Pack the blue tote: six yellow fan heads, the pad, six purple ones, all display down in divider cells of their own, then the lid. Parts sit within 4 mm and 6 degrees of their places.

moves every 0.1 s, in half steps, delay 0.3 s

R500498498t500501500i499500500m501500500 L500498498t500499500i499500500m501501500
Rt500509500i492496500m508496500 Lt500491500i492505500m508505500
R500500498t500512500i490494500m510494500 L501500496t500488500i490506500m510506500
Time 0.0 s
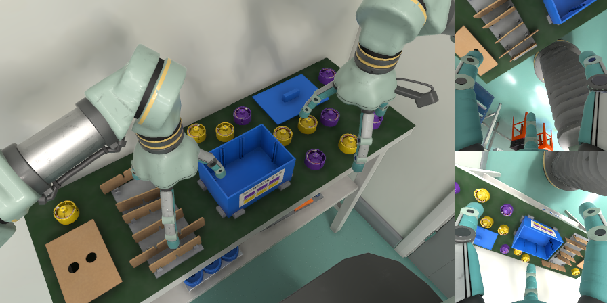C554 R554620350500600500414500449142t500418647i571541647m429541647e619586360 L478625320500600500586500551142t500582647i571459647m429459647e432574267

Rt500511500i491494500m509494500 L501502496t500489500i490506500m510505500
Rt500507499i491495499m509495499 Lt500492500i491505500m509505500
Rt500506500i491495500m509495500 Lt500494500i490506500m510505500
R499498496t500505500i491495500m509495500 Lt500495500i490505500m509506500
Rt500506500i490494500m510494500 Lt500495500i491505500m509506500
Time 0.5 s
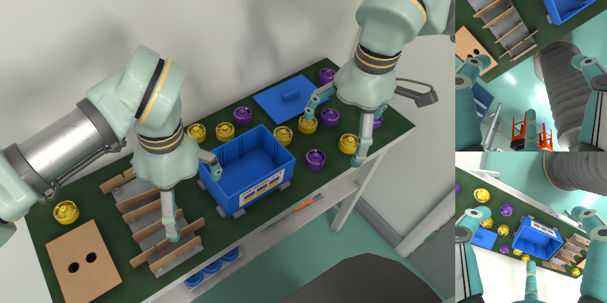C554 R554621350500600500414500449124t500430647i561535647m439535647e619586360 L478625320500600500586500551124t500570647i561465647m439465647e432574267

Rt500507500i490494500m510494500 Lt500493500i490506500m510506500
Rt500508500i490494500m510494500 Lt500492500i490506500m510505500
Rt500508500i490494500m510494500 Lt500492500i490506500m510505500
R501496496t500508500i490494500m510494500 L499496496t500492500i490506500m510506500
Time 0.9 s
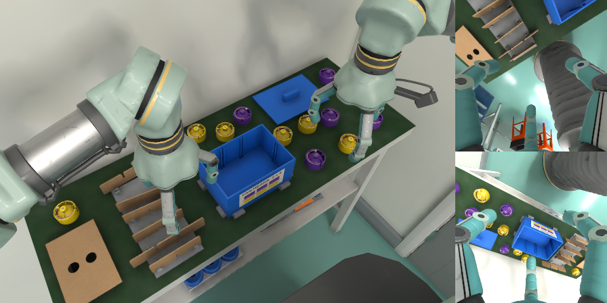C554 R554621350500600500414500449105t500436647i551530647m449530647e619586360 L478626320500600500586500551104t500563647i551471647m449471647e432575267

R501496494t500508500i490494500m510494500 Lt500492500i490506500m510506500
Rt500509500i489494500m511494500 Lt500492500i489506500m511506500
Rt500512500i489494500m511494500 L501496496t500489500i489506500m511506500
Rt500512500i489494500m511494500 Lt500488500i489507500m511507500
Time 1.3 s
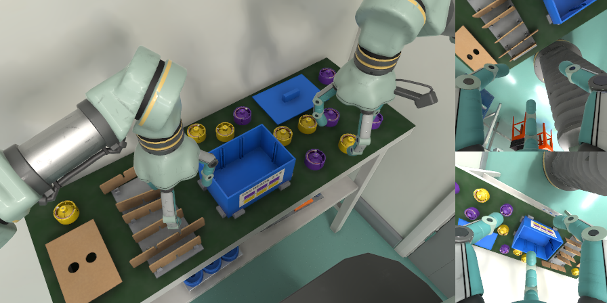C554 R554621350500600500414500449080t500446647i539522647m461522647e619586360 L478626320500600500586500551080t500554647i539477647m461477647e432575267

Rt500512500i489494500m511494500 Lt500487500i489507500m511507500
Rt500512500i495497500m505497500 Lt500487499i490506499m511506499
Rt500513500i496497500m504497500 Lt500487499i494503499m506503499
Rt500507500i498499499m502499499 Lt500487500i496502500m504502500 B503498501
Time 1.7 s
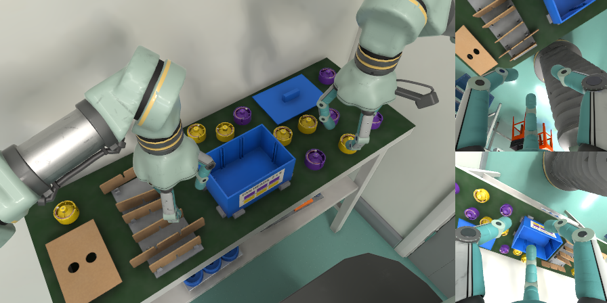C554 R554621350500600500414500449048t500461647i525514647m475514647e619586360 L478625319500600500586500551049t500540647i525486647m475485647e432574267

Rt500505498i490494496m510494496 Li499500500m501500500 B511493503
Rt500503500i499499500m501499500 Lt500496498i491505496m509506496 B523486506
Rt500506498i494497497m506497497 Lt500498500i499501500m501501500 B535479509
Rt500514495i486492492m514492492 Lt500494498i494504497m506504497 B542474511
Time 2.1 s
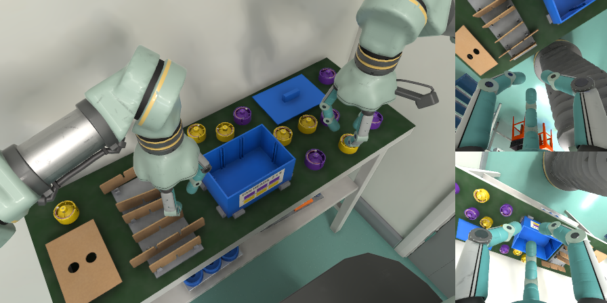C554 R554621350500600500414500449029t500475647i518511647m482511647e619586361 L478625319500600500586500551024t500523646i516491647m484491647e432574267

Rt500500501i501501500m499501500 Lt500486495i487508492m513508492 B545472511
Rt500497503i508504504m492504504 Lt500501500i501499500m499499500 B542474510
Rt500494503i510506505m490506505 Lt500504503i507496504m493496504 B534480508
B522487506
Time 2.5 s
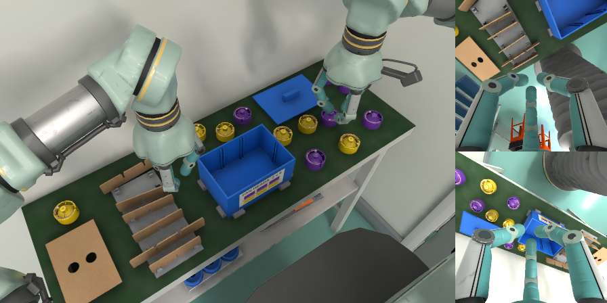C554 R551621364500600500415500447010t500483644i510506643m490506643e616586377 L476625332500600500585500553013t500517646i511494645m489494645e432575279

Lm496497502
hold
Li501499500
hold
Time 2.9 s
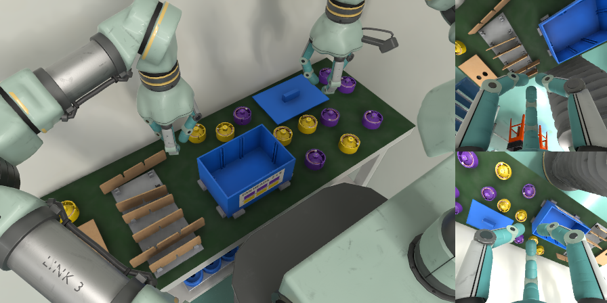C554 R548621383500600499416499445023t500480647i517509646m483509646e613586395 L475626349500600499583500555014t500516647i513493646m487493646e431574292

hold
hold
hold
hold
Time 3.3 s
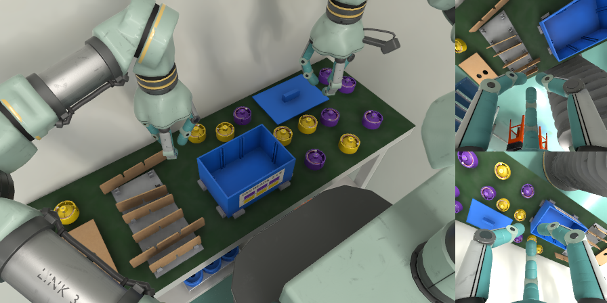C554 R548620380500600501417500445024t500480647i517510647m483510647e612586395 L474625346500600501583500555017t500517647i514492647m486492646e431574292

hold
hold
hold
hold
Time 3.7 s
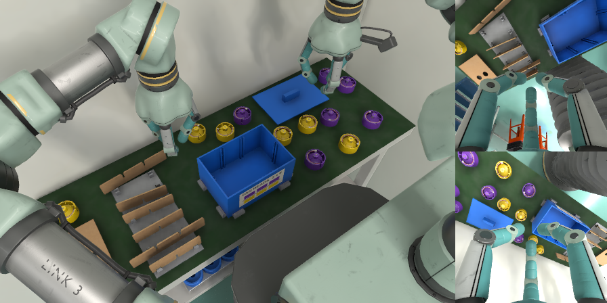C554 R548621382500600500417500445024t500480647i517510647m483510647e612586395 L474626348500600500583500555017t500517647i514492647m486492646e431574293

L499504496500494500500
L498510489500488500500
L495522483500476500500
L494534477500466500500
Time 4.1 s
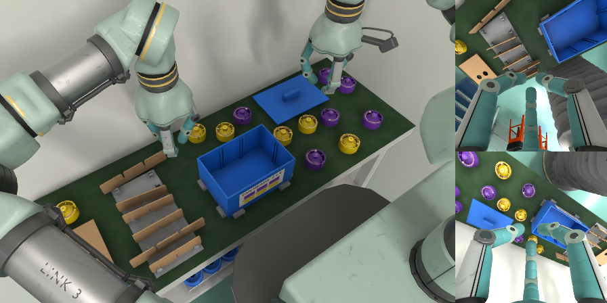C554 R548621381500600500417500445024t500480647i517510647m483510647e612586395 L474625348500600500583500555017t500517647i514492647m486492646e431574293

L491544472500456500500
L491550470500450500500
L489552470500448500500
L489552470500446500500
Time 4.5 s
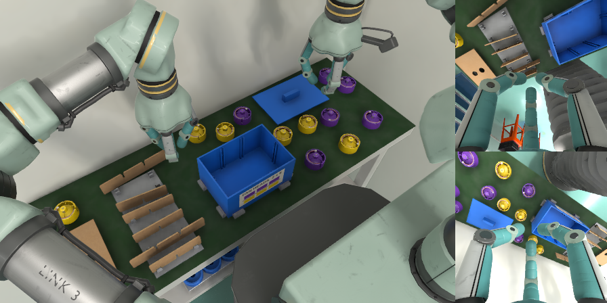C554 R548621381500600500417500445024t500480647i517510647m483510647e612586395 L474628346500600500577500563017t500517647i514492647m486492646e429577292

L490552468500446500500
L490552468500446500500
L490554468500448500500
L490554468500448500500
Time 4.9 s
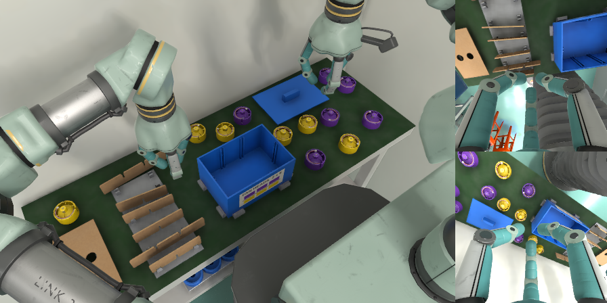C554 R548621381500600500417500445024t500480647i517510647m483510647e612586395 L472637341500600500557500582017t500517647i514492647m486492646e426584289

L492554468500448500500
L492552468500446500500
L491552470500446500500
L489552470500446500500
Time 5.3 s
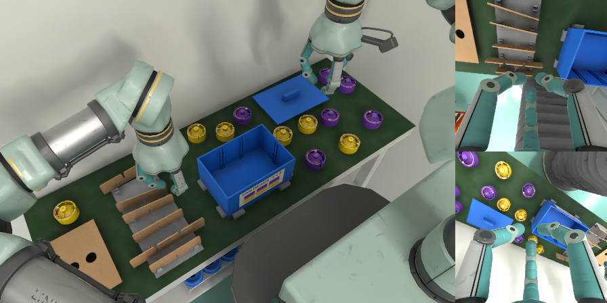C554 R548621381500600500417500445024t500480647i517510647m483510647e612586395 L471646337500600500531500595017t500517647i514492647m486492646e422592286

L489552470500448502500
L490552468500448502500
L492552468500448500500
L492554468500448500500
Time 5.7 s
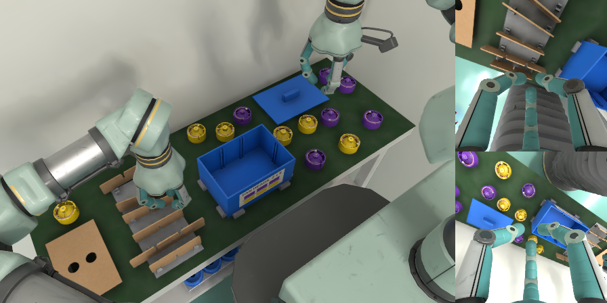C554 R548621381500600500417500445024t500480647i517510647m483510647e612586395 L469654332500600500502500600017t500517647i514492647m486492646e420599282

L491552470500448500500
L491550470500450500500
L491542474500456500500
L494532479502466500500
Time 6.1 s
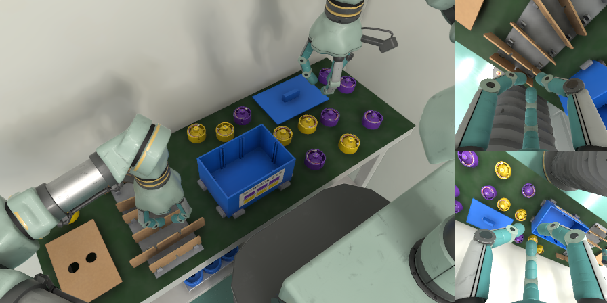C554 R548621381500600500417500445024t500480647i517510647m483510647e612586395 L468663327500600500473500596017t500517647i514492647m486492646e418607277

L497522485500476500500
L499512492500486500500
hold
L500500498
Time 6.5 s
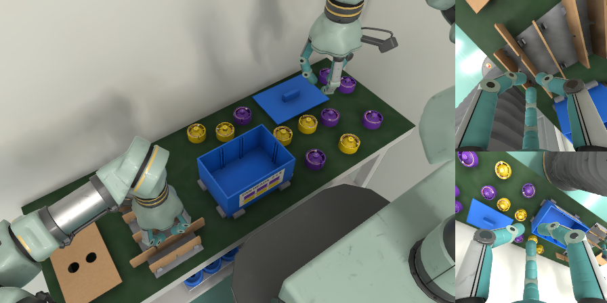C554 R548621381500600500417500445024t500480647i517510647m483510647e612586395 L466670323500600500450500587017t500517647i514492647m486492646e417614273

hold
hold
L501506496
L500514498
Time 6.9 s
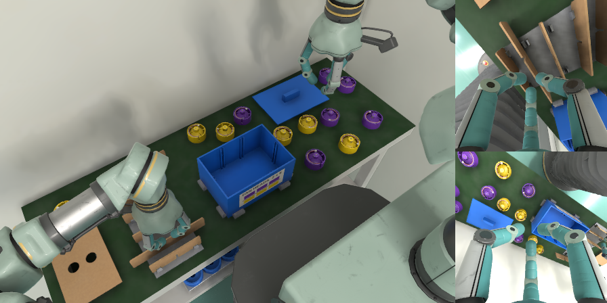C554 R548621381500600500417500445024t500480647i517510647m483510647e612586395 L466672322500600500445500583017t500517647i514492647m486492646e417615272

L500528498
L500538498
L500538498
L500532498t500495499i496502500m503502500
L500520498t500494499m504502500
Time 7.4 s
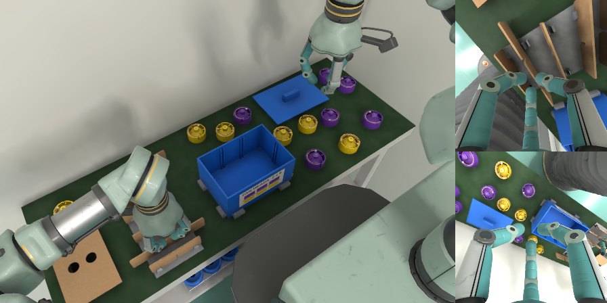C554 R548621381500600500417500445024t500480647i517510647m483510647e612586395 L466675322500600500445501583017t500517647i514492647m486492646e417616271

L500512498t500494500i496502500m504502500
Lt500496500i496503500m504503500
Lt500501500i496503500m504503500
Lt500501500i495503500m504503500
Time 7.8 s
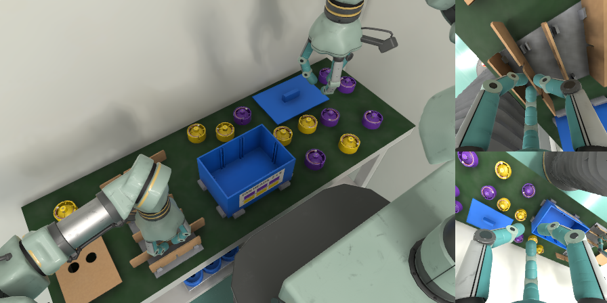C554 R548621381500600500417500445024t500480647i517510647m483510647e612586395 L466680322500600500445500583010t500512646i512493647m489493647e418620271

Li495503500m505503500
Lt500496499i496502498m503502498
Lt500490495i491506493m510506493
L500490498t500485492i484510488m516510488
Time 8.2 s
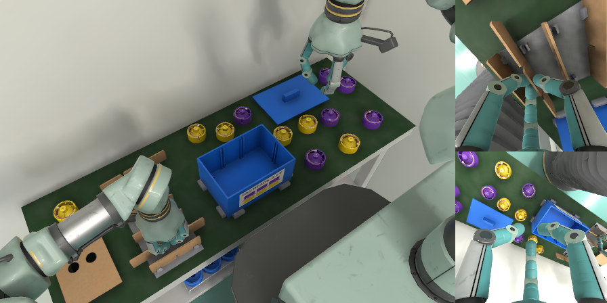C554 R548621381500600500417500445024t500480647i517510647m483510647e612586395 L466681322500600500445500583004t500512647i508495647m492495647e418620271

L500478498t500485491i483511486m518511486
L500460500t500485492i482511487
L502442500
L502432498m517510488
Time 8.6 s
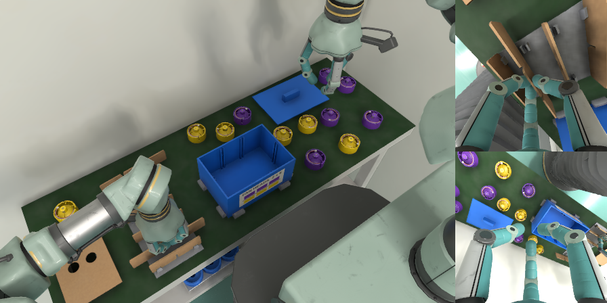C554 R548621381500600500417500445024t500480647i517510647m483510647e612586395 L466681322500600500445500583000t500510646i506496646m494496646e418620271

L502430498
L508426503
L518412513500500502500
L537406533
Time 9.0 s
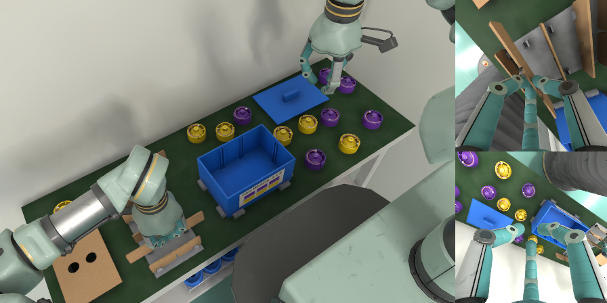C554 R548621381500600500417500445024t500480647i517510647m483510647e612586395 L466672322500600500445500583000t500510646i506496646m495496646e417616271

L561412556502500502500
L582434574
L596460587
L601482592502500500500e578498628
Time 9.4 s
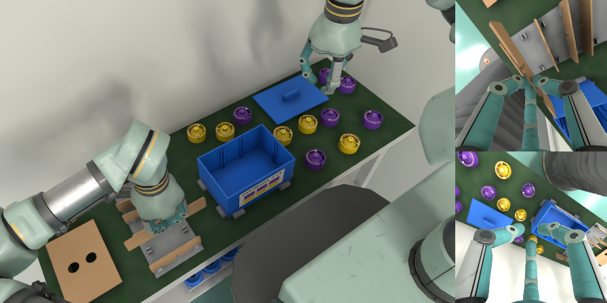C554 R548621381500600500417500445024t500480647i517510647m483510647e612586395 L469659325500600500445500583000t500510646i506496646m495496646e418608276

L605494596e583502623
L605498596504500501500e589506614
L605498596e595500607
L603498594504500503500e600498601
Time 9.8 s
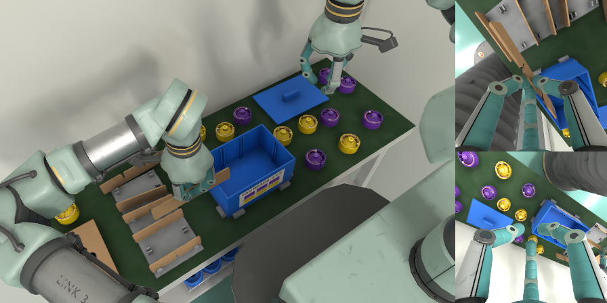C554 R548621382500600500417500445024t500480647i517510647m483510647e612586395 L483653340499600501445499583000t500510646i506496646m495496646e426603295

L599498591
L587504579
L567512559504502501500
L542518536
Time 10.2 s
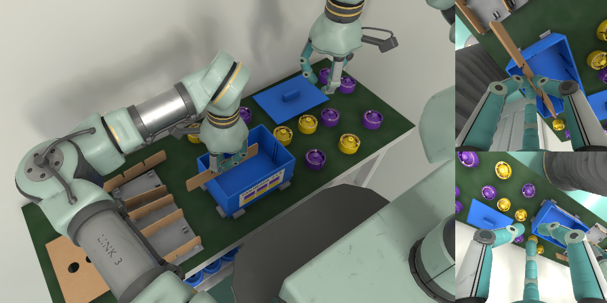C554 R548621382500600500417500445024t500480647i517510647m483510647e612586395 L499653356498600502445498583000t500510646i506496646m495496646e441603313

L521518518
L507512505
hold
hold
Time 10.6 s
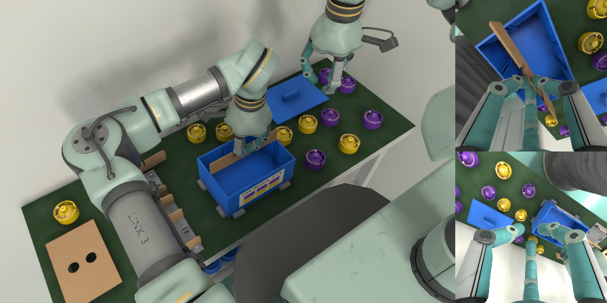C554 R548621382500600500417500445024t500480647i517510647m483510647e612586395 L509655366497600503446496584000t500510646i506496646m495496646e453603323

hold
hold
L502502498497498504500
L502508498497498508500
L504512499495498507500
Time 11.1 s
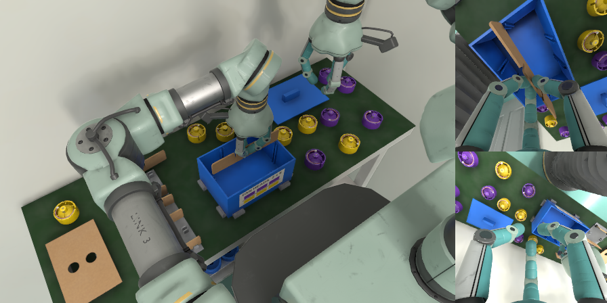C554 R548621382500600500417500445024t500480647i517510647m483510647e612586395 L510656366498600503446496584000t500510646i506496646m495496646e454605324

L502514498
L504512501
L504510501
L502514498503500496500
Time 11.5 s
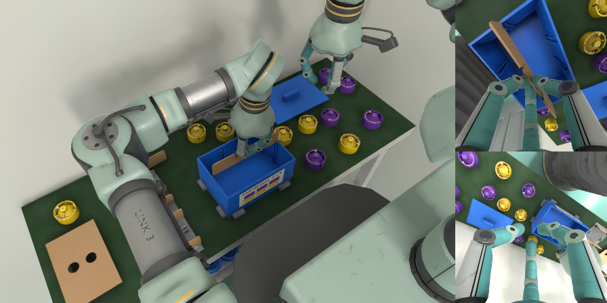C554 R548621382500600500417500445024t500480647i517510647m483510647e612586395 L510658366495600501445496584000t500510646i506496646m495496646e456604325

L501520496505500493500
L497538495506500491500
L497554495505500493500
L497570495
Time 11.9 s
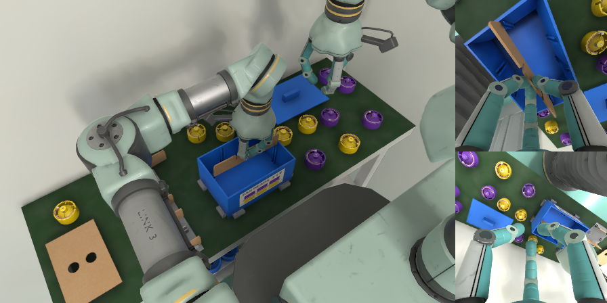C554 R548621382500600500417500445024t500480647i517510647m483510647e612586395 L511660367495600501445497583000t500510646i506496646m495496646e457605326

L499574496
L499576496
L499572496
L498558498
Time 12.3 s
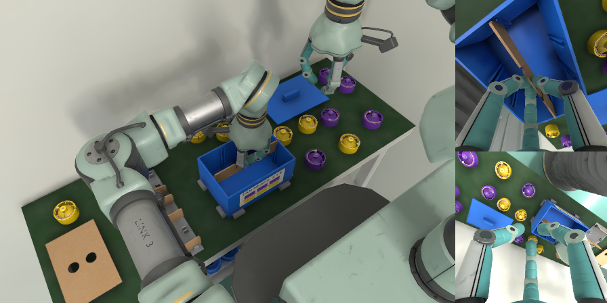C554 R548621381500600500417500445024t500480647i517510647m483510647e612586395 L510669367498600503445496583000t500510646i506496646m495496646e455613324

L498538498
L500520498
hold
Lm517511488
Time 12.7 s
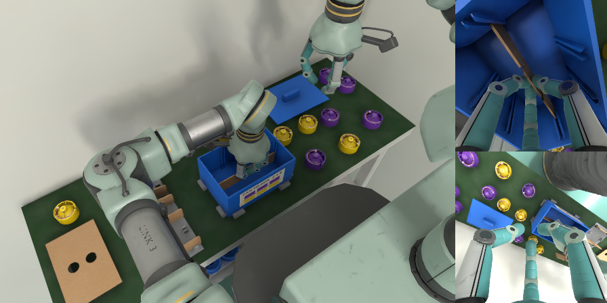C554 R548621382500600500417500445024t500480647i517510647m483510647e612586395 L510680367499600503445497583000t500510646i506496646m495496646e455621322

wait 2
L501500496t500493496i491506494m509506494
L501498496t500501500i499500500m501500500
Lt500501500i501499500m499499500
L498494498t500502500i502499500m498499500
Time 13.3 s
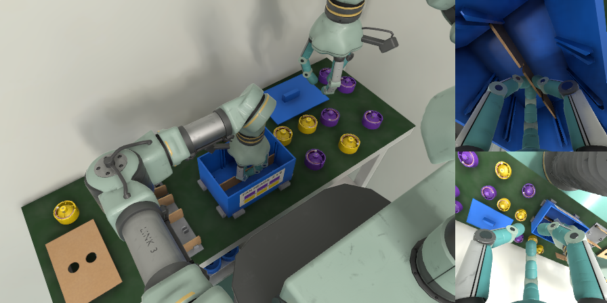C554 R548621381500600500417500445024t500480647i517510647m483510647e612586395 L510681367498600504445496583000t500510646i506496646m495496646e455622322

L498482498t500503500i503499500m497499500e500498500
L498464498t500503500i503499500m497499500
L499432496
L497406493i503498500m496498500
L487388481i503498500
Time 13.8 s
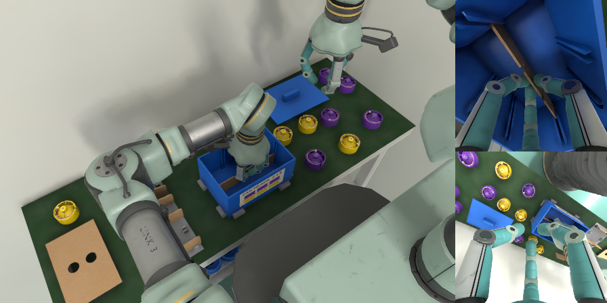C554 R548621382500600500417500445024t500480647i517510647m483510647e612586395 L510680367498600503445496583007t500514646i509494646m492494646e455622322

L472388462498500500500t500501500i504498500m496498500
L447418433
L427452410t500501500
L412486393498502500500
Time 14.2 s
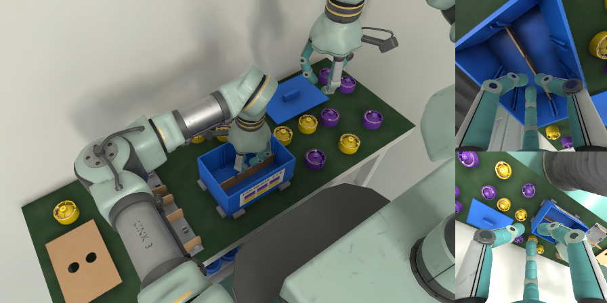C554 R548621382500600500417500445024t500480647i517510647m483510647e612586395 L509667365498600504445496583013t500515646i512493646m488492646e454614323

L407504386498502500500e401518405
L407514384
L408518382496500499500
L407518384
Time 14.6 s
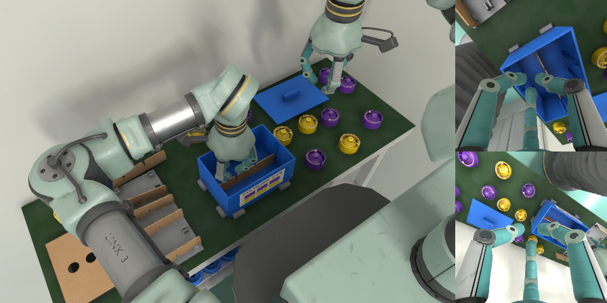C554 R548621382500600500417500445024t500480647i517510647m483510647e612586395 L500659354499600503445497583017t500516646i514492646m486491646e443608315

L407520384496500499500
L409524386
L416530393
L438538418498500500500
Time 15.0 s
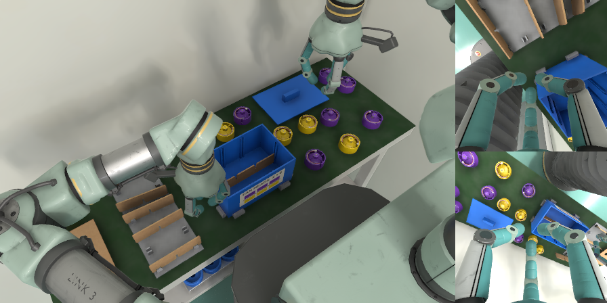C554 R548621381500600500417500445024t500480647i517510647m483510647e612586395 L484662334499600502445498584017t500516646i514491646m486491646e428611297

L459544446498500500500
L481540472
L492528488
L499514496
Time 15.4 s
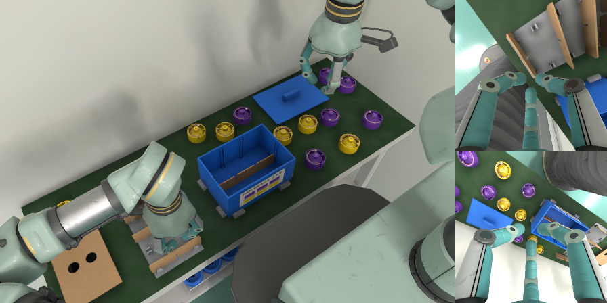C554 R548621381500600500417500445024t500480647i517510647m483510647e612586395 L473666319500600501445499584017t500516646i514491646m486491646e418613275

hold
hold
hold
L500506498
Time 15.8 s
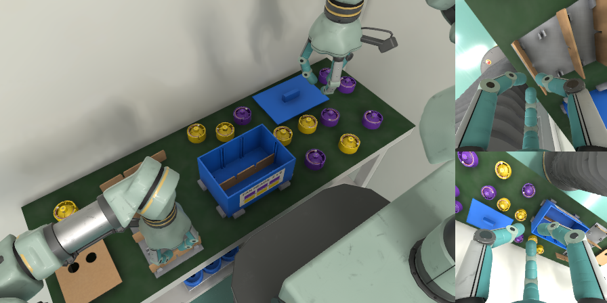C554 R548621381500600500417500445024t500480647i517510647m483510647e612586395 L470672315500600500445500584017t500516646i514491646m486491646e417616270

L502514498498500500500
L502528498
L502538498
L500538498
L500532498t500496500i497502500m502502500
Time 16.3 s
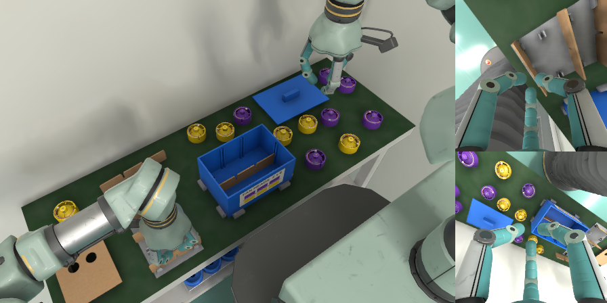C554 R548621381500600500417500445024t500480647i517510647m483510647e612586395 L470673315500600500445500584017t500516646i514491646m486491646e417617270

L501520496t500495500i496502500m503502500
L500510498t500495500i496502500
Lt500495500i496503500m503502500
L502500498t500495500i496503500m503502500
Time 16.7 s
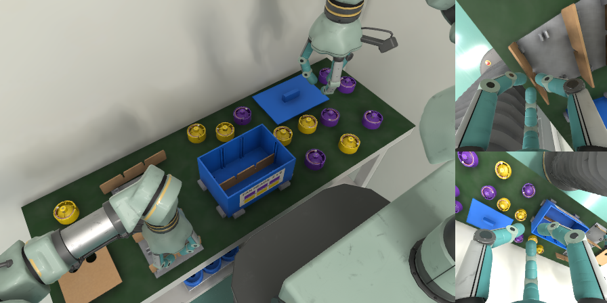C554 R548621381500600500417500445024t500480647i517510647m483510647e612586395 L470678315500600499445501584017t500516646i514492646m486491646e418620269

Lt500501500i500501500m504502500
Lm504503500
Lt500501499i501500499m504503500
Lm505503500
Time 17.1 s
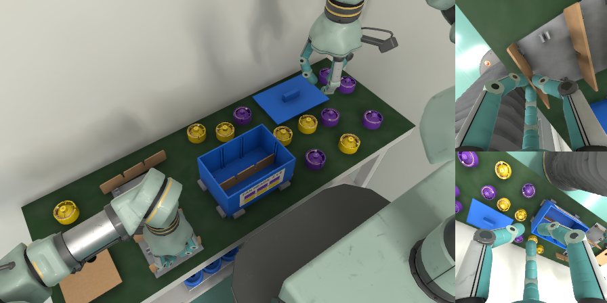C554 R548621381500600500417500445024t500480647i517510647m483510647e612586395 L470680315500600499445501584007t500510647i510494647m489493647e418621269

L500498498t500497499i497502499m503502498
L500496498t500491495i489506494m509506493
L500484498t500486492i483510489m515510488
L500470498t500485492i484510489m516511488
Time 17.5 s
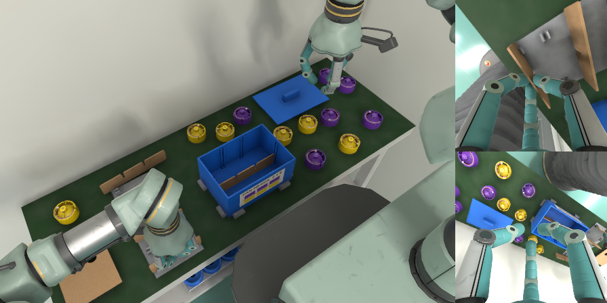C554 R548621381500600500417500445024t500480647i517510647m483510647e612586395 L470681315500600499445501584006t500512647i510494647m492495647e418621269

L500448498i484510489
L500434498
L500432498500506500500
L504438503500514500500
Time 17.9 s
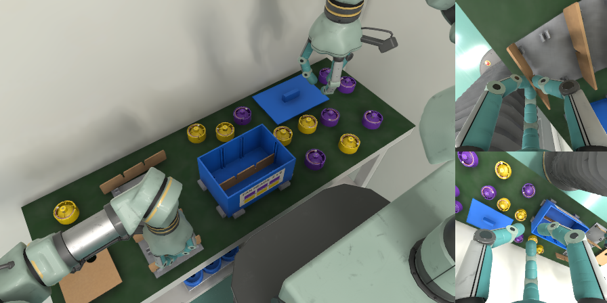C554 R548621381500600500417500445024t500480647i517510647m483510647e612586395 L470679315500600499445501584000t500510646i507496645m495496645e418620269

L509436508500526500500
L516430515502534498500
L522432524502534498500
L527444529500532500500
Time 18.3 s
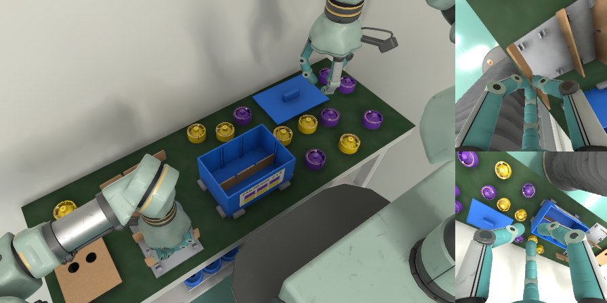C554 R548621381500600500417500445024t500480647i517510647m483510647e612586395 L470669315500600499447500585000t500510646i506496645m495496645e417614270

L526462527500530500500
L524476525500532500500
L526484527502538498500
L532486536502544498500
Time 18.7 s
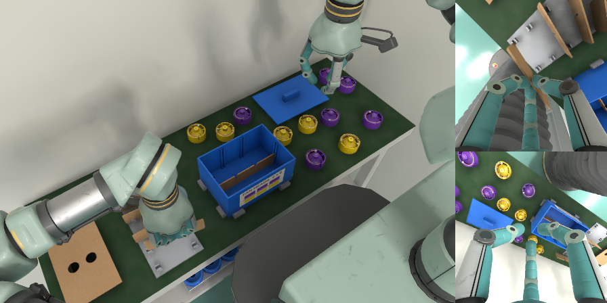C554 R548621381500600500417500445024t500480647i517510647m483510647e612586395 L473659319500600500463500593000t500510646i506496645m495496645e418607276

L544488549502548498500
L556490561502550500500
L562492570502550500500
L564492575502550500500
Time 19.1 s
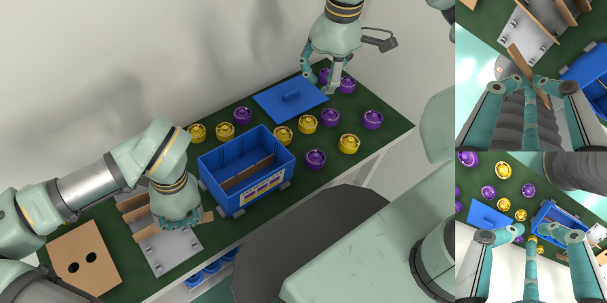C554 R548621381500600500417500445024t500480647i517510647m483510647e612586395 L476657323501600501479500598000t500510646i506496645m495496645e420604282

L564492575502550500500
L564492573502550498500
L564492573502552498500
L564492573502552498500
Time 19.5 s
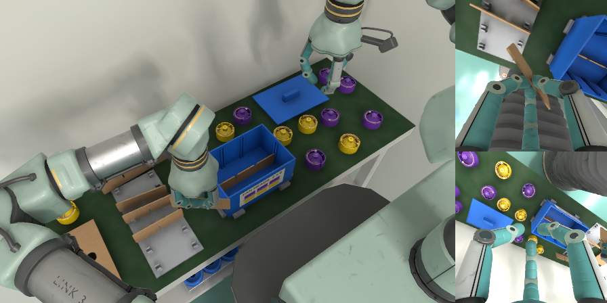C554 R548621381500600500417500445024t500480647i517510647m483510647e612586395 L486655334501600501510499600000t500510646i506496645m495496645e427601295

L564492575502552498500
L564492575504550499500
L564492575504550499500
L564492571502550500500
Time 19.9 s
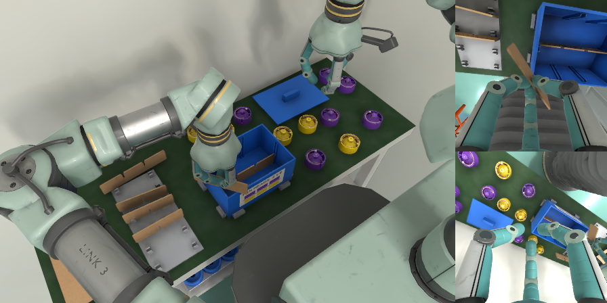C554 R548621381500600500417500445024t500480647i517510647m483510647e612586395 L496654347502600501537498593000t500510646i506496645m495496645e436598308

L561492568502548500500
L556492563502544500500
L542494548502538498500
L529498532502532498500
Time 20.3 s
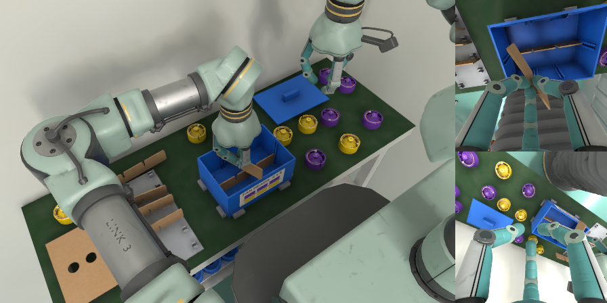C554 R548621382500600500417500445024t500480647i517510647m483510647e612586395 L505654359502600502561497579000t500510646i506496645m495496645e447595318

L518506522502526498500e525510517
L516516515502520498500e520516514
L510518510502514500500e514520511
L507514505502510500500
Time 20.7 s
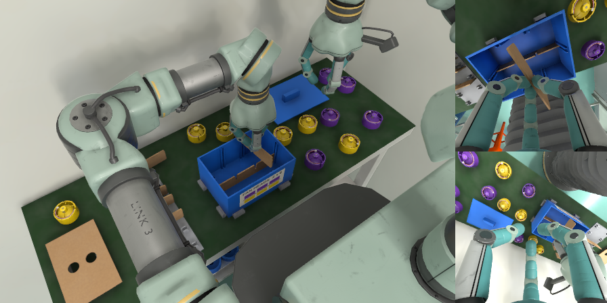C554 R548621382500600500417500445024t500480647i517510647m483510647e612586395 L513653368503600501577497563000t500510646i506496645m495496645e456592324

hold
hold
hold
L499498496
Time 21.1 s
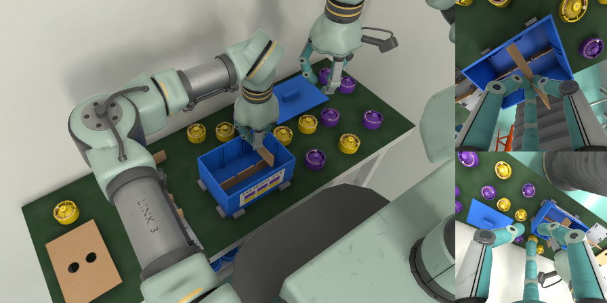C554 R548621381500600500417500445024t500480647i517510647m483510647e612586395 L515655371503600502583496556000t500510646i506496645m495496645e458594326

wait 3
L500500500492500499500
L500504502487500496500
L502510502487500496500
L500514500
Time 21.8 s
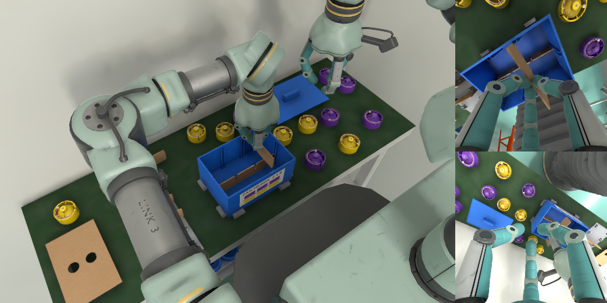C554 R548621382500600500417500445024t500480647i517510647m483510647e612586395 L515656371503600502584496555000t500510646i506496645m495496645e458595326

L498512502
L495510503
L498512500506500503500
L501520496511500508500
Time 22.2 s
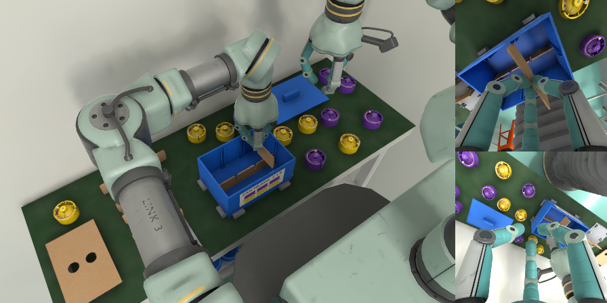C554 R548621382500600500417500445024t500480647i517510647m483510647e612586395 L515658371505600496584498555000t500510646i506496645m495496645e460596327

L503532492513500508500
L503542492
L501550494506500503500
L499554496
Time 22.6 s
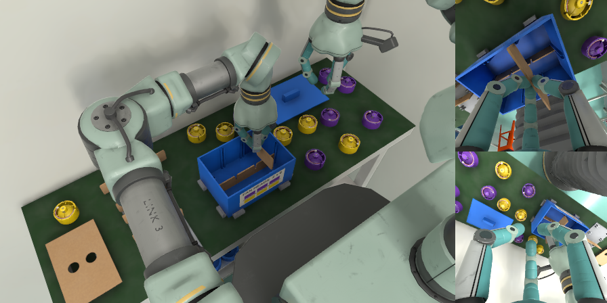C554 R548621381500600500417500445024t500480647i517510647m483510647e612586395 L515660372504600498584498555000t500510646i506496645m495496646e460597327

L499554496
L501554496
L501542496
L501530496i485509490
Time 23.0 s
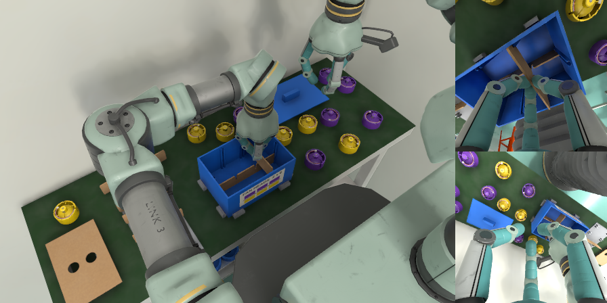C554 R548621382500600500417500445024t500480647i517510647m483510647e612586395 L515668371501600501584499555000t500510646i506496645m495496646e460602327

L499520496t500491495i490507493m511507492
Lt500499499i499501499m500501498
Lt500505501i506497502m493497501
L498502498t500505501i506497502m492497501
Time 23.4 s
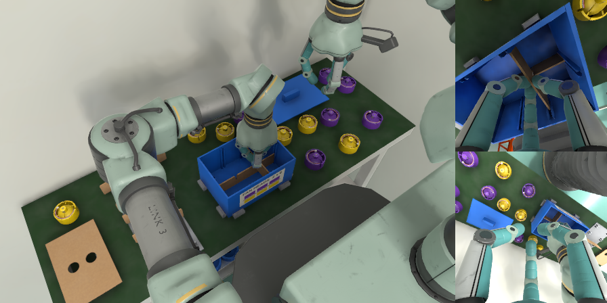C554 R548621381500600500417500445024t500480647i517510647m483510647e612586395 L515675371501600502584498555000t500509646i506496645m495496645e460606327

Lt500505501i506498502m492497502
Lt500502500m496498501
Lm499500500
hold
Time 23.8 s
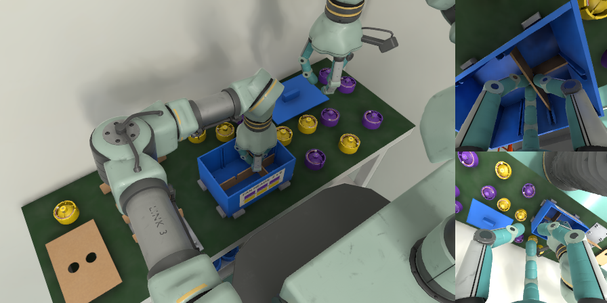C554 R548621382500600500417500445024t500480647i517510647m483510647e612586395 L515677371501600502584499555009t500514646i510494646m490494646e460608327

L500490498
L500480498
L502468498
L504464499
L508470501498500500500
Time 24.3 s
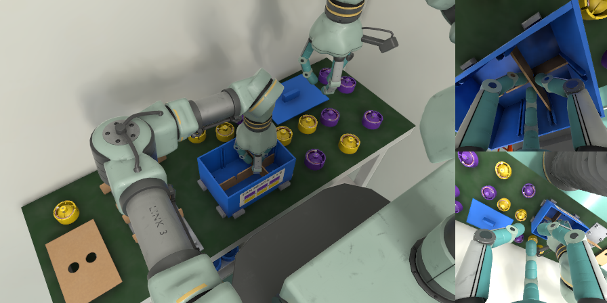C554 R548621382500600500417500445024t500480647i517510647m483510647e612586395 L515677371501600502584499555015t500516646i513493647m486493646e460608327

L513480504498500502500
L513496506496500501500
L509514504498500502500
L504528501
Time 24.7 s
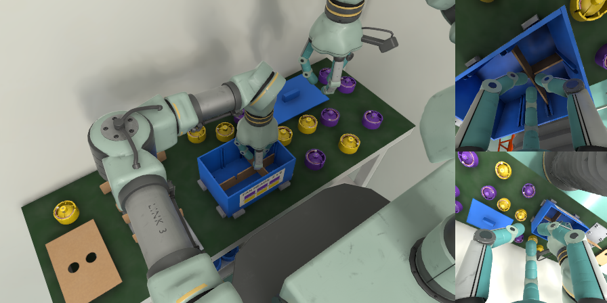C554 R548621381500600500417500445024t500480647i517510647m483510647e612586395 L516672372501600502584499555015t500516646i513493647m486493646e460604328

L500536498
L501532496
Lm500500501
hold
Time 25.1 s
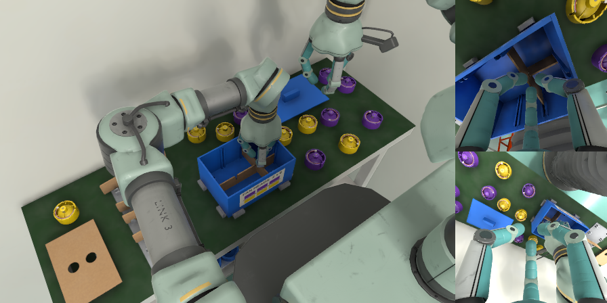C554 R548621382500600500417500445024t500480647i517510647m483510647e612586395 L518673373500600500584500555014t500516646i513493647m487493646e463605329

hold
L500504498
L500502498t500499500m500499500
L500498498
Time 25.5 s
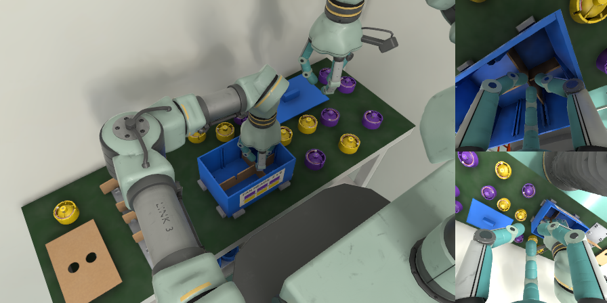C554 R548621381500600500417500445024t500480647i517510647m483510647e612586395 L518677373500600500584500555014t500515646i513493647m487493646e463607329

L500488498
L498474498i500499500
L498458498500498500500t500501500
L499446496500494500500i500500499
L495436495500486500500e494468497
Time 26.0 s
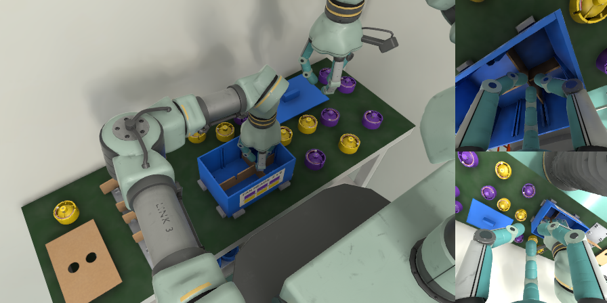C554 R548621382500600500417500445024t500480647i517510647m483510647e612586395 L518677373500600500584500555013t500514646i513493647m487492647e463607329

L485424491500476500500e485462491
L472422489500468500500t500501500i501499500m498500500e474464485
L462434487500468500500
L458454486500470500500t500501500
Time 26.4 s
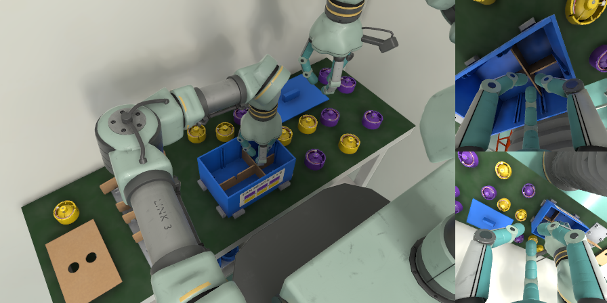C554 R548621382500600500417500445024t500480647i517510647m483510647e612586395 L518670373500600500582500557014t500515646i513492646m487492647e463602329

L460474485500468500500
L454486484500464500500
L439496479500458500500
L418502473500452500500
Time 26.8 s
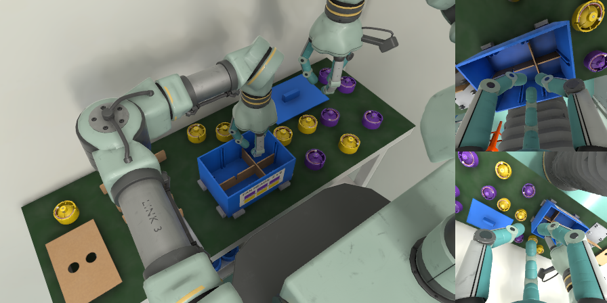C554 R548621381500600500417500445024t500480647i517510647m483510647e612586395 L513659371500600500572500570016t500516646i514492646m486492647e458597326

L400508468500450500500
L389510464500448500500
L383512463500448500500
L381512462500446502500
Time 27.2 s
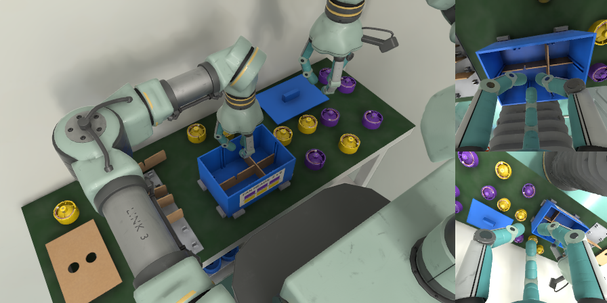C554 R548621382500600500417500445024t500480647i517510647m483510647e612586395 L504658368500600500555500584017t500516646i514492646m485492647e451597321

L381512462500446502500
L381512460500446502500
L381512460500448500500e437522422
L383512463500448500500e443522423
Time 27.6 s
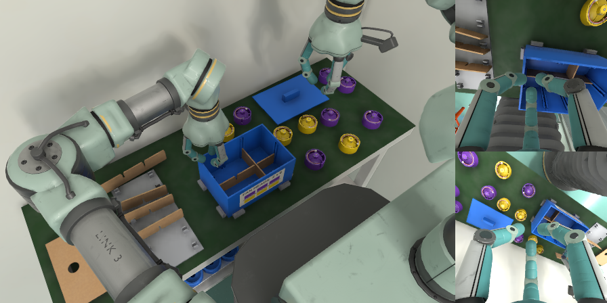C554 R548621381500600500417500445024t500480647i517510647m483510647e612586395 L486660363500600500529500596017t500516646i514492646m485492647e438600310

L385512463500448500500e450520426
L396512467500450500500e461514436
L416510473500456500500e471518448
L439510479500464500500e480512464
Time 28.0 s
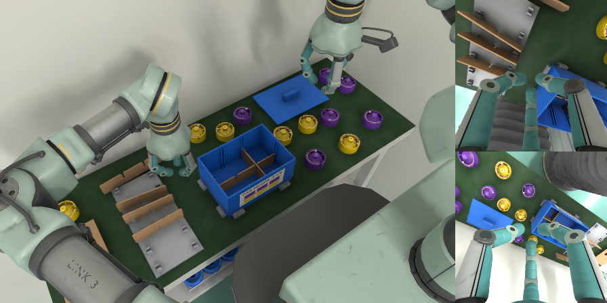C554 R548621381500600500417500445024t500480647i517510647m483510647e612586395 L467663357500600500500500600017t500516646i514492646m485492647e428602298

L454512484500472502500e487514473
L466520488500476502500
L471532491500478502500
L479538492500480500500
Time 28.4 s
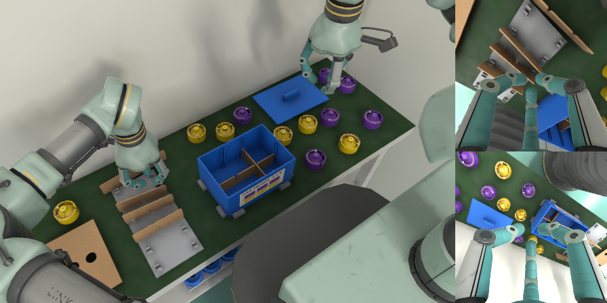C554 R548620381500600500417500445024t500480647i517510647m483510647e612586395 L453664352501600500475500597017t500516646i514492646m485492647e423605288

L487534494500484500500
L493520495
L498508498
hold
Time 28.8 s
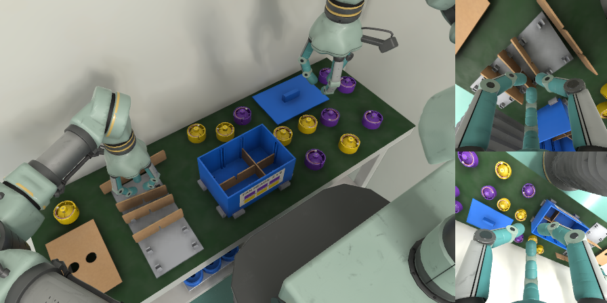C554 R548621381500600500417500445024t500480647i517510647m483510647e612586395 L447669350500600500463500593017t500516646i514492646m485492647e421608285

hold
hold
hold
L500506498
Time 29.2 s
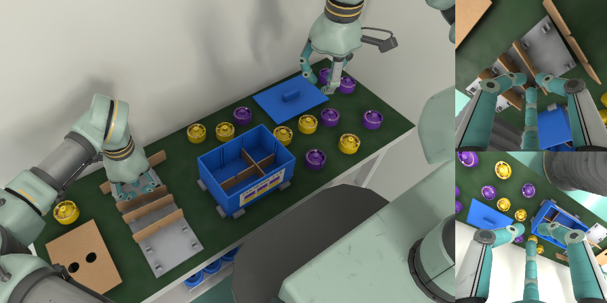C554 R548621381500600500417500445024t500480647i517510647m483510647e612586395 L446672350500600500459500591017t500516646i514492646m485492647e421610284

L503514496
L503528496502500500500
L502538498
L500538498
L500530498t500496500i498502500m504502500
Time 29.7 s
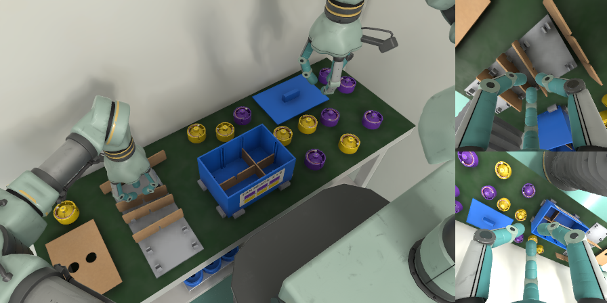C554 R548621381500600500417500445024t500480647i517510647m483510647e612586395 L447674350500600500459500591017t500516646i514492646m485492647e421610284

L500520498t500495500i497502500m505502500
Lm505502500
L500504498t500495500i497502500m505503500
Lt500495500i497502500m505503500
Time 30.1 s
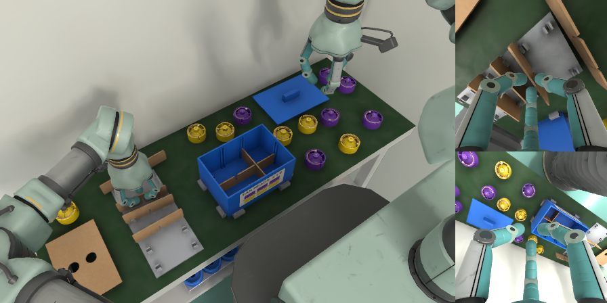C554 R548621381500600500417500445024t500480647i517510647m483510647e612586395 L447679350500600500459500591013t500514646i513492646m487493647e422614284

Lt500501500i496502500m501501499
Li496503500
Li496503500
Li495503500
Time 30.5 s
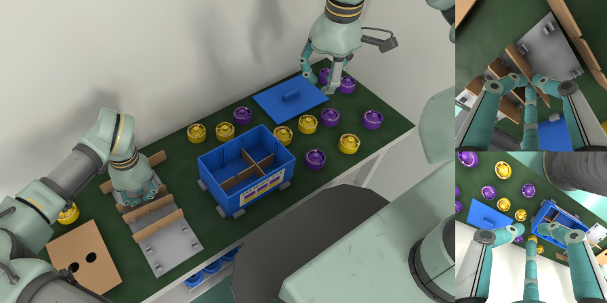C554 R548621381500600500417500445024t500480647i517510647m483510647e612586395 L447680350500600501459499591006t500510647i510494647m492494648e422615284

L500490498t500496498i496503497m503502498
L500478498t500490495i490506492m511506494
L500458498t500485492i484510487m517510489
L500438498t500485492i483510487m517510488
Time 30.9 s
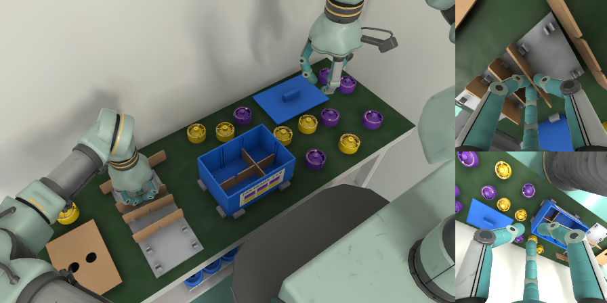C554 R548621381500600500417500445024t500480647i517510647m483510647e612586395 L447681350500600501459499591004t500513647i506496647m491495646e422615284

L502430498500502500500
L502436498500508500500i484510488
L508440499500518500500
L514436501500530500500
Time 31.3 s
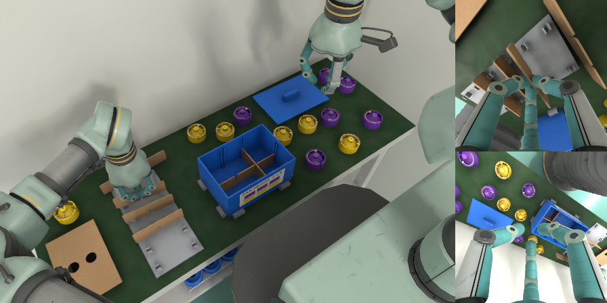C554 R548621381500600500417500445024t500480647i517510647m483510647e612586395 L446674350500600501459499591000t500510646i505496645m494496645e421612284

L526434503500536500500
L536438504500536500500
L538452505500532500500
L532468504500530500500
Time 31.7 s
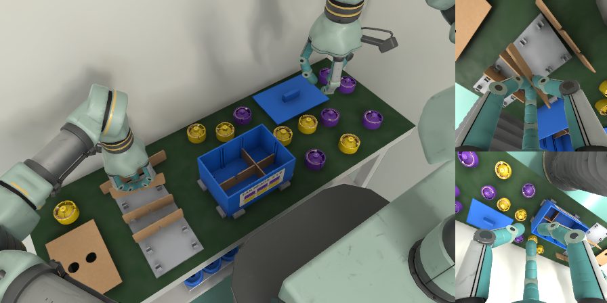C554 R548621381500600500417500445024t500480647i517510647m483510647e612586395 L448665350500600501468499595000t500510646i505496645m494496645e421606284

L532478504500532498500
L536484504502538498500
L548484507502544498500
L565486510502548498500
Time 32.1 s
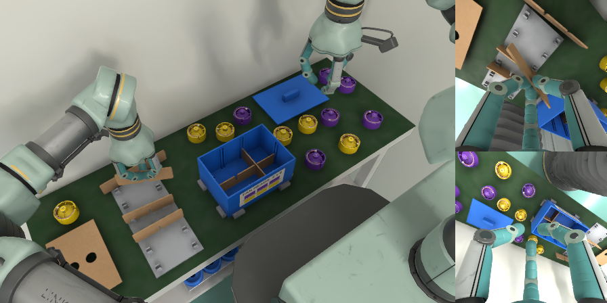C554 R548621381500600500417500445024t500480647i517510647m483510647e612586395 L453658351500600501486499599000t500510646i505496645m494496645e422600287

L579488514502550500500
L587490516502552500500
L590492518502552500500
L591492516500552498500
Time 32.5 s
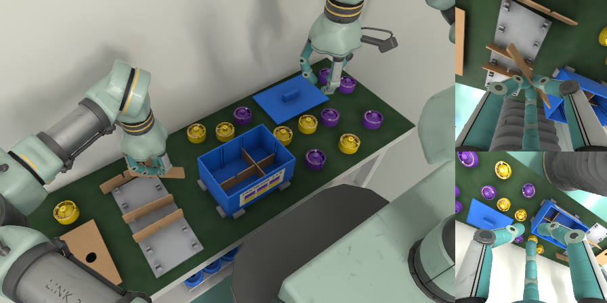C554 R548621381500600500417500445024t500480647i517510647m483510647e612586395 L461656353501600502509498600000t500510646i505496645m494496645e424597291

L591492516500550498500
L591490514502550498500
L591490516502550498500
L591490516502552498500
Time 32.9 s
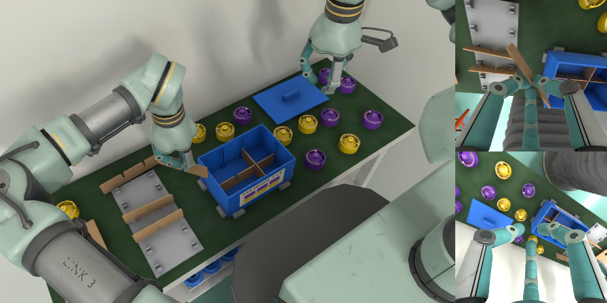C554 R548621381500600500417500445024t500480647i517510647m483510647e612586395 L475655357501600502537498593000t500510646i505496645m494496645e430596299

L587492516502550498500
L581492513502546500500
L567494510502540500500
L550494507502534500500e533502530
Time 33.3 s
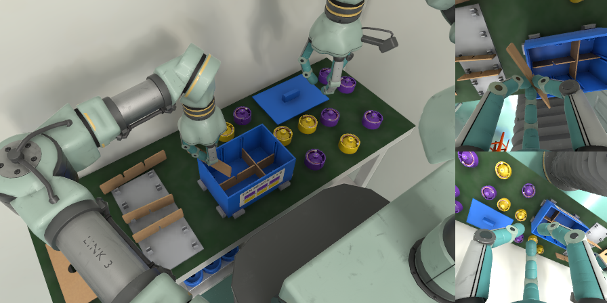C554 R548621381500600500417500445024t500480647i517510647m483510647e612586395 L489653360502600502562497579000t500510646i505496645m494496645e437594308

L534502504500528498500
L524512502500522498500
L518518501500518498500
L510516500
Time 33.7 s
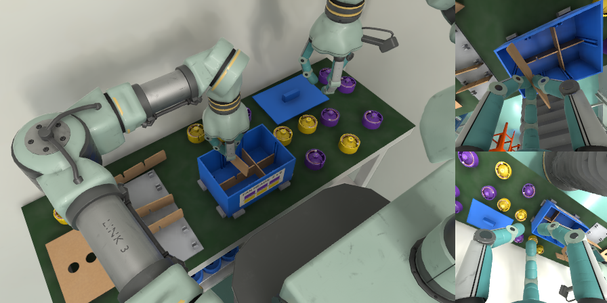C554 R548621382500600500417500445024t500480647i517510647m483510647e612586395 L500653362502600502577497563000t500510646i505496645m494496645e444592315

L504510499500508500500
hold
hold
hold
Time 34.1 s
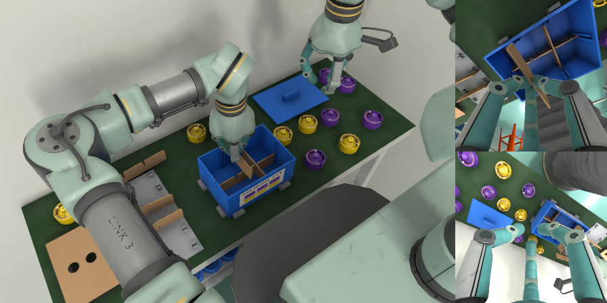C554 R548621382500600500417500445024t500480647i517510647m483510647e612586395 L503655363504600502583496556000t500510646i505496645m494496645e446594317

hold
L501502496508500503500
L503506494511502504500
L503512494511502504500
L501514494
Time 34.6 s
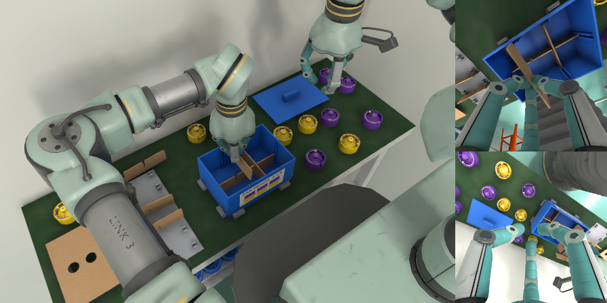C554 R548621381500600500417500445024t500480647i517510647m483510647e612586395 L503656363503600502584496555000t500510646i505496645m494496645e446595317

L501512492504500501500
L501510492
L501512494494500497500
L498520500489500494500
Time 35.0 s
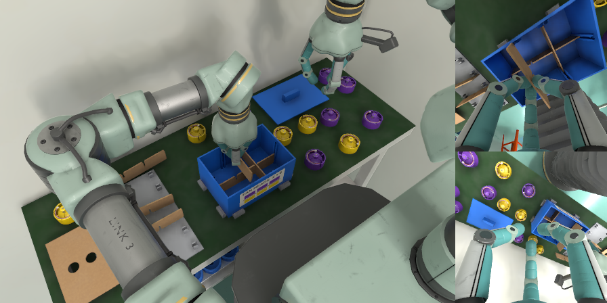C554 R548621381500600500417500445024t500480647i517510647m483510647e612586395 L503658363501600507584495554000t500510646i505496645m494496645e446596317

L498532502487500492500
L497544504
L498550502
L498554500
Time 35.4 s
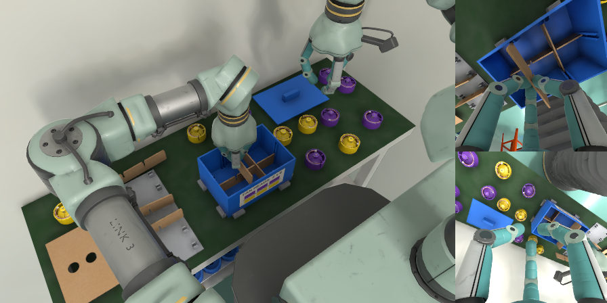C554 R548621381500600500417500445024t500480647i517510647m483510647e612586395 L503661362503600504584495554000t500510646i505496645m494496645e446597317

L498554498
L501552496
L500542498500500500500
L498530498t500490494i488508491m512507492
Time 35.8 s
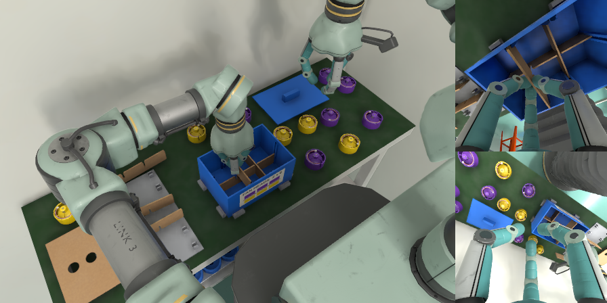C554 R548621382500600500417500445024t500480647i517510647m483510647e612586395 L503669363505600501584495554000t500510646i505496645m494496645e446603317

L498520498t500497499i496503498m504503498
L498512498t500501500i501500500m499500500
Lt500502500i502499500m498499500
L501502496t500503500i503498500m497498500
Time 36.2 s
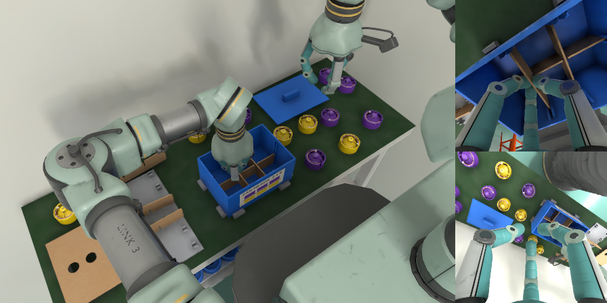C554 R548621381500600500417500445024t500480647i517510647m483510647e612586395 L503675363505600501584495554000t500510646i505496645m494496645e446608318

L501500496i502499500m498499500
hold
Lt500499500i502499500m499499500
Lt500499500i503499500m498499500
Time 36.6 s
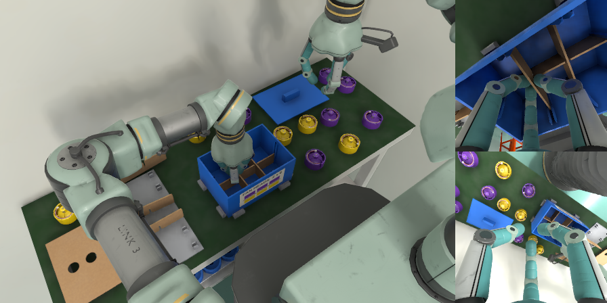C554 R548621382500600500417500445024t500480647i517510647m483510647e612586395 L503677363505600501584495554006t500513646i508494646m491495645e446609318

L500490498t500501500i504499501m497499501
L498480498i503499501
L500468498m498499501
L502464498500500502500
L508468501499500506500
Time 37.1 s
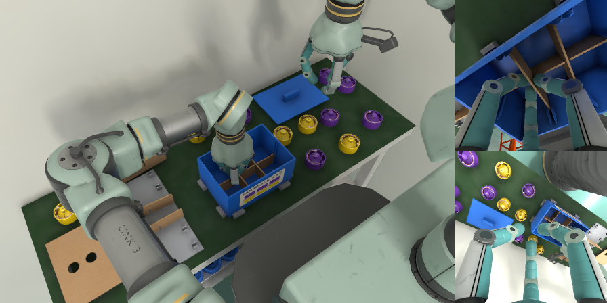C554 R548621381500600500417500445024t500480647i517510647m483510647e612586395 L503677363505600501584495554010t500514646i511493646m489493645e446609318

L515480507498498510500
L517498507498498510500
L511516504
L506528501
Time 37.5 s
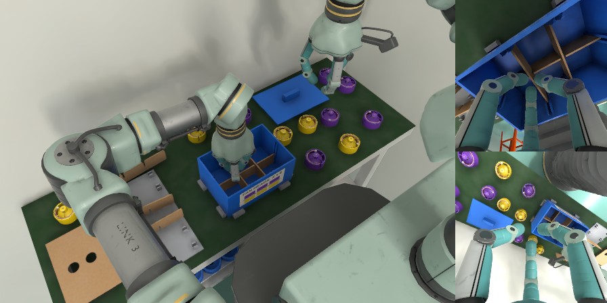C554 R548621382500600500417500445024t500480647i517510647m483510647e612586395 L503673363505600501584495554013t500515646i512493646m488493646e447605318

L500534498
L498532498i501500500
hold
Lm499500501
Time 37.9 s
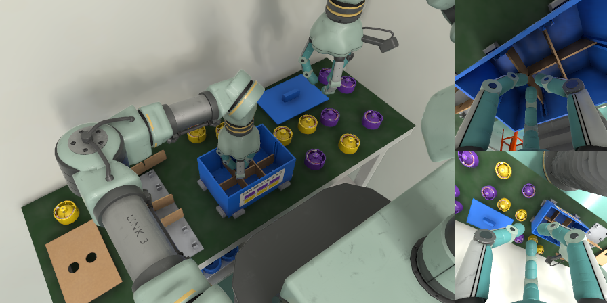C554 R548621382500600500417500445024t500480647i517510647m483510647e612586395 L505673365500600500584500555013t500515646i512493646m487493646e450605321

L501504496
Li502499501
hold
R498498498
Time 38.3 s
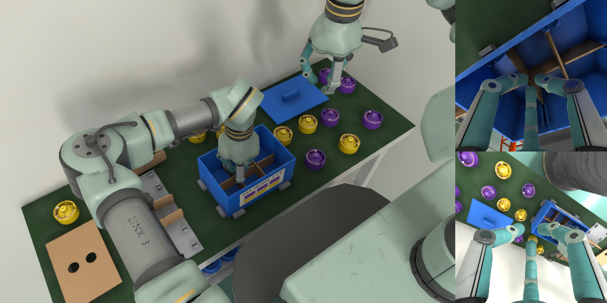C554 R548621382500600500417500445024t500480647i517510647m483510647e612586395 L505677365500600500584500555013t500515646i512493646m487493646e451607321

R490506500500496500500 L498496498
R479518506502490498500 L498490498m498499501
R456540516502482498500 L498478498
R437560525505472497500 L498464498i500500501m499500500
R419578534505466497500 L495438493i499500500
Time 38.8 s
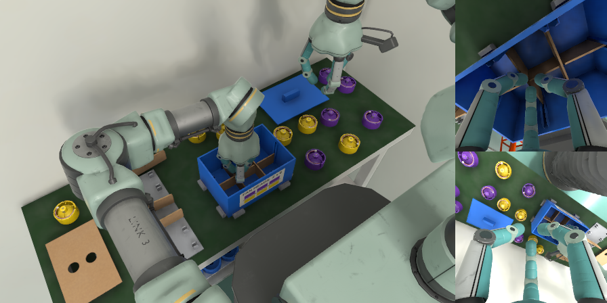C554 R548621382500600500417500445024t500480647i517510647m483510647e612586395 L505677364500600500584500555013t500515646i513493646m488493646e451607321

R410588539507460497500 L486418487m501500500
R405594542507458497500 L460412472m501500500e461446469
R403594541507458497500 L431420455e437454446
R403594541507458497500 L407432439
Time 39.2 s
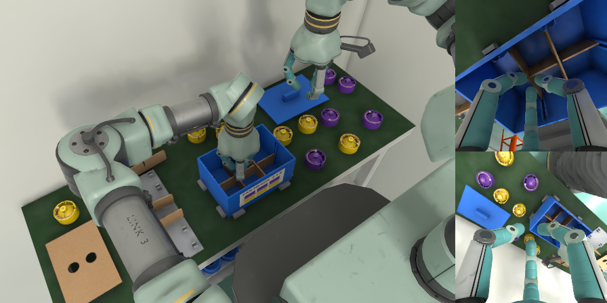C554 R540629385501600502424502435024t500480647i517510647m483510647e605589397 L505673364500600500584500555015t500515646i514492647m486492647e450604321

R401594541507458497500 L393440430
R403596541507456497500 L389446427
R403594541507456497500 L393452430
R407592542507458497500 L411460439
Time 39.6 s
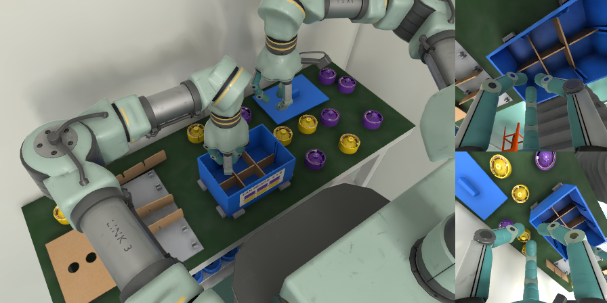C554 R524644392502600505441505419024t500480647i517510647m483510647e592596398 L497660359500600500584500555014t500515646i513492647m487492647e442596314

R412588539507460497500 L433468453
R425574533506468499500 L457478470
R442558526506474499500 L475486481
R464536518504484501500
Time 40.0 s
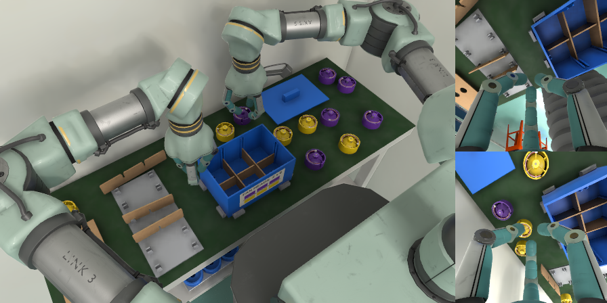C554 R511658398503600508460508409024t500480647i517510647m483510647e577602397 L481653349500600500584500555014t500515646i513492647m487492647e430590298

R480520509502490500500
R491506504
hold
hold
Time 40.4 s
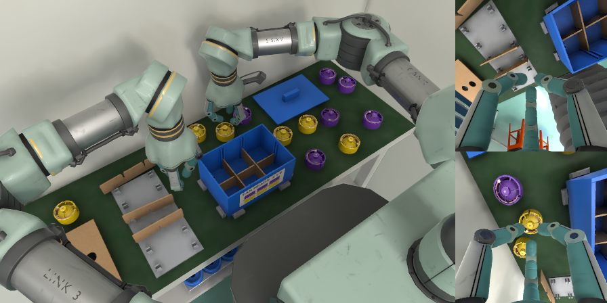C554 R498671404503599511478512403024t500480647i517510647m483510647e567608394 L474650344500600500584500555014t500515646i513492647m487492647e426588292

hold
hold
hold
R504498499
L502498500
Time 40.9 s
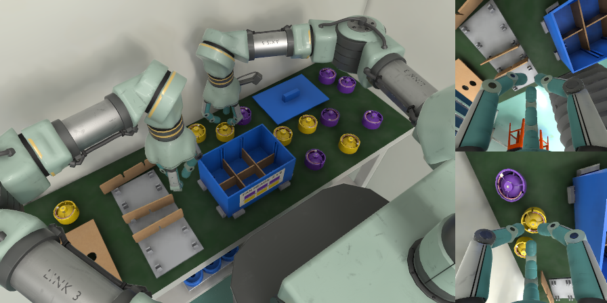C554 R496672404503599512479512403024t500480647i517510647m483510647e565608394 L474650344500600500584500555014t500515646i513492647m487492647e426588292

hold
hold
L502498498
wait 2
R502506498
R502516498
R502534498
R500544498
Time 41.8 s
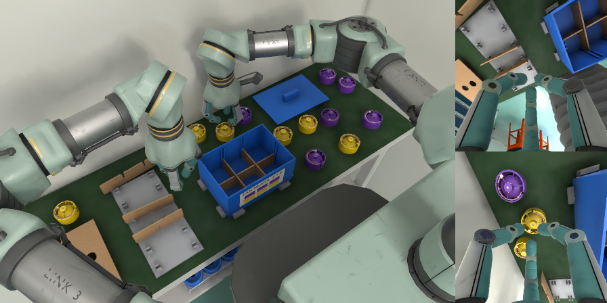C554 R497672405503599512479512403024t500480647i517510647m483510647e566608394 L474650344500600500584500555014t500515646i513492647m487492647e427588292

R500544498
R500536498t500504500i496498500m504498500
R502524498t500505500
R502514498t500505500i496497500m504497500
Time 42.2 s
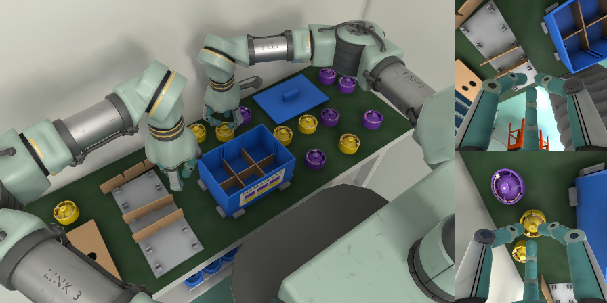C554 R497676405503599512479512403024t500480647i517510647m483510647e566611393 L474650344500600500584500555014t500515646i513492647m487492647e426588292

Rt500505500i495497500m505497500
Rt500505500
Rt500503500i495497500
Rt500503498i496498497m504498497
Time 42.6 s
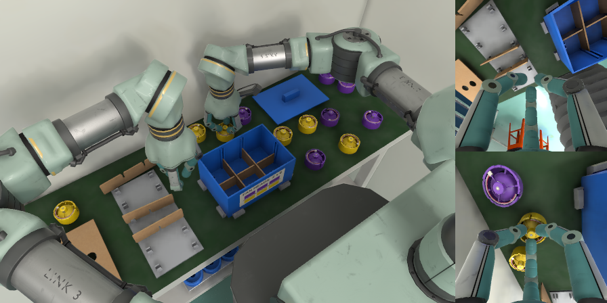C554 R497681405503599512479512403016t500485647i514508647m486508647e565615393 L474650344500600500584500555014t500515646i513492647m487492647e426588292

Rt500506496i492496495m509495495
Rt500509495i489494493m512493493
Rm511494494
R500496498
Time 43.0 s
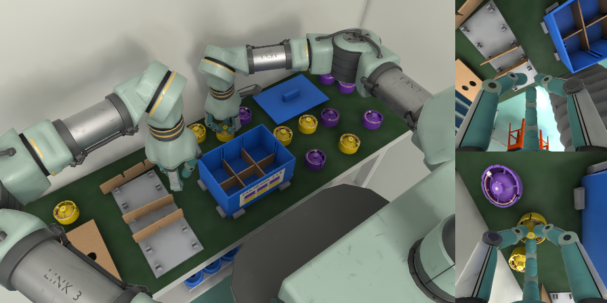C554 R497682405503599512479512403011t500487647i511506647m488507647e565615393 L474650344500600500584500555014t500515646i513492647m487492647e426588292

R500486498
R502472498
R503456496502500500500
R505440493
R513416484504500501500
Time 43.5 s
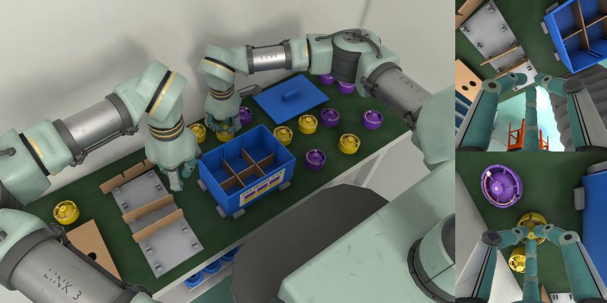C554 R497682405503599512479512403009t500488646i511506646m489506646e565615393 L474650344500600500584500555014t500515646i513492647m487492647e426588292

R526396470
R543388451504500499500
R561392432505500497500
R574402418505500497500
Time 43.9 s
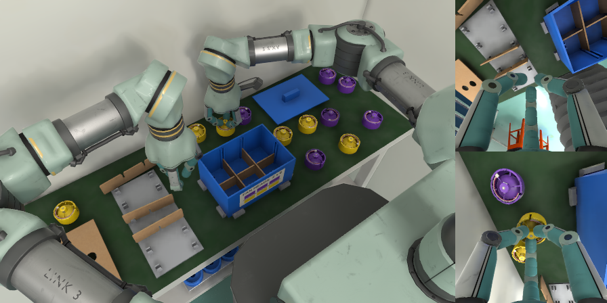C554 R497674404503599512479513403009t500488646i511506646m489506646e566610394 L474650344500600500584500555014t500515646i513492647m487492647e427588292

R579414411505500497500
R577438414504500499500
R569468423504500499500
R551504444
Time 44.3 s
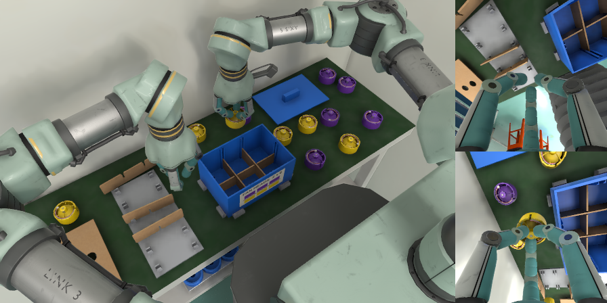C554 R504659397503599515479515403009t500488646i511506646m489506646e573598396 L474650344500600500584500555014t500515646i513492647m487492647e426588292

R531528465502500498500
R515534482
R508528491
hold
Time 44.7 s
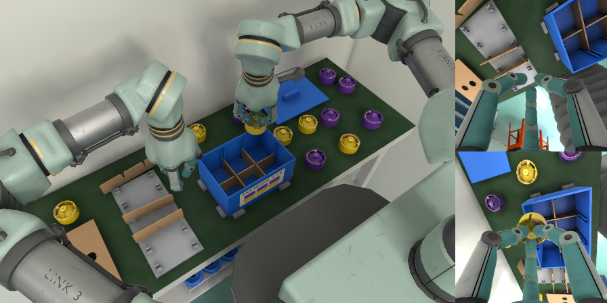C554 R516650383503598518480518404009t500488646i511506646m489506646e580593397 L474650344500600500584500555014t500515646i513492647m487492647e426588292

hold
hold
hold
R500516498
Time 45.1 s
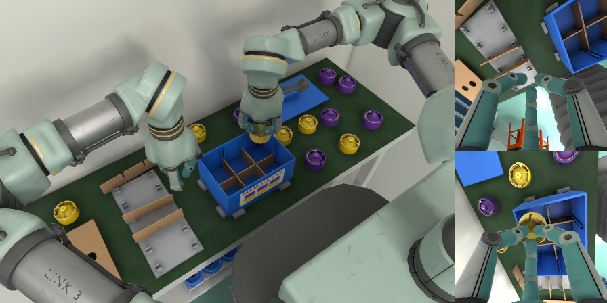C554 R518655381504598518480519404009t500488646i511506646m489506646e581597397 L474650344500600500584500555014t500515646i513492647m487492647e427588292

R500536498
R500568498e496558501 Le502500502
R500592498
R500596498
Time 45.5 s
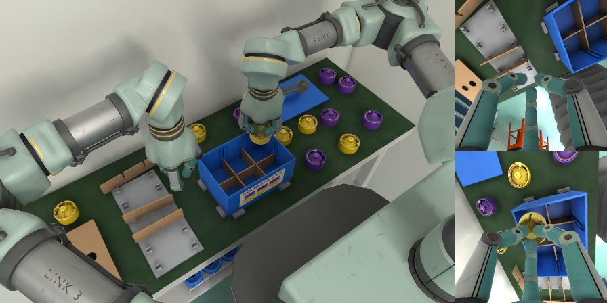C554 R518656381504598518480519404009t500488646i511506646m489506646e581597397 L474650344500600500584500555014t500515646i513492647m487492647e427588292

R501586496
R501566496502500500500
R501548496t500506498i492496496m508496496
R502530498t500502499i497499499m503499499
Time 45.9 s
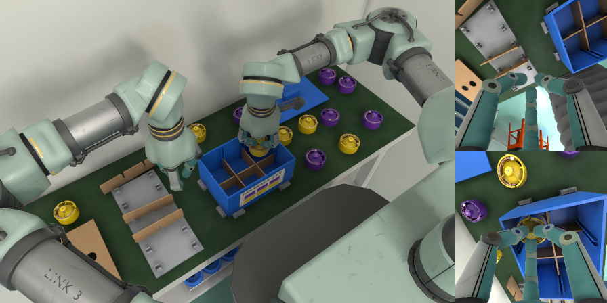C554 R518670381504598518480519404009t500488646i511506646m489506646e580607397 L474650344500600500584500555014t500515646i513492647m487492647e427588292

Rt500499500i501500500m499500500
Rt500498500i502501500m498501500
Rt500497500i502501500m498501500
R500498498
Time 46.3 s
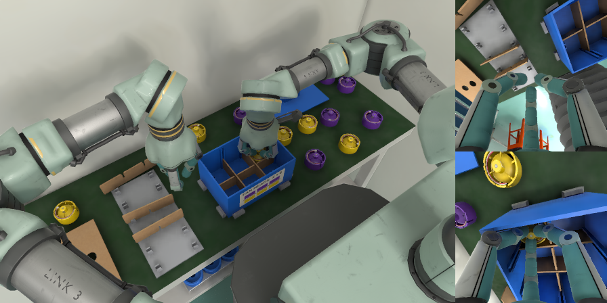C554 R518678381504598519480519404011t500487647i512506647m488507647e580613397 L474650344500600500584500555014t500515646i513492647m487492647e427588292

hold
Ri501501500
hold
R502492500i502501500 L501500504500502500500t500505501i504498500m496498500
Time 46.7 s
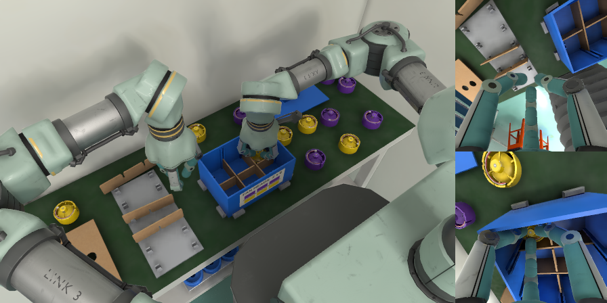C554 R518679381504598519480520404015t500485646i513507647m486507647e580614397 L474650344500600500584500555014t500515646i513492647m487492647e427588292

R502480498t500499500 L502502513500508500500
R502462498i501501500 L505508529500516502500t500504500m496498500
R502444498 L507516552501528504500
R502434500498496500500 L508524570501536504500
R504430501494492501500m499501500 L507530585501544506500
R509432508489486502500 L508532593501548506500
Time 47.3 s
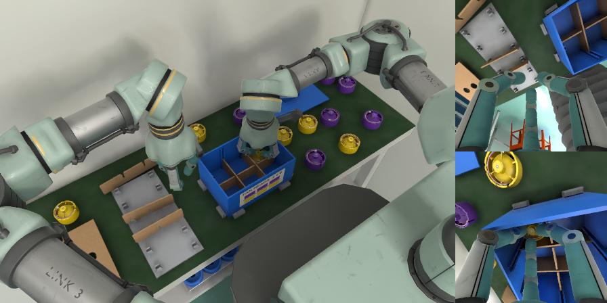C554 R518677381504598519480520404017t500484646i515508647m486508647e580612397 L474650346500600500585500552022t500519647i516490647m484491647e427588294

R520434516487480504500 L509534597501550506500
R526446523487478506500t500497500i502502500m497502500 L509534597501550506500
R530460526487480506500 L509534597501550506500
R538482535485478505500t500497500i502501500 L509532595501550506500
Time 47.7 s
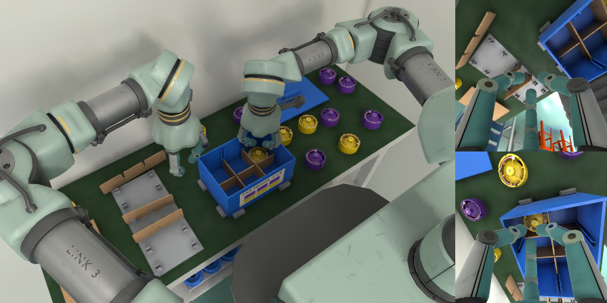C554 R518666381503599517483517403018t500483646i515508646m485508647e582606398 L474655358497600500595503532024t500520646i517490647m483490647e433589303

R554500552481474505500 L509532595501550506500
R566514565481470507500 L507532595501550506500
R569522567481468507500 L507534597501550504500
R561526558482472507500 L507532595501548504500
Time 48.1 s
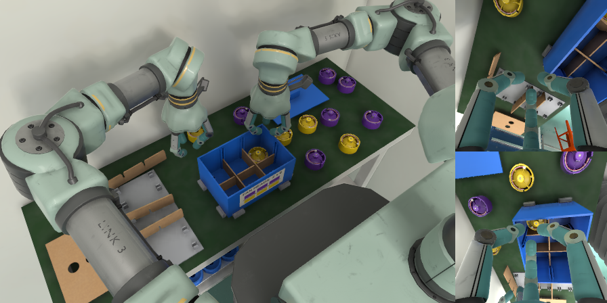C554 R523660386499600509494509401023t500481646i517510646m483510647e591602399 L475661374494600501600506505024t500520646i517490647m483490647e443590314

R545528543487478506500 L508532593501548504500
R532532528489484504500 L506528580503542505500
R521540518491486503500 L503522564503536505500
R512538512491488503500 L502514543503526505500
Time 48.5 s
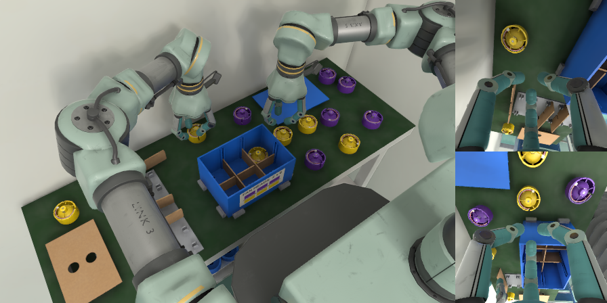C554 R531662395496600499508500400024t500480646i517510646m483510647e606605398 L476666388492600502598508482024t500520646i517490647m483490647e455594324

R507532505 L502506525502516502500
R504518501498494502500 L502504513
hold
hold
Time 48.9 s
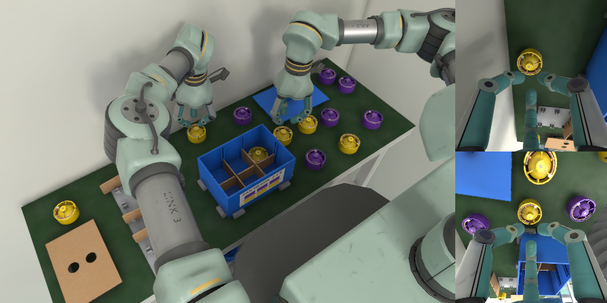C554 R537669400494599491519493402024t500480646i517510646m483510647e610608397 L477671402490599505590511459024t500520646i517490647m483490647e467599331

R498498498500500500500 L499496496
hold
hold
hold
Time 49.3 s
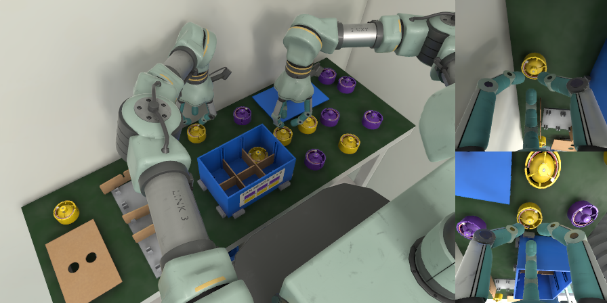C554 R537671401493599490522492403024t500480646i517510646m483510647e611609397 L477672404490599505589511456024t500520646i517490647m483490647e470601332

hold
L499496494
R497496495 L497496491
hold
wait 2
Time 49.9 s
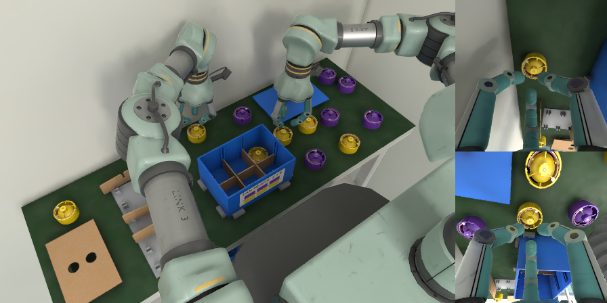C554 R537672401493599490521491403024t500480646i517510646m483510647e611610397 L477672404490599505589511456024t500520646i517490647m483490647e470601332

hold
L499506496
L499518496
L499536496
L501548496
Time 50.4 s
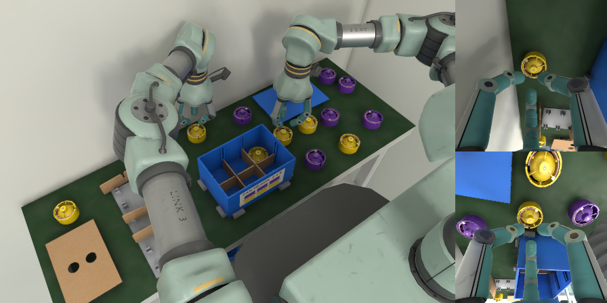C554 R537671401493599490521491403024t500480646i517510646m483510647e610610397 L476671404490599505589511456024t500520646i517490647m483490647e469600332

R500498498 L501548496
L501540496t500496501i496503500m504502500
L501524496t500495501i495503500m505503500
L501514494t500495500i495503500m505503500
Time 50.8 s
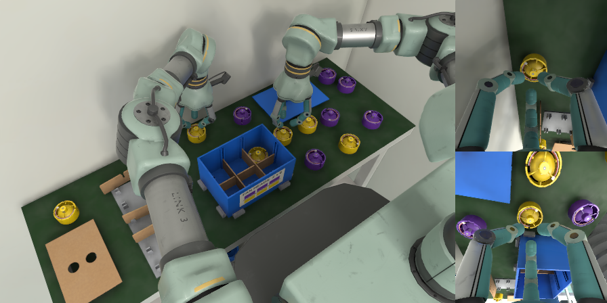C554 R537671401493599490521491403024t500480646i517510646m483510647e610610397 L476676404490599505589511456024t500520646i517490647m483490647e470603332

Lt500493499i494503499m505503499
Lt500494499i495503499m505503499
L499498496t500499500i498501499m502501499
Lt500497498i494504496m506504496
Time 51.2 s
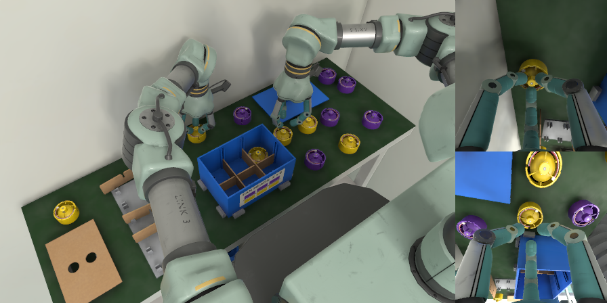C554 R537672401493599490521491403024t500480646i517510646m483510647e610610397 L476682404490599505589511456014t500515647i513493647m487492647e471607332

Lt500493496i489506494m510506494
Lt500492495i488507493m512507493
L501492496
L501480494
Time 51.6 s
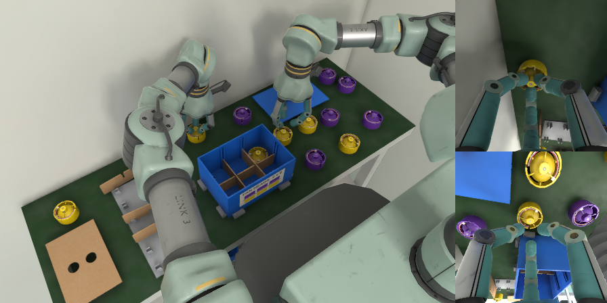C554 R537672401493599490521491403024t500480646i517510646m483510647e610610397 L476682404490599505589511456010t500513647i511494647m488493647e471607332

L501462494500504500500
L504446491500506500500
L507438485500510500500
L514440478500512500500
L522442467500516500500
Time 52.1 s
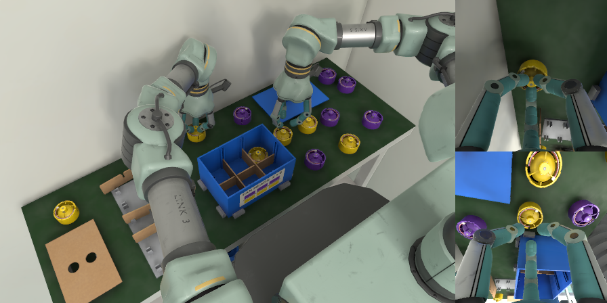C554 R537672401493599490521491403024t500480646i517510646m483510647e610610397 L477680404490599505589511455009t500513646i511494646m489494646e470606332

L537442454500520500500e465460481
L552436436500524500500
L567426421500530500500
L577420410500532500500
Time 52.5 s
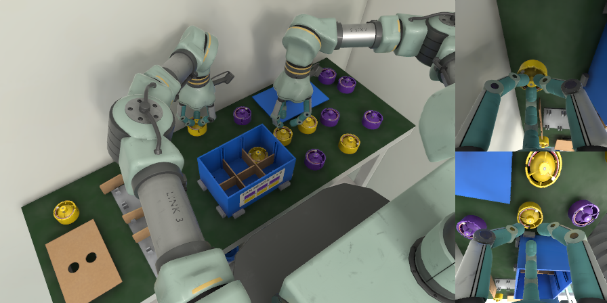C554 R537672401493599490521491403024t500480646i517510646m483510647e610610397 L478671402490599506586511450009t500513646i511494646m489494646e467599331

L583416403498534500500
L580422407498532500500
L570434417498532500500
L557454433498528500500
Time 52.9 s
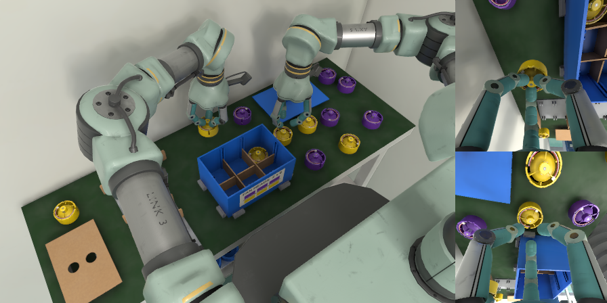C554 R537672401493599490521491403024t500480646i517510646m483510647e610610397 L488661392491599508577512438009t500513646i511494646m489494646e459590326

L542476449498524498500
L531502461498520498500
L521528471500518498500
L516540480500516500500
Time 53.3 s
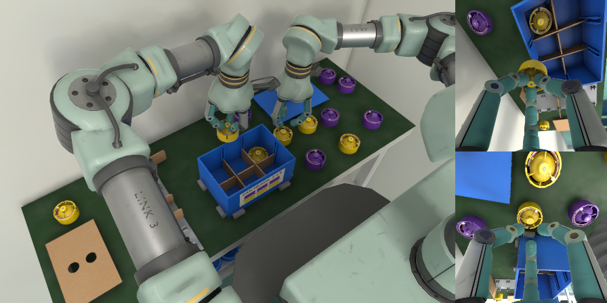C554 R537671401493599490521491403024t500480646i517510646m483510647e610610397 L500650379492599509565512425009t500513646i511494646m489494646e457580322

L508536487500512500500
L503522492
hold
hold
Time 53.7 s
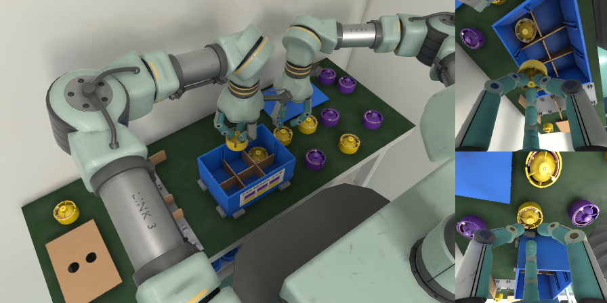C554 R537672401493599490521491403024t500480646i517510646m483510647e610610397 L505652374494599509557511419009t500513646i511494646m489494646e457581322

hold
hold
hold
hold
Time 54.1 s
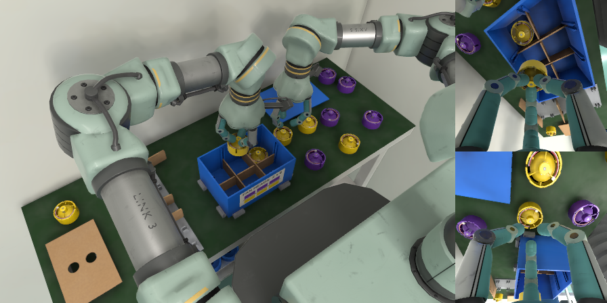C554 R537672401493599490521491403024t500480646i517510646m483510647e610610397 L505656373494599509555511417009t500513646i511494646m489494646e457583322

L500498500
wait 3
R499506496 L502502498
R499518496 L504506501502500500500
R499534496 L504520501
R498546498 L502536500e501536508
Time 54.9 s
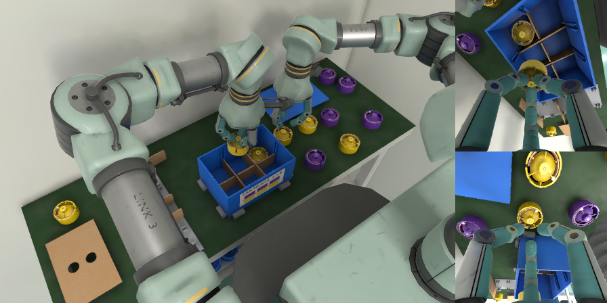C554 R537672401493599490521491403024t500480646i517510646m483510647e610610397 L505656374494599509555511417009t500513646i511494646m489494646e457583323

R500546498 L500564498
R500538498t500504500i497498500m504498500 L498586498
R498524498t500505500i496498500m505497500 L499598496
R498514498t500505500i496498500m505497500 L501594496
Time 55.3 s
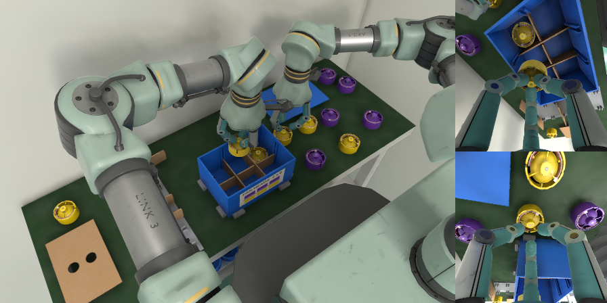C554 R537676401493599490521491403024t500480646i517510646m483510647e610612397 L506658374494599510555512417009t500513646i511494646m489494646e457585323

Rt500505500i496498500m505497500 L501576494
Rt500505500i496498500m505497500 L501554496t500494498i491504496m508505496
R501498496t500505500i496497500m501499499 L499532496t500498500i497501499m503502499
Rt500501499i497498498m504497497 L498516498t500501500i501500500m499500500
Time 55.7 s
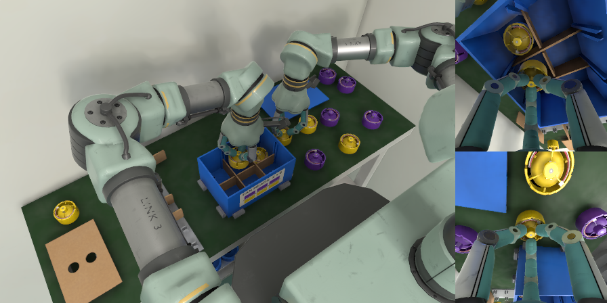C554 R537682401493599490521491403016t500484647i514508647m487508647e610615397 L506673374494599510555511417009t500513646i511494646m489494646e457595325

Rt500504497i493496496m509495495 Lt500502500i502499500m498499500
Rt500507495i490494493m513493493 Lt500502499m498499499
Rt500506497i493496496m509495495
Li501499500
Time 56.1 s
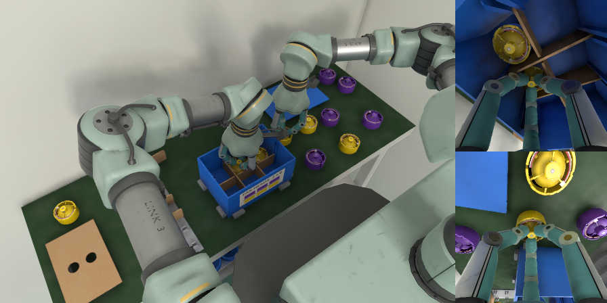C554 R537682401493599490521492403011t500487647i512507647m488507647e610615397 L506680374494599510555512417011t500514647i511494647m488493647e457600326

hold
hold
L500484498
L500470498
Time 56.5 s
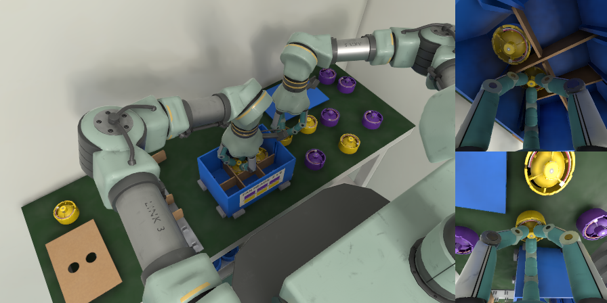C554 R537682401493599490521491403010t500487646i511506646m489506647e610615397 L506681374494599510555512417015t500515646i513493647m486492646e457600326

L500446498i501499499
R500494498 L501432496i501499500m500499501
R498484498 L499426496500496500500t500501501
R498472498 L495428495500492500500
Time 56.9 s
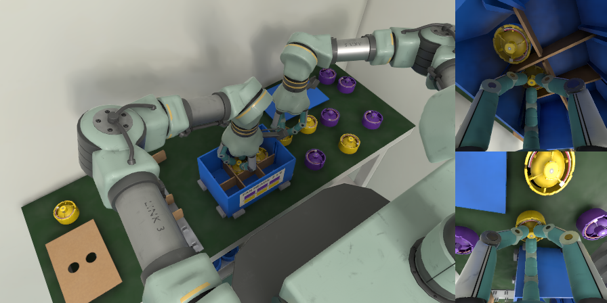C554 R537682401493599490521491403010t500487646i511506646m489506647e610615397 L506679374494599510555512417015t500516646i513492647m486492646e457599326

R499456496500496500500 L479426492502484498500
R499438496498490500500 L464424487502478498500t500503500i503499500m497499500e470462474
R494412489498480500500 L454438486502478498500t500503500
R487388481496472499500 L456458484500480498500
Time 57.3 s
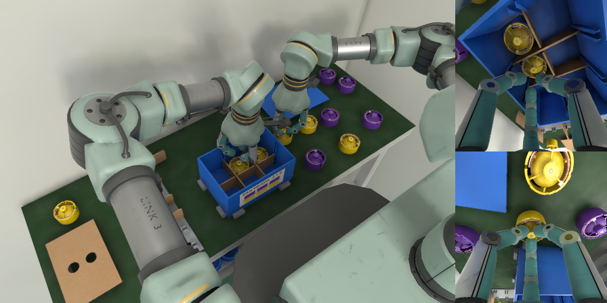C554 R537681401493599490521491403010t500487646i512506646m489506647e610615397 L506670374494599510555512417017t500516646i514492647m485491647e457592325

R474378467496464499500 L454480484500478498500i501499500
R465382455494462499500 L446492482502472498500
R462406450494466499500 L423502478502466498500
R462432450496470499500 L400508470503464496500
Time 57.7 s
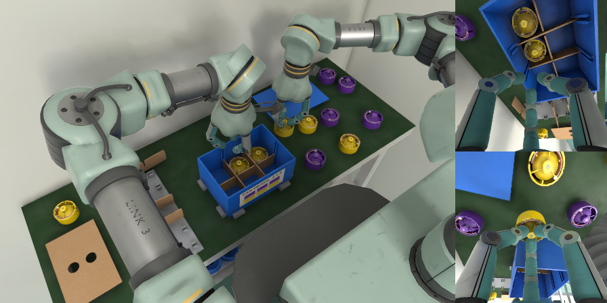C554 R536669400494599488529490405010t500487646i512506646m489506647e609608398 L500659372493599510565512425023t500519647i517491647m483491647e452586320

R461454448496472499500 L379514464503462496500
R452466438496468499500i492497496m507495496 L367516462503460496500
R437478422494462499500 L361518461503460496500
R424490403494458499500 L361518461503460496500
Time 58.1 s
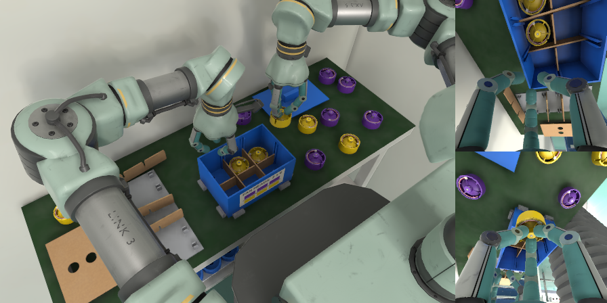C554 R531653393497599485547488412010t500487646i512506646m489506647e603598398 L489659369493599510576512437023t500520647i517490647m483490647e444586314

R414504391494458501500 L359518458502460498500
R411516384494460501500 L359518458502460498500
R411524384494464501500 L359518458502458498500
R416528389494466501500 L361518461503458496500
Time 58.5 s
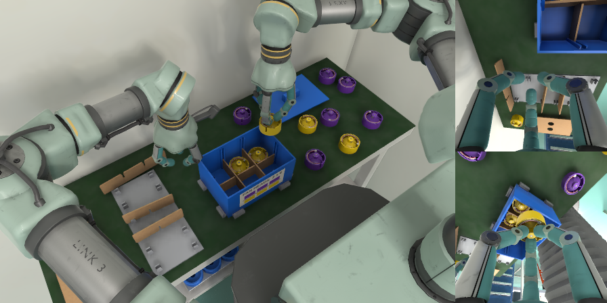C554 R522649382501598482563485424010t500487646i511506646m489506647e591595398 L468662363493599510589511455023t500520647i517490647m483490647e432589301

R430524406496472501500 L361518461503458496500
R446518427498478502500 L363518459502460498500
R466510453498486500500 L363518459502460498500
R481506472 L365518461502460498500
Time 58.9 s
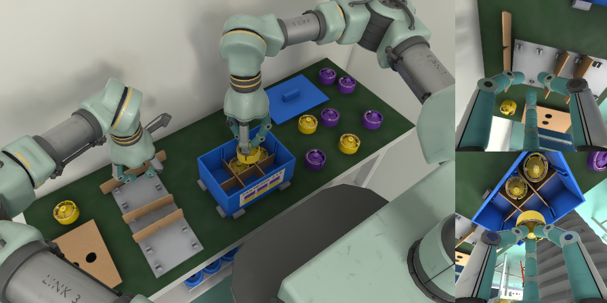C554 R508652364505598480577483439010t500487646i511506646m489506647e573598396 L446665357492599510597510476023t500520647i517490647m483490647e423592287

R492502486 L366516464502460498500
R499500494 L372514465502462498500
R502498498500500502500 L392512468502468498500
R502498498 L417508475502474498500
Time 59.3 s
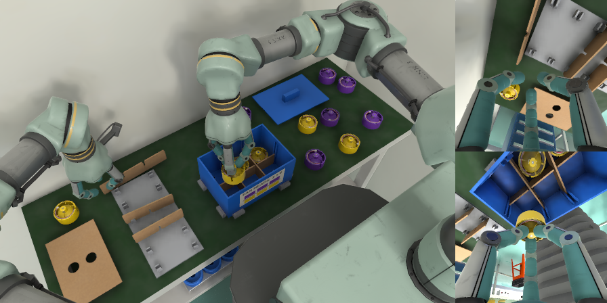C554 R501655354508597479583482447010t500487646i511506646m489506647e562600392 L423668350492599509600508498023t500520647i517490647m483490647e418595276

L446504484502484500500
L469500490502490500500
hold
L496498497
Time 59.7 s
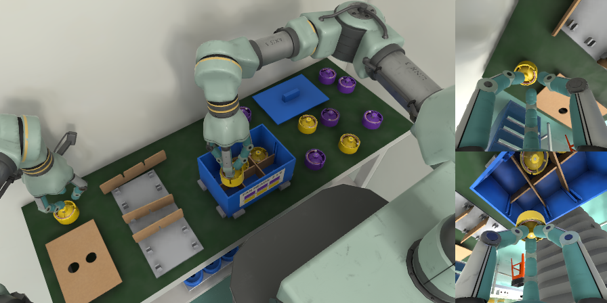C554 R501655353507597479583482448010t500487646i511506646m489506647e561600392 L405671344492599509598506517023t500520647i517490647m483490647e416598270

hold
hold
hold
hold
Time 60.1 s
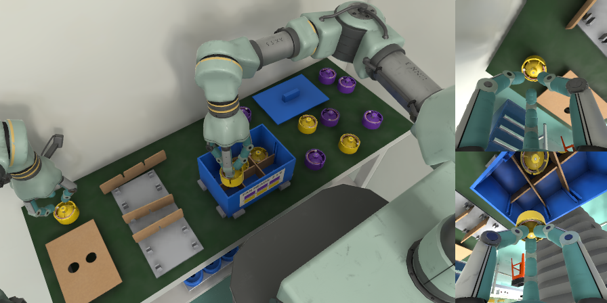C554 R500656353507597479583482448010t500487646i511506646m489506647e562600392 L401672343492599509598506521023t500520647i517490647m483490647e416599269

L504496499
R506498501 L506496499
hold
L506496501
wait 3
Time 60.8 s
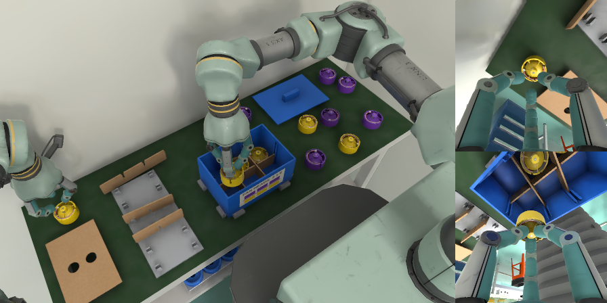C554 R501656353507597479583482448010t500487646i511506646m489506647e562600392 L401672343492599509598506521023t500520647i517490647m483490647e416599269

R504514501 L502506498
R504534501 L502516498
R504566501 L502534498
R502590500 L502546498
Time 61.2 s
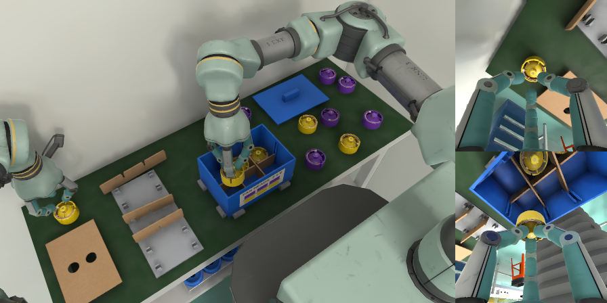C554 R501656353507597479583482448010t500487646i511506646m489506647e562600392 L401672343492599509597506521023t500520647i517490647m483490647e416599269

R502598500 L502546498
R504588501 L502538498t500496500i496502500m504502500
R504568501 L502524498500500502500t500495500i496503500m505503500
R504550501t500505498i495497497m506497497 L502514498t500495500i495503500m505503500
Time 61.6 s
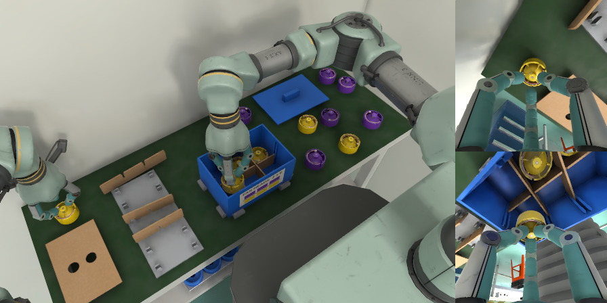C554 R501666354507597478583482448010t500487646i511506646m489506647e562606392 L401677343492599509597506521023t500520647i517490647m483490647e416601269

R504530499t500502499i498499499m502499499 Lt500495500i495503500m505503500
R502516498t500499500i501500500m499500500 Lt500495500i495503500m505503500
Rt500498500i502501500m498501500 Lt500500499i497502500m501500500
Rt500497500i502501500m498501500 Lt500496498i495503497m505503497
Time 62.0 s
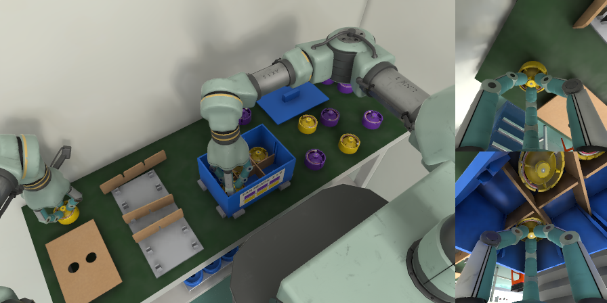C554 R501677354507597478583482448010t500487646i511506646m489506647e562614392 L401682343491599509597507521014t500515647i513492647m487493647e416604270

R502498500 Lt500493496i491505494m509505494
Rt500499500m498501500 Lt500490496i489506493m512507493
hold
Lt500491496
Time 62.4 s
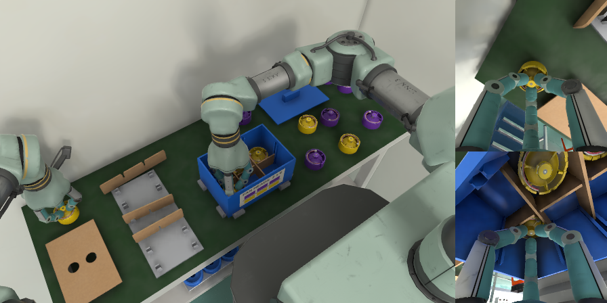C554 R501679354507597479583482448015t500485646i513507646m486507647e562615392 L401682343491599509597507521010t500514647i511494647m488494647e416604270

R502490498 L502490498
R502476498 L502480498
R502458498 L504462499500498500500
R502442498t500499500i501501500 L508446499500494500500
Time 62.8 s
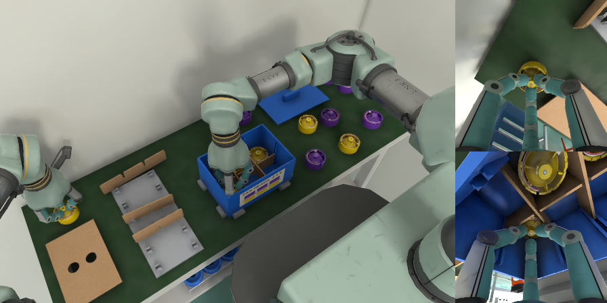C554 R501679354507597479583482448017t500484646i514508646m485508647e562615392 L401682343491599509597507521009t500513647i510494647m489494647e416604270

R504430501 L520436502500490502500
R508424503502504500500 L535432506500488502500
R516424513502508500500 L545438508500486502500
R530426526502510498500 L549452511500484502500
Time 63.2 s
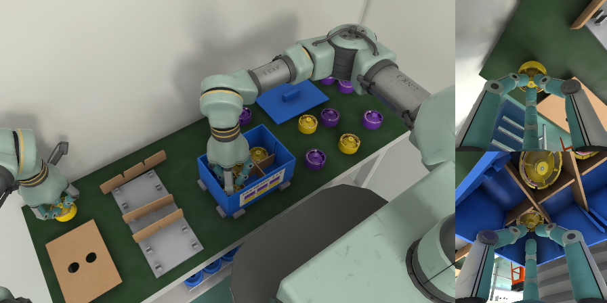C554 R501674354507597479583483448017t500484646i514508646m485508647e562612392 L401678343491599509597507522009t500513647i510494647m489494647e416602270

R545438541504512499500t500497500i503502500m498502499 L563466513499480504500
R557458553505514497500 L584474517499476504500
R571480566507518497500m498501500e576486518 L612474522499474504500
R585496580507518497500e592494519 L631472528499472504500
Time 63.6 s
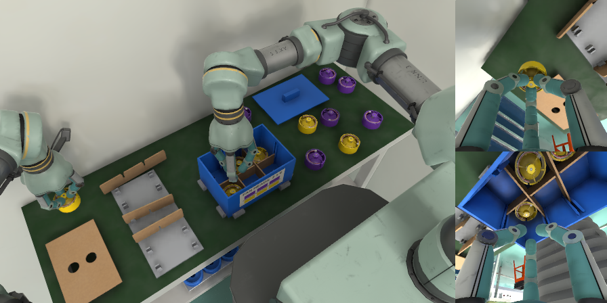C554 R503661356506598480581483444018t500483646i515509646m485508647e564604393 L407668345489599508595508531009t500513647i510494647m489494647e416597270

R599508593507518497500e609502518 L641472530497470504500e529490574
R605508602507518497500 L647470531497468506500
R609514605507518497500 L649474531499468506500
R609516605507518497500 L649474531499470506500
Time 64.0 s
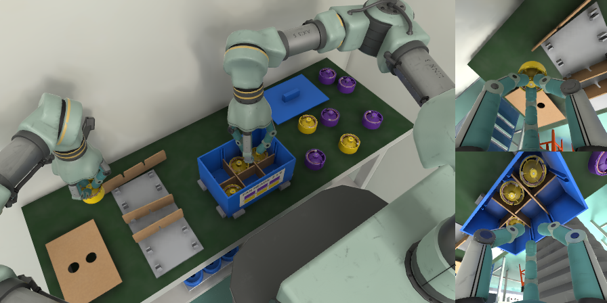C554 R514658367506598482575484436024t500480646i518510646m483510646e576601397 L424665349486599506589510544009t500513647i510494647m489494647e418595276

R607514603507518497500 L647472531499470504500
R607514603507518497500 L645472530499470504500
R605512602507518497500 L645472528499468504500
R602512598507516497500 L647472531499468504500
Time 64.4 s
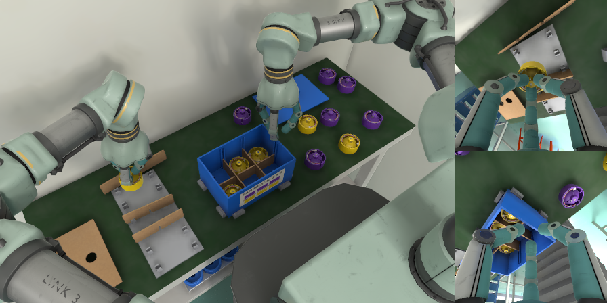C554 R530661385506599485569485429024t500480646i518510646m482510647e595600399 L447660355483598502580513558009t500513647i510494647m489494647e424592289

R590512585507514497500 L645472530499468504500
R571516568507514497500 L641472530499470504500
R550524548507512497500 L624476524499474504500
R533536530505510497500 L596480517500478502500
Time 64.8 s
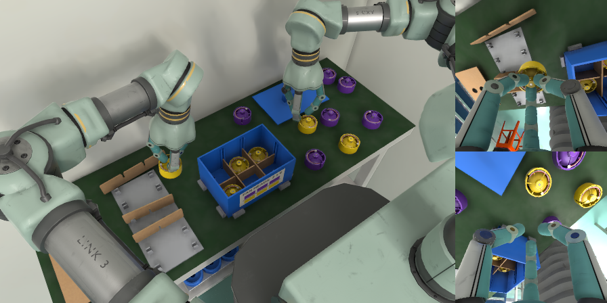C554 R547663402505599487561487422024t500480646i518510646m482510647e611599397 L470656360480598498569515571009t500513647i510494647m489494647e435589305

R521540518 L569490511500482502500i490507494m510508494e555510543
R511532508502504498500 L548502507500486500500e537518529
R504518503 L530512503500490500500
L518516501
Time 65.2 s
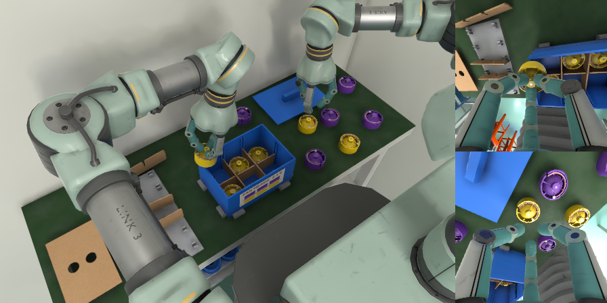C554 R555668410506599490556488418024t500480646i518510646m482510647e618601396 L489653365479598495558517580009t500513647i510494647m489494647e449587319

L508512499
L502506498502498500500
hold
hold
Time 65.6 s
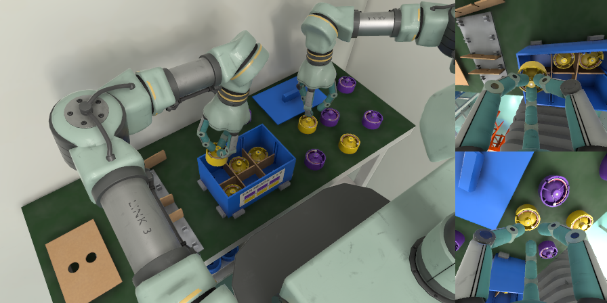C554 R556671411506599490555488417024t500480646i518510646m482510647e619603396 L494655366479598493553517583009t500513647i510494647m489494647e454589322

L498498498500500500500
hold
hold
L501498496
hold
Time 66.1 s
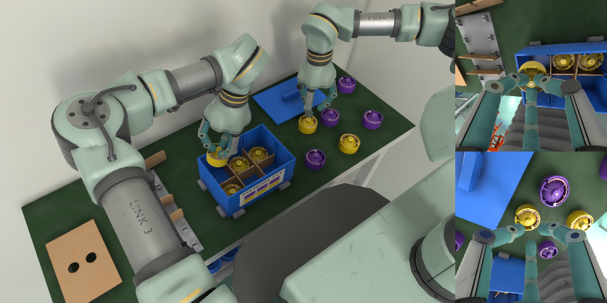C554 R556671411506599490555489417024t500480646i518510646m482510647e619603396 L494656366479598494552517584009t500513647i510494647m489494647e454590323

R497496495
hold
R495496495
hold
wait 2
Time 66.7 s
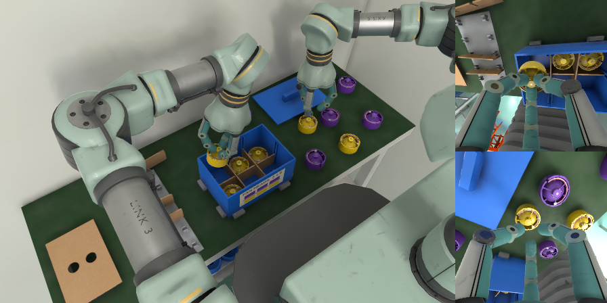C554 R556671411506599490555489417024t500480646i518510646m482510647e619603396 L494656366479597493552517583009t500513647i510494647m489494647e455590323

hold
R500506498 L498514498
R500518498 L498534498
R500536498 L498568498502500498500
R498548498 L499590496
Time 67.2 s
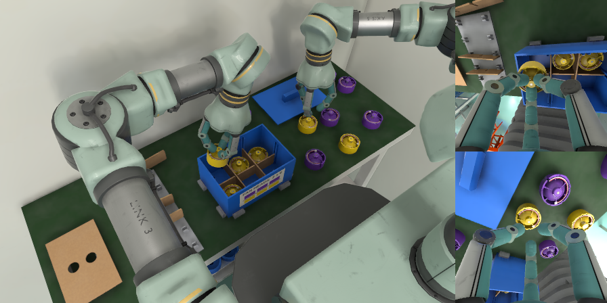C554 R555671411506599490555489417024t500480646i518510646m482510647e618603396 L494656366479598493552517583009t500513647i510494647m489494647e455590323

R498548498 L501598496
R498538498t500503500i497498500m504498500 L501588496
R501524496t500504500i496498500 L501568496
R501512496502502500500t500504500i496498500m505498500 L501548496500500500500t500493497i493505496m508506496
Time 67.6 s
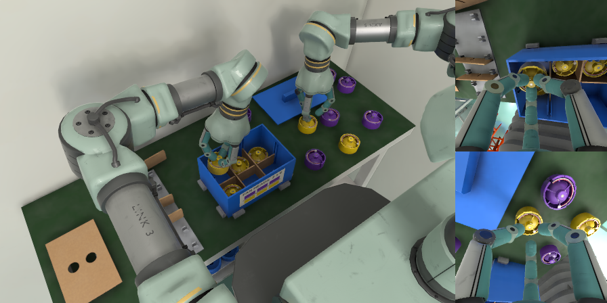C554 R555677411506599490555488417024t500480646i518510646m482510647e618606396 L494666366479598494553516584009t500513647i510494647m489494647e454596323

Rt500504500i496498500m505498500 L501530496t500498499i497502499m503502499
Rt500504500i496498500m505497500 Lt500501500i501500500m499500500
R498498498500500500500t500504500i496497500m505497500 Lt500502500i502499500m498499500
Rt500499500i496497500m500500499 Lt500503499i503498499m497498499
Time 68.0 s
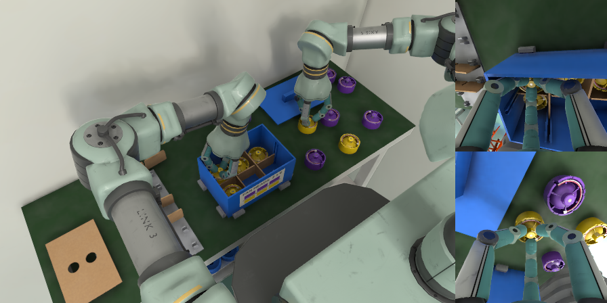C554 R555682411506599491555489417016t500484646i514508646m487508647e618608396 L494678366479598494552516584009t500513647i511494647m488494647e454605324

Rt500502499i496498498m505497497
Rt500506497i493496495m509494494
hold
Lt500501501
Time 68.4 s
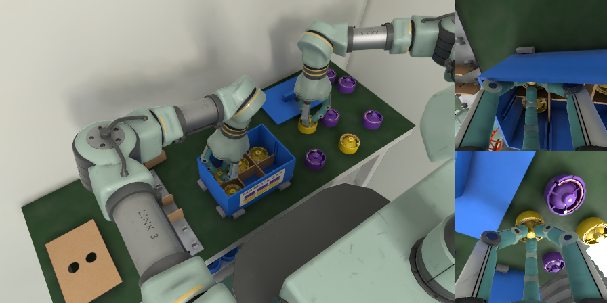C554 R555682411506599491554489417012t500486647i512507647m488507647e618609396 L494679366479598494552516584015t500516646i513493646m486492647e455606324

Rm508495496
hold
L497498495
hold
Lt500501501
Lt500501500
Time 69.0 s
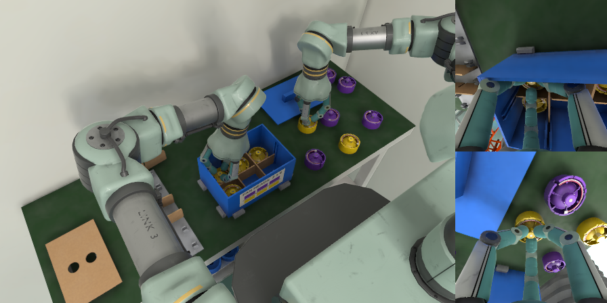C554 R555682411506599491554489417010t500487646i511506646m489507647e618609396 L494679366479598494552516584017t500516647i514492646m485492646e455606324

Li501499501
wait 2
R501486496 L498486498
R501474496 L498470498i501498500
R499458496m507494496 L498448498t500499500
R494446491 L499434496
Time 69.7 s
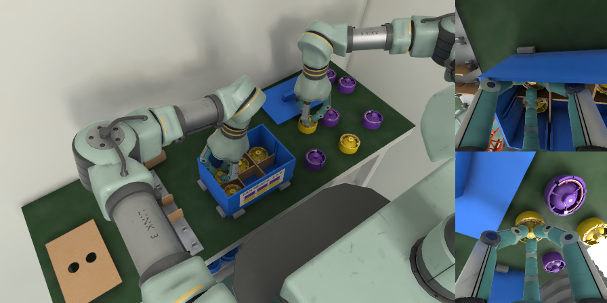C554 R555682411506599491554489417010t500487646i511506646m489507647e618609396 L494679366479598494553517583018t500517647i515492647m485492646e454606324

R477434471 L495426493506492499500e489460492
R458424450 L490422490511486498500i500501500e479462484
R438422426 L475426481513480496500e461470471
R427426411 L460434472515478497500t500503500i501500500m498499500
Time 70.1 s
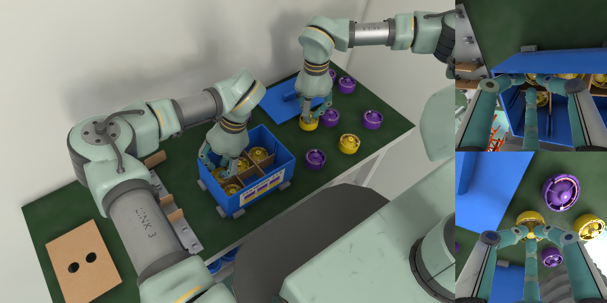C554 R555677411506599491554489417010t500487646i511506646m489506647e618606396 L494673366479598494553516584019t500517647i515491647m485492646e454602324

R420430404 L459454470515476497500
R418434402 L463474471515476497500
R418432402 L459492468515474497500
R418434402 L448502462519470495500
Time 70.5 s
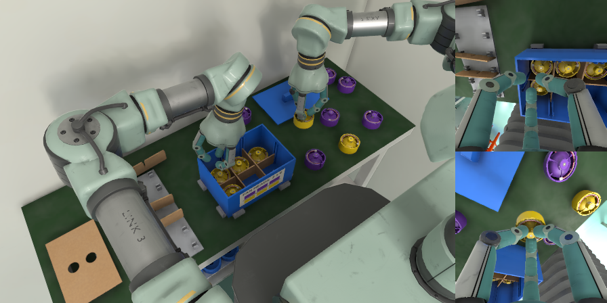C554 R547666402506599491554489417010t500487646i511506646m489506647e613601397 L491662364481598498545510589019t500517647i515491647m485491646e449596319

R419432400 L423512445521464496500
R417434400 L401520431525460494500
R417440398 L384528420525458494500
R419454400 L377530415528458493500
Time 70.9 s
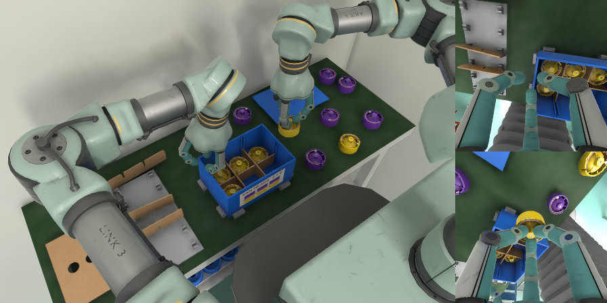C554 R535656386506599491554489417010t500487646i511506646m489506647e601597398 L484659359482598504532502595022t500519647i516491647m483491646e440597312

R429488412 L376530412528456493500
R441524430500500500500 L376530412528456493500
R463548455 L377530415527456495500
R480554474 L377530415527456495500
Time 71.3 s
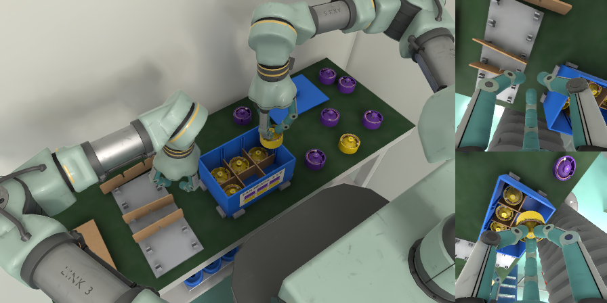C554 R522646370506599491554489417010t500487646i511506646m489506647e585592397 L468663348483598514510487599022t500519647i516491647m483491646e425603293

R494544489 L377530415527456495500
R499528496 L377530415527456495500
R502514498 L379530415527456495500
Rt500507497i494497497m507494496 L383528418527458495500
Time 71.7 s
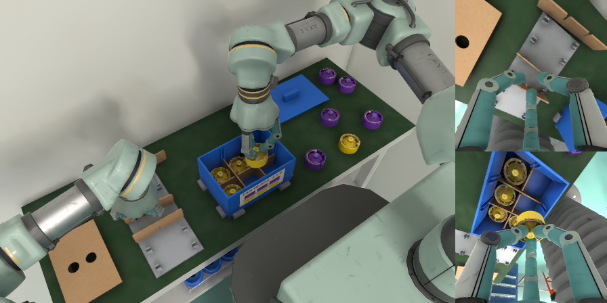C554 R514651361507599491554489417010t500487646i511506646m489506647e574597396 L448668335482595525486472595022t500519647i516491647m483491646e415610265

L401524429523464496500
L421518445519470497500
L450510464513480498500
L471506479506488499500
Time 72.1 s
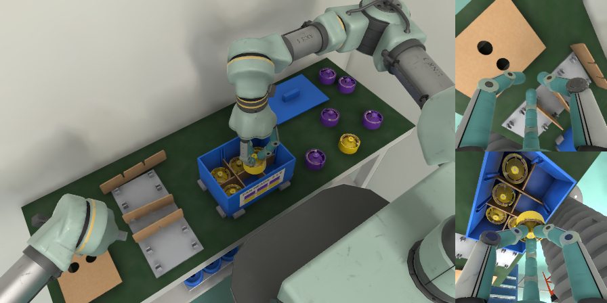C554 R513655360506599491554489417010t500487646i511506646m489506647e573599396 L428673321478591535463459584022t500519647i516491647m483491646e415614236

L488500490
hold
hold
hold
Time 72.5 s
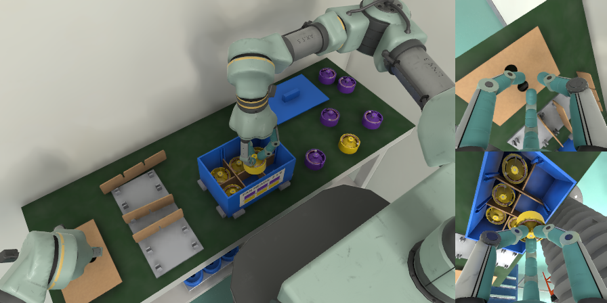C554 R514655361506599491554489417010t500487646i511506646m489506647e574599396 L418676314474588539452453574022t500519647i516491647m483491646e417613223

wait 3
R504498501 L506496503
R506498501
hold
Ri495497498
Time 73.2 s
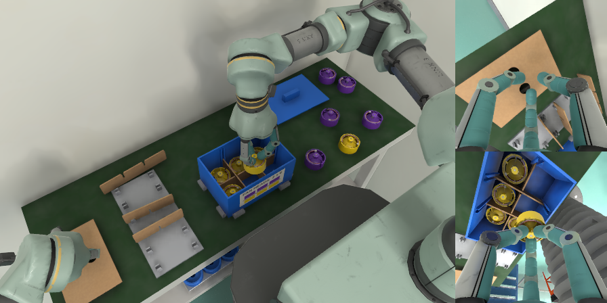C554 R514655361506599491554489417010t500487646i511506646m489506647e573599396 L417676313474588539451453574022t500519647i516491647m483491646e417613222

hold
hold
R504514501497500508500
R506534503495502515500
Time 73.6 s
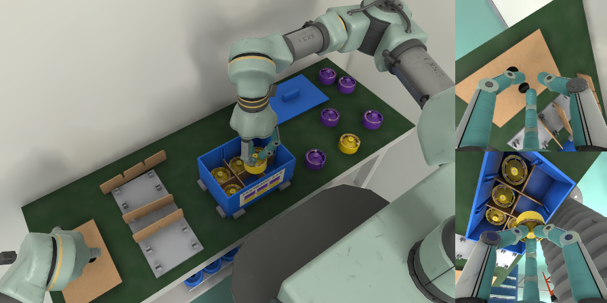C554 R514655361506599491554489417010t500487646i511507646m489506647e574599396 L417676314474588539451453574022t500519647i516491647m483491646e417613223

R505566505
R506590503496500509500
R504602501
R502598500 L502498498
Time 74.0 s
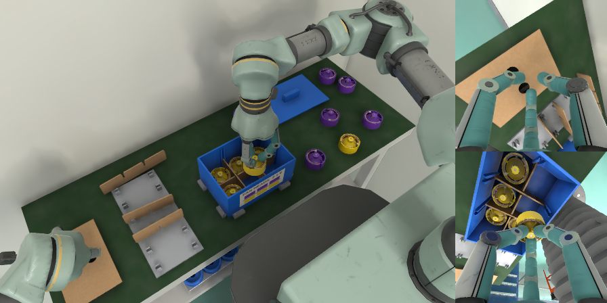C554 R514659361502599489555490417010t500487646i511507646m489506647e576602397 L417676314474588539451453574022t500519647i516491647m483491646e417613223

R502578500
R502556500t500505497i496497498m505495497
R502532498t500502499i499499499m502498499
R502516498t500499500i501500500m499500500
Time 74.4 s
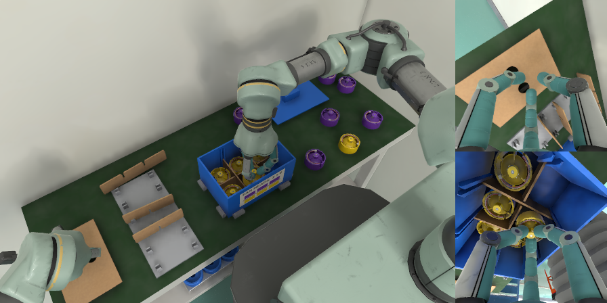C554 R514674362500599488555490417010t500487646i511507646m489506647e579613397 L417676314474588539451453574022t500519647i516491647m483491646e417614223

Rt500498500i502501500m498501500
Rt500498500i502502500m498501500
Rt500498500
Ri502501500
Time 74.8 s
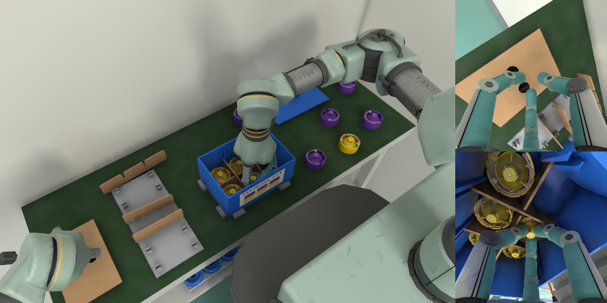C554 R514680362500599488555490417012t500485646i512507646m488507647e579617396 L417676314474588539451453574022t500519647i516491647m483491646e417614223

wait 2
R502484500t500498501i502501501
R502468500i503501501
R502444500i502501501
R504430499m499501500
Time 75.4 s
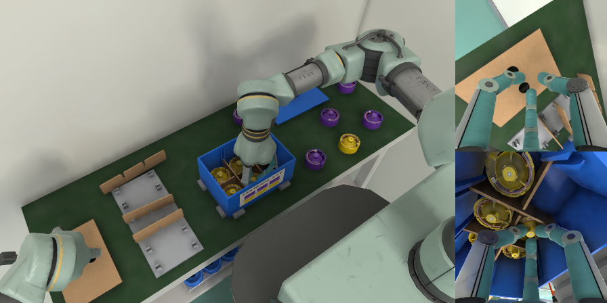C554 R514680361500599488555490417015t500484646i513508646m487508647e579618396 L417676314474588539451453574022t500519647i516491647m483491646e417614223

R506424499500502500500
R514422502502504498500t500497500i502501500m496502500
R536422515503506496500
R566428528503506494500
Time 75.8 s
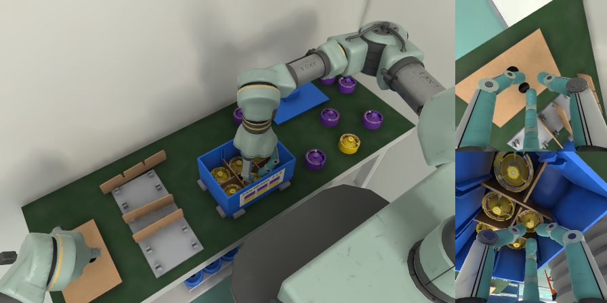C554 R514672362500599488555490417018t500483647i515509647m486508647e579613397 L417676314474588539451453574022t500519647i516491647m483491646e417614223

R598452542503506492500
R621480550503508492500
R636504557503508492500
R640516558503508492500
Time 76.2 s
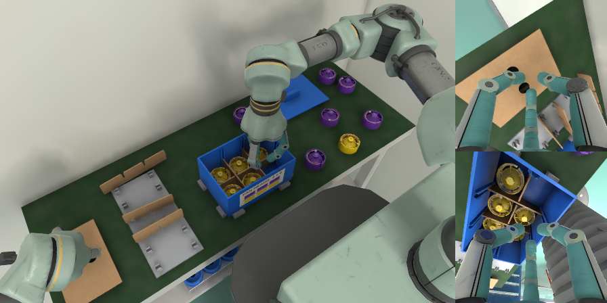C554 R520660364501599489552491415024t500480647i517510647m483510647e582605398 L417676314474588539451453574022t500519647i516491647m483491646e417614223

R642522560505508493500
R640522558505508493500
R642522560505506493500
R640522560503506492500
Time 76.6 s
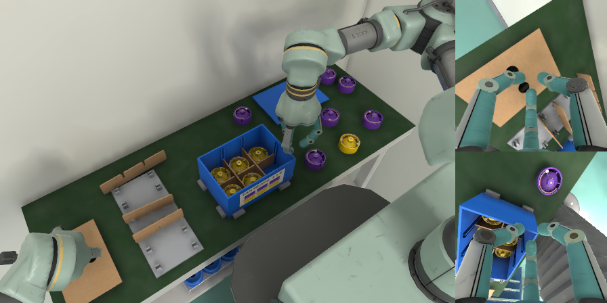C554 R540661374504600491548490413024t500480647i517510647m483510647e603602398 L417676314474588539451453574022t500519647i516491647m483491646e417614223

R640522558503506492500
R634524557503508492500
R611526547503506492500
R583530533503506494500
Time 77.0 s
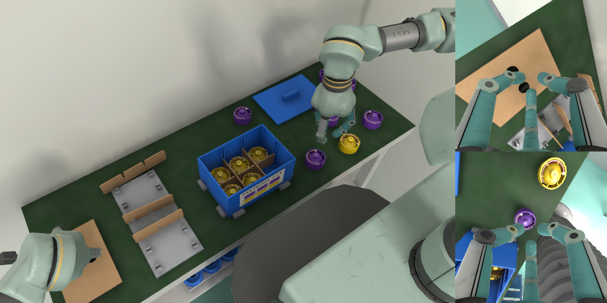C554 R559664383507600493545491411024t500480647i517510647m483510647e625602394 L417676314474588539451453574022t500519647i516491647m483491646e417614223

R549526519
R525520509503502496500
hold
R502504498
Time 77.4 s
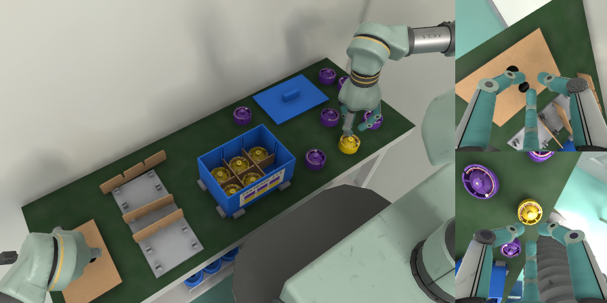C554 R578668392510599495541491409024t500480647i517510647m483510647e641603386 L418676314474588539451453574022t500519647i516491647m483491646e417614223

R500500498
hold
hold
hold
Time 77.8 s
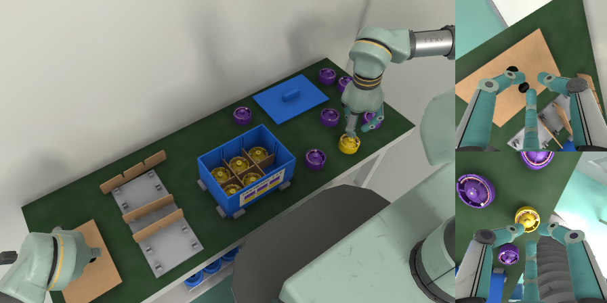C554 R581671393512599495540491409024t500480647i517510647m483510647e643604385 L417676314474588539451453574022t500519647i516491647m483491646e417614223

hold
hold
R498498498
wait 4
R502506498
R502518498
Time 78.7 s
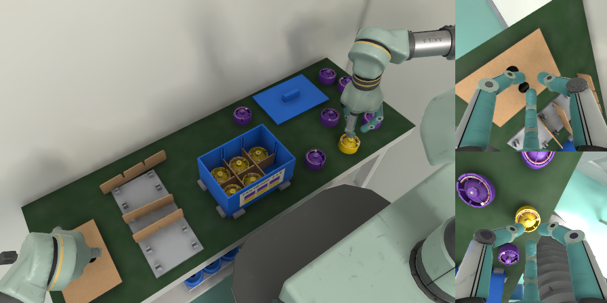C554 R581671393512599496540491409024t500480647i517510647m483510647e643604385 L417676314474588539451453574022t500519647i516491647m483491646e417614223

R502536500
R500548500
R500548500
R500538498t500505500i496498500m505498500
R502524498t500506500i495497500m505497500
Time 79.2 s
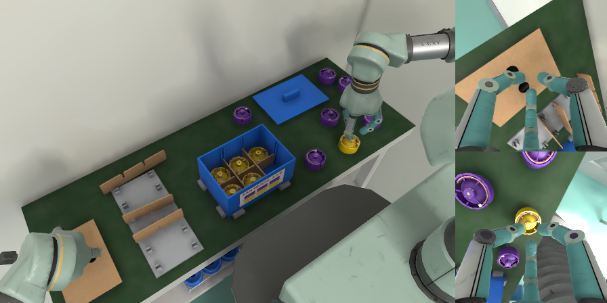C554 R581675393512599496540491409024t500480647i517510647m483510647e643605385 L417676314474588539451453574022t500519647i516491647m483491646e417614223

R500514498t500506500m505497500
Rt500506500i495497500m505497500
R500502498t500506500i495497500m505497500
Rt500502499i498499499m503498498
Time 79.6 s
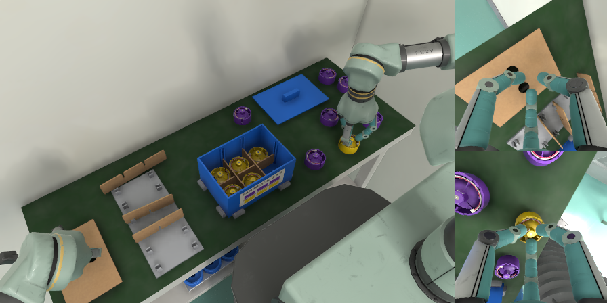C554 R581681393512599495540491409016t500485647i514508647m486508647e642608386 L417676314474588539451453574022t500519647i516491647m483491646e417614223

Rt500504497i493496495m507496495
Rt500507495i489493493m511493493
Rt500509495i488493493m512493493
hold
R500496498
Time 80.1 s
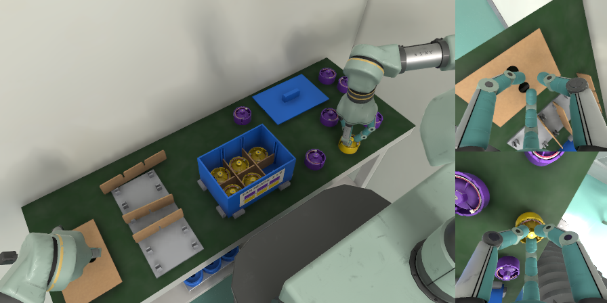C554 R581682393512599496540491409011t500487647i512507647m489507647e642608386 L417676314474588539451453574022t500519647i516491647m483491646e417614223

R500486498m511493494
R500472498
R498454498500502500500
R491442494500504500500
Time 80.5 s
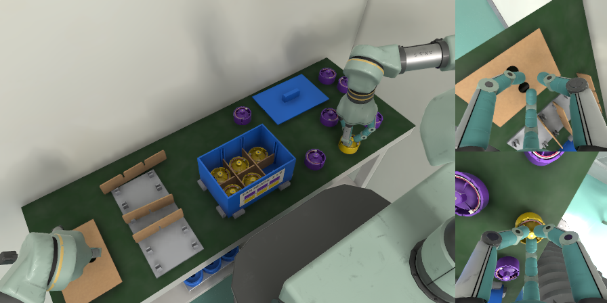C554 R581682393512599496540491409009t500488646i511507647m489507647e642608386 L417676314474588539451453574022t500519647i516491647m483491646e417614223

R470436486498506500500
R445436478496510497500
R415438466496512497500
R392440456497514495500e387478553
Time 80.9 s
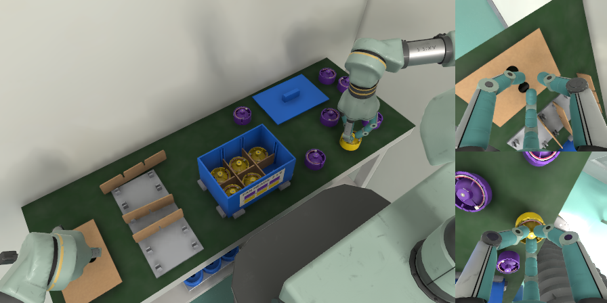C554 R580677393512599495540491409009t500488646i511507646m489507647e642606386 L418676314474588539451453574022t500519647i516491647m483491646e417614223

R379442450497514495500e373474552
R373442447495514495500e359476548
R372444446495514495500
R372442446494514497500
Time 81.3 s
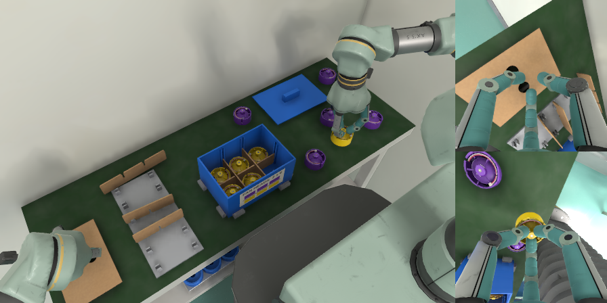C554 R569667388513599493534489407009t500488646i511507646m489507647e632603391 L418676314474588539451453574022t500519647i516491647m483491646e417614223

R373444447496516497500
R379446450496514497500
R396456457496514497500
R417472465496512497500
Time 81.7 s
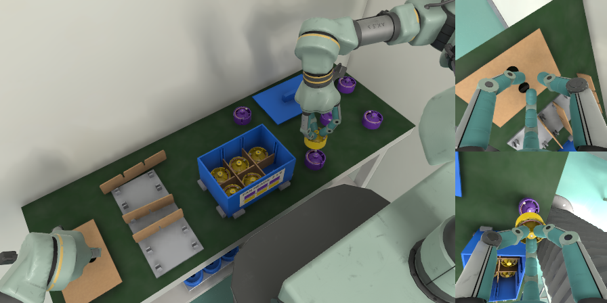C554 R549658380515598490526486405009t500488646i511507646m489507647e609599398 L417676314474588539451453574022t500519647i516491647m483491646e417613223

R442498473496510497500
R460520483496508497500
R479526490498506500500
R491524496
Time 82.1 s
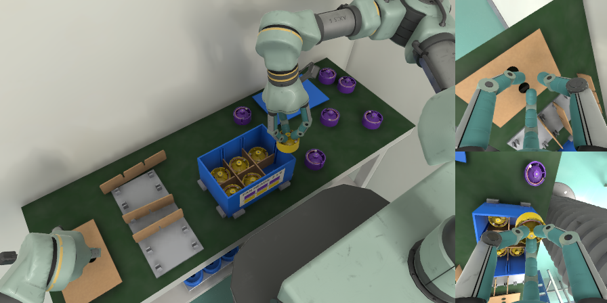C554 R531651372516598487519484403009t500488646i511507646m489507647e590597398 L417676314474588539451453574022t500519647i516491647m483491646e417613223

hold
hold
hold
hold
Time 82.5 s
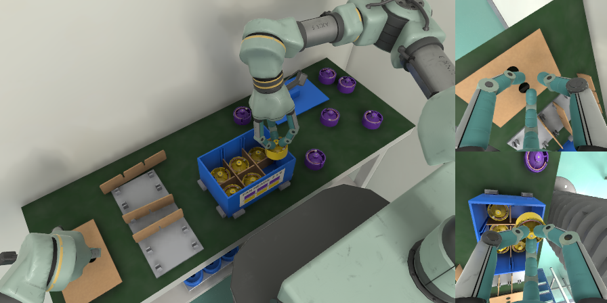C554 R526654370517597485515482403009t500488646i511507646m489507647e584600398 L417676314474588539451453574022t500519647i516491647m483491646e417613223

hold
hold
R504498499
R506498499t500507497
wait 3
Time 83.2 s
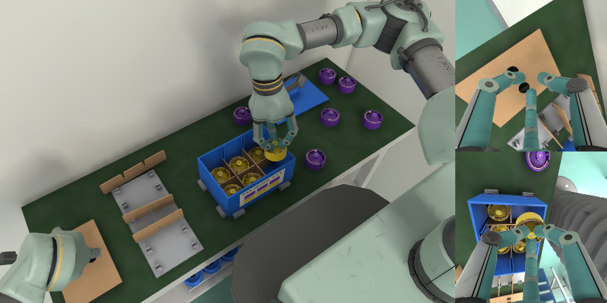C554 R526655370516597485515482403009t500488646i511507646m489507647e584600398 L417676314474588539451453574022t500519647i516491647m483491646e417613223

R502514500
R502534500
R502568500
R502592500
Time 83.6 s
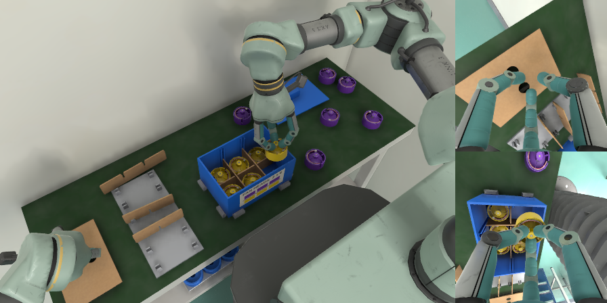C554 R526655370516597485515482403009t500487647i511506646m489506647e584600398 L417676314474588539451453574022t500519647i516491647m483491646e417613223

R502600500
R502590500
R502570498
R502550498t500506497i491495495m508495495
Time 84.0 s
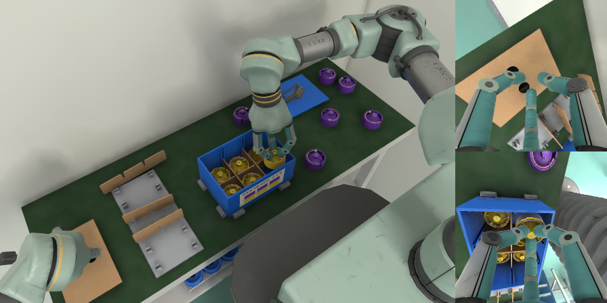C554 R526664370517597485515482403009t500487647i511506646m489506647e584606398 L417676314474588539451453574022t500519647i516491647m483491646e417613223

R502528498t500502499i497498499m503498499
R502514498t500499500i501500500m499500500
Rt500498500i502501500m498501500
Rt500497500i503502500m497502500
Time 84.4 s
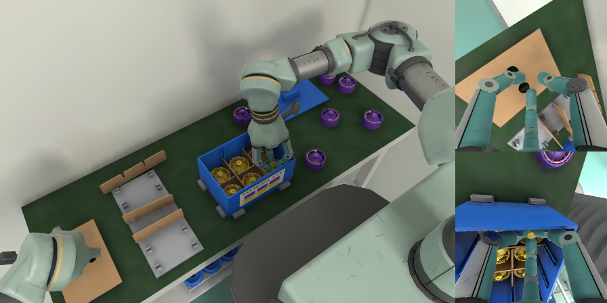C554 R526677370517597485515482403010t500487647i511506646m489506647e584614397 L417676314474588539451453574022t500519647i516491647m483491646e417613223

hold
R502498500i501501500
hold
hold
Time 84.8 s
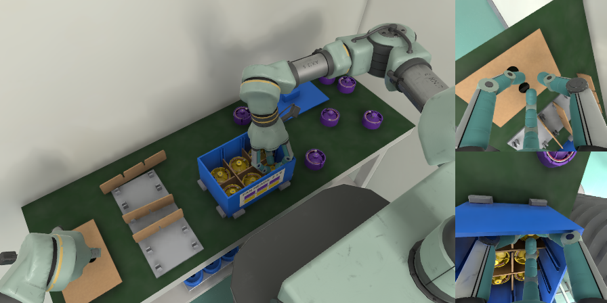C554 R526679370516597485515482403016t500484647i514508647m486508647e584615397 L417676314474588539451453574022t500519647i516491647m483491646e417613223

R502486498 L502504500
R502470498 L502514500
R502450498 L502530498
R502436500 L504540499502502500500
R506430499502498502500 L504540499
R514426502503496505500t500497500i503502500m498502500 L502532498t500496500i496502500m503501500
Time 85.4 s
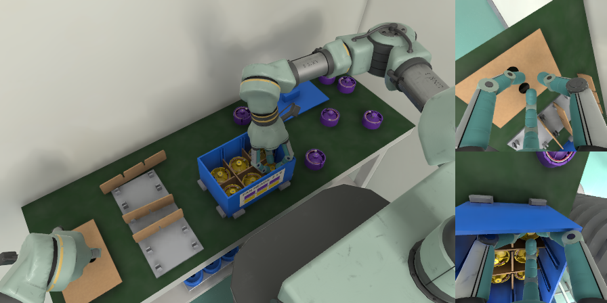C554 R526678370516597485515482403017t500484647i514508647m485508647e584614397 L417677314474588539451453574022t500519647i516491647m483491646e417614223

R537428509507492507500 L502522498t500495500i495503500m504502500
R566434518508488510500t500497500 L502514498t500495500
R597460526510486512500 Lt500495500i499500500m500499500
R620492534510486512500 Lt500495500
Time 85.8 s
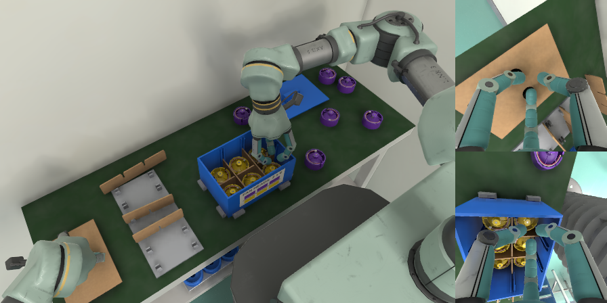C554 R526667370515598486516483403019t500483647i515509647m485509647e585608398 L417683314474588540452453574021t500519647i516491647m484491646e417616223

R630522536510486512500 Lt500495500
R626540535510486510500 Lt500495500
R597550526508488510500 Lt500495500
R562552515507490505500 Lt500498499i497500499m500499500
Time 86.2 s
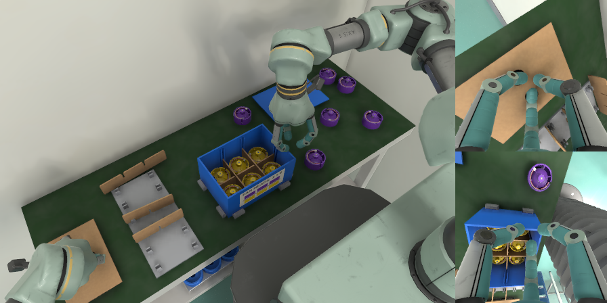C554 R538660374510599492523490403024t500480647i517510647m483510647e600602399 L417685314474588540452452574013t500512647i514494647m485493646e418617223

R531542508 Lt500496497i493503497m505502498
R512530502 Li492504497m506503498
R504514501502500502500
Li493503497
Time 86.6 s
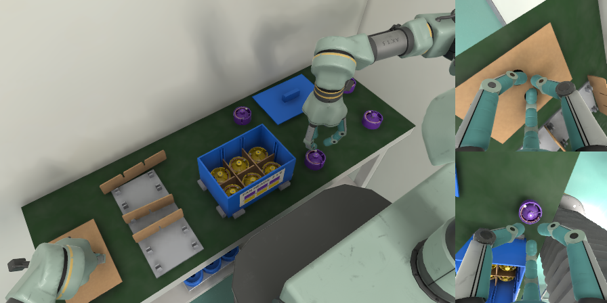C554 R555667380505600497530496405024t500480647i517510647m483510647e621605395 L417685314474588540452452573012t500508647i514493647m485492646e418617223

R502500498
R502498498500500500500
hold
hold
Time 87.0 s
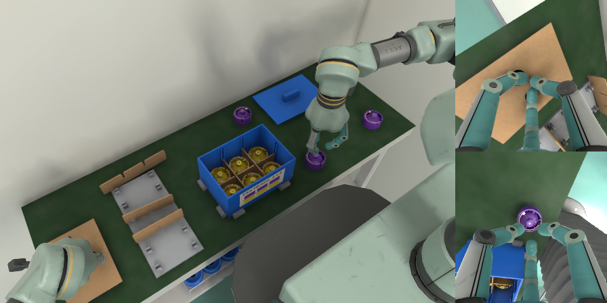C554 R556671380504600498531497405024t500480647i517510647m483510647e623607394 L417685314474588540452452574009t500507645i513494647m485493646e418617223

L502490498
L502476498
L506458501498506500500
L509444504500512500500
L519446508500514500500t500501500i495500498m504500498
L526452513500514500500
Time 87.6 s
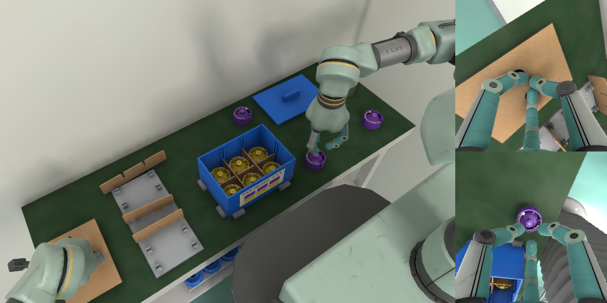C554 R556671380504600498531497405024t500480647i517510647m483510647e623607394 L418684314474588540452453574008t500505645i513495647m485494646e418617223

L530466514500518500500
L533476518500524500500
L550478525500530500500
L572476539502536500500
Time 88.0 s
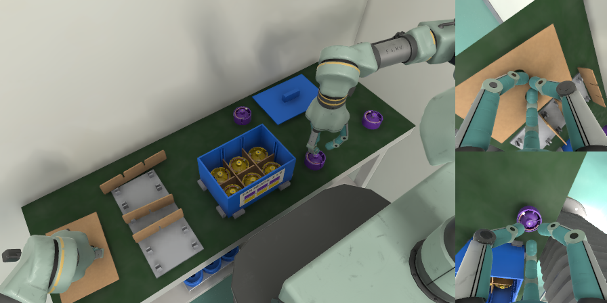C554 R556671380504600498531497405024t500480647i517510647m483510647e623607394 L419677315476588541456453576008t500505644i513495647m485493646e417614223

L594470552502542500500
L611466561502546500500e487504583
L618464564500550500500
L622464565500550500500
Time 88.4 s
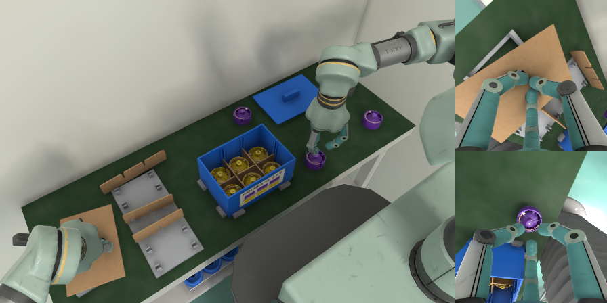C554 R556671380504600498531497405024t500480647i517510647m483510647e623607394 L427673319483588544468453582009t500506645i513495646m485493646e416614226

L622464565500552500500
R500498498 L622464567500552498500
L622462567502552498500
L622462567502550498500
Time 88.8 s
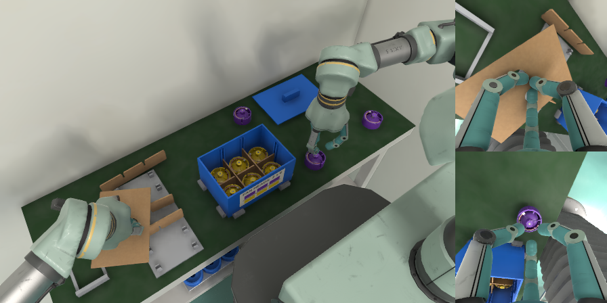C554 R556671380504600498531497405024t500480647i517510647m483510647e623607394 L444668330495588547491452587009t500506645i513495646m485493646e414615240

L624462567502550500500e521484630
L624464567500550500500e529484631
L624464567500552500500e537480631
L622464567500552498500
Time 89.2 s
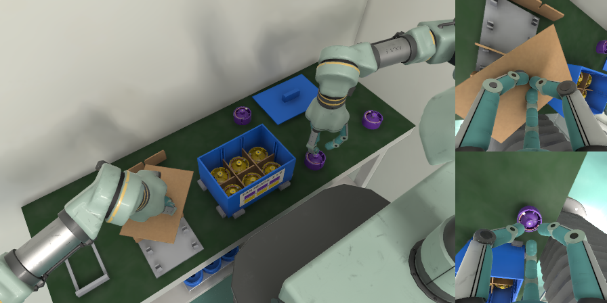C554 R556671380504600498531497405024t500480647i517510647m483510647e623607394 L464662341509588547515452586009t500506645i513495646m485493646e415615259

L620464566502552498500
L616464564502550498500
L602468555502544500500
L581476545502540500500
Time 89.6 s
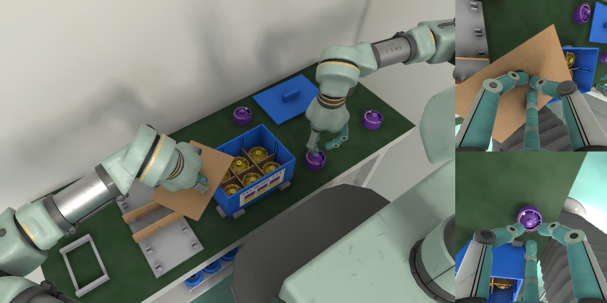C554 R556671380504600498531497405024t500480647i517510647m483510647e623607394 L483657352522588543538452579009t500506645i513495646m485493646e420612280

L557484531502534500500
L539494521502532498500
L537508519502528498500
L539522521500524498500
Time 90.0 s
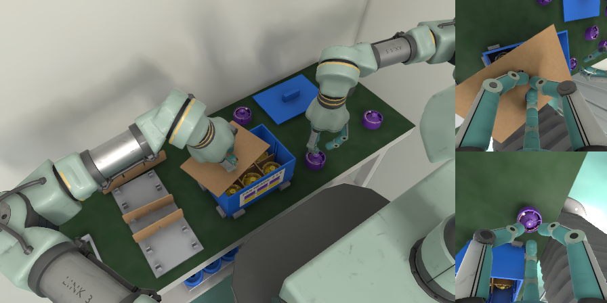C554 R556671380504600498531497405024t500480647i517510647m483510647e623607394 L500652362532587537557452566009t500506645i513495646m485493646e428609296

L537538519500522500500
L526546513500522500500
L513542504502518500500
L504528501
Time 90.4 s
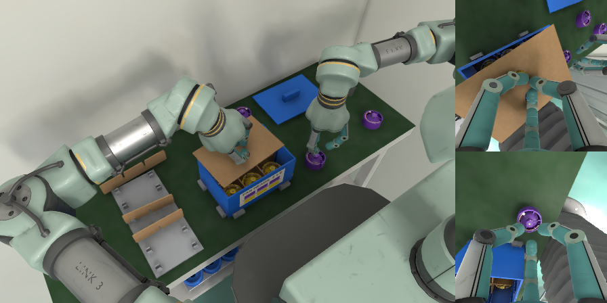C554 R556671380504600498531497405024t500480647i517510647m483510647e623607394 L507653366538587531567451556009t500506645i513495646m485493646e432609302

hold
L500504498500502500500
hold
hold
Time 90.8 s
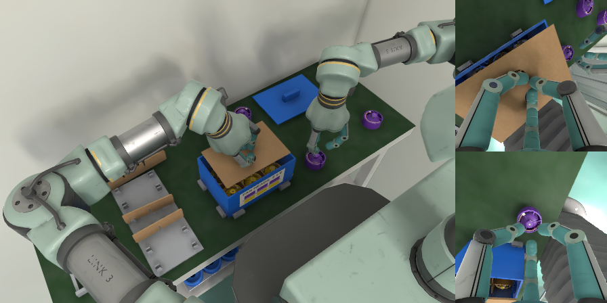C554 R556671380504600498531497405024t500480647i517510647m483510647e623607394 L511660368541587527572451548009t500506645i513495646m485493646e434613305

hold
hold
hold
L499498496
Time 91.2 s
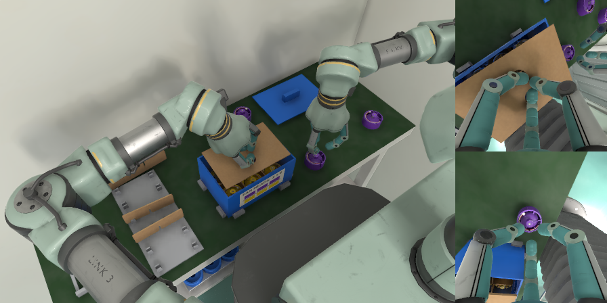C554 R556671380504600498531497405024t500480647i517510647m483510647e623607394 L511661369541587527573451548009t500506645i513495646m485493646e435614305

L497498493
hold
L497498495
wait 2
L502498500498496500500
L504502501496492501500
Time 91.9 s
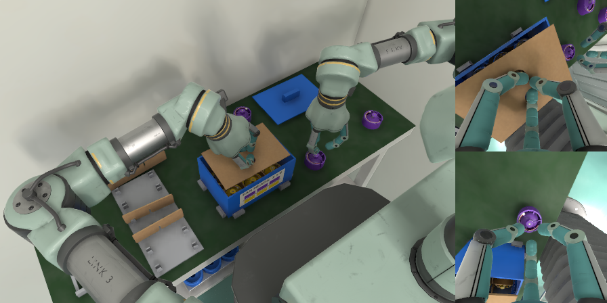C554 R556671380504600498531497405024t500480647i517510647m483510647e623607394 L510661368541587527573451548009t500506645i513495646m485493646e434614305

L504512501
L502522500
L500536498498498500500
L498544498
L498558498
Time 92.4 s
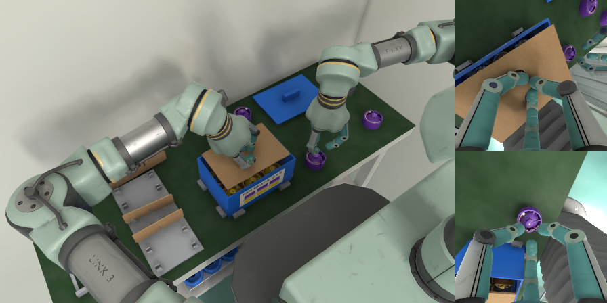C554 R556671380504600498531497405024t500480647i517510647m483510647e623607394 L511662369540588527572452551009t500506645i513495646m485493646e435614306

L500566498
L500562498
L501550496
L499528496
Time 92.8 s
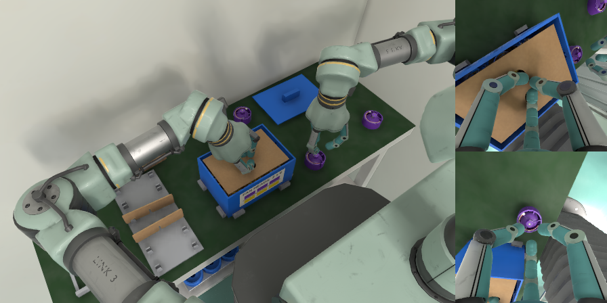C554 R556671380504600498531497405024t500480647i517510647m483510647e623607394 L511668369540588526571452552009t500506645i513495646m485493646e436618305

hold
hold
hold
L500498498
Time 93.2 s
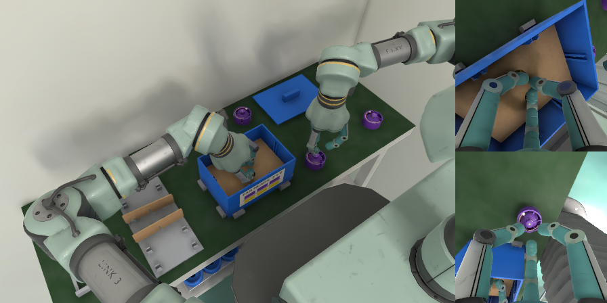C554 R556671380504600498531497405024t500480647i517510647m483510647e623607394 L511677369540588526571452552009t500506645i513495646m484493646e436624305

hold
Lt500501501i496500499m504500499
L500496498t500506501i499498499m502499499
Lt500511502i503496500m500498500
Lt500512501i504496500m499497500
L498488498t500508501m499497501
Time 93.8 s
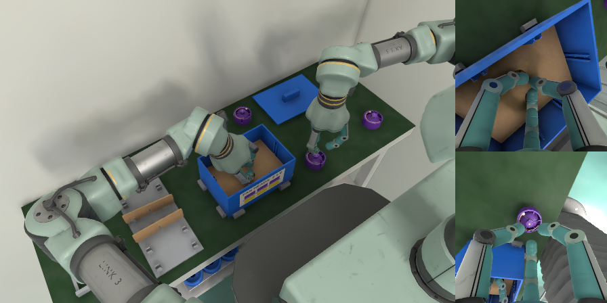C554 R556671380504600498531497405024t500480647i517510647m483510647e623607394 L511678369540588526571452552009t500506645i513495646m484493646e436624305

L499476496i503497501
L499462496500498500500i503497500m500499500
L499452496498494500500i501499500
L498440498496486501500m500501500
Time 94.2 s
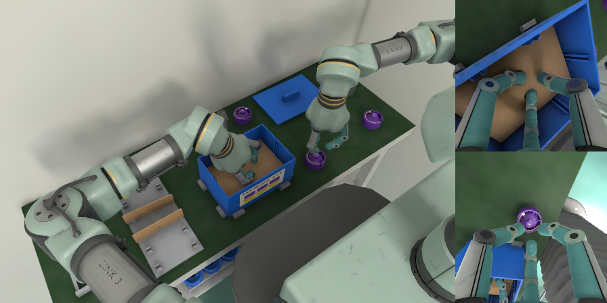C554 R556671380504600498531497405024t500480647i517510647m483510647e623607394 L511677369540588526571452552021t500519646i516492646m483491646e436624305

L494428499491476503500i499501500
L484424499489468502500
L470428499487466502500
L462444497489468502500t500498499i499501499m502501499
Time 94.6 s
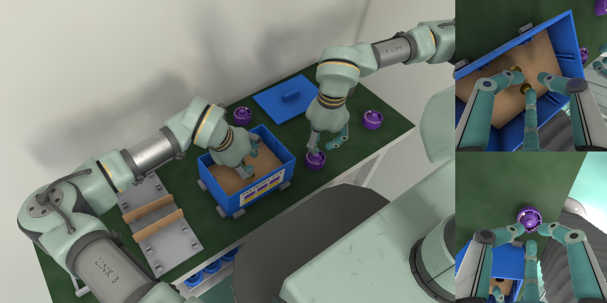C554 R556671380504600498531497405024t500480647i517510647m483510647e623607394 L510670369539588527569453555024t500520647i518490646m483490647e436620305

L464462498491472503500t500495498i495503498m506503497
L466480498489470502500t500499500i499500500m501501500
L464488499487466504500t500498499i496502499m504502499
L451494501485460503500t500498499m503502499
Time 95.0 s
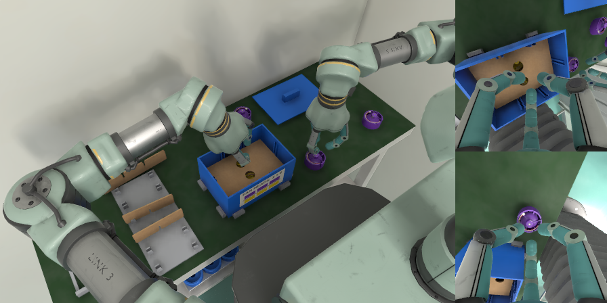C554 R556671380504600498531497405024t500480647i517510647m483510647e623607394 L506660369533590527558458570021t500519646i516491646m484491646e435612306

L433500500485456503500t500501500i501500500m500499500
L416504501485452503500t500498500i498501499m502501499
L404508501485452505500m502501499
L400510502483452505500
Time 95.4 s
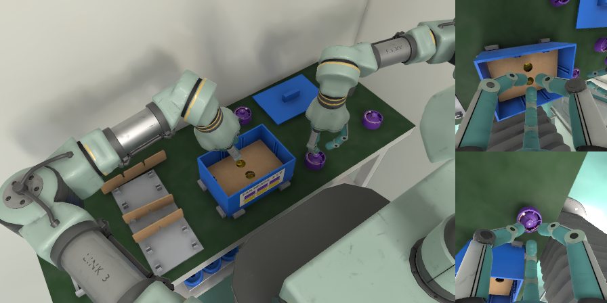C554 R556671380504600498531497405024t500480647i517510647m483510647e623607394 L501658369527592527547463580014t500516645i513493645m488493645e434608305

L398510502483452505500t500501501i502499501m498499501
L400510502483452503500t500499500i498501500m502501500
L400510502483452503500t500502501i503498502m496498502
L400510502483452505500i502499502
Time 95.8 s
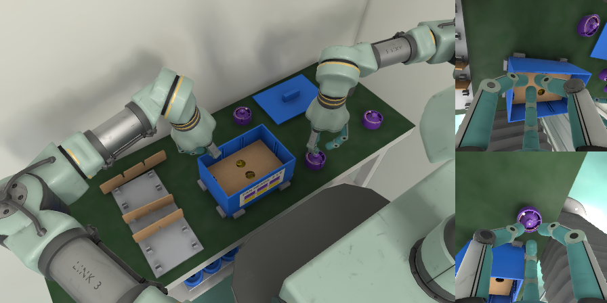C554 R556671380504600498531497405024t500480647i517510647m483510647e623607394 L484660369518595524522473594010t500514645i512493644m489494644e430607301

L398510502483452505500m497498502
L398510504485452505500
L400512504485450505500
L402512503485452505500
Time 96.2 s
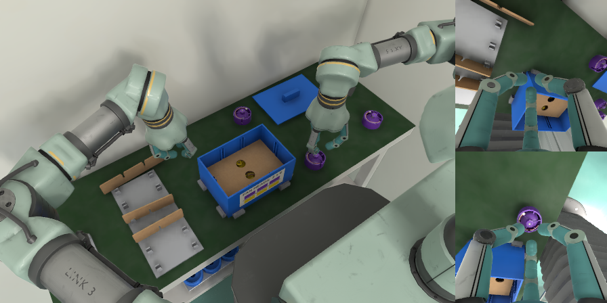C554 R556671380504600498531497405024t500480647i517510647m483510647e623607394 L470662370512597519500481598015t500516646i513492646m487492646e428606297

L408510504485454503500
L420508502485458503500
L443506502487462504500
L457510500489468504500
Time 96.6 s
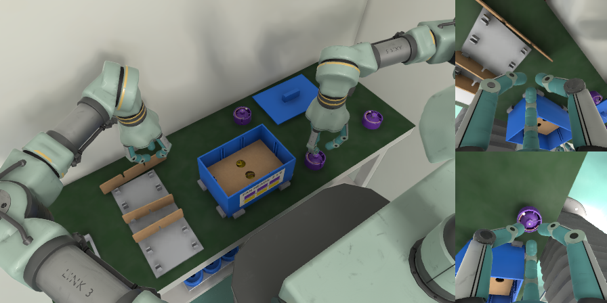C554 R556671380504600498531497405024t500480647i517510647m483510647e623607394 L452664370504599511471490595017t500516646i514492647m486492647e427604296

L464518499491474503500
L467528500491476503500
L474536499493478503500
L484534499493482503500
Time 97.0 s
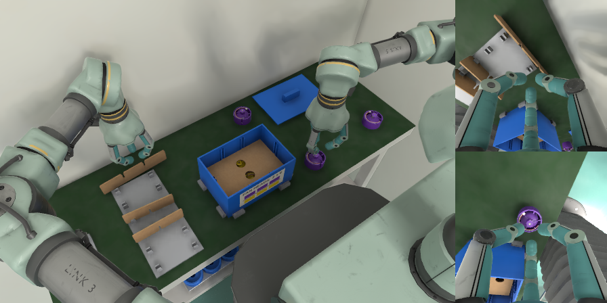C554 R556671380504600498531497405024t500480647i517510647m483510647e623607394 L442666370501600505452496588017t500516646i514492647m486492647e428603298

L492526499496488501500
L498514498498492500500
L501504496500496500500
L501500496
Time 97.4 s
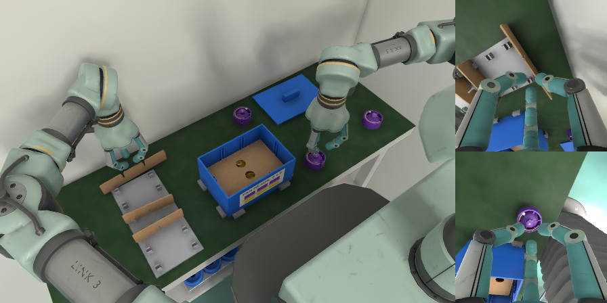C554 R556671380504600498531497405024t500480647i517510647m483510647e623607394 L438671370500600501442499582017t500516646i514492647m486492647e429606299

hold
hold
hold
L500504498
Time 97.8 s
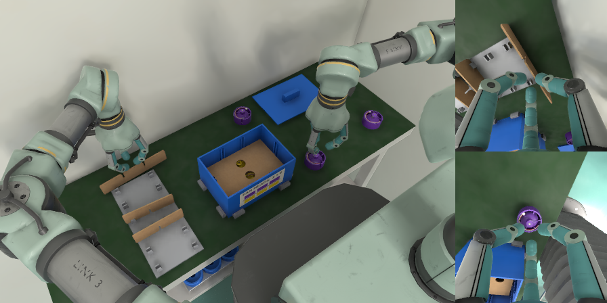C554 R556671380504600498531497405024t500480647i517510647m483510647e623607394 L438673370500600500440500580017t500516646i514492647m486492647e430607300

L502514498
L502530498
L502542498
L502542498
L503534496t500496501i496502500m504503500
L501520496i495503500m505503500
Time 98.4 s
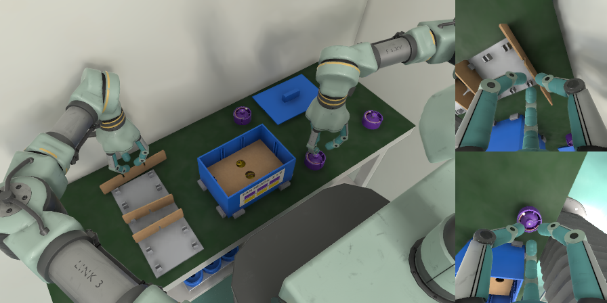C554 R556671380504600498531497405024t500480647i517510647m483510647e623607394 L438675370500600500440500580017t500516646i514492647m486492647e430608300

L501512496t500495500i495503500m505503500
Lt500494500i495503500m505503500
L500500498t500494500i495503500m505503500
Lt500500499i499501499m506504499
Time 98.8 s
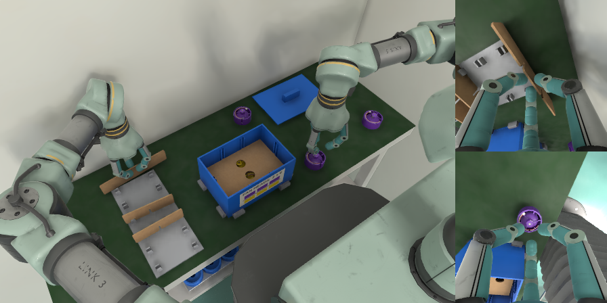C554 R556671380504600498531497405024t500480647i517510647m483510647e623607394 L438681370500600500440500580011t500513647i512493647m488493647e431612300

Lt500494496i493505495m508505495
Lt500487493i486509490m513509490
Lt500482490i481512487m517511486
L500490498i483511488
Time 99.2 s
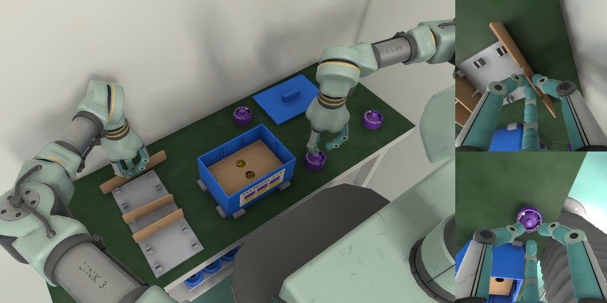C554 R556671380504600498531497405024t500480647i517510647m483510647e623607394 L438682370500600500440500580004t500511648i508494648m492495648e431613300

L501476496t500484491m516512488
L500456498t500485491
L501438496i484512488m515512488
L503428496
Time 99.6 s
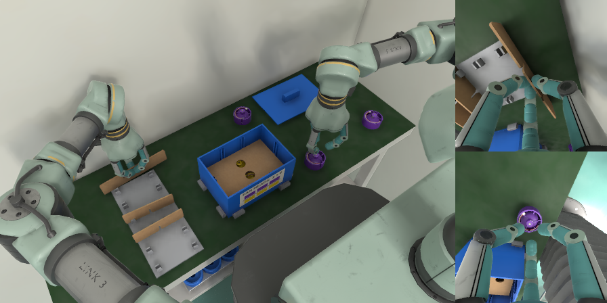C554 R556671380504600498531497405024t500480647i517510647m483510647e623607394 L438682370500600500440500580000t500509646i506495646m495495646e431613300

L505424497
L519420495500502500500
L544410494
L579416492502504500500
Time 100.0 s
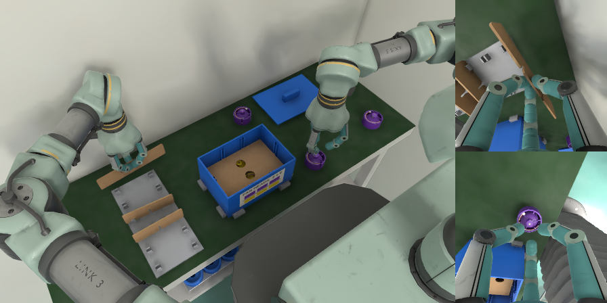C554 R556671380504600498531497405024t500480647i517510647m483510647e623607394 L438674370500600500440500580000t500509646i506496646m495496646e430608300

L612434490502504502500
L634458488e526490533
L647474486502504502500
L651484487i485513488m515513488
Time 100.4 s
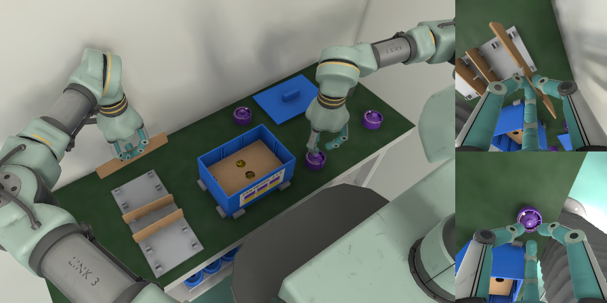C554 R556671380504600498531497405024t500480647i517510647m483510647e623607394 L442663370500600500441500581000t500509646i506496646m495496646e430600300

L651488485
L649488484502502500500
L649486484502504500500
L649486486
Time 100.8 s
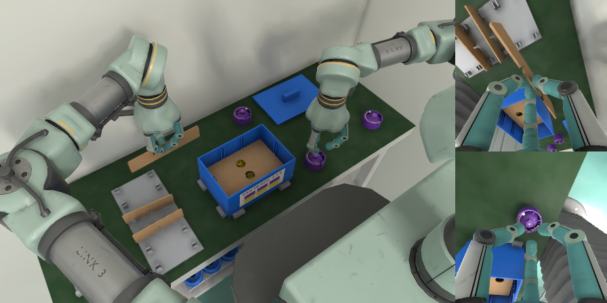C554 R556671380504600498531497405024t500480647i517510647m483510647e623607394 L463656369498600501442498582000t500509646i506496646m495496646e434598305

L647486486
L630492487500502500500
L602504488
L567512492502502500500t500484491i486513489m514513488
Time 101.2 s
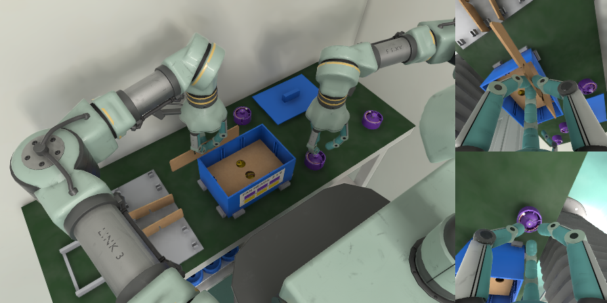C554 R556671380504600498531497405024t500480647i517510647m483510647e623607394 L490654368498600503444497583000t500509646i506496646m495496646e443598315

L536516494
L515512497
hold
L501502496
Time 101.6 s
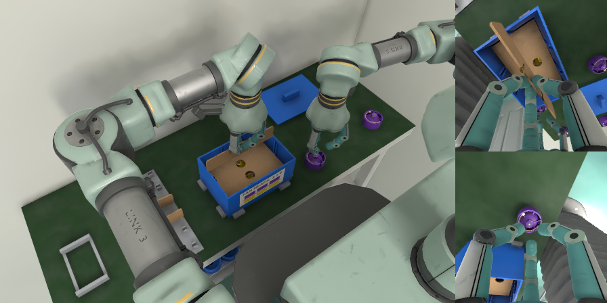C554 R556671380504600498531497405024t500480647i517510647m483510647e622607394 L508654367497600502445496583000t500509646i506496646m495496646e453599323

hold
hold
Lm513514489
hold
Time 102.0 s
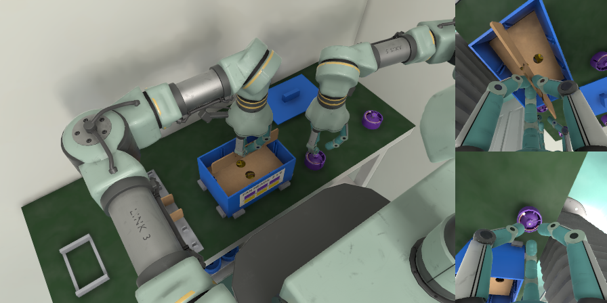C554 R556671380504600498531497405024t500480647i517510647m483510647e622607395 L510656367497600503445496583000t500509646i506496646m495496646e454600324

L501500496497500504500
L503506496497498508500
L505510497496498509500
L504514499
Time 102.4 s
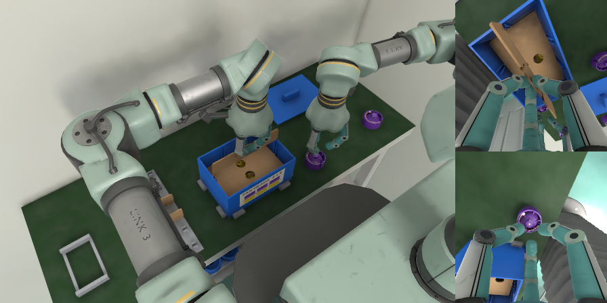C554 R556671380504600498531497405024t500480647i517510647m483510647e622607394 L510656367498600503445496584000t500510647i506496646m494496646e454600324

L504512499
L504510501500500500500
L502514498503500494500i487513490
L499520496506500491500
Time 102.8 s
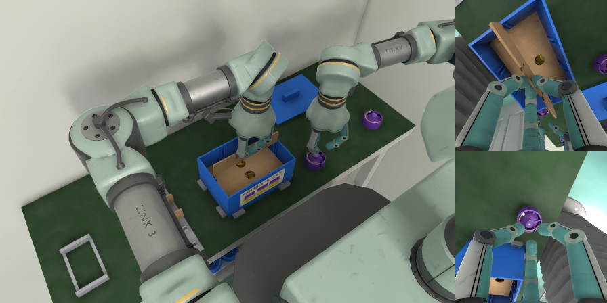C554 R556671380504600498531497405024t500480647i517510647m483510647e622607394 L510658367493600501445495583000t500510647i506496646m494496646e457599325

L497530495
L497538495
L499544496503500496500
L499544496
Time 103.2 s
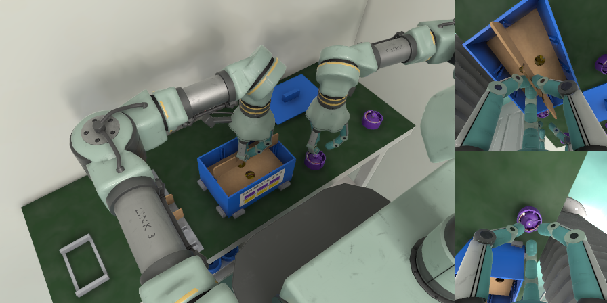C554 R556671380504600498531497405024t500480647i517510647m483510647e622607395 L510661367496600503444496583000t500510647i506496646m495496646e456602325

L498538498t500483490m512514489
L498528498
hold
hold
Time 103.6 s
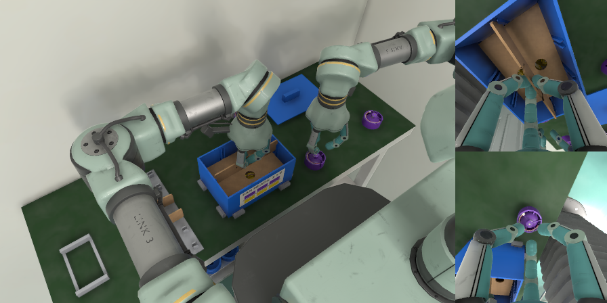C554 R556671380504600498531497405024t500480647i517510647m483510647e623607394 L510667367498600504444496583000t500510647i506496646m495496646e454608324

hold
L500498498t500487493i490509493m510509493
L500496498t500495498i497504498m503504498
Lt500501500i501500500m499500500
L499494496t500502500i502499500m498499500
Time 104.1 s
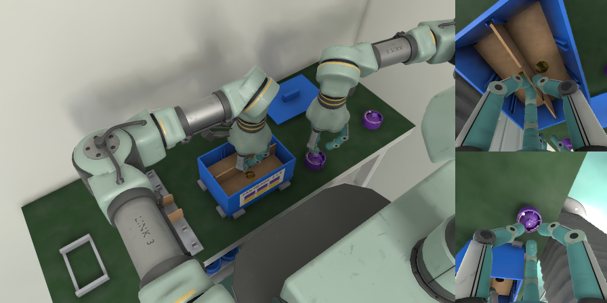C554 R556671380504600498531497405024t500480647i517510647m483510647e623607394 L510671367498600504444495583000t500510647i506496646m494496646e454610323

L499484496t500503499i503499499m497499499
L498470498t500503500i504498500m496498500
L498456498t500504499i505497500m494497500
L497448495t500502500i504498501
L486436487498502500500e489466494
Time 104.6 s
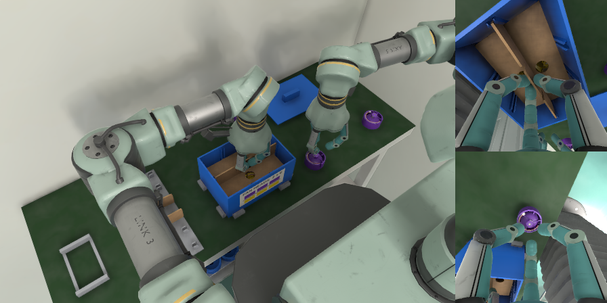C554 R556672380504600498531497405024t500480647i517510647m483510647e622607394 L510670367498600504444495583006t500513647i509495646m492495646e454610323

L469426478i502499500m498499500
L440442459i501499500
L413468442498502498500i501499500
L393500430
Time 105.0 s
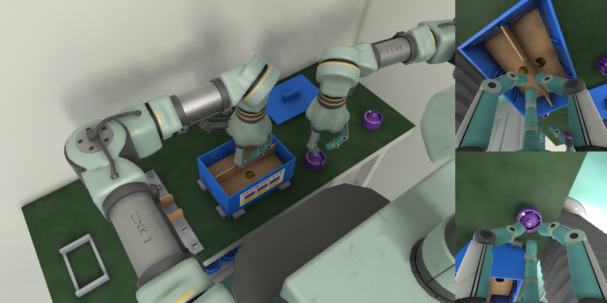C554 R556671380504600498531497405024t500480647i517510647m483510647e622607394 L509661366498600504445496583015t500516647i513493646m487492646e454605323

L384520424496500497500
L382530424496500499500
L382534422496500499500
L384534422
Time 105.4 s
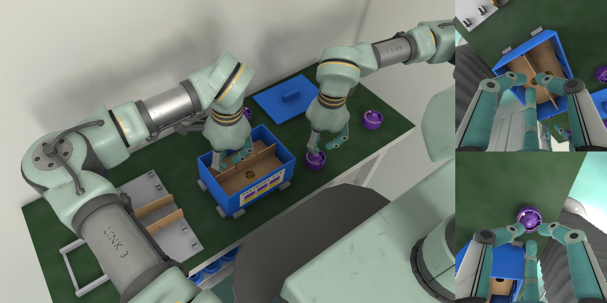C554 R556671380504600498531497405024t500480647i517510647m483510647e622607394 L496657357499600503445497584016t500516647i514492646m486492646e443601315

L384534422498502500500
L384534424498502500500
L389534427
L411536441
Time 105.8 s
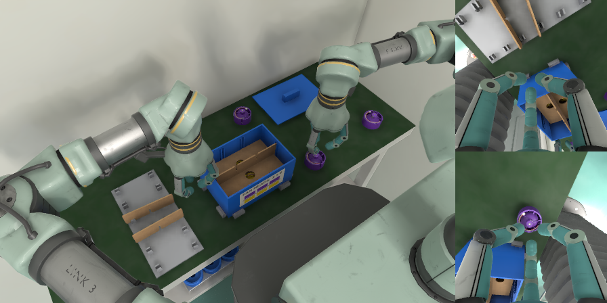C554 R556671380504600498531497405024t500480647i517510647m483510647e623607394 L480662347500600502445498584016t500516647i514492646m486492646e429604298

L438536458498500500500
L468530476
L486522489
hold
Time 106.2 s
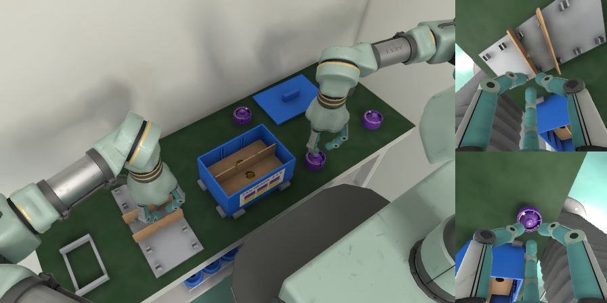C554 R556671380504600498531497405024t500480647i517510647m483510647e623607394 L461668334500600501446499584016t500516647i514492646m486492646e419606279

hold
hold
hold
L500498498
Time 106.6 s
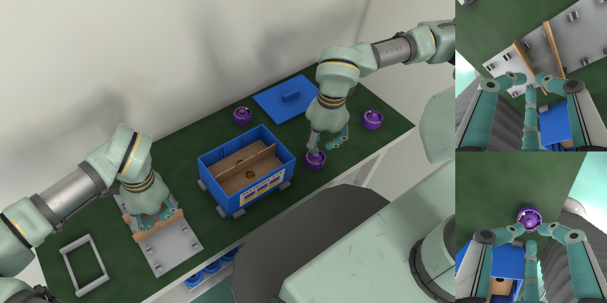C554 R556671380504600498531497405024t500480647i517510647m483510647e623607394 L459672332500600500446500584016t500516647i514492646m486492646e418609275

hold
L502498500
hold
hold
L500498498
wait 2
L500506498
L503514496500502500500
L503528496
L503538496
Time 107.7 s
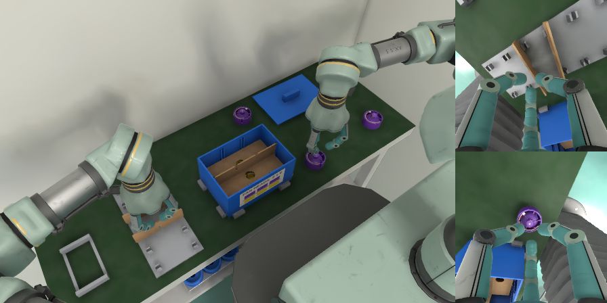C554 R556671380504600498531497405024t500480647i517510647m483510647e623607394 L458672332500600500446500584016t500516647i514492646m486492646e418609275

L502538498
L500530498t500496500i497502500m502502500
L500518498t500495500i496502500m503502500
L500510498t500495500i496502500
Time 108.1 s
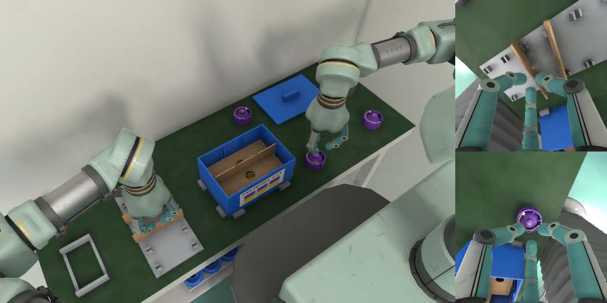C554 R556671380504600498531497405024t500480647i517510647m483510647e623607394 L459676332500600500447500585016t500516647i514492646m486492646e418611275

Lt500495500i496502500m504502500
Lt500495500i496503500
Lt500500499i500501500m504502500
Lt500501499m504503500
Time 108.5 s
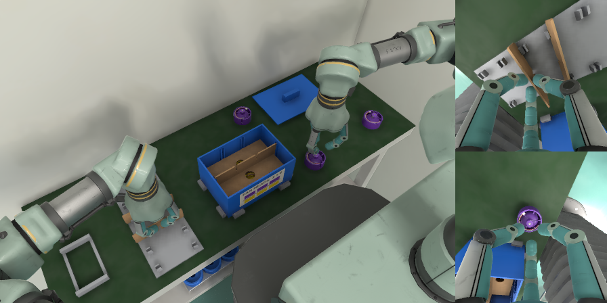C554 R556671380504600498531497405024t500480647i517510647m483510647e623607394 L459680332500600500447500585010t500512647i511493646m488493646e418614275

Lm504504499
Li501500500m505504500
L500492498t500496498i495503497m504503497
L500478498t500490495i488507493m510507492
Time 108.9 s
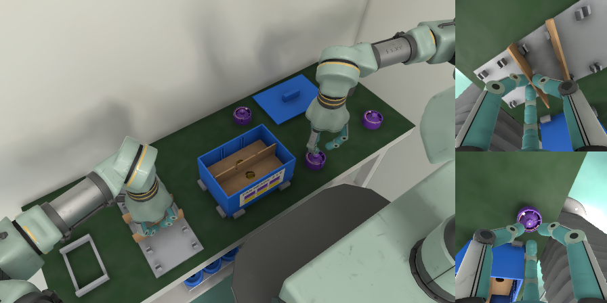C554 R556671380504600498531497405024t500480647i517510647m483510647e623607394 L459680332500600500447500585006t500511647i510494647m491494647e418614275

L500458498t500485492i483510489m516510487
L500438498t500485492i484510490m516511488
L502432498500496500500i484510489
L502436498500490500500
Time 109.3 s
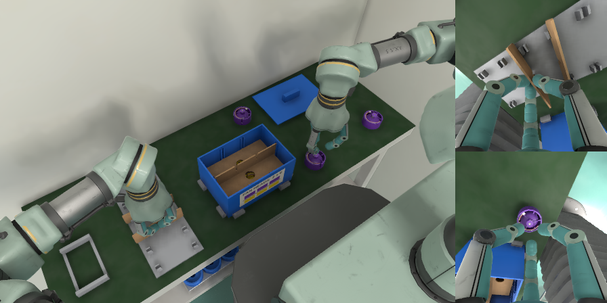C554 R556671380504600498531497405024t500480647i517510647m483510647e623607394 L459680332500600500447500585002t500511646i508495645m494496646e418613275

L508438501500480500500
L515432507500470502500
L524430513500466502500
L531438518500466502500
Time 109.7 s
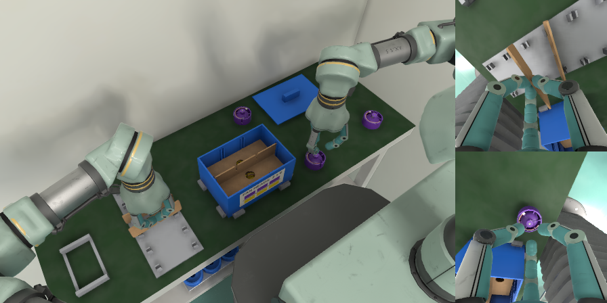C554 R556671380504600498531497405024t500480647i517510647m483510647e623607394 L459670332500600500445500584000t500510646i506496645m495496645e418608275

L533454520500470500500
L529470518500470500500
L529482518500466500500
L535486521500460500500
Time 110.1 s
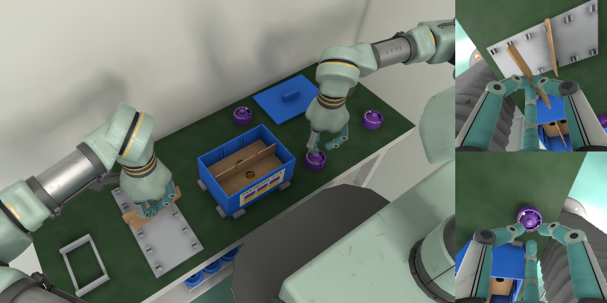C554 R556671380504600498531497405024t500480647i517510647m483510647e623607394 L462660334499600500432499573000t500510646i506496645m495496645e419603279

L548488527500454502500
L562490538500450502500
L573490546502448502500
L581492549502448502500
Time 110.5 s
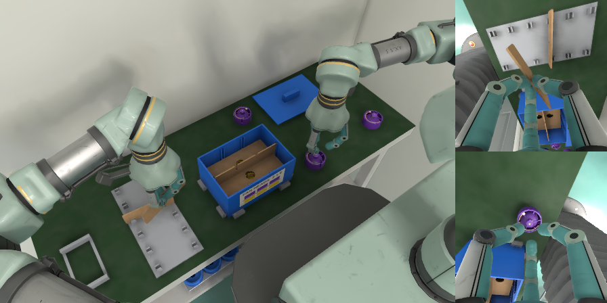C554 R556671380504600498531497405024t500480647i517510647m483510647e623607394 L466657338499600500420500560000t500510646i506496645m495496645e421602284

L582492551502448502500
L582492551502450500500
L582492551502450500500
L582492551502450500500
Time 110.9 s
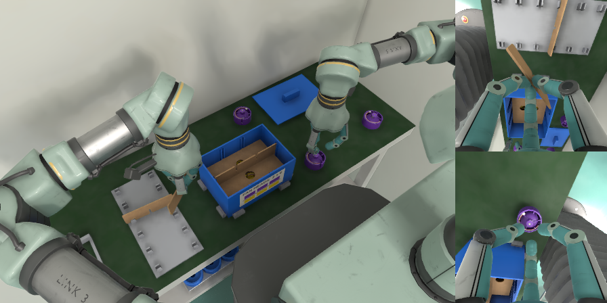C554 R556671380504600498531497405024t500480647i517510647m483510647e623607394 L477655345498600500406499535000t500510646i506496645m495496645e427603296

L582492550500448502500
L582492550500448502500
L582492550502448502500e580514565
L582492551502448500500
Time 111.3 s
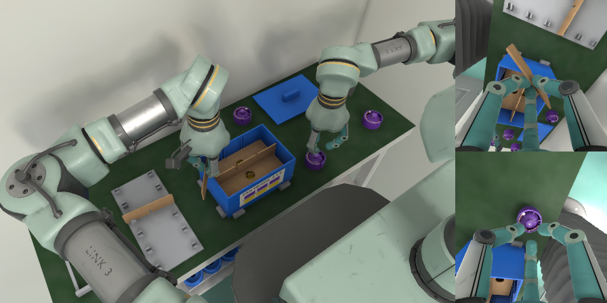C554 R556671380504600498531497405024t500480647i517510647m483510647e623607394 L490654354498600499400498508000t500510646i506496645m495496645e437605309

L579492549502450500500
L575492546502454500500
L562494538502458500500
L546496527502464500500m515511489e552492530
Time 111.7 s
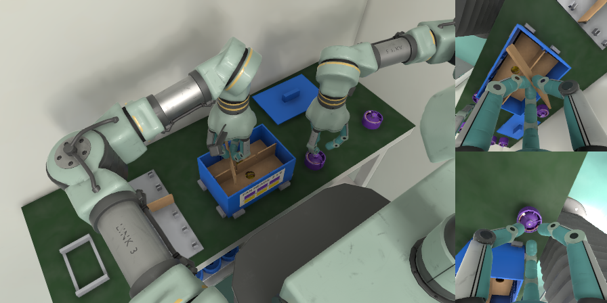C554 R556672380504600498531497405024t500480647i517510647m483510647e623607394 L502654362497600499402497480000t500510646i506496645m495496645e450606321

L531502518502470500500
L522512512502476500500
L517516509500482500500
L511516504500488500500
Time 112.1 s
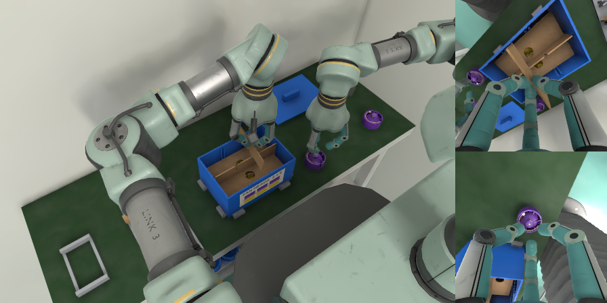C554 R556671380504600498531497405024t500480647i517510647m483510647e622607395 L512653369497600498409496459000t500510646i506496645m495496645e461607328

L506510501
hold
hold
hold
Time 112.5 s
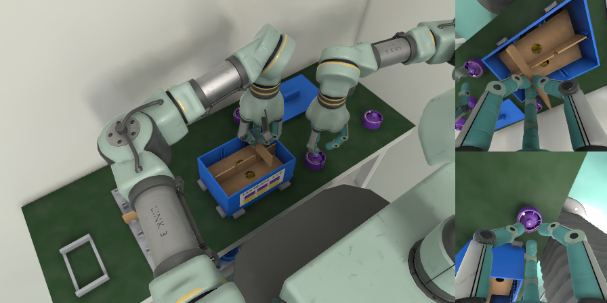C554 R556671380504600498531497405024t500480647i517510647m483510647e622608395 L516655372497600498416496447000t500510646i506496645m495496645e464608329

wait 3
L499496496
hold
hold
Lt500485491m514511489
hold
hold
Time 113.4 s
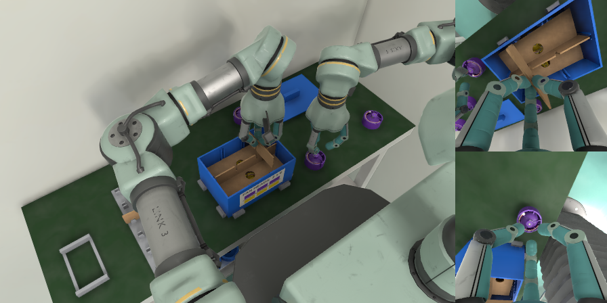C554 R556671380504600498531497405024t500480647i517510647m483510647e622608395 L516656372497600498416496446000t500510646i506496645m495496645e464608329

L503500496505502505500
L505504497509504508500
L505510497508506510500
L503514496
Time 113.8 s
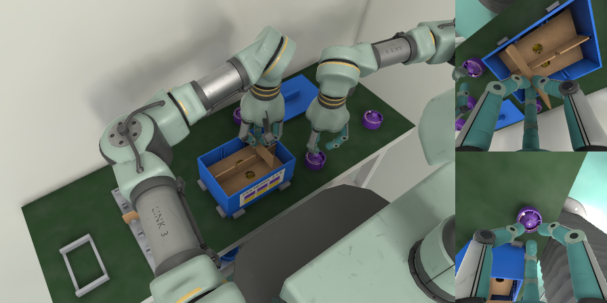C554 R556671380504600498531497405024t500480647i517510647m483510647e622608395 L516656372497600498416496446000t500509646i506496645m495496645e464608329

L503512492
L504512491500500500500
L501514492495500495500
L498518498489500492500
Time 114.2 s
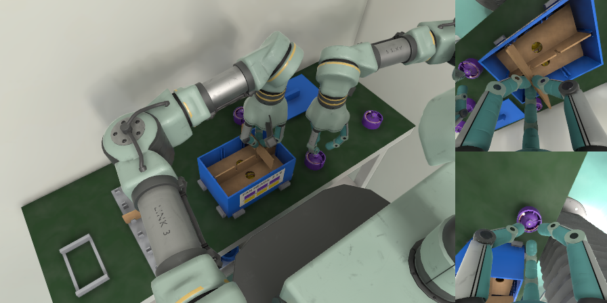C554 R556671380504600498531497405024t500480647i517510647m483510647e622608395 L517658372492600502415495448000t500509646i506496645m495496645e465608330

L496524501487500492500
L495528503
L498528502494500497500
L498522500t500489494i488508492m511508493
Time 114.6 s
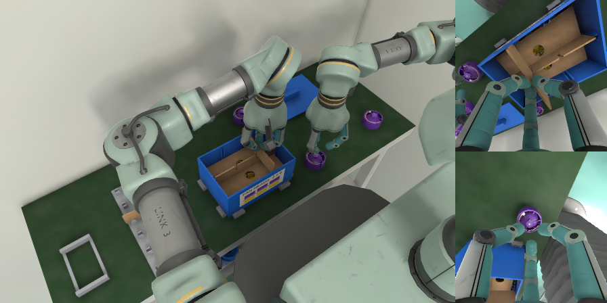C554 R556671380504600498531497405024t500480647i517510647m483510647e622608395 L517660371495600499415495448000t500509646i506496645m495496645e465610330

L500516498t500496498i496503498m504503498
Lt500501500i501500500m499500500
L498506498t500502500i502499500m498499500
Lt500503500i503498500m497499500
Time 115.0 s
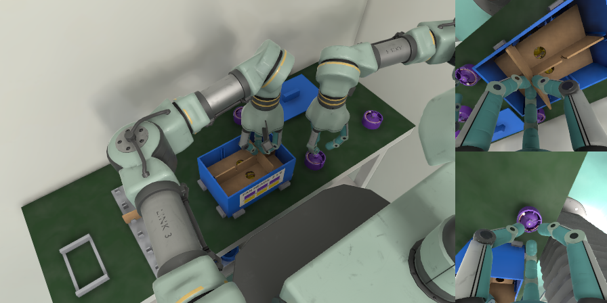C554 R556671380504600498531497405024t500480647i517510647m483510647e622608395 L517665372497600495415495448000t500510646i506495645m494496646e465613330

Lm498499500
hold
Lt500499500m499499500
Lt500499500
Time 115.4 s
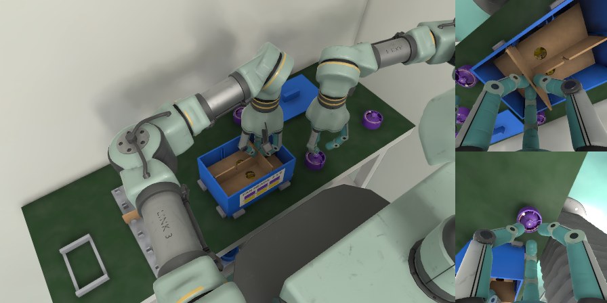C554 R556671380504600498531497405024t500480647i517510647m483510647e622608395 L517666372497600495415495448006t500513646i509494645m492495646e465615329

L501490496
L501480496m499500500
L499470496t500501500i501500500m497499500
L497464495502498498500
L491470492505496497500
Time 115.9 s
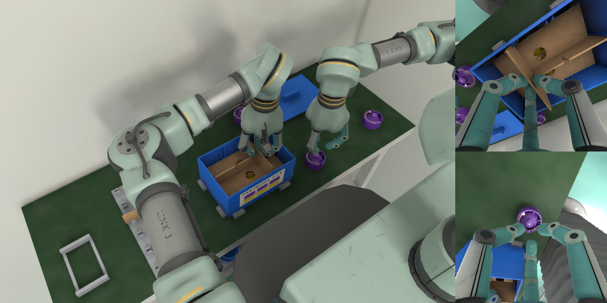C554 R556671380504600498531497405024t500480647i517510647m483510647e622608395 L517666372497600495415495448008t500513646i510493645m491494646e465615329

L486480487509494494500t500501500i501500500
L484498487i502500501
L488516490m499500501
L493528495502498498500
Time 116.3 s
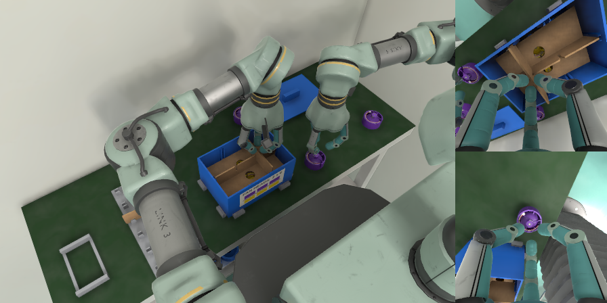C554 R556671380504600498531497405024t500480647i517510647m483510647e622608395 L517661372497600496415496447010t500514646i510493645m489493646e464612329

L499534496
L501532496i501499500
Li501499501
Li502499501m498500501
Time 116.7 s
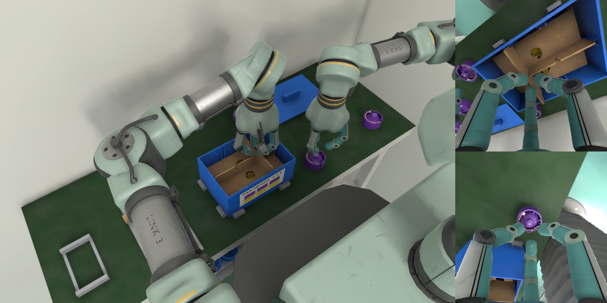C554 R556671380504600498531497405024t500480647i517510647m483510647e622608395 L515662370500600500416500445012t500514646i512493646m488493646e461614327

hold
Li502498501
Lm497499501
hold
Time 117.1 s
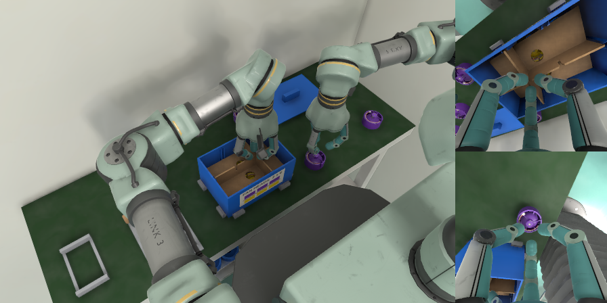C554 R556671380504600498531497405024t500480647i517510647m483510647e622608394 L515666370500600500416500445012t500514646i512493646m488493646e461617327

L498496498
L498490498500502500500
L498482498500506500500i502499501m497499501
L498474498500510500500i501500500m499500500
L493458495500522500500i499501500m501500500
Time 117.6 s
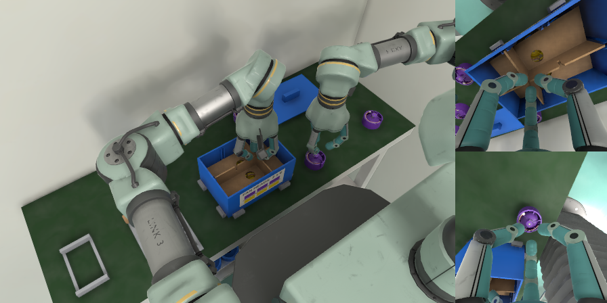C554 R556671380504600498531497405024t500480647i517510647m483510647e622608395 L515666370500600500416500445013t500514646i513492646m488493646e461617327

L485446491500530500500t500501501
L472442485500536500500
L465450481500536500500t500502500i501500499m499500499
L464466483500532500500i501499500
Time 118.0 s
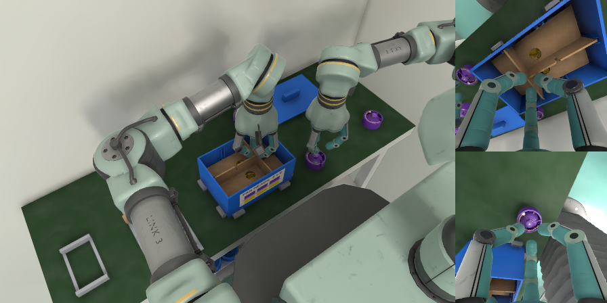C554 R556671380504600498531497405024t500480647i517510647m483510647e622608395 L514662370500600500413500451015t500514646i514492647m486492647e460615327

L470480486500530500500m499500500
L472492487500534500500
L466498484500540500500
L453504477500544500500
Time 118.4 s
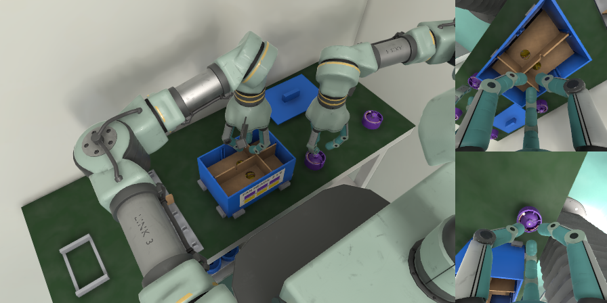C554 R556671380504600498531497405024t500480647i517510647m483510647e622608395 L509655368500600500405500469016t500516646i514492647m486492646e456607325

L438510471500548500500
L427514466500550500500
L421516465500550498500
L417518465500550500500
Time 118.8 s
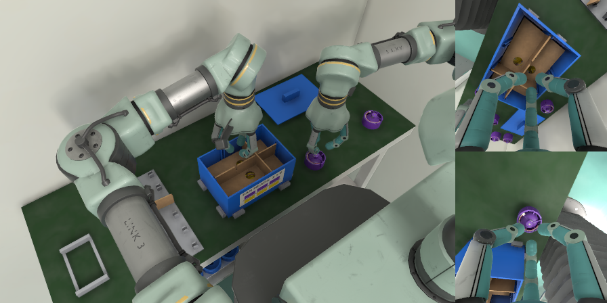C554 R556671380504600498531497405024t500480647i517510647m483510647e623608394 L504655366500600500401500490017t500517646i514492647m485492647e451605322

L417518465500550500500
L417518463500550500500e444508441
L417518463500550500500e442506437
L417520463500550500500
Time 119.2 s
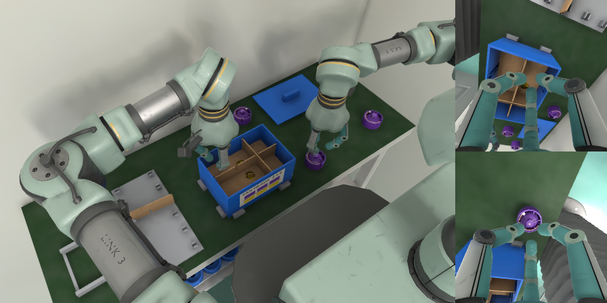C554 R556671380504600498531497405024t500480647i517510647m483510647e623608394 L491658360500600500401500517017t500517646i514492647m485492647e441605313

L415520462500550500500
L417518463500550500500
L417518463500550500500
L417518465500550500500
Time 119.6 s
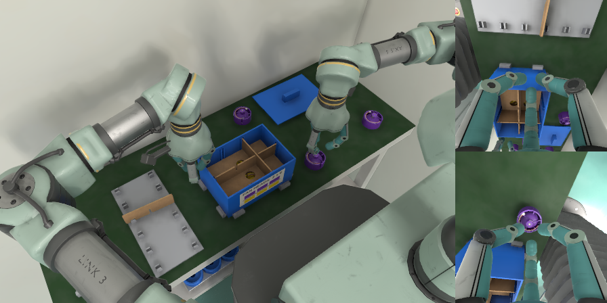C554 R556672380504600498531497405024t500480647i517510647m483510647e623608394 L478662355500600500410500543017t500517646i514492647m486492647e432605303

L419518465500550500500
L423518466500548500500
L430516469500544500500
L446514474500538500500
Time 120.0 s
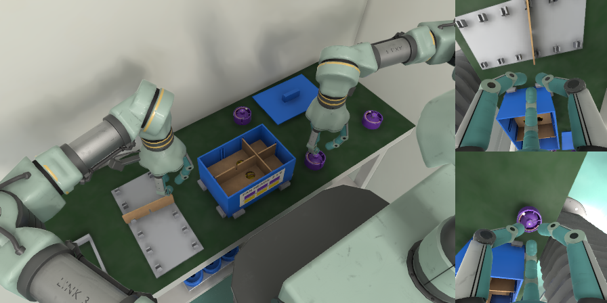C554 R556671380504600498531497405024t500480647i517510647m483510647e623608394 L465665349500600500425500566017t500517646i514492647m486492647e425604293

L462512483500532500500
L474516487500526500500
L479522490500520500500
L487522494500514500500
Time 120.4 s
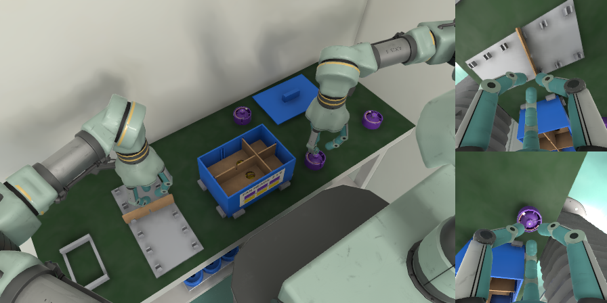C554 R556671380504600498531497405024t500480647i517510647m483510647e623608394 L455668344500600500443500582017t500517646i514492647m486492647e421604283

L493516495500510500500
hold
hold
hold
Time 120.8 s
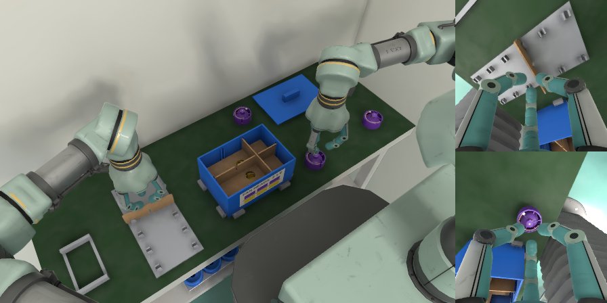C554 R556671380504600498531497405024t500480647i517510647m483510647e623608394 L451671343500600500452500588017t500517646i514492647m486492647e419605281

hold
hold
hold
L502498500
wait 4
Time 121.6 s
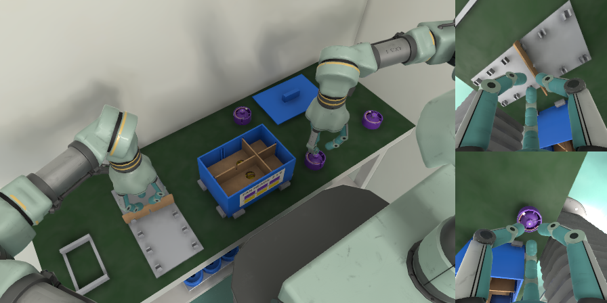C554 R556671380504600498531497405024t500480647i517510647m483510647e623608394 L451672343500600500454500589017t500517646i514492647m486492647e419605280

L502504498
L503514496
L503528496
L502538498
L502538498
L502532498t500496500i496503500m504502500
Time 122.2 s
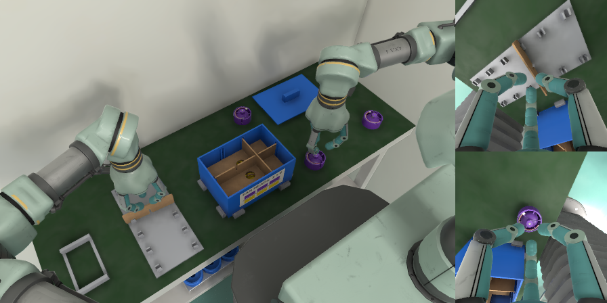C554 R556671380504600498531497405024t500480647i517510647m483510647e623608394 L451673343500600500454500589017t500517646i514492647m486492647e420606281

L500520498i495503500m505502500
Lt500496501i495503500m505503500
L500504498t500496500i495503499m505503499
Lt500495500i495503500m505503500
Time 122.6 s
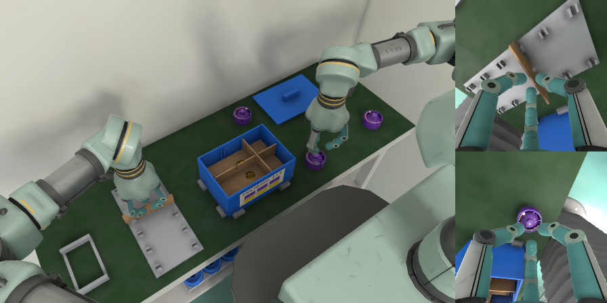C554 R556671380504600498531497405024t500480647i517510647m483510647e623608394 L452679343500600500454501589015t500516646i513492647m486492647e420609281

Lt500499500i495503500m501501500
L500498498t500497498i496503497m504503497
Lt500491495i490507492m511507493
Lt500485492i484511487m517511488
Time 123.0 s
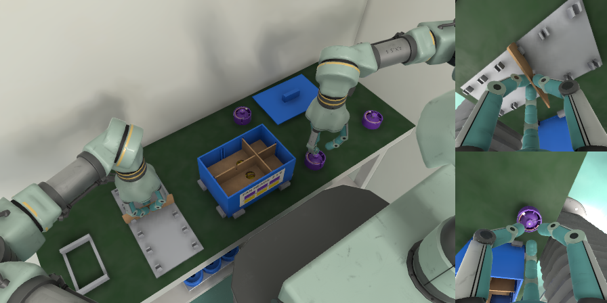C554 R556671380504600498531497405024t500480647i517510647m483510647e623608394 L452680343500600500454500589004t500511647i508495647m492495647e420611281

L500490498t500485491i483511487m517511487
L500476498t500485492i484511488m517511488
L500456498
L502432498i483511488
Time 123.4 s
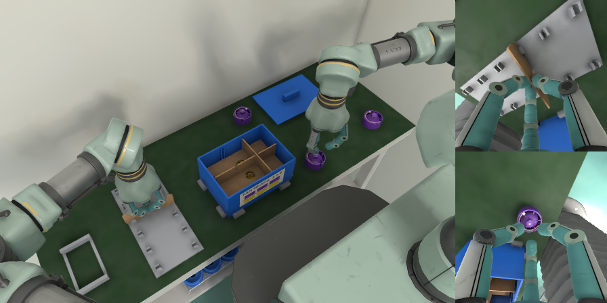C554 R556671380504600498531497405024t500480647i517510647m483510647e623608394 L452681343500600500454500589000t500510646i506496646m494496646e420611281

L502424498502504500500m516510488
L505434497500510500500
L506442499500520500500
L512438502500532500500
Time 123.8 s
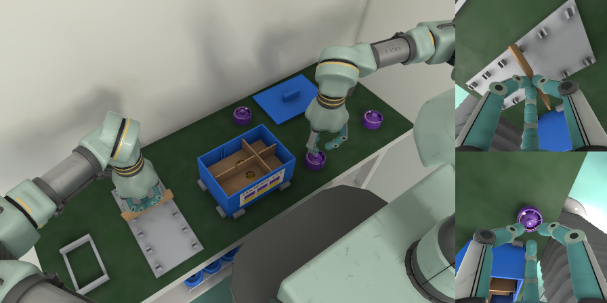C554 R556671380504600498531497405024t500480647i517510647m483510647e623608394 L452674343500600500454500589000t500510647i505496646m495496645e420608281

L521434506500538500500
L533438510500538500500
L537452509500534500500
L531468508502530500500
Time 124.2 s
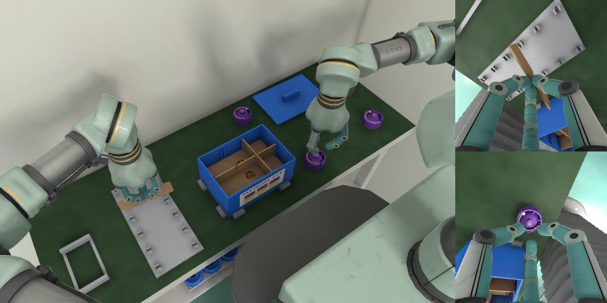C554 R556671380504600498531497405024t500480647i517510647m483510647e623608394 L453665343500600500464500593000t500510647i505496646m495496645e420601281

L529480507502534498500
L531484510502540498500
L542486514502546498500
L558488519502550500500
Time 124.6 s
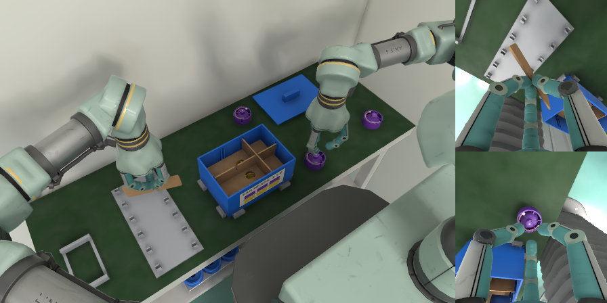C554 R556671380504600498531497405024t500480647i517510647m483510647e623608394 L458657345500600500483500598000t500510647i505496646m495496645e422595284

L569490523502550500500
L577490526502550500500
L581490527502552498500
L582490527502552498500
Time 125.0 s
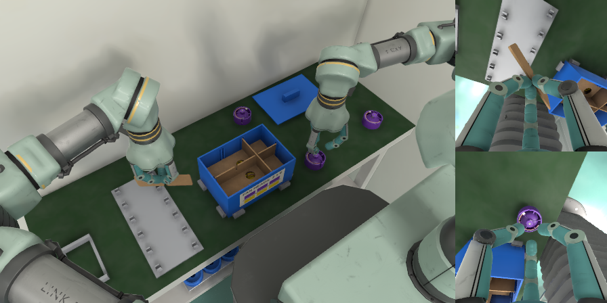C554 R556671380504600498531497405024t500480647i517510647m483510647e623608394 L465656348501600501508499600000t500510647i505496646m495496645e424593288

L582492527502552498500
L581492527502552500500
L581492527502552500500
L581490527502552498500
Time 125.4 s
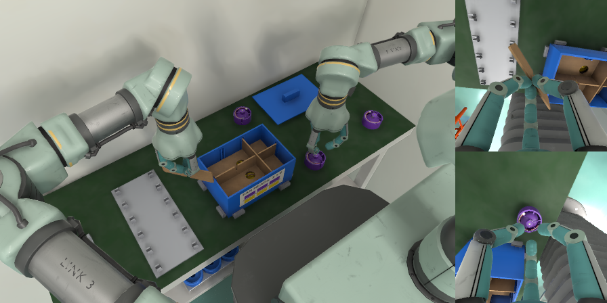C554 R556671380504600498531497405024t500480647i517510647m483510647e623608394 L477654353501600502535498594000t500510647i505496646m495496645e429591298

L581490527502550498500
L577490524502548498500
L564494520502542500500
L546496514500536500500
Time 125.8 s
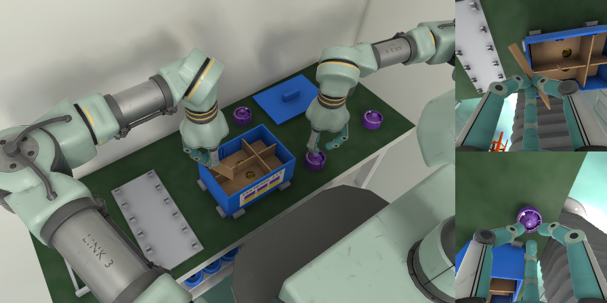C554 R556671380504600498531497405024t500480647i517510647m483510647e623608394 L490653358502600502560497580000t500510647i505496646m495496645e437589307

L531504508500528498500
L521512506500524498500
L516518503502518498500
L510516500502514500500
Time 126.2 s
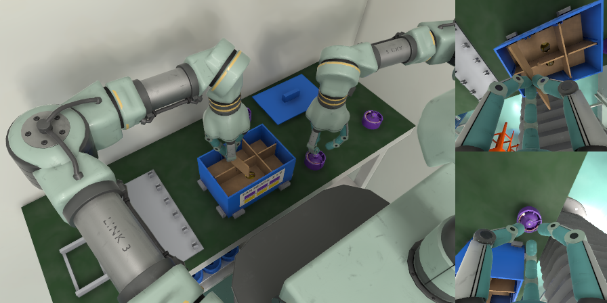C554 R556671380504600498531497405024t500480647i517510647m483510647e623608394 L500653362502600502577497564000t500510647i505496646m495496645e445588314

L504510499
hold
hold
hold
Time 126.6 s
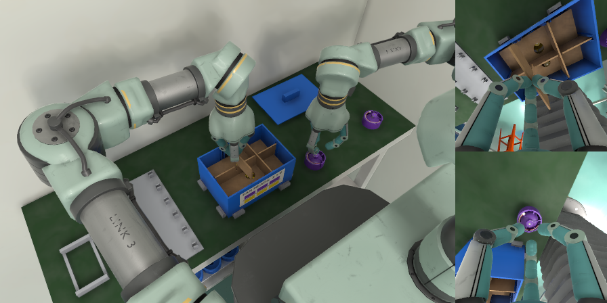C554 R556671380504600498531497405024t500480647i517510647m483510647e623608395 L502655363503600502583496556000t500510647i505496646m495496645e447589316

hold
hold
hold
L499496496
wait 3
L500498498498500502500
L502500498495500503500
L502506498
L500512498
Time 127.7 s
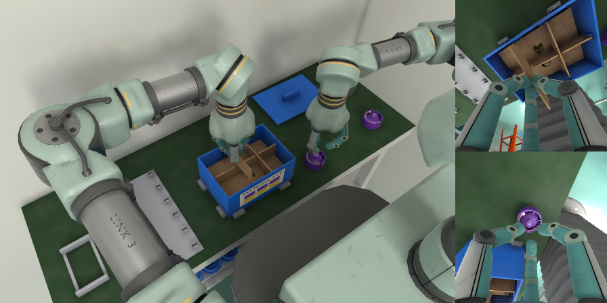C554 R556671380504600498531497405024t500480647i517510647m483510647e623608394 L502656363503600502583496555000t500510647i505496646m495496645e447589316

L498512500
L496510501
L496514499508500503500
L501520494511500508500
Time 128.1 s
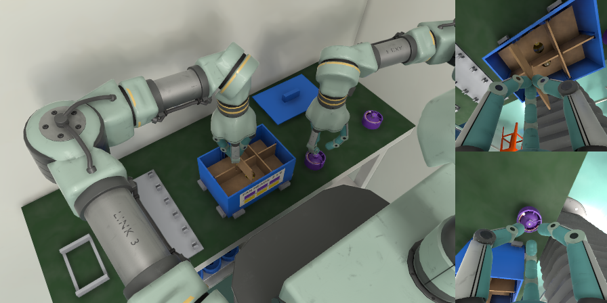C554 R556671380504600498531497405024t500480647i517510647m483510647e623608394 L503656363502600500584498555000t500510647i505496646m495496645e448589318

L504526491513500508500
L504528491509500506500
L501526494
L499524496t500488494i487508491m512508492
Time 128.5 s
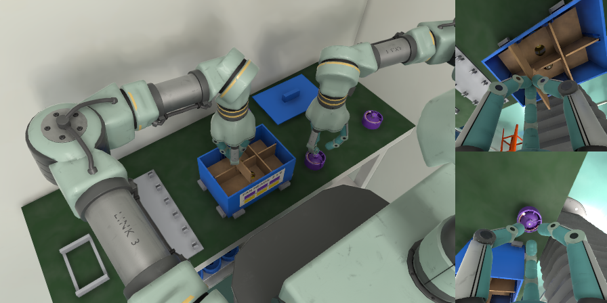C554 R556671380504600498531497405024t500480647i517510647m483510647e623608395 L502659363500600503584498555000t500510647i505496646m495496645e448591318

L499518496t500496498i495503497m504503497
L499512496t500501500i501500500m499500500
Lt500502500i502499500m498499500
Lt500503500i503499500m498499500
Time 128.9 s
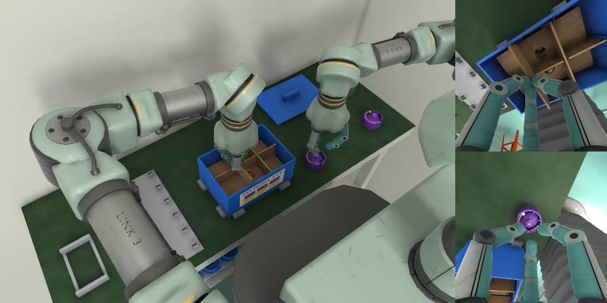C554 R556671380504600498531497405024t500480647i517510647m483510647e623608394 L503663363498600507584498555000t500510647i505496646m495496645e448593318

Lt500503500i503498500m497498500
Lt500503500
Lt500501499i503498500m497499500
Li503499500m497499500
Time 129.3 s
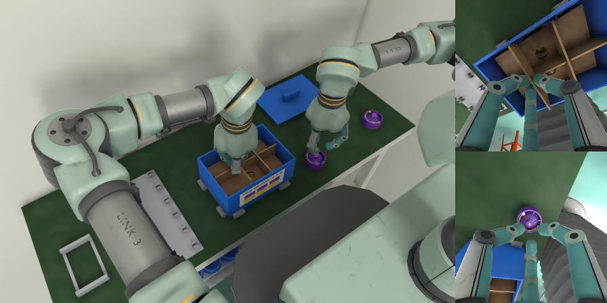C554 R556671380504600498531497405024t500480647i517510647m483510647e623608394 L503665362498600507584498555005t500513647i508495646m492495646e448594318

R500502498 L500492498m497499501
R498512498 L500482498
R498526498 L500472498
R497542495 L502468500498500500500
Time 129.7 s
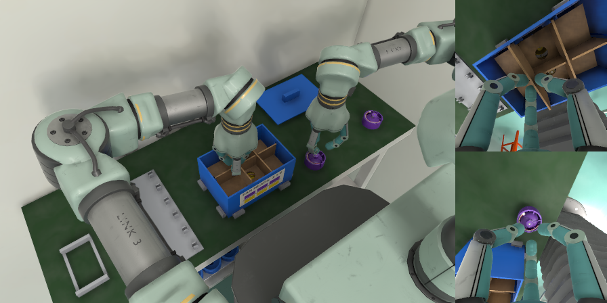C554 R556671380504600498531497405024t500480647i517510647m483510647e623608395 L503665362498600506584498555011t500515647i510493646m490494646e448594318

R499546496 L506472503494500499500
R498544498 L513482508489500496500
R500532498t500506500i495497500m505496500 L514498511489500496500i501500500
R500520498 L511516506491500496500
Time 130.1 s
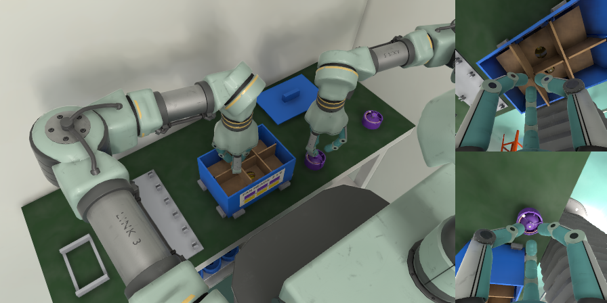C554 R556675380504600498531497405024t500480647i517510647m483510647e622610394 L503662363498600506584498555013t500515646i512493646m488493646e448592318

Rt500506500i495497500m505496500 L506528501
R498502498t500506500i495497500m506497499 L500534498
Rt500501500i495497500m502499499 L498530498
Ri495497499 L498522498i501499501
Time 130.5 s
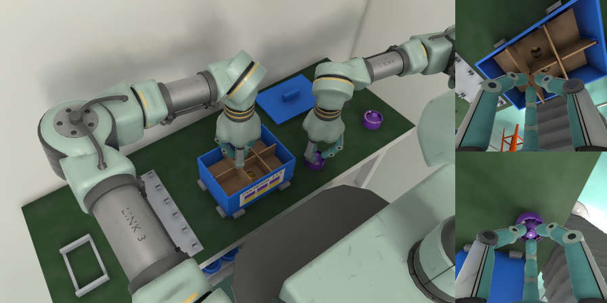C554 R556681380504600498531497405016t500484647i514508647m486508647e622614394 L505661364499600501584500555013t500515646i513493646m488493646e451592320

Rt500505498i496497497m506496497
Rt500509496i492495495m510494495
Rt500511495i489493493m513492493 Lm499499501
Rt500508496i492495495m509494495 Lm498499501
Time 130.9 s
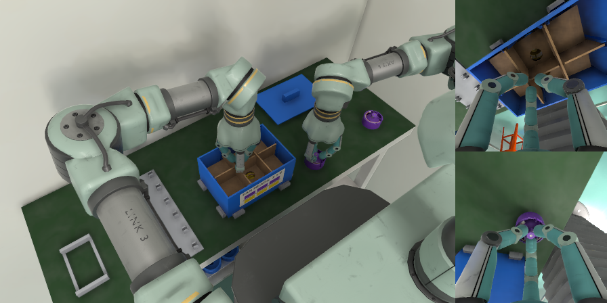C554 R556682380504600498531497405011t500486648i511507648m488507648e622614394 L505665364500600500584500555013t500515646i513493646m488493646e451595321

Lt500500501
Li501499502
R499496496t500507497m509493495
R497496495 Li501499501
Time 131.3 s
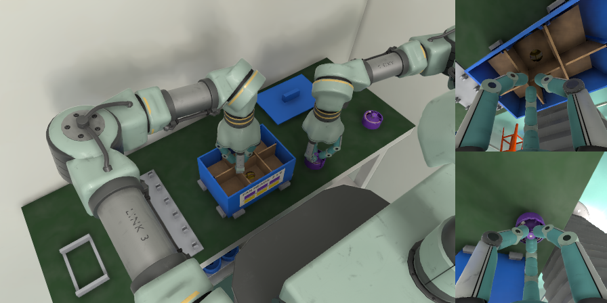C554 R556682380504600498531497405009t500487647i510506647m489507647e622614394 L505666364500600500584500555013t500515646i513493646m488493646e451595321

hold
Lt500501500
hold
Li502498501
hold
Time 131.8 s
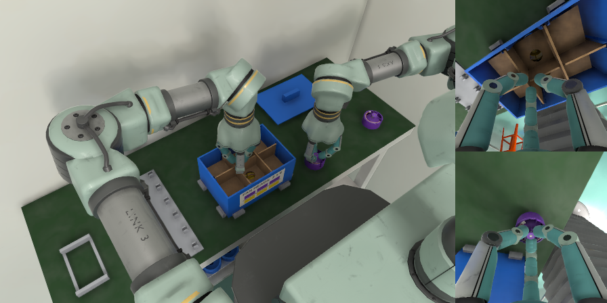C554 R556682380504600498531497405009t500487647i510506647m489507647e622614394 L505666364500600500584500555014t500515647i512493647m487492647e451595321

R498496498
R498486498 L499496496
R498472498 L497492495
R499456496500496500500 L488486490m499500500
R497440495500492500500 L473482481m500501500
R489416492500486498500 L448474464i500501499
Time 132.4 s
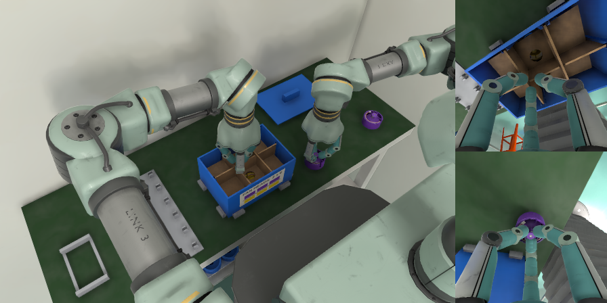C554 R556681380504600498531497405009t500487647i510506647m489507647e621614394 L505666364500600500584500555014t500515647i513493647m487492647e451595321

R476392486500482498500 L422468447i499501499m501500500
R454382475500476498500 L400462435
R433388464500474498500m508493495 L387458427
R411412453500470498500 L382456424
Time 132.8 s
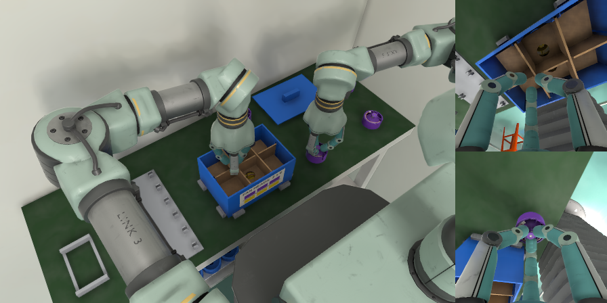C554 R555672380504600498535497406009t500487647i510506647m489507647e621609395 L500664361500600500584500555015t500515647i514492647m486493647e448593318

R394438444501466496500 L380456423
R379466439501466496500 L384456424
R372486434500468498500 L389458427
R368500433500472498500 L406464436
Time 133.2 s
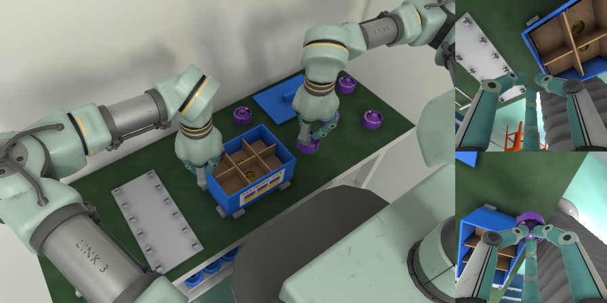C554 R544655374505600499548497413009t500487647i510506647m489506647e610599397 L483657350500600500584500555015t500515647i513492647m487492647e435588304

R370508432500474500500 L428472450
R372512434500476500500 L453480467
R379514437500476500500 L473488481
R398510447500480500500
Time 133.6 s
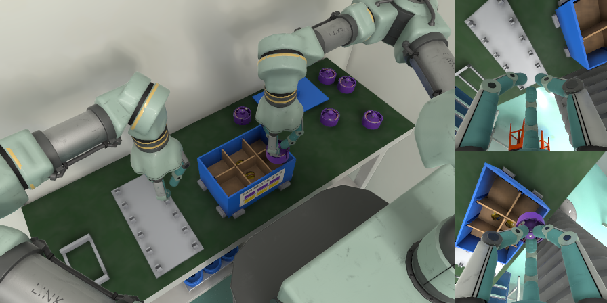C554 R524653364507600501563496422009t500487647i510506647m489506647e585595398 L466651339500600500584500555015t500515647i513492647m487492647e424584285

R422508459500484500500 L497496495
R450504473
R470502484
R487500492
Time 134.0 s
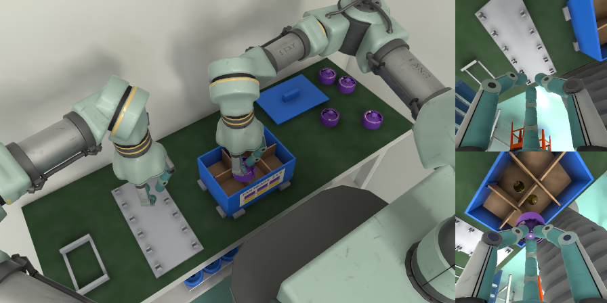C554 R506655354508600502572495431009t500487647i510506647m489506647e562596392 L461650336500600500584500555015t500515647i513492647m487492647e421583278

hold
hold
hold
hold
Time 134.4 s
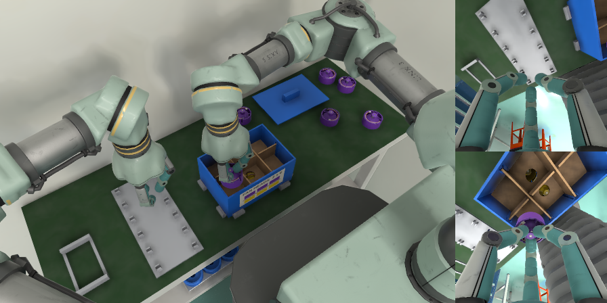C554 R500656352508600502574495433009t500487647i510506647m489506647e554596389 L461650335500600500584500555015t500515647i513492647m487492647e421583278

hold
R506496499 L504496501
R506496501500498500500 L506496501
hold
R504498501
hold
Rt500508496i493496496m508492496
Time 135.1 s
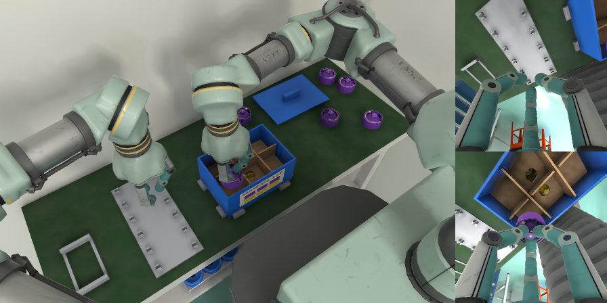C554 R500656352508600502574495433009t500487647i510506647m489506647e554596389 L461650336500600500584500555015t500515647i513492647m487492647e421583278

hold
R504500499
R504518501
R504538501500500502500
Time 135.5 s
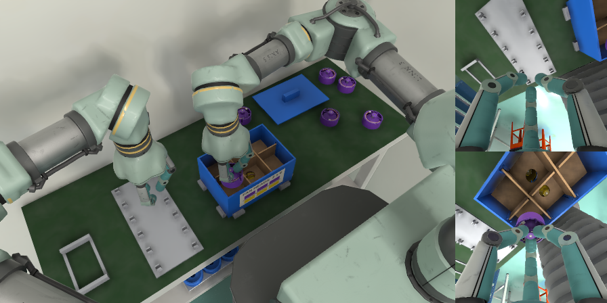C554 R500656352508600502575495434009t500487647i510506647m488506647e555596389 L461650336500600500584500555015t500515647i513492647m487492647e422583278

R506556503
R507562505
R505558505
R504546503t500506497i495497497m506494496
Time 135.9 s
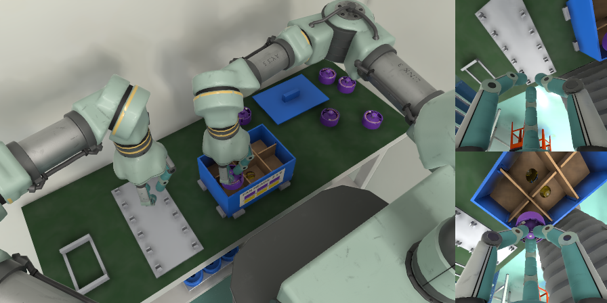C554 R501659352508600502575495434009t500487647i510506646m488506648e555597389 L461649336500600500584500555015t500515647i513492647m487492647e422583278

R502528500t500502499i498499499m502498499
R502514498t500499500i501500500m499500500
Rt500498500i502501500m498501500
Rt500497500i503502500m497502500
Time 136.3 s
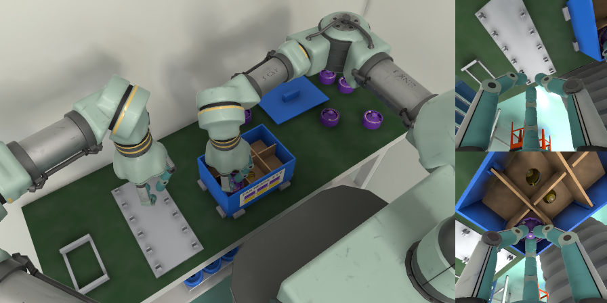C554 R501668353507600501575495434010t500487647i510506647m488506648e555604390 L461650336500600500584500555015t500515647i513492647m487492647e422583278

Rt500497500i503502500m497502500
hold
Rt500499500m496501500
Rt500499500m496501500
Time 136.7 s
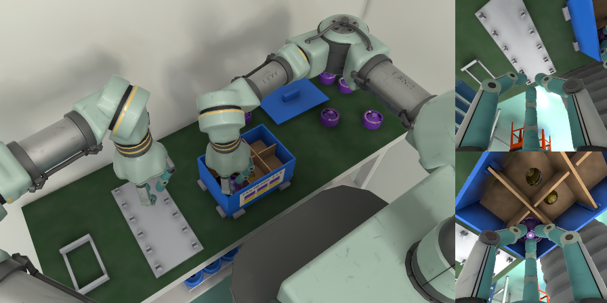C554 R501670353507600502575496434014t500484647i512507647m487507648e555605390 L461650336500600500584500555015t500515647i513492647m487492647e422583278

R502492500i502501500
R502478500m495501501
R502462500500504502500t500499500
R502450500500506502500m496501501
R504438509500512502500m500501500
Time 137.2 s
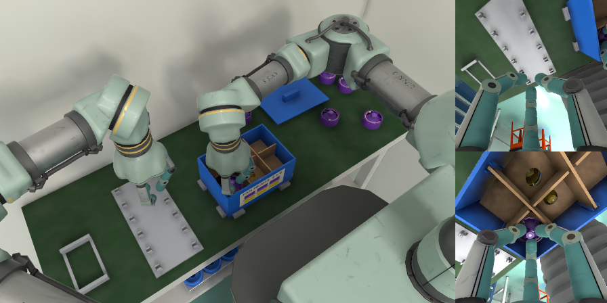C554 R501670353507600502575496434018t500483647i514508646m485509647e556605390 L461650336500600500584500555015t500515647i513492647m487492647e422583278

R506428525500518502500t500501499m502500499 L504498499
R509432538498522502500t500498500i502501500m501501499
R511450543498522502500
R511474549497524504500t500498500
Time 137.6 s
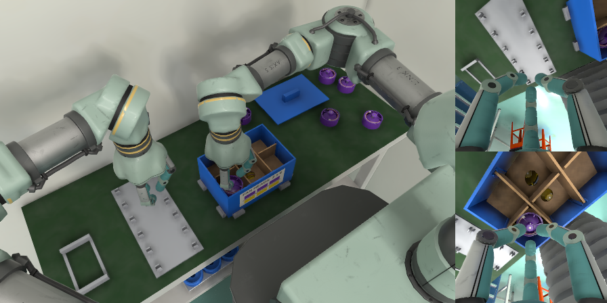C554 R501662353506600501572496431022t500482647i515509646m482510648e556601390 L461650336500600500584500555015t500515647i513492647m487492647e422583278

R513494563499528504500
R515508588499534504500
R520520613499538504500
R523528632497540506500
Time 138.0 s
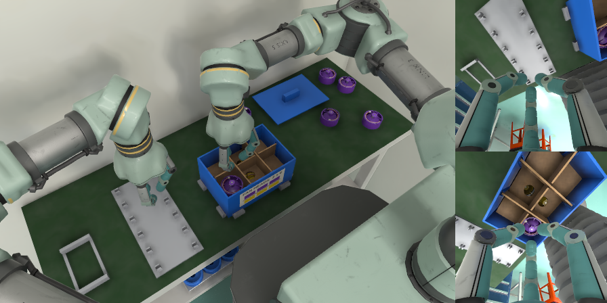C554 R502655360505600499563496422024t500480647i517510646m483510647e561596392 L461650336500600500584500555015t500515647i513492647m487492647e422583278

R525532643497540506500
R526532647497538506500
R526532647499540504500
R525532645499538504500
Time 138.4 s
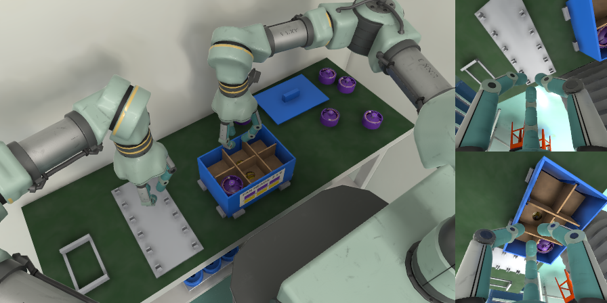C554 R504658378502600497546496411024t500480647i517510646m483510647e570598395 L461650336500600500584500555015t500515647i513492647m487492647e422583278

R524532638499538504500
R521528622499534504500
R517520595501528504500
R513518565501522504500
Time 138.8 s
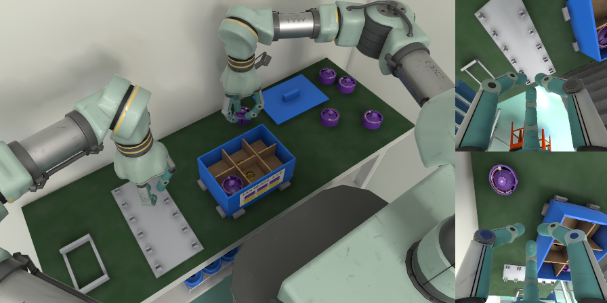C554 R507663402499600495526495404024t500480647i517510646m483510647e577602397 L461650336500600500584500555015t500515647i513492647m487492647e422583278

R508522544502516502500
R507524528502512502500
R503522517500508502500
R503514507500506500500
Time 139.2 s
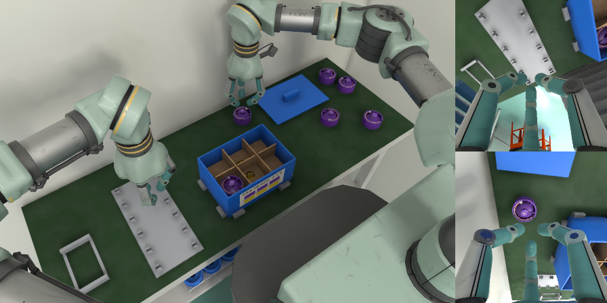C554 R509667417497600494511495401024t500480647i517510646m483510647e578605397 L461650336500600500584500555015t500515647i513492647m487492647e422583278

hold
hold
hold
R501498496
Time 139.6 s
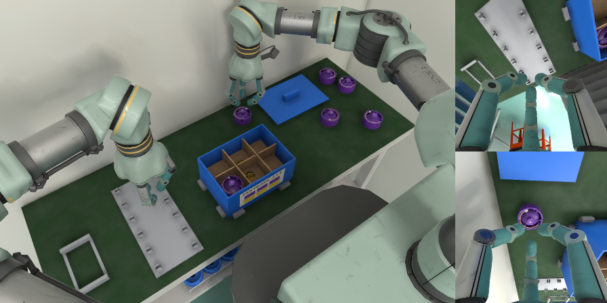C554 R510671420496600494506495400024t500480647i517510646m483510647e578608397 L462650336500600500584500555015t500515647i513492647m487492647e422583278

hold
R501502496
R500512498
R501526496
R501542496
R501548496
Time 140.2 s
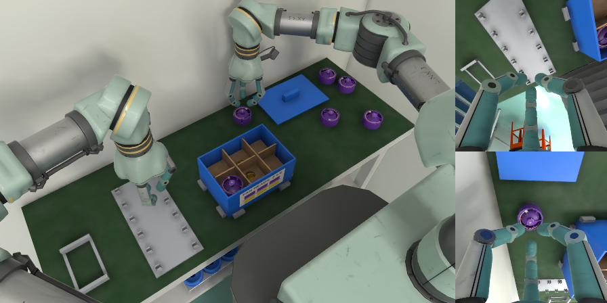C554 R509671420496600495506495400024t500480647i517510646m483510647e578608397 L461650336500600500584500555015t500515647i513492647m487492647e422583278

R500544498
R500532498t500505500i496497500m504497500
R502520498
Rt500505500i496497500m505497500
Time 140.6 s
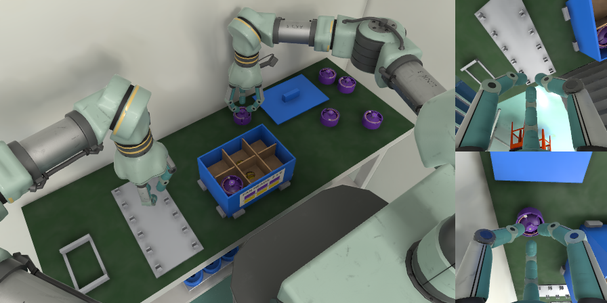C554 R509678420496600495506495400024t500480647i517510646m483510647e577612397 L461650336500600500584500555015t500515647i513492647m487492647e422583278

Rt500505500i496498500m505497500
Rt500505500i496498500m505497500
Rt500500499i495498500m501500500
Rt500503498i496498498m505497497
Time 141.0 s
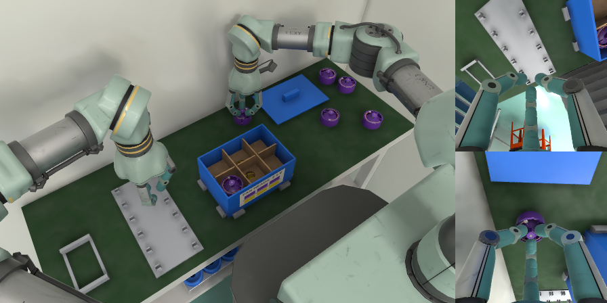C554 R509682420496600495506495400014t500485647i513507647m487507647e577614396 L461650336500600500584500555015t500515647i513492647m487492647e422583278

Rt500506496i493496495m509495494
Rt500507497i493496495
hold
R501496496i493496496m508496496
R499496496m508495496
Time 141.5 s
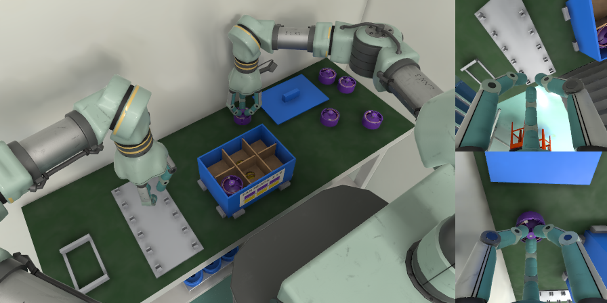C554 R509682420496600495506495400010t500487646i511506646m489506646e577614396 L461650336500600500584500555015t500515647i513492647m487492647e422583278

Ri492495496
hold
hold
hold
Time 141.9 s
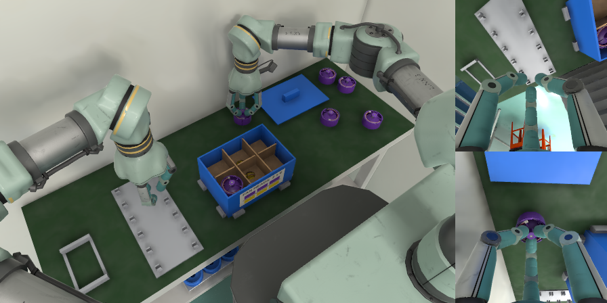C554 R509682420496600495506495400010t500487646i511506646m489507646e577614396 L462650336500600500584500555015t500515647i513492647m487492647e422583278

R502486498
R502472498
R503456496500498502500
R501444492500496502500
R496424477500494502500
R487408457500492502500
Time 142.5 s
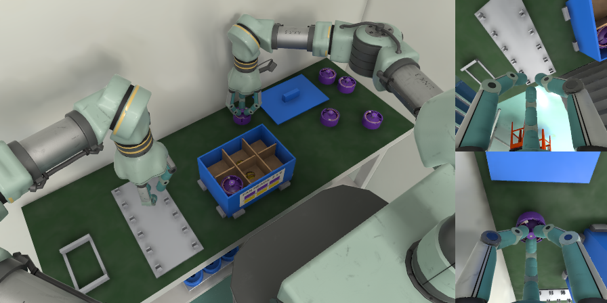C554 R509681420496600495506495400010t500487646i511506646m489506646e577614396 L461650336500600500584500555015t500515647i513492647m487492647e422583278

R478408429498488502500
R469420401498484502500
R465436382498482502500e480478496
R460448371498484502500
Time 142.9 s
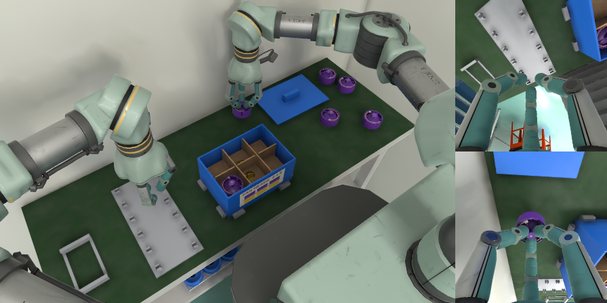C554 R509672418495600495508495400010t500487646i511506646m489506646e578608397 L462650336500600500584500555015t500515647i513492647m487492647e422583278

R461454369498486502500
R459458369498486502500
R461460369498486502500
R460462373496486501500
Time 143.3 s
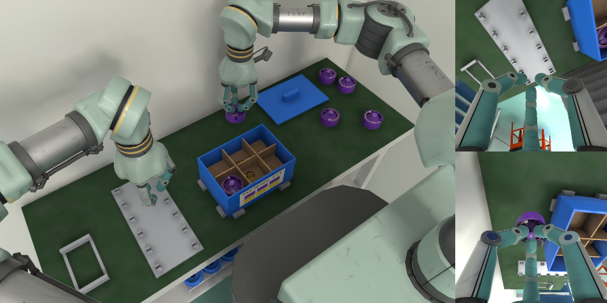C554 R503659401495600493517494402010t500487646i511506646m489506646e577602397 L461650336500600500584500555015t500515647i513492647m487492647e422583278

R466470386496488501500
R472482406498488502500
R482504432498490502500
R488522455498492502500
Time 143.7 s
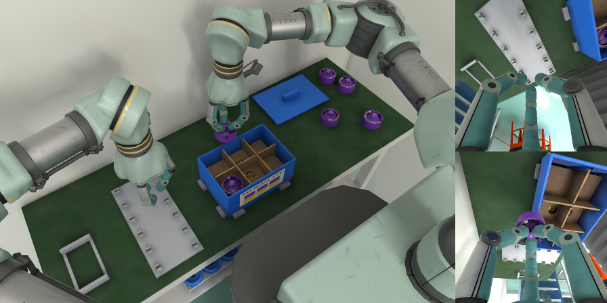C554 R497653380495600492524493403010t500487646i511506646m489506646e570600395 L461650336500600500584500555015t500515647i513492647m487492647e422583278

R494528475
R498522487
R503512496
R502504498
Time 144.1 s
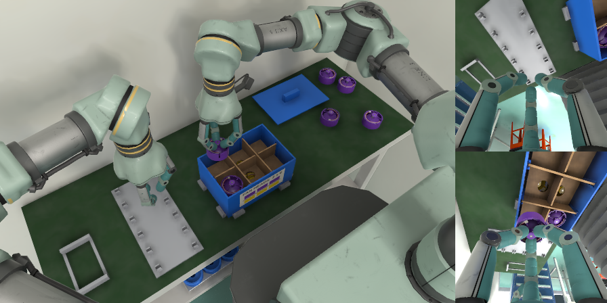C554 R493652367494599490530492405010t500487646i511506646m489506646e564601393 L461650336500600500584500555015t500515647i513492647m487492647e422583278

hold
hold
hold
R502502500
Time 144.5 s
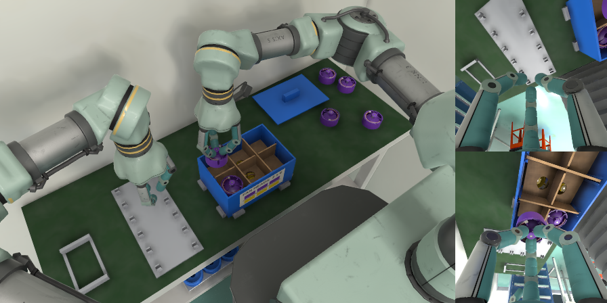C554 R493656366494599489531492405010t500487646i511506646m489506646e563603393 L461650336500600500584500555015t500515647i513492647m487492647e422583278

R500508500502500500500
R500522500
R500536498
R505552497
R507560497
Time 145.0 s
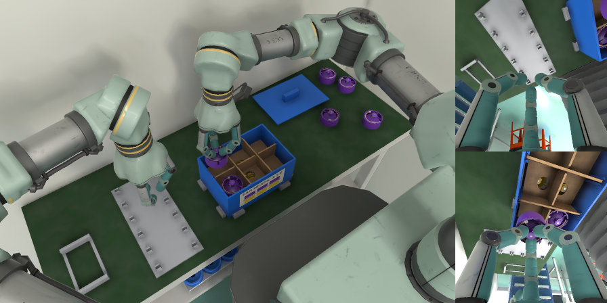C554 R492657366494599490531492405010t500487646i511506646m489506646e563603393 L461650336500600500584500555015t500515647i513492647m487492647e422583278

R507556497i492494495m507494496
R505546497t500505498i494496496m505495497
R504528499t500502499i498499499m502499499
R502514498t500499500i501501500m500501500
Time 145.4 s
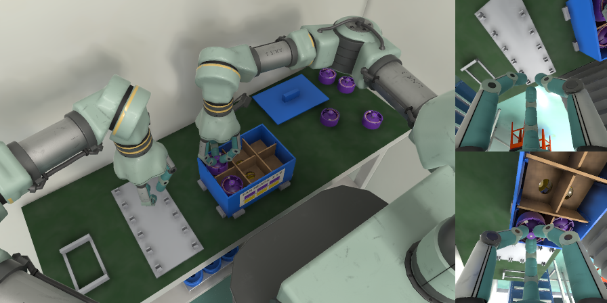C554 R493665366494599490531492405010t500487646i511506646m489506646e563608393 L461650336500600500584500555015t500515647i513492647m487492647e422583278

Rt500498500i502501500m498502500
R502504498t500498500i502501500
Rt500498500
Rm497502501
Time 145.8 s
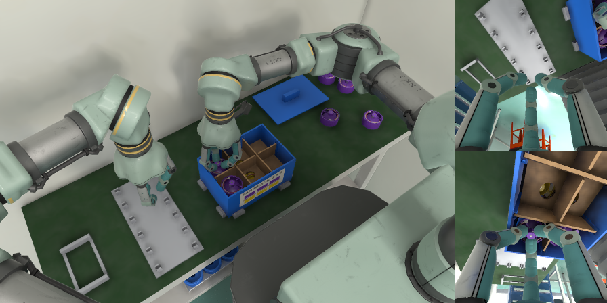C554 R493669366494599490531493405012t500486646i512507647m488507647e563612393 L461650336500600500584500555015t500515647i513492647m487492647e422583278

Rt500497500
Rm496503501
R502500498t500496501
R502490498m495503502
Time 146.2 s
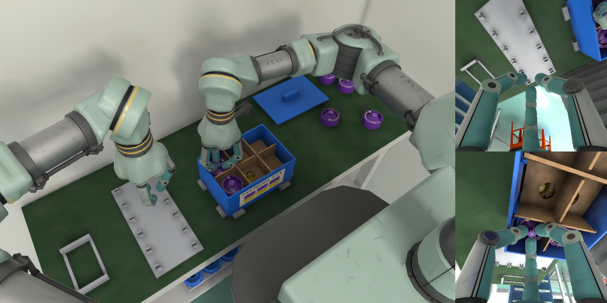C554 R493670366494599490531493405013t500486646i514508647m488506646e564612393 L461650336500600500584500555015t500515647i513492647m487492647e422583278

R502476498m495504502
R500460498t500496502m495503502
R504446499t500499501m499501501
R519430508502498500500t500501500m501499500
R541422522t500499499i503502500m499500499
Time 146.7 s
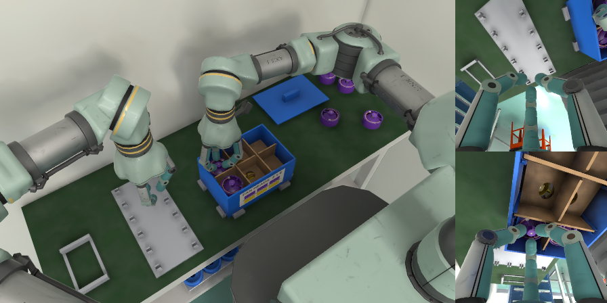C554 R493668366494599490531493405019t500483646i514508647m484509647e564612393 L461650336500600500584500555015t500515647i513492647m487492647e422583279

R570438541502500498500t500498500
R599466559t500498500
R617498570503500496500
R626516578e629512519 Le501502506
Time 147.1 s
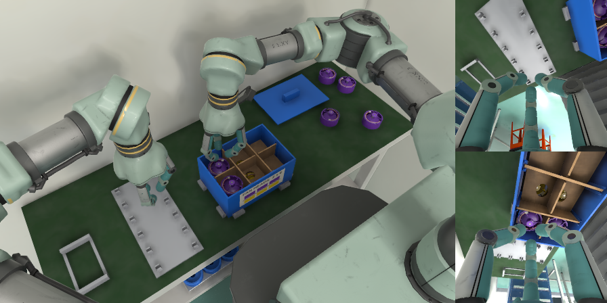C554 R496658368494599491532494405021t500482646i515509646m484509647e565605394 L461650336500600500584500555015t500515647i513492647m487492647e422583278

R628524578
R630528576
R630528576503500496500
R629530574
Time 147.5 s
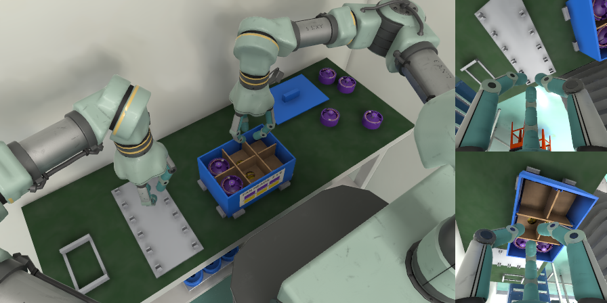C554 R513657379495600492531494405024t500480647i517510647m482510646e582602398 L461650336500600500584500555015t500515647i513492647m487492647e422583278

R628528576
R627528576502500498500
R628528576502500498500
R627528576503500496500
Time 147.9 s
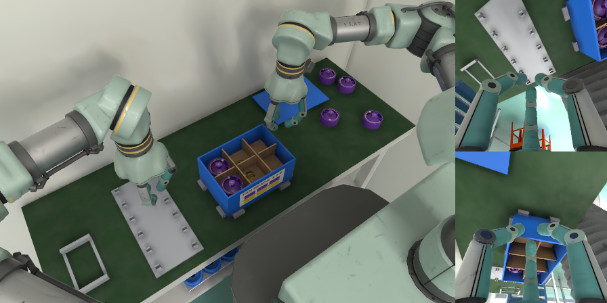C554 R533662392496600493531495405024t500480647i517510647m482510646e603604398 L462650336500600500584500555015t500515647i513492647m487492647e421583279

R627528576503500496500
R623528573
R606524564502500498500
R584518550502500498500
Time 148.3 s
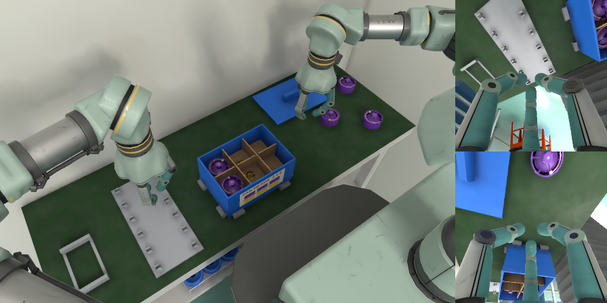C554 R553667405497600494531495405024t500480647i517510647m482510646e622605395 L462650336500600500584500555015t500515647i513492647m487492647e421583279

R557510533
R533504518
L498498498
R506498501
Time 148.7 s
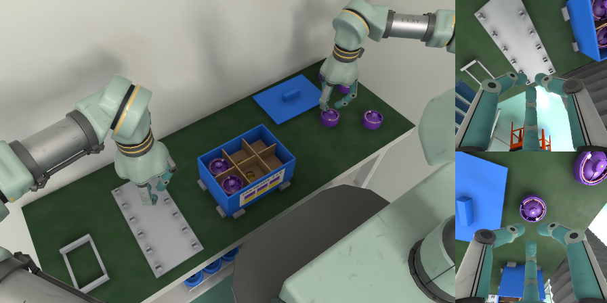C554 R570671416498600495531496405024t500480647i517510647m482510646e634606390 L462650336500600500584500555015t500515647i513492647m487492647e421583279

hold
R500498498
hold
hold
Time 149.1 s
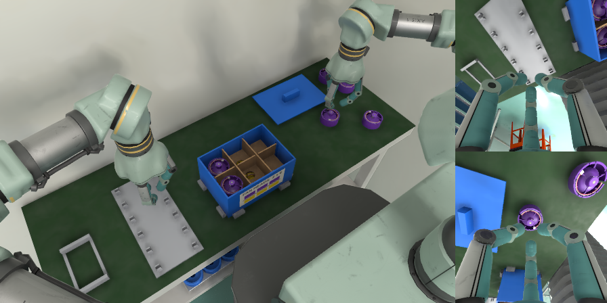C554 R573672418498600495531496405024t500480647i517510647m482510646e636606389 L462650336500600500584500555015t500515647i513492647m487492647e421583279

hold
R498496498
R496496497
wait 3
R499506496
R499516496
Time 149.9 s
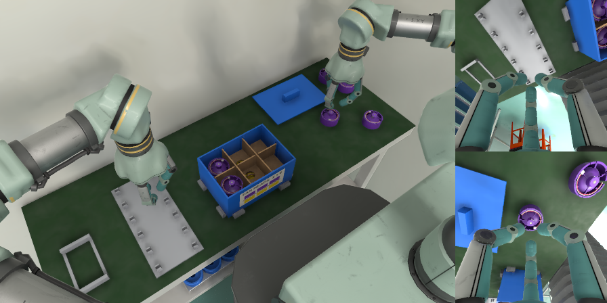C554 R572672418498600495531496405024t500480647i517510647m482510646e636606389 L462650336500600500584500555015t500515647i513492647m487492647e421583279

R499534496
R498544498
R500546498
R500538498t500504500i496498500m503498500
R501524496t500505500m504498500
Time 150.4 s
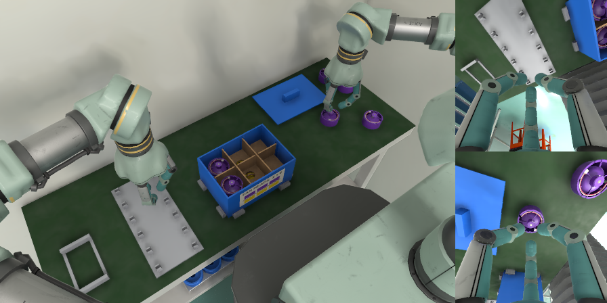C554 R572675417498600495531496405024t500480647i517510647m482510646e636607389 L462650336500600500584500555015t500515647i513492647m487492647e421583279

R501514496t500505500i496498500m504498500
Rt500505500i495497500m504498500
Rt500505500m504498500
Rt500501500i498499500m504498500
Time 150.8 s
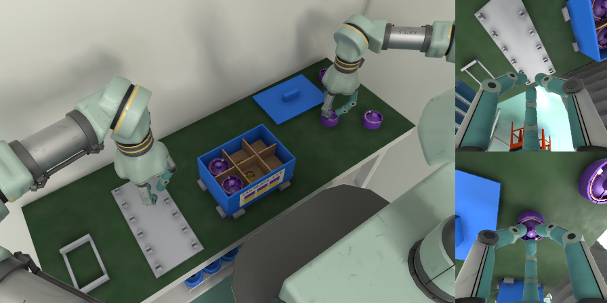C554 R572681417498600495531496405017t500484647i514508647m485508647e635610389 L462650336500600500584500555015t500515647i513492647m487492647e421583279

Rt500502499i497498499m502499499
Rt500505497i493496496m505497496
Rt500509496i489494494m509495495
Rt500510496i488493493m511494494
R498494498t500509496
R498484498i489492493
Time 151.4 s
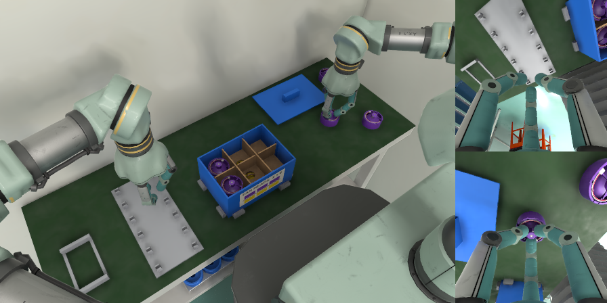C554 R572682417498600495531496405011t500487647i512507647m488507647e636611389 L462650336500600500584500555015t500515647i513492647m487492647e421583279

R498470498
R495452495
R488440488
R464432463
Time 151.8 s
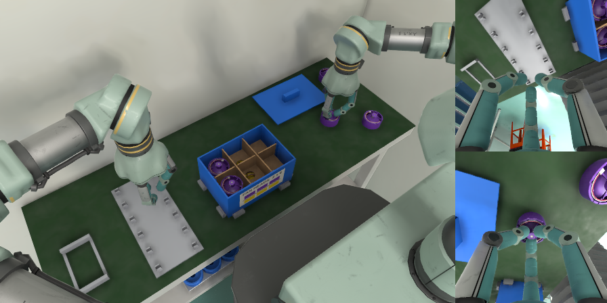C554 R572682417499600495531496405009t500488647i511507647m489507646e636611389 L462650336500600500584500555015t500515647i513492647m487492647e421583279

R438432438
R413436417498500502500
R401442405
R396444400
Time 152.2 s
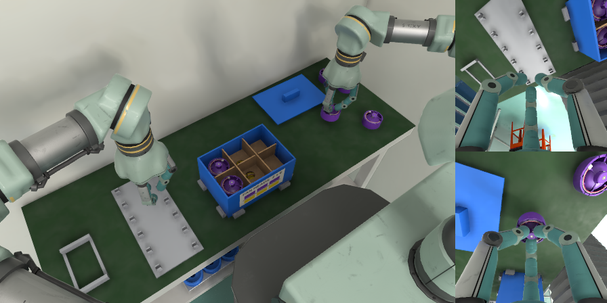C554 R570674416498600495531496405009t500488647i511507647m489507646e635607389 L462650336500600500584500555015t500515647i513492647m487492647e421583279

R395446398e413482531
R395446398e403476531
R395448398498500502500e391482529
R395448396e384482524 Le499508504
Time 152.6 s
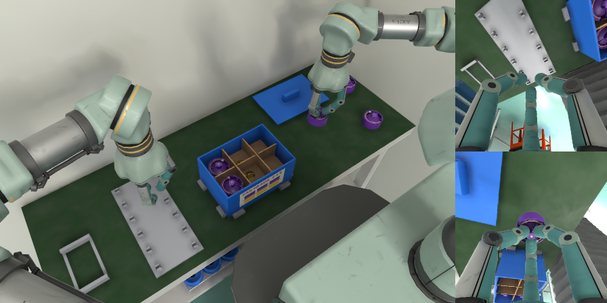C554 R556665402498600495531496405009t500488647i511507647m489507646e627605393 L462650336500600500584500555015t500515647i513492647m487492647e421583279

R395448396
R395450398498500502500
R397452398
R402466403498500502500
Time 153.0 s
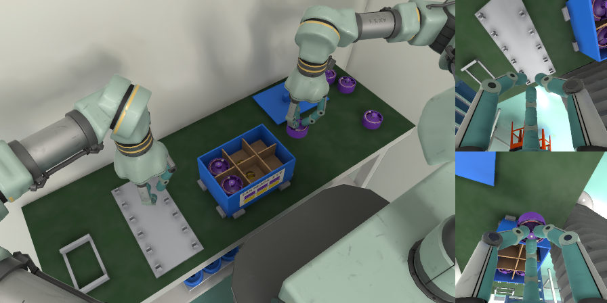C554 R540656386497600494531495405009t500488647i511507647m489507646e611601397 L461649336500600500584500555015t500515647i513492647m487492647e421582279

R412488413498500502500
R434518435
R459538458497500504500
R482540478
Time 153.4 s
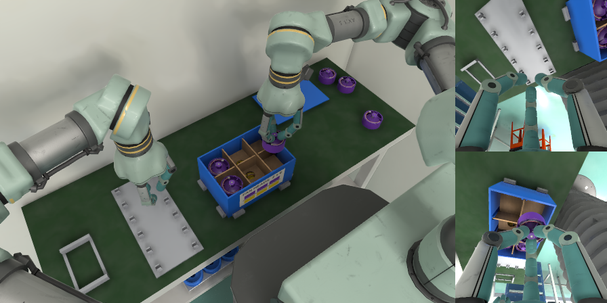C554 R523649370497600493531495405009t500488647i511507647m489507646e590599398 L461650336500600500584500555015t500515647i513492647m487492647e421584279

R494530491
R500516498
hold
hold
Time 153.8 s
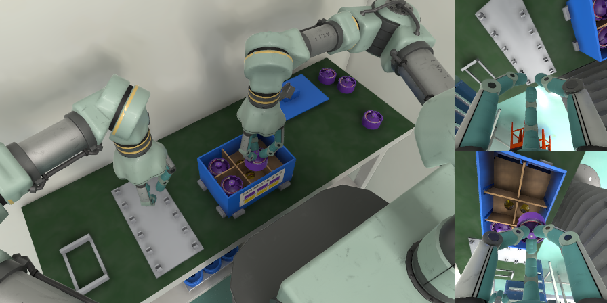C554 R515653361496600492531494405009t500488647i511507647m489507646e579602397 L461650336500600500584500555015t500515647i513492647m487492647e421584279

R502498498
hold
hold
hold
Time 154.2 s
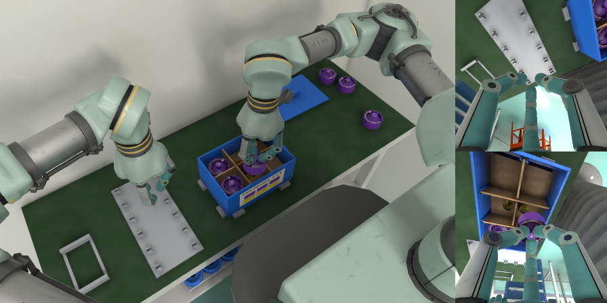C554 R514656361495600492531493405009t500488647i511507647m489507646e579604397 L461650336500600500584500555015t500515647i513492647m487492647e421584279

hold
R504498499
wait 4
R502502502
R501508504
R501522504502498500500
R502536502
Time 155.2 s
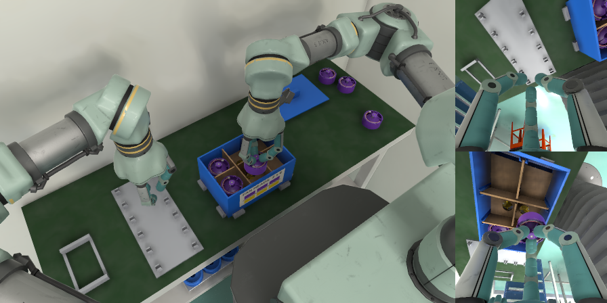C554 R515656361495600492531494405009t500488647i511507647m489507646e579604397 L461650336500600500584500555015t500515647i513492647m487492647e421584279

R500552500
R500560500500500500500
R500556500
R500544498t500506497i492494496m507495496
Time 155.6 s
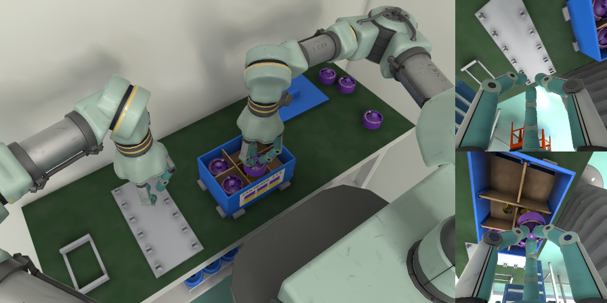C554 R515660362496600492532494405009t500488647i511507647m489507646e580606397 L461650336500600500584500555015t500515647i513492647m487492647e421584279

R500528498t500502499i497498499m503498499
Rt500499500i501500500m499500500
Rt500498500i502501500m498501500
Rt500497500i503502500m497502500
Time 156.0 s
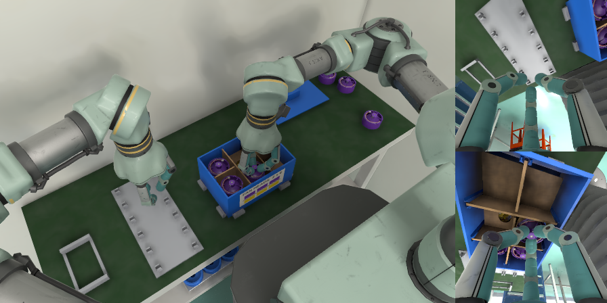C554 R514668362496600492532494405009t500488647i511507647m488507646e580612397 L461650336500600500584500555015t500515647i513492647m487492647e421584279

R502500500i502502500
Ri503502500
hold
Rt500498500
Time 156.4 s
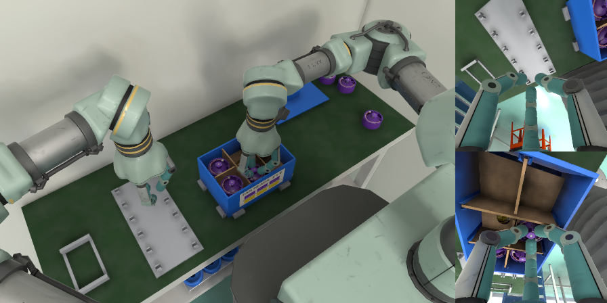C554 R514670362496600492532494405015t500485647i512508647m486508647e580613397 L461650336500600500584500555015t500515647i513492647m487492647e421584279

Ri504501501
R502494498
R502482498m499500500
R502468498t500498501i504501501
R502456500m501499500
R509446504i500499500
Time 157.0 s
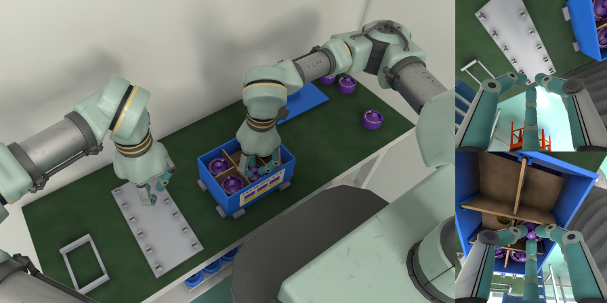C554 R514670362496600492532494405017t500484646i513509646m485509646e580613397 L461650336500600500584500555015t500515647i513492647m487492647e421584279

R526438513i499499500m501500500
R550440525t500497500i501501500m497502500
R582462543502500498500
R606486556
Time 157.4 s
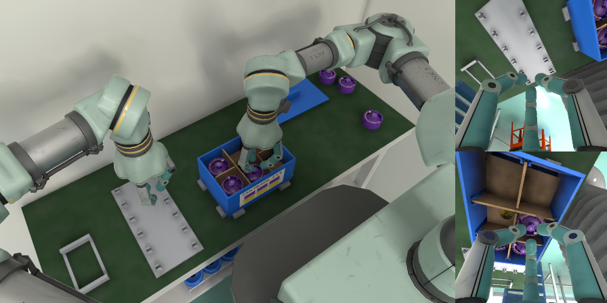C554 R515665362496600492532494405019t500483647i516509647m485508647e580610397 L461650336500600500584500555015t500515647i513492647m487492647e421584279

R620506566
R626516570
R628520570
R628520568502500498500
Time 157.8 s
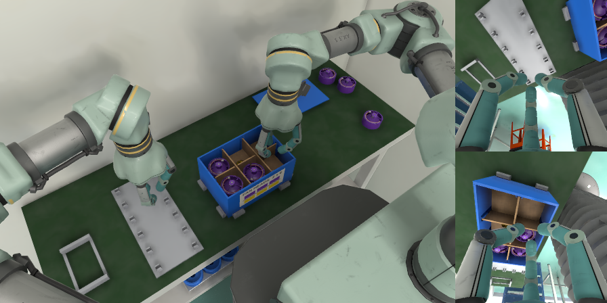C554 R527658369496600493532495405024t500480647i517510647m483510647e592604399 L461650336500600500584500555015t500515647i513492647m487492647e421584279

R626520568
R626520570
R626520570502500498500
R626520570
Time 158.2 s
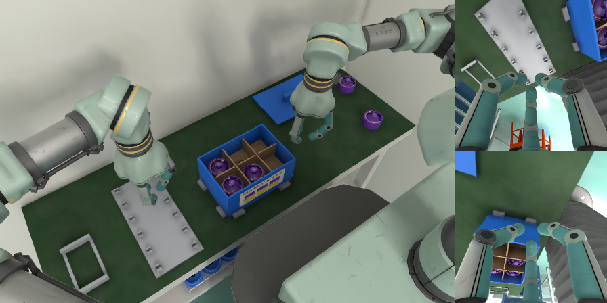C554 R547661381496600494532495405024t500480647i517510647m483510647e615605396 L462650336500600500584500555015t500515647i513492647m487492647e421584279

R626520570502500498500
R626520570
R626520570502500498500
R626520568
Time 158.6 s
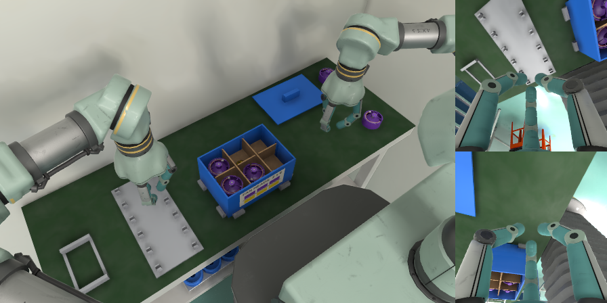C554 R566665393496600494532496405024t500480647i517510647m483510647e636605389 L462650336500600500584500555015t500515647i513492647m487492647e421584279

R622520567502500498500
R613518561
R593514549502500498500
R569508537
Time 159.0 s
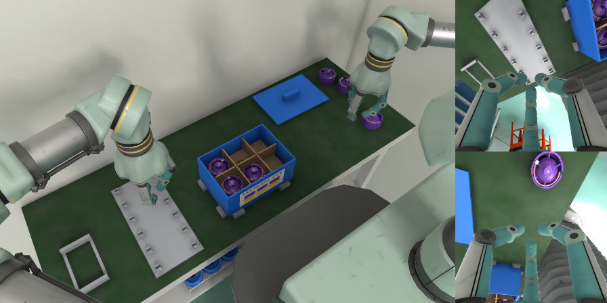C554 R586668405497600495532496405024t500480647i517510647m483510647e651605380 L462650336500600500584500555015t500515647i513492647m487492647e421584279

R543504522502500498500
R525500511
hold
R504498499
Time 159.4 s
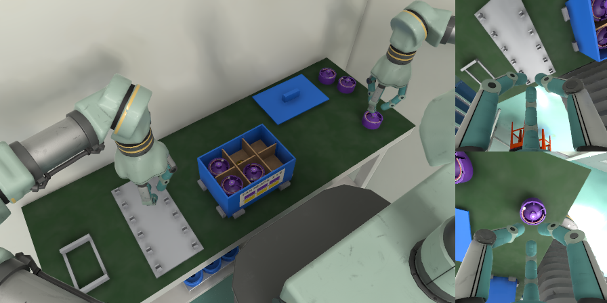C554 R600671414497600496532497405024t500480647i517510647m483510647e658606374 L462650336500600500584500555015t500515647i513492647m487492647e421584279

hold
hold
hold
hold
R496496497
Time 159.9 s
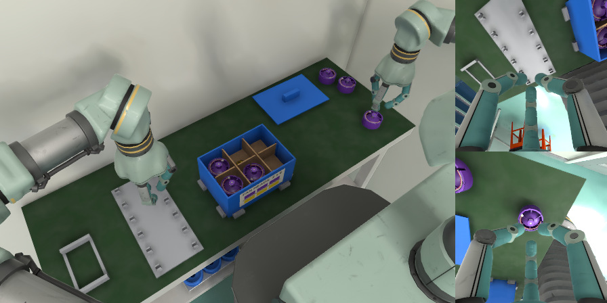C554 R602672415498600496532497405024t500480647i517510647m483510647e659606373 L462650336500600500584500555015t500515647i513492647m487492647e421584279

hold
R496496497
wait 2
R499506496
R499516496
R499534496
R499546496
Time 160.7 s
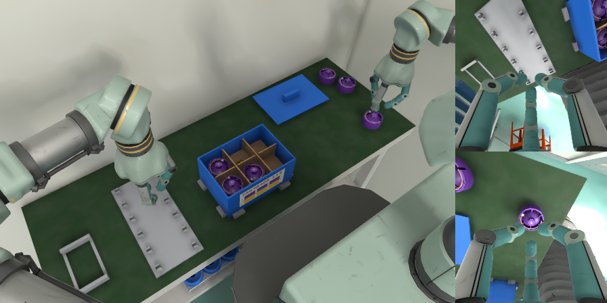C554 R602672415498600496532497405024t500480647i517510647m483510647e659606373 L462650336500600500584500555015t500515647i513492647m487492647e421584279

R499546496
R499538496t500505500i496497500m503498500
R498524498t500506500i495497500m504497500
R498512498t500506500i495497500m504497500
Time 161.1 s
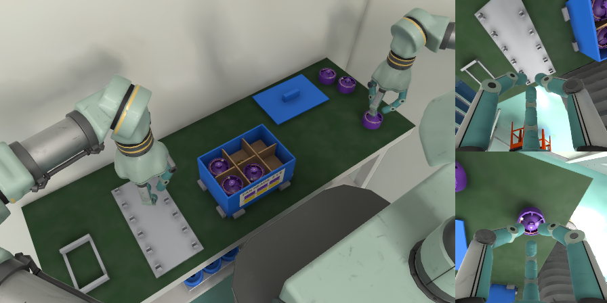C554 R602677414498600496532497405024t500480647i517510647m483510647e658607374 L462650336500600500584500555015t500515647i513492647m487492647e421584279

Rt500506500i495497500m505497500
Rt500506500i495497500m505498500
Rt500501499i499499499m505498500
R500498498t500504498i495497497m503498498
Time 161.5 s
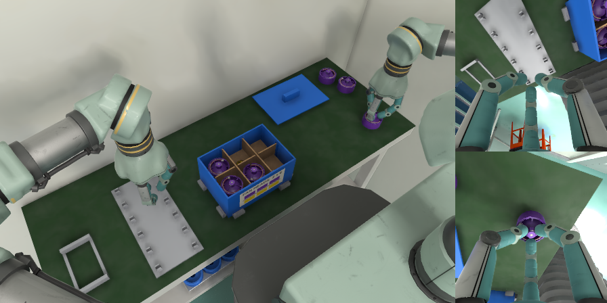C554 R602682414498600496532497405014t500486647i513507647m486508647e658608374 L462650336500600500584500555015t500515647i513492647m487492647e421584279

Rt500507496i491495494m507496495
R500498498t500510496i488493494m509494494
Rt500508497i490494495m508495496
R498494498t500507497
R498484498
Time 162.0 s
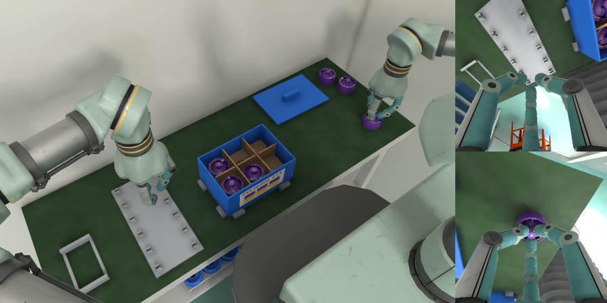C554 R602682414498600496532497405010t500488647i512507647m488507647e658608374 L462650336500600500584500555015t500515647i513492647m487492647e421584279

R498470498
R495454495
R486442487
R456438472
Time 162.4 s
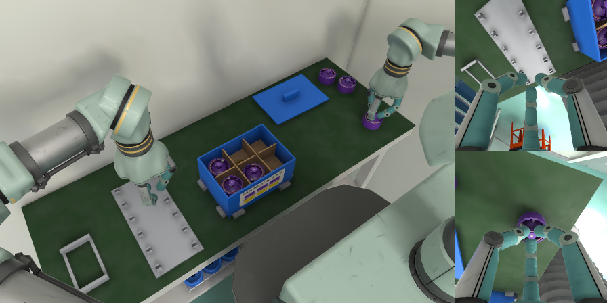C554 R602682414498600496532497405010t500489647i511507647m488506647e658608374 L462650336500600500584500555015t500515647i513492647m487492647e421584279

R425440454e473486528
R395448438e456486543
R381456430498500502500
R373462424
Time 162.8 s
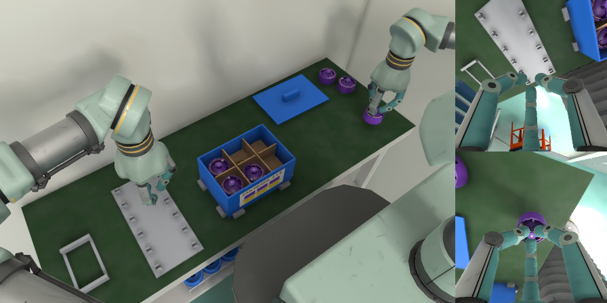C554 R601675414497600496532497405009t500489647i511507647m488506647e658607374 L462650336500600500584500555015t500515647i513492647m487492647e421584279

R372462422
R372462422
R372462422i491493495m509496495
R370464422498500502500
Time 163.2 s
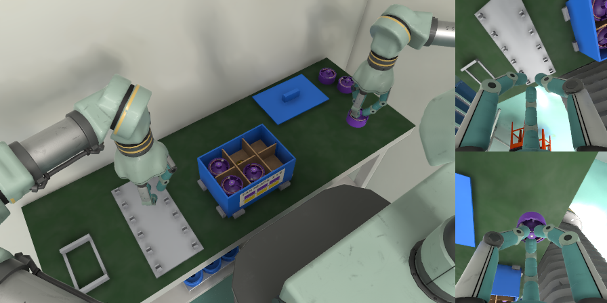C554 R585668405497600496532497405009t500489647i511507647m488506647e650605380 L462650336500600500584500555015t500515647i513492647m487492647e421584279

R370464422e372490556
R370464422e362488552
R372464422e356488545
R374466422498500502500e357488535
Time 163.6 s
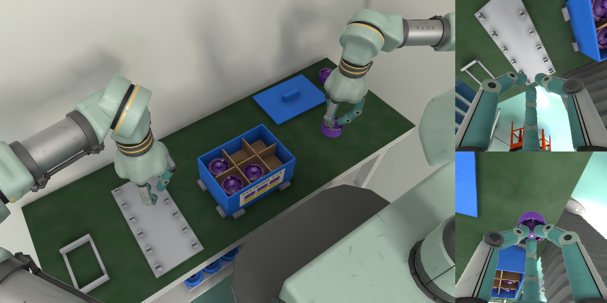C554 R565662392497600496532497405009t500489647i511507647m489507647e635604390 L462650336500600500584500555015t500515647i513492647m487492647e421584279

R379468425e359492527
R399480439
R425492454
R456508472500500502500
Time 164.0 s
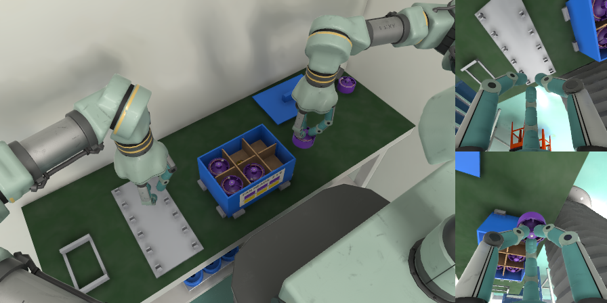C554 R542656378496600494532496405009t500489647i512507647m489507646e612602397 L461650336500600500584500555015t500515647i513492647m487492647e421583279

R480512484
hold
R501502496500500502500
hold
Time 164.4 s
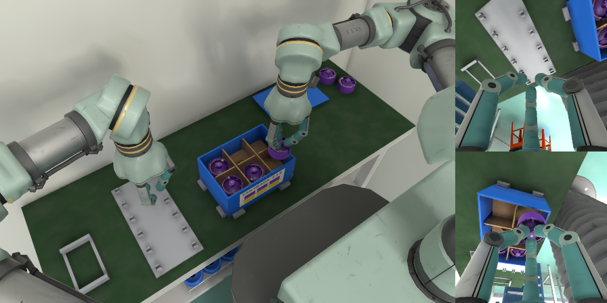C554 R528655370496600494532495405009t500489647i512507647m489507646e596602399 L461650336500600500584500555015t500515647i513492647m487492647e421583279

hold
hold
hold
R502498500
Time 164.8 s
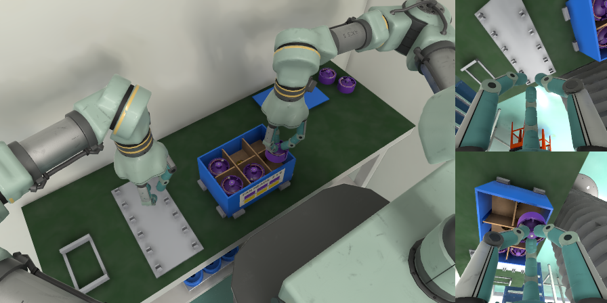C554 R527656369495600494532495405009t500489647i512507647m489507646e595603399 L461650336500600500584500555015t500515647i513492647m487492647e421583279

hold
hold
R502498498
R502498498
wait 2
R502502500
R502508502
R501522504500500498500
R500534502
R498550500
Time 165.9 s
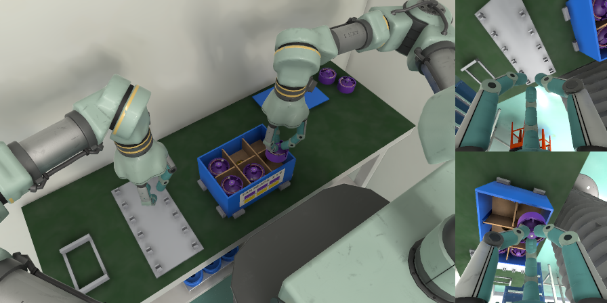C554 R528656369495600494532495405009t500489647i512507647m489507646e595603399 L461650336500600500584500555015t500515647i513492647m487492647e421583279

R496558497
R496556497
R496544497t500505498i493496497m506497497
R498528498t500502499i498499499m502499499
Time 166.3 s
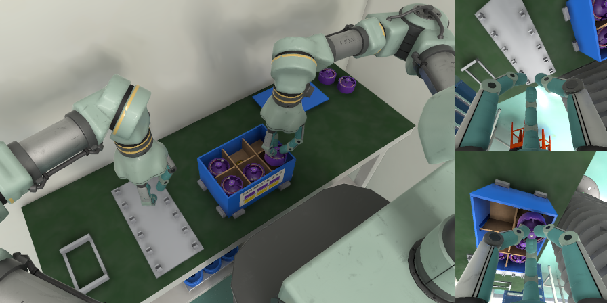C554 R527662370496600494532495405009t500489647i512507647m489507646e595606399 L461650336500600500584500555015t500515647i513492647m487492647e421583279

R500516498t500499500i501500500m499500500
Rt500498500i502501500m498501500
Rt500497500i503501500m497502500
Rt500496500i504502500m497502500
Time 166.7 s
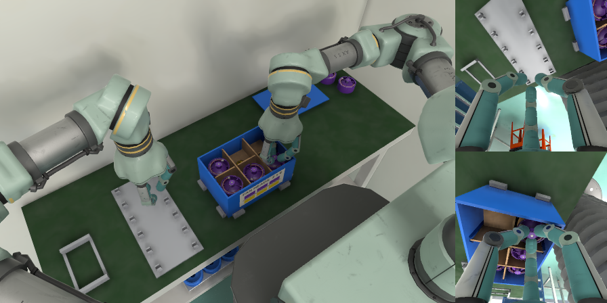C554 R527669370496600494532495405011t500488647i512507648m488507647e595611398 L461650336500600500584500555015t500515647i513492647m487492647e421583279

hold
Rt500498500i505502500
Rt500498500i506502501m498502500
R502492500t500498500m497502500
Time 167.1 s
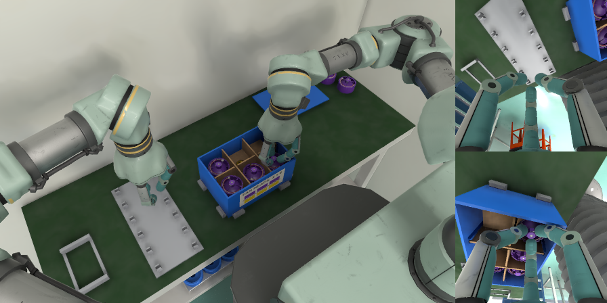C554 R526670370496600494532495405015t500485647i513508647m486508646e594612398 L461650336500600500584500555015t500515647i513492647m487492647e421583279

R502480500i507501501
R504464501t500497501i507501502
R504454501t500499501i507500502m500500501
R512450512t500497500i503501500m499500500
R524454535i499500499
R541468564i497500499
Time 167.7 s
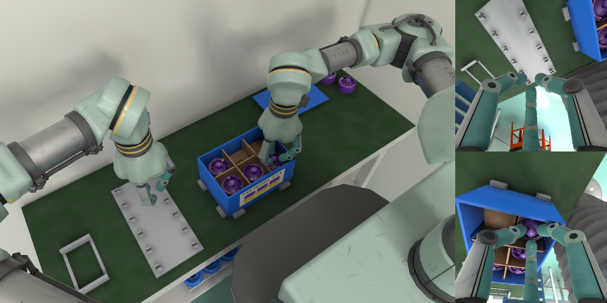C554 R526669370496600494532495405021t500483647i516510646m483510646e595610398 L461650336500600500584500555015t500515647i513492647m487492647e421583279

R556486594
R568502610
R574510619502500498500
R575514623
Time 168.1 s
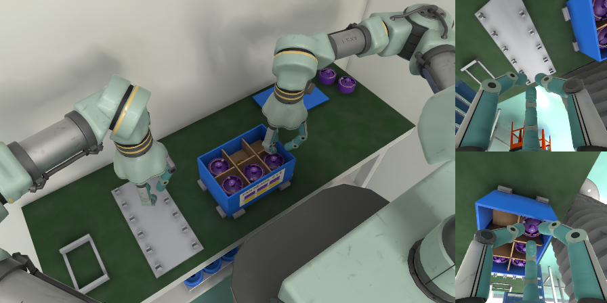C554 R529661375496600494532495405025t500480647i519510647m483510646e599605399 L461650336500600500584500555015t500515647i513492647m487492647e421583279

R575514623
R575514623
R576514621
R576516621
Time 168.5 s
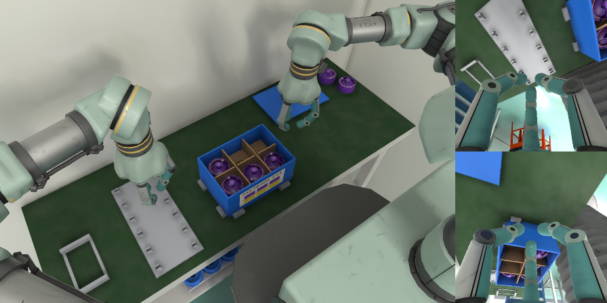C554 R538662390496600494532495405025t500480647i517510647m482510646e612604397 L462650336500600500584500555015t500515647i513492647m487492647e421583279

R576516621502500498500
R573514623
R573514623
R573514623502500498500
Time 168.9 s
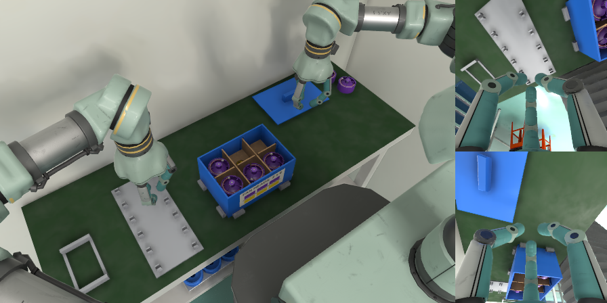C554 R551665413497600494532495405025t500480647i517510647m482510646e620603395 L462650336500600500584500555015t500515647i513492647m487492647e421583279

R576514621
R574514619
R572512617502500498500
R565512603
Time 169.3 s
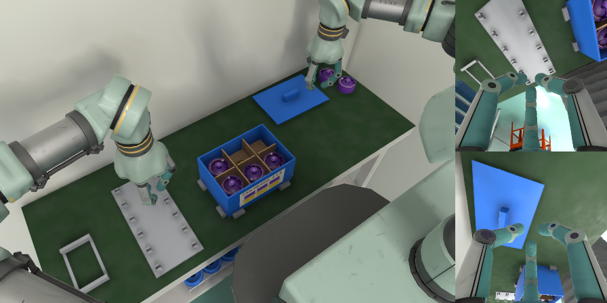C554 R562668433497600494532496405025t500480647i517510647m482510646e621603395 L462650336500600500584500555015t500515647i513492647m487492647e421583279

R552508585503500496500
R536504559
R522500535
R513498517
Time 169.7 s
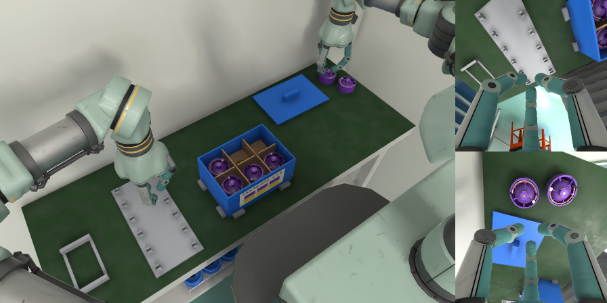C554 R572670451498600494532495405025t500480647i517510647m482510646e614604397 L462650336500600500584500555015t500515647i513492647m487492647e421583279

hold
hold
hold
hold
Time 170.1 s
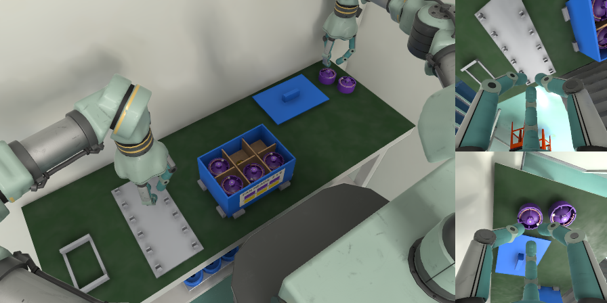C554 R578671461499600495532495405025t500480647i517510647m482510646e605605398 L462650336500600500584500555015t500515647i513492647m487492647e421583279

hold
hold
R497496493
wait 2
R499494494
hold
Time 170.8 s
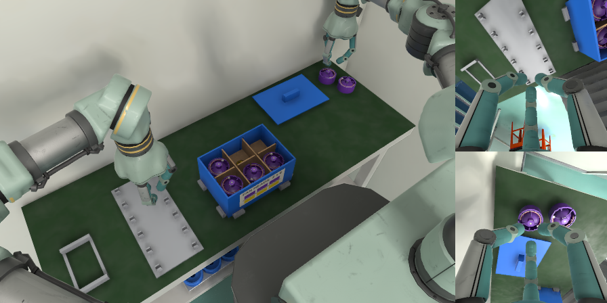C554 R578671462499600495532496405025t500480647i517510647m482510646e604605398 L462650336500600500584500555015t500515647i513492647m487492647e421583279

hold
hold
R501506494
R499518494
R499536494
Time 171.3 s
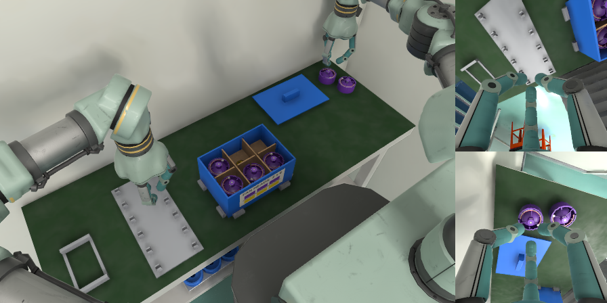C554 R578671461499600495532496405025t500480647i517510647m482510646e605605398 L462650336500600500584500555015t500515647i513492647m487492647e421583279

R499546494
R501548494
R501538494t500505500i496498500m503498501
R499526494t500506500i496497500
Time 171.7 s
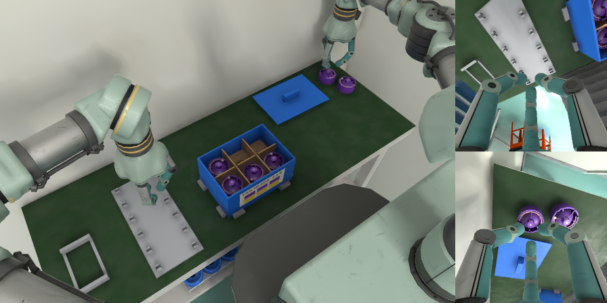C554 R578675461499600495531496405025t500480647i517510647m482510646e605607398 L462650336500600500584500555015t500515647i513492647m487492647e421583279

R499512496t500506500i496497500m504498500
Rt500506500i495497500m506497500
Rt500506500i495497500
Ri495497500m505497500
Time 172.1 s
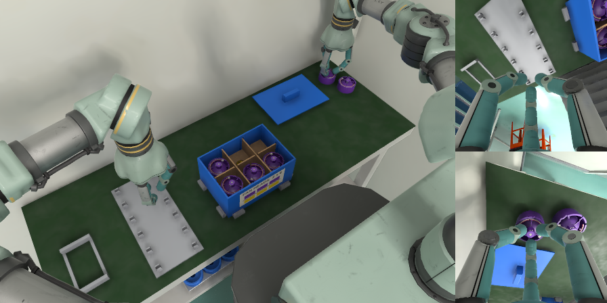C554 R578681461499600495531496405017t500485647i514508647m485509647e604611398 L462650336500600500584500555015t500515647i513492647m487492647e421583279

Rt500503498i496498497m504497497
Rt500506495i492495494m508495494
Rt500510494i488493492m512493492
Ri489494493
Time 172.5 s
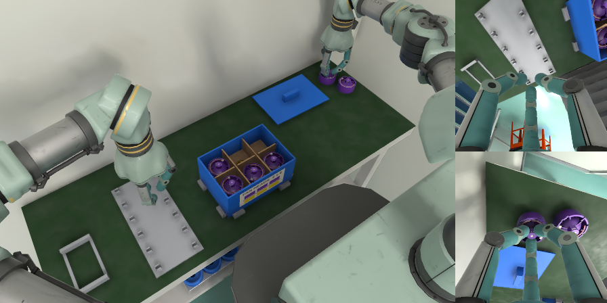C554 R578682461499600495531496405011t500488648i512507648m488507648e603611398 L462650336500600500584500555015t500515647i513492647m487492647e421583279

R501494494t500509496i489494494
R501484494
R501472494
R497456491
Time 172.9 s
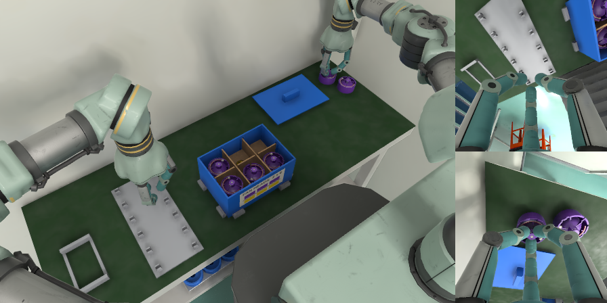C554 R578682461499600495532496405009t500489646i511506646m488507646e603611398 L462650336500600500584500555015t500515647i513492647m487492647e421583279

R491446484
R472440462500500502500
R450442438
R430448414
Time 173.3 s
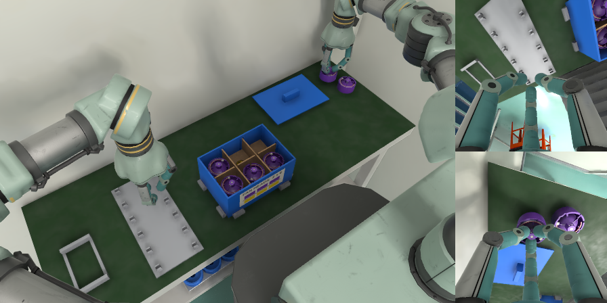C554 R578678461499600495532496405009t500489646i511506646m488507646e604610398 L462650336500600500584500555015t500515647i513492647m487492647e421583279

R417458398498500502500
R410462390
R407466388
R405466387
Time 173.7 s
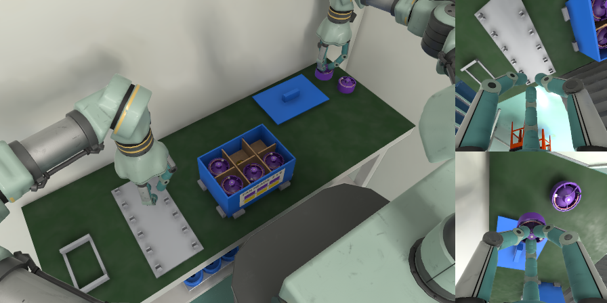C554 R570670452498600495532496405009t500489646i511506646m488507646e612604397 L462650336500600500584500555015t500515647i513492647m487492647e421583279

R407468388
R406468390498500502500
R406468390
R406468390
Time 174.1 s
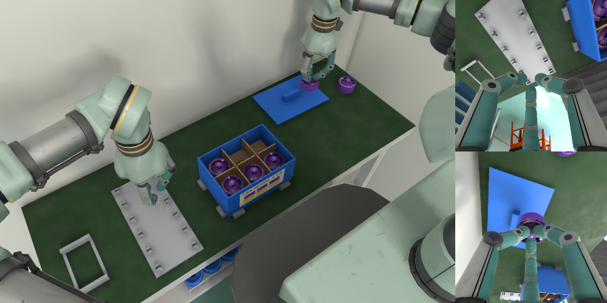C554 R556665434498600495532496405009t500489646i511506646m488507646e615602396 L462650336500600500584500555015t500515647i513492647m487492647e421583279

R407468388498500502500
R407468388
R409468388
R408468390498500502500
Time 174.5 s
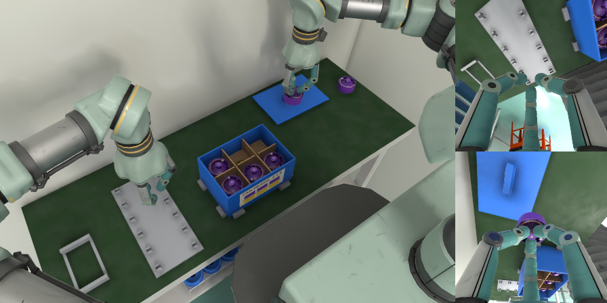C554 R541660417497600494532495405009t500489646i511506646m488507646e611600397 L462650336500600500584500555015t500515647i513492647m487492647e421583279

R408468390
R406468390
R408468390498500502500
R411474395
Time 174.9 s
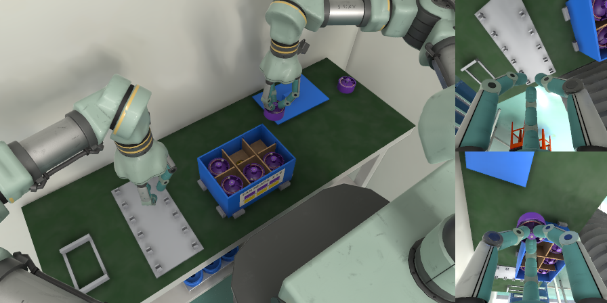C554 R529656401497600494532495405009t500489646i511506646m488507646e601599398 L461650336500600500584500555015t500515647i513492647m487492647e421583279

R420484404498500502500
R440506426m512495494
R462524450
R482528474
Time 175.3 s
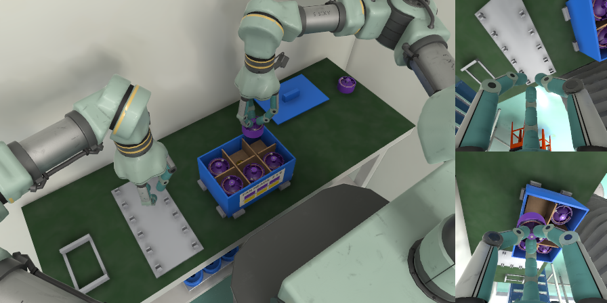C554 R512651382496600493532494405009t500489646i511506646m488507646e586598398 L461650336500600500584500555015t500515647i513492647m487492647e421583279

R494524489
hold
R500504498500500502500
hold
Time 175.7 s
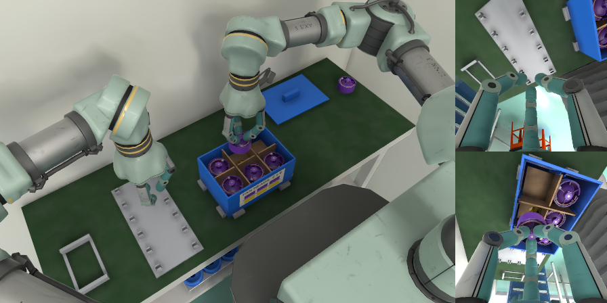C554 R506654374496600492531494405009t500489646i511506646m488507646e576600397 L461650336500600500584500555015t500515647i513492647m487492647e421583279

hold
R502498498
hold
hold
hold
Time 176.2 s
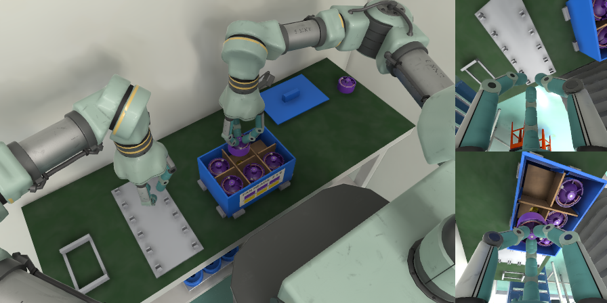C554 R506656374495600492532494405009t500489646i511506646m488507646e576602397 L461650336500600500584500555015t500515647i513492647m487492647e421583279

R504498501
R506500501
hold
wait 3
R500500502
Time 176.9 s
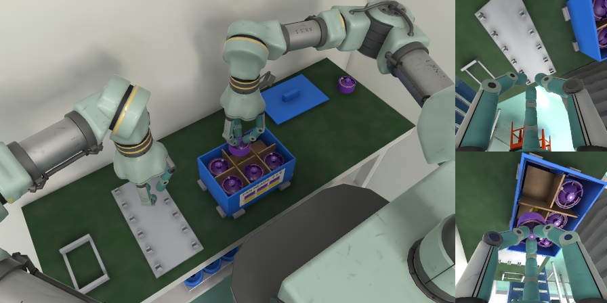C554 R506656374495600492531494405009t500489646i511506646m488507646e577602397 L461650336500600500584500555015t500515647i513492647m487492647e421583279

R499506504
R499520504t500508496i488495494m512494494
R502536502
R502552498
R503558496
R503556494
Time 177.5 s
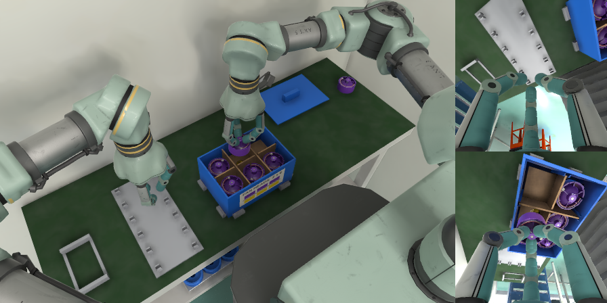C554 R506657375495600492531494405009t500489646i511506646m488507646e577603397 L461650336500600500584500555015t500515647i513492647m487492647e421583279

R503544494t500506497i491496495m509495495
R503528496t500502499i497498498m503498498
R502514498t500499500i501500500m499500500
Rt500498500i502501500m498501500
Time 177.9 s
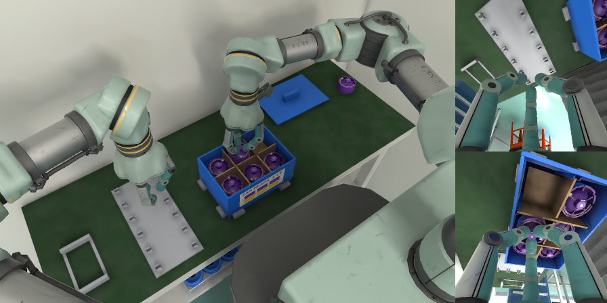C554 R506666375496600492531494405009t500489646i511507646m488507647e577608397 L461650336500600500584500555015t500515647i513492647m487492647e421583279

Rt500497500i503502500m498502500
Rt500497500m498502500
hold
Rt500496501i503502501
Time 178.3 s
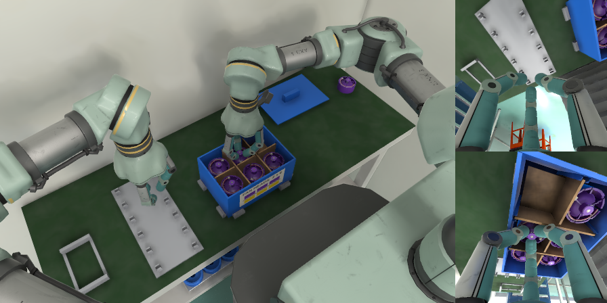C554 R506670374495600492532494405012t500488647i512507646m486508647e577611397 L461650336500600500584500555015t500515647i513492647m487492647e421583279

Rt500496501
Ri503502501
R500496500t500495501i503502501
R500484500i504501501
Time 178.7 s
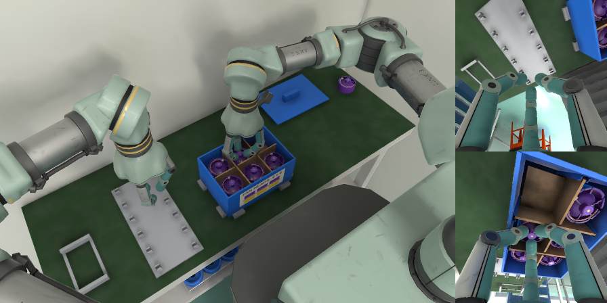C554 R506670374496600492531494405015t500487646i513508646m485509647e577611396 L461650336500600500584500555015t500515647i513492647m487492647e421583279

R500470500i504501501
R502456500t500496502i502500501m501500500
R508448503t500499501i499499500m501499500
R524438514t500501500i498499500
R543438532t500498499i501501499m498501499
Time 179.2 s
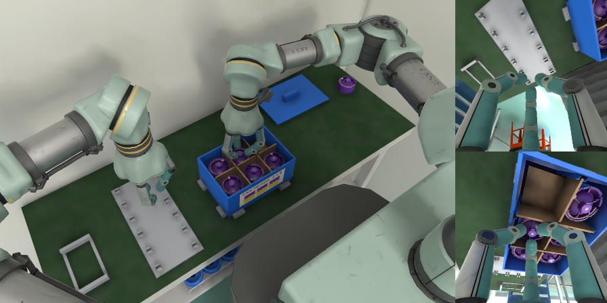C554 R506668374495600492531494405020t500483646i516509647m485509647e577610397 L461650336500600500584500555015t500515647i513492647m487492647e421583279

R569456555500500498500m497501500
R592482576
R606504588502500498500
R612514591
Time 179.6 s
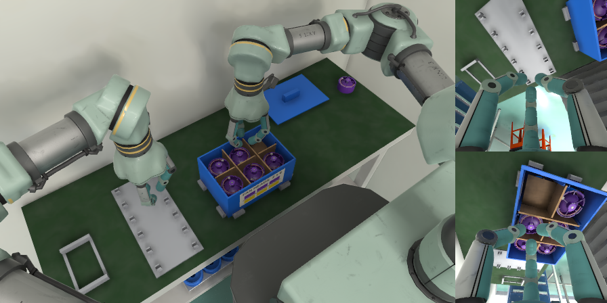C554 R509659378495600492532494405021t500481647i516509646m485509646e580604397 L461650336500600500584500555015t500515647i513492647m487492647e421583279

R611516593
R612518591502500498500
R612518591
R612518591
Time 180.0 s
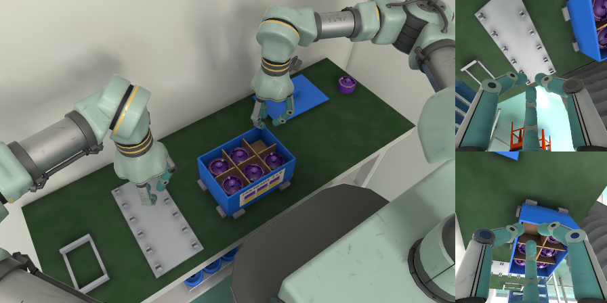C554 R525659392496600493531494405024t500480646i518510646m483510647e596602399 L461650336500600500584500555015t500515647i513492647m487492647e421583279

R612518591502500498500
R612518591
R612516591502500498500
R612516591502500498500
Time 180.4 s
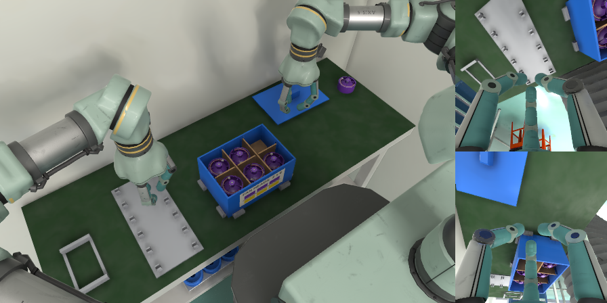C554 R542662407497600493531495405024t500480646i518510646m483510647e612602397 L461650336500600500584500555015t500515647i513492647m487492647e421583279

R611516593
R611518593502500498500
R612518591
R610518591502500498500
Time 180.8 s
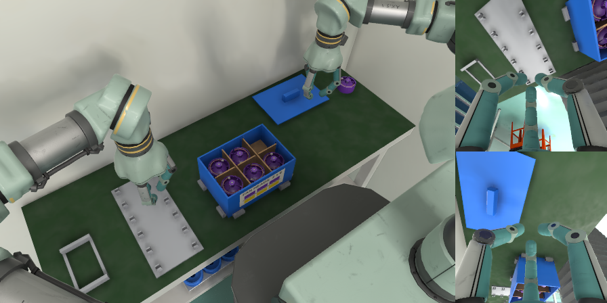C554 R560665422497600494531495405024t500480646i518510646m483510647e623602394 L462650336500600500584500555015t500515647i513492647m487492647e421583279

R608516589
R599516583504500499500
R583512568
R562508550
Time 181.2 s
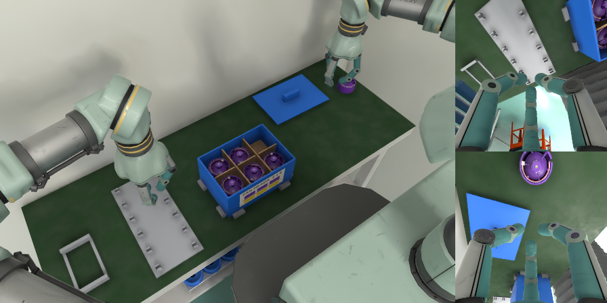C554 R577669438497600494531495405024t500480646i518510646m483510647e629603392 L462650336500600500584500555015t500515647i513492647m487492647e421583279

R541504530
R523500516
hold
R502496500500500498500
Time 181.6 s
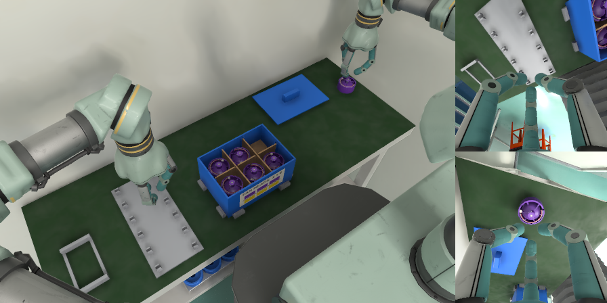C554 R590671449498600495531496405024t500480646i518510646m483510647e629604392 L462650336500600500584500555015t500515647i513492647m487492647e421583279

hold
hold
hold
hold
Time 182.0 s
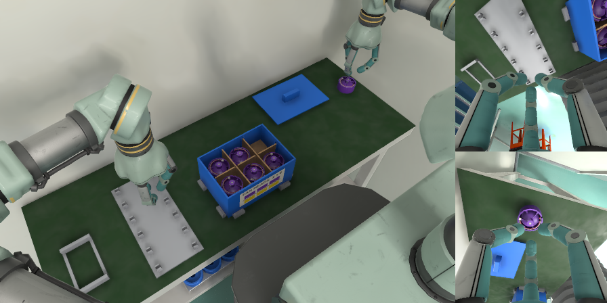C554 R592672451498600496531497405024t500480646i518510646m483510647e629604392 L462650336500600500584500555015t500515647i513492647m487492647e421583279

hold
R497496495
hold
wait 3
R499504496
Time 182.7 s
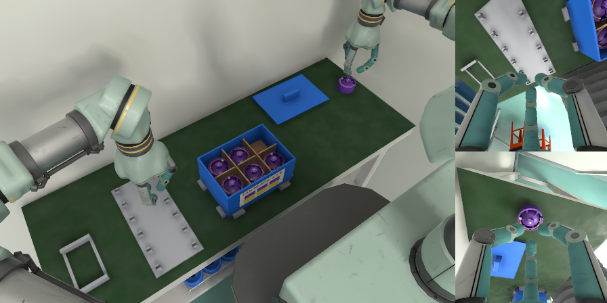C554 R591671451498600496531496405024t500480646i518510646m483510647e628604393 L462650336500600500584500555015t500515647i513492647m487492647e421583279

R499516496
R499534496
R499546496
R499544496
R499538496t500504500i497498500m504498500
R498522498m505497500
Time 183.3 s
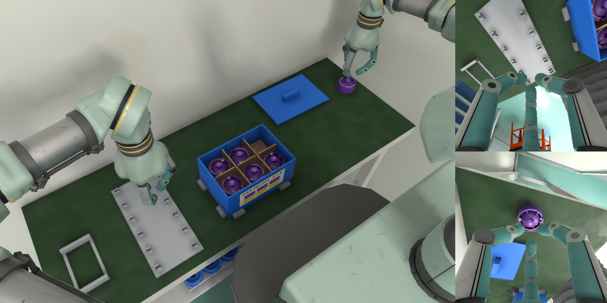C554 R591674451499600496531496405024t500480646i518510646m483510647e628605393 L462650336500600500584500555015t500515647i513492647m487492647e421583279

R500512498t500504500i496498500
Rt500504500i496498500m505497499
R501500496t500504500i496498500m505497499
Rt500504500i496498500m505498500
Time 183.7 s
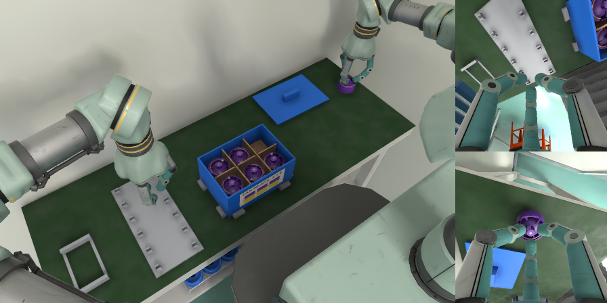C554 R591681451499600495531496405019t500483646i516509646m485508647e627609393 L462650336500600500584500555015t500515647i513492647m487492647e421583279

Rt500501500i500499500m501500500
Rt500503498i496498497m505497497
Rt500507496i492495495m509495494
R498490498t500506497i492496496m508495495
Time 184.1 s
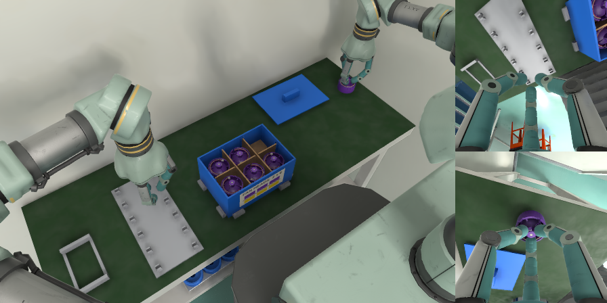C554 R591682451498600496531496405011t500486647i512507647m489506647e627609393 L462650336500600500584500555015t500515647i513492647m487492647e421583279

R498478498i493496497
R497460495
R494446491
R476438475
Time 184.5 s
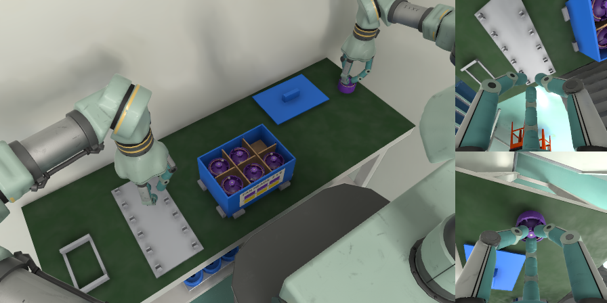C554 R591681451499600496531496405010t500487646i512507646m490506646e627609393 L462650336500600500584500555015t500515647i513492647m487492647e421583279

R450440450
R422446427500500502500
R403456409
R394462401498500502500
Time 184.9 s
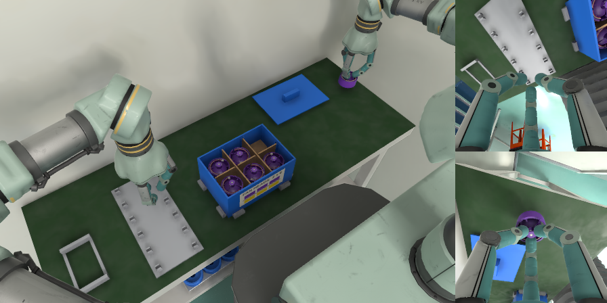C554 R589674449498600496531497405010t500487646i512507646m490506646e628606392 L462650336500600500584500555015t500515647i513492647m487492647e421583279

R390466399
R389466396498500502500
R389466395
R387466394498500502500
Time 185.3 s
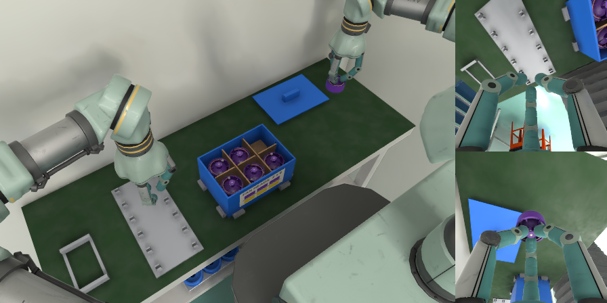C554 R575667436498600496531497405010t500487646i512507646m490506646e630603392 L462650336500600500584500555015t500515647i513492647m487492647e421583279

R389468396
R389468396498500502500
R389468396
R389468396498500502500
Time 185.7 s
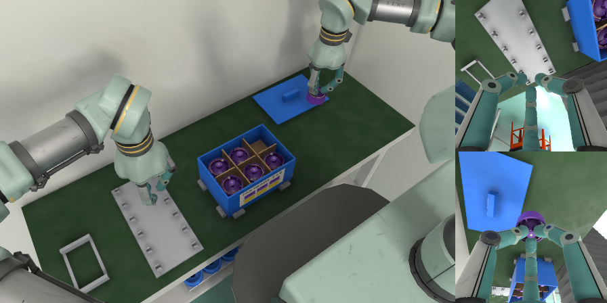C554 R557663419497600495531496405010t500487646i512507646m490506646e625602394 L462650336500600500584500555015t500515647i513492647m487492647e421583279

R389468396498500502500
R391468397
R392468399498500502500
R405476410i492497496m507495496
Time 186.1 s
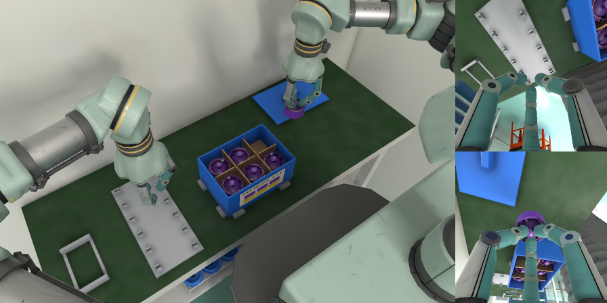C554 R540658403497600494531496405010t500487646i512507646m490506646e614601397 L462650336500600500584500555015t500515647i513492647m487492647e421583279

R424490427
R450504450
R474510473
R490510488
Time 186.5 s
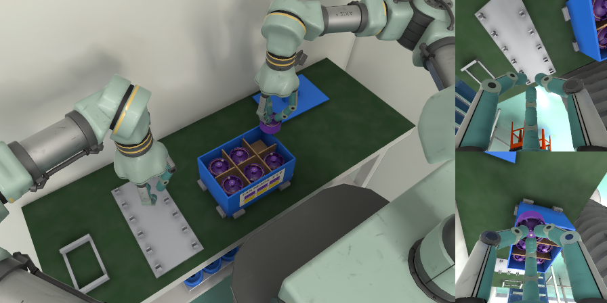C554 R523654387496600493531495405010t500487646i512507646m490506646e597600399 L461650336500600500584500555015t500515647i513492647m487492647e421583279

hold
R500502498500500502500
hold
hold
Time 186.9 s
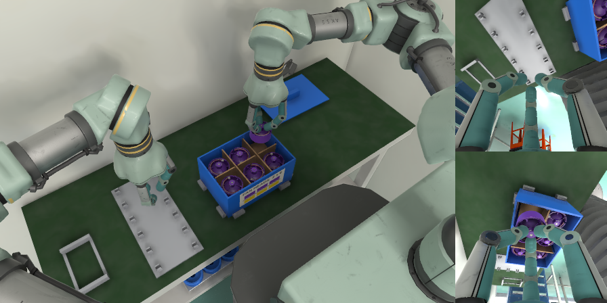C554 R519655383496600493531495405010t500487646i512507646m489506646e590601399 L461650336500600500584500555015t500515647i513492647m487492647e421583279

hold
R502496498
hold
R504496499
hold
R504498499
hold
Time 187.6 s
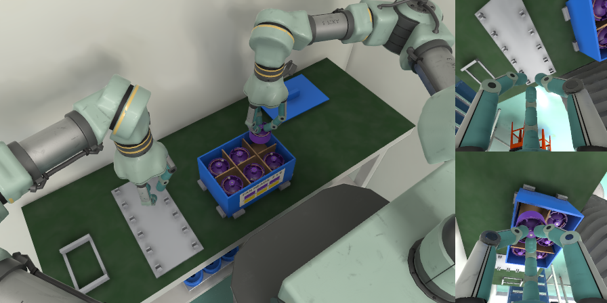C554 R519656383495600493531495405010t500487646i512507646m489506646e590602399 L461650336500600500584500555015t500515647i513492647m487492647e421583279

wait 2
R500502500
R500506502500500502500
R500518502
R500532500
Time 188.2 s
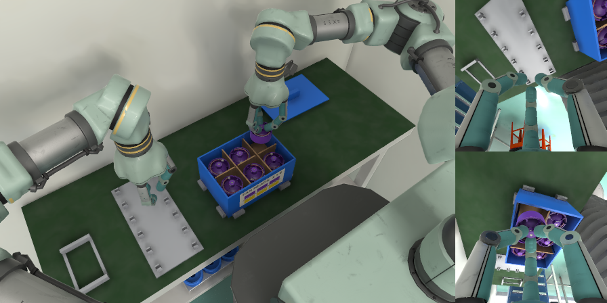C554 R519656383495600493531495405010t500487646i512507646m489506646e591602399 L461650336500600500584500555015t500515647i513492647m487492647e421583279

R501548496
R501560492i494497497
R501556492
R501546494t500504499i495497498m506497497
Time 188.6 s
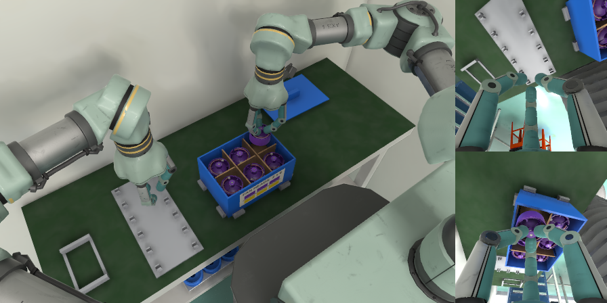C554 R519659383495600492531494405010t500487646i512507646m489506646e591604399 L461650336500600500584500555015t500515647i513492647m487492647e421583279

R501530496t500501499i498499499m502499499
Rt500499500i500501500m499500500
Rt500498500i502501500m498501500
Rt500498500i502501500
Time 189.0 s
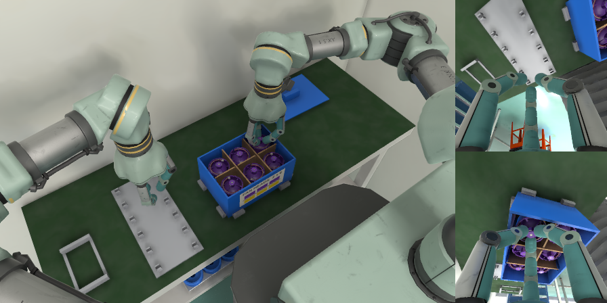C554 R519668382495600493531495405010t500486647i512507646m489506646e591609398 L461650336500600500584500555015t500515647i513492647m487492647e421583279

hold
R502498500
Ri502501500
Ri503501500
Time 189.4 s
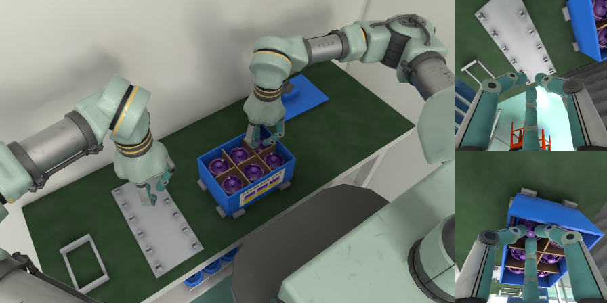C554 R519669382495600493531495405014t500484647i512508646m487507647e591611398 L461650336500600500584500555015t500515647i513492647m487492647e421583279

R502492500t500499500
R502480498
R502468498i504501501
R502456498500498500500
R507448507500496498500t500494500i505503501m493504500
R516442525502494498500
R530454550502490498500m494504500
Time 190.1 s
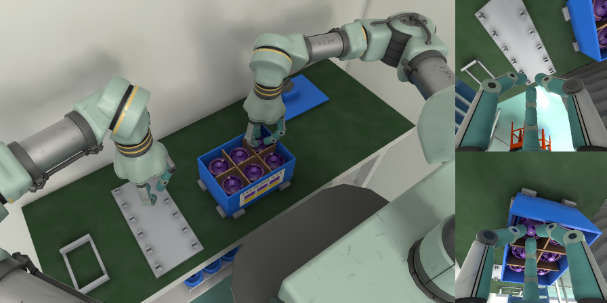C554 R519668382495600493531495405016t500483646i514509646m487507647e591609398 L461650336500600500584500555015t500515647i513492647m487492647e421583279

R545480577504488499500
R556508597505486497500
R562528609505486497500
R565536613505486497500
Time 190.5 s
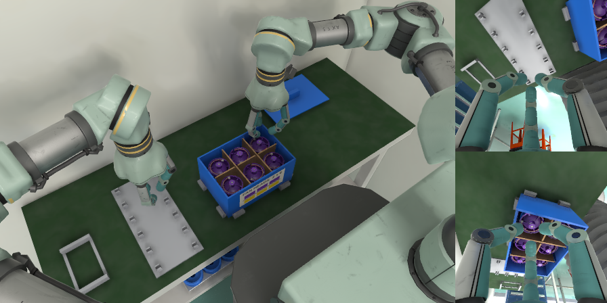C554 R520660386496600493534495406028t500478646i519511647m481510646e593604399 L461650336500600500584500555015t500515647i513492647m487492647e421583279

R564538615506488499500
R566540616506488499500
R566538616507488497500
R565538613505488497500
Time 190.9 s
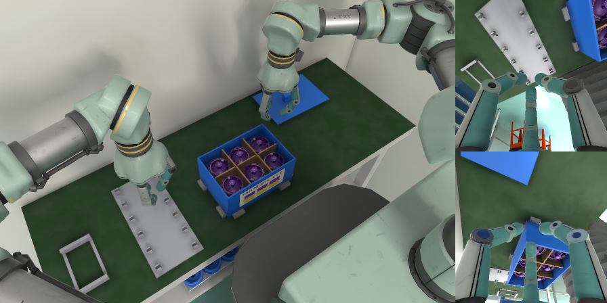C554 R529662402497600495541496409030t500477646i520512647m480511647e601602399 L461650336500600500584500555015t500515647i513492647m487492647e421583279

R563538611505488497500
R556534597504490499500
R545526577504492499500
R531516552504494499500
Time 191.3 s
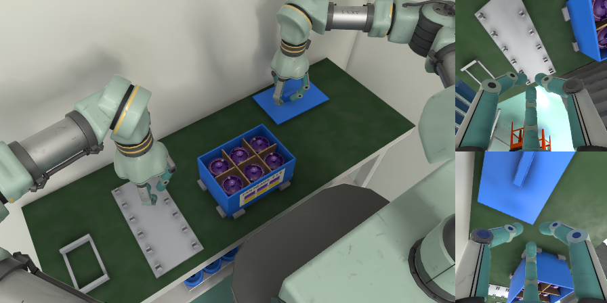C554 R537668419498600497546498411030t500477646i520512647m480511647e606604398 L462650336500600500584500555015t500515647i513492647m487492647e421583279

R519508530
R509504516
hold
R502498500
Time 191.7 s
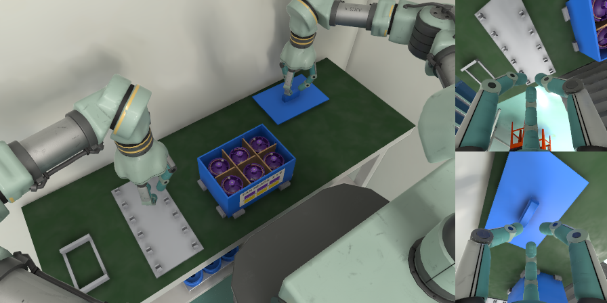C554 R546674436500600499551499414030t500477646i520512647m480511647e606606398 L462650336500600500584500555015t500515647i513492647m487492647e421583279

hold
hold
hold
hold
R499496496
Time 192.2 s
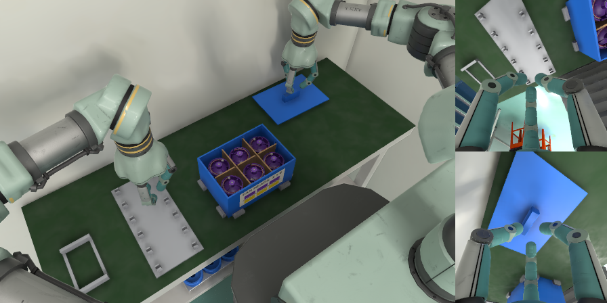C554 R547675438500600500552500415030t500477646i520512647m480511647e605606398 L462650336500600500584500555015t500515647i513492647m487492647e421583279

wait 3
R498506498
R498516498
R498532498
R500542498502500500500
R500542498
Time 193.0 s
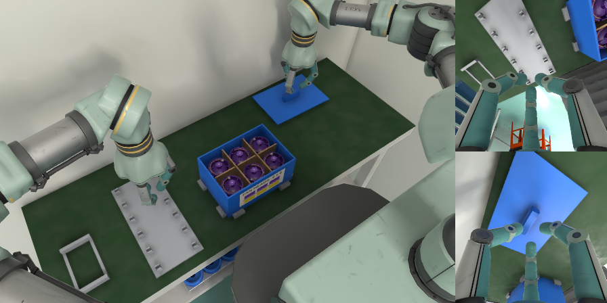C554 R547675438500600500552500414030t500477646i520512647m480511647e605606398 L462650336500600500584500555015t500515647i513492647m487492647e421583279

R501536496t500503500i496498500m504498500
R500522498t500504500i495497500
Rt500504500m504498500
R500504498t500499500i495497500m504497500
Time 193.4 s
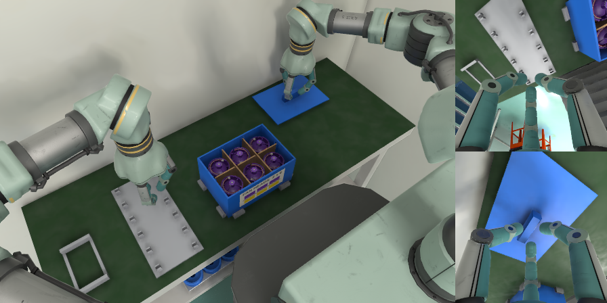C554 R547682438500600500552500414030t500478646i520512647m480511647e605610398 L462650336500600500584500555015t500515647i513492647m487492647e421583279

Ri500499500m504497500
Rt500501500i498498499m501499499
R500498498t500512496i489493494m510494494
Rt500520491i478487486m520488486
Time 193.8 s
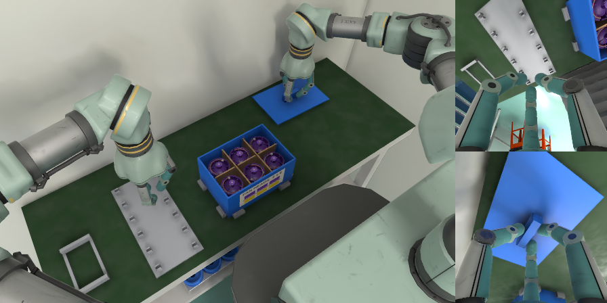C554 R547684438500600500552500414022t500479647i515510647m484510647e604611398 L462650336500600500584500555015t500515647i513492647m487492647e421583279

Rt500524487i474483480m526484481
Rt500523487i481484484m519484485
Ri481484483m518485485
Ri481484484
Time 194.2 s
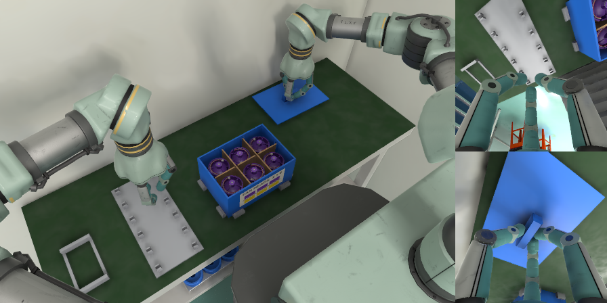C554 R547685438500600500552500415012t500482646i508508644m491508644e604612398 L461650336500600500584500555015t500515647i513492647m487492647e421583279

hold
R500490498
R500478498
R501460496
R501444494
R497422485500498500500
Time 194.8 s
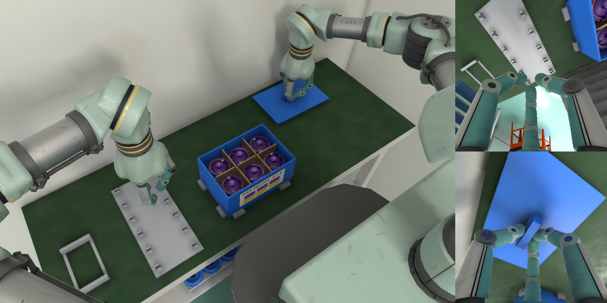C554 R547684438500600501552501415009t500482646i506508643m494508642e605611398 L462650336500600500584500555015t500515647i513492647m487492647e421583279

R487396473
R473386448
R459390421
R448414397500498500500
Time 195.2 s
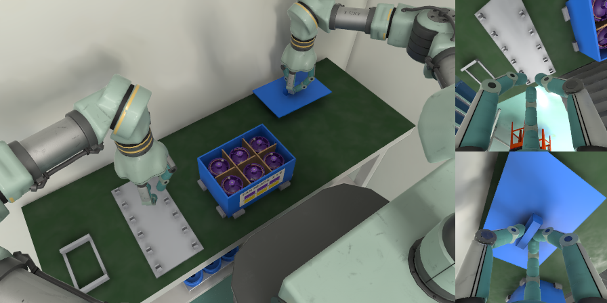C554 R547676437500600500552501415009t500482646i506508643m494508642e606607398 L462650336500600500584500555015t500515647i513492647m487492647e421583279

R439442379502498500500
R432466368
R429482363
R428490361
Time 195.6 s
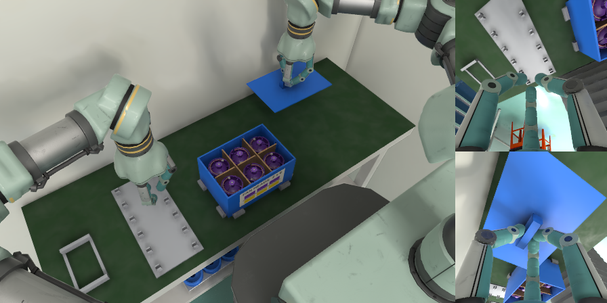C554 R541660425500600501553501415009t500482646i506508643m494508642e607598398 L462650336500600500584500555015t500515647i513492647m487492647e421583279

R428492361500498500500
R430492361
R430492361500498502500
R431492364
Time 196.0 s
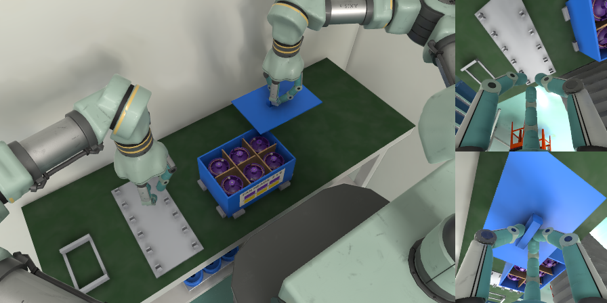C554 R530657404499600502553502415009t500482646i506508643m494508642e602597398 L461650336500600500584500555015t500515647i513492647m487492647e421583279

R431492364500498502500
R439498379
R451506402
R467514435
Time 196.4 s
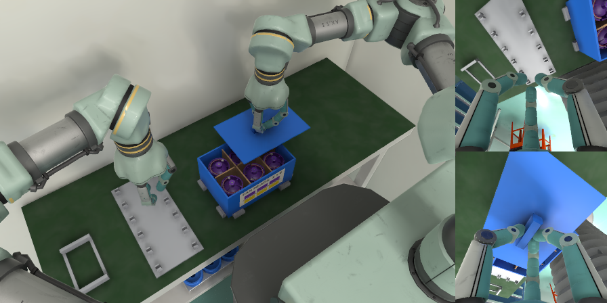C554 R519656382499600502554502416009t500482646i506508643m494508642e589598398 L461650336500600500584500555015t500515647i513492647m487492647e421583279

R484516465
R495512485
hold
hold
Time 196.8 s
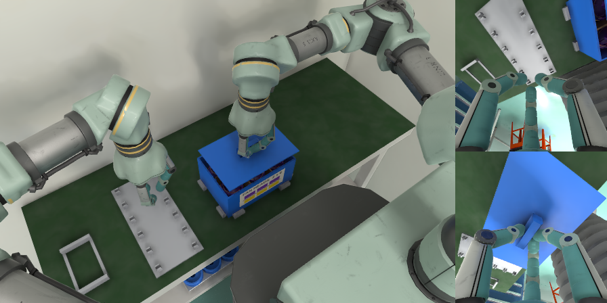C554 R511657367499600502555503416009t500482646i506508643m494508642e576599396 L461650336500600500584500555015t500515647i513492647m487492647e421583279

hold
R502498498
hold
hold
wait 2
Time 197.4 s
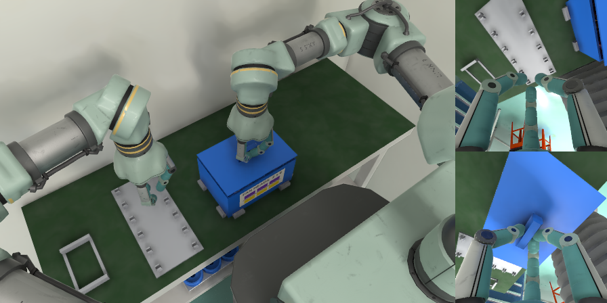C554 R510659366499600502555502416009t500482646i506508643m494508642e574601396 L461650336500600500584500555015t500515647i513492647m487492647e421583279

R504498501
hold
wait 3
R500500498502500500500
R500502500
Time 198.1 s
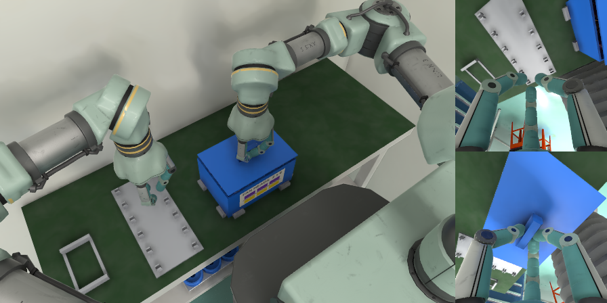C554 R511659366499600502555502416009t500482646i506508643m494508642e574601396 L461650336500600500584500555015t500515647i513492647m487492647e421583279

R500506500
R500508500502498502500
R502512498
R502514498
R502516498
R502514498
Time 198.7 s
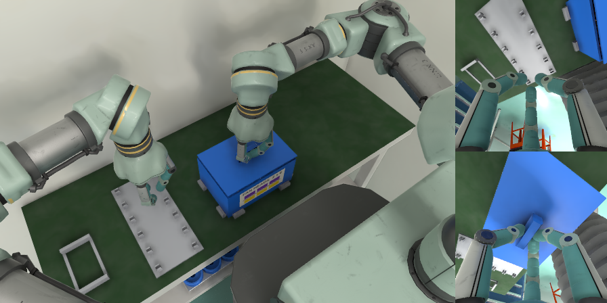C554 R511660366498600503555503416009t500482646i506508643m494508642e574602396 L461650336500600500584500555015t500515647i513492647m487492647e421583279

R502510498
hold
hold
R502502498t500518491i486488489m514488490
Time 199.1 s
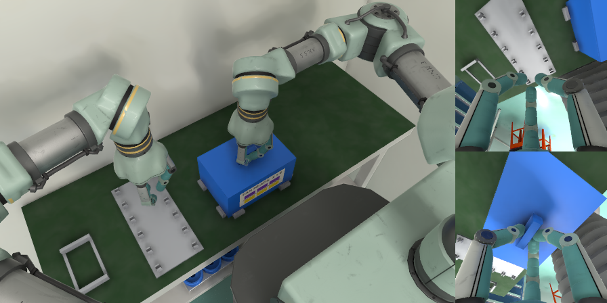C554 R510663366497600503555504417009t500482646i506508643m494508642e574603396 L461650336500600500584500555015t500515647i513492647m487492647e421583279

R502498498t500506498i495495497m505496497
R502496498t500499500i501500500m499500500
Rt500498500i502501500m498501500
Rt500497500i503501500m497501500
R502494498t500497500i503501500m497502500
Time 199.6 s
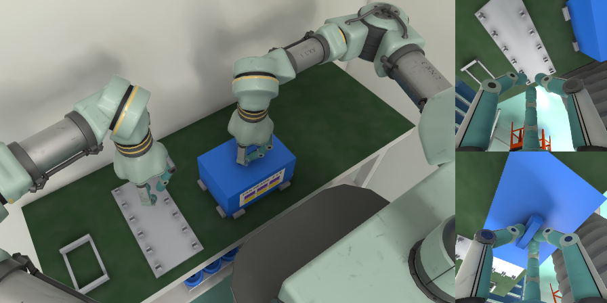C554 R510663366497600503555504417010t500482646i506508643m494508643e574603396 L461650336500600500584500555015t500515647i513492647m487492647e421583279

R502484498i503501500
R502470498t500499499i503501500m497501500
R506454501t500501500i507502502m494501502
R517444507t500501500i508502502m492501503
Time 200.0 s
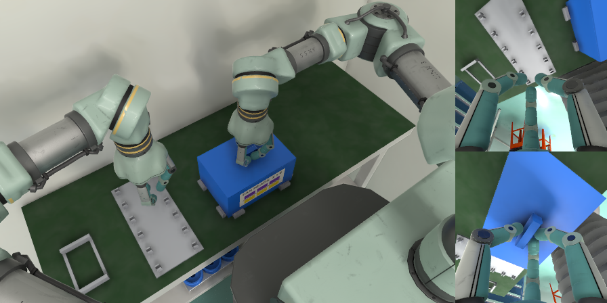C554 R510663366498600503555504417016t500478646i509510644m491510643e574603396 L461650336500600500584500555015t500515647i513492647m487492647e421583279

R544446524498500498500t500500501i507501502m493501503
R575456544i505500501m495501502
R604468564496502497500t500499500i503500501m497500501
R621478575
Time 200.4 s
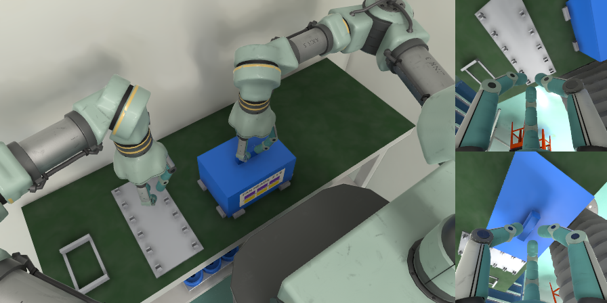C554 R511657367497600503555504417024t500477646i515511645m486511644e575599396 L461650336500600500584500555015t500515647i513492647m487492647e421583279

R628486578496500499500
R625490575m499500500
R609490562498500498500
R584492550498500498500
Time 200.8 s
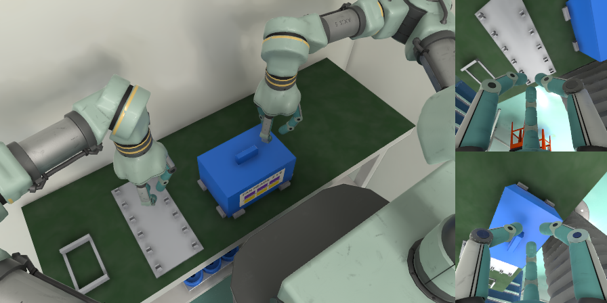C554 R527651377499600502555502416030t500477646i520512646m481511646e591595398 L461650336500600500584500555015t500515647i513492647m487492647e421583279

R557494533
R533496520
hold
R506496501
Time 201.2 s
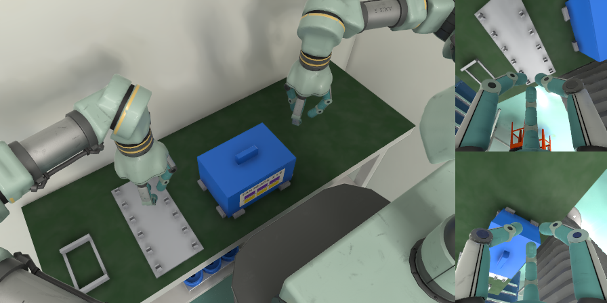C554 R543650388499600500555501417030t500477646i520512646m480511646e612594397 L462649336500600500584500555015t500515647i513492647m487492647e421583279

hold
hold
hold
hold
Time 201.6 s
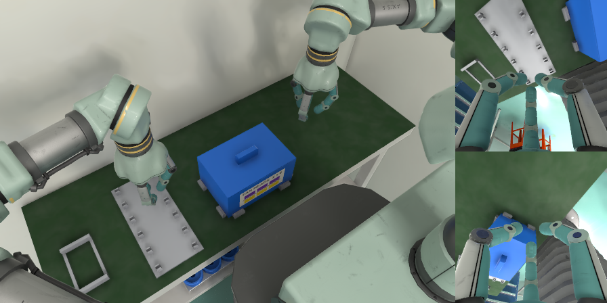C554 R546650390500600500555500417030t500477646i520512646m480511646e616594396 L461650336500600500584500555015t500515647i513492647m487492647e421583279

hold
R498498498
hold
hold
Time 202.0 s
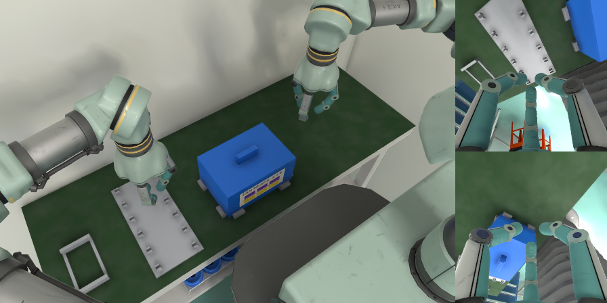C554 R546650390500600500555500417030t500477646i520512646m480511646e616594396 L462650336500600500584500555015t500515647i513492647m487492647e421583279

hold
hold
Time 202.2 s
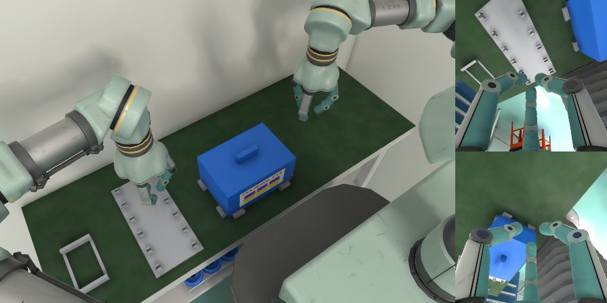C554 R546650390500600500555500417030t500477646i520512646m480511646e616594396 L462650336500600500584500555015t500515647i513492647m487492647e421583279

hold
R501496496
hold
hold
hold
R500498498
done
